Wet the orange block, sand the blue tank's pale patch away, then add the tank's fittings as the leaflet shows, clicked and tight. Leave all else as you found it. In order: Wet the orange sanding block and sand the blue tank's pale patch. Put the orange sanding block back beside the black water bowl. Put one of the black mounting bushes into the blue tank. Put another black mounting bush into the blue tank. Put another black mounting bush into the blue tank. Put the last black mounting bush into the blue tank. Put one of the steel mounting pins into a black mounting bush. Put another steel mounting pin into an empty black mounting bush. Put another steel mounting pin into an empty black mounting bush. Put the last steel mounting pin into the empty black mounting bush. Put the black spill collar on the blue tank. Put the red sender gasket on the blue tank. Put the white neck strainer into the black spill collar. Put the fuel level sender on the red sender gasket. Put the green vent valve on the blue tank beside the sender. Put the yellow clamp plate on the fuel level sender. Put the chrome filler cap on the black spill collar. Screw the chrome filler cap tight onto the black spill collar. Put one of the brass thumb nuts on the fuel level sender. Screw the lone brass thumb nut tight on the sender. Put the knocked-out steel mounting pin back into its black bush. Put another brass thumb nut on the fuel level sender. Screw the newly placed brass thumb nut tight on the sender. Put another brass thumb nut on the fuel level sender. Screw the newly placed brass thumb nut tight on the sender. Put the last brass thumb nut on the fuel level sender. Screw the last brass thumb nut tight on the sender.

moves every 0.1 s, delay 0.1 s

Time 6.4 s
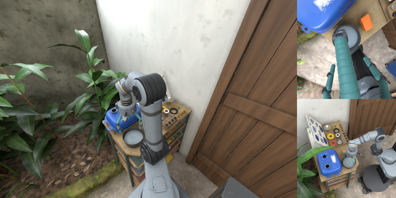C535 R471642375500600500574500567128e501544331

hold
R500497500
R500491500e500491500
R500483500e500482500
R500477500e500478500
R500475500e501479499
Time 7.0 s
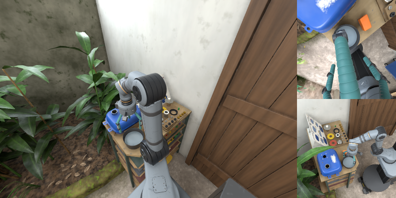C535 R471641375500600500574500567128e501544331

R500477500e501480499
R500480500e500480500
R500481500e499480500
R500482500e499480501
R500486500e499480502
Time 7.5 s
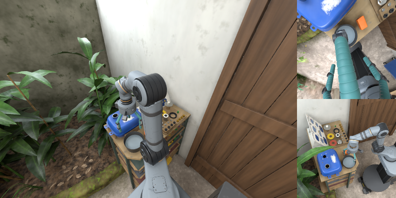C535 R471641375500600500574500567128e501544330

hold
hold
hold
hold
hold
B500500499
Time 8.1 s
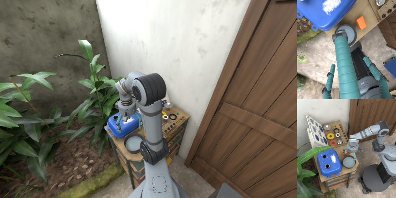C535 R471642375500600500574500567128e501544331

B501500493
B502500483
B502500471
B503500460
B504500450
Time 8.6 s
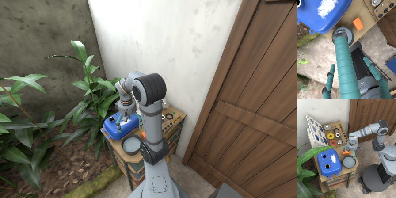C535 R471642375500600500574500567128e501544331

B506501442
B506501435
B507501429
B507501424
B507502422
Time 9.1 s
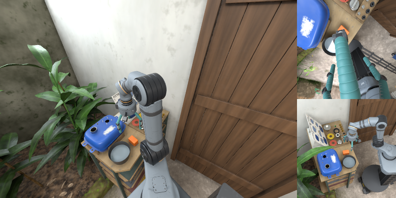C535 R472642375500600500574500567128e501544331

B507503422
B507502424
B506503427
B502502431
B501500438
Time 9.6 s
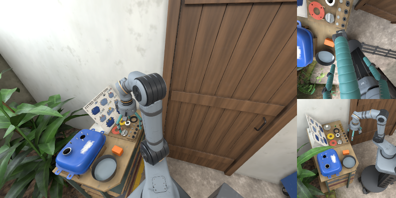C535 R472642375500600499574501567128e501544331

B500499445
B500500454
B499500464
B500500476
B500500488
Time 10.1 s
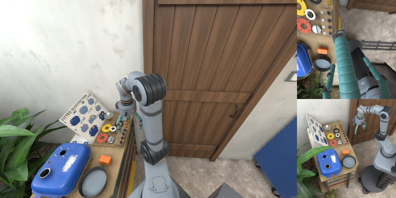C535 R471642375500600499574501567128e501544331

hold
hold
hold
hold
hold
R491508494500499501460
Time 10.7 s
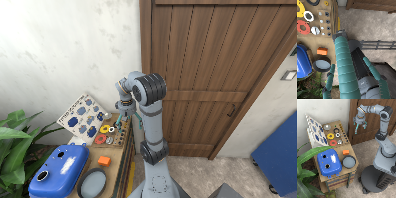C535 R471642375500600500574500567128e501544331

R481517488500499503460
R470526481501498504460
R463532477501498505460
R460536474501497505460
R459537473501497506468
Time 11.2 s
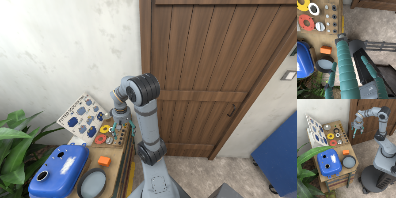C535 R458655367494600500572504569104e491545332

R458538472501497506500
R460538473502498506500
R463536475501498506500
R466532478501498506500
R473528483501498505500
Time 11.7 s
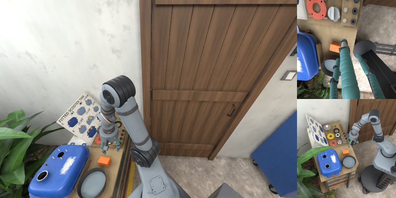C535 R437675353485599502568509573077e469551336

R479523487501498504500
R485517491
R491512494500499502500
R495506497
R498501499
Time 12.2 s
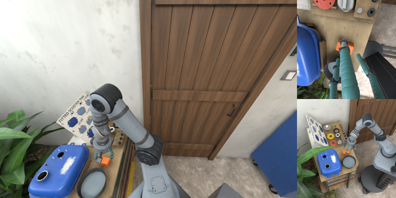C535 R428686347481598504566510574077e462559337

hold
hold
hold
R500511500500500501496
R500522499500500501490
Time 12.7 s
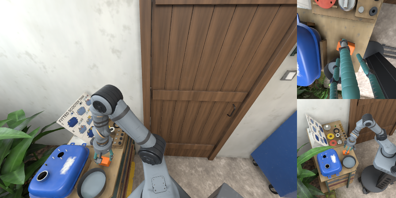C535 R428686347480598503566511574077e463561337

R501525499
R500522499
R500515499
R500507500
hold
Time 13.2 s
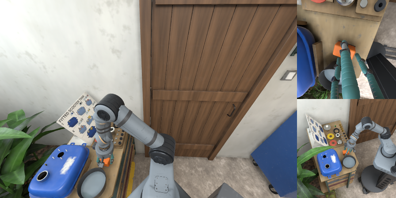C535 R428697347480598504566511574067e463570338

hold
hold
R500500500500500500468
hold
hold
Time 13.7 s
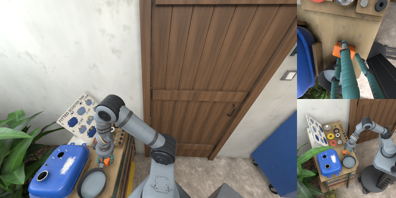C535 R428697347480598503566511574063e463571338

hold
hold
hold
hold
hold
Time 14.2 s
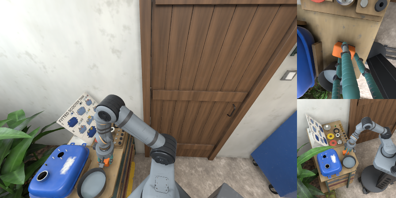C535 R428697347480598503566511574053e464571338

hold
hold
R500495501
R500487500
R499474498
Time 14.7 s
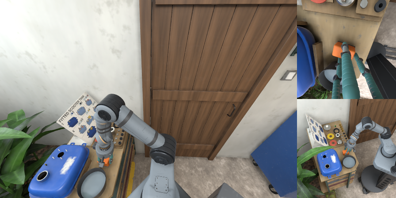C535 R428695347480598503566511574053e464568337

R498464496500500499500
R498465491499500497500
R497471485499499496500e489472481
R497475482500499495500e496479476
R497475475500499493500e499484472
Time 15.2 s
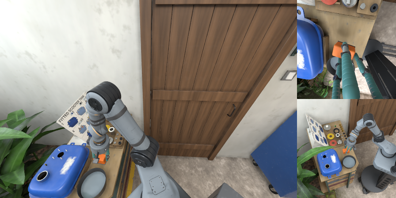C535 R427677341483599501565510575053e463552330

R494475465499498491500e496488468
R491481458498497489500e489494469
R490491456498497489500
R491500461498497490500
R494505468497497492500
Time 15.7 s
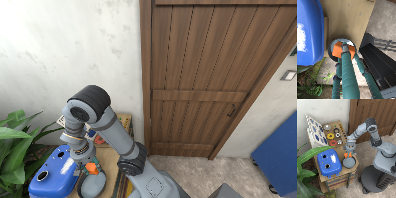C535 R422670321502600498563500578053e456549316

R495508476498498495500
R497509485499499497500
R499507492
R499503497499500500500
R500500500
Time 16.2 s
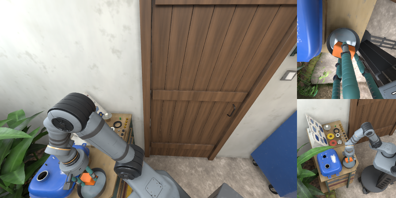C535 R421674313508600496561498579053e448552312

hold
hold
R500500500
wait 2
R499512501
R498525501
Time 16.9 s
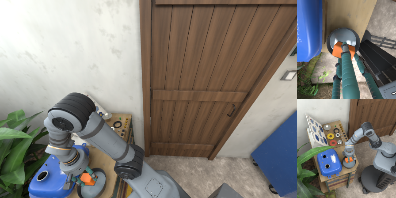C535 R420674313508600496561498579053e448552312

R499530501
R499528500
R500523500
R500518500
R500511500
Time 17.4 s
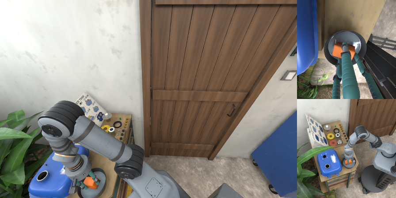C535 R420690314508600496561498579053e435561314

R500506500
hold
hold
R500500500
hold
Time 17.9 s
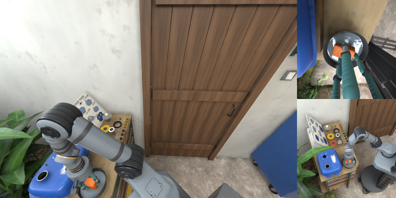C535 R420691314508600496561498579053e434562314

hold
hold
R500489500
R500477500
R501466500
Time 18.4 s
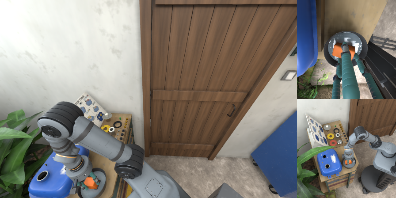C535 R420687314508600496561498579053e438559313

R500459500
R494456501500500501500
R486457502500499503500
R470463504501498506500
R454470506502497510500
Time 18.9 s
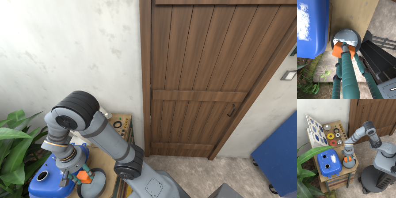C535 R413665315502600497560501580053e452549312

R445483507502497512500
R445494507502497512500
R453502506502498511500
R463506505501498510500
R475509503501499507500
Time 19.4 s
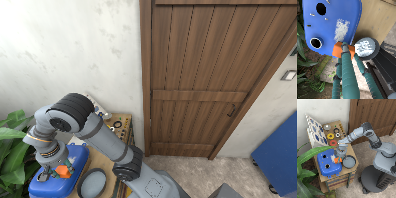C535 R388662318483599499555510583053e446553312

R485509502501499505500
R492506500
R498502500
hold
hold
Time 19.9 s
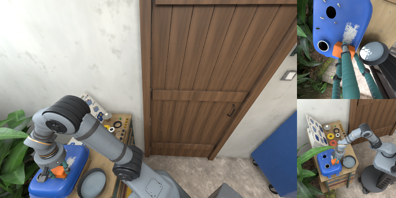C535 R383664319479598500554511583053e443554312

hold
R500501500
R500504500501500500500
R501506508
R502506523
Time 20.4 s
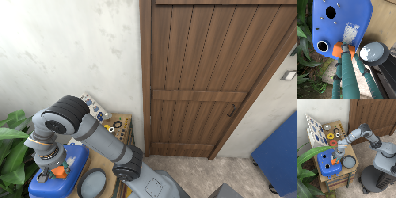C535 R383666320479598501554510584053e442555313

R502505538
R502506546
R503507546
R503507543
R501506523
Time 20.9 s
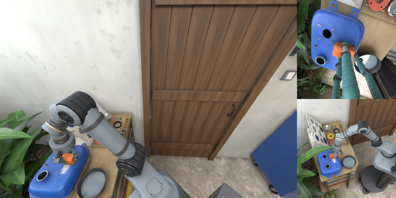C535 R384667342479598501554511584053e442558326

R500506491
R498506465
R497506448
R497506446
R497506451
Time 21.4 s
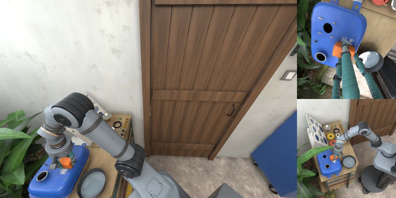C535 R383666326479598501554510584053e442556316

R499506473
R501506507
R503506534
R503506550
R503506551
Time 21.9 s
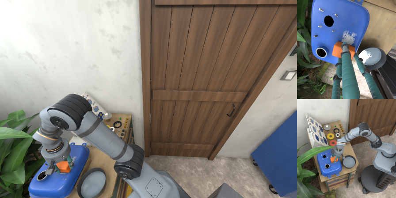C535 R383667332479598501554511584053e442557320

R503506546
hold
R500506492
R498506465
R497506448
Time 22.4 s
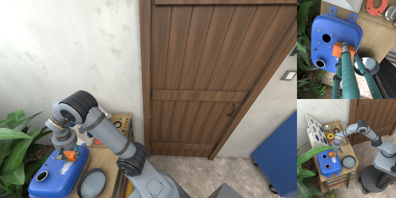C535 R384667337479598501554511583053e442557322

R497506446
R498506451
hold
R501506506
R502506533
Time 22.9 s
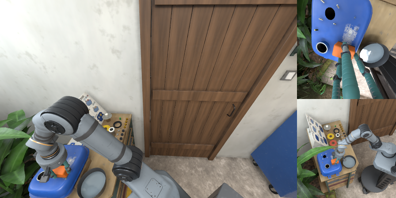C535 R383666322479598501554511584053e441555315

R503506551
R503506552
R503506546
hold
R500507492
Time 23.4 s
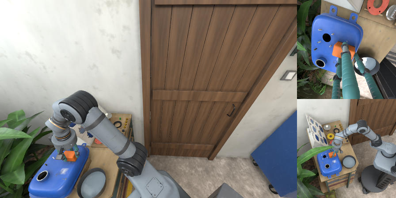C535 R384667343479598500554511583053e443559326

R499506465
R498506448
R497506446500500499500
R498506451
hold
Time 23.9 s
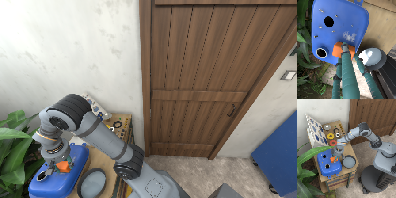C535 R383667322479598501554511583053e441555314

R501506506
R502506534
R504506550
R504507552
R503507546
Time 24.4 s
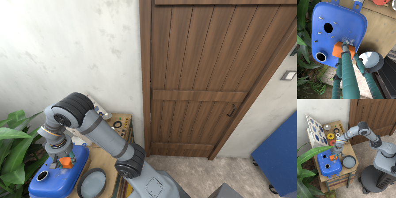C535 R384667337479598501554511584053e442557323

R502507533
R502507517
hold
hold
hold
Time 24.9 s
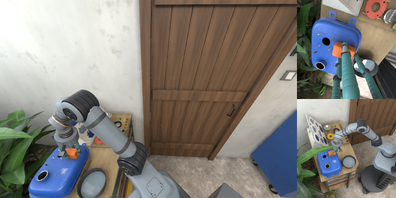C535 R384667346479598501554511583053e443559328

hold
hold
R501507494
R500507481
R499507465
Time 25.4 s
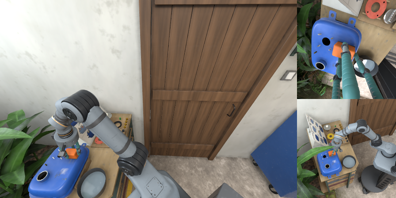C535 R384667343479598501554511583053e443558325

R498507455501500499500
R497507452
R498507452
R498507455
R499507460
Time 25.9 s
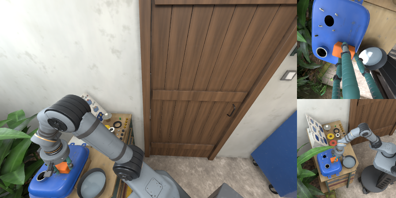C535 R383667321478598502554510583053e441555312

hold
R501507502
R502507522
R503507535
R503507536
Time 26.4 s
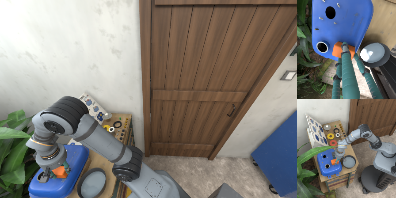C535 R383667323478598501554511584053e441556315

R503507533
hold
R501507495
R500507476
R499507463
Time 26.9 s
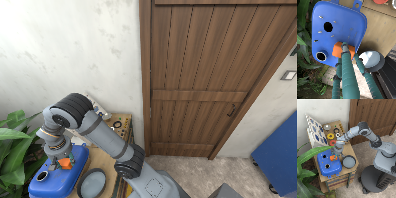C535 R383667327478598502554511583053e442556316

R498507461
R499507465
R500507482
R501507506
R502507526
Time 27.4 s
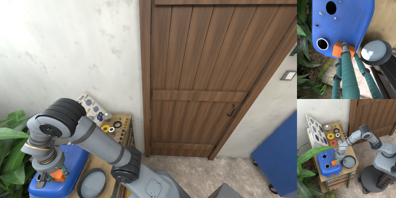C535 R382667317478598501554511584053e441555311

R503507541
R504507545
R504507546
R504507542
R503507537
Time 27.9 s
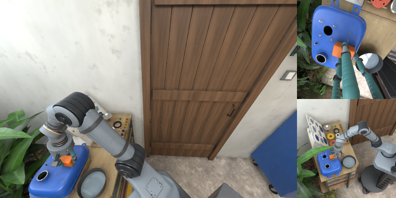C535 R384667338478598501554511584053e442557324

R503507527
R502507514
hold
hold
hold
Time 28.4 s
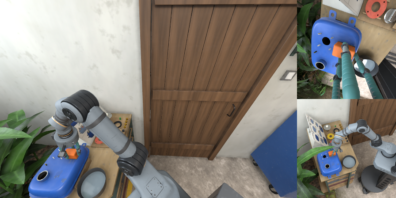C535 R384667345478598501554511583053e443559328

hold
hold
R500495501
R502490501
R511486500500501499500
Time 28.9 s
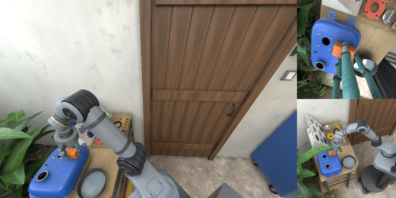C535 R385665345479598502554510583053e444558327

R526487500500503500500
R540493501500504500500
R551501502500505500500
R554510502499506499500
R553518502499506499500
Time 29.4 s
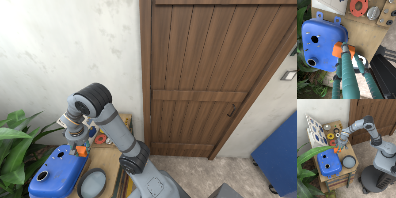C535 R407663346479598504561510579052e460550326

R547528502499505499500
R540534501500504499500
R528534501500503499500
R518530501
R513528501
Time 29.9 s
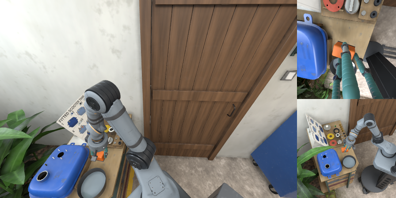C535 R426680347480598505566509574052e462554333

R509527500499501500500
R505525499
R502519499
R500515499
R500513500
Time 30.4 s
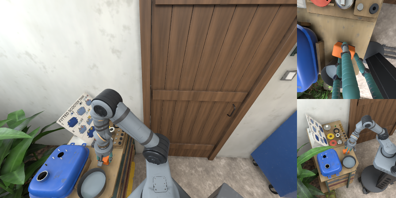C535 R429692347481598505567509574052e462565337

R500512500
R500509500
R499506500
R499504500
R500502500
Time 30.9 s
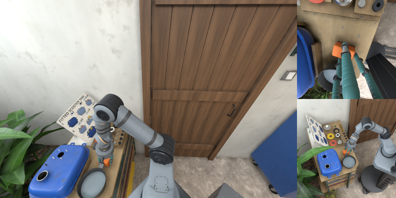C535 R429697347481598505567510574052e462570337

hold
hold
hold
hold
hold
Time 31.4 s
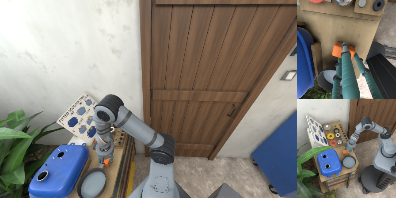C535 R429697347481598505567510574052e463570337

hold
R500500500501500500517
hold
R500500500500500500500
hold
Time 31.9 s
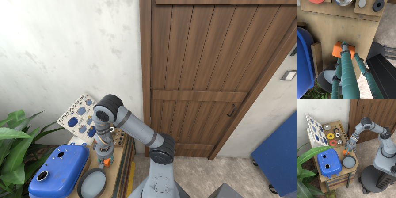C535 R429697347481598505567509574065e462570337

hold
hold
R500497500
R500491500
R500484500
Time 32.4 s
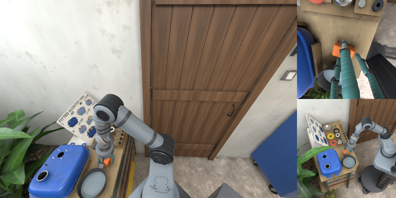C535 R429696347481598505567510574070e462568337

R499479500
R502480506498507499461
R508484518496520498500
R513490530494531496500e494488517
R516496536493539495500e496494520
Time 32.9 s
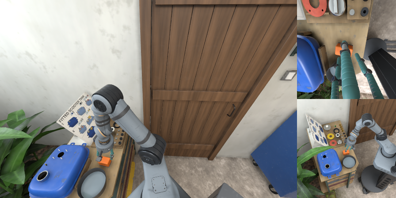C535 R431686354484599504584512553056e462559341

R519500541493544494500
R521502544494547494500
R521504544495548493500
R519507539497542494500
R515508533498535495500
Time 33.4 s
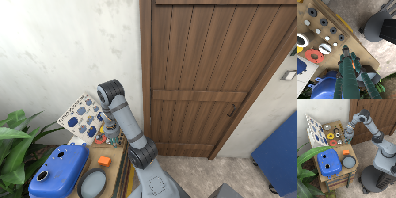C535 R442687375496600500596503473031e462561354

R511508523499525496500
R507508515500515497500
R503506507501507498500
hold
R499500500501500500500
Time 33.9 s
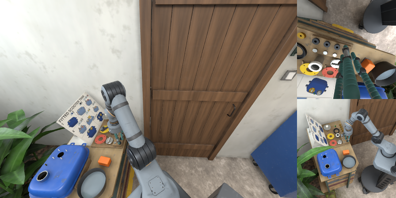C535 R445690382501600499586499448031e461566359

hold
R500500500
hold
hold
R499507500
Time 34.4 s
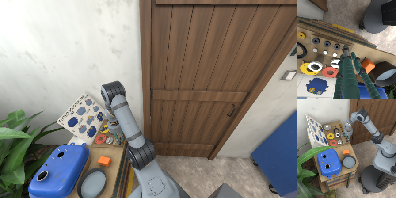C535 R445690382501600499586499448031e461565359

R499513499500500501500
R499515499
R500513500
R500508500
R500504500
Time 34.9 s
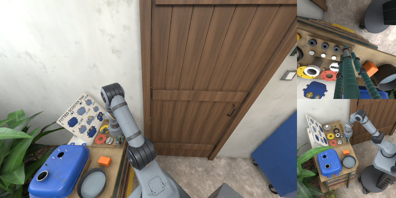C535 R444697382500600499586500448031e459570362

hold
hold
R500500500500500500478
hold
hold
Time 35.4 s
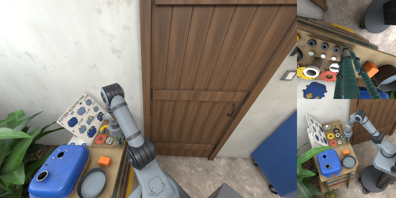C535 R444697382500600499586500448027e459570362

hold
hold
hold
hold
hold
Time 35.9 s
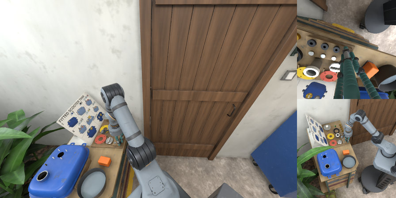C535 R444697382500600499586500448022e459570362

hold
hold
R500492500
R498485500500501500500
R490482498500505500500
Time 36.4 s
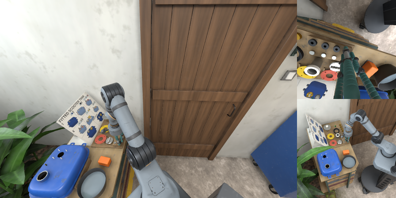C535 R444694382500600499585500448021e460568360

R479483497500510500500
R468484496500514500500
R461484495500518500500
R458485494500519500500
R458486494500520500500
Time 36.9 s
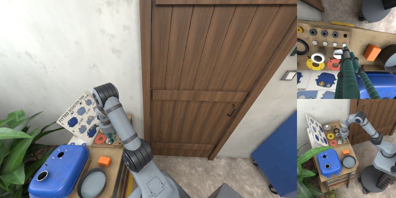C535 R427685380500600499568500426021e452566352

R458488494500520500500
R458489494500519500500
R458490494500519500500
R458490494501520501500
R458491494501520501500
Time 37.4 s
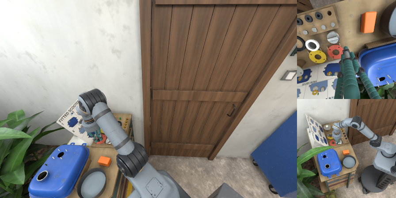C535 R404679377500600499536499407021e440570346

R459492494500519500500
R462495495500518500500
R466497496500516501500
R471499497500513501500
R477501497500510501500
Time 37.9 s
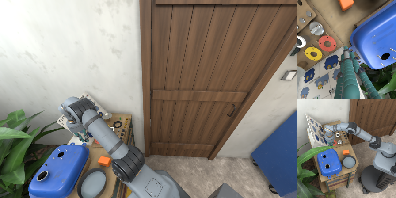C535 R385676374500600499504499400021e428580343

R484505498501507501500
R490507499501505501500
R495505499
R498502500
hold
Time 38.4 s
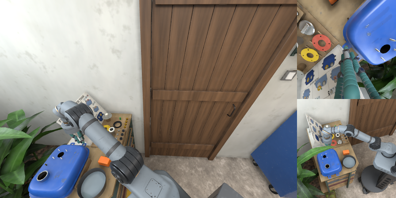C535 R379678373499600500496500400021e425584342

hold
hold
hold
hold
R502505497500500499500
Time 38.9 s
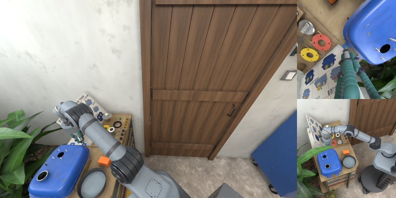C535 R379678374499600500497500400021e425584342

R504511494
R503513495
R501510498
R500506500
R500503501
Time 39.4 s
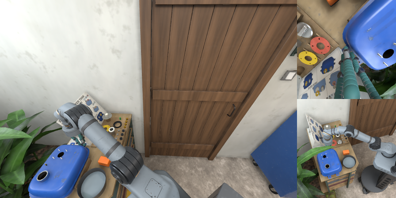C535 R380683372500600500497500400021e424585341

R500503500
R500503500
R500504500
R500504500
hold
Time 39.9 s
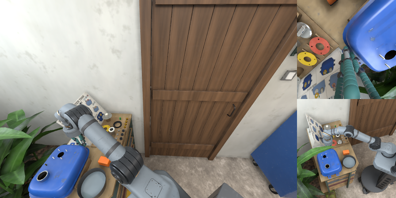C535 R380685372500600500497500400021e424586342

R500501500
hold
hold
R501505500
R501511500
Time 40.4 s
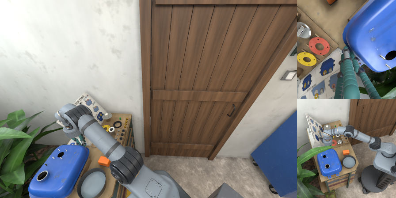C535 R380686372500600500497500400021e424587342

R501515500
R501518500
R501519500
hold
R501512500
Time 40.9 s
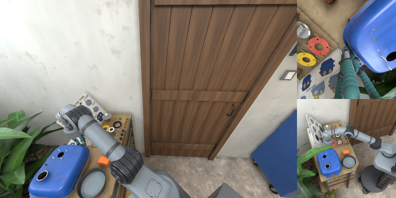C535 R379687373499600501497500400022e423587343

R501506500
R501503500
R501500500
hold
R501499500
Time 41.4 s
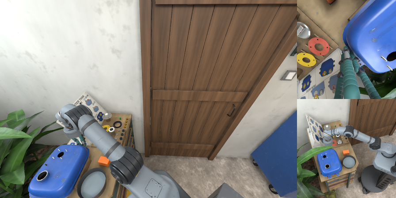C535 R380687372500600500497500400021e424587342

hold
hold
R501499500500500500510
R501499500500500500508
hold
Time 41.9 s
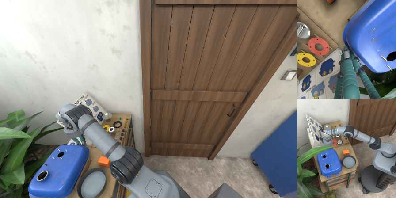C535 R381687372499600500497500400023e424586342

hold
R499497500
R499491499
R503480500500499499500
R509469502500496499500
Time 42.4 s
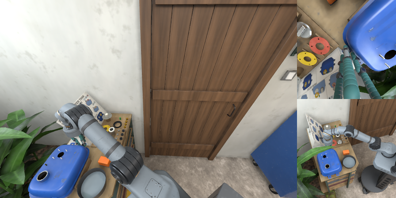C535 R381682372500600500497500400030e425584341

R518467506501491500500
R530475510501486499500
R538486512501482498500
R541496513502480498500
R542503513502480498500e527482509
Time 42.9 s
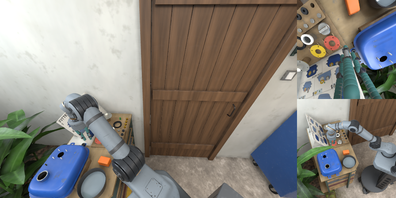C535 R397671377501600503524503403030e437570342

R543507513502479497500
R544510515502479497500
R543513514501480497500
R543515513501480497500
R543518514502479497500
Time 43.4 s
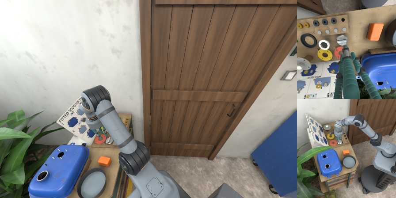C535 R421677384503600507560504420030e450564348

R541519513502480497500
R539519512501482497500
R534518511501484497500
R528517509501487498500
R521515507501490498500
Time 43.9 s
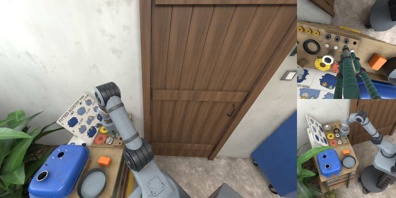C535 R440687390504599511583503444030e458565356

R515513505501493499500
R508508502501496499500
R503503501
R500501500
hold
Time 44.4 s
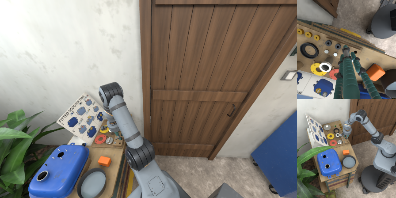C535 R445691392505599512587502450030e459567359

hold
hold
R500506499499500500500
R500512499
R500514500
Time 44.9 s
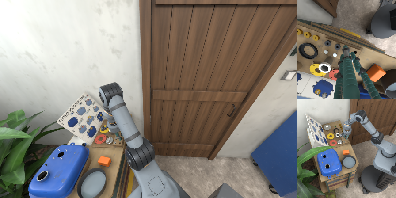C535 R445694392505599511587501450030e458569360

R500512500
R499507500
R500503500
hold
hold
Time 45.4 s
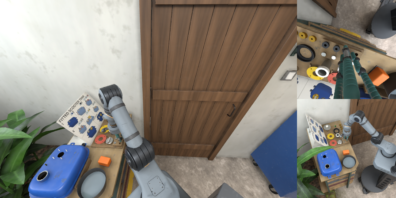C535 R445697391505599511586501450030e456571362

R500500500500500500479
hold
R500501500
hold
hold
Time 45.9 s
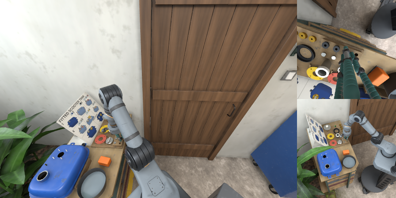C535 R445697392505599511586502450022e456571362

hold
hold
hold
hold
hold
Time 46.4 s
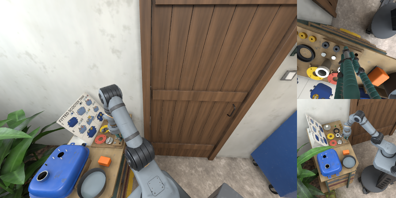C535 R445697392505599511586502450022e456571362

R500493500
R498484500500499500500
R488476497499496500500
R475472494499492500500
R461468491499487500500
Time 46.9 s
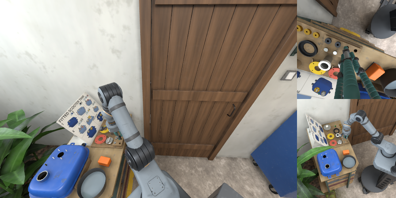C535 R439688390504599511589502455023e457566356

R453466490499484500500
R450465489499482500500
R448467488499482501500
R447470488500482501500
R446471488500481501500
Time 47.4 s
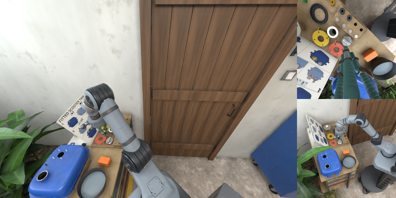C535 R412670385500599510599502487022e449563345

R444474488500481500500
R443477488500480500500
R442481487501480501500
R442487488501480502500
R444496489501480501500
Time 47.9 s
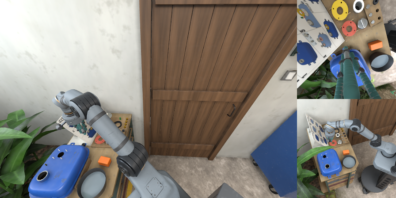C535 R381658378495599510597502524022e434572340

R447506490501481501500
R454519491501485501500
R464531494501488501500
R476536497501492501500
R487535499501496501500
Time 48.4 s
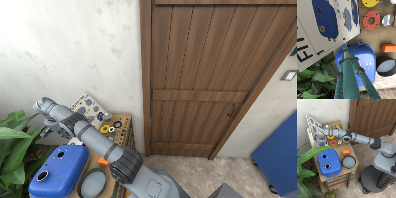C535 R360669373493599509587502549022e417598338

R494527501501498501500
R498520502
R499511501
hold
hold
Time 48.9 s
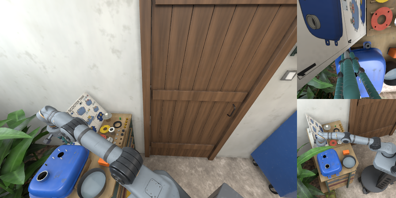C535 R358678373492599509586503550022e416602338

hold
hold
hold
hold
R500507501
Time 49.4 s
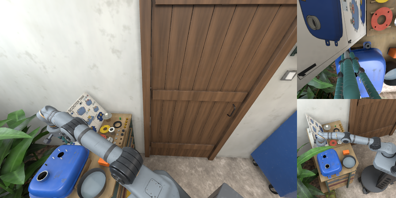C535 R358678373492599509586503550022e416602338

R500513501
R499515501
R499512500
R499507500
R500504500
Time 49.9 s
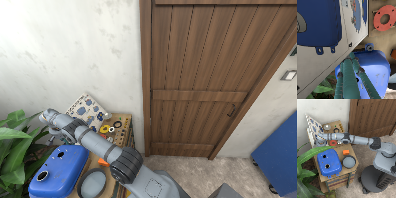C535 R358684373492599509587502550022e416605338

R500503500
R500503500
R500503500
R500503500
R500503500
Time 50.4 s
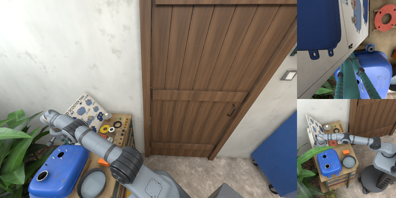C535 R358686373492599509587502550022e416606338

hold
hold
R500507500
R500512500
R500517500
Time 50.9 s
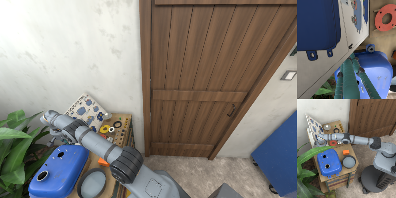C535 R357686374491599510586503550022e415606339

R500521500
hold
hold
R500515501
R500510501
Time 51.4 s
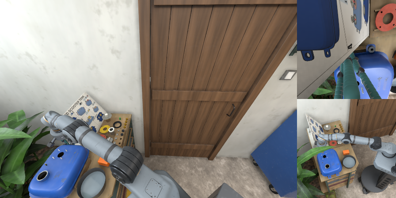C535 R357686374490599510586503550022e414606339

R500506501499500498500
R500504501
R500503501
hold
hold
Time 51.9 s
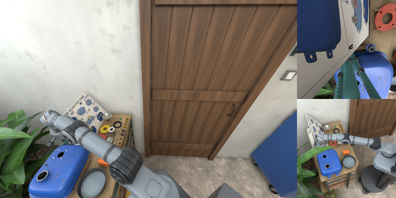C535 R358686373492599509587503550022e415607338

R499501500
hold
hold
hold
R500500500
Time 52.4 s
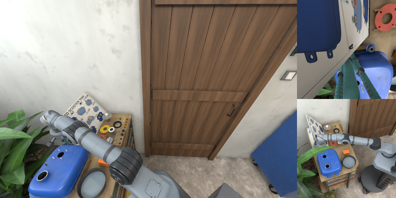C535 R358686373492599509587502550022e415608338

hold
hold
hold
R500500500500500500510
R500500500500500500508
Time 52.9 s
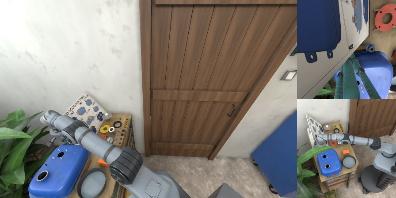C535 R358686373492599509587502550023e415607338

hold
hold
R500499500
R500495501
R501487501
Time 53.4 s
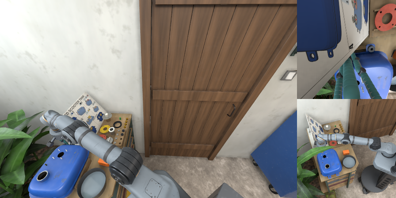C535 R358685373492599509587502550030e415607338

R502470500
R504454500500501500500
R509444501499503500500
R515442503499505500500e504479499
R522451506499507499500e510468496
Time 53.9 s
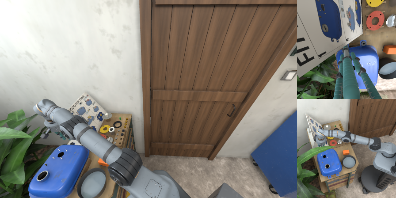C535 R361661374492599509588503547030e417596337

R527462505498508499500e515460495
R533470506498510499500e520459496
R542480509497513499500
R551490512497516499500
R557502514497518499500
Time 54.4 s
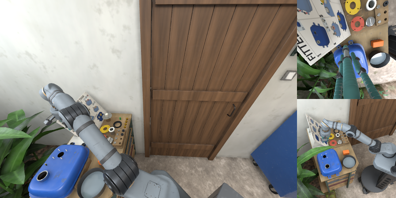C535 R378647378493600507596504529030e426578336

R559514514497519499500
R559523515497519498500
R557529516497518498500
R554533517497518498500
R552536517498517498500
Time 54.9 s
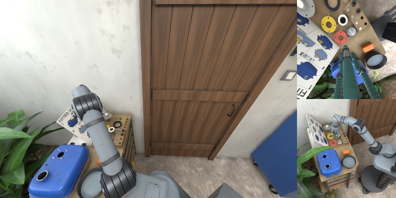C535 R410657386496600503600504494030e442566336

R550538518498517498500
R548540519498516499500
R543540520499515499500
R538538519499513498500e513521522
R531533516499511498500e511521519
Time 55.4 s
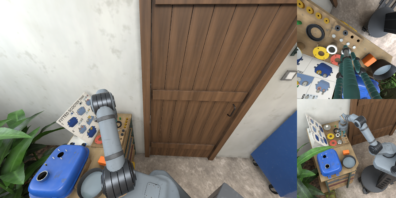C535 R435678396499600500593501464030e452572347

R524528513499509499500e510519517
R517521510500506499500
R510515507501503500500
R504508503501501500500
hold
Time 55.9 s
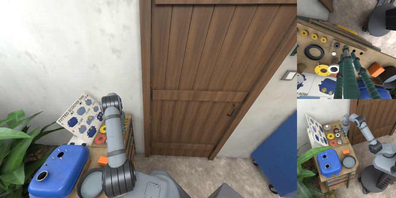C535 R445691402500600499588500453030e457581356

hold
hold
hold
R500506501
R499512502
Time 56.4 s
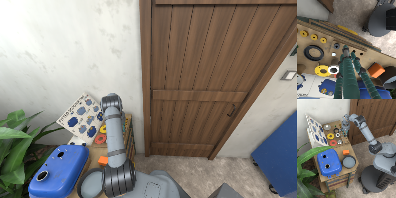C535 R445692402500600499589499453030e457582357

R499514502
R500512500
R500507500
R500503500
hold
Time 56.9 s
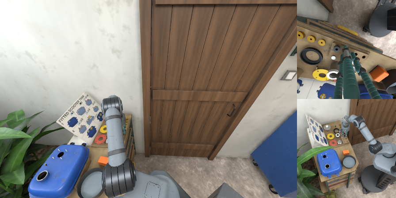C535 R445697402500600499589499454030e456586359

hold
R500500500500501501479
hold
R500501500500500500500
hold
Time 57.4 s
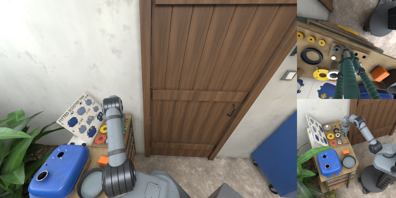C535 R445697402499600499588500453023e457586359

hold
hold
hold
hold
R500493500
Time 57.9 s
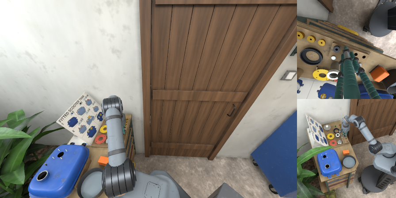C535 R445697402500600499588500453021e457586359

R499485498
R492481486
R483481472
R475481459
R471481451500501499500
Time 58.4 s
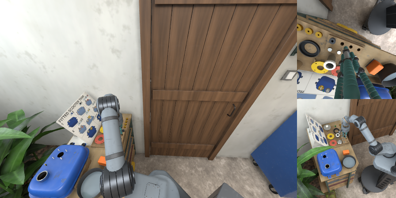C535 R438688391499600500588501453021e453577348

R469481448
R470481447499501500500
R470481447
R470482447
R470482447499501499500
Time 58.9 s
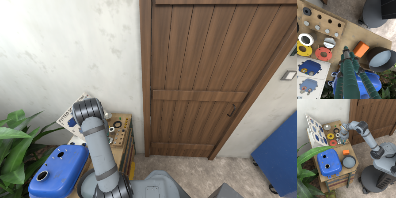C535 R422677363499600500587501452021e445565324

R471483447
R471483447499501500500
R470484446
R469485446499501500500
R468487446e491498462
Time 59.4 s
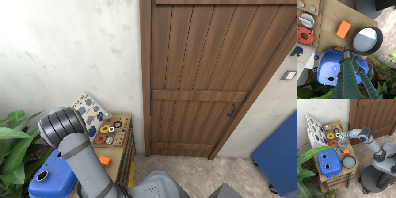C535 R405668334500600500586500450021e440559302

R468489447
R467492447500501500500
R465496448
R464501450499501501500
R465508453499501501500
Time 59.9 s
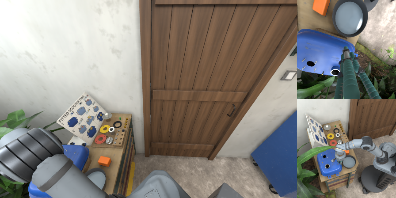C535 R387665306500600500586500448021e433561285

R470515459
R477522470
R484525482
R491522492
R497517498
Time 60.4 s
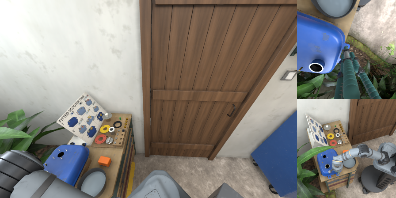C535 R376676291500600500585499448021e423570278

R500509500500501501500
hold
R500500500
hold
hold
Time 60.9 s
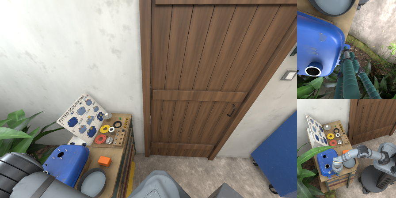C535 R376678291500600500585500447021e423571278

hold
hold
R501505500
R501511500
R501513500
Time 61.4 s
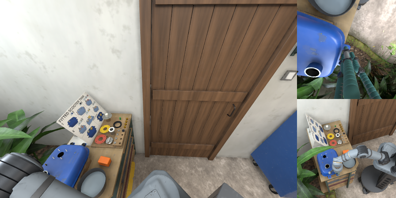C535 R376680291500600499585500447021e422572278

R500511500
R500507500
hold
R500502500
R500503500
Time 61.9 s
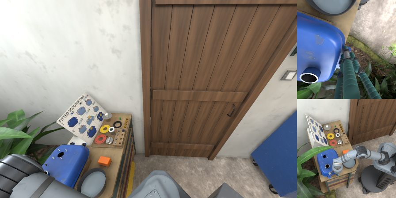C535 R376684291500600500585500447021e421574278

R500504500
R500506500
hold
R500507500
hold
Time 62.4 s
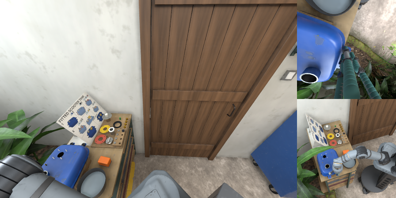C535 R375684291499600500585501447021e420574278

hold
hold
hold
hold
R500503500
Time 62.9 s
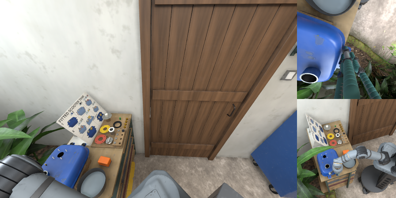C535 R375684291499600500585501447021e420574278

R500500500
R500499499
R501498499
hold
R500501500
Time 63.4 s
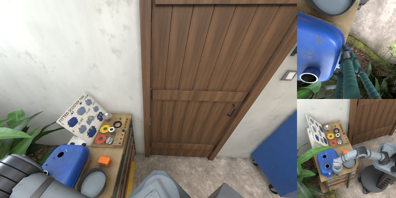C535 R376683291500600500585500447021e421573278

R499503500
R499503500
R500503500
R501504500
hold
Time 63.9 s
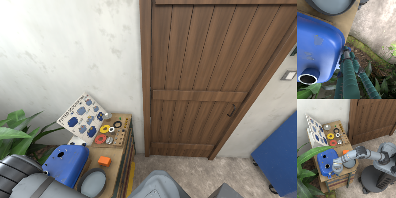C535 R376685291500600500585500447021e420574278

R500502500
hold
hold
R500505500
R500510500
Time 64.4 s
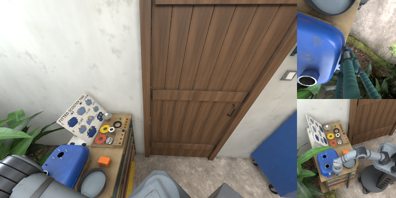C535 R376685291499600500585500447021e420574278

R500515500
R500519500
hold
hold
R500510499
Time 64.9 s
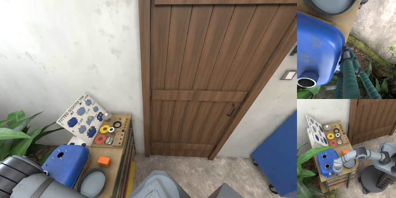C535 R375687291499600500585501447021e418576279

R500505499
R500502499
R500499499
R500498499
hold
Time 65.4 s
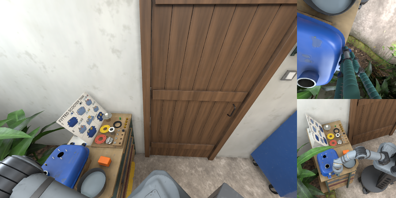C535 R376687291499600500585500447021e420575278

hold
R500500500500500500500
hold
hold
hold
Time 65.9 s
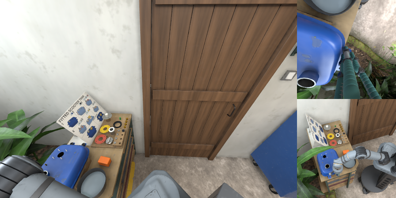C535 R376687291499600500585501447021e420575278

R500500500500500500510
R500500500500500500508
hold
R500500500
R500497500
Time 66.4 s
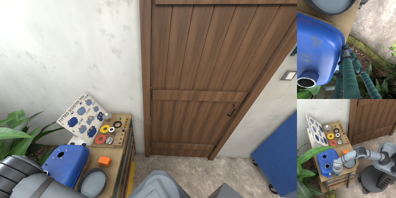C535 R376687291499600500585501447030e420575278

R500491500
R501481501500499499500
R505467505
R510459513499497500500
R520458526499494500500
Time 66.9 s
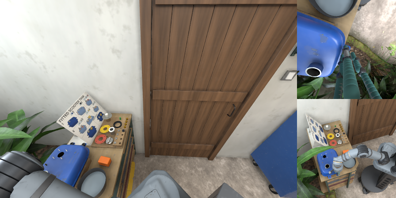C535 R378673293499600499586500450030e426567279

R527464539500491499500
R532474546500488499500
R534485550500486499500
R535494552500484499500
R535502554500482499500
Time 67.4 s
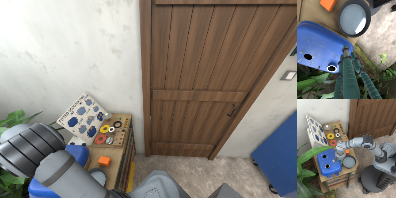C535 R395661317499600499596501471030e438556292

R533508554500481499500
R531513553500482499500
R529516553501482500500
R527518554501483500500e505511537
R527519554501484500500
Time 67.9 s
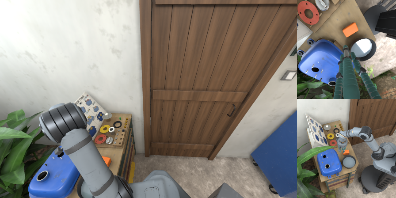C535 R412668346499600499600501505030e443558312

R527519553501485500500
R527518554501487500500
R527518555500488500500
R526518554500489500500
R527517554501490500500
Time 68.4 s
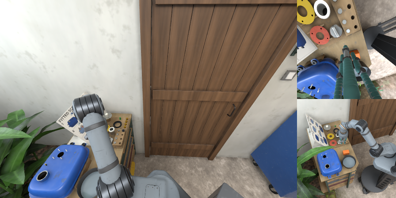C535 R426678376500600498596501529030e448567336

R527516554501491500500
R527516552501492500500
R525515549501493500500
R522514543501494500500
R518512536501495501500
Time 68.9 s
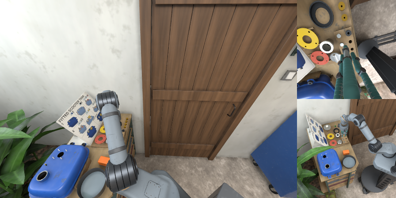C535 R440687403500600498590500543030e455578358

R514510528501497501500
R510508519501498500500
R505506511
R502503505501499500500
hold
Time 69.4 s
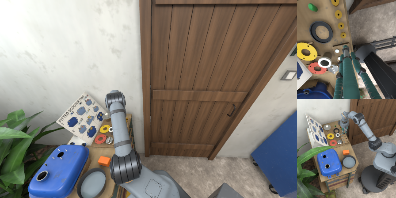C535 R445691412500600499588500547030e459584366

hold
hold
hold
R500506500
R500512499
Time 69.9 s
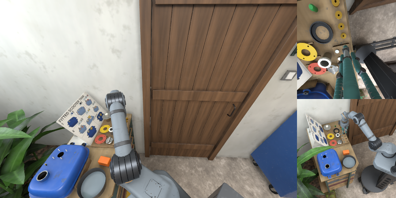C535 R445691412500600499588500547030e459584366

R500514499
R500512500
R500508500
hold
R500501500
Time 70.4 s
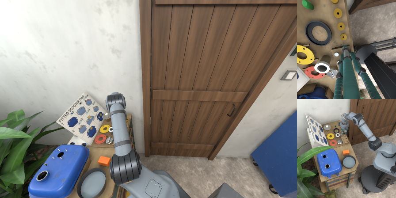C535 R445697412500600499588500547030e458587367

R500501500500500500479
hold
hold
hold
hold
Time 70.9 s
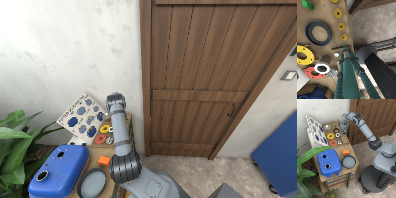C535 R445697412500600499588500547022e458587368

hold
hold
hold
R500492500
R499485498
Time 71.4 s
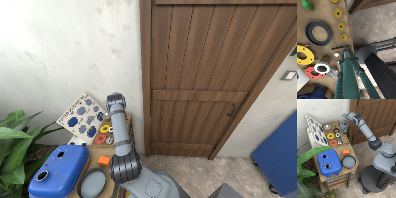C535 R445696412500600499588500547021e459586367

R492482486500498500500
R484483473500496500500
R477483460500494500500e484479466
R473483451500493500500
R472484446500492499500
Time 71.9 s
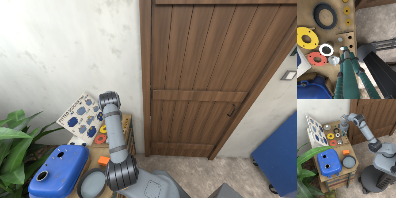C535 R436686396499600500584501554021e453575353

R474485446499491499500
R475486446499490500500
R475485445499490500500
R475485444499490500500
R476486444499489499500
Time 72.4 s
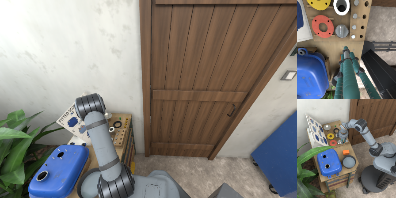C535 R422678366499600501573500568021e445564330

R476486445499489499500
R476486445499488500500
R475486445499488500500
R474486446499487500500
R471487447499486500500
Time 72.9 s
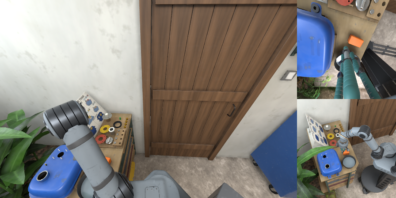C535 R408670336500600500556500583021e441557307

R468489448499486500500
R464491451499486500500
R460492454500486501500
R455494458500487501500
R452497461499487501500
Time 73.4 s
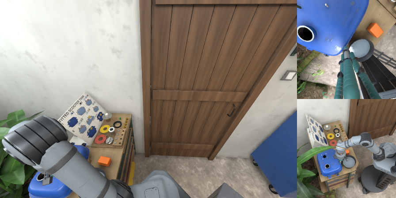C535 R388665310500600500532500595021e433558292

R449502466499488501500
R447506471500489501500
R449510476500490501500
R454514480499492501500
R463518486499494502500
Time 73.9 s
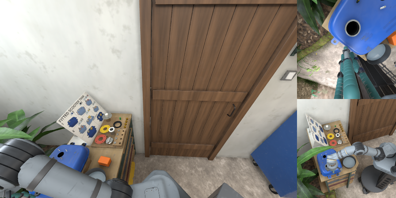C535 R361669295501600500513500599021e415573286

R473521492499496502500
R484519497500498502500
R492515500
R498509501500500501500
hold
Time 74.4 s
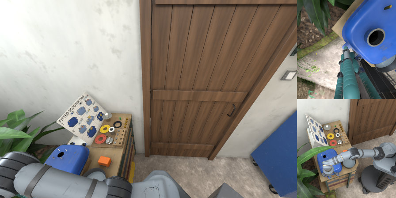C535 R353678292499600500509500600021e408583285

R500500501
hold
hold
hold
hold
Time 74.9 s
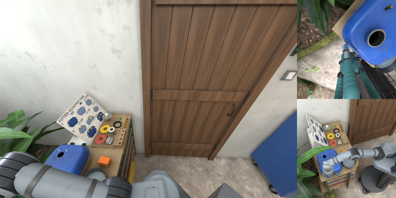C535 R353678292499600500509500600021e408583285

R500506501
R500512501500500499500
R500515501
R500512500e497508498
R500507500e499506497
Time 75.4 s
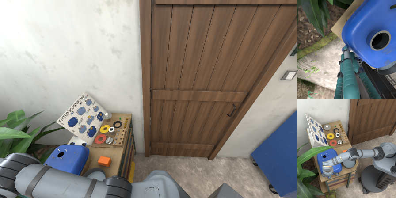C535 R353683292501600499509501600021e407586285

R500503500
R500502500
R500503501
R500505501
R500506501
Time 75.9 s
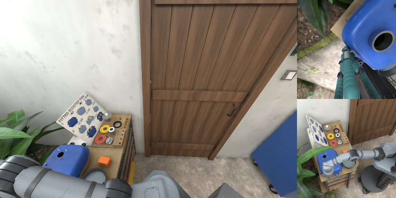C535 R353684292500600500509500600021e406587285

R500507501
hold
hold
hold
hold
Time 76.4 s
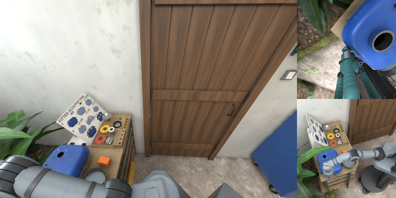C535 R353684292500600500509500600021e406587285

hold
R500504501
R500500501
R500499500
R499499500
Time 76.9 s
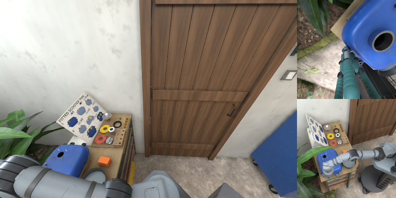C535 R353683292500600500509500600021e407587285

hold
R500501500
R500502500
R500503500
R500504500
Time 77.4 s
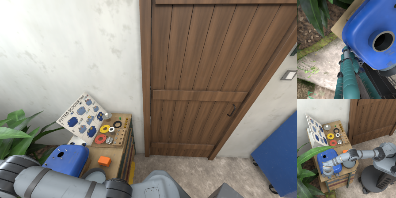C535 R353684292500600500509500600021e406587285

R500506500
hold
R500507500
hold
hold
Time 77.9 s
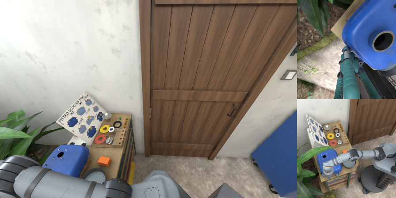C535 R352684292500600500509500600021e406587285

hold
hold
hold
R500503500
R500500500
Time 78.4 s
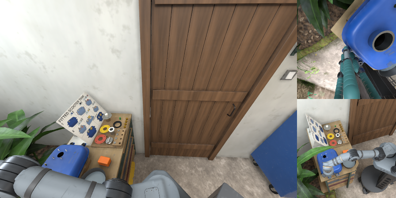C535 R353683292500600500509500600021e406587285

R500499500
R500498499
R500499499
R500501500
R500503500
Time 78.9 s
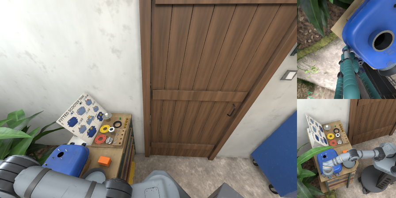C535 R353683292500600500509500600021e407587285

R500503500
R500504500
R500505500
R500506500
R500507500
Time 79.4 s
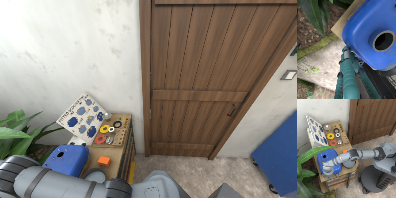C535 R353684292500600500509500600021e406587285

hold
hold
hold
hold
hold
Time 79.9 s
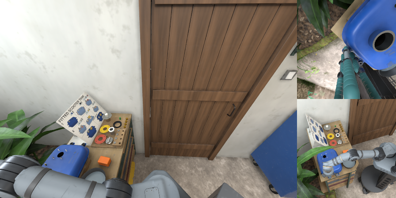C535 R352684292500600500509501600021e406587285

R500503500
R500500500
R500499500
R500498500
R501499500
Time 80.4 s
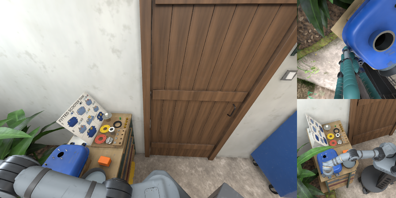C535 R353683292500600500509500600021e407587285

R500501500
R500502500
R500503500
R500504500
R500504500
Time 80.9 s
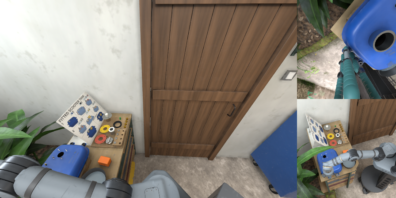C535 R353684292500600500509500600021e407587285

R500503500
hold
hold
hold
R500506500
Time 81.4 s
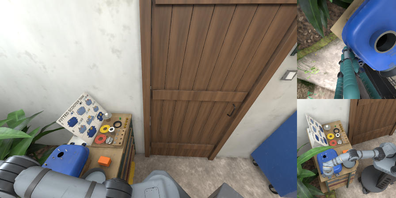C535 R353685292500600500509500600021e406587285

R500511500
R500515500
R500519500
R500519500
R500517500499500498500
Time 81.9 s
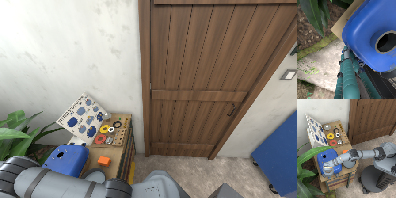C535 R352687292499600500508500600022e405589285

R500511500
R500506500
R500503500
R500500500
R500499500
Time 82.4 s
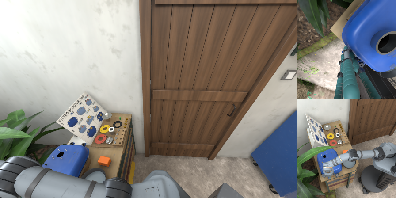C535 R353686292500600499509501600021e406588285

R500499500500500500500
hold
hold
R500499500500500500510
R500499500500500500508
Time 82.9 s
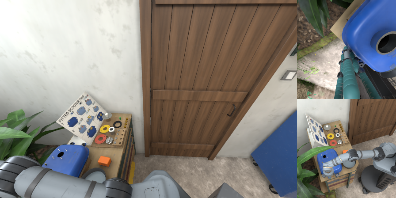C535 R353686292500600500508500600021e406588285

hold
hold
R500500500
R500494500
R501485500500500500495
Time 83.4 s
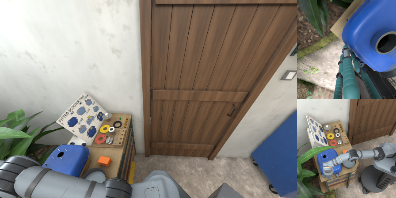C535 R353685292500600500508500600029e407588285

R504470501
R509456504
R520450509500502499500
R532450514500503499500
R543459521500504499500
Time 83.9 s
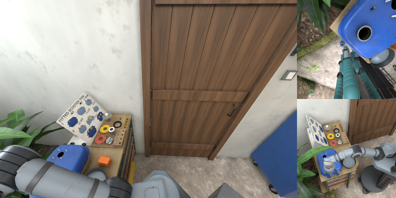C535 R361663296500600500511500599025e417571286

R551469526500505499500e541461506
R555481531500506499500e541468507
R556492533500506498500
R553504539500507498500
R548513544500508498500
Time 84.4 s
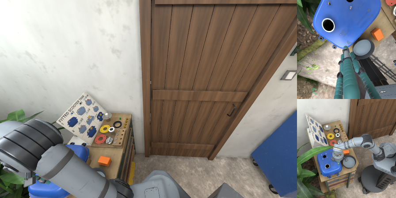C535 R389654312499600499521501598025e438554292

R542521548500509498500
R536525549500508499500
R532528551500507499500
R530529552500507499500
R528529553500506499500
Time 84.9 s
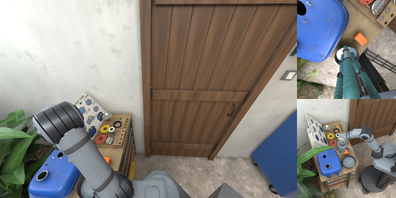C535 R409668339500600499535501594025e442556310

R528528553501506500500
R528527553501505500500
R528525552501505500500
R528524550501504500500e509520539
R527522546501504500500
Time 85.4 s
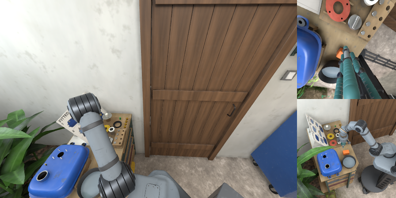C535 R424682367501600498544501590025e445565334

R522518538501503500500
R518515531501502500500
R513512522
R509509514501501500500
R504505506
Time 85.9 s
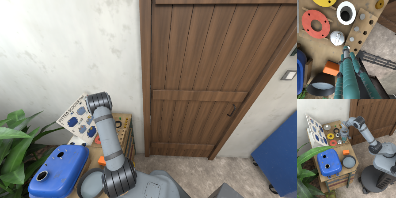C535 R433690382500600499547501588025e449572347

R501502501
hold
hold
hold
R500506500
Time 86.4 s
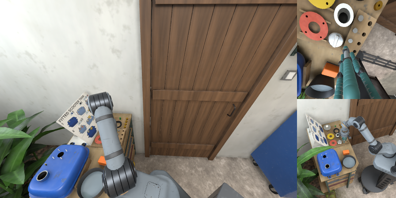C535 R434691383500600499548500588025e449573348

R500513499
R500515499
R500513500
R500508500
R500504500
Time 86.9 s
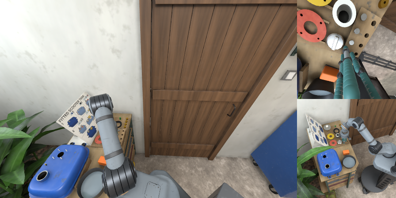C535 R434697382501600499548500588025e448577350

hold
hold
R500500500499500500485
hold
R500500501500500500500
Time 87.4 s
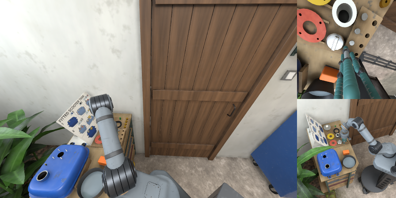C535 R434697382501600498548501588018e448577351

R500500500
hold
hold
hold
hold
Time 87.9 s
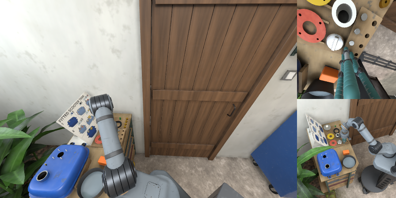C535 R434697382501600499548501588016e448577350

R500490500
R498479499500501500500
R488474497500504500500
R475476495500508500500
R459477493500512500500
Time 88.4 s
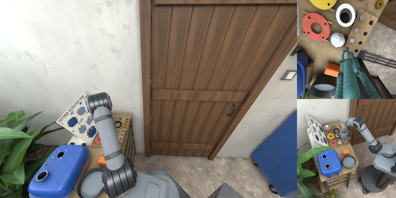C535 R428688381500600499553501585018e447572346

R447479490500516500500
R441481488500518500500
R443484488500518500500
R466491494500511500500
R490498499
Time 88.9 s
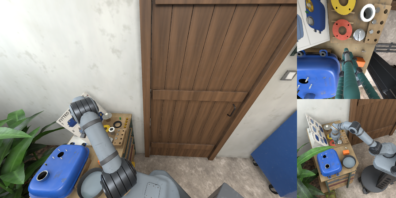C535 R402678376502600499575500567009e434575339

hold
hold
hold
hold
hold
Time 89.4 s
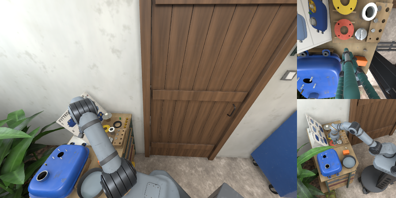C535 R402679377501600499575500566009e434575339

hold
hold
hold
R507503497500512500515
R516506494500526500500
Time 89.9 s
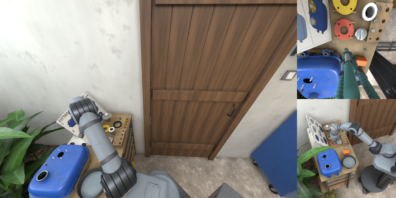C535 R403679376501600499579500561010e435574338

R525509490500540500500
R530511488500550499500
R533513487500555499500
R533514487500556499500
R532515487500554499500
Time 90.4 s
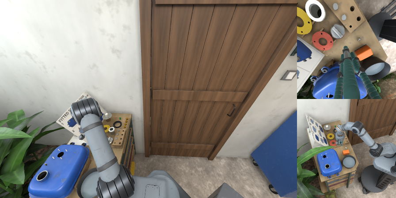C535 R419685370500600499597500475024e442571334

R529514488500550499500
R525513490500542499500
R520513492500534499500
R514512494500524499500
R509510496500516499500
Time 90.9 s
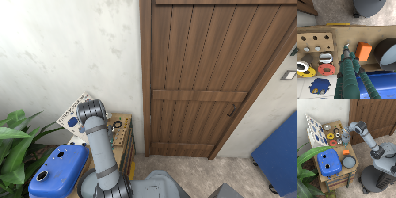C535 R431693365500600499555499417024e447572333

R505506498500508499500
hold
hold
hold
hold
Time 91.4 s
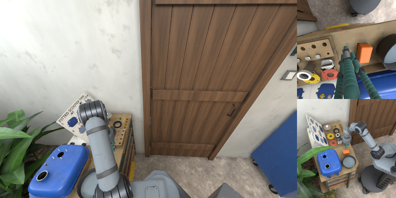C535 R433694364501600498549498413024e447573333

R499505501501501501497
R499510501
R499512500
R499512501501501500500
R499512500e498510499
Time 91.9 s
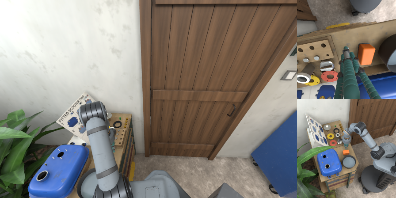C535 R432699364500600500548500412021e446576335

R500511500500501501500
R500509499
R500507501
R500505500
R500503500
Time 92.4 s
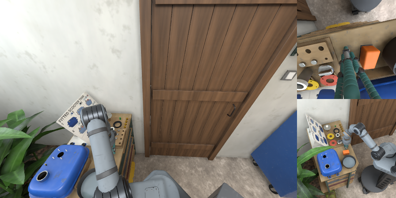C535 R432704364499600500547500412021e446580336

hold
R500500500
R500500500500500500488
hold
hold
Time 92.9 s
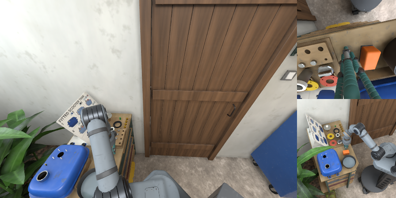C535 R432704364499600500547500412017e445580336

hold
hold
hold
hold
hold
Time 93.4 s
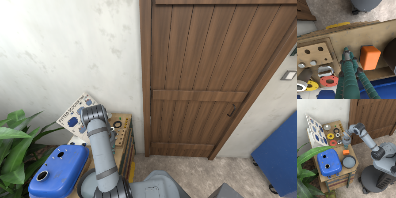C535 R432704364499600500547500412013e445580336

hold
hold
hold
R500490500
R500481500500499501500
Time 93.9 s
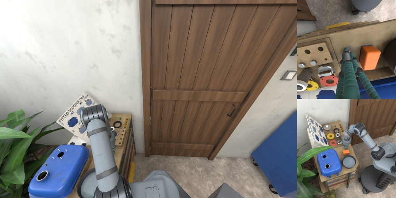C535 R432702364499600500547500412013e446579335

R502482502499493507500
R505487506498487514500
R507489509498483518500e534499508
R507491510500481521500e538509501
R506493510503481522500
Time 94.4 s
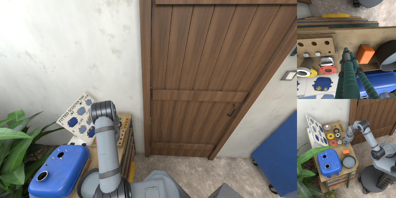C535 R434695367475597495565513425013e459576336

R506494510504481523500
R505495509503484520500
R503498505501491511500e518519499
R501500501
hold
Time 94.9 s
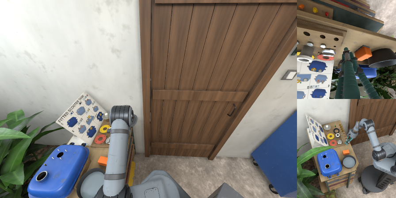C535 R436692371451587491573535442013e472584339

hold
hold
hold
hold
R501500500
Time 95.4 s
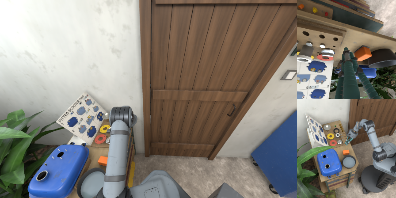C535 R436693371452587491573535442013e472584339

hold
hold
hold
hold
R499500500e499496504
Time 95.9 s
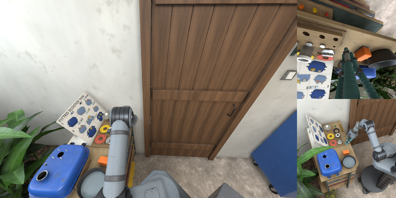C535 R436693371452587491573535442013e472584339

hold
hold
hold
hold
hold
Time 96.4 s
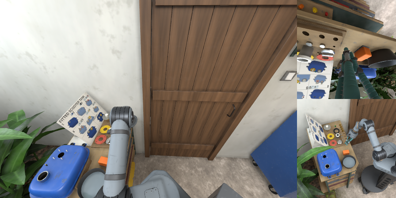C535 R436694371452587491573535442013e472585340

hold
hold
hold
R500500501
hold
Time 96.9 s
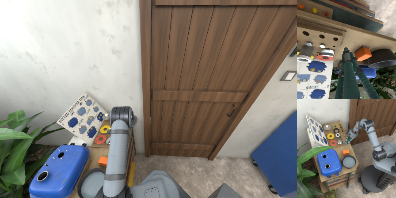C535 R436694371452587491573535442013e472585340

hold
R499500500
hold
hold
hold
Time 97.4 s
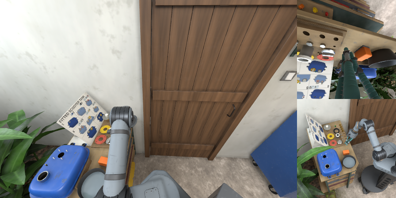C535 R436694371452587491573535442013e472585340

hold
hold
hold
hold
hold
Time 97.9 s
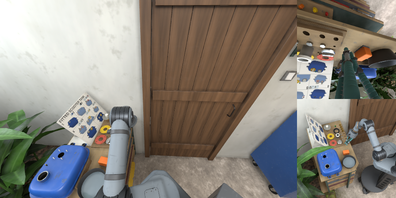C535 R436694371452587491573535442013e472585340

R504497505506490515500e522517507
R508495511511480530500e542538520
R512493516515477538500
R513494518518479540500
R511496516520482539500
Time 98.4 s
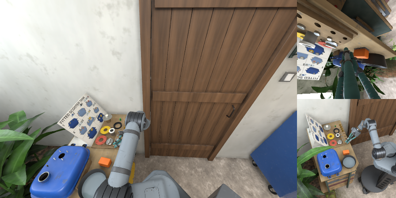C535 R440694377419556486558578475013e490607351

R510497513519487534500
R509499509516493527500
R507503506512496519500
R503504504507498512500
hold
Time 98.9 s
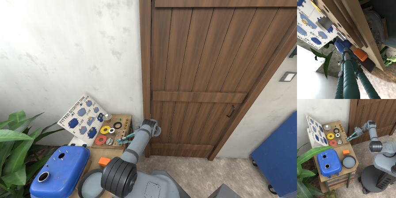C535 R444694382404520483519598505013e501632362

hold
hold
hold
hold
hold
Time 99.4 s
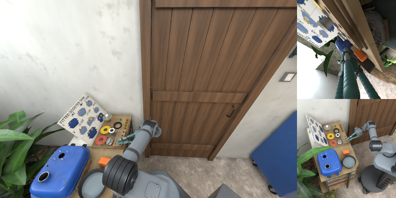C535 R444694382403520483519598505013e502632362

hold
hold
hold
hold
R501506500
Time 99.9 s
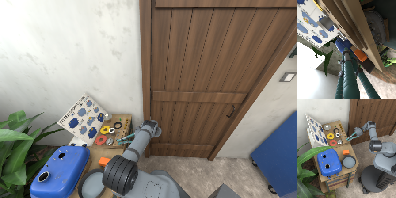C535 R444694382403520483519598505013e502632362

R503512501
R503511501
R501508501
R500505500
R499504500
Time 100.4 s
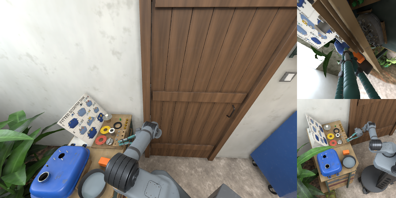C535 R445699382403519483519598505013e502636363

R500502500
R500501500500500500515
hold
hold
hold
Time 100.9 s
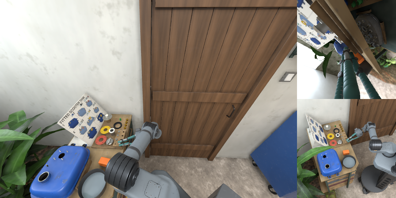C535 R445699382403519483519598505025e502637364

hold
hold
hold
R500500500
R501499500
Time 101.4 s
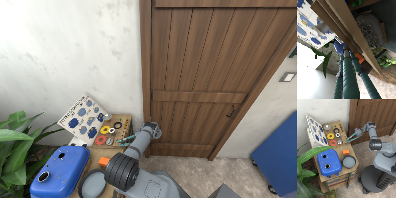C535 R445699382403519483519598505028e502637364

R503498500
R505497501
R507497502
R509498502
R510498502
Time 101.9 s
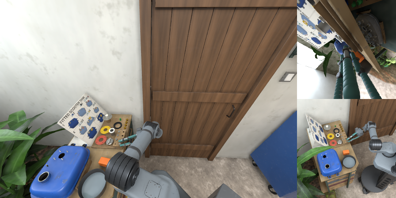C535 R448698383403520483519598505028e505636364

R509498501
R506499501
hold
hold
hold
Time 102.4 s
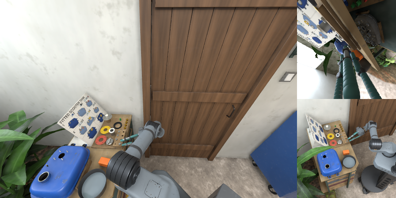C535 R450698383403519483519598505028e506636364

hold
hold
hold
R500495500
R500491500
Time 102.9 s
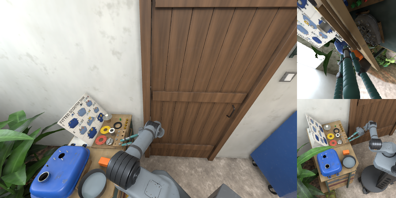C535 R450697383403519483519598505028e506635364

R500493500
hold
hold
R500500500
hold
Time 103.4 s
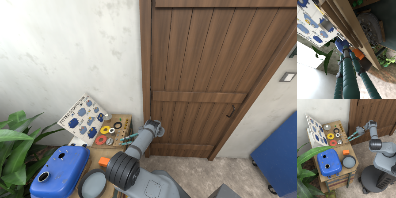C535 R450695383403519483519598505028e506633364

Re504494509
Re508488517
Re510487520
Re510488519
Re510489519
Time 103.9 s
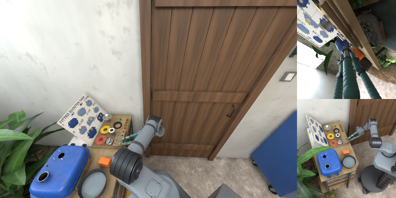C535 R450694383403519483519598505028e510628372

Re510490519
Re510492518
Re511493520
Re509494517
R501500501e508496515
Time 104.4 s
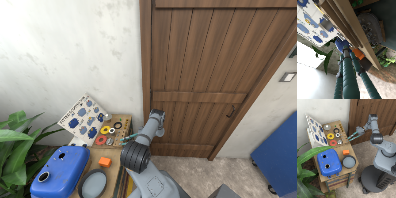C535 R450695383403519483519598505028e515624382

Re508496515
Re508496516
Re508498516
Re507499514
hold
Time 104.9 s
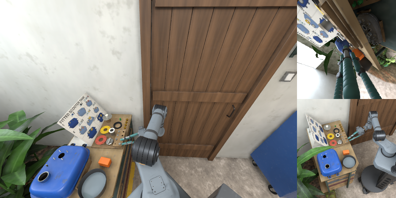C535 R450694383403520483519598505028e519622390

Re503499507
hold
hold
hold
hold
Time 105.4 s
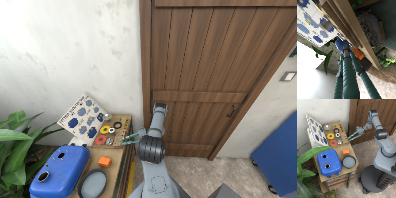C535 R450694383403520483519598505028e520621392

R496495500505499488497
R493490500511498474500
R490491498514496464500
R490495497514495460500
R492498498513494460500
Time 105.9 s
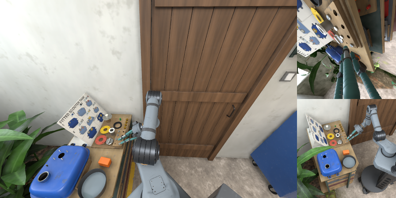C535 R447691383425565487561575524025e501585384

R493500498511494464500
R494500499510494467500
R495500500508494472500
R495501501506495478500
R496502502504497483500
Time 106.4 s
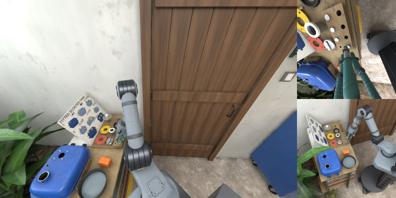C535 R445691382473596495587527540025e472566365

R497502501504497485500
R497503500503497486500
R497506500503498486500
R499507501503499489500
R500504501502500494500
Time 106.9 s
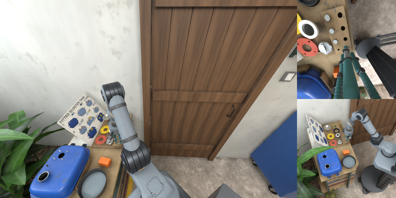C535 R443693382497600500589502546025e459567359

hold
hold
hold
hold
R501506499499500499500e500507500
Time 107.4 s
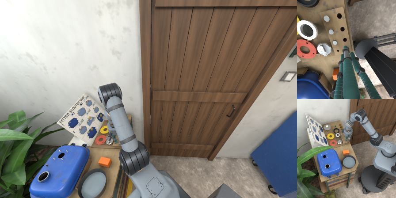C535 R443694382499600500589501546025e458567358

R502513498e498512503
R501514499
R500512500499499500500
R500509500
R500504500500500500500
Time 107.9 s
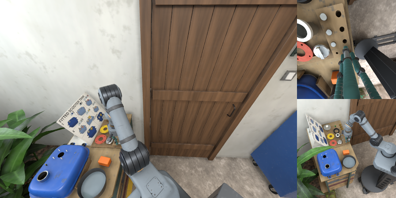C535 R444698382500600498589501546025e456571361

hold
hold
R500500500
R500501500500500500485
hold
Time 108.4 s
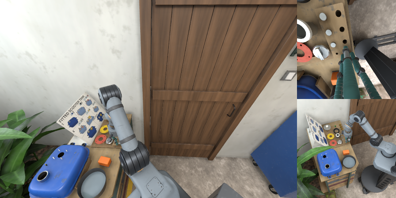C535 R444698382500600499589500546025e456571361

hold
hold
hold
hold
R500500500500500500493
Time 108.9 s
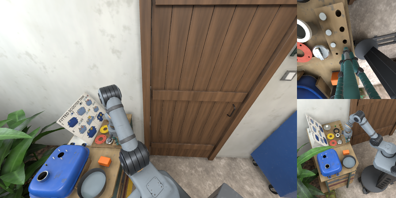C535 R444698382500600499589500546017e456571361

hold
hold
hold
hold
hold
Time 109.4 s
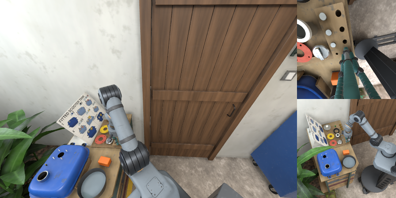C535 R444698382500600499589500546016e456571361

R500489500
R498479500
R488477498
R474481495
R459482493
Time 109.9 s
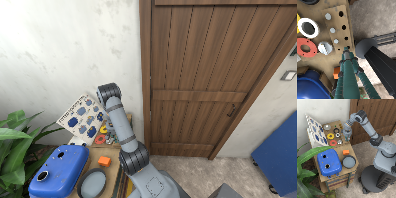C535 R438689381500600499589501546016e455566355

R448482492
R443483491
R443485490
R443487491
R443487491
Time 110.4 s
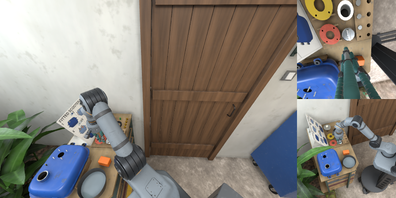C535 R408680376501600499589500546016e441569346

R447489491
R452492492
R460495494
R467497495
R476500497
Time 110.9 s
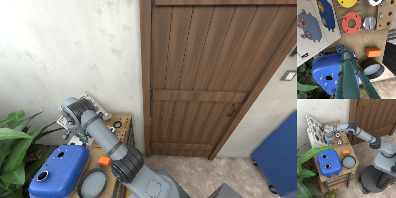C535 R384676372501600499589500546017e428580341

R485503498
R492503499
hold
hold
hold
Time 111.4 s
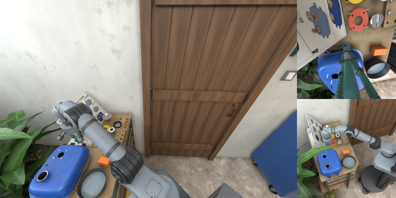C535 R380677372500600499589500546017e425583341

hold
hold
hold
hold
R501503501
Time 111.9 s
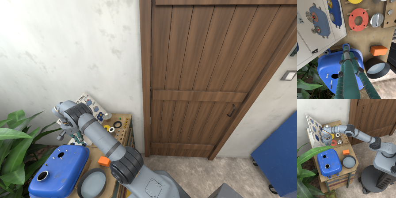C535 R380677372500600499589500546017e425583341

R501507502
R500508502
R500507501
R500504500
R500502499
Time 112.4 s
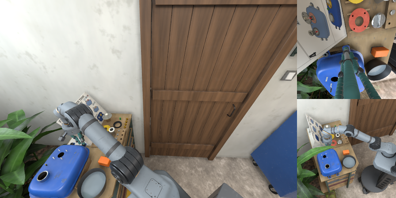C535 R380681372500600499589500546017e425585342

R500502500
R500504500
R500507500
R500510500
R500507500
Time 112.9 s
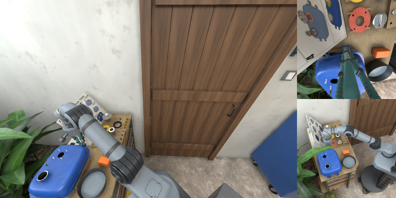C535 R380684372500600499589500546017e424587342

R500503500
hold
hold
R500501500500500500510
R500501500500500500509
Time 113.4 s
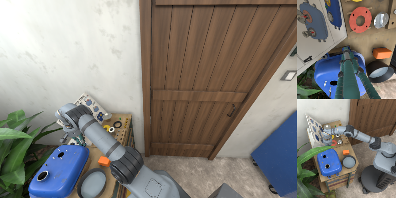C535 R380684372500600499589500546016e424587342

hold
hold
hold
hold
R500496500
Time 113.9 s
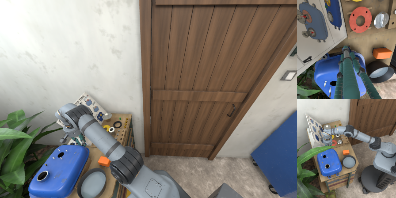C535 R380685372500600499589500546026e424587342

R500489500
R508486503
R521488508501498501500
R538494515501495501500
R552500520501494501500
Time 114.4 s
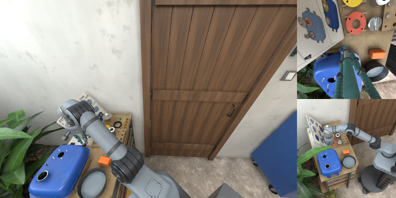C535 R389680375499600500587501550026e431578344

R559506523502493501500
R561510523502493501500
R559512521502493501500
R555513520502493500500
R548514518502494500500
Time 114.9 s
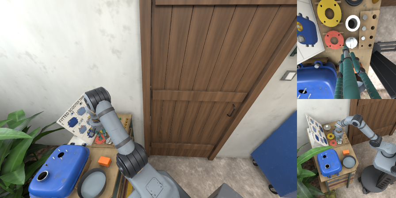C535 R421685387496600504580501561026e449568353

R540514515501496500500
R529513511501497500500
R518512506
R510509503500499499500
hold
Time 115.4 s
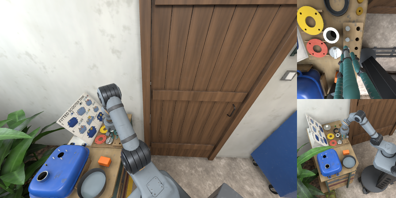C535 R435691392495600505576500565026e456569360

hold
hold
hold
hold
R499507500
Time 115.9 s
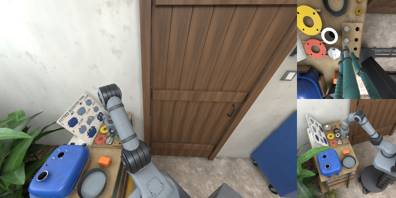C535 R435691392496600505576500565026e456569360

R499513500
R499515500
R499513500
R500508500
R500503501
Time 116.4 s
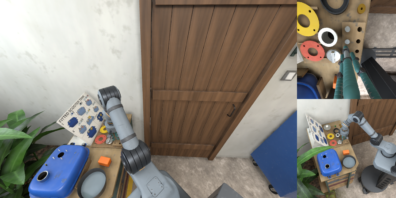C535 R435698392496600505576500565026e454574363

R500501501
hold
R500500500500500500484
hold
hold
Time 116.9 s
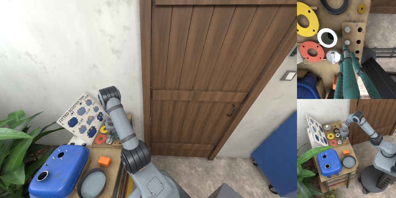C535 R435698393496600505576500565020e454574363

hold
R500501500
hold
hold
hold
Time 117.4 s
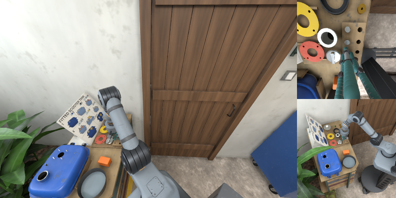C535 R435698393496600505576500565017e454574363

R500490500
R498479499
R489471493
R477468486501501501500
R464465480501502500500
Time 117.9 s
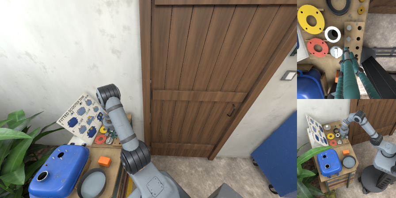C535 R430687390495600506577500564017e454567355

R457463475501503500500
R453463473501503500500
R452465473501503501500
R450468474501503501500
R446470476501502501500
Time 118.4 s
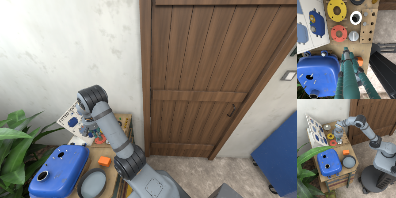C535 R404667376494599509580499560017e445561338

R443474479501502501500
R442479484501503501500
R444489492501503501500
R446497499502503501500
R453506504502502502500
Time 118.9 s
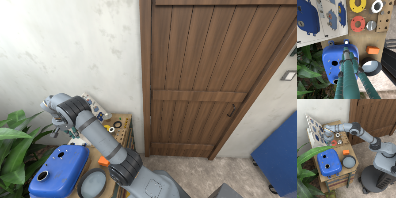C535 R374658369495599511583498555017e427572332

R462516507501501502500
R469523509501501502500
R477528509501501501500
R484532507
R491530505
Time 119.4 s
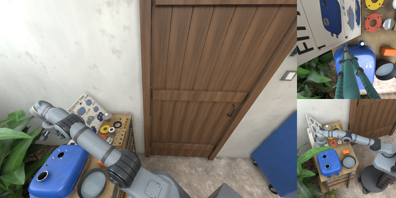C535 R359670372494599512584499554017e415598335

R496523504
R498513502
R499505501
hold
hold
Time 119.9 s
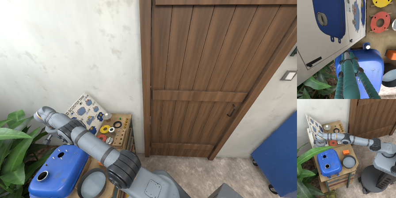C535 R358677373494599512584499554017e414602335

hold
hold
hold
R500504500
R500508500
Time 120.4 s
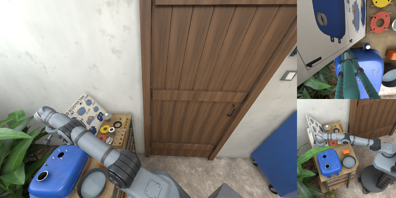C535 R358677373494599512584499554017e414603335

R500509500
R500507500
R500504500
R500503500
R499502500
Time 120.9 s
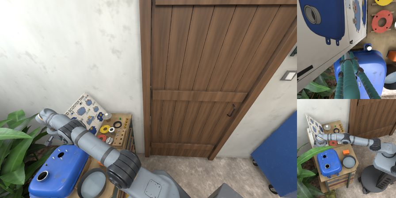C535 R358681373494599512584499554017e414603335

R499503500
R499507500
R500510500
R500507501
R500503501
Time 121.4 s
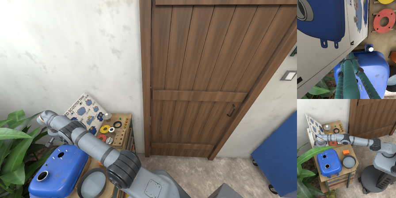C535 R358684373494599512584499554017e414605335

hold
hold
hold
hold
hold
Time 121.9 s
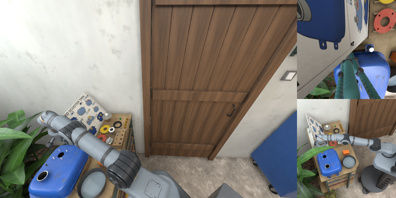C535 R358684373493599512584499554017e414605336

hold
hold
R501500501500500500510
R501500501500500500509
hold
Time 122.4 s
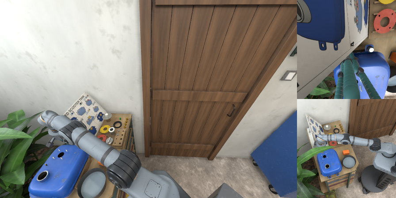C535 R358684373493599512584499554024e414605336

hold
R499497499
R499490500
R500478500
R502464500
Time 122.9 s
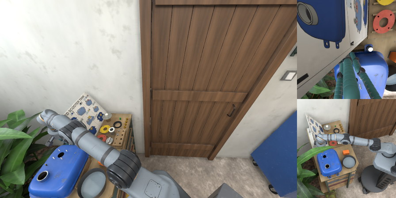C535 R358680373493599512584499554026e414603336

R505451499
R509444498e504482499
R514442497499498499500
R521444495499497499500
R530452496499496498500
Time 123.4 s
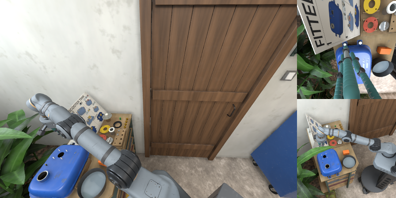C535 R364651372493599512583499556026e419588335

R538463497499494498500e534445500
R543476500498493498500
R550492506497492497500
R554506511497491497500
R553519516497491497500
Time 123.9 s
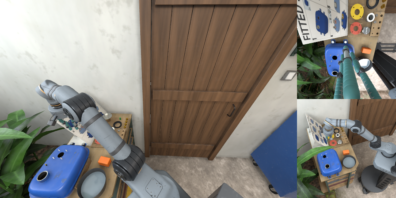C535 R387641374495600508574499567026e440563336

R551528520497491497500
R546534523497491497500
R543538525498491498500
R540540526498492498500
R538541526498493498500
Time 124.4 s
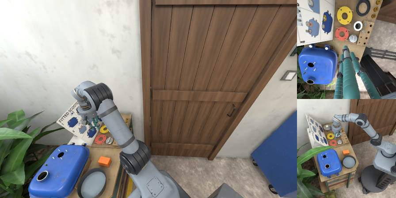C535 R412659387497600503562499579026e453561347

R535543526498493498500
R534544525498493499500
R530541522499494499500
R526537519499495499500
R521532515499495500500
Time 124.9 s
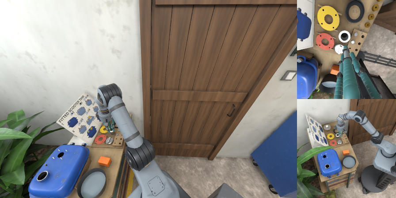C535 R430682399500600499552501585026e457572362

R517527512500496500500
R512520508
R506513504500499500500
R502506502
R501502501
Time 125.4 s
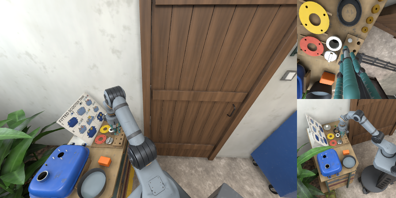C535 R435692403500600498548502588026e459577368

hold
hold
hold
hold
hold
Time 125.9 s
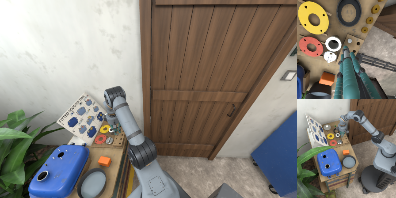C535 R436692403500600498548502588026e459577368

R499500499
hold
hold
R500499500
hold
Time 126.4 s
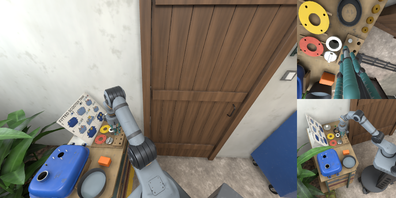C535 R435692403500600498548502588026e459577368

R500500500
R500504500
R499510500501500499500
R499514500
R499514501
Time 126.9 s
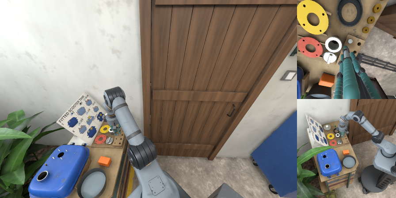C535 R435695402501600499548500588026e457579369

R500510501
R500505500
R500502499
hold
hold
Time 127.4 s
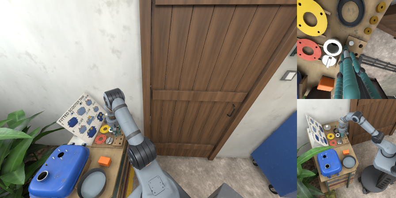C535 R435698403501600499548500588026e457581370

R500500500500500500484
hold
hold
hold
hold
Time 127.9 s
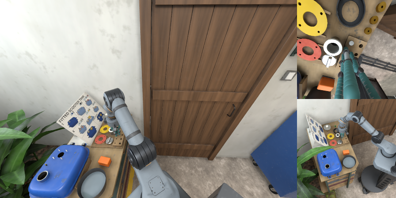C535 R435698403501600499548500588017e457581370

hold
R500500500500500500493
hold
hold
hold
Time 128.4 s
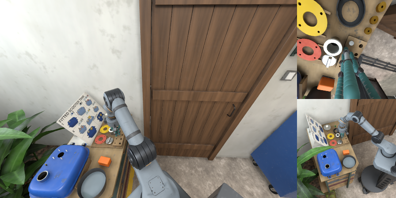C535 R435698403501600499548500588016e457581370

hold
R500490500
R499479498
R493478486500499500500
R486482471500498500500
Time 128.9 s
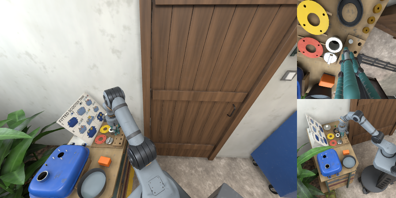C535 R435692402500600500548500588017e458578368

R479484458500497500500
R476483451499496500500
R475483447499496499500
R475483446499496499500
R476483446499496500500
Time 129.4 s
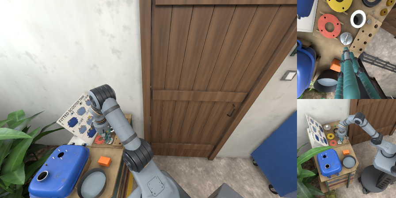C535 R421682374501600500542500591017e450565348

R476483445499495500500
R477482445499494500500
R477482446499494500500
R478482446499493500500
R478481446499493500500
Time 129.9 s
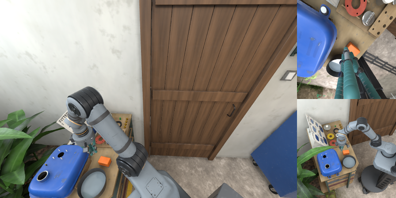C535 R409673345500600500532500595017e445557327

R477482445499492500500
R475484446499492500500
R473487447500492500500
R470491448500492500500
R467497448499492500500
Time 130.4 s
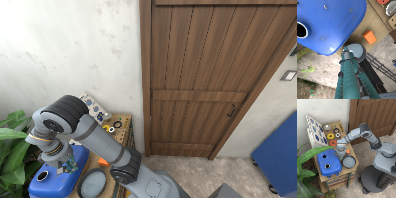C535 R396665318500600500519500598017e442554312

R466502450499493500500
R467509456500495501500
R471516462500496501500
R478521472499496501500
R485523482
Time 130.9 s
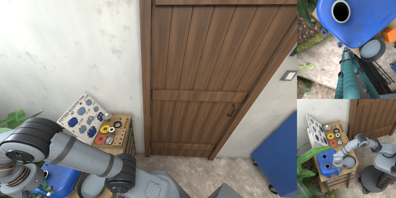C535 R378671294502600500507500600017e425563295

R491520491
R496515497
R499508500
R501503501
hold
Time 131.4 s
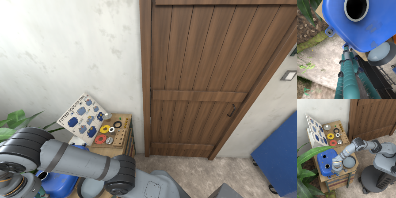C535 R376677291501600499507501600017e421567294

hold
R500500500
hold
hold
R500503501
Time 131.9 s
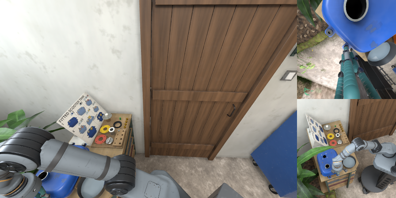C535 R376677291501600499507501600017e421567294

R500507501501499500500
R500508501
R500506500
R500504500
R500503500
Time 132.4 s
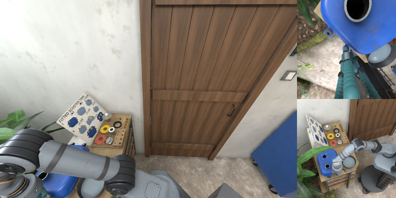C535 R376681291501600500506500600017e420569294

R500502500
R500503500
R500507500
R500510500
R499507500
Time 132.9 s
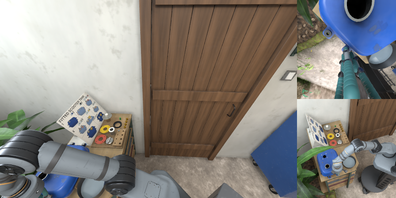C535 R376684291501600500506500600017e419570293

R500503500
hold
hold
R500501500500500500510
R500501500500500500509
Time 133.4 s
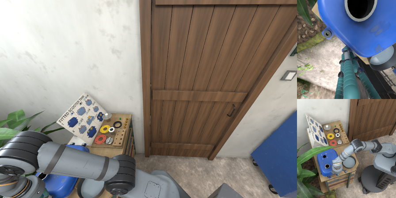C535 R376685291501600500506500600018e418571293

hold
hold
R500496500
R500489500
R503478504
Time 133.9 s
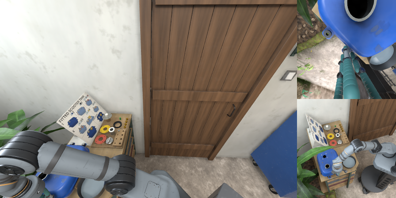C535 R376683291500600500506500600026e420570293

R508467511
R516462521
R525462532
R530465541
R532470546
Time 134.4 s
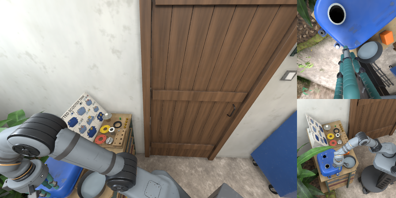C535 R386663304499600499506501600026e435557302

R532475548
R531478550
R531481553
R530485555
R529488556
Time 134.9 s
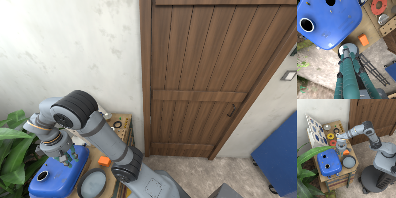C535 R403652332500600499506501600026e452550317

R526491556
R525494557
R524498557
R524501558
R523505559
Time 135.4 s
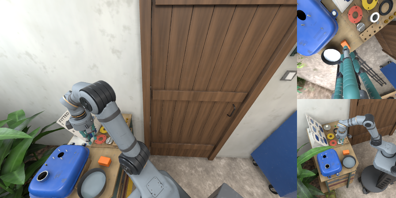C535 R417649362500600499506501600026e460551332

R522510558
R521515557
R520520556
R519525554
R518532550
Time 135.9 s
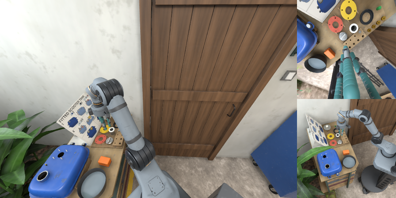C535 R428658393501600498506502600026e462561353

R516538545
R513543537
R510546529
R506544519
R503538511
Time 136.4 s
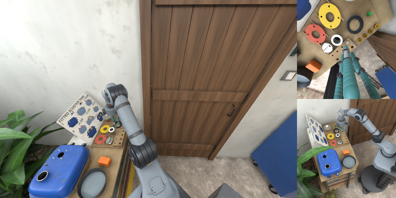C535 R435681411501600498506502600026e462577370

R500530505
R499522502
R499513500
hold
hold
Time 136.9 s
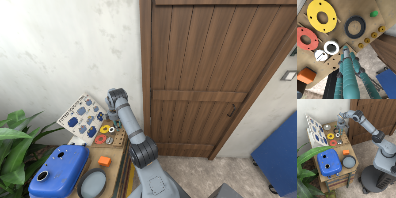C535 R436691413500600499506501600026e460583373

hold
R500500500
hold
hold
R500507500
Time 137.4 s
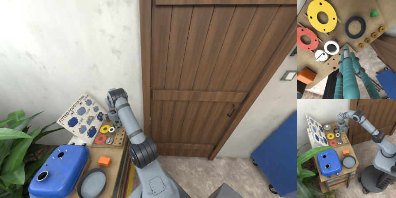C535 R436691413500600499506501600026e460583373

R500513500
R500515500500500499500
R500512500
R500508500
R500504500
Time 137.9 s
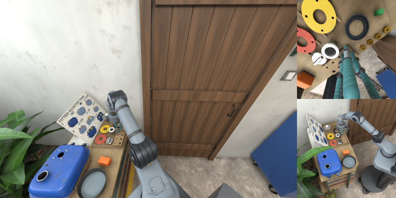C535 R436698413501600499506501600026e459587374

hold
hold
hold
R500500500500500500484
hold
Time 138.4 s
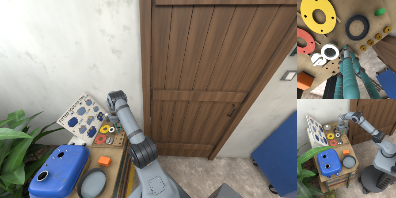C535 R436698413501600499506501600024e459587374

R500501500
hold
hold
R500501500500500500493
hold
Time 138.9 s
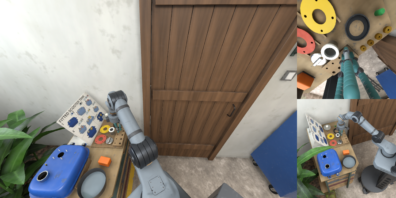C535 R436698413501600499506501600017e459587374

hold
hold
hold
R500490500
R499478498
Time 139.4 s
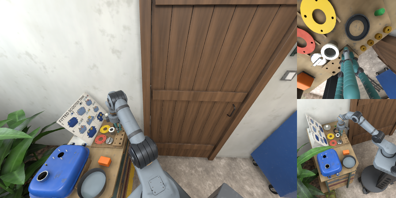C535 R436697412501600499506501600017e459586374

R496468491
R492464481
R485465467
R480469455
R478474448
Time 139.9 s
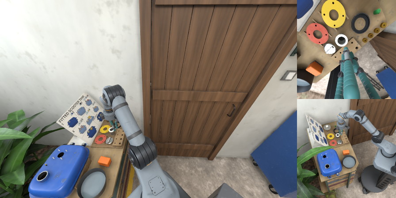C535 R430679399500600500506500600017e458570361

R477478446
R477482445
R477484444
R478485443
R478486443499500500500
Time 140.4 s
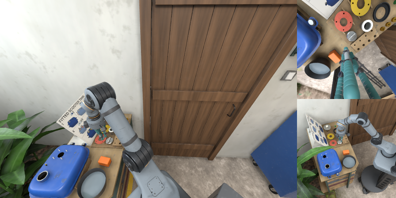C535 R418669370501600500506500600017e453558341

R478488442
R479489443
R478490443
R478491443
R477493443
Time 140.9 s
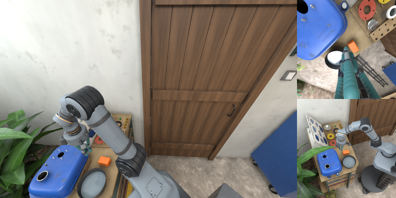C535 R406663339501600500506500600017e448553322

R475494443
R471496445
R467499448499499500500
R460503455
R454507461
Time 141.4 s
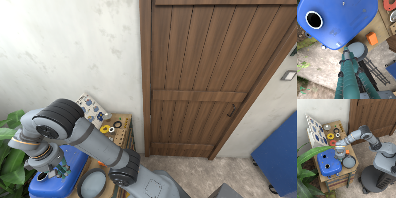C535 R388661310502600500505500600017e436556306

R449511467
R448514471
R450517477
R455518481
R463518487
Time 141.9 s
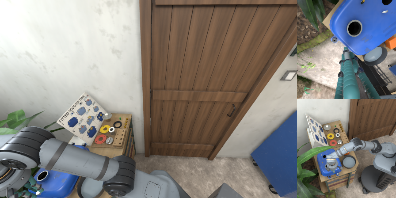C535 R362669295503600499505501600017e415574295

R472518491
R483517495
R491514499
R496508501
hold
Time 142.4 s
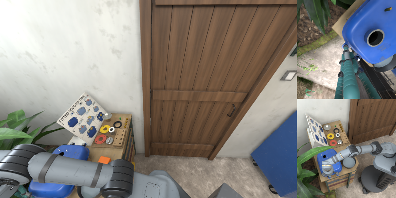C535 R353677292501600499505501600017e408585292

hold
hold
hold
hold
hold
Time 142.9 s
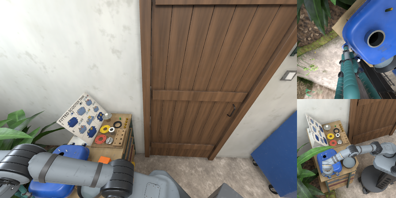C535 R353677292501600499505501600017e408584292

R500503501
R499507501
R499508501
R499507500500500501500
hold
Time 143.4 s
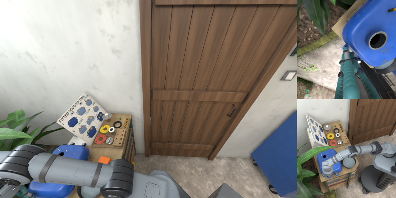C535 R353680293501600499505501600017e408586293

R500502500
R500502500
R500504500
R500507500
R500510500
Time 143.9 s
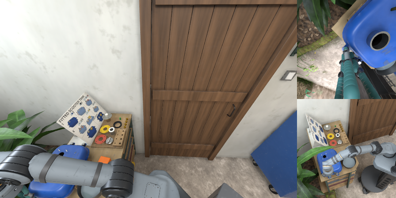C535 R353681292500600499505501600017e407586293

R500508500
hold
hold
R500501500500500500510
R500501500500500500509
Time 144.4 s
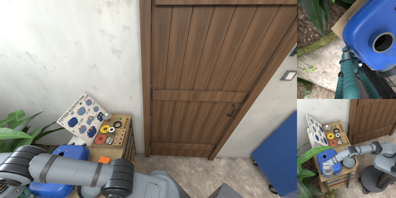C535 R353684292500600499505501600017e407587293

hold
hold
R500499500
R500493500
R501485501
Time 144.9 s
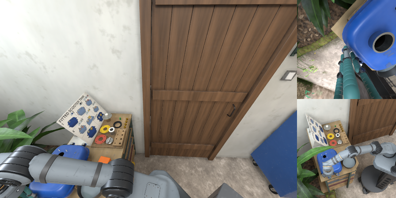C535 R353683292500600499505501600026e408587293

R508473503
R518464507500500499540
R532463514501500499540
R544467521501500500540
R550473525500500500540
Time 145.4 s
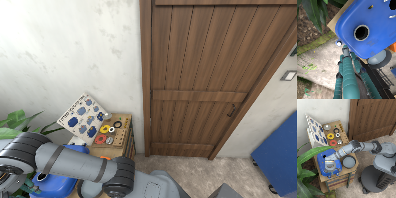C535 R366666298499600500505500600040e420568297

R551477529500500499540
R550482533501500498539
R548485537
R546488542
R543490547
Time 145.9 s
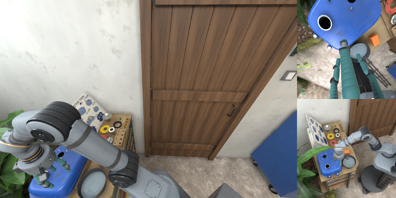C535 R392656316499600501505499600084e443553308

R537493551501500499500
R532495554
R527498557502500498500
R522500560
R517502561
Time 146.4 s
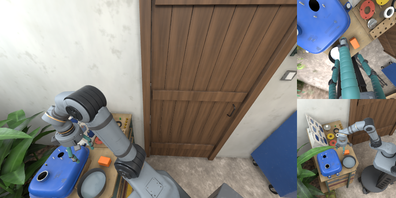C535 R409654346500600503504497600087e455551323

R514504562501500500500
R511506562502500500500
R509508561
R507511561502500500500
R507513561
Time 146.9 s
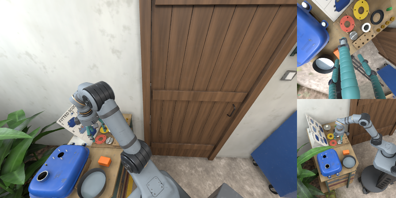C535 R415658379501600504504496600087e455558342

R508515561502501501500
R508518560
R509521558502500501500
R510524557
R512528554503500500500
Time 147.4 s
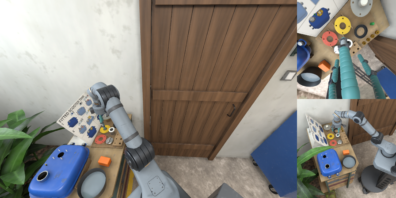C535 R421668411501600505505495600087e454575363

R513533550
R512536542
R511538534
R507536523502500501500
R504532515
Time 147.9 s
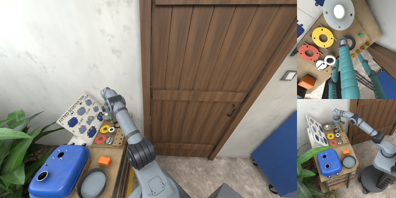C535 R428687431501600506505494600087e456599377

R500524507
R499517503
R498509501
R499503500
hold
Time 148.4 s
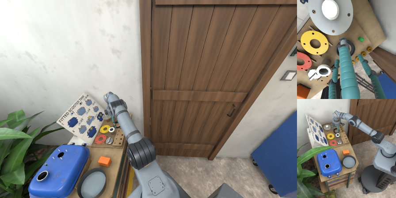C535 R428695433500600507505493600087e456605379

hold
hold
R499506500
R499512500
R499514500
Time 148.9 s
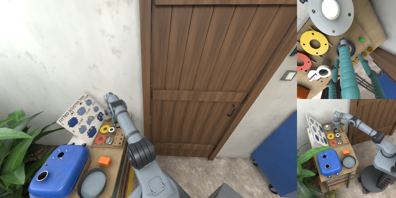C535 R428698433500600507505493600087e455607379

R500511501
R500507500
R500504500
R500502500
hold
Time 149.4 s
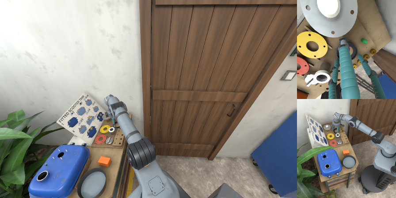C535 R427702433500600507505493600087e455610379

hold
R500500500500500500486
hold
hold
hold
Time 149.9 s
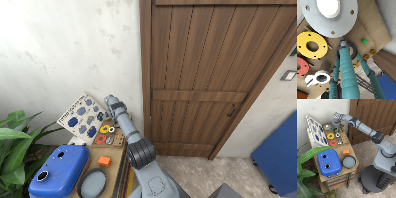C535 R427701433500600507505493600079e455610379

hold
hold
hold
hold
R500497500
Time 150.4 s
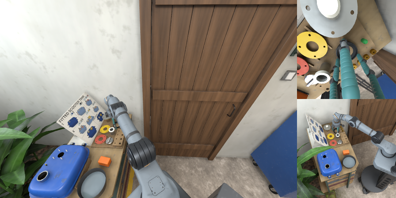C535 R427701433500600507505493600078e455610379

R500490499
R499474496
R497458491
R494450478
R491450465
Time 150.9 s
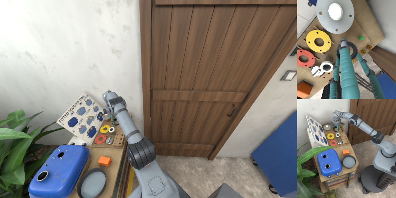C535 R426686429500600508505492600078e455593375

R488455454499499500500
R487462448
R486469444499499499500
R486474441
R487478439499499499500
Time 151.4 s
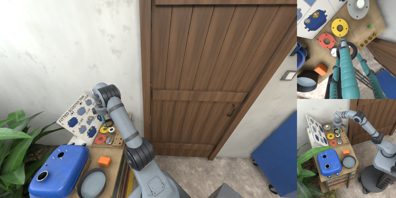C535 R419666401499600509503491600078e455567355

R488482437
R488485437500499499500
R487487436
R487490436
R487492436499499499500
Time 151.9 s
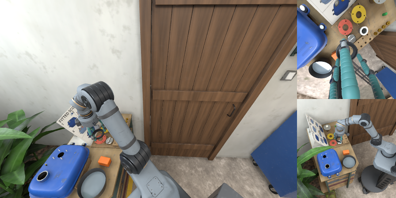C535 R413657368500599510502490599078e455554333

R485494436
R483495436500499500500
R479497438500499500500
R475499440
R467502445500498500500
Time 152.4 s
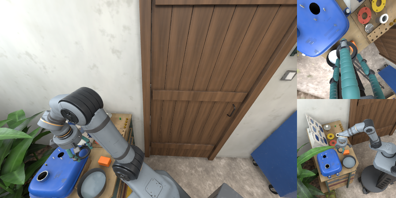C535 R402655334500599511501489599078e450550314

R460505451500498500500
R451507461
R445509471500499500500
R444510484500498501500
R446510493
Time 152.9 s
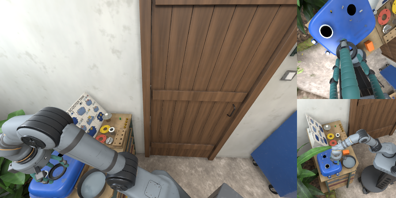C535 R376659315501599511498489599078e428561302

R453509500501499502500
R462508503
R473507504
R482506504
R491504504
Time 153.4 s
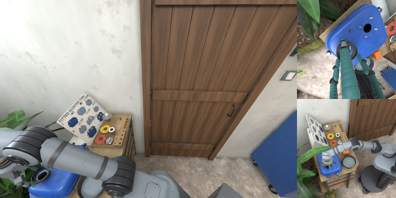C535 R358663315500599512497488599078e414576301

hold
hold
hold
hold
hold
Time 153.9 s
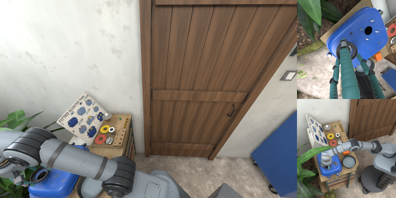C535 R357664316499599512497488599078e414576301

hold
R500502500
R500505499
R501507499501500500500
R500508500
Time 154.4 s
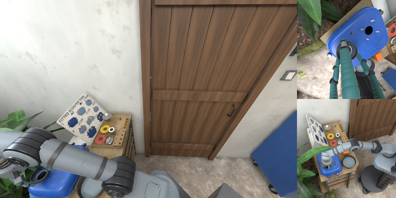C535 R357665316499599513497487599078e413577301

R499504500
R500501500
R500501500
R500503500
R500507500
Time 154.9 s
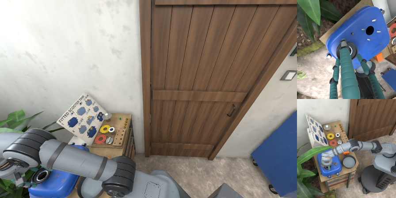C535 R357667315499599513497487599078e413577301

R500511500500500499500
R500515500
R500519500
R500520499500500499500
R499515500500500500500
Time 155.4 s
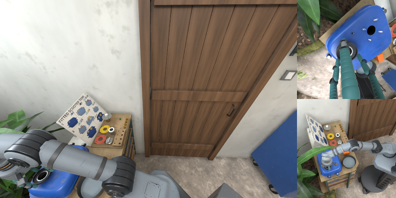C535 R357672315500599513497487599078e412579301

hold
hold
hold
R499501501500500500500
hold
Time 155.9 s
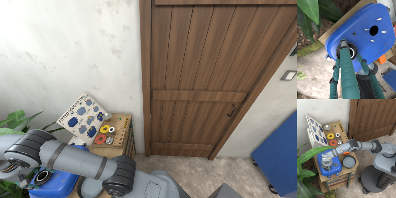C535 R357672315499599512497488599078e413579301

hold
hold
hold
R500500500500500500510
R500500500500500500509
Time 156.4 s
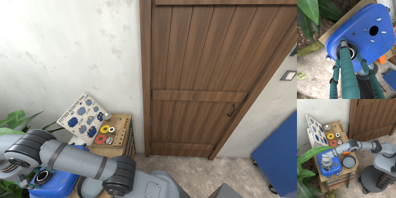C535 R357672315499599512497488599078e413579301

hold
hold
hold
hold
R500496500
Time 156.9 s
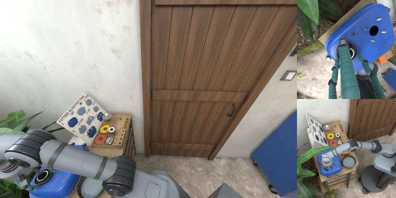C535 R357672315499599512497488599087e413579301

R500490500
R508485500500500500510
R521485500500498500500
R537486501499497500500
R551488503498496499500
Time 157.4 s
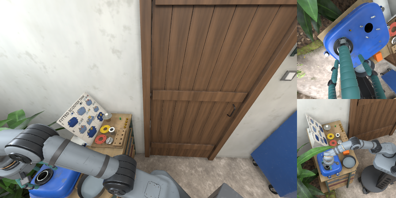C535 R366665316498599512495488599098e421569302

R558491507497494499500
R560494512497492499500
R552497522496491498500
R540500534496491498500
R525505546495490498500
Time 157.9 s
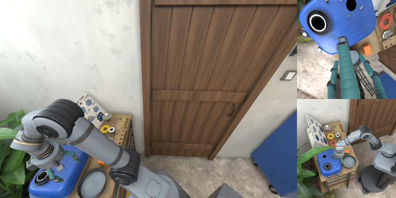C535 R393662325497600506480493598097e442554312

R511509555495490498500
R503513560496491498500
R499515561497492499500
R498516560498493500500
R500518560499493501500
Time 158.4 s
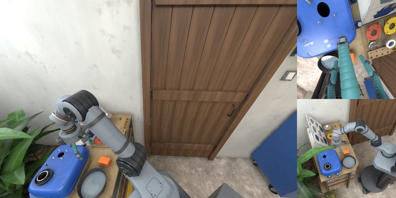C535 R396669356499600498464502593097e441563334

R503521559499494501500
R505524558499495501500
R507528553499496501500
R508530546499496501500
R507531536500497501500
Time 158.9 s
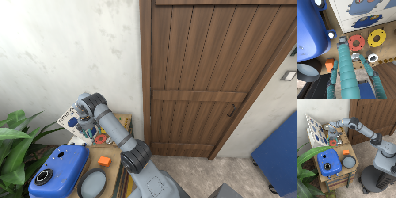C535 R400683385498600494455505589097e439582356

R505530525501498501500
R502526515
R501520507
R500513502
hold
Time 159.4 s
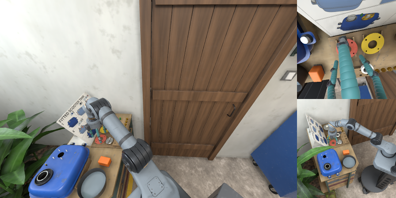C535 R402696393498600494454504588097e439592362

hold
hold
hold
hold
R500506500
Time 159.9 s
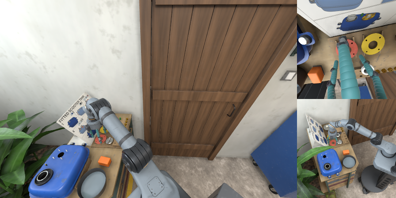C535 R401696393498600494454504589097e439592362

R500512500
R499513500
R499511500
R500507500
R500503501
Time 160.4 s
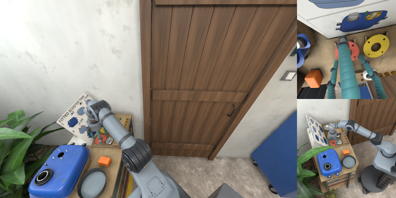C535 R401701393498600494454504589097e438596363

R500501501
R500501500
R500501500500500500484
hold
R500500500
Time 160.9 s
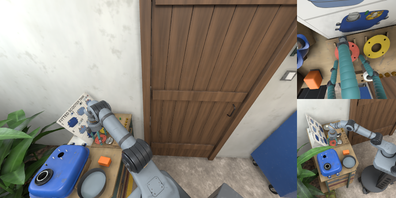C535 R401702393498600494454504589093e438596363

hold
hold
hold
R500500500500500500492
hold
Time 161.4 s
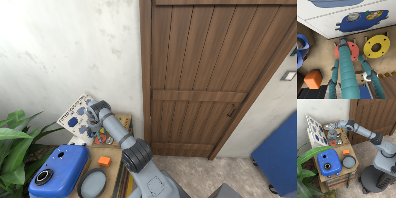C535 R401702393498600494454504589088e438596363

hold
hold
hold
R500496500
R500490499
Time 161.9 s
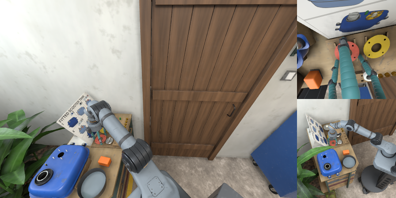C535 R401701393498600494454504589088e438596363

R497474496
R492458491
R483450480
R474451470
R466458462
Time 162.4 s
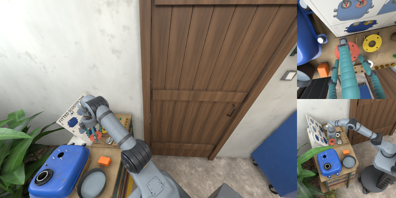C535 R396683388497600495454503589088e438586358

R462465457
R459472454
R459477453500499500500
R460484455
R462489457
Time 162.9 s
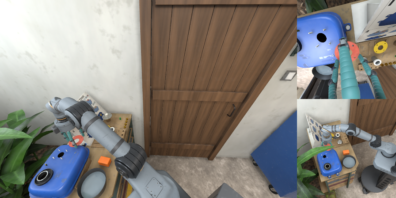C535 R373665362498600495453503588088e425581338

R467495464
R473499471
R482503480
R489505487
R494504494
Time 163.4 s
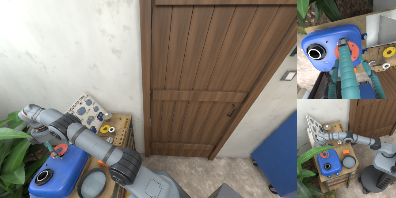C535 R360665348498600495453504588088e416589329

hold
hold
hold
hold
hold
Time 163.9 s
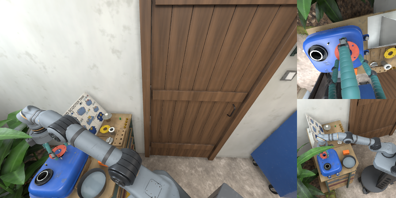C535 R360666347498600495453504588088e415589328

hold
R500504500499499500500
R500507499
R500507500
R500505500
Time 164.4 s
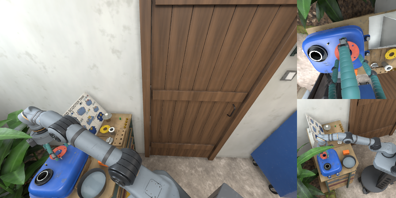C535 R360668347498600494452504588088e415590329

R500504500
hold
R499502500
R500503500
R500505500
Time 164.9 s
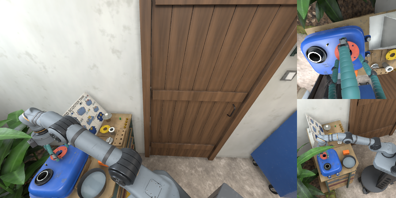C535 R359670347498600494452504588088e415591329

R500507500
R500509500
R500508500
R500505500
R500502500
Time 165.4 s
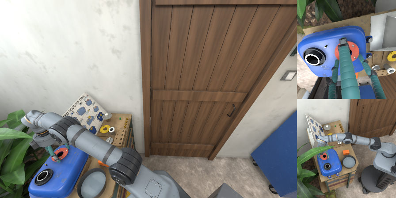C535 R359673347498600494452504588088e415592329

R500501500
hold
hold
R500500500500499500510
R500500500500499500509
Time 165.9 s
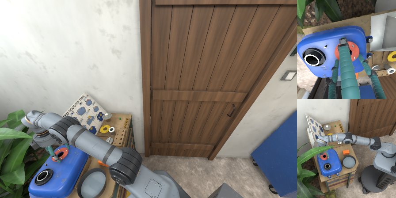C535 R360673347498600494452504587089e415592329

R500500500500500500500
hold
R500497500
R500491500
R505486505500500500460
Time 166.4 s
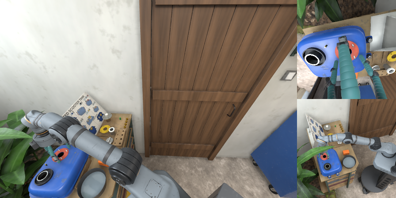C535 R360672347498600494452504587097e415591329

R514485514501501500460
R527488527503503500461
R538495539504503500500
R546501545504504500500
R547506546504504501500
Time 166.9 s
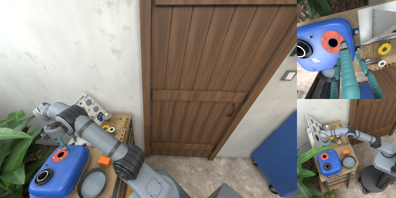C535 R375668363497600500456499590061e427578337

R547508546504504500500
R548510546504504500500
R547512546505504500500
R547513546505504500500
R545514545505504500500
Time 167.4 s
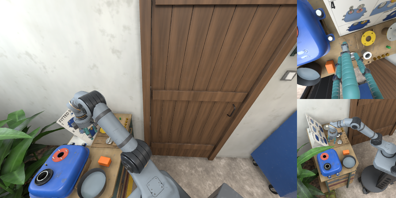C535 R401674388496600508463491592055e444571350

R543514542504503501500
R538514536504503501500
R531513531503503500500
R522512523502502500500
R515510515502501500500
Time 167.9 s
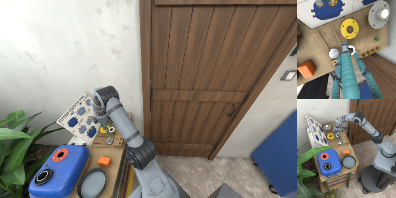C535 R420681406495599514468485593055e454572360

R509507508
R504503503
hold
hold
hold
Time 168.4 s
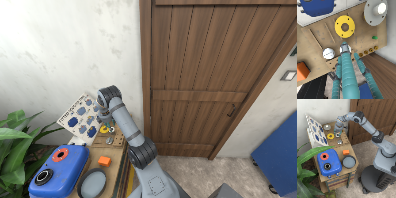C535 R422683408495599515468484593055e455573362

hold
R500506500
R500512500
R500514499
R500512500501500500500
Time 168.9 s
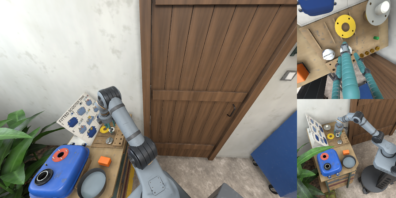C535 R422687408496599515468484593055e454575363

R500507500
R500504500
hold
hold
hold
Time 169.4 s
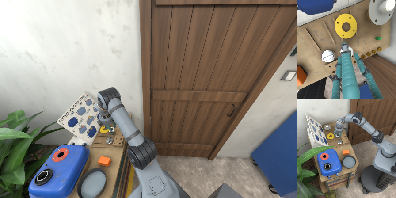C535 R422689408496599516468483593055e453576363

R500500500500500500486
hold
hold
hold
hold
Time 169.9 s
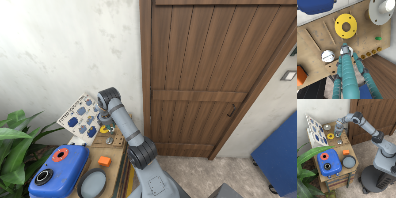C535 R422689408496599516468483593045e453576363

hold
hold
hold
R500496500
R500490498
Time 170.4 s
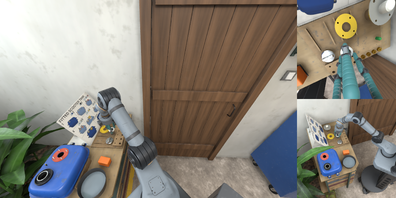C535 R422689408496599516468483593045e454576363

R498478490
R495468480
R490466465
R487470452
R485474445
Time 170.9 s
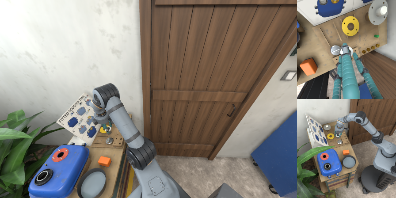C535 R418674394495598517468482593045e455563350

R484478443
R483481443
R483483442
R482484442
R481485442
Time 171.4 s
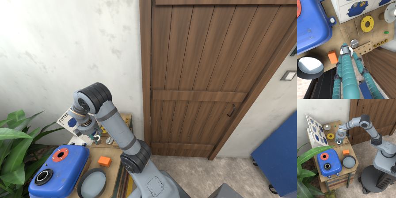C535 R409663363495598517468483593045e453554330

R479487442
R478487443
R476487444499500500500
R474488446
R471488447
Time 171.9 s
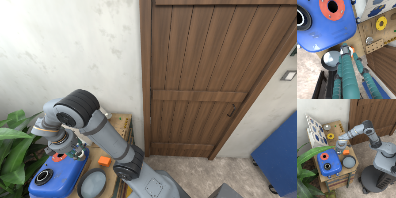C535 R397656333496599516468483593045e448551312

R466488450
R459489458
R453491467
R450495481
R450498494
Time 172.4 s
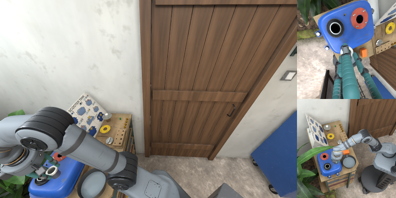C535 R374650313497599516468484593045e432558300

R457500503
R465502508
R476504508
R484506507
hold
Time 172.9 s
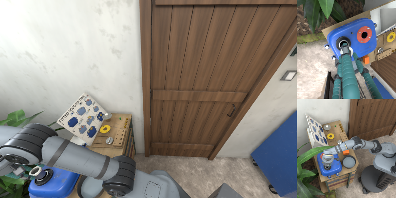C535 R358652315496599516468484593045e418571299

R498501502
hold
hold
hold
hold
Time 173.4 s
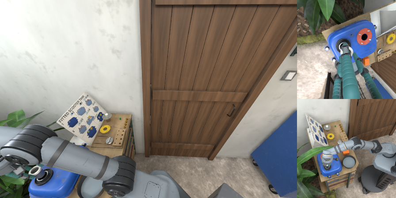C535 R357652315496599516468484593045e418571299

hold
R500502500
R500505500
R500505500
R500504500
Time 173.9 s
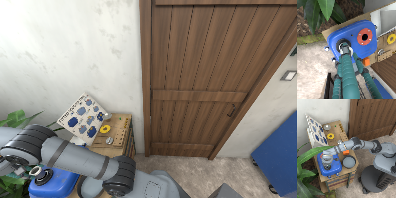C535 R357654315496599516468483593045e418571299

hold
R500502500
R500502500
R500504500
R500509500
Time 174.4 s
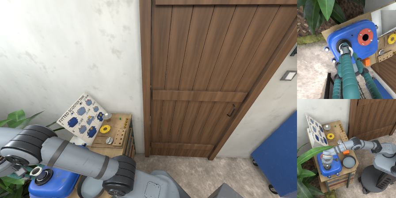C535 R357655315496599516468483593045e417572299

R500515500
R500518500
R500518500
R500517500
R500516500
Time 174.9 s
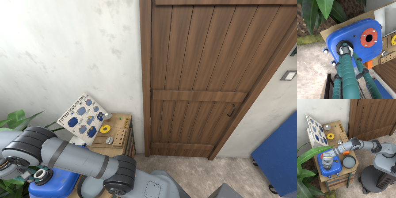C535 R357664315496599516468483593045e416574300

R500511500
R500504500
hold
hold
R500500500501500500510
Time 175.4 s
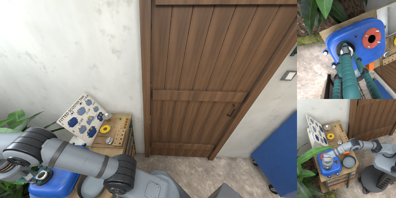C535 R357667315496599516468484593045e415575300

hold
R500500500500500500500
hold
hold
R500500500
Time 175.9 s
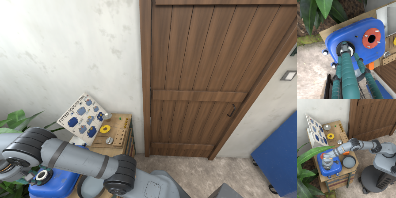C535 R357667315496599516468483593055e415575300

R500497500
R500491500
R508487501500501501481
R522488504501503501500
R538491510502506502500
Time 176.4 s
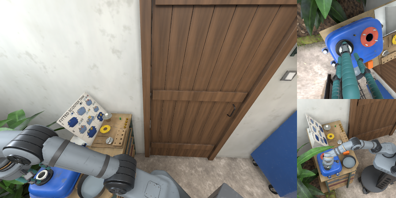C535 R361663316495598517470482594051e420569301

R551496515503509504500
R554501523503511505500
R549505534503513505500
R539507546503513505500
R527508555503512504500
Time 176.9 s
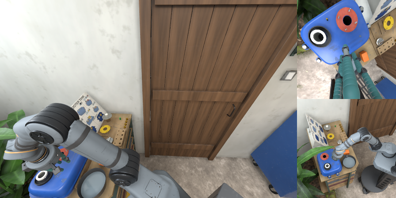C535 R386663332489596525492474596036e440555309

R518508559502510504500
R512508561502508503500
R509507562502507503500
R507506563502506503500
R506505563502506503500
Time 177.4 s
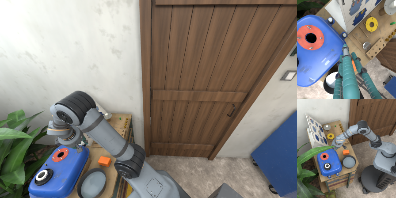C535 R393667365487594530509471595036e443558326

R506505562502505503500
R506505563502504503500
R505505563501504503500
R505505563501504503500
R506505563502503503500
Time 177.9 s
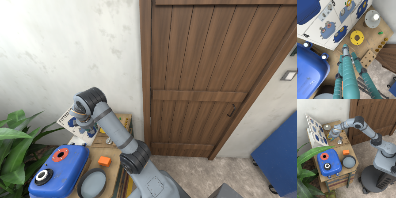C535 R397670399485593532519470594036e445567346

R507505562502503503500
R506505562501503503500
R506505560501503502500
R505505556502503502500
R504505548502502502500
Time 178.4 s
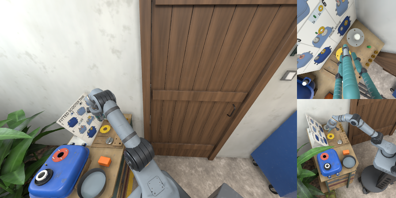C535 R401673431484592535525470592036e448583364

R503505539501501502500
R502505530501501501500
R502506521501501501500
R500504512
hold
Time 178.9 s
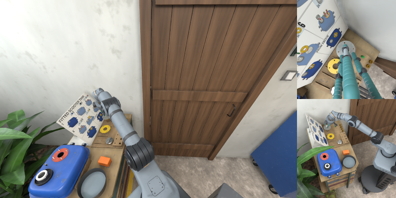C535 R403676446483592535528470591036e449598373

R499500501
hold
R499500500
hold
hold
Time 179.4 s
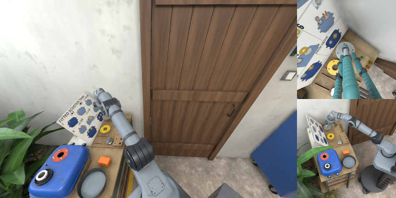C535 R402676446482592536528469591036e449598373

hold
R499507500
R498514501
R499516501
R500513500
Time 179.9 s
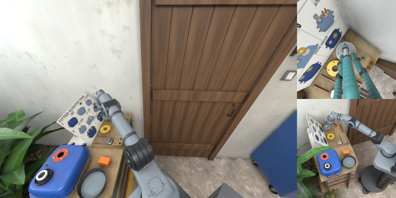C535 R402681446482592536527469591036e448601373

R500508500
R500504500
hold
hold
hold
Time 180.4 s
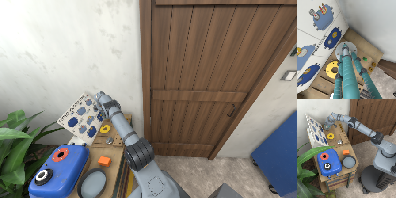C535 R402683446482592536528469591036e448602373

R500500500500500501485
hold
R500500500500500500500
hold
hold
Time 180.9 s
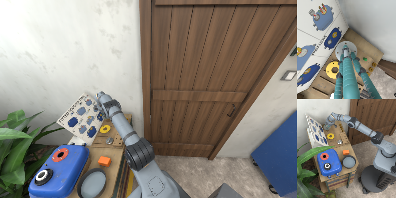C535 R402683447482592536528470591029e448602373

hold
R500500500500500500492
hold
hold
hold
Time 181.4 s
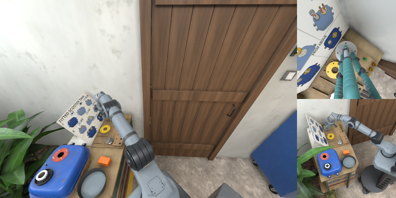C535 R402683447482592536528470591028e448602373

hold
R500489500
R500476500
R500462500
R499456498500499500500
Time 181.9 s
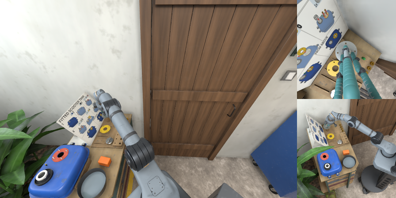C535 R402674446482592536528470591028e449598372

R495463486499494498500
R489474473498488497500
R482479458497482496500
R479480448496477496500
R478481443496475496500
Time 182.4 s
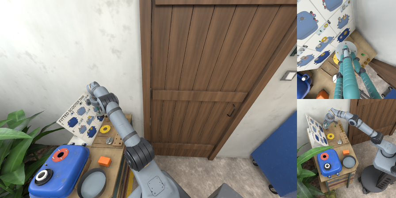C535 R394659430478594527501472596028e448584365

R478482443496474497500
R477483443496474498500
R476484442497474498500
R476486441497474499500
R476487441497473500500
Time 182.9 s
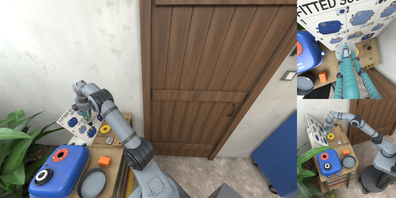C535 R382650399473596510455478586028e446573353

R477488442497473502500
R476489441498473503500
R476491441498473504500
R476494442498474504500
R478498446499476505500
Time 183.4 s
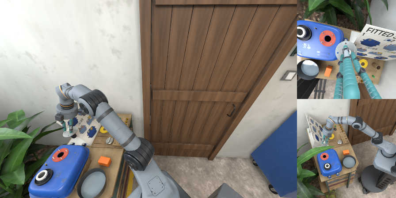C535 R368645367467594491419477554028e443569344

R480502451500478505500
R485507460499482505500
R488513470499486504500
R493515484499492503500
R497513493
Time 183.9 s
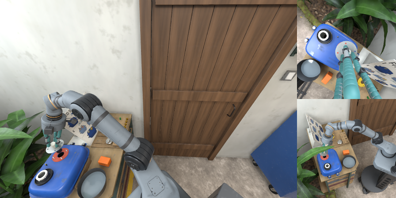C535 R361650348464591480409470528028e439570339

R500507498500499501500
R500502499
hold
hold
hold
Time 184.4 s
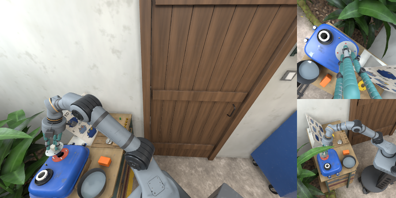C535 R360652347464591480409470527028e439571339

hold
hold
R501506501500497500500
R501513501500494499500
R501516502500493499500
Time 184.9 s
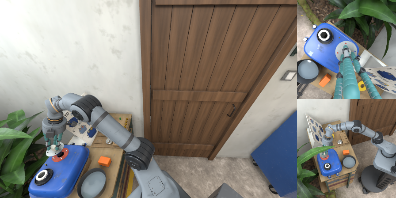C535 R360655347465591478407470523028e438573340

R501515501501493500500
R501514500
R501513500
R501514500
R500514500
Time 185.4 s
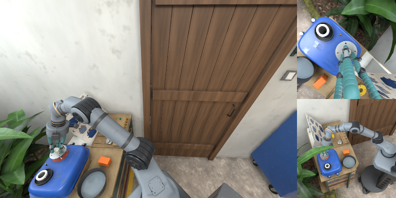C535 R361663348467591477406470517028e436577341

R500508500
R500503500
R500501500500499500500
R500503500
R500504500
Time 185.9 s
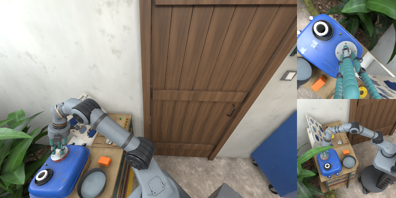C535 R361666348467591477406470517028e435578342

R500505500
R500506500
R500506500
R501504500
hold
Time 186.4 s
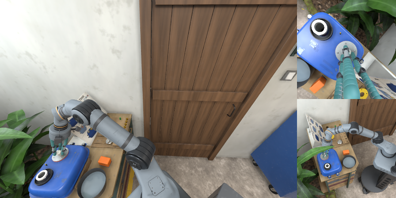C535 R361669348467591477406470517028e435580342

R500500500
hold
hold
R500500500500500500510
R500500500500500500508
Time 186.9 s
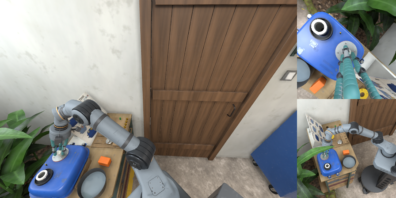C535 R361669348467591477406470517030e435580342

hold
hold
R500496500
R500488500
R505487507500502499486
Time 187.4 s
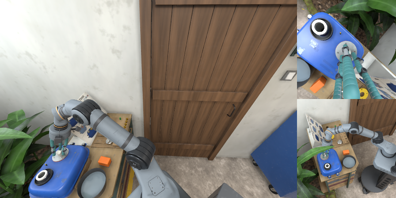C535 R361667348467591477406470517037e435579342

R514493521500506498500
R524500536500510497500
R532505547501513497500
R534508551501514497500
R535510552501514496500e521503523
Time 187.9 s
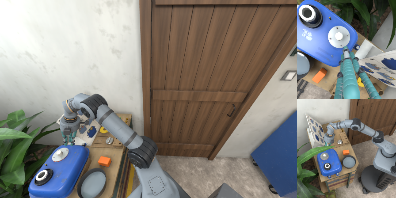C535 R374667367467593484410474534023e444576350

R535512552501514496500
R535512552501515497500
R535512552502515498500
R534512551502515498500
R534513552502515498500
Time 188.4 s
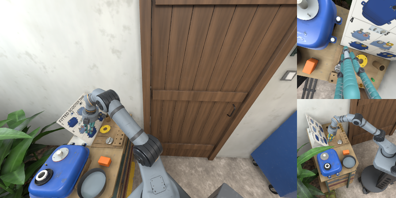C535 R393673395469595495421478558023e454579362

R534513552502515498500
R535513552502515498500
R535513551502515499500
R535514551502514500500
R534515552502514500500
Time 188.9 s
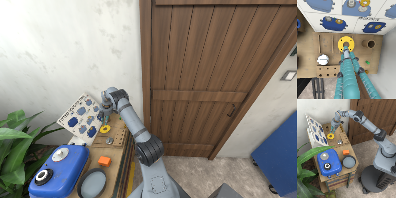C535 R410680420472596504438478575023e462584372

R533515550502514500500
R530514545502514500500
R526513540502512500500
R521512533502509500500
R515510524502507501500
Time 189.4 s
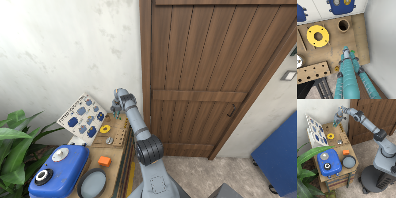C535 R428688446474596513459476588023e470601385

R510509517502505501500
R506506510501503500500
hold
hold
hold
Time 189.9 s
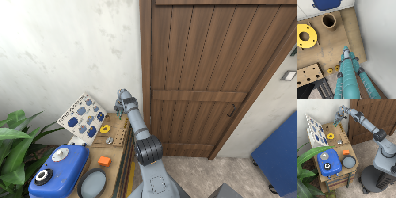C535 R431691451474595516463475590023e472606386

hold
hold
R500507500
R501514500
R500516501
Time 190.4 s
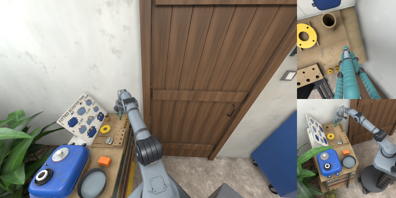C535 R431694451474595516463475590023e472608387

R500514501
R500509500
R500504500
R500501500
hold
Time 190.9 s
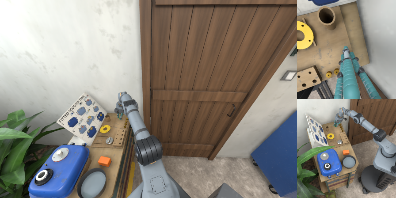C535 R431698451474595516463475590023e472611387

hold
R500500500500500500477
hold
hold
hold
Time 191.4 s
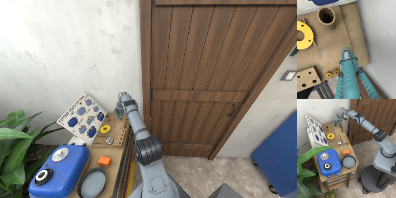C535 R431698451474595516463475590016e472611387

hold
hold
hold
hold
R500496500
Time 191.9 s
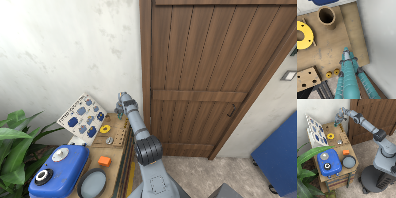C535 R431698451474595516463475590014e472611387

R499492498
R492486488499496500500
R483481475499492499500
R474477462500489498500
R469476454499487497500
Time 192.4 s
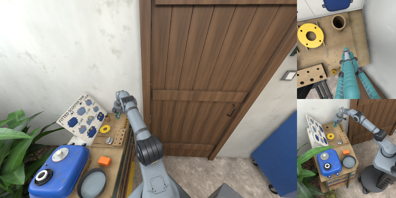C535 R426691444473595514456475586014e470603385

R468477451499486497500
R468479451498485498500
R467479450498485498500
R467479450498485498500
R466480450499485499500
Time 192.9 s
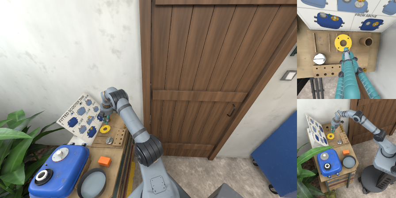C535 R406678415475597505432479570014e459582369

R466481450499485499500
R466481450499485499500
R466481450498485499500
R466482450498484500500
R467483451499485500500
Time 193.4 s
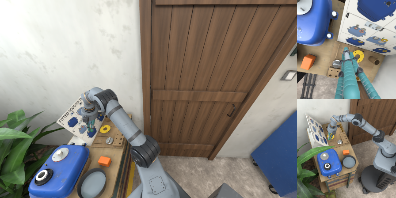C535 R388667388476597496414480548014e449575356

R467484450499485501500
R466484450499485501500
R465485450499485501500
R465487449499484501500
R465489449498484502500
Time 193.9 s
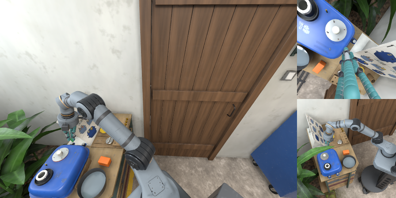C535 R369659361477597488404480522014e437575343

R466490450498485502500
R469494453499486502500
R471498457499487503500
R475504464499489503500
R481508473499492502500
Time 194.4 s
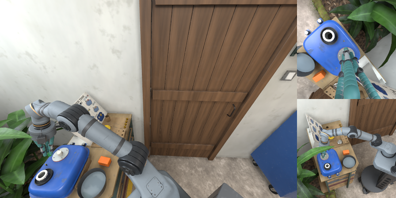C535 R353657336477595480403476497014e425580332

R488512484500495501500
R494513492
R498508497
hold
hold
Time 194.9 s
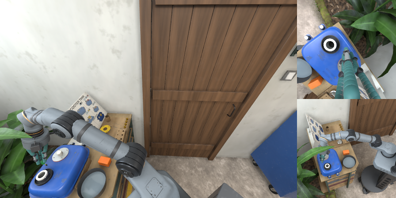C535 R349661331477595479403475493014e421584329

hold
hold
hold
hold
R500504501500500501500
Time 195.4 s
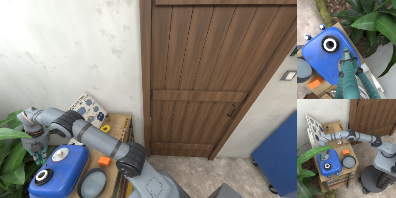C535 R349661332477595479403475493014e422584329

R500507501501500501500
R500508501
R500506500
R500505500
hold
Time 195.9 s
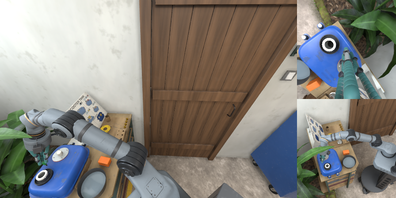C535 R349665332477595480404475493014e422584330

R500502500
R500503500
R500507500
R500510500
R500508500
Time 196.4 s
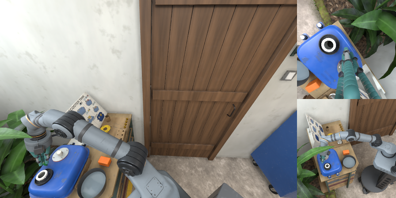C535 R349668332477595480404475493014e422585330

hold
R500501501
hold
hold
hold
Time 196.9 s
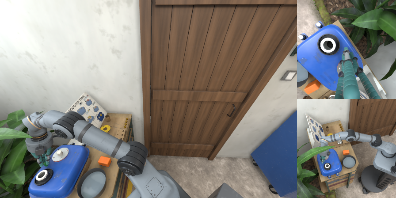C535 R349669332477595480404475493014e421586330

hold
hold
hold
hold
R500505501
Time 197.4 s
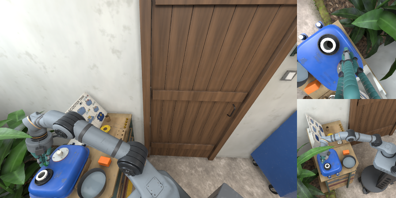C535 R349669332477595480404475493014e421586330

R500510501
R500515501e500509502
R500519501
hold
hold
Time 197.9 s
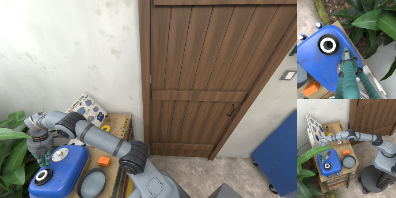C535 R348669332474594479404472493014e421587331

R500514502
R500509502
R500506502
R500503501
R500502501
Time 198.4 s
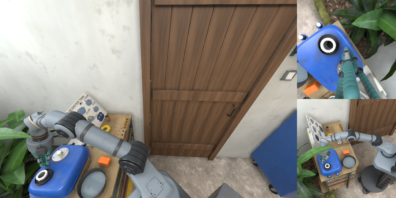C535 R349669332476595479404474493014e422587331

hold
hold
R500502502501500500510
R500502502501500500509
hold
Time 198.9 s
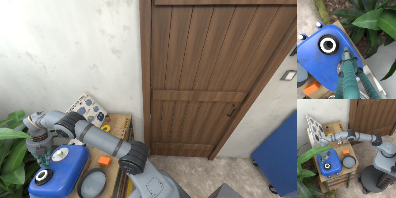C535 R349669332476595480404474492020e422587331

R500502500
R500496499
R500487499
R503481505500503499540
R509480516499510496540
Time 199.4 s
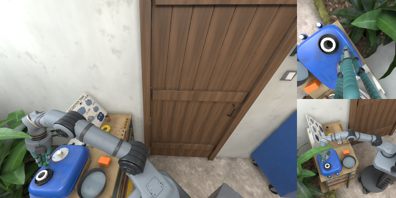C535 R350665333476595481403475494024e423585330

R517483529498520494540
R525487542497529492540
R531491549497534491540
R532495553497536491540
R532498553498536492540
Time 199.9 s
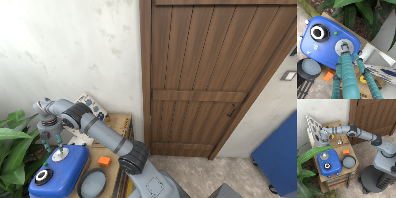C535 R362658352481597486409487540058e428580337

R531501552498536493535
R531504552499537493500
R531506553500537493500
R531509552500536494500
R530513551500536495500
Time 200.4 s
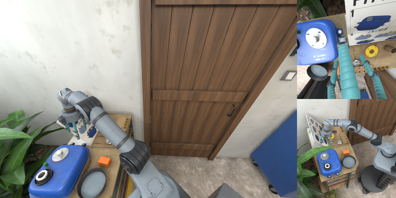C535 R381661384488599496461499592097e436581351

R530517551501536496500
R529521549502535497500
R528526547502533498500
R526532544502531498500
R522537538502526498500
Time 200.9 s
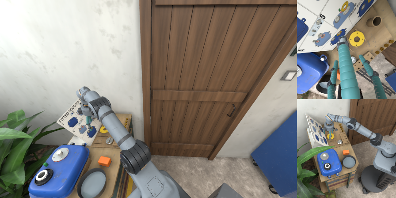C535 R397673410494600503525498597097e440593364

R516541530502520499500
R510539520502514500500
R505534512502508500500
R501528507502504500500
R499521503
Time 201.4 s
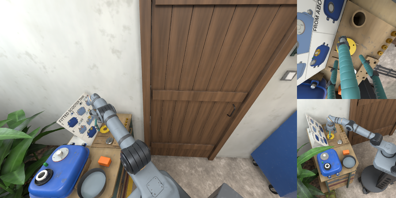C535 R403693420497600507548496588097e441609369

R499513501
hold
hold
hold
hold
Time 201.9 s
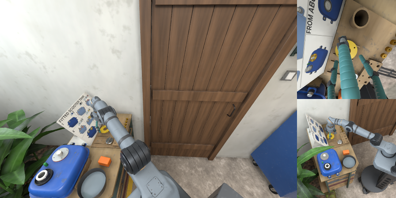C535 R403696420496600507548495588097e441611369

hold
R500506500499500500500
R500512499498500501500
R501514499
R500511500
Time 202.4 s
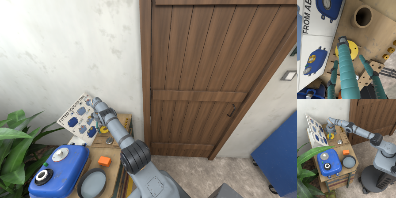C535 R403700419496600505548497588097e441615370

R500507500
R499504500
hold
hold
R500500500
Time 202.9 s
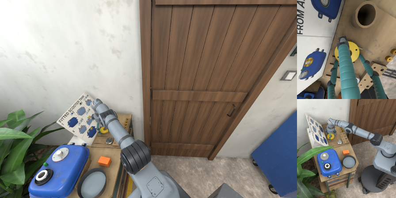C535 R403702420496600506548497588097e441618370

R500500500500500500484
hold
hold
hold
hold
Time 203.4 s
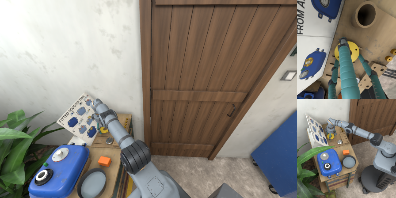C535 R403702420496600506548497588089e441618370

hold
hold
R500501500
hold
hold
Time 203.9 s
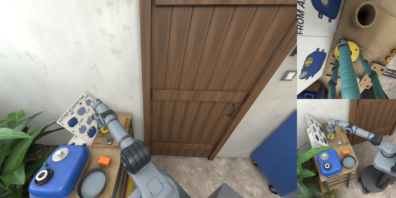C535 R403702420495600506548497588088e441618370

R500497500
R500490500
R498473497500498500500
R495458491500495500500
R489449480500488499500
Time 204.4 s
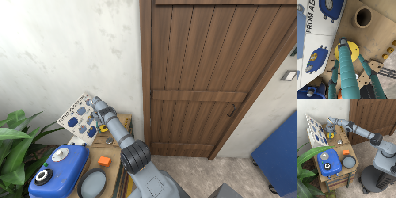C535 R401692418495600506545497589088e441607369

R483449470499482499500
R478454461499477498500
R475461455499473498500
R472468450499470499500
R470473448499468500500
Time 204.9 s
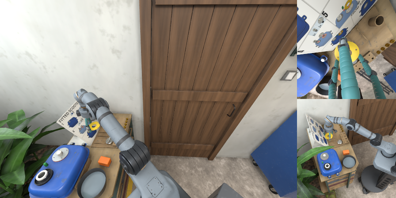C535 R389669398495600503501497600088e436586356

R470478446499468500500
R469482445499467500500
R468487445499466500500
R468491445499466500500
R469496448499468501500
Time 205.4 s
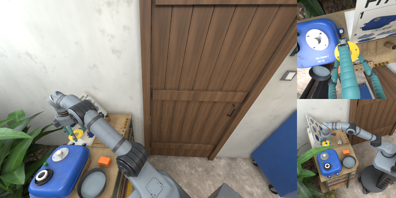C535 R372660368494600498442498581088e427581341

R472500452500471501500
R477504460500475502500
R482508469499481502500
R489511480499488501500
R494511490500494501500
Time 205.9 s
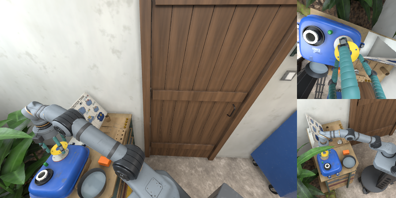C535 R361663349494600495414497551088e420585331

R497507496500497501500
hold
hold
hold
hold
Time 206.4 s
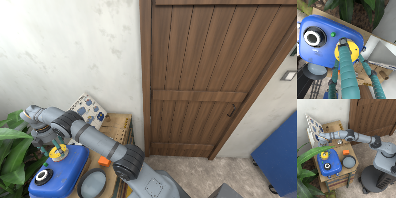C535 R360665348493600495413496548088e420585330

hold
hold
R500505499500499499500
R499511498
R499514499
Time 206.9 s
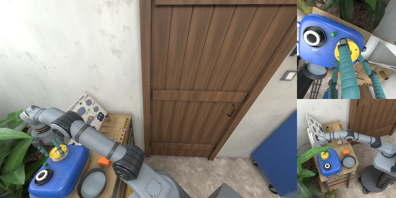C535 R360667347494600495412497548088e419587330

R500511500
R500506501500500500500
R500503500
R500502499
R500503499
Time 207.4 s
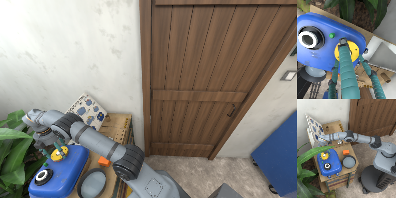C535 R360671347494600495412497548088e418588331

R500505500
R500507501
R500506500
hold
hold
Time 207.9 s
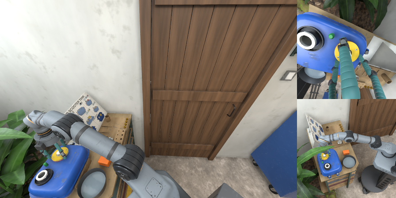C535 R359673347494600495412497548088e418589331

hold
hold
hold
R500498500
R501493500
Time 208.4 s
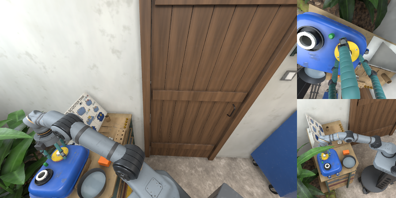C535 R360673347494600495412497548088e418589331

R501491499500499500500
hold
R500499499500499500500
R499502500
R500502500
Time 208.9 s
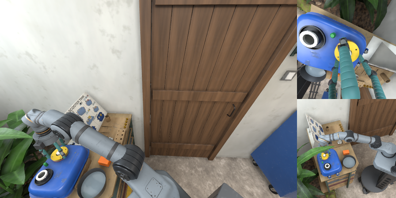C535 R360671347494600495412497547088e418588330

R500503500
R500505500
R500508500
R500506500
hold
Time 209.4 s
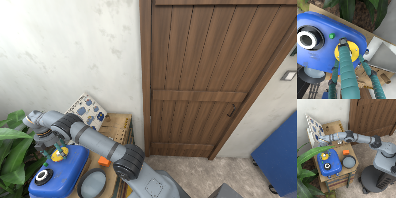C535 R359673347494600495412497547088e418589331

hold
hold
hold
hold
R500498499
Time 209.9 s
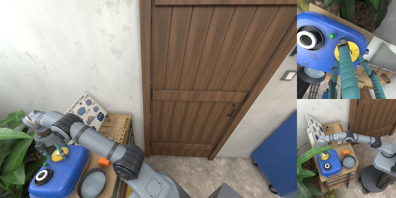C535 R360673347494600495412497547088e418589331

R500493499
R500491499500502500500
R500494500500503500500
R499499501500502500500
R500502501
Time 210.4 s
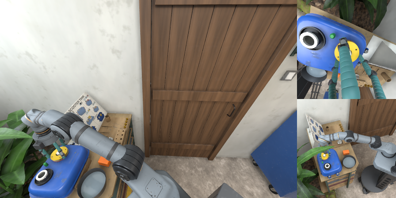C535 R359670347494600495413497549088e418588330

R500503500
R500503499
R500505500
R500507500
R500506500
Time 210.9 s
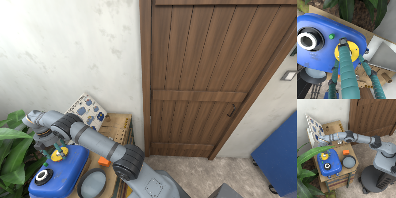C535 R359673347494600495413497549088e418589330

hold
R500505500
hold
hold
hold
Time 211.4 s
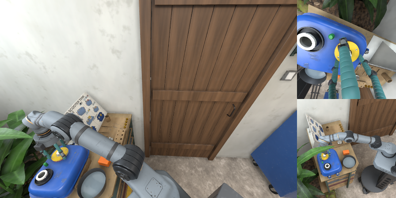C535 R359673347494600496413497549088e417589330

hold
hold
R500498500
R500493500
R501492501499499500500
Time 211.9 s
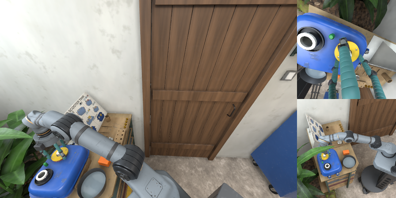C535 R360672347494600495413497549088e418588330

R501495501500497500500
hold
R500501500500499500500
R500502500
R501503500
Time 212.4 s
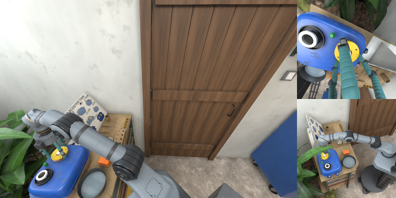C535 R360671347494600495412498547088e418588330

R500506500
R500509501
R500506501
R501504500
Re501504503
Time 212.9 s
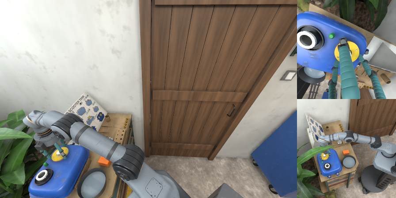C535 R360673347494600495412497547088e418589331

hold
hold
hold
hold
hold
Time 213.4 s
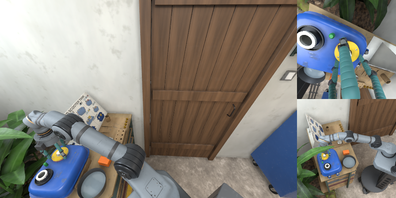C535 R360673347494600496412497547088e418589331

hold
R501498500
R501493501
R501492501500502500500
R501495501500504500500
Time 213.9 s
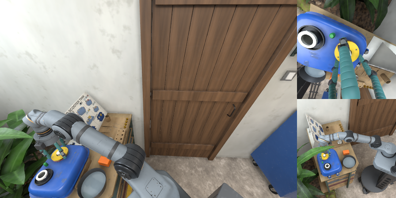C535 R360671347494600495412497548088e419588331

hold
hold
R500502500
R500503500
R500506500
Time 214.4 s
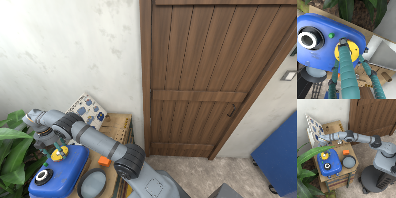C535 R360671348494600495413497550088e419589331

R500510500
R500511500
R500511500
hold
hold
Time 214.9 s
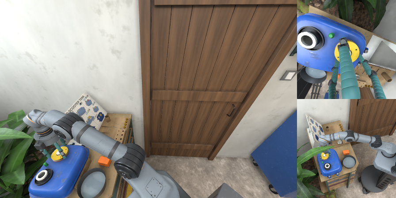C535 R359671348493600495413496550088e418589332

hold
hold
hold
R500505500
R500500500
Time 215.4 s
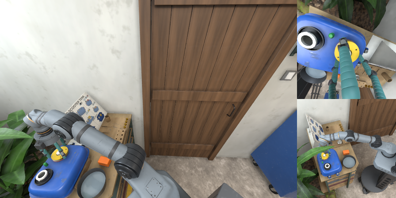C535 R359671348493600495413496550088e419588331

R500498499500499499500
hold
R500499499500499501500
hold
R500502500
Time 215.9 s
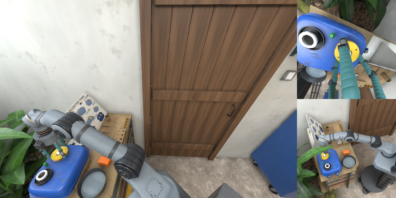C535 R360671347493600495413496549088e419588331

R500504499
R500506499
R500508500
R500506500
hold
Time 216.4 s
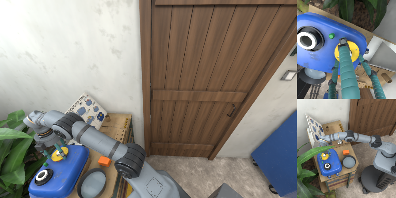C535 R359673347493600496413496549088e419588331

hold
hold
hold
hold
R500498500
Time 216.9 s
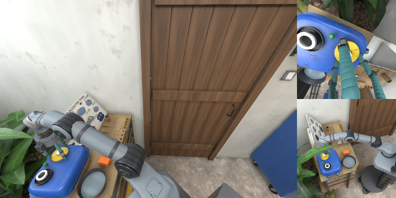C535 R360673347493600496413496549088e419588331

R500493501
R499492501499499500500
R499495500500498500500
hold
R499501501
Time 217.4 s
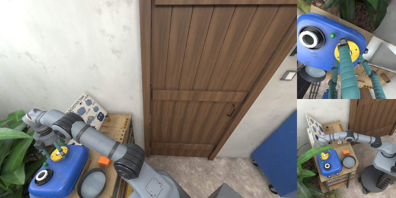C535 R360671347494600495412497547088e419588331

R500502501
R500503500
R500506500
R500509500
R500510500
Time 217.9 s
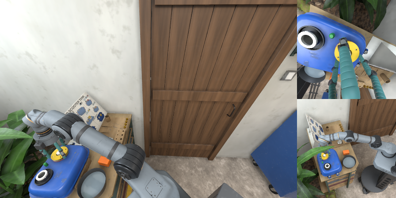C535 R359671348493600496412496547089e418589331

R500510500
R499505501500499500500
hold
hold
R499504501
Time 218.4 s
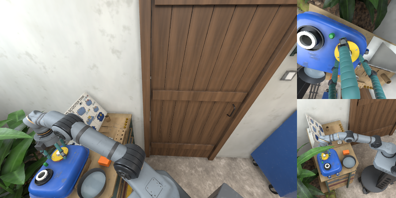C535 R359673347494600495412497547088e418590331

hold
hold
R499498501
R499492501
R499491501500501501500
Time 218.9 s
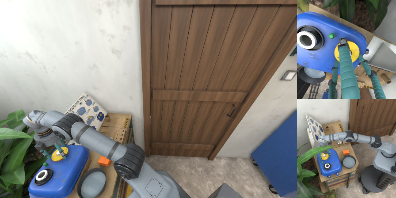C535 R360672347494600495412497547088e419589331

R499494501500502502500
R499498500500502501500
R500500500
R500502500
R500504500
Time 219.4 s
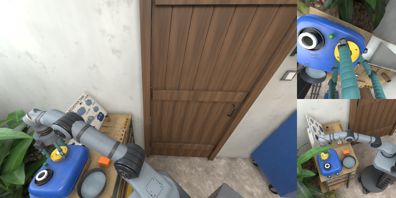C535 R359671347493600495413496549088e419588331

R500506500
R500508500
R500510500
hold
hold
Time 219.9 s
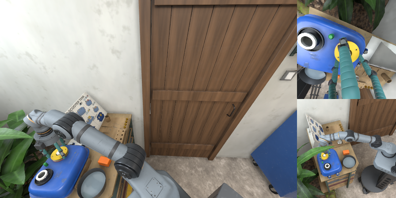C535 R358671348491600496413495549088e418588332

hold
hold
hold
R500504500
R501498500
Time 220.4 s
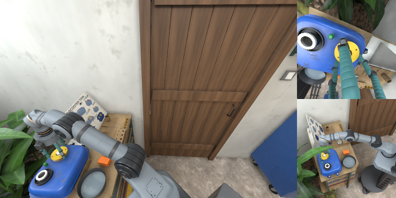C535 R359671348491600496413495549088e419588331

R501497499
R501497499500499500500
hold
R500500500
R500502500
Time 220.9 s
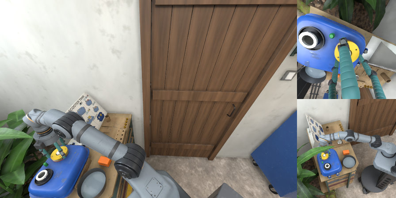C535 R359670347492600495413495548088e420587331

R500503500
R500505499
R500508500
R500508501
hold
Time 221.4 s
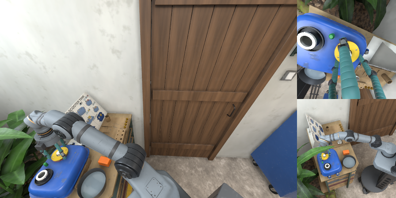C535 R359673347493600495413496549088e419588331

hold
hold
hold
hold
R500503501
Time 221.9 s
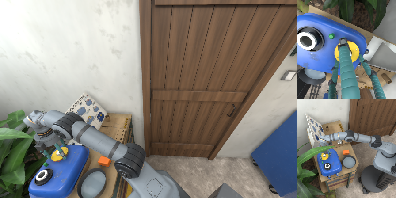C535 R359673347493600495413496549088e419588331

R500503501500500501510
R500502501500500501509
R500502501500500500500
hold
R499499500
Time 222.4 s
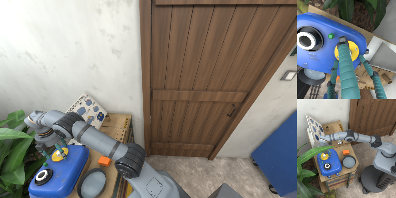C535 R360673347492600495413496549098e420588331

hold
hold
hold
hold
hold
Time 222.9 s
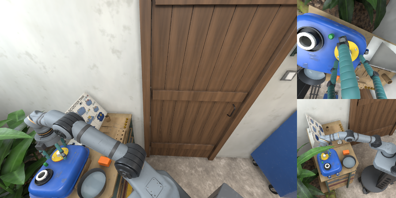C535 R359673347492600495413495549097e419588331

R500500499
hold
hold
hold
hold
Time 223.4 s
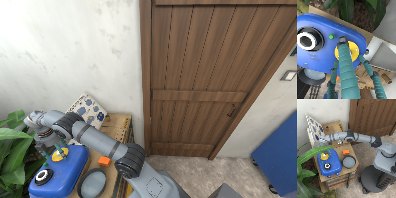C535 R359673347492600495413495549098e419588331

hold
hold
R500495500
R501487500500500500468
R506478504501502500500
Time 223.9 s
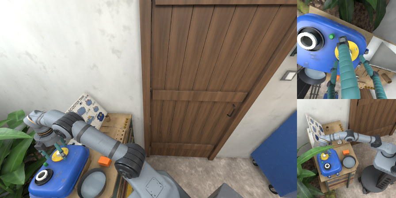C535 R360670347492600495413495549096e420587331

R514473509501504499500
R529480519502508499500
R542493528503512498500
R549506534503514498500
R550515534503514498500
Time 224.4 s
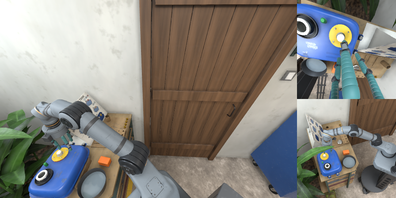C535 R376664358494600501422494563065e433573336

R550522534504514498500
R550525533504514498500
R550528533504514499500e525499520
R548530532504514499500
R544530530504513499500
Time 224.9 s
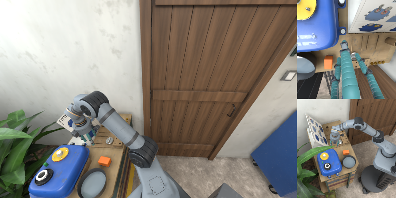C535 R404678376497599510441490580065e447570346

R539529526504511499500
R532526521503509500500
R526522517502507500500
R518517513502505500500
R511513508502503500500
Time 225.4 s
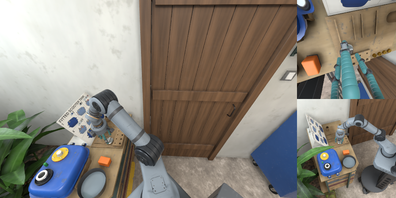C535 R420691387499599515455486588065e452574353

R505507503
hold
hold
hold
hold
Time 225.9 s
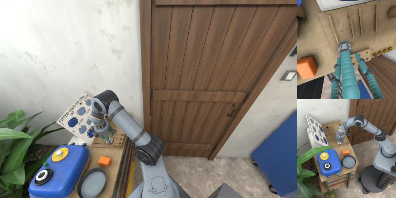C535 R422693388499599516456485589065e453575354

R500507500
R500515500499500499500
R500517500
R500515500
R501509500
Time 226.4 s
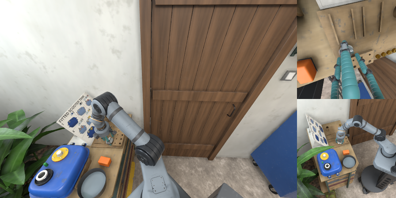C535 R422699388501599515456486589066e450580356

R501504500
hold
hold
R500500500500500500479
hold
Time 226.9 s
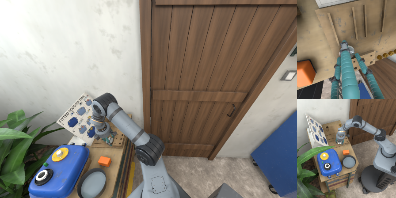C535 R422700388500599515456486589066e450580356

hold
hold
hold
hold
hold
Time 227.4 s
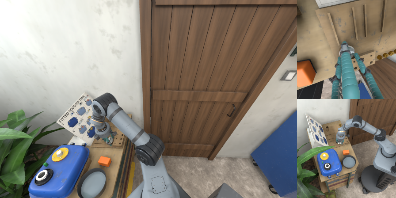C535 R422700388500599515456486589058e450580356

hold
hold
hold
R500497500
R499490498
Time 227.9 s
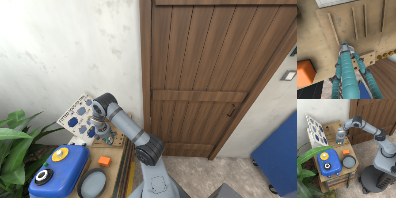C535 R422700388500599515456486589058e450580356

R496476490
R491464480
R485461465500499500500
R480464454
R477469447500499499500
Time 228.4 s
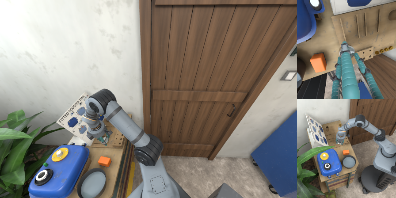C535 R416683374499599516455485588058e451567344

R477474444500499499500
R478477443500498500500
R478478443
R477479443499498500500
R475480443499498500500
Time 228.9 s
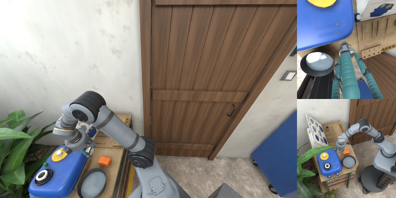C535 R403670344499599516452485587058e448559324

R472481445499498500500
R467482449500497500500
R458484457500497500500
R449487467500497500500
R445491479500497500500
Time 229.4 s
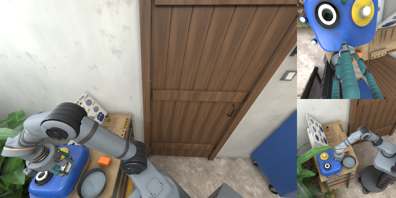C535 R382661319499599516448486584058e435562309

R446495488500498501500
R453498495500498502500
R461500498
R472502500
R481504500500499501500
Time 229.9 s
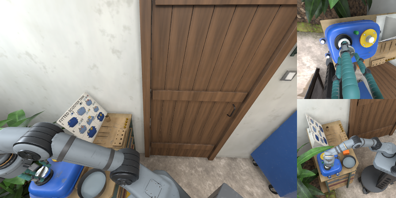C535 R360660315499599515446487583058e418575303

R490502501
hold
hold
R501500500
hold
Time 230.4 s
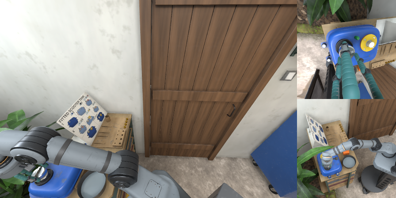C535 R357661315498599515445486583058e416577303

hold
hold
R500502500
R500505500501500501500
R500507500
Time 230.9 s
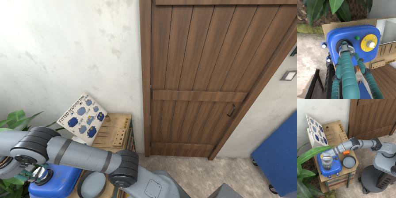C535 R357662315498599516445485583058e416577303

R499505500
R500503500
R500502501
R500502500
R500503500
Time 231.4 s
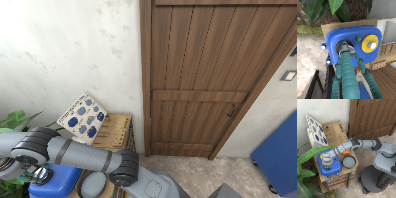C535 R357664315497599516445485582058e416578303

R500506500
R500509500
R500507500
hold
hold
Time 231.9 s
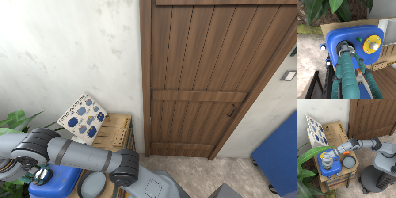C535 R357667315497599516445485582058e415579303

hold
hold
R500502501499522504506
R500503501498545507500e501504503
R500503501498553509500
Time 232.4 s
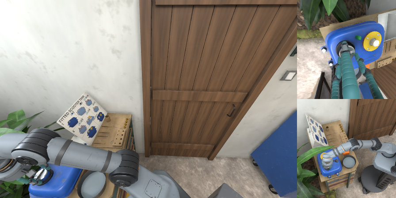C535 R357667316498599516475484596058e415580303

R499503501498553510500
R500503501499554509500
R500502501499554509500
R500502501499553509500
R501501501499553509500
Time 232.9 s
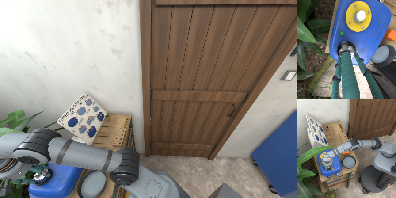C535 R357668316498599515569490572058e415580304

R501501501499553509500
R500501500499553509500
R500500500499553509500e503502502
R500500500499553509500
R499501500499554509500
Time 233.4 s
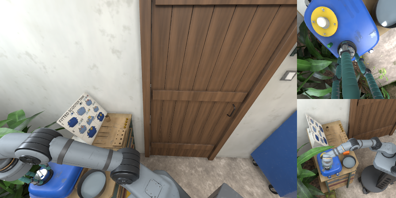C535 R357668315498599515598505481059e416581304

R499502500499553509500
R499502501499553509500
R499502501499553509500
R500502501499553509500
R500501501499550509500
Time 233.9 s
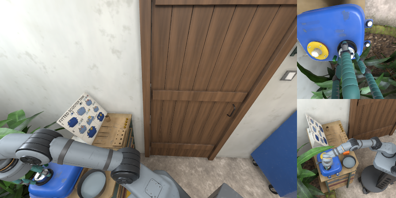C535 R357668316498599515535515408058e415581304

R500501501499531506500
R500501501500511502510
R500501501501502501508
hold
hold
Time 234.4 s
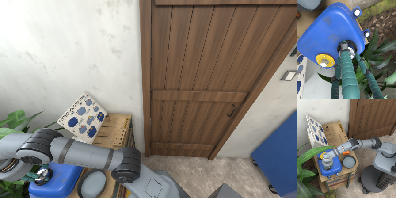C535 R357668316497599516507516402066e416581304

R499499499500496499500
R499500499501478496500
R499500500501458493500
R500500500501449492500
R500499500501448492500
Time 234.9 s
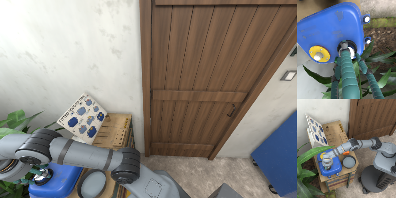C535 R357668316498599516556514419066e416581304

R500499499502448492500
R500498500502448492500
R500499500502448492500
R501501500502448491500
R501502500502448491500
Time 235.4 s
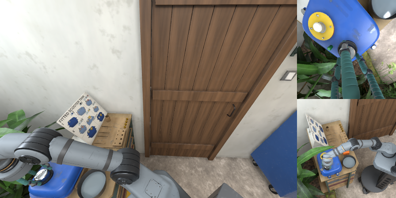C535 R357668316497599516600502503066e416580303

R500501501502448491500
R499500501501448491500
R499500500501448492500
R499500500502448492500
R500499499502448491500
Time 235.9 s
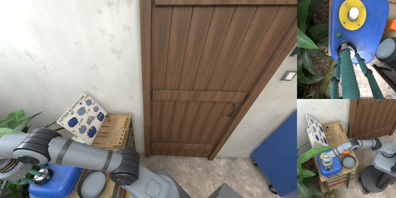C535 R357668316497599516552488585066e416580303

R500499499502448491500
R500500500501451492500
R501500500501470495500
R501500501501489498500
hold
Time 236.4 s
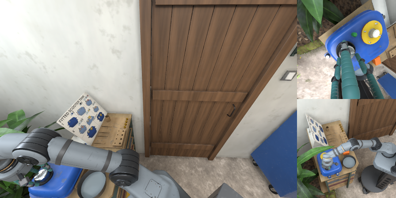C535 R357668316497599516487484598066e415579303

hold
R500500500499501500477
R500500500499504501500
R499500500499522504500e500503502
R499501500499542507500
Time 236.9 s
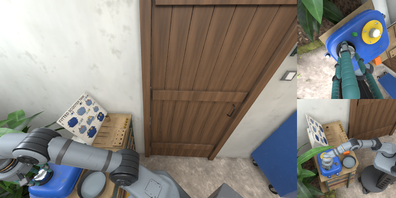C535 R357668315497599515501485599059e415580303

R499501501499551508500
R500501501499552509500
R500501501499552510500
R500501501499552510500
R500500501499552510500
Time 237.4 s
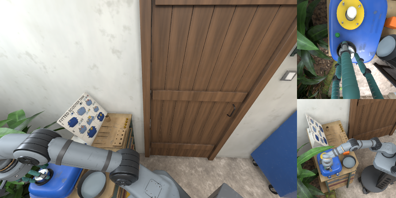C535 R357668315499599515584493554058e415581303

R500501500500552510500
R500502500500552510500
R499504500500552509500e503504501
R499507501500552509500
R499510501499549509500
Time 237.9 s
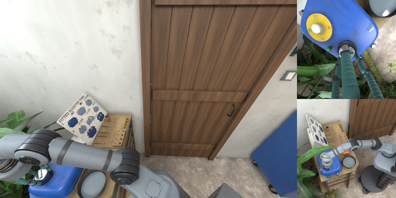C535 R357668315499599515592507461058e414582304

R499511501500535507500
R499511501501518504500
R499511501502509501500
R499511501502507500500
R499511501501506500500
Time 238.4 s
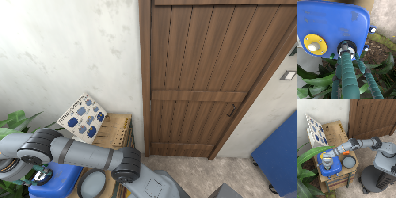C535 R356669316497599515569513429058e414582305

R499511501501504501500
R499511501501504501500
R499511501501504500500
R499511501501504500500
R500511501501504500500
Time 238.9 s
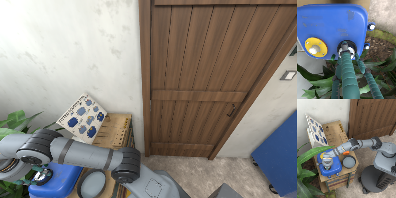C535 R356669316497599515562514423058e414582305

R500511501501504500500
R500511501501504500500
R500511501501505501500
R500511501501505500500
R500511501500505500500
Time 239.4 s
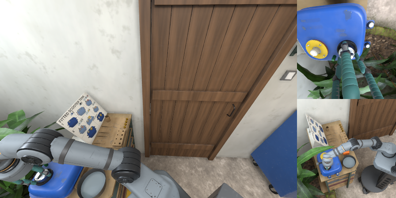C535 R356669316496599515557515419058e415582305

R500511501500506500500
R500510501501506500500
R500510501501506500500
R500510501501507500500
R500510501500507500500
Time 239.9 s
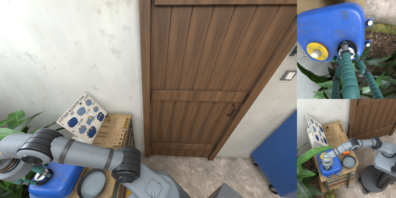C535 R356669316497599515550515414058e415582305

R500510501500507500500
R500509500501507501500
R500508500501506501500
R500508500500506501500
R500508500500507501500
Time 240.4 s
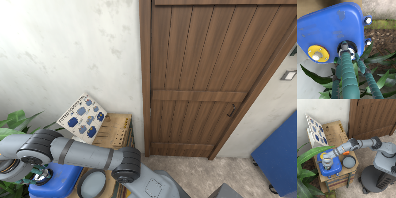C535 R356670316497599516542516411058e415582304

R500508500500507501500
R500508500500508501500
R500507500500508501500
R500507500499508501500
R500507500499509501500
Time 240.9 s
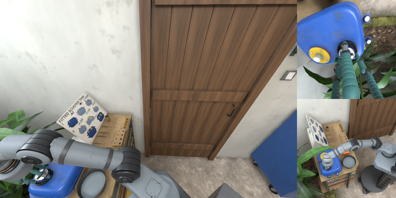C535 R356670316497599516536516408058e415582304

R500507500500510501500
R500507500500509501500
R500507500500509501500
R500507500500509501500
R501507500500507501500
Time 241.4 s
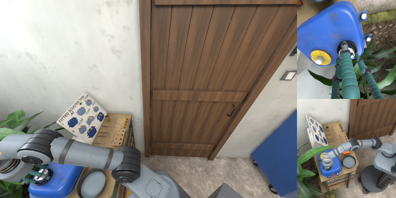C535 R356670316497599515525515404058e415582304

R501506500501506501500
R501506500501506500500
R501506500501506500500
hold
hold
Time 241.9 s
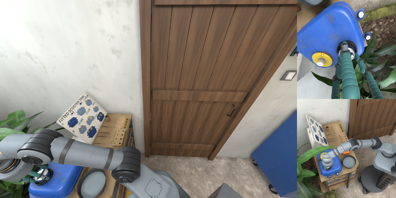C535 R357670316497599515518515403058e415582305

R499501500500500500500
hold
hold
hold
R500500500500500500500
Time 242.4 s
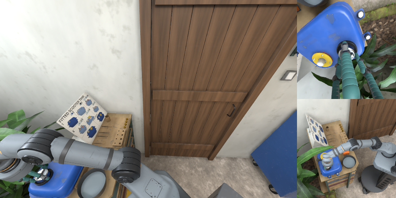C535 R357670316497599515518515403058e415582305

hold
hold
hold
R500500500500500500510
R500500500500500500508
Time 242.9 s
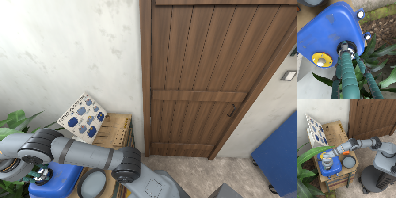C535 R357670316498599514518515403058e415582305

hold
hold
hold
R500499500502490499500
R500496500503471496500
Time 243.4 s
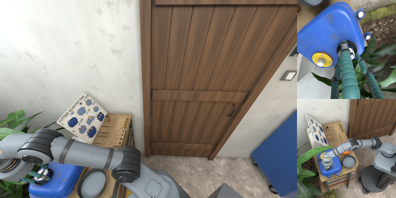C535 R357670316497599515524515404066e416582304

R500496500502459493500
R501498500501455492500
R500500500501466495500
R500500500501485498500
hold
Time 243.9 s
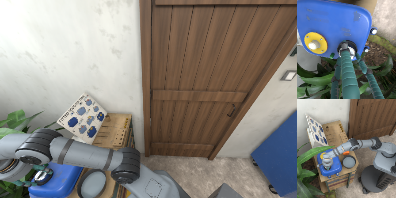C535 R357668316497599516576513436066e416581304

hold
hold
R500500500499500500477
R500500500499501500500
R500505501500504501500
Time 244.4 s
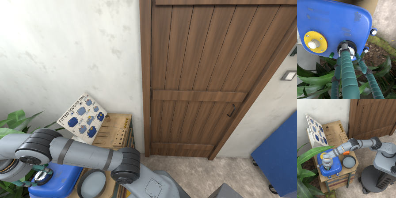C535 R357668315497599515576512436060e416581304

R500509500500507501500
R500509501500508501500
R500509500500508500500
R500508500500507500500
R500508500499507501500
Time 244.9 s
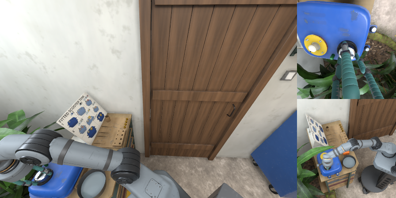C535 R356669316497599516569514429058e415582304

R500508500499508501500
R500508500499509501500
R500508500499510501500
R500508500499511502500
R500508500499512502500
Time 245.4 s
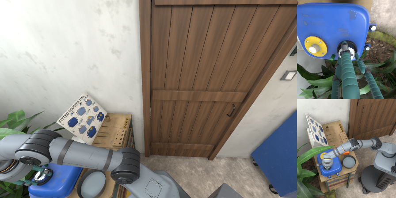C535 R356669316497599516565514425058e415581304

R500508500499512501500
R500508500499511501500
R501508500499511501500
R501507501501508501500
R501507500501507501500
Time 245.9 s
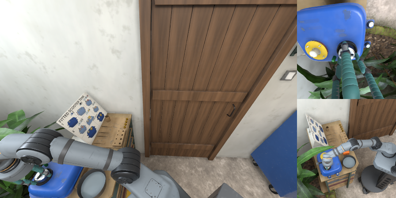C535 R356670316497599515554514417058e415581304

R501507500501507500500
R500507500501507500500
R500507500501507500500
R500507500501508501500
R500507500501508501500
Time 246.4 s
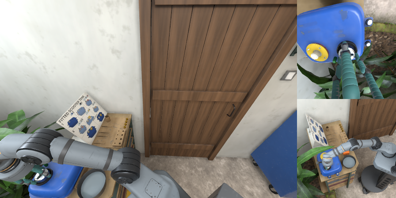C535 R356670316497599515547514413058e415582305

R500507500501508501500
R500507500501508500500
R500507500501508500500
R500507500501509501500
R500507500501509501500
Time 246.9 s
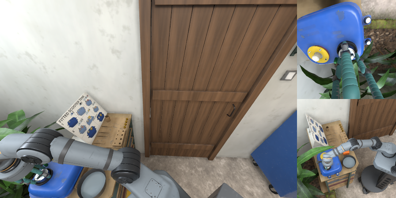C535 R356670316497599515540515410058e415581305

R500506500501508501500
R500506500501509501500
R500506500501509501500
R500506500501510501500
R500506500501511501500
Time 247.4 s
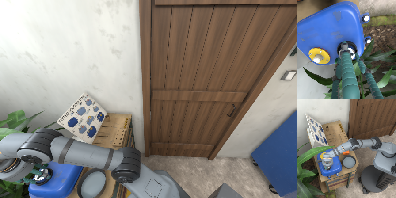C535 R357670316497599515533515407058e415581305

R500506500501510501500
R501506500501509501500
R501506500500510501500
R501506500500511501500
R501506500501510501500
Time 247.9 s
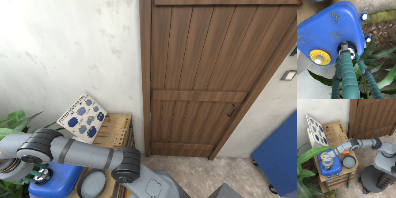C535 R357670316497599515523515404058e415581305

R501506500501508501500
R501506500501507501500
R501506500501506500500
hold
hold
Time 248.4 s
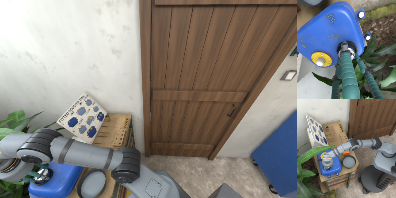C535 R357670316497599515517515403058e415582305

hold
hold
R499501500500500500500
hold
hold
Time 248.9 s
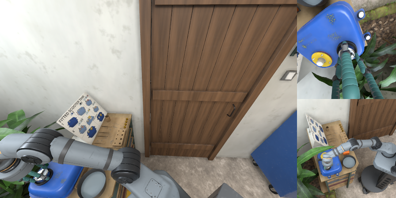C535 R357670316497599514517515403058e415582305

hold
R499501500500500500510
R499501500500500500508
hold
hold
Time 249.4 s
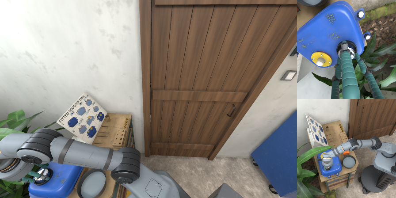C535 R356670316497599514517514402068e415582305

R501500500501499500500
R501498500502487498500
R501496500502468495500
R501496500502457493500
R501497500502455493500
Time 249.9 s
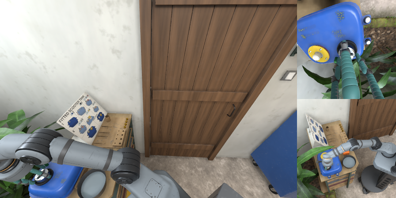C535 R357669316497599516554515417066e416581304

R500499499501469495500
hold
R500500500500498500500
R500500500
hold
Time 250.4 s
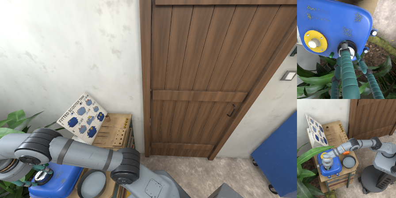C535 R357668316497599516576512436066e416580304

hold
R499500500500500500477
R500501500500501500500
R500505500500504500500
R500509500500507501500
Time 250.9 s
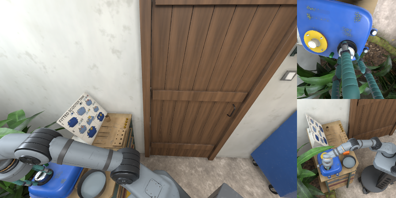C535 R357669315497599516574513434059e415580304

R500510500500508501500
R500510500499508501500
R500509500499507500500
R500508500499507500500
R500508500500507501500
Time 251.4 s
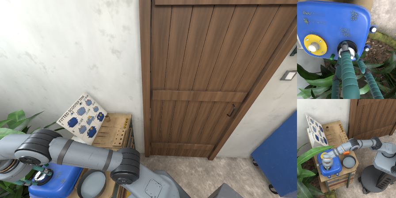C535 R356669316497599516567513427058e415581304

R500508500500508501500
R500508500500509501500
R500508500499510501500
R500508500499510501500
R501508500499511501500
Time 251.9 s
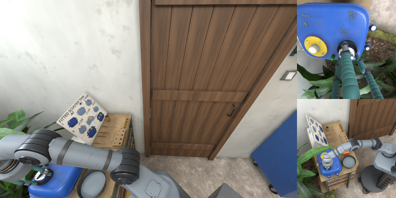C535 R356669316497599516563514423058e414581304

R501508500500511502500
R501508500500511502500
R501508500500511501500
R501508500500510501500
R501508500500508500500
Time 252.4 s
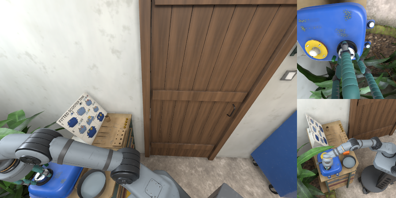C535 R356670316497599515554515417058e415581304

R501507500501507500500
R501507500501507500500
R501507500501507500500
R501507500501507500500
R501507500501508501500
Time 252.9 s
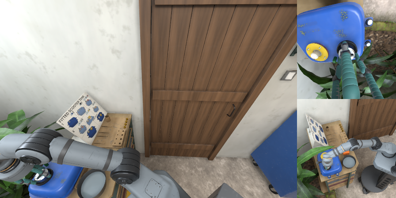C535 R356670316497599515545515412058e415581304

R501507500501508501500
R501507500501508500500
R501507500501508500500
R501507500501508500500
R501507500501509500500
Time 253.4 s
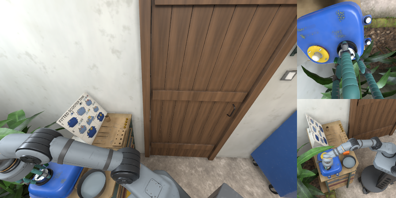C535 R356670316497599515539515409058e415581304

R501507500500509501500
R501507500501509501500
R501506500501509500500
R501506500500510500500
R501506500500510501500
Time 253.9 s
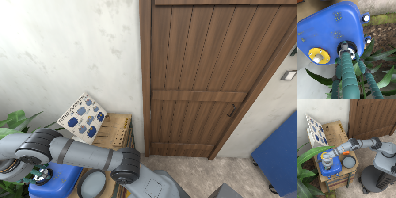C535 R357670316497599515531515406058e415581304

R501506500500510501500
R501506500500511501500
R501506500500511501500
R501506500500510501500
R501506500501509501500
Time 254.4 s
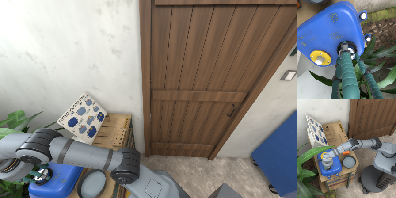C535 R357670316497599515521515403058e415581304

R502506500501508501500
hold
hold
R500500500500500500500
hold
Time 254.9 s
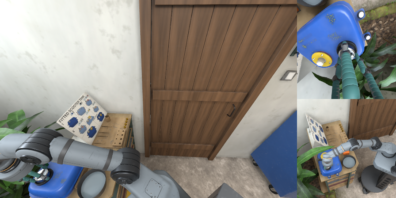C535 R357670316497599515517515403058e415581304

hold
hold
R500500500500500500510
R500500500500500500508
hold
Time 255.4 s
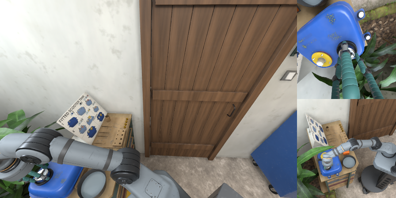C535 R357670316497599514516515402066e415581304

hold
R500500500501499500500
R500498500502487498500
R501496500502468495500
R501496500502457493500
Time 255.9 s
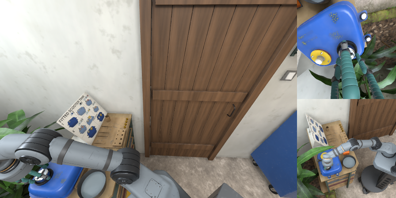C535 R357669316497599516539516409066e416580304

R500498500501455493500
R500499499501469495500
R500500500501488498500
hold
hold
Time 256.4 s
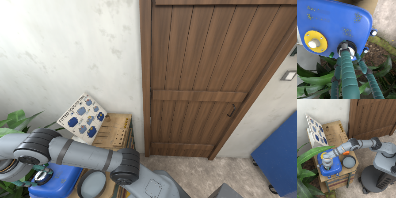C535 R357668315497599516575513436066e416580303

R500500500500500500477
R500501500500501500500
R500505500499504500500
R500509500499507501500
R501510500500508501500
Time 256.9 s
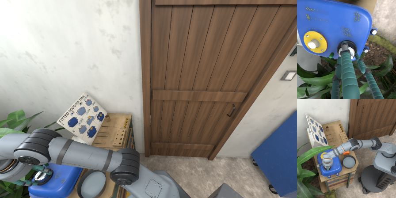C535 R357669316497599516572513432059e415580304

R501508500500508501500
R500508500500507500500
R500508500500507500500
R500508500500507500500
R501508500500508501500
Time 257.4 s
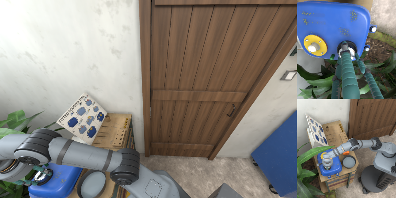C535 R356669316497599515566514426058e414581304

R501508500500509501500
R501508500500510501500
R501508500500510501500
R501508500500511501500
R501508500500511501500
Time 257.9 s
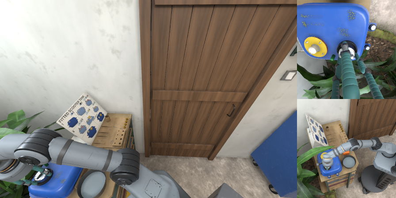C535 R356670316497599516561514422058e415581304

R501508500500512501500
R501508500500512501500
R502508500500511501500
R502507500501508501500
R502507500501507500500
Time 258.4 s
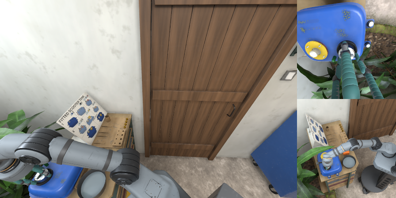C535 R356670316496599515551515415058e415580304

R501507500501507500500
R501507500501508500500
R501507500501508500500
R501507500501507500500
R501507500501507500500
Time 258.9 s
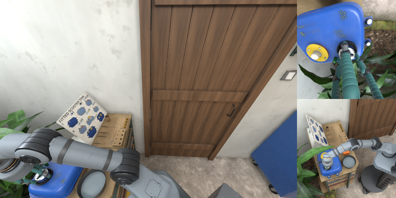C535 R356670316497599515544515411058e415581304

R501507500501508500500
R501507500501508500500
R501507500501508500500
R501507500501509501500
R501507500501509501500
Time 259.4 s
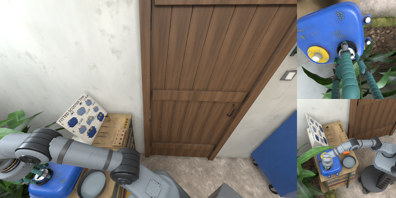C535 R357670316496599515536515408058e415580304

R501507500501509500500
R501506500501509500500
R501506500501510500500
R501506500501510501500
R501506500501510501500
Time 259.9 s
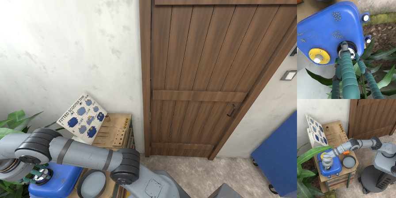C535 R357670316497599515530515406058e415580304

R501506500500511501500
R502506500500511501500
R502506500500511501500
R502506500501510500500
R502506500501508500500
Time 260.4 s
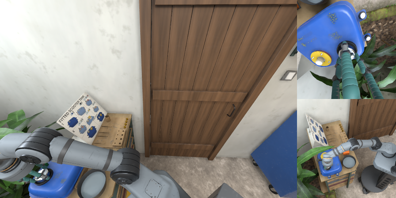C535 R357670316497599515519515403058e415581304

hold
R502506500501504500500
hold
hold
R499500500500500500500
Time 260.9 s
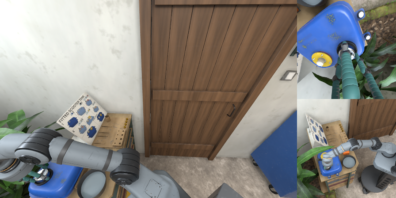C535 R357670316497599515516515402058e415581304

hold
hold
hold
R500500500500500500510
R500500500500500500508
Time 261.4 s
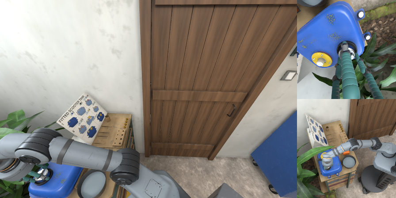C535 R357670316497599514516515402059e415581304

hold
R500501500
R500500500501494499500
R501497500502477496500
R502495499502461494500
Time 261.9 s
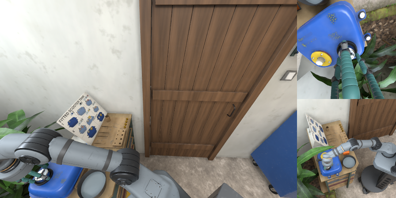C535 R357669316497599515531515406066e415580304

R501497499502454493500
R500499500502460494500
R500500500501479496500
R500500500500494499500
hold
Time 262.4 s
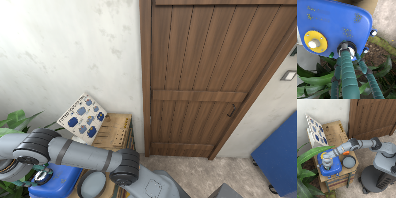C535 R357668316497599516576512436066e416579303

hold
R500500500500500500477
hold
hold
hold
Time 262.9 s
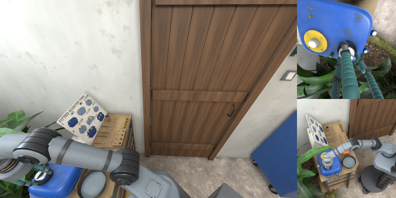C535 R357668315497599516576513436059e416579303

hold
hold
hold
R501505500500503500500
R501509500500507500500
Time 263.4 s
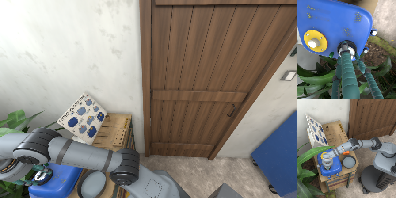C535 R357668315497599516576513436058e415580303

R501511500500510501500
R501511500500510501500
R501511500500507500500
R501510500500505499500
R501510500500504500500
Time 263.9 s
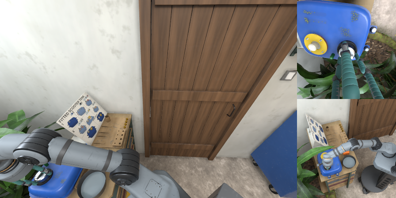C535 R356669316497599516568514428058e415580303

R501510500500504500500
R501509500499504500500
R501509500499504499500
R501509500500505500500
R501509500500506500500
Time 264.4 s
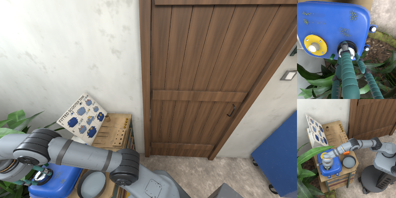C535 R356669316497599516566514426058e415580303

R499501500500500500500
hold
hold
hold
hold
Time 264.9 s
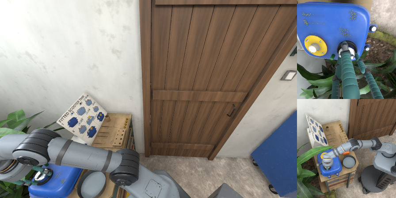C535 R357669316497599516565514426058e415580303

hold
hold
hold
R499501500500499500510
R499501500500499500508
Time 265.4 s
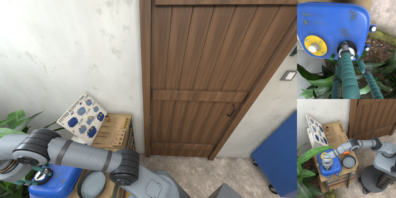C535 R357669316497599516566514426059e415580303

hold
hold
R500496500
R500490500
R500483500
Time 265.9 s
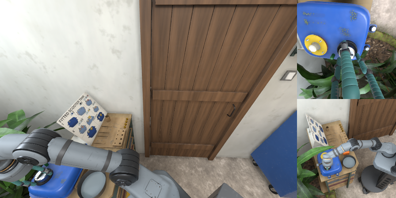C535 R357667316497599516566514426066e416579303

R500477500
R508477500500498500463
R522485499500493499500
R535494499499487498500
R544501500499483497500
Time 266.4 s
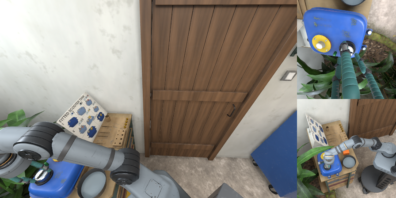C535 R365659315496599515574513434053e424569304

R547505503499480497500
R544507506499479497500
R540509510498480496500
R535510513498480496500
R530511517499479497500
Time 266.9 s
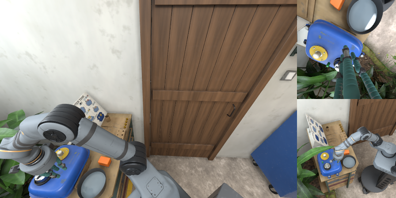C535 R388662319495599512594508466029e441559311

R527511521499479497500
R525511524499480497500
R522512527499480498500
R520512531499479498500
R518512535499479498500
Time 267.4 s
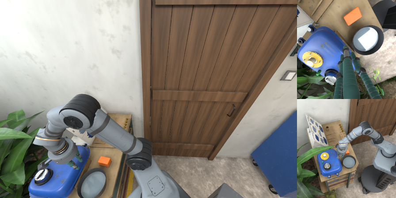C535 R401669333495599509600505505029e449558321

R517513538499479498500
R517513541499479499500
R517513544500479499500
R518513547500479499500
R518514550500479499500
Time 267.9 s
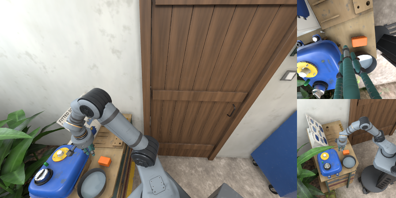C535 R410676355495600505590503543029e454561336

R519514553500479499500
R521514555500479500500
R523514557500479500500
R524513557500480500500
R525513557500481500500
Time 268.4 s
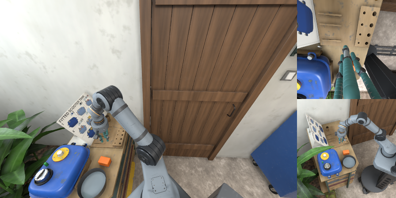C535 R422683385494600501567503574029e460570356

R527514555500482500500
R529514555501483500500
R529513553501485501500
R527512548501486501500
R524511541501488500500
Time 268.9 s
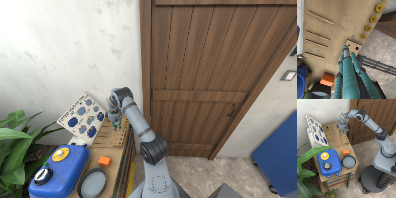C535 R437691414493600499542504591029e469584375

R521509534501490500500
R516508525501493500500
R512508517501495500500
R506506510
hold
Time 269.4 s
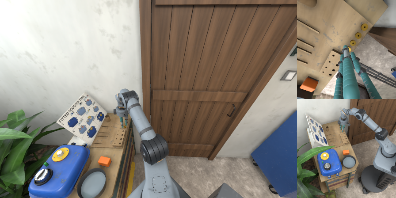C535 R446695426493600498531504595029e474593382

hold
R500499500500500500500
hold
hold
hold
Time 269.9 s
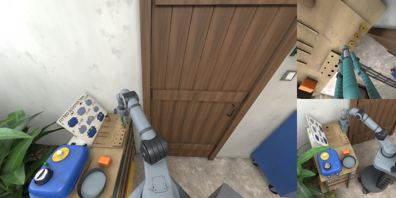C535 R446695426493600498531504595029e474593382

R501507499
R503513499499500499500
R503515499
R501512500
R500507500
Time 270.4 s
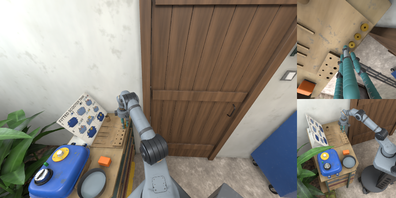C535 R447701426494600497531505595029e474596383

R500504500
hold
hold
R500500500500500500482
hold
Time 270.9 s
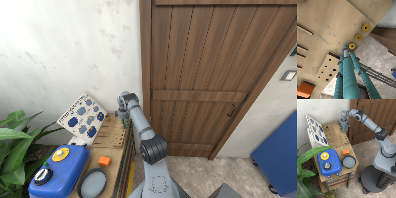C535 R447702426494600497531504595029e473597384

hold
hold
hold
hold
hold
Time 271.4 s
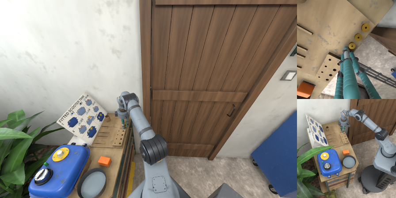C535 R447702426494600497531504595021e473597384

hold
hold
hold
R500496500
R499491498
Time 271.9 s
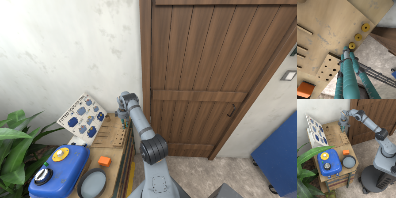C535 R447701426494600497531504595021e473597383

R492483491500497500500
R483477482500493500500
R473474471500490499500
R465474462500487499500e482476475
R461475458500485499500e480480473
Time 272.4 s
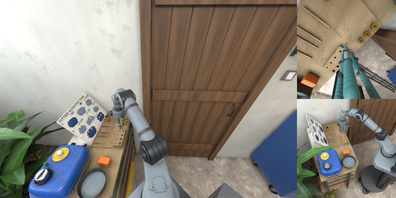C535 R435689414495600498517503599021e468585375

R461477457499485500500
R461479457499485500500
R459480457499484500500
R459481456499484500500
R459482456500485500500
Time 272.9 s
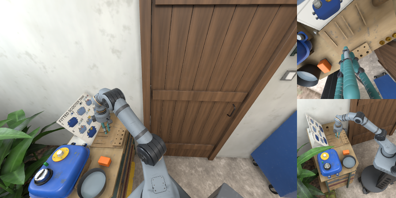C535 R414677391496600496487504599021e456577360

R460483456500485500500
R459483456499484500500
R459483456499484500500
R459484456500484500500
R459486456500484500500
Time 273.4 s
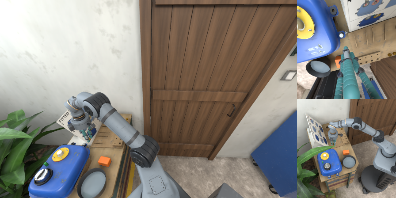C535 R391668367498600495459504591021e442575345

R459487456499484501500
R461489459499486501500
R465491462500487501500
R471495468500489500500
R476498474500491500500
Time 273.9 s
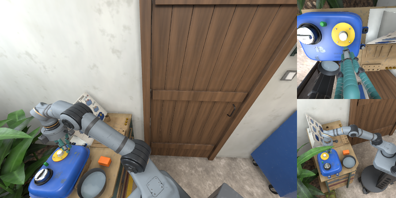C535 R371663346499600493436505577021e427579332

R483502483500493501500
R489504489500496501500
R495503495499498501500
hold
hold
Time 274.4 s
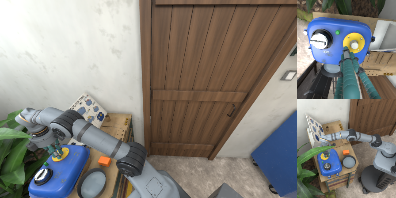C535 R366664340499600493431504572021e422582329

hold
hold
hold
hold
R500505501501500499500
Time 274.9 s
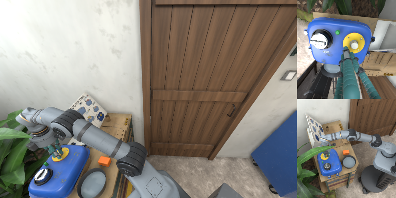C535 R366664340499600492431504572021e423582329

R500509501
R500510500
R500508500
R500505501
R500503500
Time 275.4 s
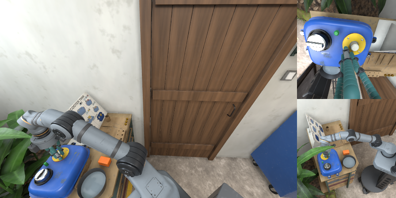C535 R366668340500600493431505572021e421584329

R500502500
R500503500
R500504500
R500504500
hold
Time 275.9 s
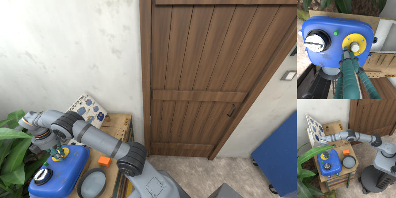C535 R366670340500600493431504572021e421585329

R499502500
hold
hold
R500500500
hold
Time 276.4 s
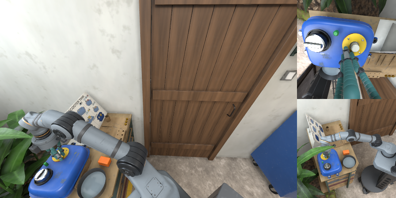C535 R366670341500600493431504572021e421585329

hold
hold
R499500500500500500510
R499500500500500500508
hold
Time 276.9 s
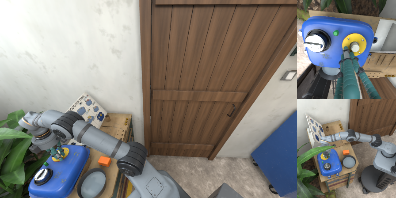C535 R366670340500600493431505572025e421585329

hold
R500499500
R501494500
R501492500500500500480
R500495500
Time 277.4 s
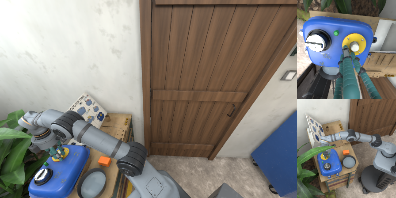C535 R366668340499600493431504572026e422584329

R500499500
hold
hold
hold
R500500500500492501500
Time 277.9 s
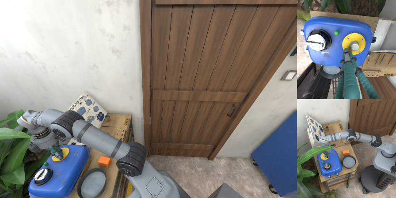C535 R366667340500600493431504572008e422584329

R500500500501470503500
R500500500501452504500
R500500500501446505500
R500500501501445505500
R500500501501445505500
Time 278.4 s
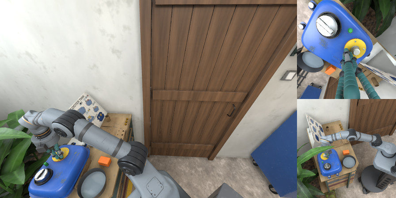C535 R366667341497600494400498510008e423582329

R500503500501454504500
R500511500501475503500
R500514500500501500500
R500514500498529497500
R499514500497549495500
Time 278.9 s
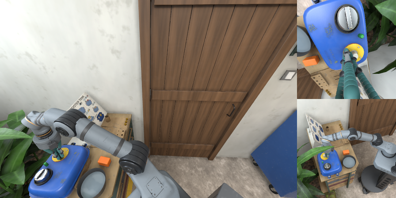C535 R365668341495600493403493475008e423582330

R499514500497556495500e499506501
R499514499497558495500e500507501
R499514499496558496500
R499514499496557496500
R499514499496557495500
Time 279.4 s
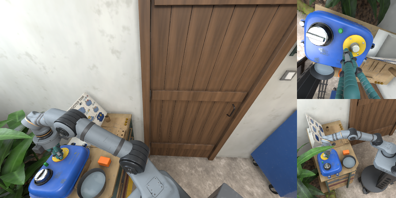C535 R365669341495600494430501571008e423582330

R499514499496557495500
R499513499496557495500
R498513499496558496500
R498513499496558496500
R498514499496557495500
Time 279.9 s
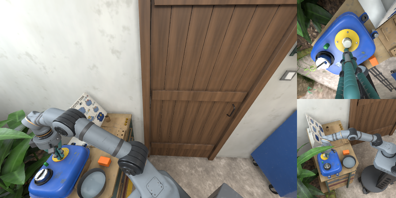C535 R365669341495600494528508596008e423581330

R499514499496557495500
R499514499497557495500
R499513499497557495500
R499513499497557496500
R499513499496557496500
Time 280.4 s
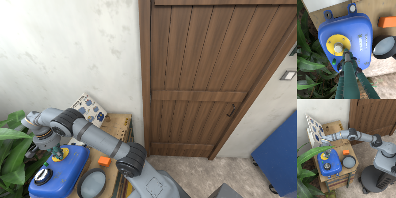C535 R366669341495600494597506523008e422580329

R498513499496557496500e498506502
R498513499496558495500
R498513499497558495500
R498513500497557495500
R499513500497557496500
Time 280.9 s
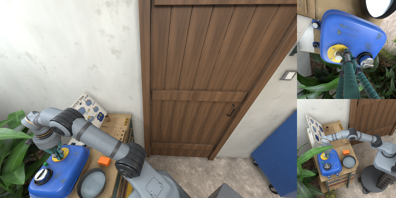C535 R365669341495600494575499434007e422580329

R499513500496557496500
R499513500496557495500
R499513500496557495500
R499513499497549496500
R499513499498527497500
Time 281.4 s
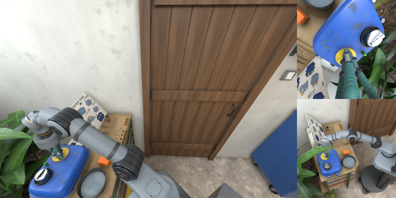C535 R365669341495600493474492404007e421578328

R499513499499509498500
hold
hold
R499504499
R499497499500497500500
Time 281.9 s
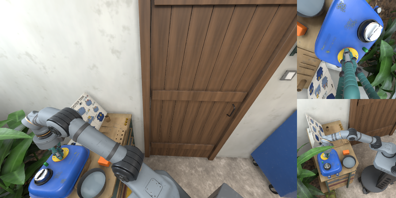C535 R366669341496600493467492406008e421578327

R499496499501477501500
R500497499501456503500
R500499500502447504500
R500500501502445504500
R500500500502444504500
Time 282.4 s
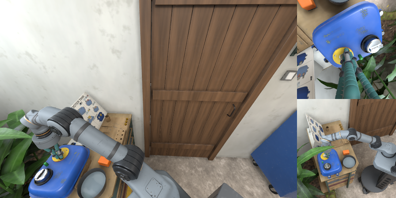C535 R366667341496600493540495409008e423578327

R500500500502444504500
R500500500503444504500
R500501500503444504500
R500501500502444504500e502504503
R500500500502444504500
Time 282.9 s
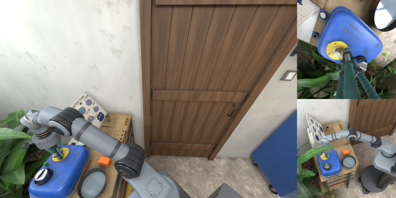C535 R366667341496600493599503490008e423579328

R500500501502444504500
R500500500502444504500
R500501500503445504500
R500501500503444504500
R500500500502444503500
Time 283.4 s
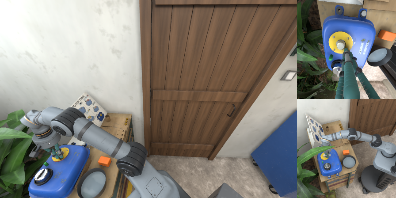C535 R366667341495600493557508582008e424580329

R500500500502445503500
R500501499502445504500
R500500499502444504500
R500500500503444504500
R500500501503444504500
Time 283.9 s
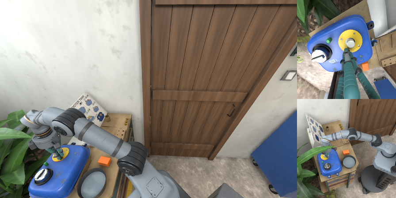C535 R366667340496600493457505590008e424581329

R500500500502444504500e501505503
R500500500502444504500
R500501500503444504500
R500500500503444504500
R500500499503444503500
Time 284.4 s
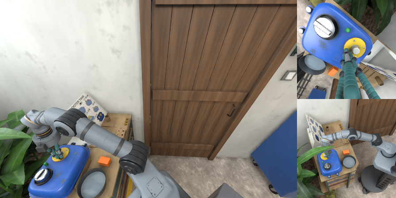C535 R366667341495600493400496508008e425582330

R500501500502448503500
R500509500501468502500
R500515500500493501500
R500513500499521499500
R500513500498544496500
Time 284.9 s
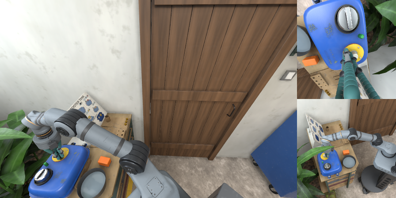C535 R365669341494600493404493472008e423583330

R499513500497555495500
R499513500496558495500
R500513499496558495500e498507502
R500513498496557495500
R499513498496557495500
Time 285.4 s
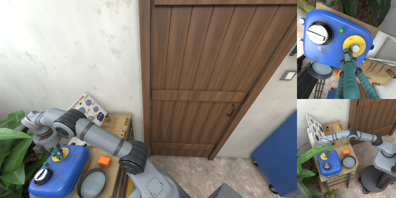C535 R365669341495600494427501568008e423583330

R499513498496557496500
R498513498496557496500
R498513498496557496500
R498513498496557495500
R498513499496558495500
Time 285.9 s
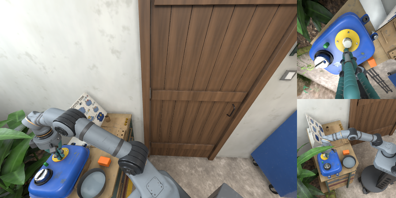C535 R365669341495600494523507597008e423582330

R498513498496558496500
R498513499497557496500
R498513498497557495500e498507500
R498513499496557495500e498506501
R498513499496557496500e498503501
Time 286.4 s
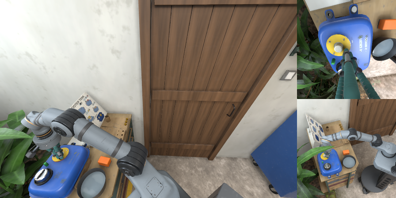C535 R366668341496600493596506527008e422581329

R498513499497557496500
R497513499497557496500
R497513499497557496500
R498513500497557496500
R498513500497557495500
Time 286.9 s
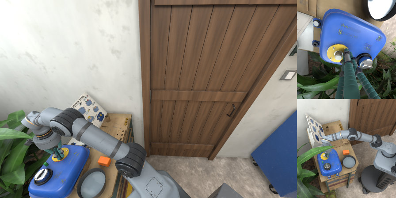C535 R365669341495600494571499430007e422579328

R498513500496557495500
R499513500496558496500
R499513500497558496500
R499513499497553496500
R499513499498533497500
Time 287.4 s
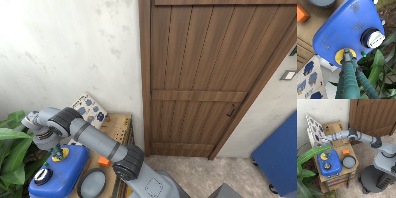C535 R365669341495600494485493401008e421579328

R499512499498513498500
hold
hold
R499504499
R499497499500497499500
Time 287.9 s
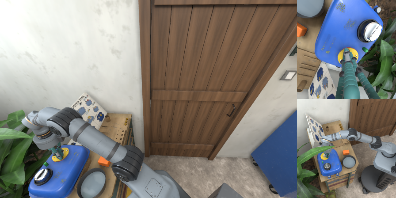C535 R366669341496600493466492406008e421578327

R499495500501478501500
R500496500502456504500
R501499500502446504500e503504505
R500501500502444504500
R499501501502444504500
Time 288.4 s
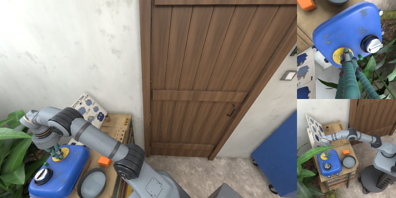C535 R366667340496600493530495405008e423578327

R499500500502444504500
R500500500503444504500
R501501500503444504500
R500500500502444504500
R500500500502444504500
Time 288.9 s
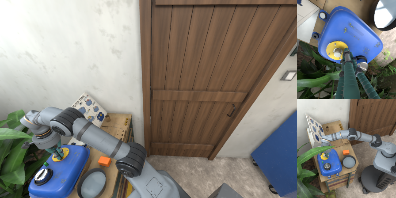C535 R366667341496600493599504489008e424580328

R500501500502444504500
R500501500503444503500
R500500500503444503500
R500500499502444504500
R500500500502444504500
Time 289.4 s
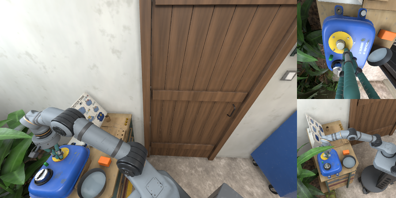C535 R366668341496600493558508581008e424580329

R500500500502444504500
R500500500502444504500
R500500500503444504500
R500500501503444504500e501505502
R500500500503444503500
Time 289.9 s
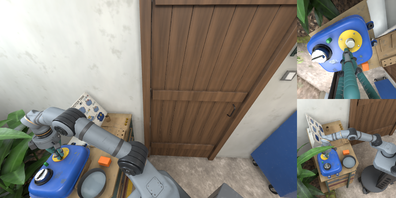C535 R366667341495600493458504591008e424581330

R500501500502444503500
R500501499502444504500
R500500500503444504500
R500499500503444504500
R500500500502444504500
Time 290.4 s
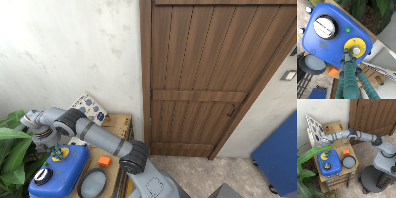C535 R366667340496600493400496508008e424582330

R500502500502448503500
R500509500502468502500
R500515500501492501500
R500513500499521498500
R500513500497545496500
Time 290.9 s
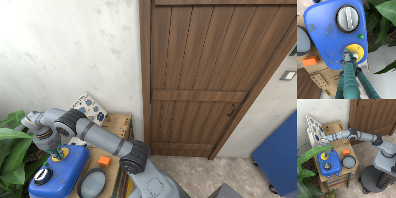C535 R365669341495600494404493471008e423583330

R499513500496556495500e500506502
R500513500496557495500
R500513500496557495500
R500513499496557495500
R499513499497558495500
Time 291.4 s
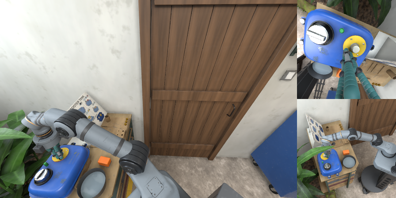C535 R365669341495600493427501568008e423583330

R499512499497557495500
R499512499496557496500
R499512499496558496500
R499512499496557496500
R498512499496557496500e499505502
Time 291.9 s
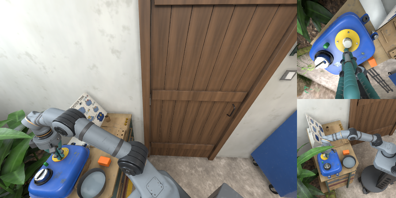C535 R366669341495600494523507597008e423581329

R498512499496557495500e498507502
R498512499496557495500
R498512499497557496500
R498512499497557496500
R498512499496558496500
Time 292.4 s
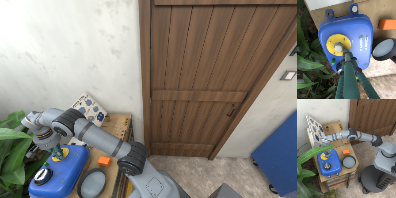C535 R365669341495600494596506527008e422581329

R498512499496557496500
R498512499497557496500
R498512499497557495500
R498512499497558495500
R499512499497558496500
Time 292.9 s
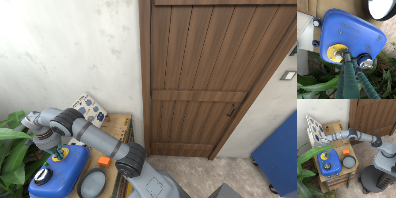C535 R365669341496600494571499429007e422580328

R499512500496557496500
R499512500496557496500e498505502
R499512500496557495500
R499512499497553495500
R499512499498534497500
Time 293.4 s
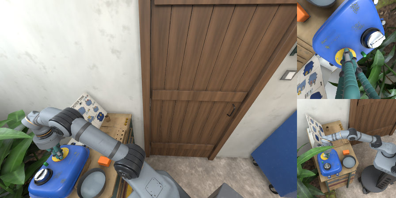C535 R365669341495600493476493403008e421579328

R499512499499513499500
R499512499499503499500
hold
hold
R499503499
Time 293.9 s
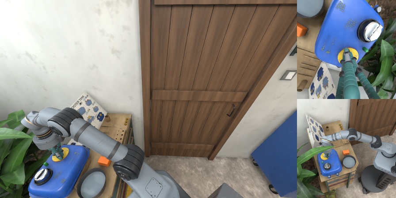C535 R365669341495600494465493406008e421579328

R499496499499497500500
R499495500500477502500
R500496500502456503500
R501499500502446504500
R500500500502445504500
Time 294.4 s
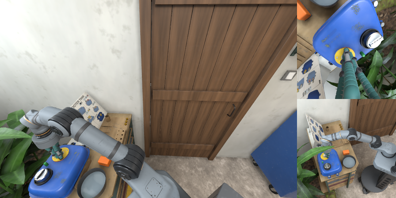C535 R366667340496600493520494402008e423578328

R500501501502445504500
R500500500503444504500
R500500500503443504500
R499500500503444504500
R500501501502444504500
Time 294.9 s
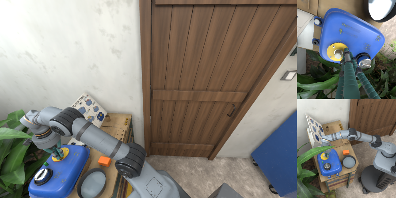C535 R366667341496600493591501459008e423579328

R500501500502444504500
R500500500502444504500
R500500499503444503500
R500500500503444503500
R500500500502444504500e502504503
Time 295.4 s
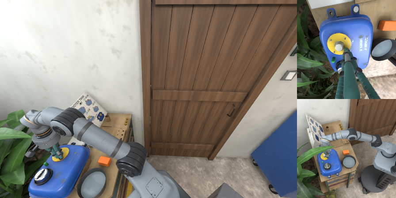C535 R366667340496600493574507567008e423580328

R500501500502444504500
R500500500502444504500
R500500499502444504500
R500501499502444504500
R500501500503445504500
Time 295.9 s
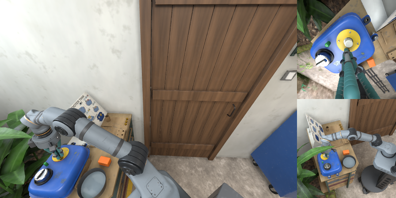C535 R366667340496600493477506597008e424581330

R500500501503444504500
R500500500503444503500
R500500500503444503500
R500500500502444504500
R501500501502444504500
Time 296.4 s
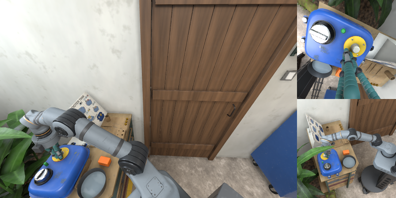C535 R366667340496600493404498528008e424581330

R501500501503444504500
R500502500503448503500
R499509499502468502500
R499515499500492501500e499509503
R500512500499521499500e500508503
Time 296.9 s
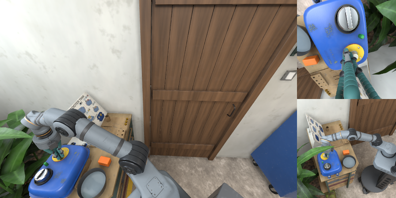C535 R366669341496600493409493460008e424582330

R500512500497545496500
R499512500496555495500
R499512500496558495500
R500512499497558495500
R500512499497557495500
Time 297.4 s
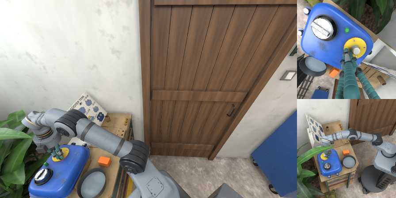C535 R365669341495600494414499552008e423583330

R499512499496557496500
R499512499496558496500
R499512499496557495500
R499512499496557495500
R499512499497557496500
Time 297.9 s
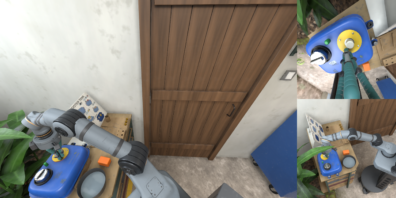C535 R365669341495600493503507600008e423582330

R499512499497557496500e500505501
R499512499496557496500
R499512499496557496500
R499512499496558495500
R498512499496558495500
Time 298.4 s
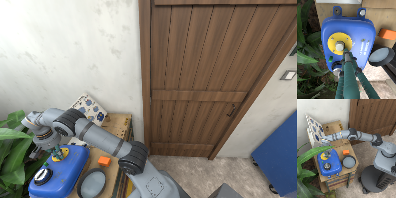C535 R366669341495600494588507546008e423582330

R498511499497557496500
R498511499497557496500
R498511499497557496500
R498511499497557496500
R498511499496557496500
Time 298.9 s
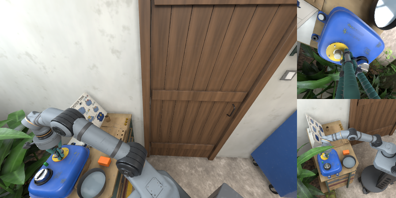C535 R365669341495600494589501455007e422581329

R498511500496557496500
R499511500497558495500
R499512499497557495500e499504500
R499511499497557496500
R499511499497553496500
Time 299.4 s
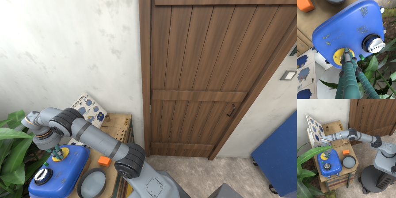C535 R365669341495600494494494400007e422580328

R499511499497534497500
hold
R499511499499503499500
hold
hold
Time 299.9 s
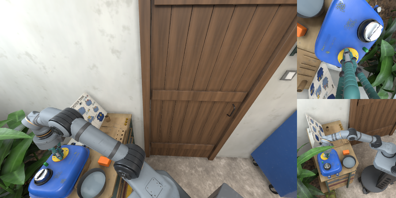C535 R366669341496600493465492407008e421579328

R499503499
R499495499500497500500
R499494499501477502500
R500496499501456503500
R501499501502446504500
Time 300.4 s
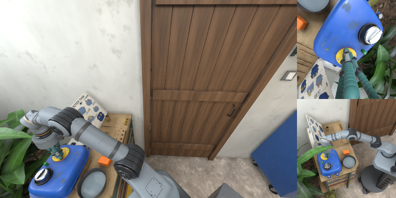C535 R366667340496600493498493400008e423579328

R500501501502444504500
R499500500502444504500
R499500500503444504500
R500500500503444504500
R501501500502444504500
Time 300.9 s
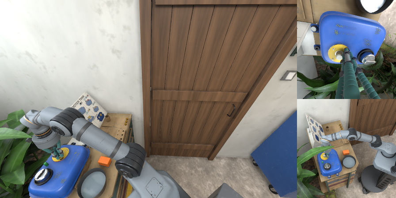C535 R366667341496600493580499440008e423579328

R500501500502444504500
R500500500502444504500
R500500500503444504500
R500500500503444504500
R500500500502444504500e501505503
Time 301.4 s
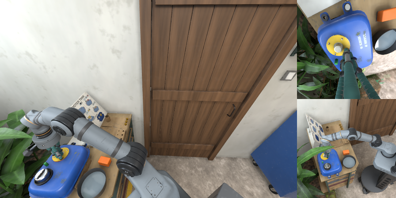C535 R366667341496600493586507550008e424580329

R500500500502444503500
R500500500503444503500
R500500499502444504500
R500501499502444504500
R500501501502444504500
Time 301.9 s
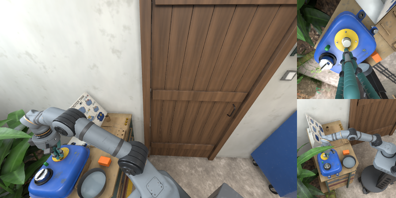C535 R366667341496600493498507600008e424581329

R500500501503444504500
R500500500503445504500
R500500499502444503500
R500500500502444503500
R500501500503444504500
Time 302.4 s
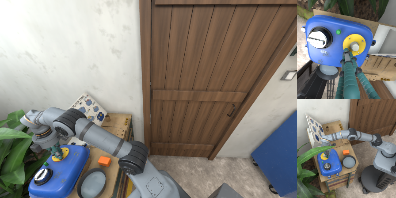C535 R366667340496600492412500548008e424582330

R500500501503444504500
R501500500503444504500
R500502500502448504500e501505503
R500509500501467502500
R500515501500492500500
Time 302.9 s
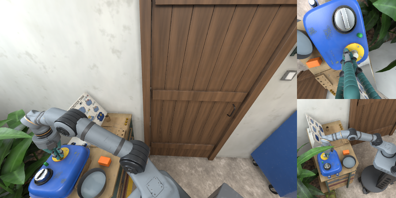C535 R366669341496600493408493460008e424584330

R499512499499522499500
R499512499498545496500
R499512500497555495500
R499511500496557495500
R499511499496557496500
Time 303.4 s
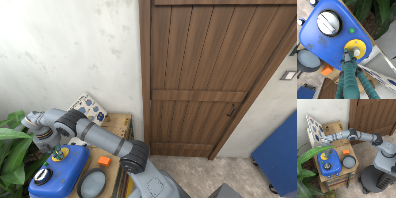C535 R365669341495600494405498532008e423583330

R499511499497557496500
R499511498497557495500
R499511498496557495500
R498511498496558496500e499505502
R498511498496558496500
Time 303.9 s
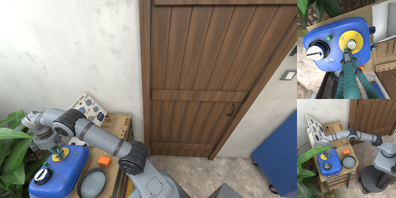C535 R366669341495600494481505598008e423583330

R499511498496557496500
R499511498496557496500
R498511498497557495500
R498511499497557495500
R498511499496557496500
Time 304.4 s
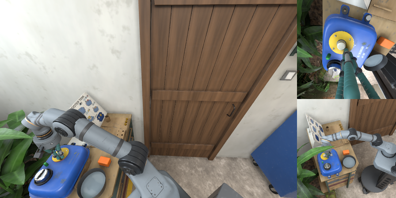C535 R366669341496600494576507564008e422582330

R498511499496558496500
R498511499497558496500
R498511499497557496500
R498511499497557496500e500504501
R498511499497557496500
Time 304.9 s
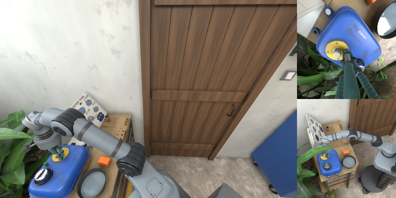C535 R366669341495600493594502465008e422581330

R498511499497557496500
R498511500496557496500
R499511500496558495500
R499511499497557495500
R499511499497557495500
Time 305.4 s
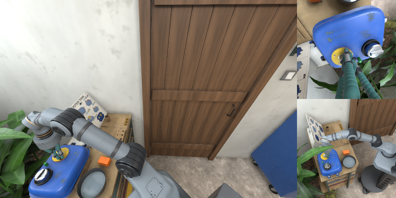C535 R366669341495600493516494401008e422580329

R499511499497554496500
R499511499498534497500
R499511499499513499500
hold
hold
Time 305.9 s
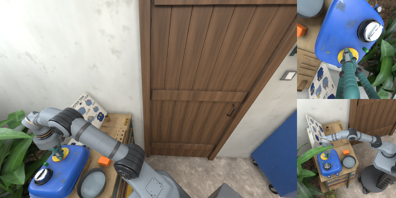C535 R366669341495600494465492407008e422579328

R499511499499500499500
hold
hold
R499501499
R499493499499497500500
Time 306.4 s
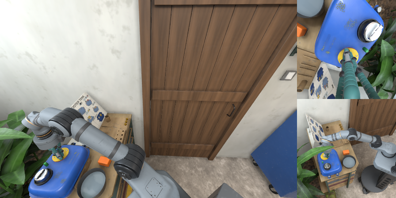C535 R366669341496600493466492406008e422579328

R499492500501478502500
R501494500502458503500
R501498500502448503500
R499501501502446504500
R499501500502445504500
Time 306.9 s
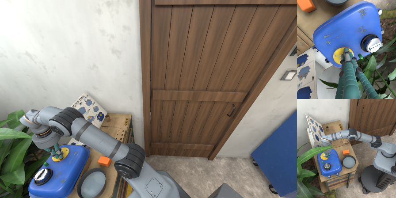C535 R366667341496600493537495407008e423579328

R500500499503445504500
R500500500503446504500e502505503
R500501500502446503500
R500501501502446503500
R500500500502446504500
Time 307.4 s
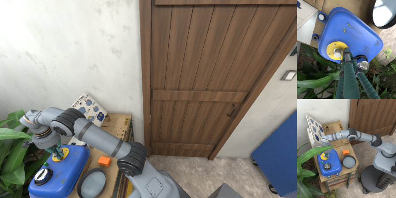C535 R366667341496600493599503483008e424581329

R500500499502445504500
R500500500502449504519
R500500501501468502500
hold
hold
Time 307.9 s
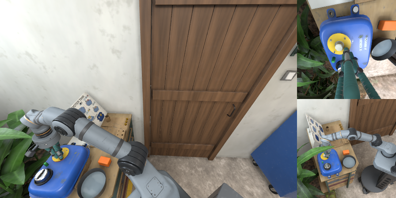C535 R366667341496600493586507551021e424581329

hold
hold
R500501500
R500506500
R500510499
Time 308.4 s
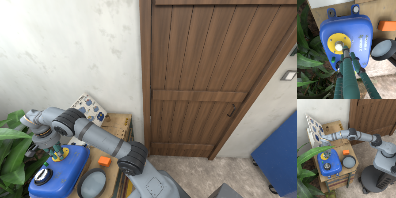C535 R366668341496600493586507550027e424581329

R500508500
R499504500500500500489
hold
hold
hold
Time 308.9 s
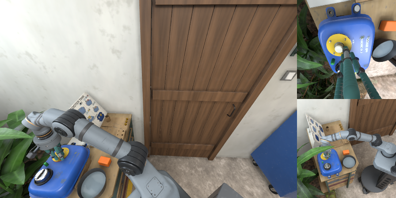C535 R366670341496600493586507550022e423582329

hold
hold
R500499500500503500494
R500499500500517499500
R500499500499532498500
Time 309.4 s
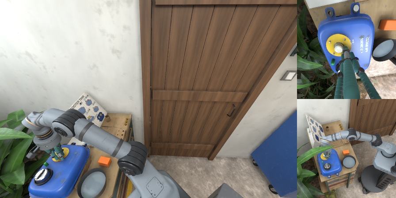C535 R366670340496600493591506541021e423582329

R500499500498536498500
R500499500498533498500
R500499500498525498500
R500499500499517499500
R500499500499511499500
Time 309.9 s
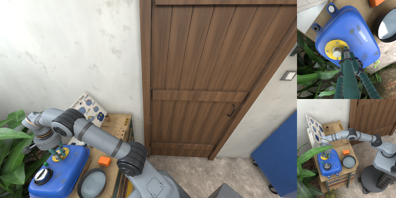C535 R366670340496600493599503490021e423581329

R500499500500507500510
R500499500500503500506
hold
hold
R500501500500497500500
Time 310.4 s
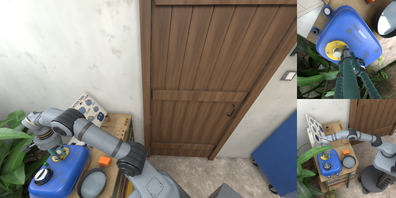C535 R366670341496600493599503484027e423581329

R500500500501481501500
R500500500501464502500
R500500500502456503500
R500501501502457503500
R500500500501473502500
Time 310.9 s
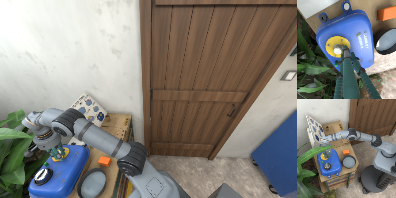C535 R366670341496600493590507543027e423581329

R500500500500490501500
hold
hold
R500501500500503499500
R500501500500504499485
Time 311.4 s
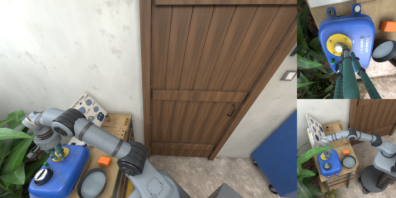C535 R366670341496600493587507550027e423582329

R500501500500504500500e501504502
R500501500500504500500
R500500500499505500500
R500500500499508499500
R500500500500509499500
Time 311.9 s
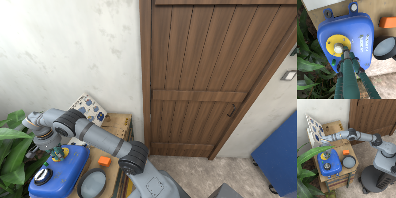C535 R366670340496600493591506541021e424583330

R500500500500508500500
R500500500499507500500
R500500500499505500500
R500500500500504500500
R500500500500503500500
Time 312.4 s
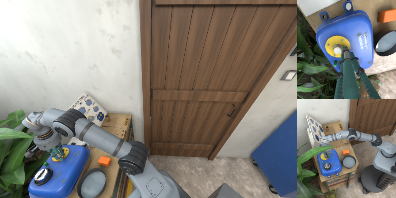C535 R366670340496600493595506531021e424582329

R500500500499503500500
R500500500499504500500
R500500500500504499500
R500500500500504499500
hold
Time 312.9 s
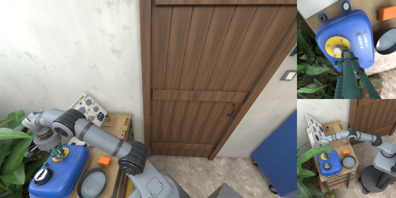C535 R366670341496600493596505526021e424582329

R500500500499503500500
R500500500499504500500
R500500500500504500500
R500500500500504500500
R500500500499504500500
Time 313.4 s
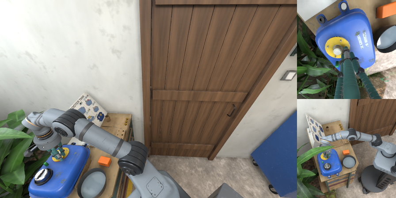C535 R366670340496600493598505521021e424582329

R500500500499504500500
hold
R500500500500503500500
R500500500500504500500
R500500500500504500500
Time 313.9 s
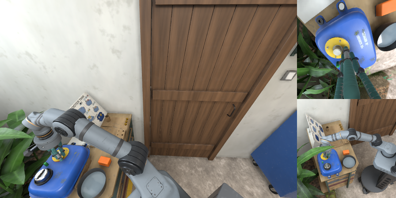C535 R366670340496600493598505516021e424582329

R500500500499504499500
R500500500499504499500
R500500500500504500500
R500500500500504500500
R500500500500504500500
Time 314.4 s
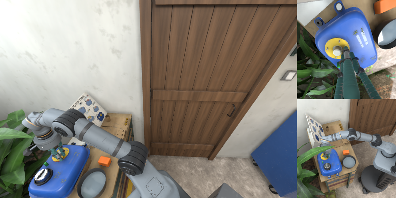C535 R366670340496600493599505511021e423582329

R500500500499506500500
R500500500499509500500
R500500500499510499500
R500500500499509499500
R500500500500507499500
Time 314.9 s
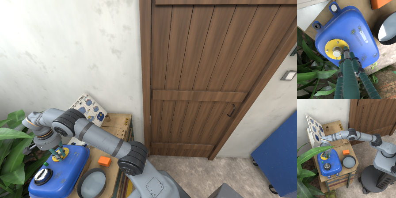C535 R366670341496600493600504498021e423582329

R500500500500505500500
R500500500500504500500
R500500500499504500500
R500500500499504500500
R500500500500504500500
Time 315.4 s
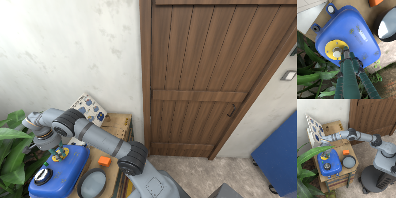C535 R366670340496600493600503492021e423582329

R500500500500500500500
hold
hold
hold
hold
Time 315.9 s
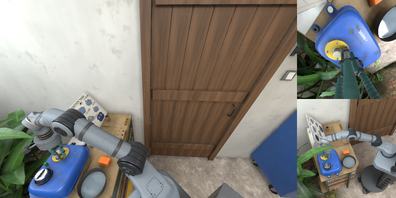C535 R366670340496600493600503492021e423582329

hold
hold
hold
R500500500500500500510
R500500500500500500506
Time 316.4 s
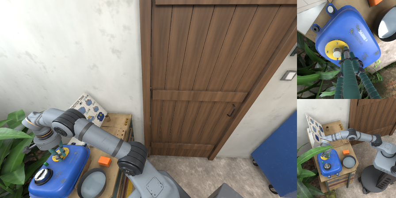C535 R366670340496600493600503492021e423582329

hold
hold
R500494500
R500483500
R503477504500493500500
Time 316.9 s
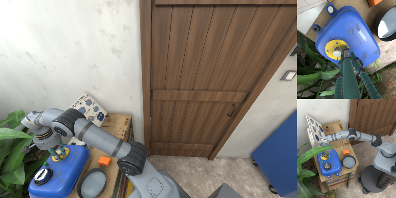C535 R366668340496600493600503492027e424581329

R508481512501480501497
R515489521502466502500
R521495529503454502500
R523500533503447501500
R523505534503444501500
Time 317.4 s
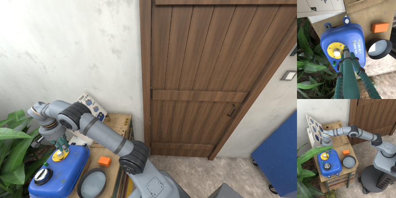C535 R375661352497600495582505557024e430576335

R523510534503443501500
R524515534503443501500
R524522534503444500500
R524529534502444500500
R521538530502448499500
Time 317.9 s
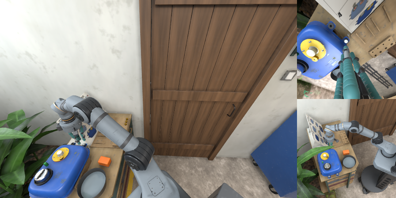C535 R388671371500600498490502599024e437579346

R517545525502458500500
R512545517501470500500
R508540511501482500500e501524511
R503531505501491500500
R502523502500496500500
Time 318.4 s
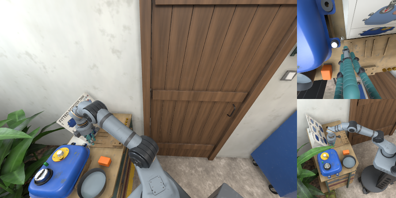C535 R394693379501600499443501582024e437591353

R500514501
hold
hold
hold
hold
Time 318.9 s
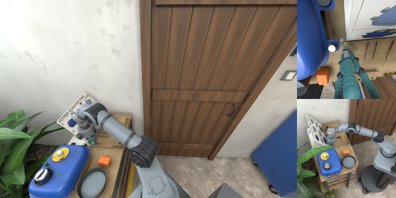C535 R394697380501600499442501582024e436594354

hold
hold
hold
R499500500500500500503
R496501500
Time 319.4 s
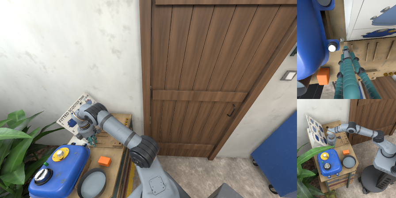C535 R394697380501600499442501582025e436594354

R495502500500499500500
R494503499
R494502500
R495501500500499501500
R495502501
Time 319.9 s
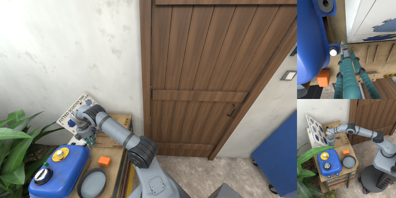C535 R391698380500600499441501581027e435596354

R495502500
R494502500499499500500
R494502500
R495502500
R495501500
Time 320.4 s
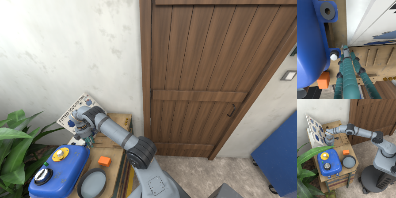C535 R388699380500600498440502580027e433599353

R495501500
R495501500
R495501500
R495500500
R496501499
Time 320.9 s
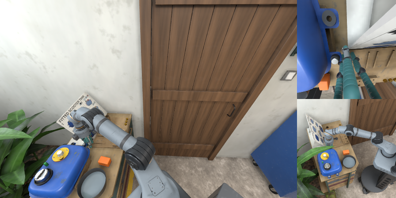C535 R385699380500600498440502580027e430601353

hold
R499500500
hold
hold
hold
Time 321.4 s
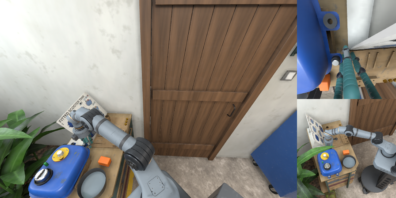C535 R385700379500600498440502580027e430601353

hold
hold
hold
R500501500
R500503500
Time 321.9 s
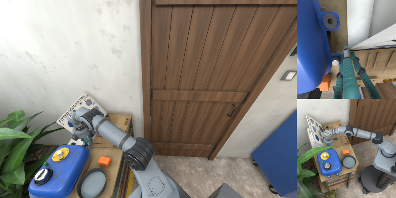C535 R385700379500600498440502580027e430601353

R500504500
R500504501
R500504501
R500504500
R500503499
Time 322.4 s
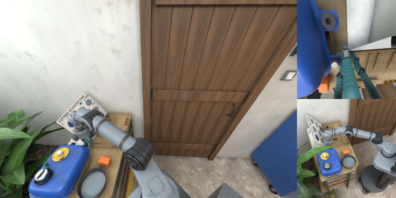C535 R385702380500600498440502580027e430603353

R500502499
R500502500
hold
R500500500
hold
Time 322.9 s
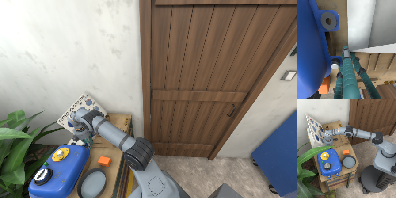C535 R385702380500600498440502580027e430603353

hold
hold
hold
hold
R501500500500500500495
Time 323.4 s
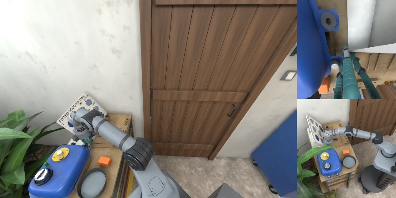C535 R385702379500600498440502580027e430603353

R502500499499501500500
R502500498498501500492
R502500498497500500500
R502500497497500500497
R502500497497500500500
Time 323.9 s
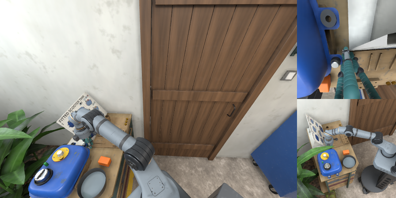C535 R386702378500600494441504580016e430603354

R502500498497501500493
R502501499498502500500
R502501499
hold
hold
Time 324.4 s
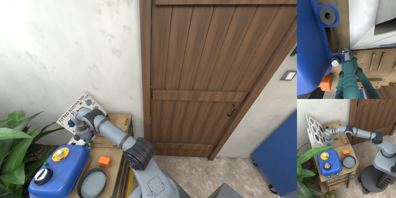C535 R387702378500600492442507581011e431603355

hold
R502500500
R504499499
R506499499
R508499499
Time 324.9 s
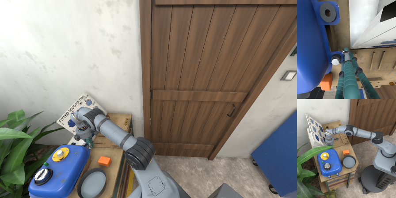C535 R388702377500600492442507581011e432602355

R511500498
R514500497
R517500495
R519499493
R519499492
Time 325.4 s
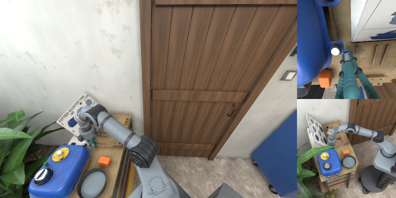C535 R396702375500600492442506581011e437595355

R519500491
R518500490
R517500491
R515501493
R511501494
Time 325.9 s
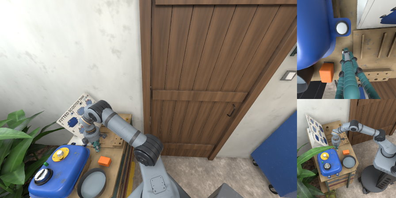C535 R406702371499600492442506581011e443589354

R507501496
R505501498
hold
hold
hold
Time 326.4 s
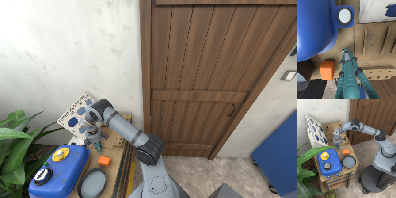C535 R408702369500600492442507581011e444588354

R500501500500500500513
hold
hold
hold
R499501499
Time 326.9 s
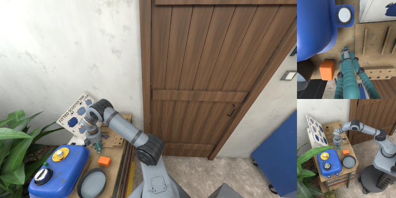C535 R408703369500600492442507581024e444588354

hold
R500495500
R500486500
R500482500500507499500
R500484499500520498500
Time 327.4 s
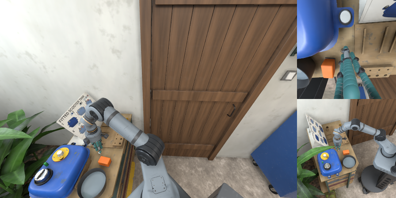C535 R408698369500600492446507584024e445584353

R500489499500533497500
R499493499501543497500
R499495499502549496500
R500496497501551496500
R500497497501551497500
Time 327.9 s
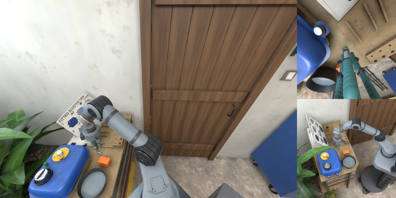C535 R408694368500600494522506597024e445580351

R500497498502552497500
R499498498502552497500e500497495
R499499498501552498500
R500499498501552498500
R500500498502551498500
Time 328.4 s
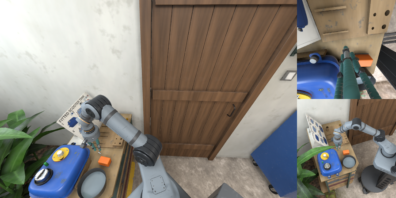C535 R408693367501600496593501536024e444578349

R499501498502549499500
R499502498502545499500
R500502499501539499500
R500503499501533500500
R500505499501525500500
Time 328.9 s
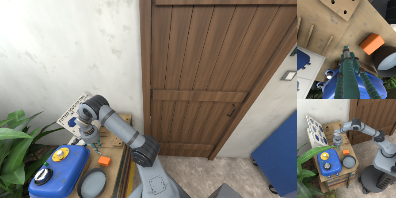C535 R408694366501600499591499459024e443578348

R500506499501517500500
R500505499500510500500
R500502500500504500500
hold
hold
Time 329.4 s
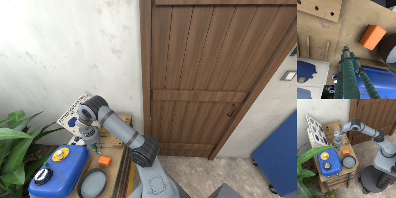C535 R408696366501600499583499444024e442578348

R500500500500500500500
hold
hold
R500504499500496500497
R501509498500492501500
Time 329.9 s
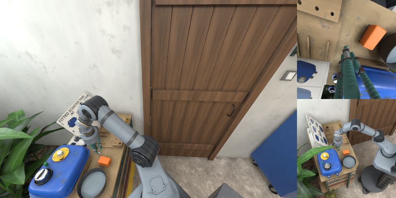C535 R407696366501600499584499445022e441579348

R502512498500490501500
R502512499500491501500
R501511500500495501500
R500510500
R500509500
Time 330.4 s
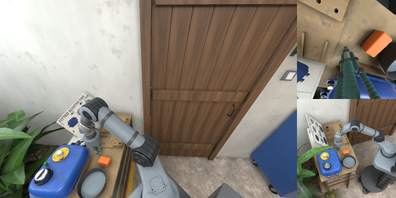C535 R408702365499600499590500456021e441582349

R499507500
R500505500
R500503500
hold
hold
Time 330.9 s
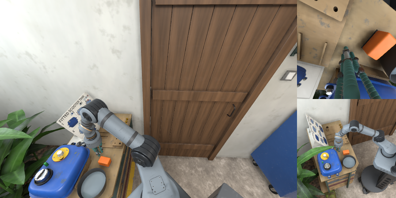C535 R408705365499600499590500456021e440584349

R500500500500500500488
hold
hold
hold
hold
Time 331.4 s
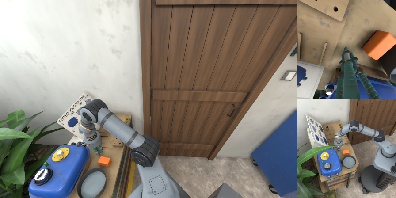C535 R408705365499600499590500456013e440584349

hold
hold
hold
hold
hold
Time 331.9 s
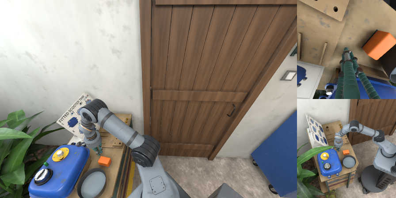C535 R408705365499600499590500456013e440584349

hold
R500490500
R501481500500499501500
R509480503497494509500
R517484507493489517500e552487520
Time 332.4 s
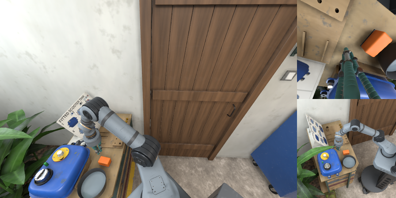C535 R410699366494600498591505459013e446578350

R522488511493487522500e566498524
R522492512494487523500
R521494510495487523500
R518494508495488522500
R511495506497492515500
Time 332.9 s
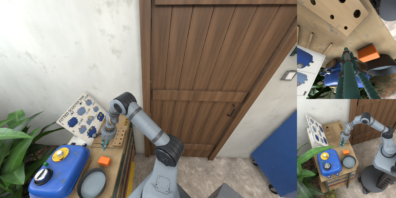C535 R420694371458589484590538479013e479582359

R504498503499497507500
hold
hold
hold
Re496495503
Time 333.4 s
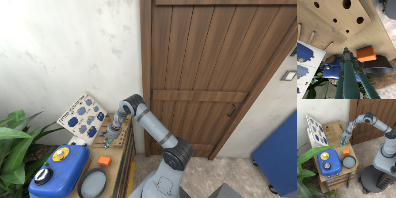C535 R421694371453587482588543481013e483584360

Re490491507
R499500500e489491507
Re488491507
Re487492508
Re489493506
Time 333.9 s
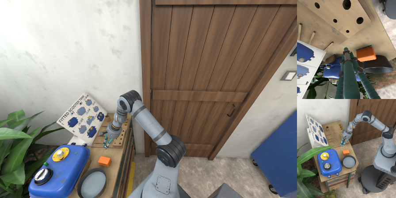C535 R421694371453586482588544481013e477579364

Re487493507
Re486492507
Re488495506
R500501500e489496505
Re489496505
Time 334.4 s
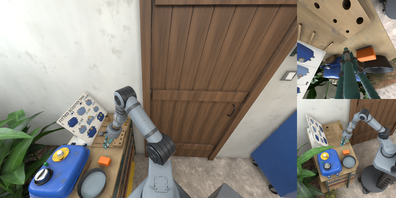C535 R421694371453587482588543481013e471576367

hold
hold
hold
R511497505499494512500
R522495510499488525500
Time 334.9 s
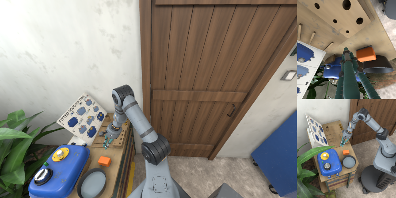C535 R423694372450584480586548484013e474577370

R529493515499487533500
R532493516500487536500
R532494515502488539500
R530496513503491536500
R527498511503495530500
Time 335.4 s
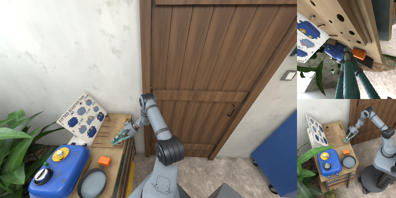C535 R438690379415539466541591502013e505605388

R520501507503497522500
R513504504502498515500
R506504502501499507500
hold
hold
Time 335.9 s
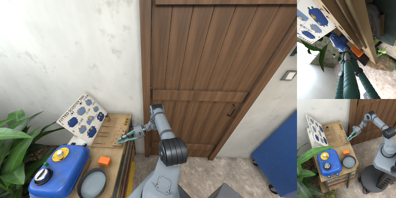C535 R444691382409519464518598506013e514622390

hold
hold
R501506502
R502512504
R501512503
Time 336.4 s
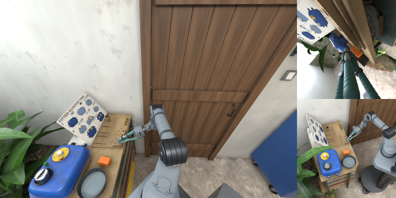C535 R445694383409519464518598506013e515624390

R500509501
R500505500
R500503500
R500502500
R500501500500500501515
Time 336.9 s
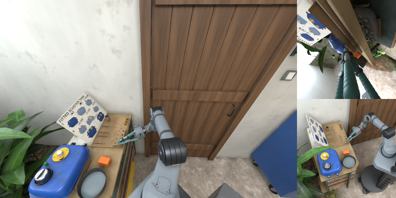C535 R445697383409519464518598506013e515627390

hold
R500500500500500500500
R500500500
hold
hold
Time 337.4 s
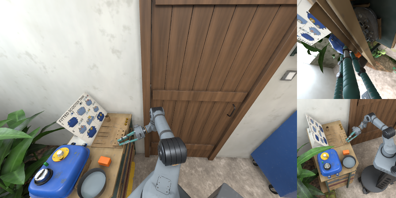C535 R445697383409519464518598506027e515628390

hold
hold
R500500500
R502499500
R505497501
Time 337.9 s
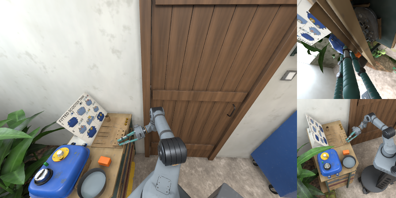C535 R445696383409519464518598506028e515627390

R508497503
R509497504
R510498504
R509498504
R506499502
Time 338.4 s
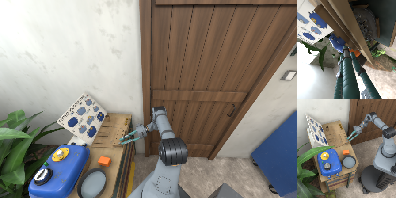C535 R450695385409519464518598506028e519627390

R502500501
hold
hold
hold
hold
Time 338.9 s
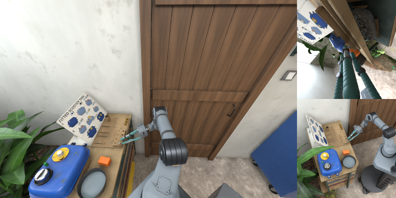C535 R450695385409519464518598506028e519627390

hold
R500495500
R499490500500500498497
R497488500502501489500
R495489498503502479500
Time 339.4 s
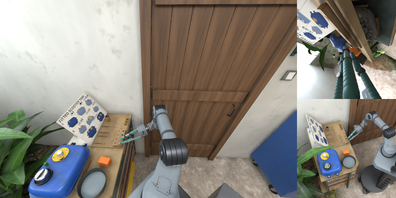C535 R450692385410525465525597507025e518618390

R493491496505504469500
R492495496506506462500
R493498496507508460500
R494499496508509460500
R495500497508509463500
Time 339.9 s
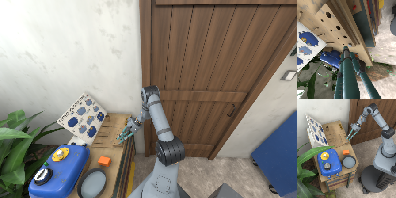C535 R447689383443580480580560508025e497576376

R495500498509508470500
R496501500508507475500
R497502500507507478500
R496503500507506482500
R496504499507504484500
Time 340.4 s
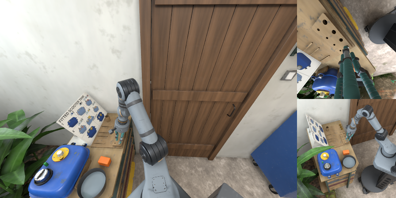C535 R445689382479598497598521501025e477565364

R499505499506504486500
R499507499505504488500
R500507500503502492500
hold
hold
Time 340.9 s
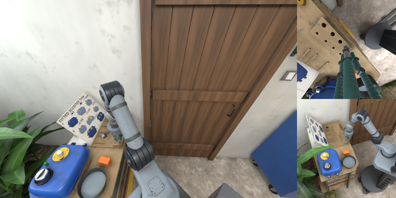C535 R444691382498600505600502496025e460565357

hold
hold
R500501499
R499507498
R499512497
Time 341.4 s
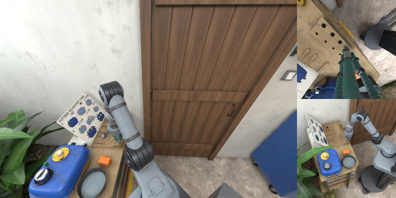C535 R444693382498600505600502496025e459565357

R499514498
R499512499
R500508500500500500500
R500504500
R500501500
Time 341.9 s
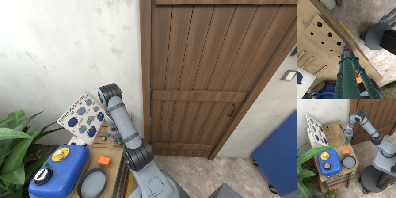C535 R444698381499600505600502496025e457569360

hold
R500500500500500500485
hold
hold
hold
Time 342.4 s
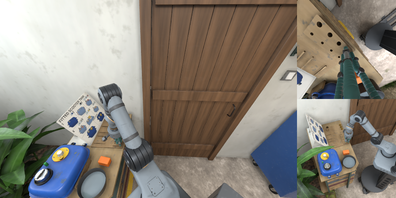C535 R444698381499600505600502496018e457569360

hold
hold
R500500500500500500493
hold
hold
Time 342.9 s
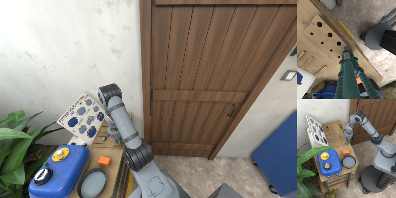C535 R444698381499600505600502496017e457569360

hold
hold
R500489500
R498478499
R488474498500498500500
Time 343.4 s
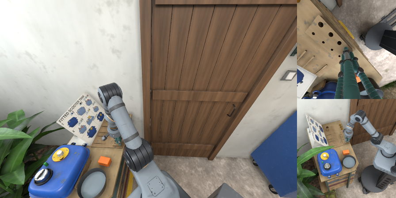C535 R443693381498600505600502496017e458566357

R475474497500496500500
R460472496501494500500
R450471495501492500500
R445471494501491500500
R444473494501491501500
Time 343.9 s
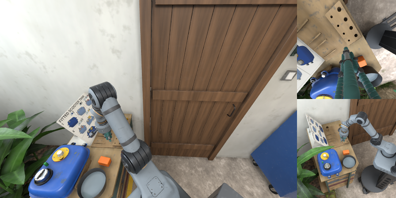C535 R422678379498600506600502508017e452561346

R442476494501491501500
R442478494501491501500
R441480494502491502500
R440483494502491502500
R439488494502490501500
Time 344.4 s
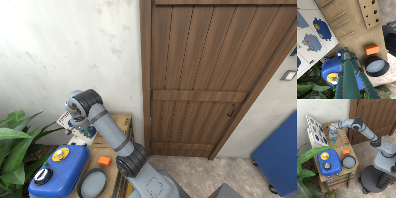C535 R390666376495600508597503525017e437568340

R439493494502490501500
R444503495502492502500
R450512496502493502500
R464520498502494502500
R477526500
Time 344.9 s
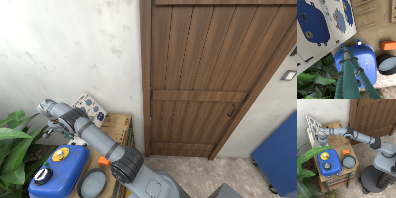C535 R363670372494599509592502540017e419591337

R488523502501498501500
R495518502
R498509501
hold
hold
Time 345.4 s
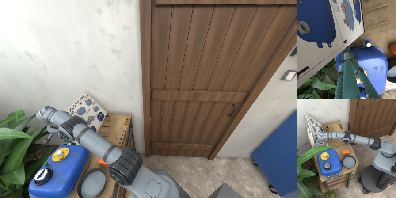C535 R359678373493599510591502542017e416599337

hold
hold
hold
hold
R500504501
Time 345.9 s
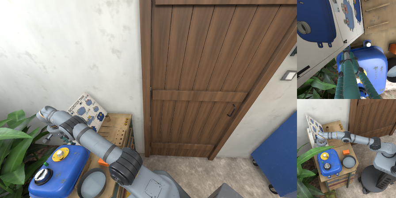C535 R360677373493599510591503541017e416599337

R501508502
R500508502
R500506501499500501500
R500504500
R500503501
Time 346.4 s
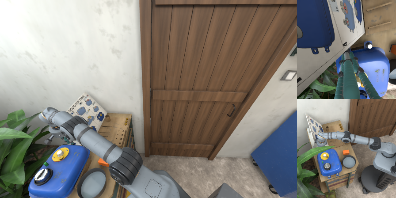C535 R360681373492599509591503541017e416600338

R499502500
R499503500
R500507500
R500510501
R500508501
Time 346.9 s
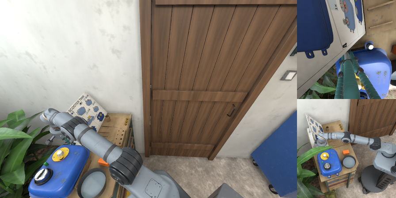C535 R360684373492599509591503541017e416602338

hold
R500502501
hold
hold
hold
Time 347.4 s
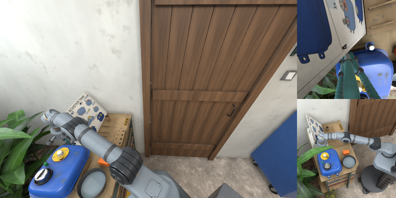C535 R359684373492599509591504541017e416602338

hold
hold
R500500500
hold
hold
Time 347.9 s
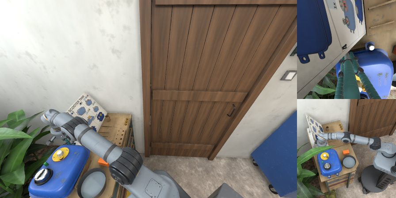C535 R360684373492599509591504541017e416601338

hold
R500500500500500500510
R500501500500500500509
hold
R500500500
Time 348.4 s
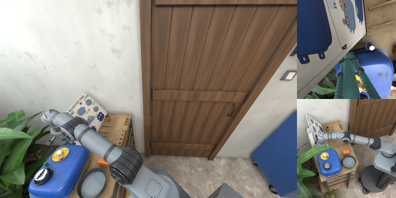C535 R360685373492599509591504541024e416601338

R500497500
R500491501
R500481500
R501467500
R504453500
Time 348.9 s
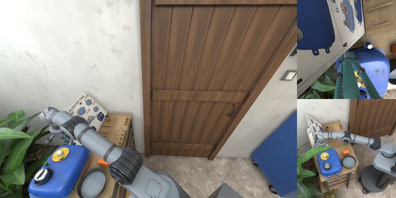C535 R360676373492599509591504541026e417598338

R509444501500499499500
R516442502500497498504
R525444503500495498500
R536450507499493498500
R547461512499491498500
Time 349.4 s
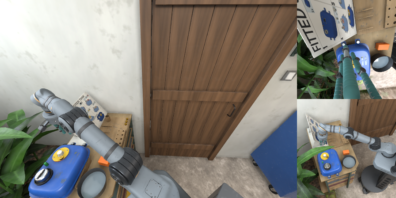C535 R370646375492599509588502548030e425581338

R554475517499489497500
R557491523499488497500
R556505527498487497500
R553516531498487497500
R549522533499488497500
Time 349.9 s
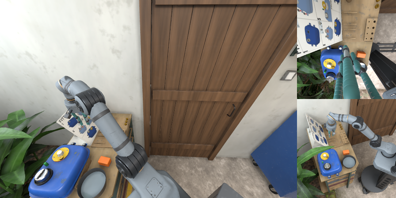C535 R399643388494600506574500567030e446564345

R546527534499488497500
R543531535499488498500
R540534536499489498500
R538535536499490498500
R536536536499489499500
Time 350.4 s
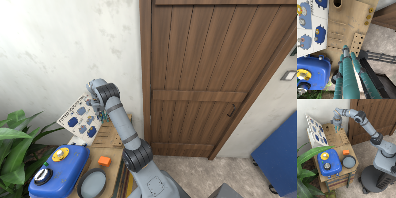C535 R422660407497600502558499581030e457569359

R535538536499489499500
R534540536499490499500
R532540534499491499500
R530538531500492499500
R526535526500492499500
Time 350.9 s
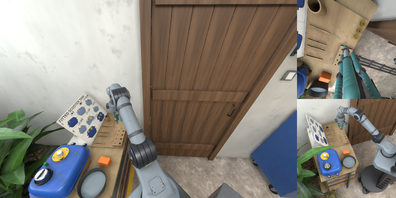C535 R440682425499600499542501591030e465585377

R521530521500493500500
R515524516501495500500
R510518512501497500500
R505512507
R503505503
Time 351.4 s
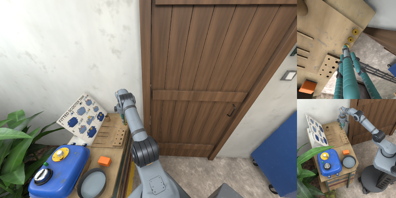C535 R448694433500600498534502594030e469598384

hold
hold
hold
R499500500
hold
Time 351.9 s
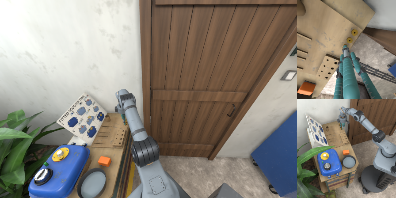C535 R449694433500600499535501594030e469597384

hold
hold
R496507503500500499500
R494514505
R495517503
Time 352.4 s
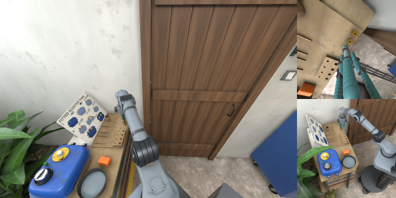C535 R447697434501600499534501594030e468602384

R498514501
R500509500
R500504500
hold
hold
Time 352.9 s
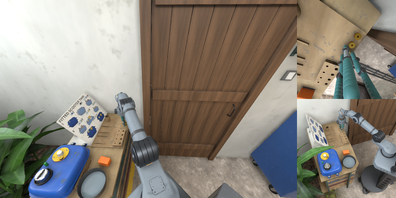C535 R447701434501600499534501594030e467606385

R500500500500500500481
hold
hold
hold
hold
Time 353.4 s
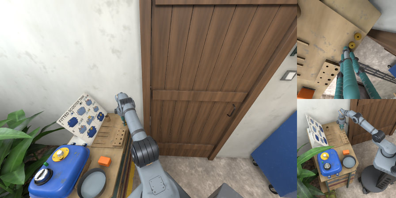C535 R447701434501600499534501594021e467606385

hold
hold
hold
R500496500
R498492498500499500500
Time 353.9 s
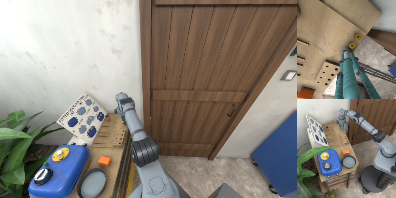C535 R447701434501600499534501594021e467605384

R489486489500497500500
R478481477500495500500
R467477465500493499500
R460476458499492499500
R457477455499491500500
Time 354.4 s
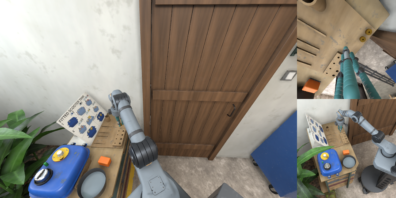C535 R433690421501600500525500597021e459590376

R457478455499491500500
R457478455499490500500
R457478454499490500500
R456480454499491500500
R456480454499491500500
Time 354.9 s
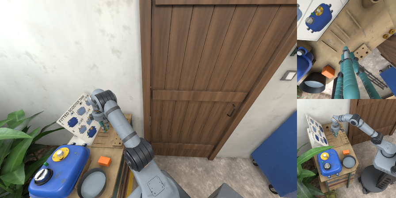C535 R409679396501600499507501600021e445579359

R456481455500490500500
R456481455500490500500
R457481454499491500500
R457482454499491500500
R458484456500491501500
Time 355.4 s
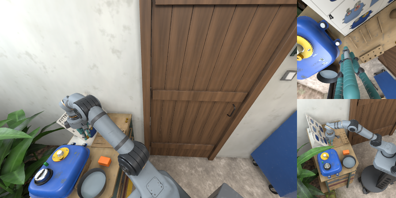C535 R386668372501600499489502599021e432577343

R460486460500491501500
R467489466500493500500
R474493473500494500500
R481497480500496501500
R487499487500497501500
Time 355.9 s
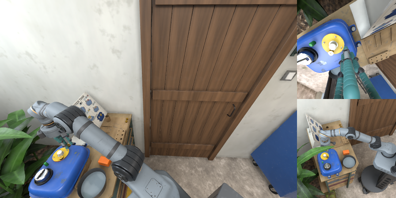C535 R369663354501600499477501597021e422581331

R493500494
hold
hold
hold
hold
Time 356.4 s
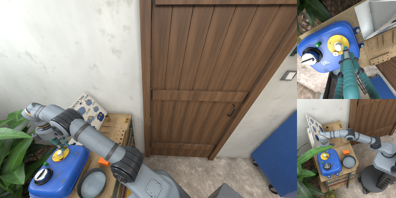C535 R367663353500600499475501597021e420582330

hold
hold
R500505500
R500509499500500499500
R500510499
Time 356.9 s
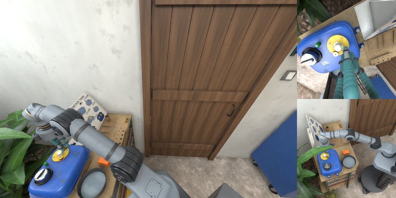C535 R367665353501600499475501597021e420583330

R500508500
R501506500
hold
R500502500
R499503500
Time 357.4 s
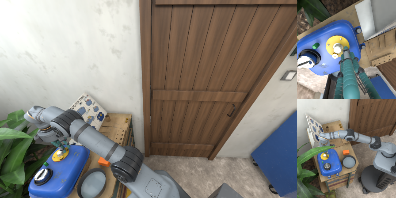C535 R367668353501600499475501597021e420584331

R500504500
R500504500
hold
R500501500
hold
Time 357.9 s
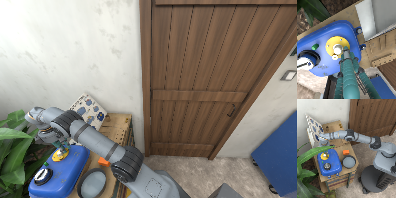C535 R367669353501600499475501597021e419585331

hold
hold
hold
R500501500500500500510
R500501500500500500508
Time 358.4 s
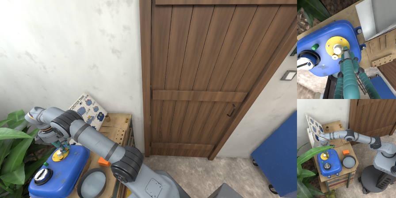C535 R367669353501600499475501597022e419585331

hold
hold
R500498500
R500494500
R500493500500500500480
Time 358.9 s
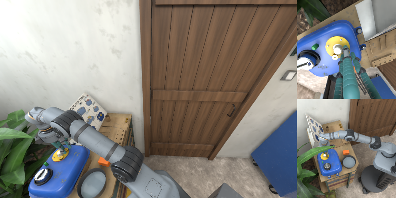C535 R367668353501600499475501597029e420584331

hold
hold
hold
hold
hold
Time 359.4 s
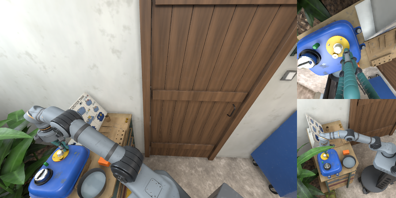C535 R367668353501600499475501597008e420584331

R500504500
R500512500
R500513500500513500500
R500513500500535499500
R500513500499551499500
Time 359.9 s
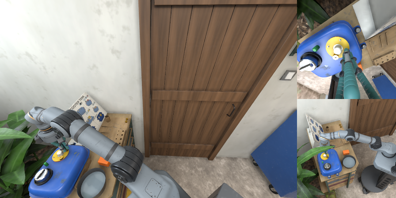C535 R366669353500600500499500600008e418584331

R500513500499556499500
R500513500499557498500
R500513500499557498500
R500513500500557498500
R500513500500557499500
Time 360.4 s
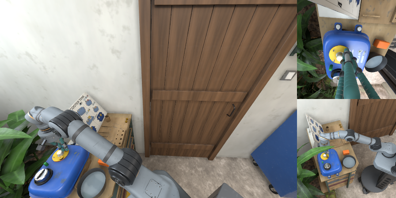C535 R366668353500600499580500560008e418583330

R500514500499558499500
R500514500499558499500
R500514500499557498500
R500514500499557498500
R500514500500557498500
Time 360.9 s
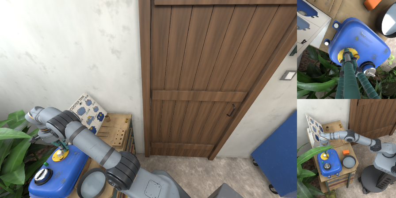C535 R366668353500600499586500449008e417583328

R500514500500557498500
R500514500499558498500
R500514500499558499500
R500514500500557499500
R500514500500556498500
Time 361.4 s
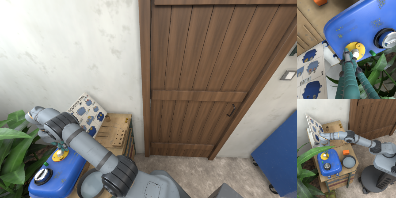C535 R366669353499600500497500400008e416583326

R500514500499545498500
R500514500499522498500
R500514500499506499500
hold
hold
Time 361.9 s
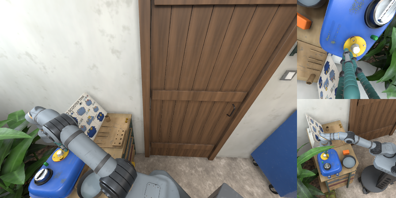C535 R366669353499600499458499409008e416584325

hold
R500506500
R500499500500496498500
R500497500500476499500
R500498500499454500500
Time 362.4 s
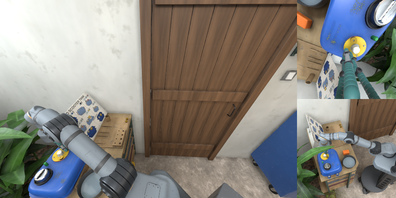C535 R367668353501600499472500404008e417583325

R501499500499444501500
R500500500499442501500
R500500500500442501500
R500500500500442500500
R500500500499442500500
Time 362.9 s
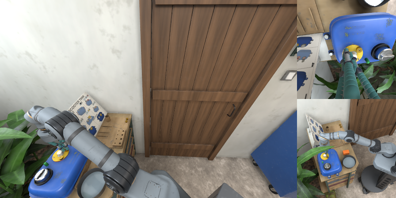C535 R367668353501600499571499430008e418582327

R500501500499442500500
R500501501499442501500
R500500500499442501500
R500500500499442501500
R500500500500442501500
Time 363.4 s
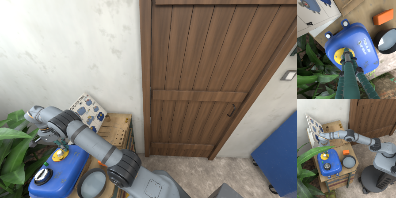C535 R367668353501600499595499531008e419583329

R500500500500442500500
R500500499499443500500
R500501500499442500500
R500501500499442500500
R500500500500442501500
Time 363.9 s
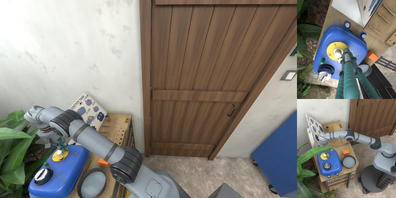C535 R367668353501600499517501599008e419584330

R500500500500443501500
R500500500499442500500
R500501500499442500500
R500501500500442500500
R500500500500442501500
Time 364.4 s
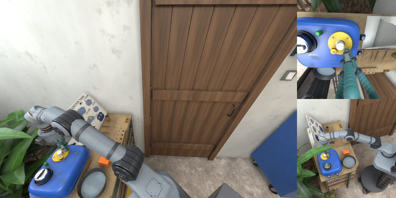C535 R367668353501600499420501561008e420585331

R500499500499442500500
R500501500500446500500
R500509500500467500500
R500514500500492500500
R500514500500521500500
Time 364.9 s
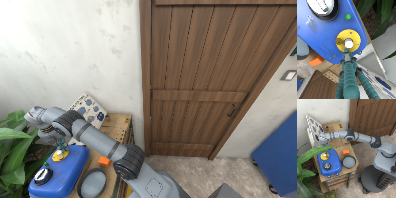C535 R366669353500600500400500493008e419585332

R500514500499544499500
R500514500499554498500
R500514500499555498500
R500514500499556498500
R500514500499556498500
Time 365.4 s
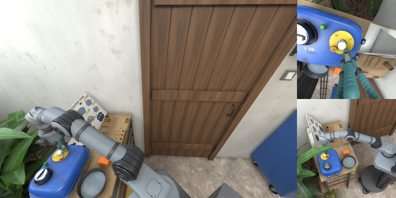C535 R366669353500600499434500575008e419585332

R501514500499556498500e499505502
R501514500500556498500e501504501
R501514500500556498500
R501514500499556499500
R501514500499557499500
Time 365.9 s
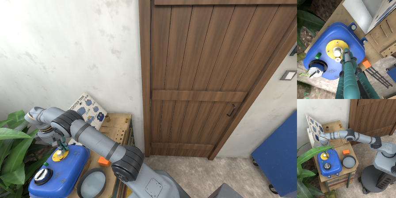C535 R366669353500600500530500595008e419584332

R500514500499556498500
R500514500499556498500
R500514499499556498500
R500514499499556498500
R500514499500556498500
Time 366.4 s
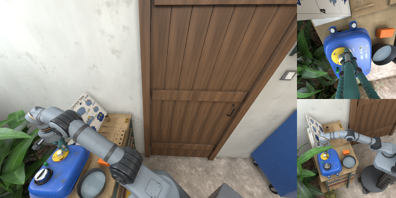C535 R366669353500600499597500523008e418584330

R500514499500556498500
R500514500499556499500
R500514500499556499500
R500514500499556498500
R500514500500556498500
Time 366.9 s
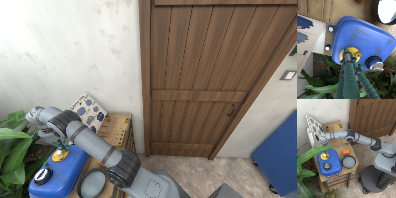C535 R366669353500600499570500429008e417583329

R500514500500556498500
R500514500499556498500
R500514500499556498500
R500514500500556498500
R500514500500552499500
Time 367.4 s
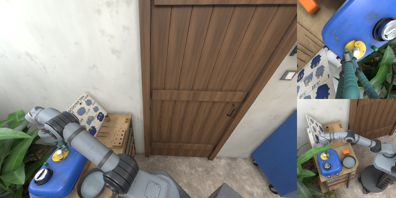C535 R366669353500600500475500403008e416583327

R500514500499533499500
R500514500499513498500
hold
hold
R500506500
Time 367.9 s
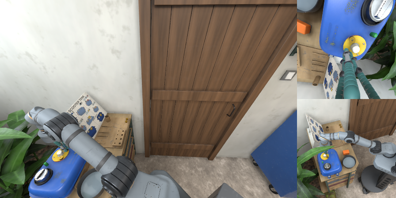C535 R366669353500600500448500414008e416583326

R500500500499497499500
R500498500499478500500
R500498500500457500500
R501499500500448500500
R500500500499445500500
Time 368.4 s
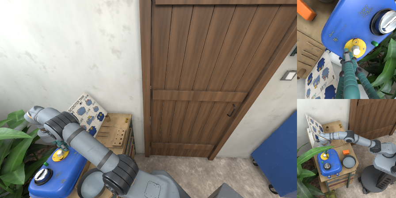C535 R367668353501600499499499400008e417583327

R499501501499445501500
R500501501499445501500
R500500500500445501500
R500500499500446501500
R500500500499446500500
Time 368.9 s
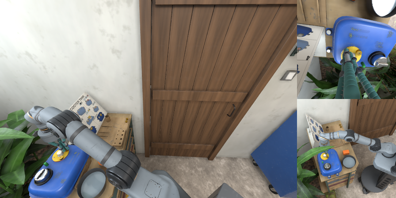C535 R367668352501600499585499448008e419582328

R500500501499446500500
R500501500499445500500
R500501500500445501500
R500500500500445501500
R500500500499446500500
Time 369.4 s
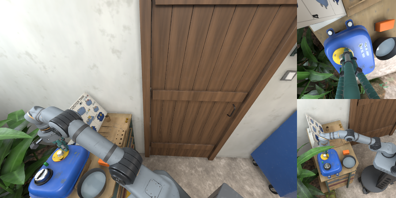C535 R367668353501600499589500546008e419583330

R500500500499446500500
R500501500500446500500
R500500499500445501500
R500500500499445500500
R500500501499446500500
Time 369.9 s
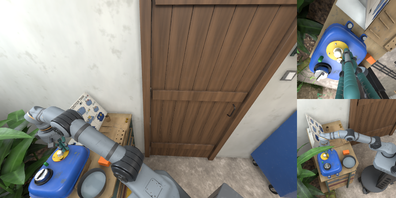C535 R367668353501600499507501600008e420584331

R500501500499445500500
R500500500500445501500
R500500500500445501500
R500500500500446500500
R500500500500446500500
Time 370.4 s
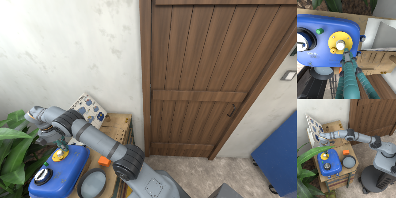C535 R367668353501600499418501557008e420585331

R500500500499446500500
R500501500499449500500
R500509500500468500500
R500515499500492500500
R500514499500521500500
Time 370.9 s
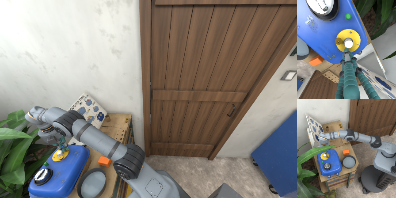C535 R366669353500600500400500493008e419586332

R500514499499544499500
R500515499499554498500
R500515499499556498500
R500515499499556498500
R500515499499556498500e498507502
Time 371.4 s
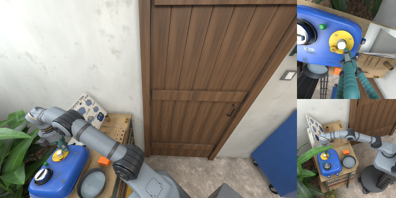C535 R366669353500600500434500575008e419585332

R500515499499556498500
R500515500499556499500
R499515500499556499500
R499515500499556498500
R499515500499556498500
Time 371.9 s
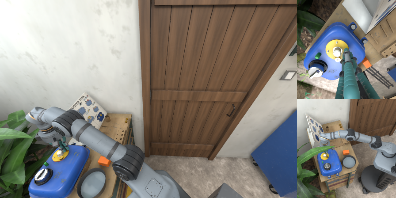C535 R366669353500600499531501595008e419585332

R499515500499555498500
R500515500499555499500
R500515500500556499500
R500515500499556498500
R500515501499557498500
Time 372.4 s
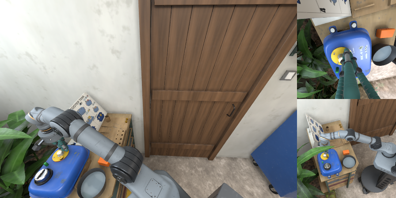C535 R366669353499600500594501533008e418584331

R500515501499556498500
R500515501499556498500
R500515501500556498500
R500515500500556498500
R501515500500556499500
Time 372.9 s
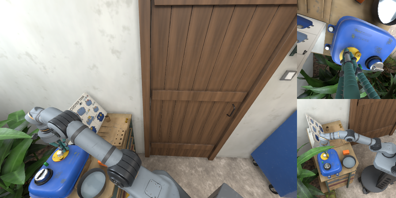C535 R366669353500600500577500436008e417584330

R501515500499556499500
R501515500499556498500
R501515500499557498500
R501515500499556498500
R501515500499552498500
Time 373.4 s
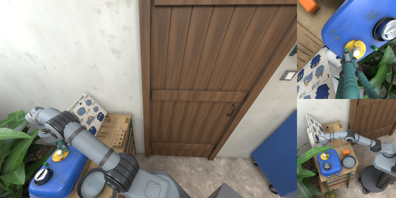C535 R366669353499600500476499403008e417583327

R501515500499534498500
hold
hold
hold
R501507500
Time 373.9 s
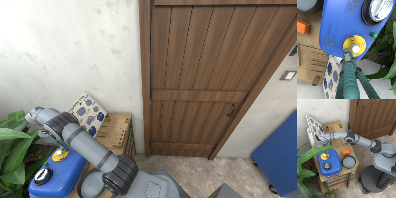C535 R366669353500600500449499414008e416583327

R501500500499497498500
R501499500499478499500
R501499500500458500500
R501499500500448501500
R499500499499445501500
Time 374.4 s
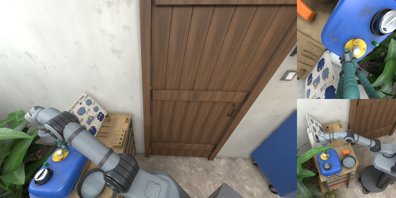C535 R367668353501600499499499400008e418583327

R499500500499445500500
R500500500500445500500
R500500500500446501500
R500500500499446501500
R500501501499446500500
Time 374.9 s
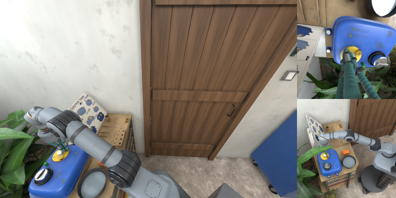C535 R367668353501600499579499439008e418583329

R500501500499446500500
R500501500499445501500
R500500500500445501500
R500500500500445501500
R500500500499446500500
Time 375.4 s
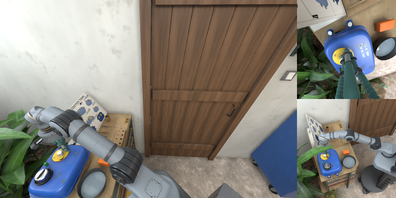C535 R367668353501600499593500536008e419583330

R500501500499446500500
R500501500500445500500
R500500500500445501500
R500499500499445500500
R500500500499445500500
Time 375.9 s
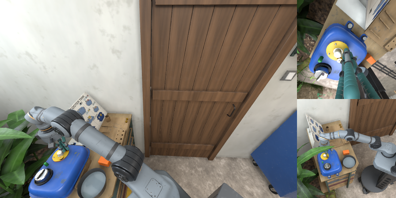C535 R367668353501600499507501600008e420585331

R500501500500445500500
R500501500500446501500
R500500500499446500500
R501500500499445500500
R500500500500445500500
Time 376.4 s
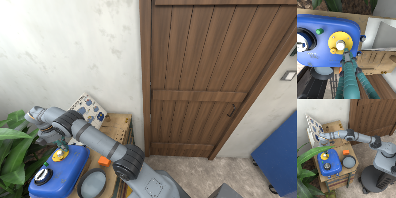C535 R367668353501600499424502565008e420585332

R500500500500446501500
R500502499500449501500
R500508500500468500500
R500514500500493500500
R500515501500521499500
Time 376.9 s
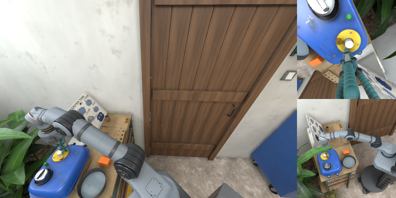C535 R366669353500600500400500493008e420586333

R500515501499544498500e498509502
R500515501499554498500e499508502
R500515501499556499500
R500515501499556498500
R500515501499556498500
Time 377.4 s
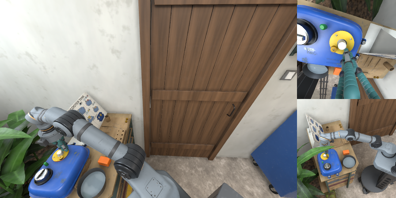C535 R366669353500600499434500575008e419586332

R500515501499556498500
R501515501499556498500
R501515500499556498500
R501515500499556498500
R501515500499556498500
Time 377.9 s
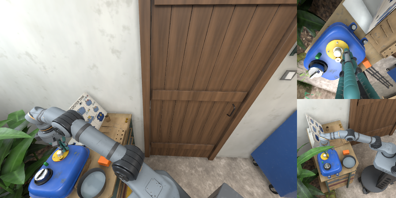C535 R366669353500600499530501595008e419585332

R501515500499556498500
R501515500499556498500
R501515500499556498500
R501515499499557498500
R501515499500556498500
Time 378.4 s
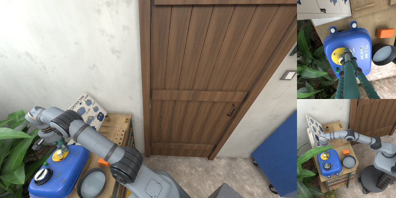C535 R366669353500600499594500533008e418584331

R501515499500556498500e499504501
R501515499499556499500e499503503
R500515499499556499500
R500516499499556498500
R500516499499556498500
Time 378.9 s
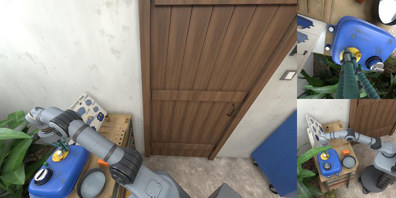C535 R366669353500600500570500429008e418584330

R500516499499556498500
R500516499499556498500
R500516499499556498500
R500516499500556498500
R499516500500553498500
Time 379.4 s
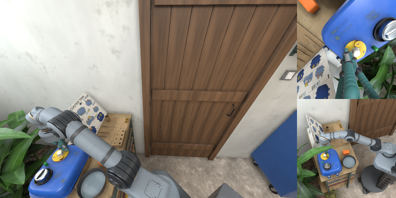C535 R366669353500600500475500403008e417583328

R499516500499533498500
R499516500499512499500
R499516500499503499500
hold
R499514500
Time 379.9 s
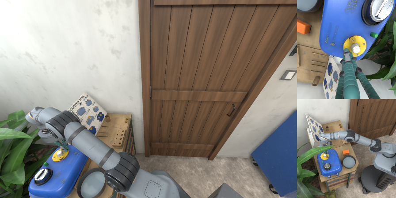C535 R366669353500600499448499414008e417583328

R499508500
R499501500500497499500
R499499500500478499500
R500499500499457500500
R501500500499448500500
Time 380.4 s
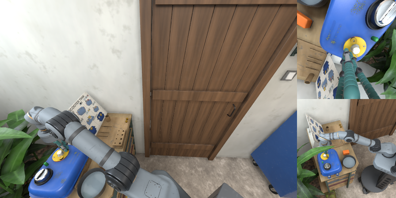C535 R367669353501600499479499402008e418583328

R500500500500446501500
R499500500500445501500
R500500500499445500500
R500501500499445500500
R500501501499445501500
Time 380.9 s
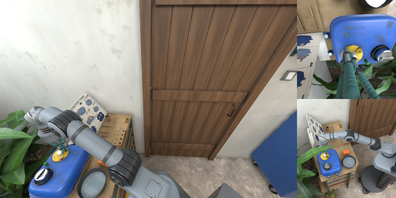C535 R367669353501600499573498431008e419584329

R500500500500445501500
R500500500500446500500
R500500499499446500500
R500501501499446500500
R500501501499445501500
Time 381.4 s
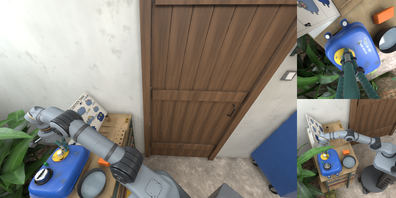C535 R367669353501600499596499527008e419584331

R500500500500445501500
R500500499500446501500
R500500499500446500500
R500500501499445500500
R500500501499445500500
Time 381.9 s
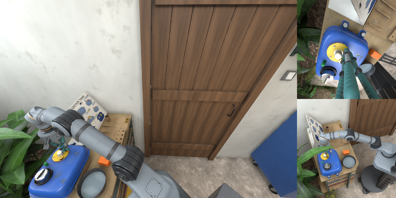C535 R367669353501600499527501596008e420585331

R500501500500446500500
R500501499500445500500
R500500499499445500500
R500500500499446500500
R500501501500446501500
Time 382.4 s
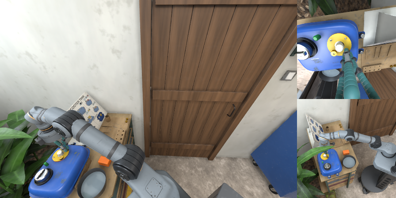C535 R367669353501600499432502573008e420586332

R500501500500445501500
R500500499500445500500
R500501500500449500500
R500508500499468500500
R501514501500493500500
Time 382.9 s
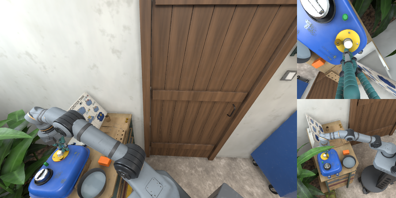C535 R367669353501600499400501495008e420586332

R501516500500521499500
R500516500499544498500
R500516500499554498500e499508502
R501516500499556498500
R501516500499556498500
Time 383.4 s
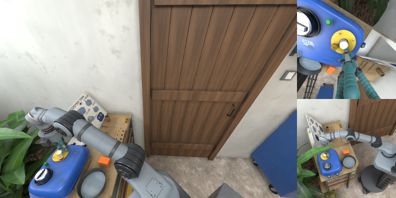C535 R366669353500600500420500560007e419586333

R501516500499556498500
R501516500499556498500
R501516500499556498500
R501516500499557498500
R501516500499556498500
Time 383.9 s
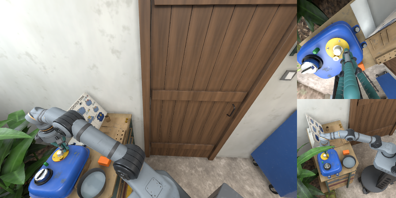C535 R366669353500600500510500599007e419586332

R501516499499556499500
R501516499499556498500
R500516499499556498500
R500516499499556498500
R500516499499556498500
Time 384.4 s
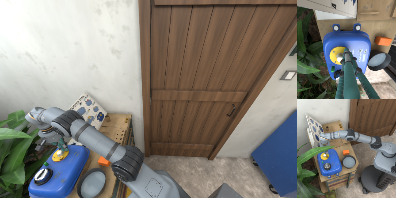C535 R366669353500600500591501542007e418585332

R500516499499556498500
R500516499500556498500
R500516499500556498500
R500516500499556499500e498504502
R500516500499556499500e499504502
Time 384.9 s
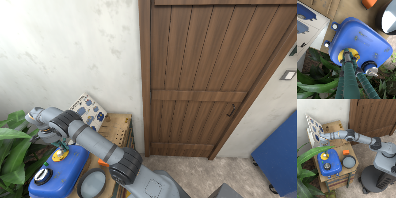C535 R366669354500600500583500444007e418584331

R500516500499556498500
R500516500499556498500
R500516500499556498500
R500516500499556498500
R500516500500556498500
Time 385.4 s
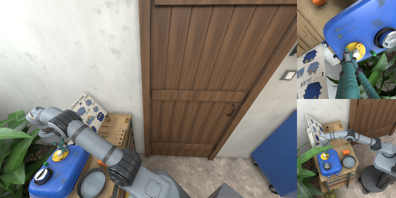C535 R366669353499600499495499400007e417583330

R500516500500552498500
R500516500499533498500
R500516500499513498500
hold
hold
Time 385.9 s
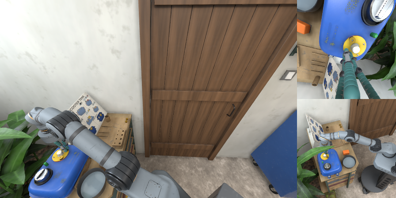C535 R366669353500600500449500414007e417583328

hold
hold
hold
R500507500
R500500500499497499500
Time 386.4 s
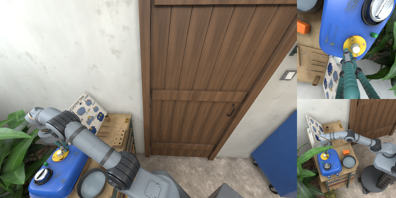C535 R367669353500600500449500414007e417583328

R500498500499478499500
R500498500499457500500
R500499500500446501500
R500500500500444501500
R500500500500444500500
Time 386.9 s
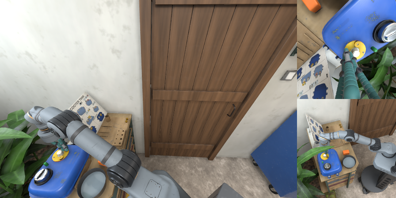C535 R367668352501600499521499402008e419583329

R500500501499444500500
R500501500499444500500
R500501500499444501500
R500501500500444501500
R500500500500448501520
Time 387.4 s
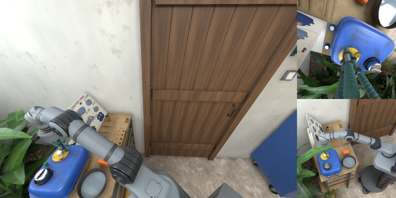C535 R367668353501600499595499470008e420583330

R500500500499468500500
R500500501499489500500
R500501501500498500500
hold
hold
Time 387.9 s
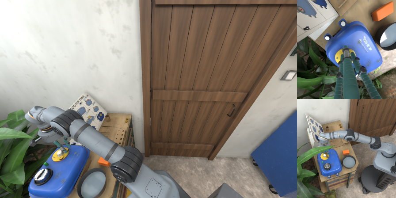C535 R367668353501600499600499498028e420584331

R500501500
R500505500
R500509500
R500508499
R500504500500500500488
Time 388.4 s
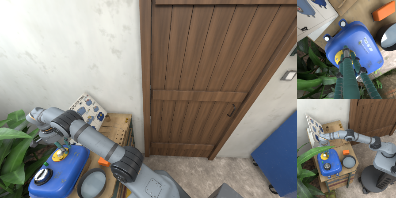C535 R367671353501600499600499498028e419585331

hold
hold
hold
hold
hold
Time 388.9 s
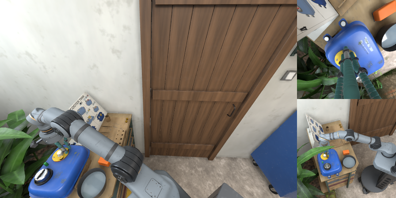C535 R367671353501600499600499498021e419585331

R500500500500503500494
R500500500500518500500
R500500500500533500500
R500500500500537499500
R500500500500533499500
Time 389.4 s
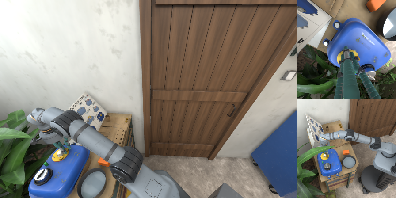C535 R367671353501600499592499461021e419585331

R500500500501526500500
R500500500500518500500
R500500500500512500500
R500500500500508499510
R500500500500504499505
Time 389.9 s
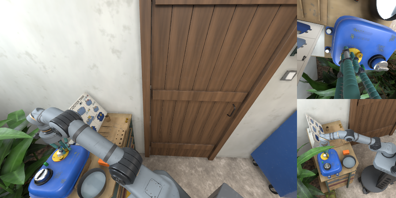C535 R367671353501600499576499435022e419584330

hold
hold
R500501500500497500500
R500501500500481501500
R500501499500463501500
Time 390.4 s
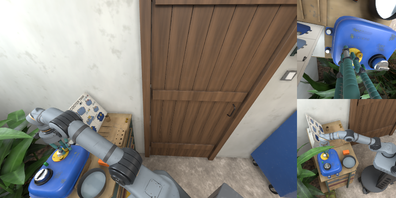C535 R367671353501600499582499443027e419584330

R500501499500455500500
R499500499500457500500
R499500499499473500500
R500500500499490500500
hold
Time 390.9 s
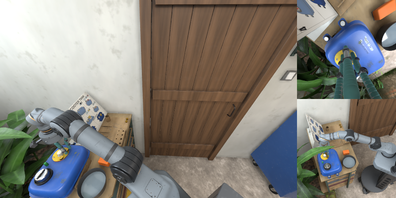C535 R367671353501600499600499498027e419585331

hold
R500500500500502500500
R500499500500504500485
R500499501500504500500
R500499501501504500500
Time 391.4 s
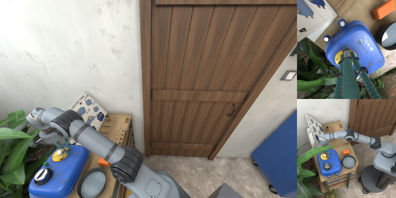C535 R367671353501600499600499494024e419585331

R500500500501506500500
R500500500500507500500
R500500500500509500500
R500500500500509499500
R500500500500507499500
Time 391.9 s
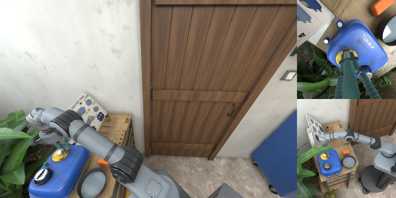C535 R367671353501600499598499482021e419585330

R500500500500499500500
hold
hold
hold
hold
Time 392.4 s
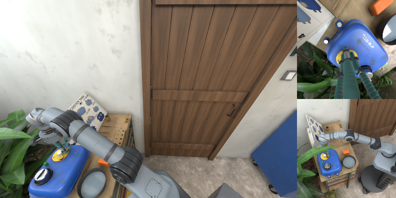C535 R367671353501600499599499483021e419584330

hold
hold
hold
R500500500500500500510
R500500500500500500506
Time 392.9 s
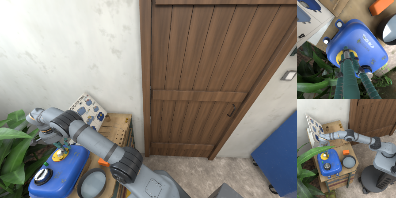C535 R367671353501600499599499483022e419584330

hold
hold
R500494500
R500483499
R505479505500496500500
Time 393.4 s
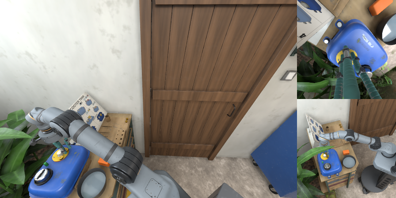C535 R367668353501600499599499483027e420583330

R515486516501490500503
R525496530501483500500
R534504540500476500500
R539509545500473499500
R540511546501472499500
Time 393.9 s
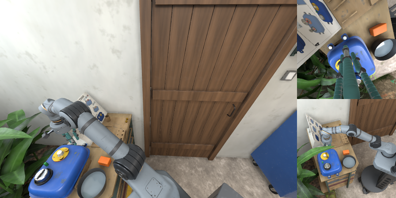C535 R381666369501600501598499518030e430577340

R540513546501471499500
R541513547501471499500
R540514547501472499500
R540515546501472499500
R540516545501472498500
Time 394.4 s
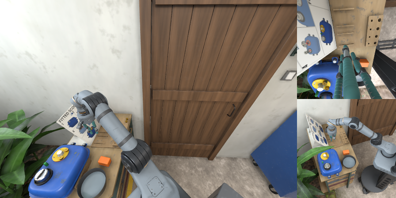C535 R403673394501600503575498566030e443577355

R540516546501471498500
R539516546501471499500
R540517546501472499500
R540518546502472498500
R539518545502472498500
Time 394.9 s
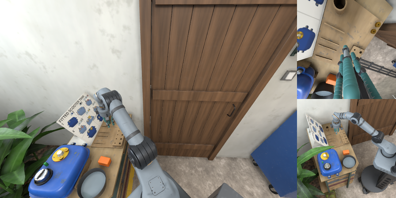C535 R425683419502600505531495595030e455586371

R537518543501473498500
R535517541501475498500
R530516535501479499500
R524514528501483499500
R518512521501486499500
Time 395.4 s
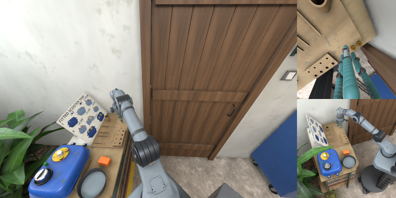C535 R443692439502600506488494599030e466602383

R512511515501491499500
R507507509501495499500
R502503504
hold
hold
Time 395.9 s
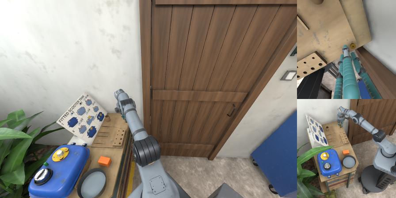C535 R447695443502600507479493598030e468608385

hold
hold
R500506499
R501512499
R501515499
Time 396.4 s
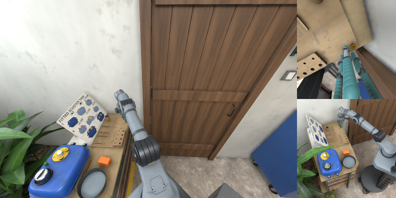C535 R447697443502600507479493598030e468609385

R500512500
R500508500
R500504500
hold
hold
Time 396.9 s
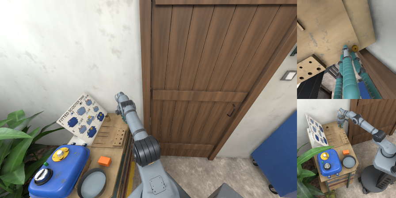C535 R447701443502600507479493598030e468611385

hold
R499500501500500500481
hold
hold
hold
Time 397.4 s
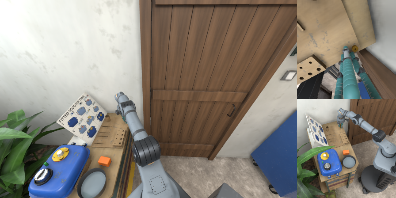C535 R447701443502600507479493598022e468612385

hold
hold
hold
hold
hold
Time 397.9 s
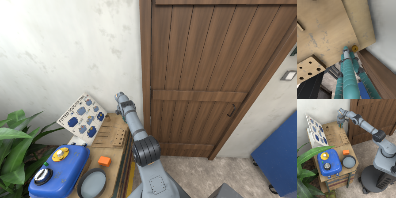C535 R447701443502600507479493598021e468612385

hold
R500496500
R499492498
R490486489500495500500
R478481478500490500500
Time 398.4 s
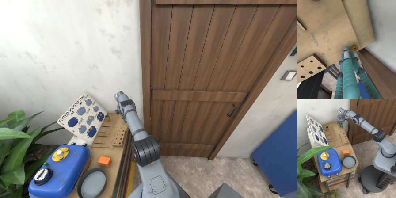C535 R445698441502600508476493597021e467607384

R466477467499486500500
R459477459499483500500
R455478456498481500500
R455479456498480499500
R455481456499480500500
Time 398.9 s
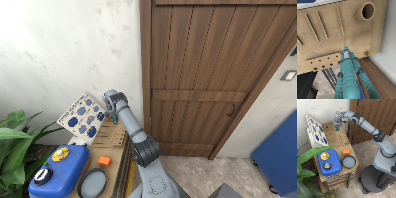C535 R423686420500600507447494584021e456589372

R455481455499480500500
R455481455499481500500
R454482455499481500500e478494474
R454483455499480500500
R455482456499480501500
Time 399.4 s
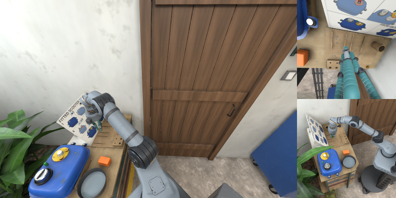C535 R399676396498600505419495559021e443582357

R455482456499480501500
R455484456500481500500
R454485456500481500500
R454485456500480501500
R457486457500481501500
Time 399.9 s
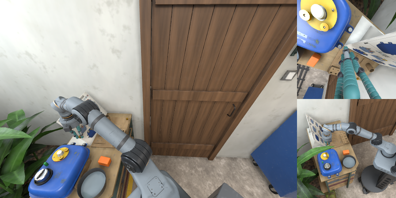C535 R374667372495600503403494525021e429584342

R461488460501483501500
R466490467501485501500
R472494474500488501500
R479498481500492501500
R486500487500494501500
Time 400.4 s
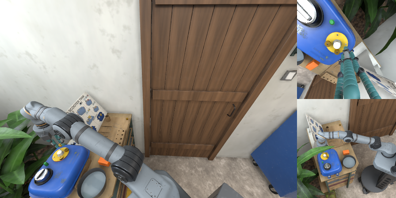C535 R357662355493600502400493500021e416592331

R493500494
hold
hold
hold
hold
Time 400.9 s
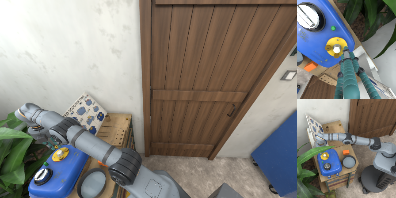C535 R355662354492600502400492497021e414594329

hold
hold
R501505500501500500500
R501510500
R500511500501500500500
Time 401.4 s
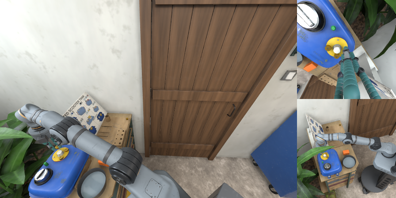C535 R355665354492600503400493497021e415593330

R500510500
R499507499
hold
R500502501
R500503500
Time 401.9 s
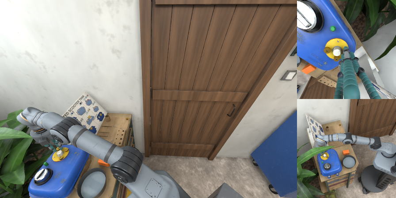C535 R355668354493600504400493497021e415594330

R500504500
R500504500
R500503500
hold
hold
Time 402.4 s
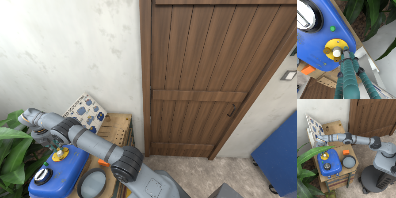C535 R355669354493600504400493497021e415594330

R500502500500500500510
R500502500500500500508
hold
hold
R500497500
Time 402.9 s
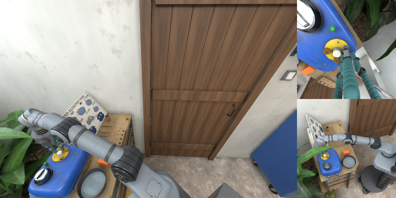C535 R355670354493600503400493497029e415594330

R500492500
R500491500500500500480
hold
hold
hold
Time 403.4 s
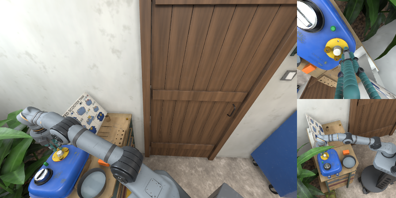C535 R355667354493600503400493497010e415593330

hold
hold
R500500500499500499500
R500500500498500499500
R500505500
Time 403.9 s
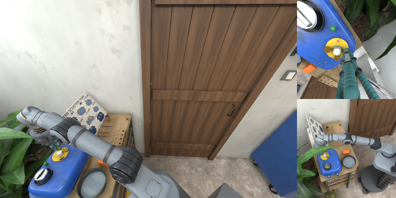C535 R355667354493600502400493497008e414595330

R500513500
R500514500499513500500
R499514500497536500500
R499514500495552499500
R499514500495557500500e499508503
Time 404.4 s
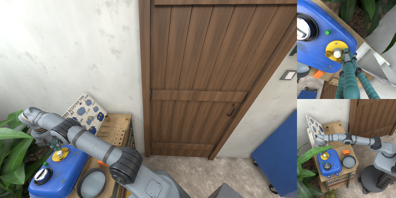C535 R354668354493600502409493541008e413596330

R499514500496557500500
R499514501495558500500
R499514501495558500500
R499514501495558500500
R499514501495558500500
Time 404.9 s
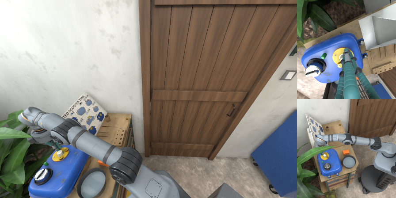C535 R354668354493600502492497600008e413596331

R499514500495558500500e501506502
R499514500496558500500e500506502
R499514500496558500500e501506501
R499514500495558500500e501506502
R499513501495558500500e499507502
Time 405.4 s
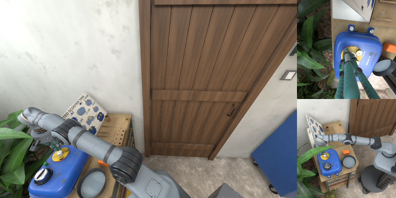C535 R354668354493600502584505554008e413597331

R499513501495557500500e500507502
R499513501496558500500e501508502
R499514501496558500500
R500514501495558501500
R500513501495558501500
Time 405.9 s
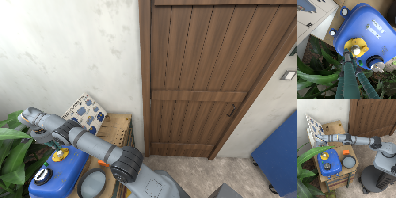C535 R354669354493600502587507451007e413599332

R500513500495558500500
R499513500495558500500
R499513500496558500500e499514502
R499513500496558500500
R499513500495558500500
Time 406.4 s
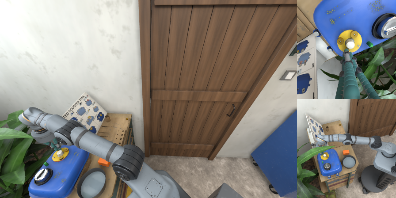C535 R354668354493600502498502400007e414601332

R499513501496545500500
R499513501498523499500
hold
hold
R499505501
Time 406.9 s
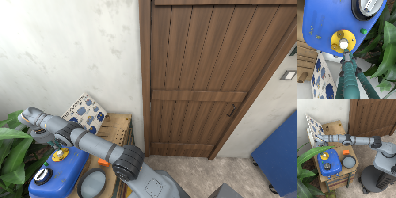C535 R354668354493600502458499409007e413602332

R499498501499496499500
R499496501501477499500
R500497500503456500500
R501498500504445500500
R500499501503444499500
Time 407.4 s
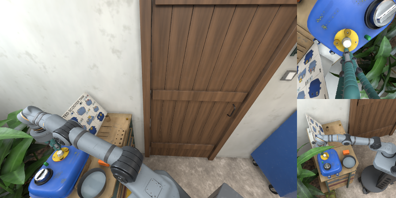C535 R355667354494600502512503401008e414598331

R499500500503444499500
R498502498504444499500
R500500500504444499500
R501499501504444499500
R500500501504444499500
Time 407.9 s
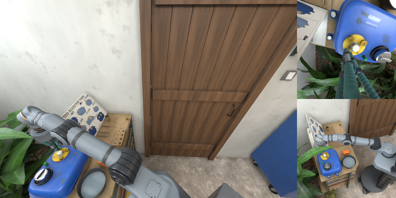C535 R355667354494600502592506462008e413597330

R500501500503444499500
R500501500503444499500
R500500500503444499500
R500500500504445499500
R500500500504445499500
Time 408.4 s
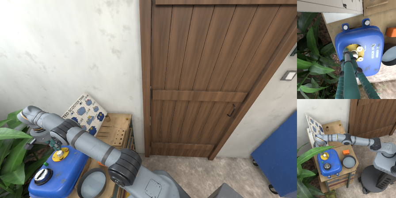C535 R355667354494600502579504561008e414596330

R500500499503444499500
R500501500503444499500
R500501500504444499500
R500500500504444499500
R501500500504444499500
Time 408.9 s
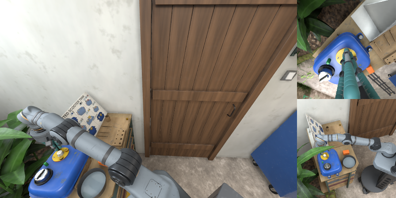C535 R355667354494600502485497599008e414596330

R500500500503444499500
R500500500503444499500
R500500500504444499500
R501500500504444499500
R501500500504444499500
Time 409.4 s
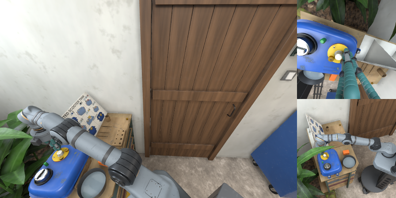C535 R355667354494600501407494536008e414595330

R500500500504444499500
R499502500504448499500
R500509500502468499500
R500515500500493500500
R500513500499522500500e500506502
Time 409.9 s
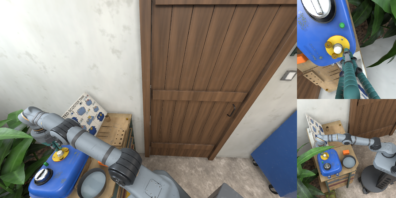C535 R355668354493600501406494467008e413596330

R500514500497545500500
R499514500495556500500
R499513500495558500500
R498513500495558500500
R499513501495558500500
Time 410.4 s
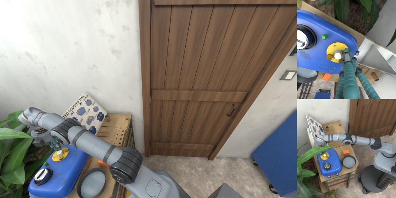C535 R354669354493600502420493559008e413596331

R499513501495558500500
R499513501495558500500e499508502
R499513501495558500500e501509503
R499513501495559500500
R499513501495558500500
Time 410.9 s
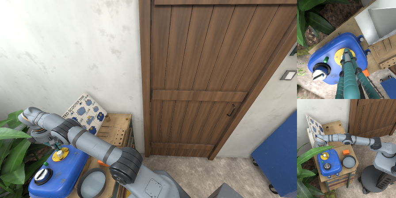C535 R354669354493600502514499599008e413597330

R499513500496558500500
R499513500496558500500
R499513500496558500500
R499513501495558500500
R499513501495558501500e501506504
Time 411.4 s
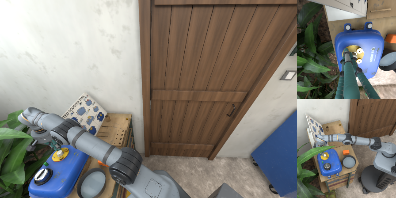C535 R354669354493600502593506536008e413597330

R499513501496558501500e502506504
R500513501495558500500
R500513501495559500500
R500513500495559500500
R500513500495558500500
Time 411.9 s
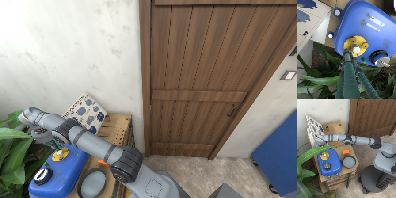C535 R354669354493600502576507435007e413597331

R500513500495558500500
R499513500495558500500
R499513500496558500500e500510502
R499513500496558500500
R499513500495554500500
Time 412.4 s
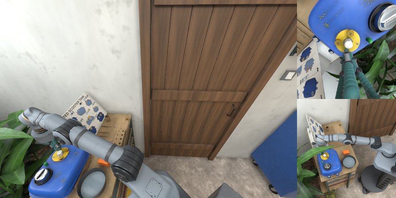C535 R354669354493600503480501402007e414598332

R499513501496535500500
hold
hold
hold
R499504500
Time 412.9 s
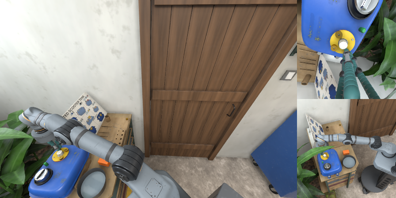C535 R354669354493600502452498412007e414599332

R499497500500497498500
R499496500501477499500
R500497499503456500500
R501498501504446499500
R500499501504443499500
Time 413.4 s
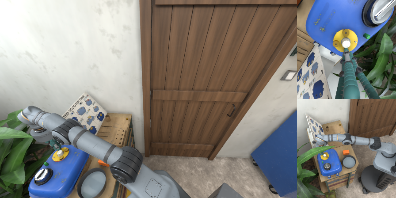C535 R355667354494600501504502400008e413597330

R498501499504443499500
R499500500504443499500
R500500500503443499500
R500500501503443499500
R500501500504443499500
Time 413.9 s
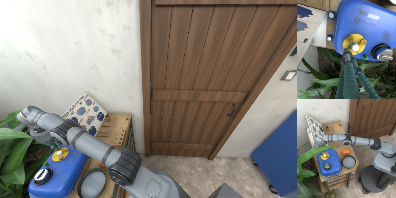C535 R355667354494600501590506456008e413597330

R500500500504443499500
R501500500503443499500
R500501500503444499500
R500501500504444499500
R500500500504443499500
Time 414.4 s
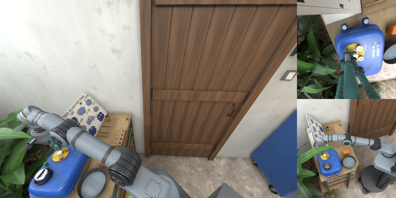C535 R355667354494600502581504558008e414596330

R500500500504443499500
R500500500503443499500
R500500500503443499500
R500500500504443499500
R500501499504443499500
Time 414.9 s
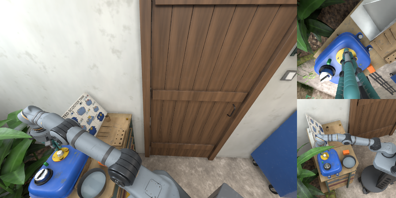C535 R355667354494600501488498599008e414596330

R501500500504444499500
R501500500504444499500
R500500500504443499500
R500500500504443499500
R500500500504443498500
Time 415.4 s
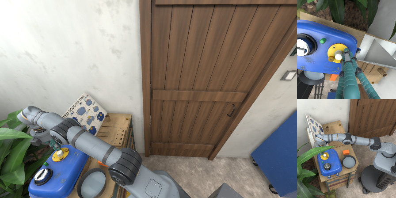C535 R355667354493600501407493537008e414595330

R500500500504443498500
R500502500503447499500
R500509500502467500500
R500515500501492500500
R500513500499522500500e500507502
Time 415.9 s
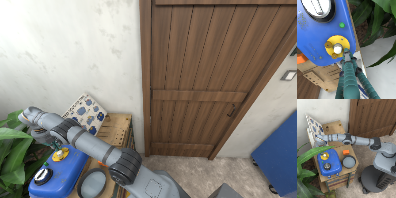C535 R354669354493600502406494468008e413595330

R500513500496546500500
R499513500495556500500
R499513500495558500500
R499513500495558500500
R499513500495558500500
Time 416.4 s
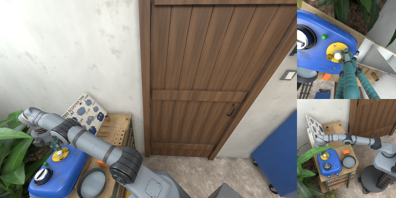C535 R354669354493600502419493559008e413596331

R499513501495559500500
R499513501495558500500e499507502
R499513501495558500500e499507502
R499513501495558500500e500506502
R499513500495559500500e500505502
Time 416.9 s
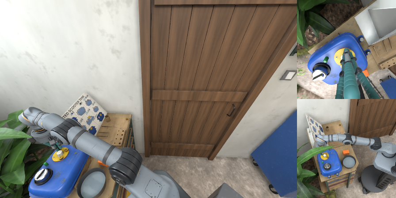C535 R354669354493600502513499599008e413597331

R499513500496558500500e500506501
R499512500496558500500
R499512500495558500500
R499512501495558501500
R499512501496558501500
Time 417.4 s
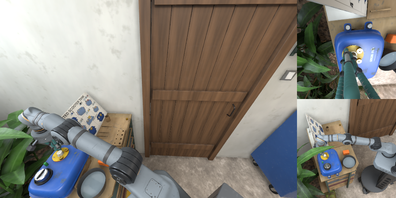C535 R354669354493600502593506536008e413596331

R499512501496559500500
R499512501495559500500
R499512501495558500500
R500512501495558500500e500508503
R499512500496558500500e501508502
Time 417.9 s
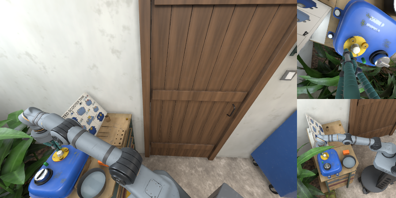C535 R354669354493600502576506435008e413597331

R499512500496558500500
R499512500496558500500
R499512500495558500500
R499512501495558500500
R499512501496554500500
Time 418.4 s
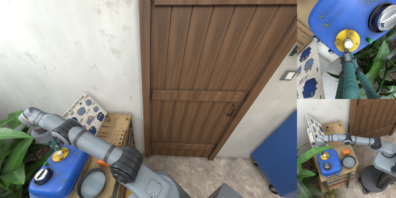C535 R354669354493600501480500402007e413598331

R499512501498535500500
hold
R500512501499503499500
hold
R500511501
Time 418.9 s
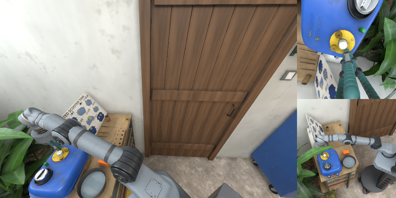C535 R354669354493600502452499412007e413597331

R500504501
R500496501499497499500
R500495500501477499500
R500496500503455500500
R500499499504445499500
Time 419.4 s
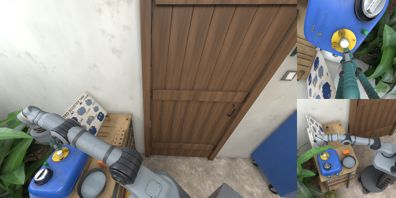C535 R355667354494600501484500401008e414596330

R499500500504444499500
R499501500504443499500
R500500501503443499500
R501500501503443499500
R500501500504444499500
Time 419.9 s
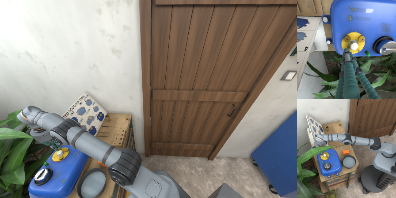C535 R355667354494600501579506439008e414596330

R499500500504444499500
R500500500504443499500
R500501500504443499500
R500500500503443499500
R500500500503443499500
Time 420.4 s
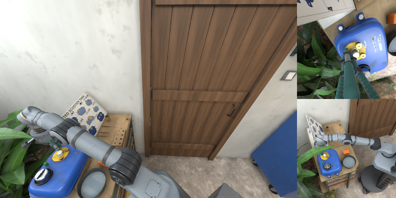C535 R355667354494600501592505540008e413596330

R500500500504443499500
R500500500504443499500
R501500500504444499500
R500501500504444499500
R500500500504444499500
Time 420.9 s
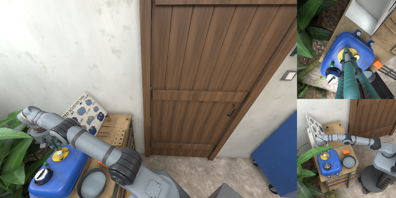C535 R355667354493600502510499600008e414595330

R500500500504443498500
R500500500504443498500
R500501499503443499500
R501501500503443499500
R501500501504443499500
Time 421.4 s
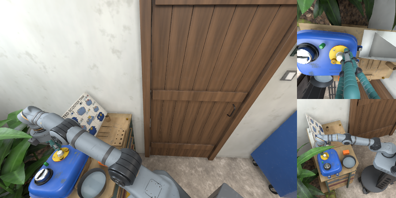C535 R355668354494600501417494556008e414596330

R500499500504444499500
R500500499504443499500
R500502500504447499500
R500508501502467499500
R500515500500492500500
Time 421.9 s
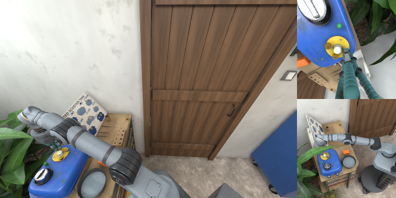C535 R355669354494600501406495467008e413596330

R499512500499522500500e500506501
R499512500497546500500e499508501
R498512499495556500500
R498512500495558500500
R498512500496558500500
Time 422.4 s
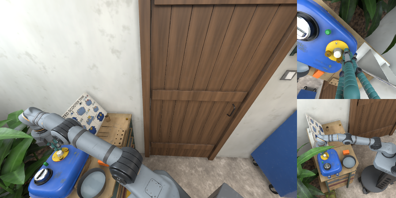C535 R354669354493600502409493540008e413596330

R498512501496558500500
R499512501495558501500
R499512501495559501500
R499512501496558500500e501507502
R499512500496558500500
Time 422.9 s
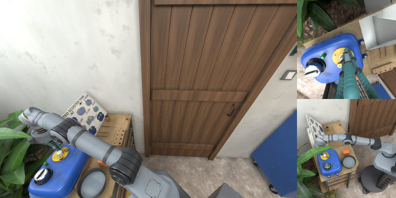C535 R354669354493600502492497600008e413596331

R499512501495558501500
R499512501495558501500
R499512501495558500500
R498512501495558500500
R499512501496558500500
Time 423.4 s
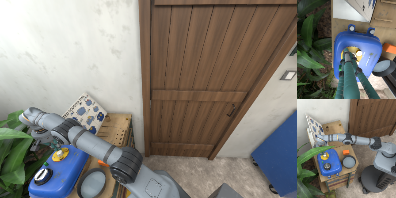C535 R354669354493600502583505556007e413596331

R499512501496559500500
R499512501495559500500
R500512501495558500500e499506502
R500512501496558500500e502506502
R500512501496559500500
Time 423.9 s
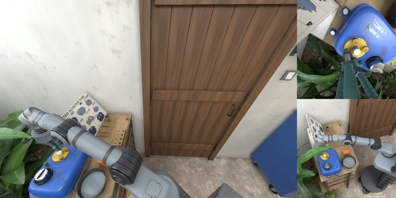C535 R354669354493600502588507454007e413597331

R500512500495559500500
R499512500495558500500
R499511500496558500500
R499511500496558500500
R499511500496558500500
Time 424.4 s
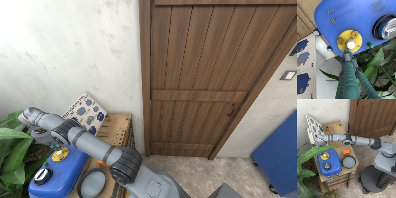C535 R354669354493600502501502400007e413597331

R499511500496554500500e501507502
R499511500497535500500e502507503
Re501503501
hold
hold
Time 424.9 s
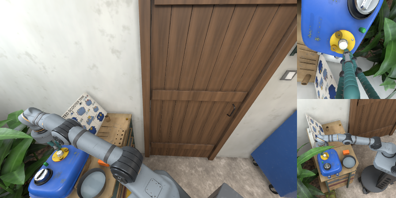C535 R354669354493600502452498412007e413597331

R500503500
R500496500500497499500
R499494500501477499500
R500495500503456499500
R500499500504445499500
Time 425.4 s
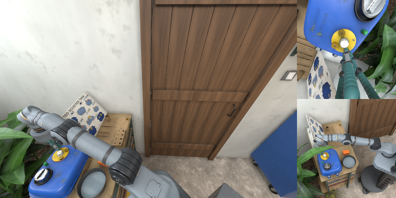C535 R355667354494600502483501401008e413597330

R500501501504443499500
R500501500503443499500
R500500499503443499500
R500500500503443499500
R500500500504443499500
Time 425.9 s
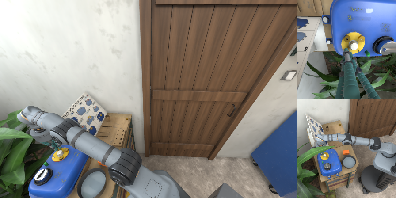C535 R355667354494600501579506439008e413596330

R500501500504443499500
R500500500503443499500
R500500501503444499500
R499501500504444499500
R500500499504443499500
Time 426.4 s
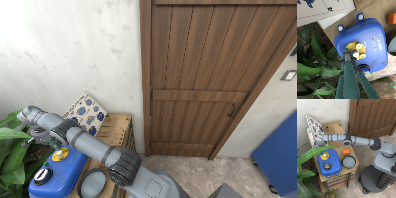C535 R355667354494600502592505539008e413596329

R500500499504443499500
R500500500503443499500
R500500500503443499500
R500501501504443499500
R501500500504443499500
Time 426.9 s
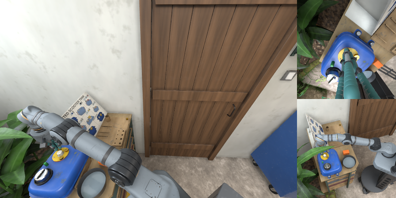C535 R355667354494600501520500598008e414596330

R501500500504443499500
R500500500504443499500
R500500500504444499500
R500500500504444498500
R500500500504443498500
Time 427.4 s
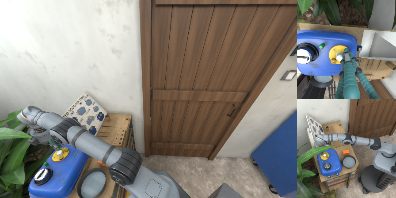C535 R355667354494600502417494556008e414595329

R500501500503443499500
R500501500503443499500
R500501500504447499500
R500508499503467499500
R500515499500492500500
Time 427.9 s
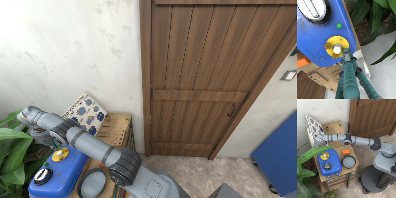C535 R355669354494600502406495468008e413596330

R500512501498522501500
R500512501497545500500e499506502
R499512500496556500500e499509503
R499511500495558500500e499507502
R499511501495558500500
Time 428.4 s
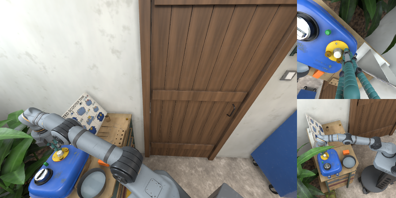C535 R354669354493600502409493540008e413596331

R499511501495558500500
R499511501496559500500
R499511501496559501500
R500511501495558501500
R500511501495558500500
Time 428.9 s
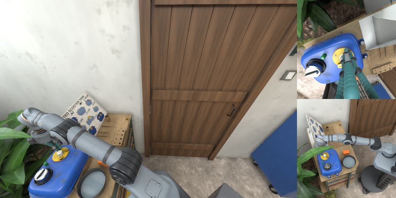C535 R354669354493600502492497600007e413595330

R500511501495558500500e500508503
R499511500496558500500
R499511500495558501500
R499511500495558501500
R499511500496558500500
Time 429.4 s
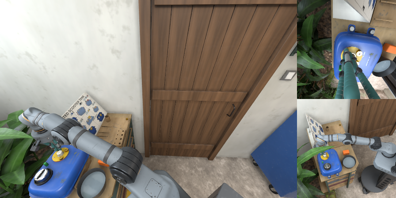C535 R354669354493600502583505556008e413596331

R499511500495559500500
R499511501495558500500
R500511501495558500500
R500511500496559500500
R500511500496558500500e502506502
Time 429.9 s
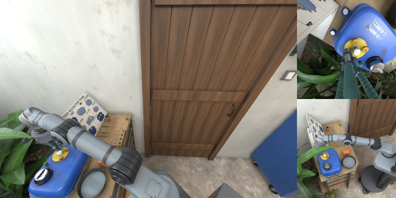C535 R354669354493600502588507453007e413596330

R500511500495558500500e501506502
R499511500495558501500e500506503
R499511500496558500500e500506501
R499511500496558500500
R499511500495558500500
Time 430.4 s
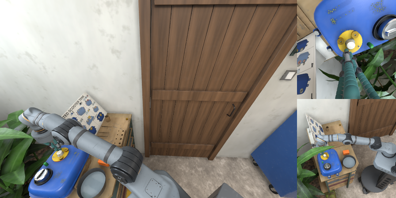C535 R354669354493600502501502400007e413597331

R499511500496554500500
R499511501497535500500
hold
R499511499499503499500
hold
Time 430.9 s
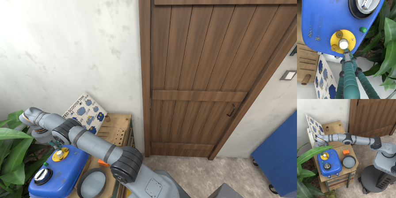C535 R354669354493600502452498412007e413597331

hold
hold
hold
hold
R498501499
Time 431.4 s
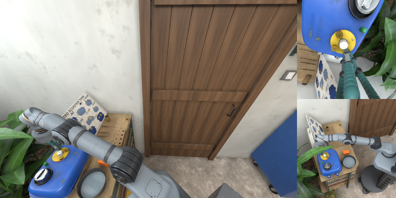C535 R355669354493600502452498412007e413597331

R498493499500497499500
R498492500501480500500
R501494500503461500500
R501499501503452499500
R499500500503449499500
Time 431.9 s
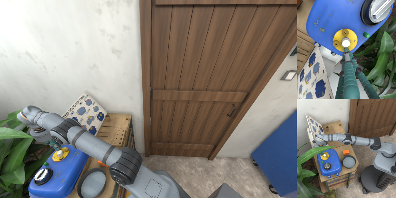C535 R355667354494600501498501400008e413597330

R499501499503449499500
R500500500503449499500
R501500501503450499500
R500501500503453500519
R499500500502471500500
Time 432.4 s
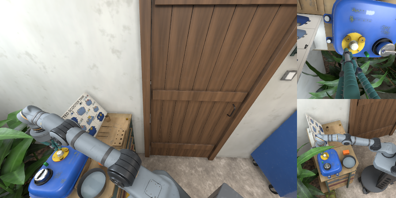C535 R355667354494600501580506440008e414596330

R500500500501490500500
hold
hold
hold
R500501501
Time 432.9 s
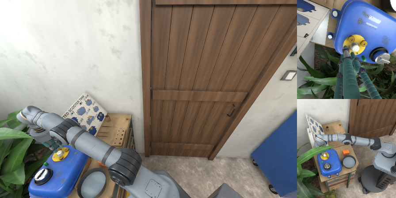C535 R355667354494600502585506447027e414596329

R500505500
R500510500
R500508500
R500504501500500500489
hold
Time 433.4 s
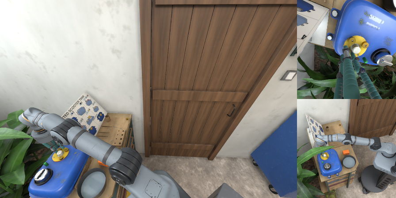C535 R355670354494600502585506447027e414596330

hold
hold
hold
hold
R500500500500503500494
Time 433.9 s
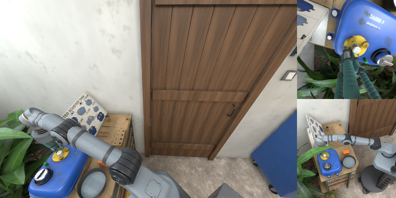C535 R355670354494600502585506447022e414596330

R500500500499517500500
R501500500498532501500e501502503
R501499500497537501500
R501499500497533501500
R500499500498525500500
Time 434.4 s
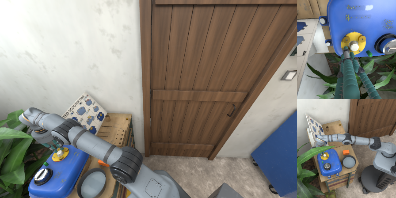C535 R355670354494600501549504413021e414597330

R500499500499517500500
R501499500500511500500
R501499500500507500510
R501499500499505500506
hold
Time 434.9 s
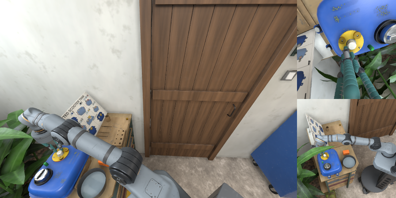C535 R355670354494600501531503405027e414597330

hold
R499501500501496500500
R499501500502480500500
R500500500502463500500
R500500500503456499500
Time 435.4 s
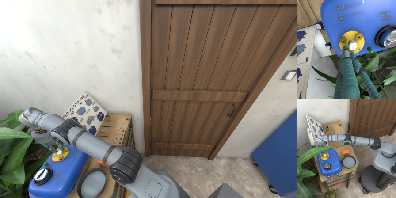C535 R355670354494600501557505418027e414597330

R500500501503458499500
R499500499502473500500
R500500500500490500500
hold
hold
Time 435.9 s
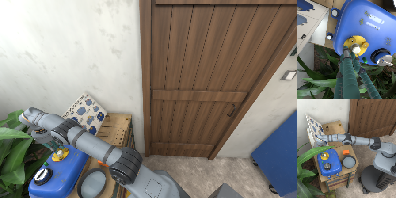C535 R355670354494600501585506447027e414597330

hold
hold
R500501500500502500500
R500501500500503500485
R500501500500504500500
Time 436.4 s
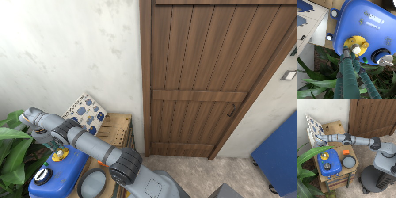C535 R355670354494600501584506445027e414597330

R500500500500504500500
R500500500500506500500
R500500500500508500500
R500500500499508500500
R500500500499508500500
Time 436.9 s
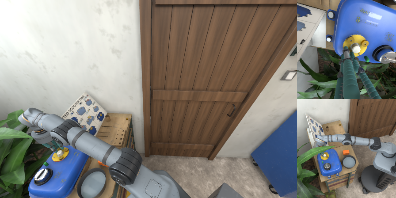C535 R355670354494600502577505437021e413598330

R500500500499508501500
R500500500500506501500
R500500500500504500500
R500500500500504500500
R500500500500504500500
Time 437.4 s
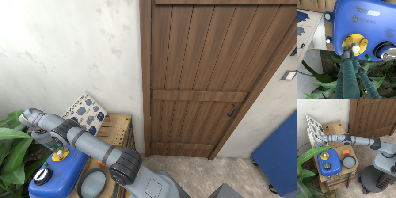C535 R355670354494600502572505430021e414597330

R500500500499504500500
R500500500499504500500
R500500500500504501500
R500500500500505501500
hold
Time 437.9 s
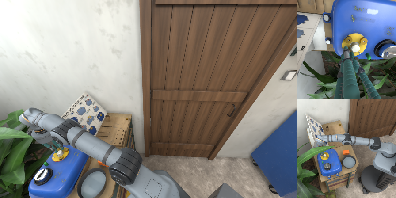C535 R355670354494600502568505427021e414597330

R500500500500504500500
R500500500500505500500
R500500500499505500500
R500500500500499500500
hold
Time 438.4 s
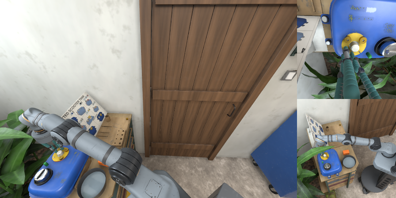C535 R355670354494600502565505424021e414597330

hold
hold
hold
hold
hold
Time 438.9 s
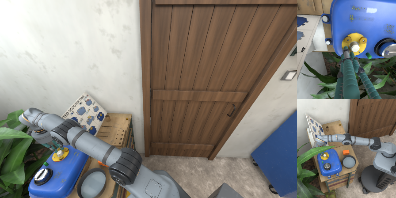C535 R355670354494600502566505425021e414597330

hold
R500500500500500500510
R500500500500500500506
hold
hold
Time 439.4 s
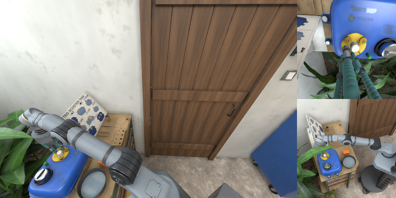C535 R355670354494600502566505425027e413597330

R500493500
R500482500
R504477504501497500500
R512480512501493500503
R523487525502486500500
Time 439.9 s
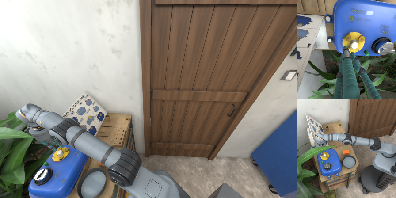C535 R357662356494600502570506429028e416592331

R534495537502478499500
R541503543502474499500
R543508545503472499500
R543510546504472499500
R543511546504472499500
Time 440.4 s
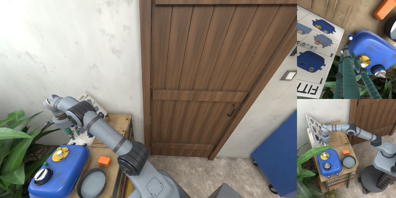C535 R378664378493600505595508469030e433580345

R543513545503472498500
R543514545503472498500
R543515546503473498500
R543516546504473498500
R542517545504472498500
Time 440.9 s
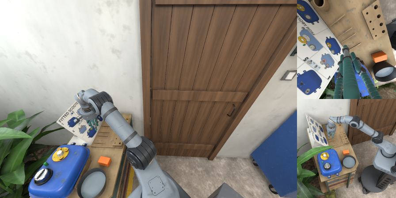C535 R399671401493599507599506516030e445579357

R542517544504472497500
R542517545504473497500e527515527
R542518545504473497500
R542519545504473497500
R541519544504473497500
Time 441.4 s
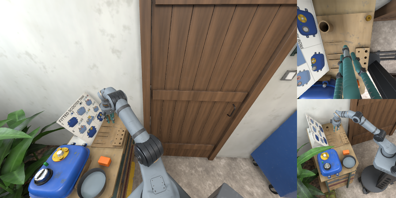C535 R425682427493599511575498567030e461588374

R540519542504474497500
R538519540504476497500
R533517535503479498500
R526515529503482498500
R519513522503486498500
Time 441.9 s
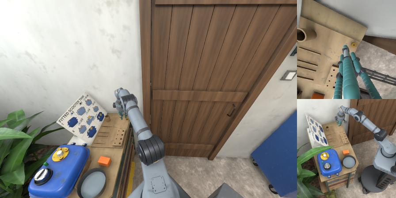C535 R444691447492599513540491591030e473602385

R513511514502491498500
R507507508501495499500
R502503504
hold
hold
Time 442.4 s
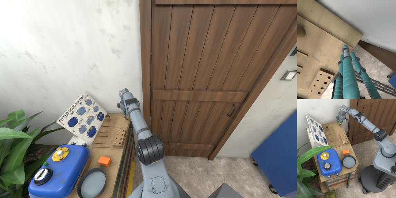C535 R448695451492599514532489594030e474609387

hold
hold
R500506500
R500513500499500500500
R499515500
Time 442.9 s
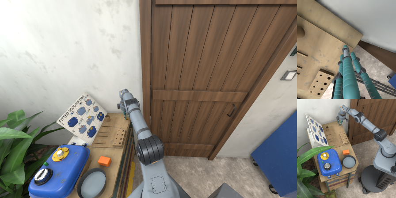C535 R448697451492599513532490594030e474612388

R500513500
R500508500
R501504500
hold
hold
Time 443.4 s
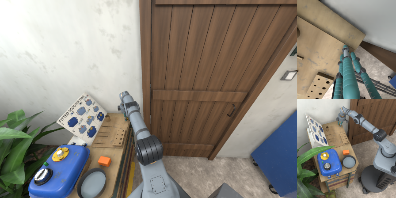C535 R448701451493599513532490594030e474615388

hold
R500500500500500501482
hold
R500500500500500500500
hold
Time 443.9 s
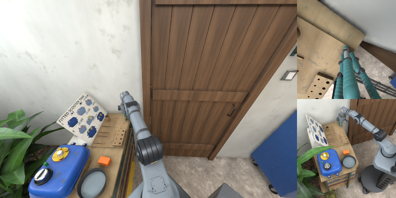C535 R448701451492599513532490594022e474615388

hold
hold
hold
hold
hold
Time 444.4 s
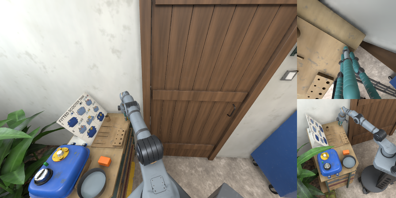C535 R448701451492599513532490594021e474615388

hold
R500496500
R498492499
R490486489500496500500
R481482477499490499500
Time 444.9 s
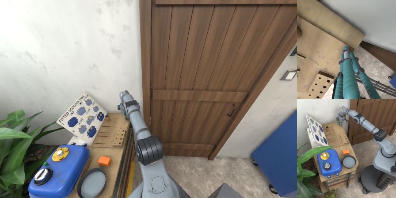C535 R446698449491599513530490595021e474610387

R472478466499486498500
R465478458499483498500e485466481
R463478455499481498500
R464479455498481499500
R463480455497482499500
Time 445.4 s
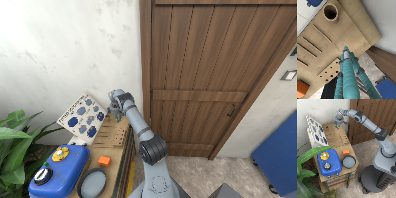C535 R428686428491599509498490600021e466591377

R461481454498481499500
R461482454498481499500
R462482454498481499500
R462482455499481500500
R461482455499481500500
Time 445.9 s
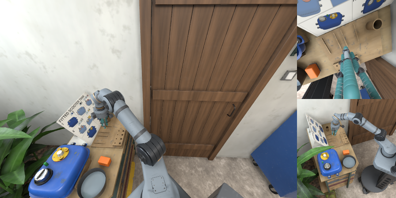C535 R407676403490599504463493593021e455582363

R462483454499481500500
R461483454499481501500
R462484455499481501500
R462484455499481501500
R461485454499481501500
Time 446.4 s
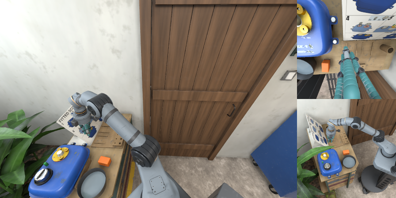C535 R386667379488599498432493573021e443579350

R461486454499481501500
R461488454499481501500
R461489455500481502500
R463492457500482502500
R467494461500484502500
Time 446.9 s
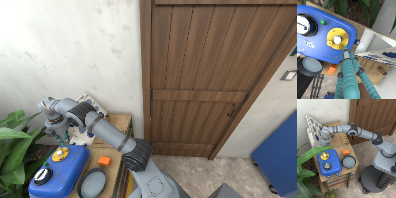C535 R367661356488599493413492548021e431581340

R472499467500487502500
R478503474500489502500
R486507483499493501500
R492509492499496501500
R496506497
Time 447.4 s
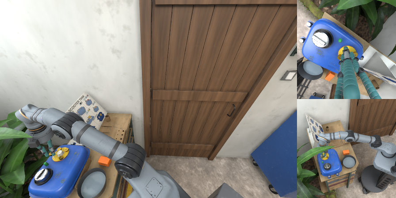C535 R354662342487599490405491529021e419588330

R499502499
hold
hold
hold
hold
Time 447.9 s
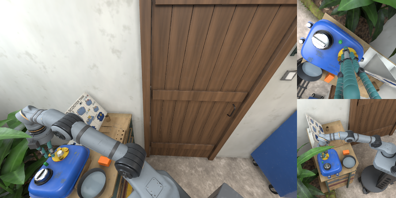C535 R354663341487599490405490528021e419588330

hold
R500505500501500500500e501505501
R501510501
R500510501501500500500
R500508500
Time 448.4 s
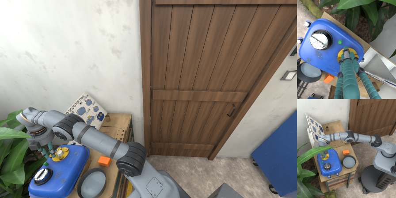C535 R354666342487599491405490528021e419590330

R500506499
R500503500
R500502501
R500502500
R500504500
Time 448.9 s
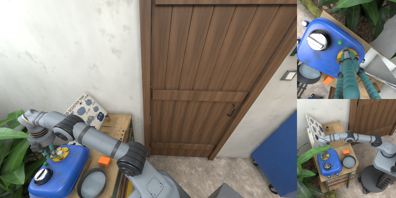C535 R354668342487599491405490528021e419591330

R500504500
R500503500
hold
R500502500
hold
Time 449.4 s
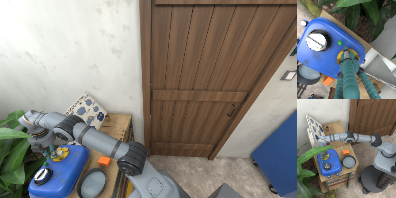C535 R354669342487599491405490528021e419591331

hold
R500500500
hold
hold
hold
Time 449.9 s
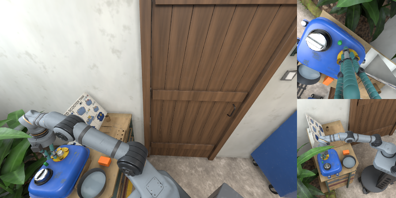C535 R354669342487599491405490528021e419591331

R500500500500500500510
R500500500500500500508
hold
hold
R500499500
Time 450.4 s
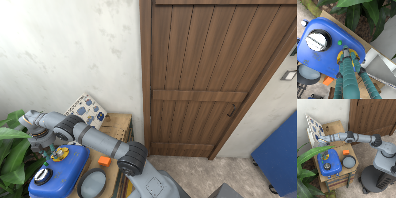C535 R354669342487599491405490528029e419591331

R500495500
R500492500500500500480
hold
hold
hold
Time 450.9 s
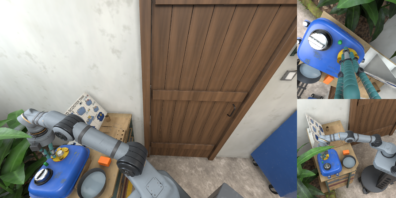C535 R354667342487599491405490528014e419590330

hold
R500500500
R500500501499500499500
R500500501497500497500
R499504500496499496500
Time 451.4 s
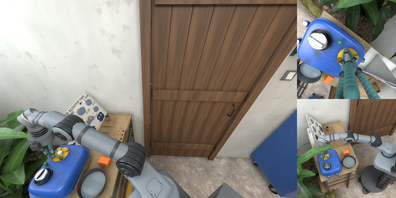C535 R354667342489599489404492528009e417592331

R499512499
R500516500498509498500
R501515500497531495500
R500515500495550492500
R500515499494557491500
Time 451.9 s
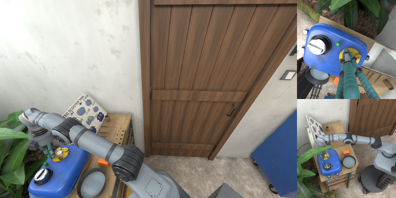C535 R353668343490599488423500564009e414595331

R500515499493558491497
R500514498493558491500
R499514497494557491500e499507500
R499514497494557491504
R499514497493558492500
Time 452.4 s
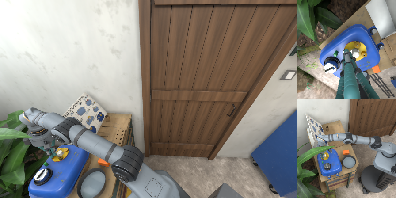C535 R353668343491599488520514597003e414595331

R498514497493558492500
R498514498494558491500
R498514498494558491500
R498514498494558492500
R498513498494558492500
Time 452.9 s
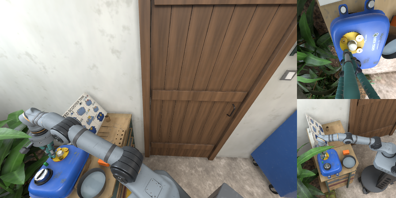C535 R353668343490599488596512526006e414593330

R497513498493558492500
R497513498494557492500e498506501
R497513498494557492500
R497514499494558491500
R498514499494558491500
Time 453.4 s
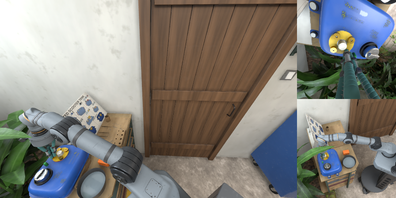C535 R353668342490599487569497427006e413593330

R498514499494558491500
R499514499494558492500
R499514499494558492500
R499514499494549492500
R499514498496527495500
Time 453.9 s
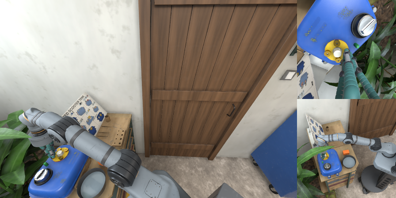C535 R353668343490599487472485405006e413592329

hold
hold
R499504498
R499497498500496499500
R499496498502478502500
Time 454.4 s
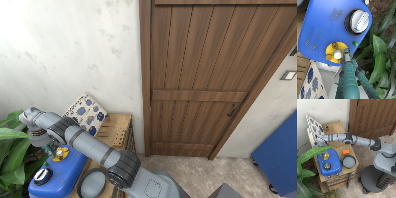C535 R354668342491599487467485407007e414592328

R501497499504457506500
R501499501504447507500
R500500501504445507500
R499501500505446507500
R499500499505446508500
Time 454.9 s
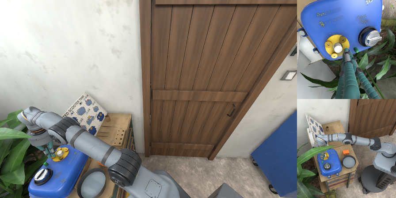C535 R354667342492599487556494417007e415592329

R500499500505445507500
R501500501505445507500
R500501500504445507500
R500500500504446507500
R499500500505446507500
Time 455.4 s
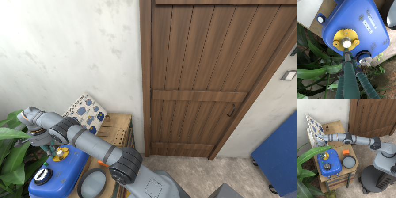C535 R354667342492599487599509505007e415593329

R500501499505445507500
R500501500505445507500
R500500501504445507500
R500500500504445507500
R500501499505446507500
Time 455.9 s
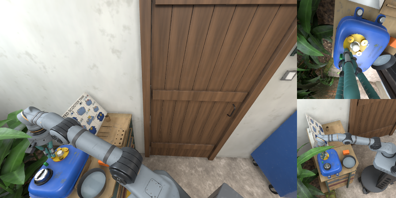C535 R354667342492599487554516583007e414594330

R500500500505446508500
R501500500505445508500e502502504
R501500500505445507500
R500501500505445507500
R499500500505446507500
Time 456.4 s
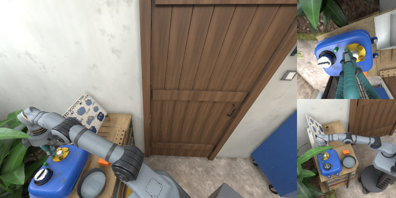C535 R354667342491599487445506584007e415595330

R500500500505446507500
R501500500505445507500
R501502500505449506500
R500509500503468504500
R499516499500492501500
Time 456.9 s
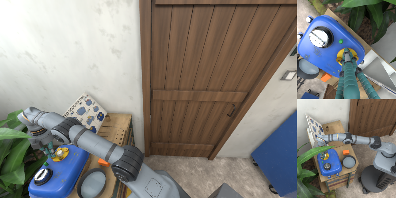C535 R354668342491599487401492511007e415595331

R500514500498522497500
R500514500495545493500e499507502
R500514500494555491500e499509502
R500514500494557491500
R500514499494558491500
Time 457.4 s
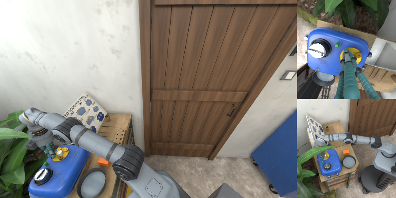C535 R353668342490599488434502575007e415595331

R500514499493558491500
R499514498493558491500
R499513497493557491500
R498513497494557492500
R498513498494557492500
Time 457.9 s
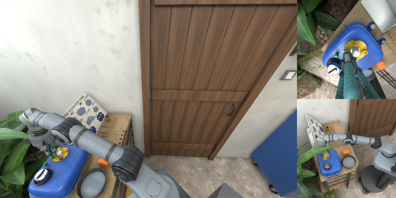C535 R353668343490599488533515593007e414595331

R498513498493558492500
R498513498493558491500e498507500
R498513498494557491500e499507499
R498513497494557491500e499506499
R498513497494557492500
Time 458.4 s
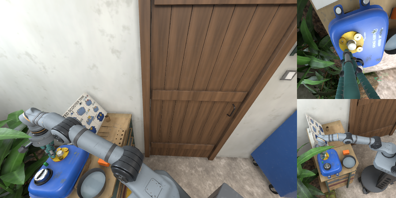C535 R353669343491599488598511514007e414595331

R498513497494558492500
R497513498494557492500
R497513498494557492500
R498513498494557491500
R498513498493558491500
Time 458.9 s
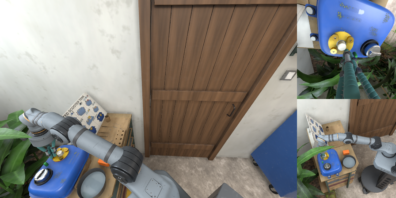C535 R353669342490599488569498427006e414593330

R498513499494558492500
R499513498494557492500
R499513498494557492500
R499513498494554492500
R499513498496534494500
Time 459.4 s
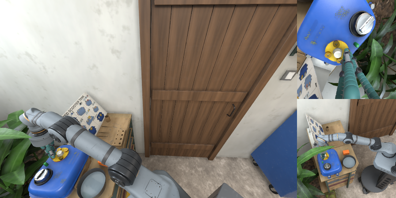C535 R353669343490599488461485409007e414591329

Re498510502
hold
R498513498499501499500
hold
hold
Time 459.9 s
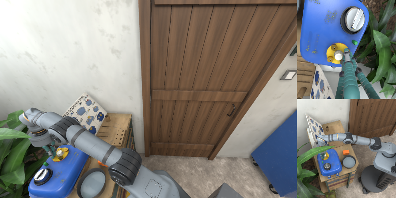C535 R353668343490599488452485414007e414592329

R498504498
R498496498499496499500
R499495498501477502500
R500497499504456506500
R501498500505446508500
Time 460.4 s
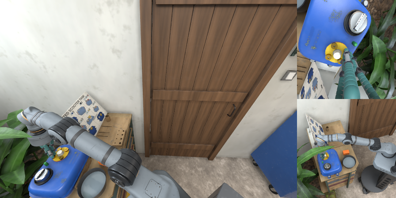C535 R354667342492599487474485405007e415593329

R500500501505444508500
R499501501505444507500
R499501499505444507500
R500500499505444507500
R500500500505444507500
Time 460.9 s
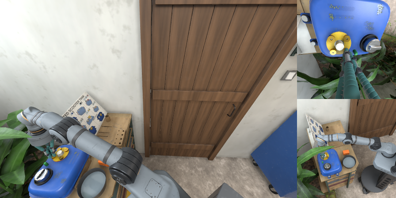C535 R354667342492599487578499438007e415593329

R500500501505444508500
R500500500504444508500
R500500500505443507500
R500500500505443507500
R500501499505444507500
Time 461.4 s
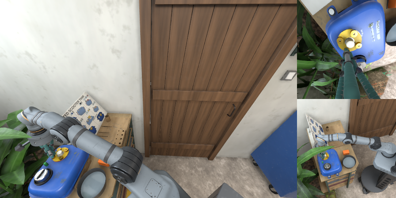C535 R354667342491599487591513539007e415594330

R500501500505444507500
R500500500505444507500
R500500500505444507500
R500501500505444507500
R501500500505444507500
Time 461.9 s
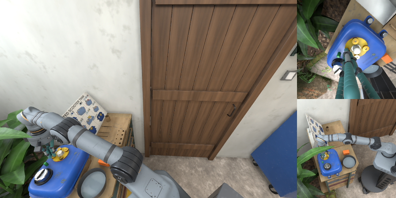C535 R354667342491599487509514599007e415594330

R501500500505444507500e501505503
R500500500504444507500
R500501501505443507500
R500501500505444508500
R500500499505444508500
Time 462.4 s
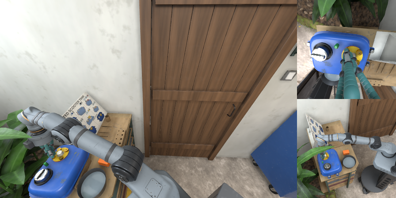C535 R354667342491599487417500556007e416595331

R501501501505448507500
R500509500503467504500
R499516499501492500500
R500514500498522497500
R499514500495545493500
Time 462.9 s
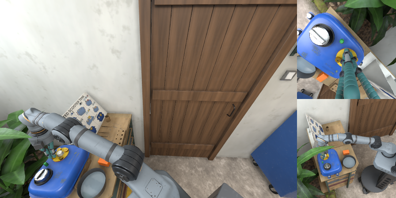C535 R353668342490599488403493523007e414595331

R499514500494555491500e499509500
R499514499494557491500
R500513499494558491500
R500513499493558491500
R499513498493557492500
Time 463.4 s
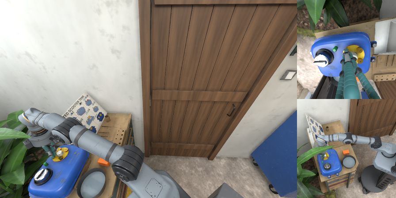C535 R353668343491599488471509595007e414595331

R498513497494557492500
R498513498494557492500
R498513498494557491500e499507500
R498513498493557491500e499507500
R498513498493557492500e499505501
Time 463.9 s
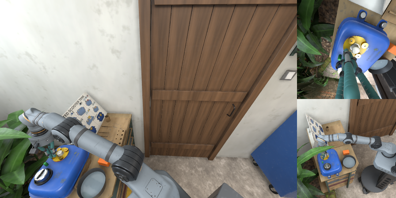C535 R353669343491599488570515570007e414595331

R499513498494558492500e500504501
R499513498494557491500
R498513497494557491500
R498512497494557492500
R498512497494557492500
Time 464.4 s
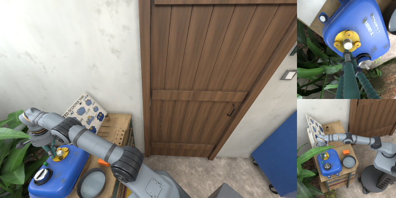C535 R353668343491599488596506472007e414594331

R497512498494558492500
R498512498494558491500
R498513499494557492500
R498513499494557492500e499505501
R499513499493557492500
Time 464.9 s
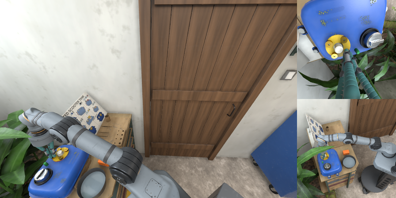C535 R353668343490599488523490403006e414593330

R499513499493558491500
R499513498494554491500
R499512498496534494500
hold
hold
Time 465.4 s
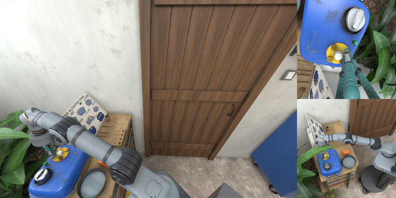C535 R353669343490599487452484414007e414593330

R499512497500501499500
hold
hold
R499503497
R499496497499496499500
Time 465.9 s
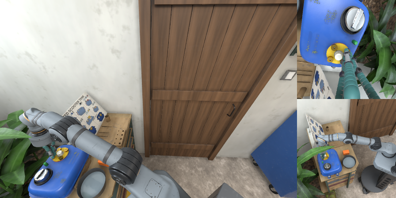C535 R354668342491599488452485414007e415592329

R498494498501477502500
R500496500504456506500
R501499500505446507500
R500500501505444507500
R499501500505444507500
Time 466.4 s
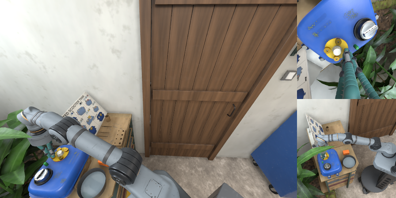C535 R354667342492599487526490404007e414593329

R499500499505444508500
R500500499504444508500
R501500501505444507500
R500501501505444507500
R499501500505443507500
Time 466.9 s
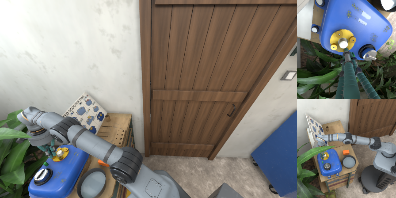C535 R354667342491599487597505476007e415594330

R500500500505444507500
R501500499505444508500
R501500500505444508500
R500500500505443507500
R499500500505444507500e499508502
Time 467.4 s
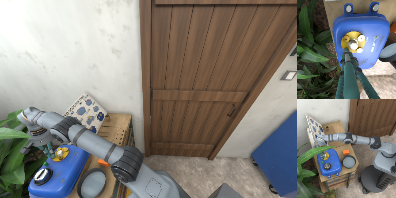C535 R354667342491599487567516573007e415593330

R499501499505444507500
R501501501505444507500
R501500501505443507500
R500500500505443507500
R500500499505444507500
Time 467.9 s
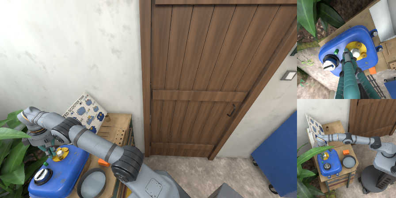C535 R354667342491599487467510594007e415595330

R500500500505444507500
R500500500505444508500
R500500500505444507500
R500502500505447507500
R500510500503467504500
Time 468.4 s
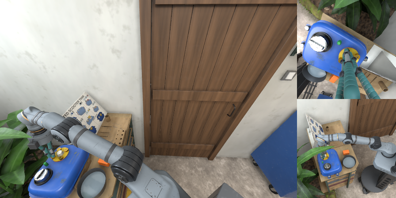C535 R354667342491599487404495529007e415594330

R500516500500492501500
R500513500498522497500e501509503
R500513500496545493500e500508502
R500513500494555491500
R501513500493557491500
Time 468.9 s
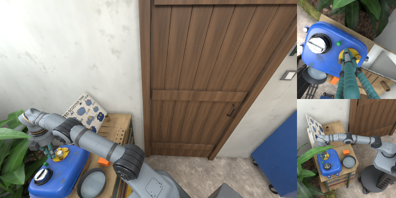C535 R353669342490599488419499559008e415596331

R501513500493558491500
R500513499493558491500
R500513498494558491500
R499512497494557491500
R499512498494557492500
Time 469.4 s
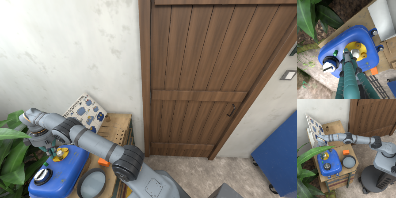C535 R353669343491599488513514598006e414595331

R498512498494557492500e500506501
R499512498493557492500
R499512498493557492500
R499512498493558491500
R499512498494558491500
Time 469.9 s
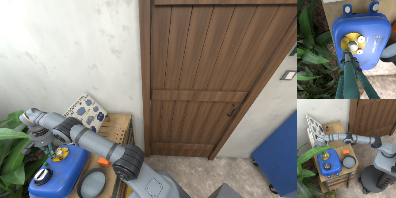C535 R353669343490599487593514535007e415595331

R498512497494557491500
R498512497494557492500
R498512497494557492500
R498512498494557492500
R498512498494557491500e499508500
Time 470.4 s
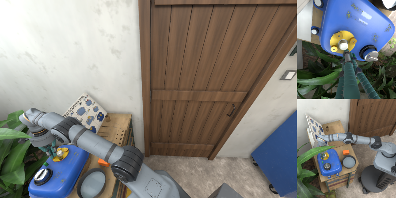C535 R353669342490599488576499435007e414593330

R498512498494558491500e498509500
R498512498493558492500e499503500
R499512498493557492500e499501500
R499512498494557491500e499503498
R499512498494554492500
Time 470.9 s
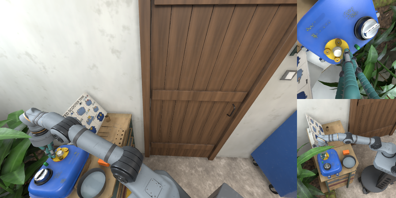C535 R353669343490599487491486401007e414593330

R499512498496534494500
R499512497498513497500
hold
hold
R499503497
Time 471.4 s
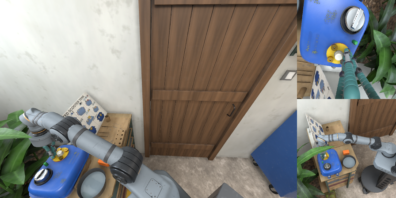C535 R353669343490599488451484414007e414593330

R499495497499496499500
R498494498501477502500
R500496500504456506500
R501499500505446508500
R500500500505444508500
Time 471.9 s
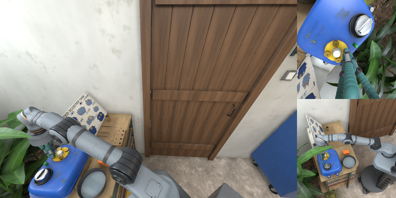C535 R354667342491599487505487401007e415593329

R499500501505444507500
R499500499505444507500
R500501499505444507500
R501500500505443508500
R500500501505444508500
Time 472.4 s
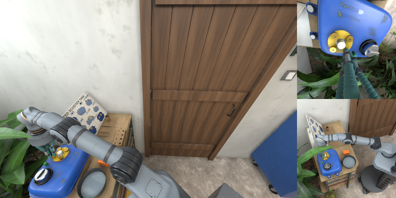C535 R354667342491599487590502456007e415593330

R500500501505444507500
R500501500505444507500
R500501499505444507500e500505502
R500500500505444507500
R500500501505444507500
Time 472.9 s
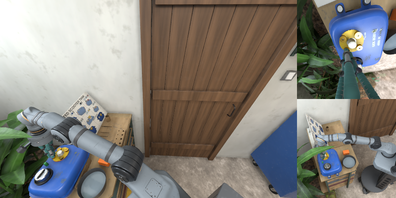C535 R354667342491599487581514556007e415595330

R500500500505443508500
R500500499505443507500
R501500500505444507500
R500501500505444507500
R500500500505444507500
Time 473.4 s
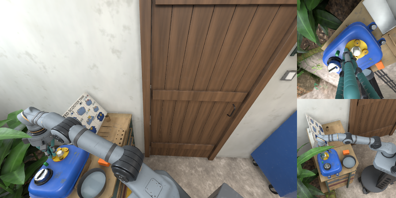C535 R354667342491599487499513599007e415594330

R500500500505444507500
R500500500505444507500
R500501500505443507500
R500501500505443507500
R500502500505448507500e501504502
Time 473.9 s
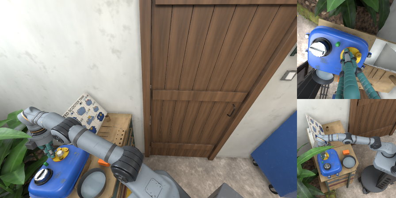C535 R354667342491599487407497538007e415595330

R500508500503468504500
R501515500501492501500
R500513500498522497500
R500513500495545493500
R500513500494555491500
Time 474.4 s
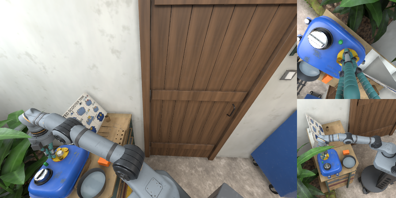C535 R353669342490599487409496542007e414596331

R500513500494557491500
R500512499494558492500
R500512498493558492500
R499512498493557492500e499507502
R499512497494557491500
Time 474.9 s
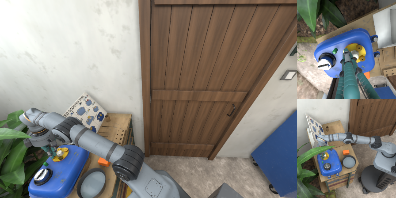C535 R353669342490599487492512599006e415595331

R498512498494558491500
R499512498493557492500
R499512498493557492500
R499512498493558491500
R499512498494558491500
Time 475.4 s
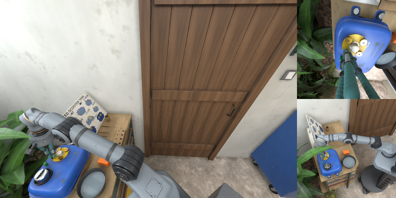C535 R353669342490599487583515553007e414595331

R499512498494557491500e499506500
R499512498494557492500e499508502
R498511497494557492500e500504500
R498511497494558492500
R498511498494557492500
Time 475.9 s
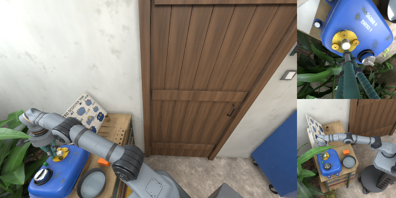C535 R353669342490599488588503452007e415595331

R498512498493557492500
R499512498493558491500
R499512498494558491500
R499512498494557491500
R499512498494557492500
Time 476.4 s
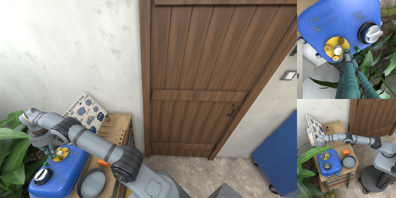C535 R353669342490599488511489401006e414594330

R499511498494553492500e498505500
R499511498496534494500e500507500
R499511497498513497500
hold
hold
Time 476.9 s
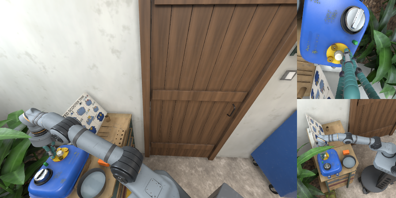C535 R353669343491599488452485414006e414594330

R499502497
R499495497499497500500
R499493498501477503500
R500495500504456506500
R500499500505446507500
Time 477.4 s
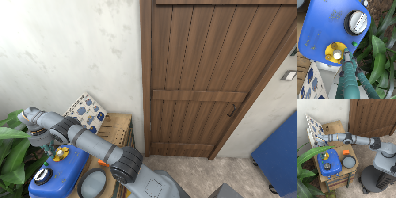C535 R354667342491599487484486402007e415593330

R499501500505444507500
R499501500505444507500
R500500500505443508500
R501500499505443508500
R501500500505444507500
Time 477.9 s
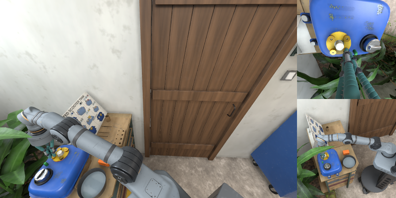C535 R354667342491599487579499438007e415593330

R500500501505444507500
R499500500505444507500
R500500500505444507500
R500501500505444507500
R500501500505444507500e501505502
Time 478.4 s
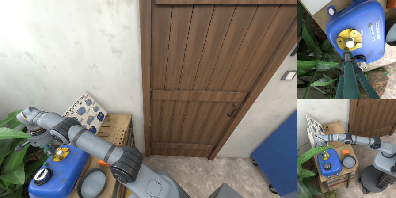C535 R354667342491599487592513538007e415594330

R500500500504444507500
R501500501504443508500
R500500500505443508500
R500500499505444507500
R500500499505444507500
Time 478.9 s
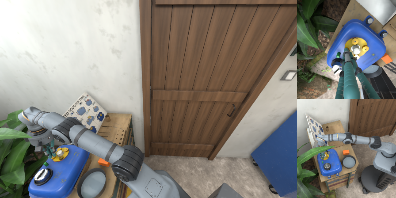C535 R354667342491599487509514599007e415595330

R500501500505444507500
R500500501505444508500
R500500500505444508500
R500500500505444507500
R500500499505444507500
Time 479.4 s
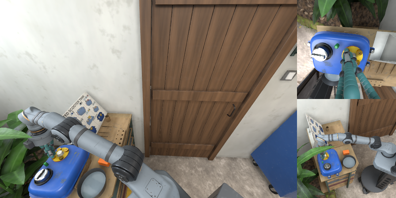C535 R354667342491599486418500557007e415595330

R500502500505447507500e501503501
R501509500503467504500
R501515501501492501500
R499512500498522497500
R499512500496545493500
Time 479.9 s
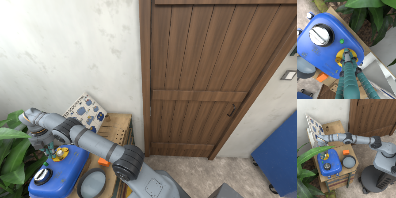C535 R353669342490599487403493523007e414596331

R499512500494555491500
R500512499494557492500
R500512499494558492500e501506503
R500511498494557491500e499509501
R499511498493557491500
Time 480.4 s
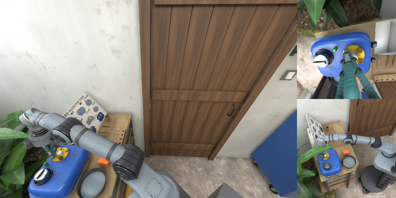C535 R353669342491599488471509595007e414596331

R499511497493557492500
R499511498494557492500
R499511498494558492500
R499511498494558491500
R499511498493557491500
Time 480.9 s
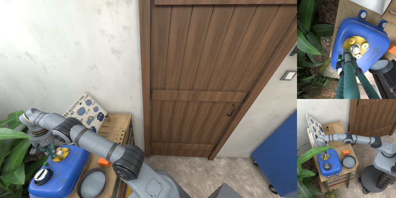C535 R353669342491599488570515570007e415595331

R499511498494557492500
R499511498494557492500e500505501
R499511497494557492500
R499511497494557492500
R498511497494557492500
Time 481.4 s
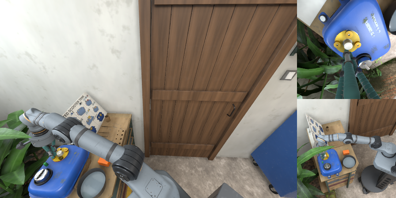C535 R353669343490599488596506472006e415595331

R498511497493558492500
R498511498493557491500
R499511498494557491500
R499511498494558491500
R499511498494557492500e500504501
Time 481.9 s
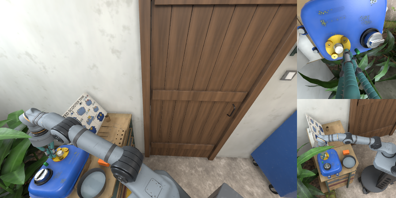C535 R353669343491599487522490403007e414594330

R499511498494558492500
R499511498494554492500
R499511497496534494500
hold
hold
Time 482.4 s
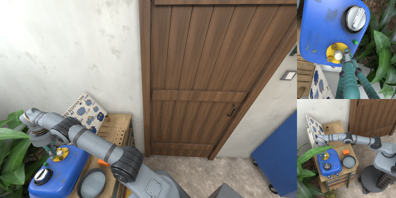C535 R353669343491599488452485414006e414594330

hold
hold
hold
hold
R499500495
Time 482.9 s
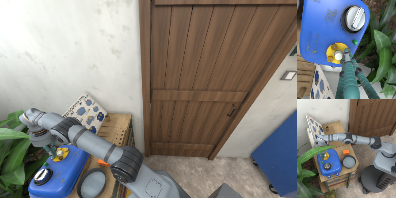C535 R353669343491599488452485414006e414594330

R499492496499498499500
R499491498501483502500
R501495500502467505500
R501499501503460506500
R500500501504458506500
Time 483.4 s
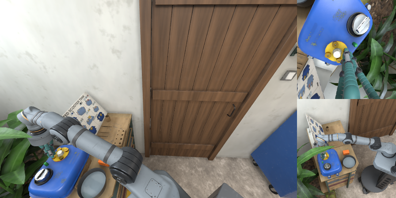C535 R354667342491599487491486401007e415593330

R499500499504458505500
R500500499504461505520
R500501500502475503500
hold
hold
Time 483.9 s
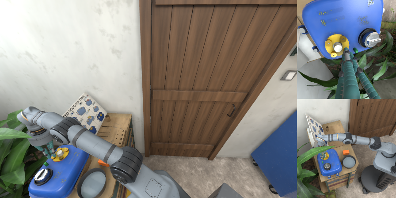C535 R354667342492599487544492411020e415594330

hold
hold
R500501500
R500505500
R500510499
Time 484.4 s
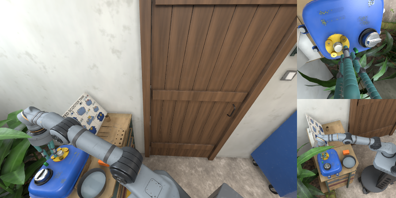C535 R354667342492599487544492410027e415594330

R500508499
R499504500500500500488
R500501501
hold
hold
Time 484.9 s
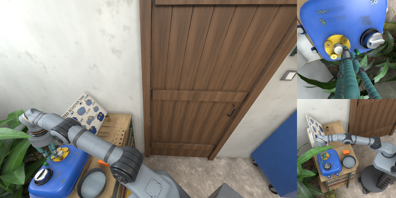C535 R354670342492599487544492410023e415595330

hold
hold
R500499499500502500500
R500499500499515498500e503501500
R500499500497529497500
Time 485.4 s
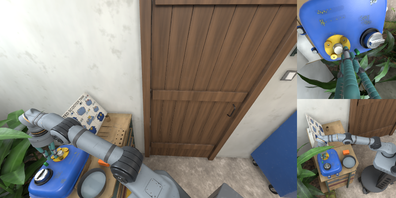C535 R354670342491599488535491407021e415595330

R500499500496533496500
R500498500497529496500
R500498500498522497500
R500498500499516498500
R501498500499511499500
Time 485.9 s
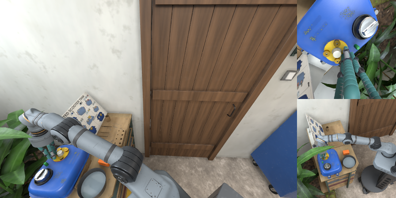C535 R354670342491599487489486402022e415594330

R501498500499507499510
R501498500499503500505
R501499500
hold
R500501500500497500500
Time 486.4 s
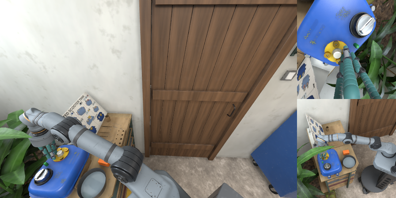C535 R354669342491599487483485403027e415594330

R499501499502483502500
R499501499503468504500
R500501500504460505500
R500501501504462505500
R501501500502476503500
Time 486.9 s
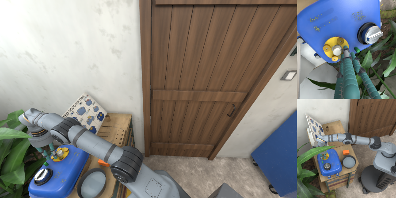C535 R354670342491599487531490405027e415595330

hold
R500500500500499500500
hold
hold
R500501500500502500500
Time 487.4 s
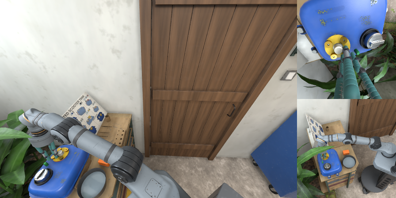C535 R354670342491599487544492411027e415595330

R500501500499503500485
R500501500499503500500
R500500500500504499500
R500500499500506499500
R500500500499508499500
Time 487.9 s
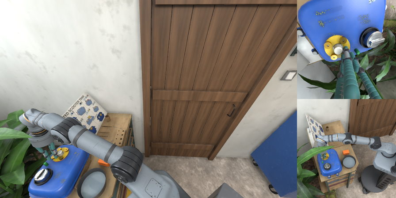C535 R354670342491599487537491408022e415594330

R500500500499508499500
R500500500499509499500
R500500500499507499500
R500500500499505499500
R500500499499504499500
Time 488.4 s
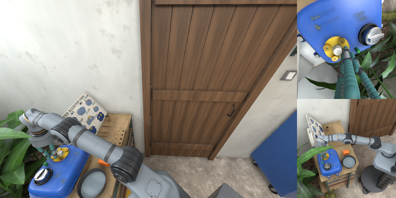C535 R354670342491599487526489404022e415595330

R500500499500503500500
R500500500500503500500
R500500500499504500500
R500500500499506499500
R500500499499507499500
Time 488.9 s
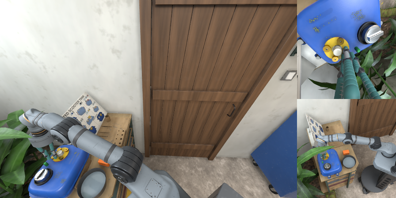C535 R354670342491599487519489402022e415594330

R500499499499508499500
R500499499499509499500e501503502
R500499500499509499500
R500499500498508499500
R500499500498508499500
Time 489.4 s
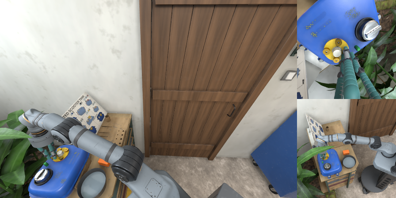C535 R354670342491599487505487401021e415595330

R500499499499509499500
R500499499499509499500
R500499499499509499500
R500499500499507499500
R501499500499505499500
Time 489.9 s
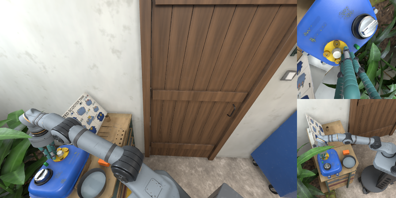C535 R354670342491599487490486402021e415595330

R501499500500504500500
R500499500500504500500
R500499500499504499500
R500499500499504499500
hold
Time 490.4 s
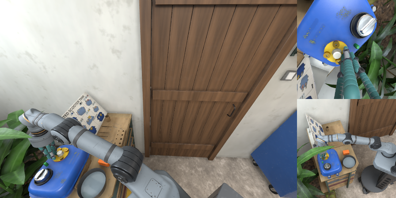C535 R354670342492599487484486402022e415595330

hold
R501499500500501500510
R501499500500501500506
R501500500
hold
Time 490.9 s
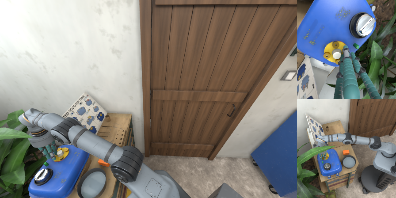C535 R354670342492599487483486403028e415595330

R500501500500497501500
R499501500501483503500
R500500500503468504500
R500500499504460505500
R500501499503461505500
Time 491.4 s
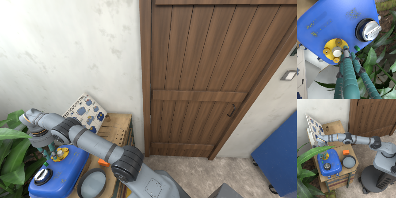C535 R354670341491599487524489403028e415595330

R500501500502476503500
hold
hold
hold
R500500500500502500500
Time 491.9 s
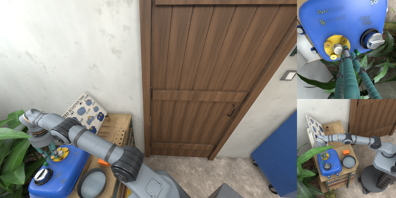C535 R354670341491599487544492410028e415595330

R500500500500503500485
R500500500499503500500
R500500500499504499500
R500500500499506499500
R500500500499507499500
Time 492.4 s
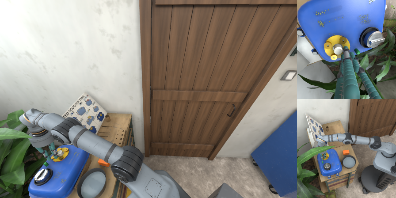C535 R354670342491599486537490408022e415595330

R500500500499508499500
R500500500499509499500
R500500499500508499500
R500500499500505499500
R500500499499504499500
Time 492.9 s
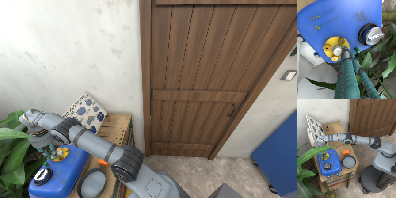C535 R354670342491599487526490404022e415595330

R500500500499504500500
R500500500499503500500
R500499500499503500500
R500499499499505499500
R500499499499508499500
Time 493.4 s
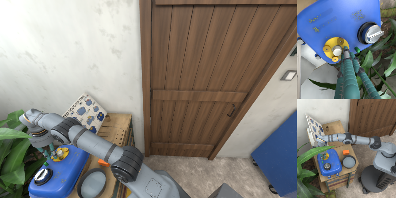C535 R354670342491599487519489402022e415595330

R500499499499509499500
R500499499499508499500
R500499499499508499500
R500499499499508499500
R500499500499508499500
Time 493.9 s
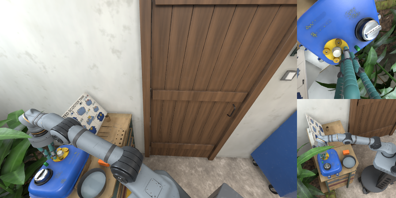C535 R354670342492599487503487401021e415594330

R501499500498509499500
R501499499498509499500
R501499499499509499500
R500499499499507499500
R501499499499505499500
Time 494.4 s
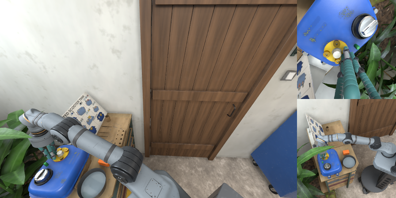C535 R354670342491599487489486402021e415594330

R501499499499504500500
R501499500499503500500
R501499500499504499500
hold
R501499499500503500500
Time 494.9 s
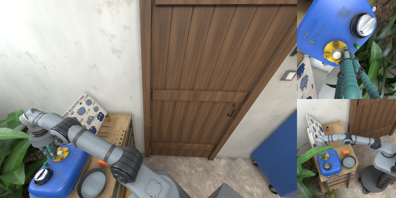C535 R354670342492599487484485402022e415594330

R501499499500502500500
hold
hold
hold
hold
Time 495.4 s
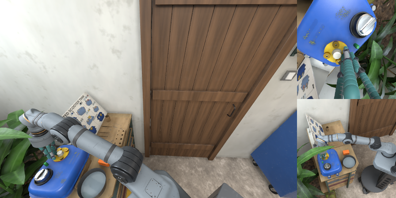C535 R354670342491599487483486402022e415594330

hold
R501499500499501500510
R501499500499501500506
hold
hold
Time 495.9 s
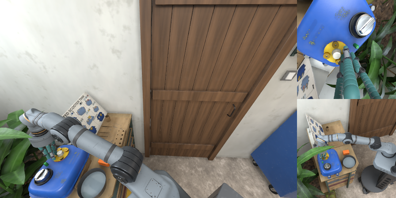C535 R354670341491599486482485403028e415594330

R500501501501491501500
R500501500503474503500e500506501
R500501499504462505500
R500501500504459506500
R500500500502469504500
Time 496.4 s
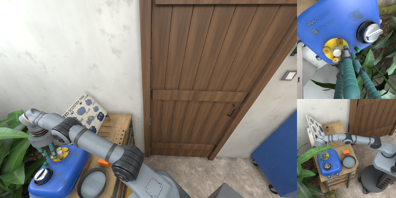C535 R354670342491599487531490405028e415594330

R500500500501485502500
hold
R500500500
hold
hold
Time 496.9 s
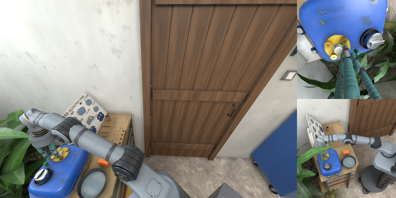C535 R354670342491599487544492410028e415595331

R500500500500501499500
R500500500500502499483
R500501500500503500500
R500500500500504500500
R500500499499505499500
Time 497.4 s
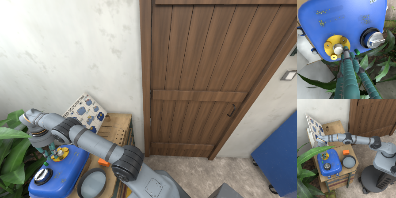C535 R354670342491599487540492409022e415595330

R500499499499506499500
R500499499499507499500
R500499500499507499500
R500499499499505499500
R500499499499504500500
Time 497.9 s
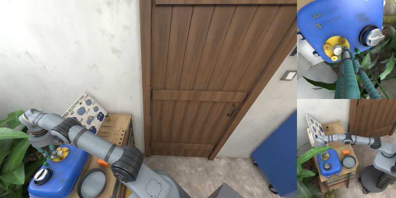C535 R354670342492599487531490405022e415595330

R500500500500499500500
hold
hold
hold
hold
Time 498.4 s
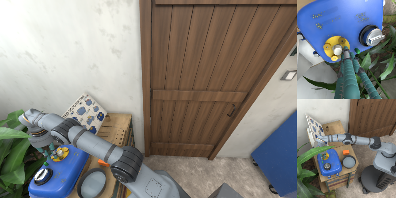C535 R354670342492599487532490406022e414596330

R500500500500500500510
R500500500500500500505
R500500500
hold
R500495500
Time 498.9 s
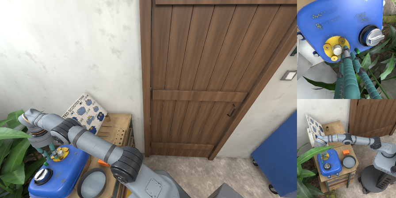C535 R354670342492599487532490406027e415595330

R500484500
R505475500500500501540
R516472501500500500540
R531472503500500500540
R544471503500500500537
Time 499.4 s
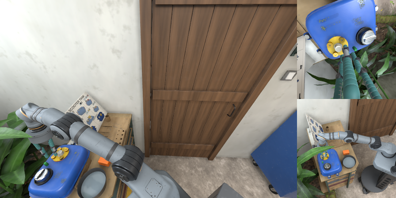C535 R360658342491599487532491406041e422583331

R552471502
R551474502
R546479501
R539486502
R530492501
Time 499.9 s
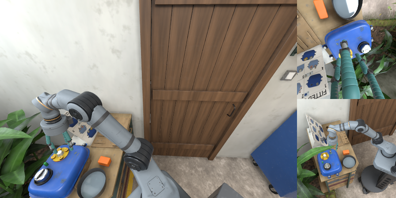C535 R386645343490599488532492405070e447561332

R521498501
R512502500
R505502500
hold
hold
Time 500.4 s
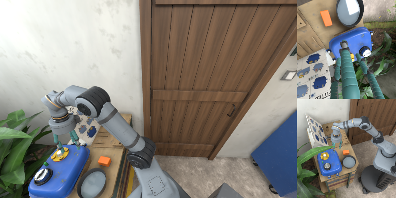C535 R392645343491599487532491406070e452558333

hold
hold
hold
hold
hold
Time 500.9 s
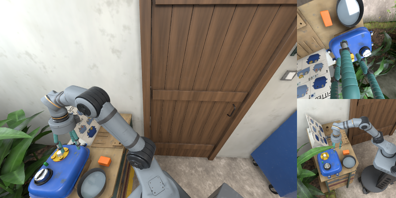C535 R392645343491599487532491406070e452559333

hold
hold
hold
hold
hold
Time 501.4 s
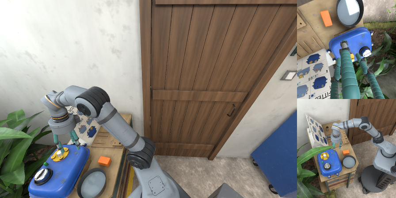C535 R392645343491599487532491406070e452559333

hold
hold
hold
hold
hold
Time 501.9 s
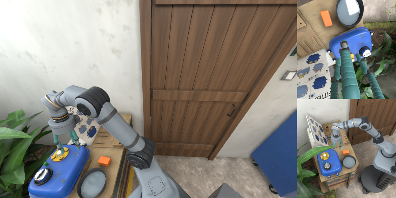C535 R392645343491599487532491406070e452559333

done
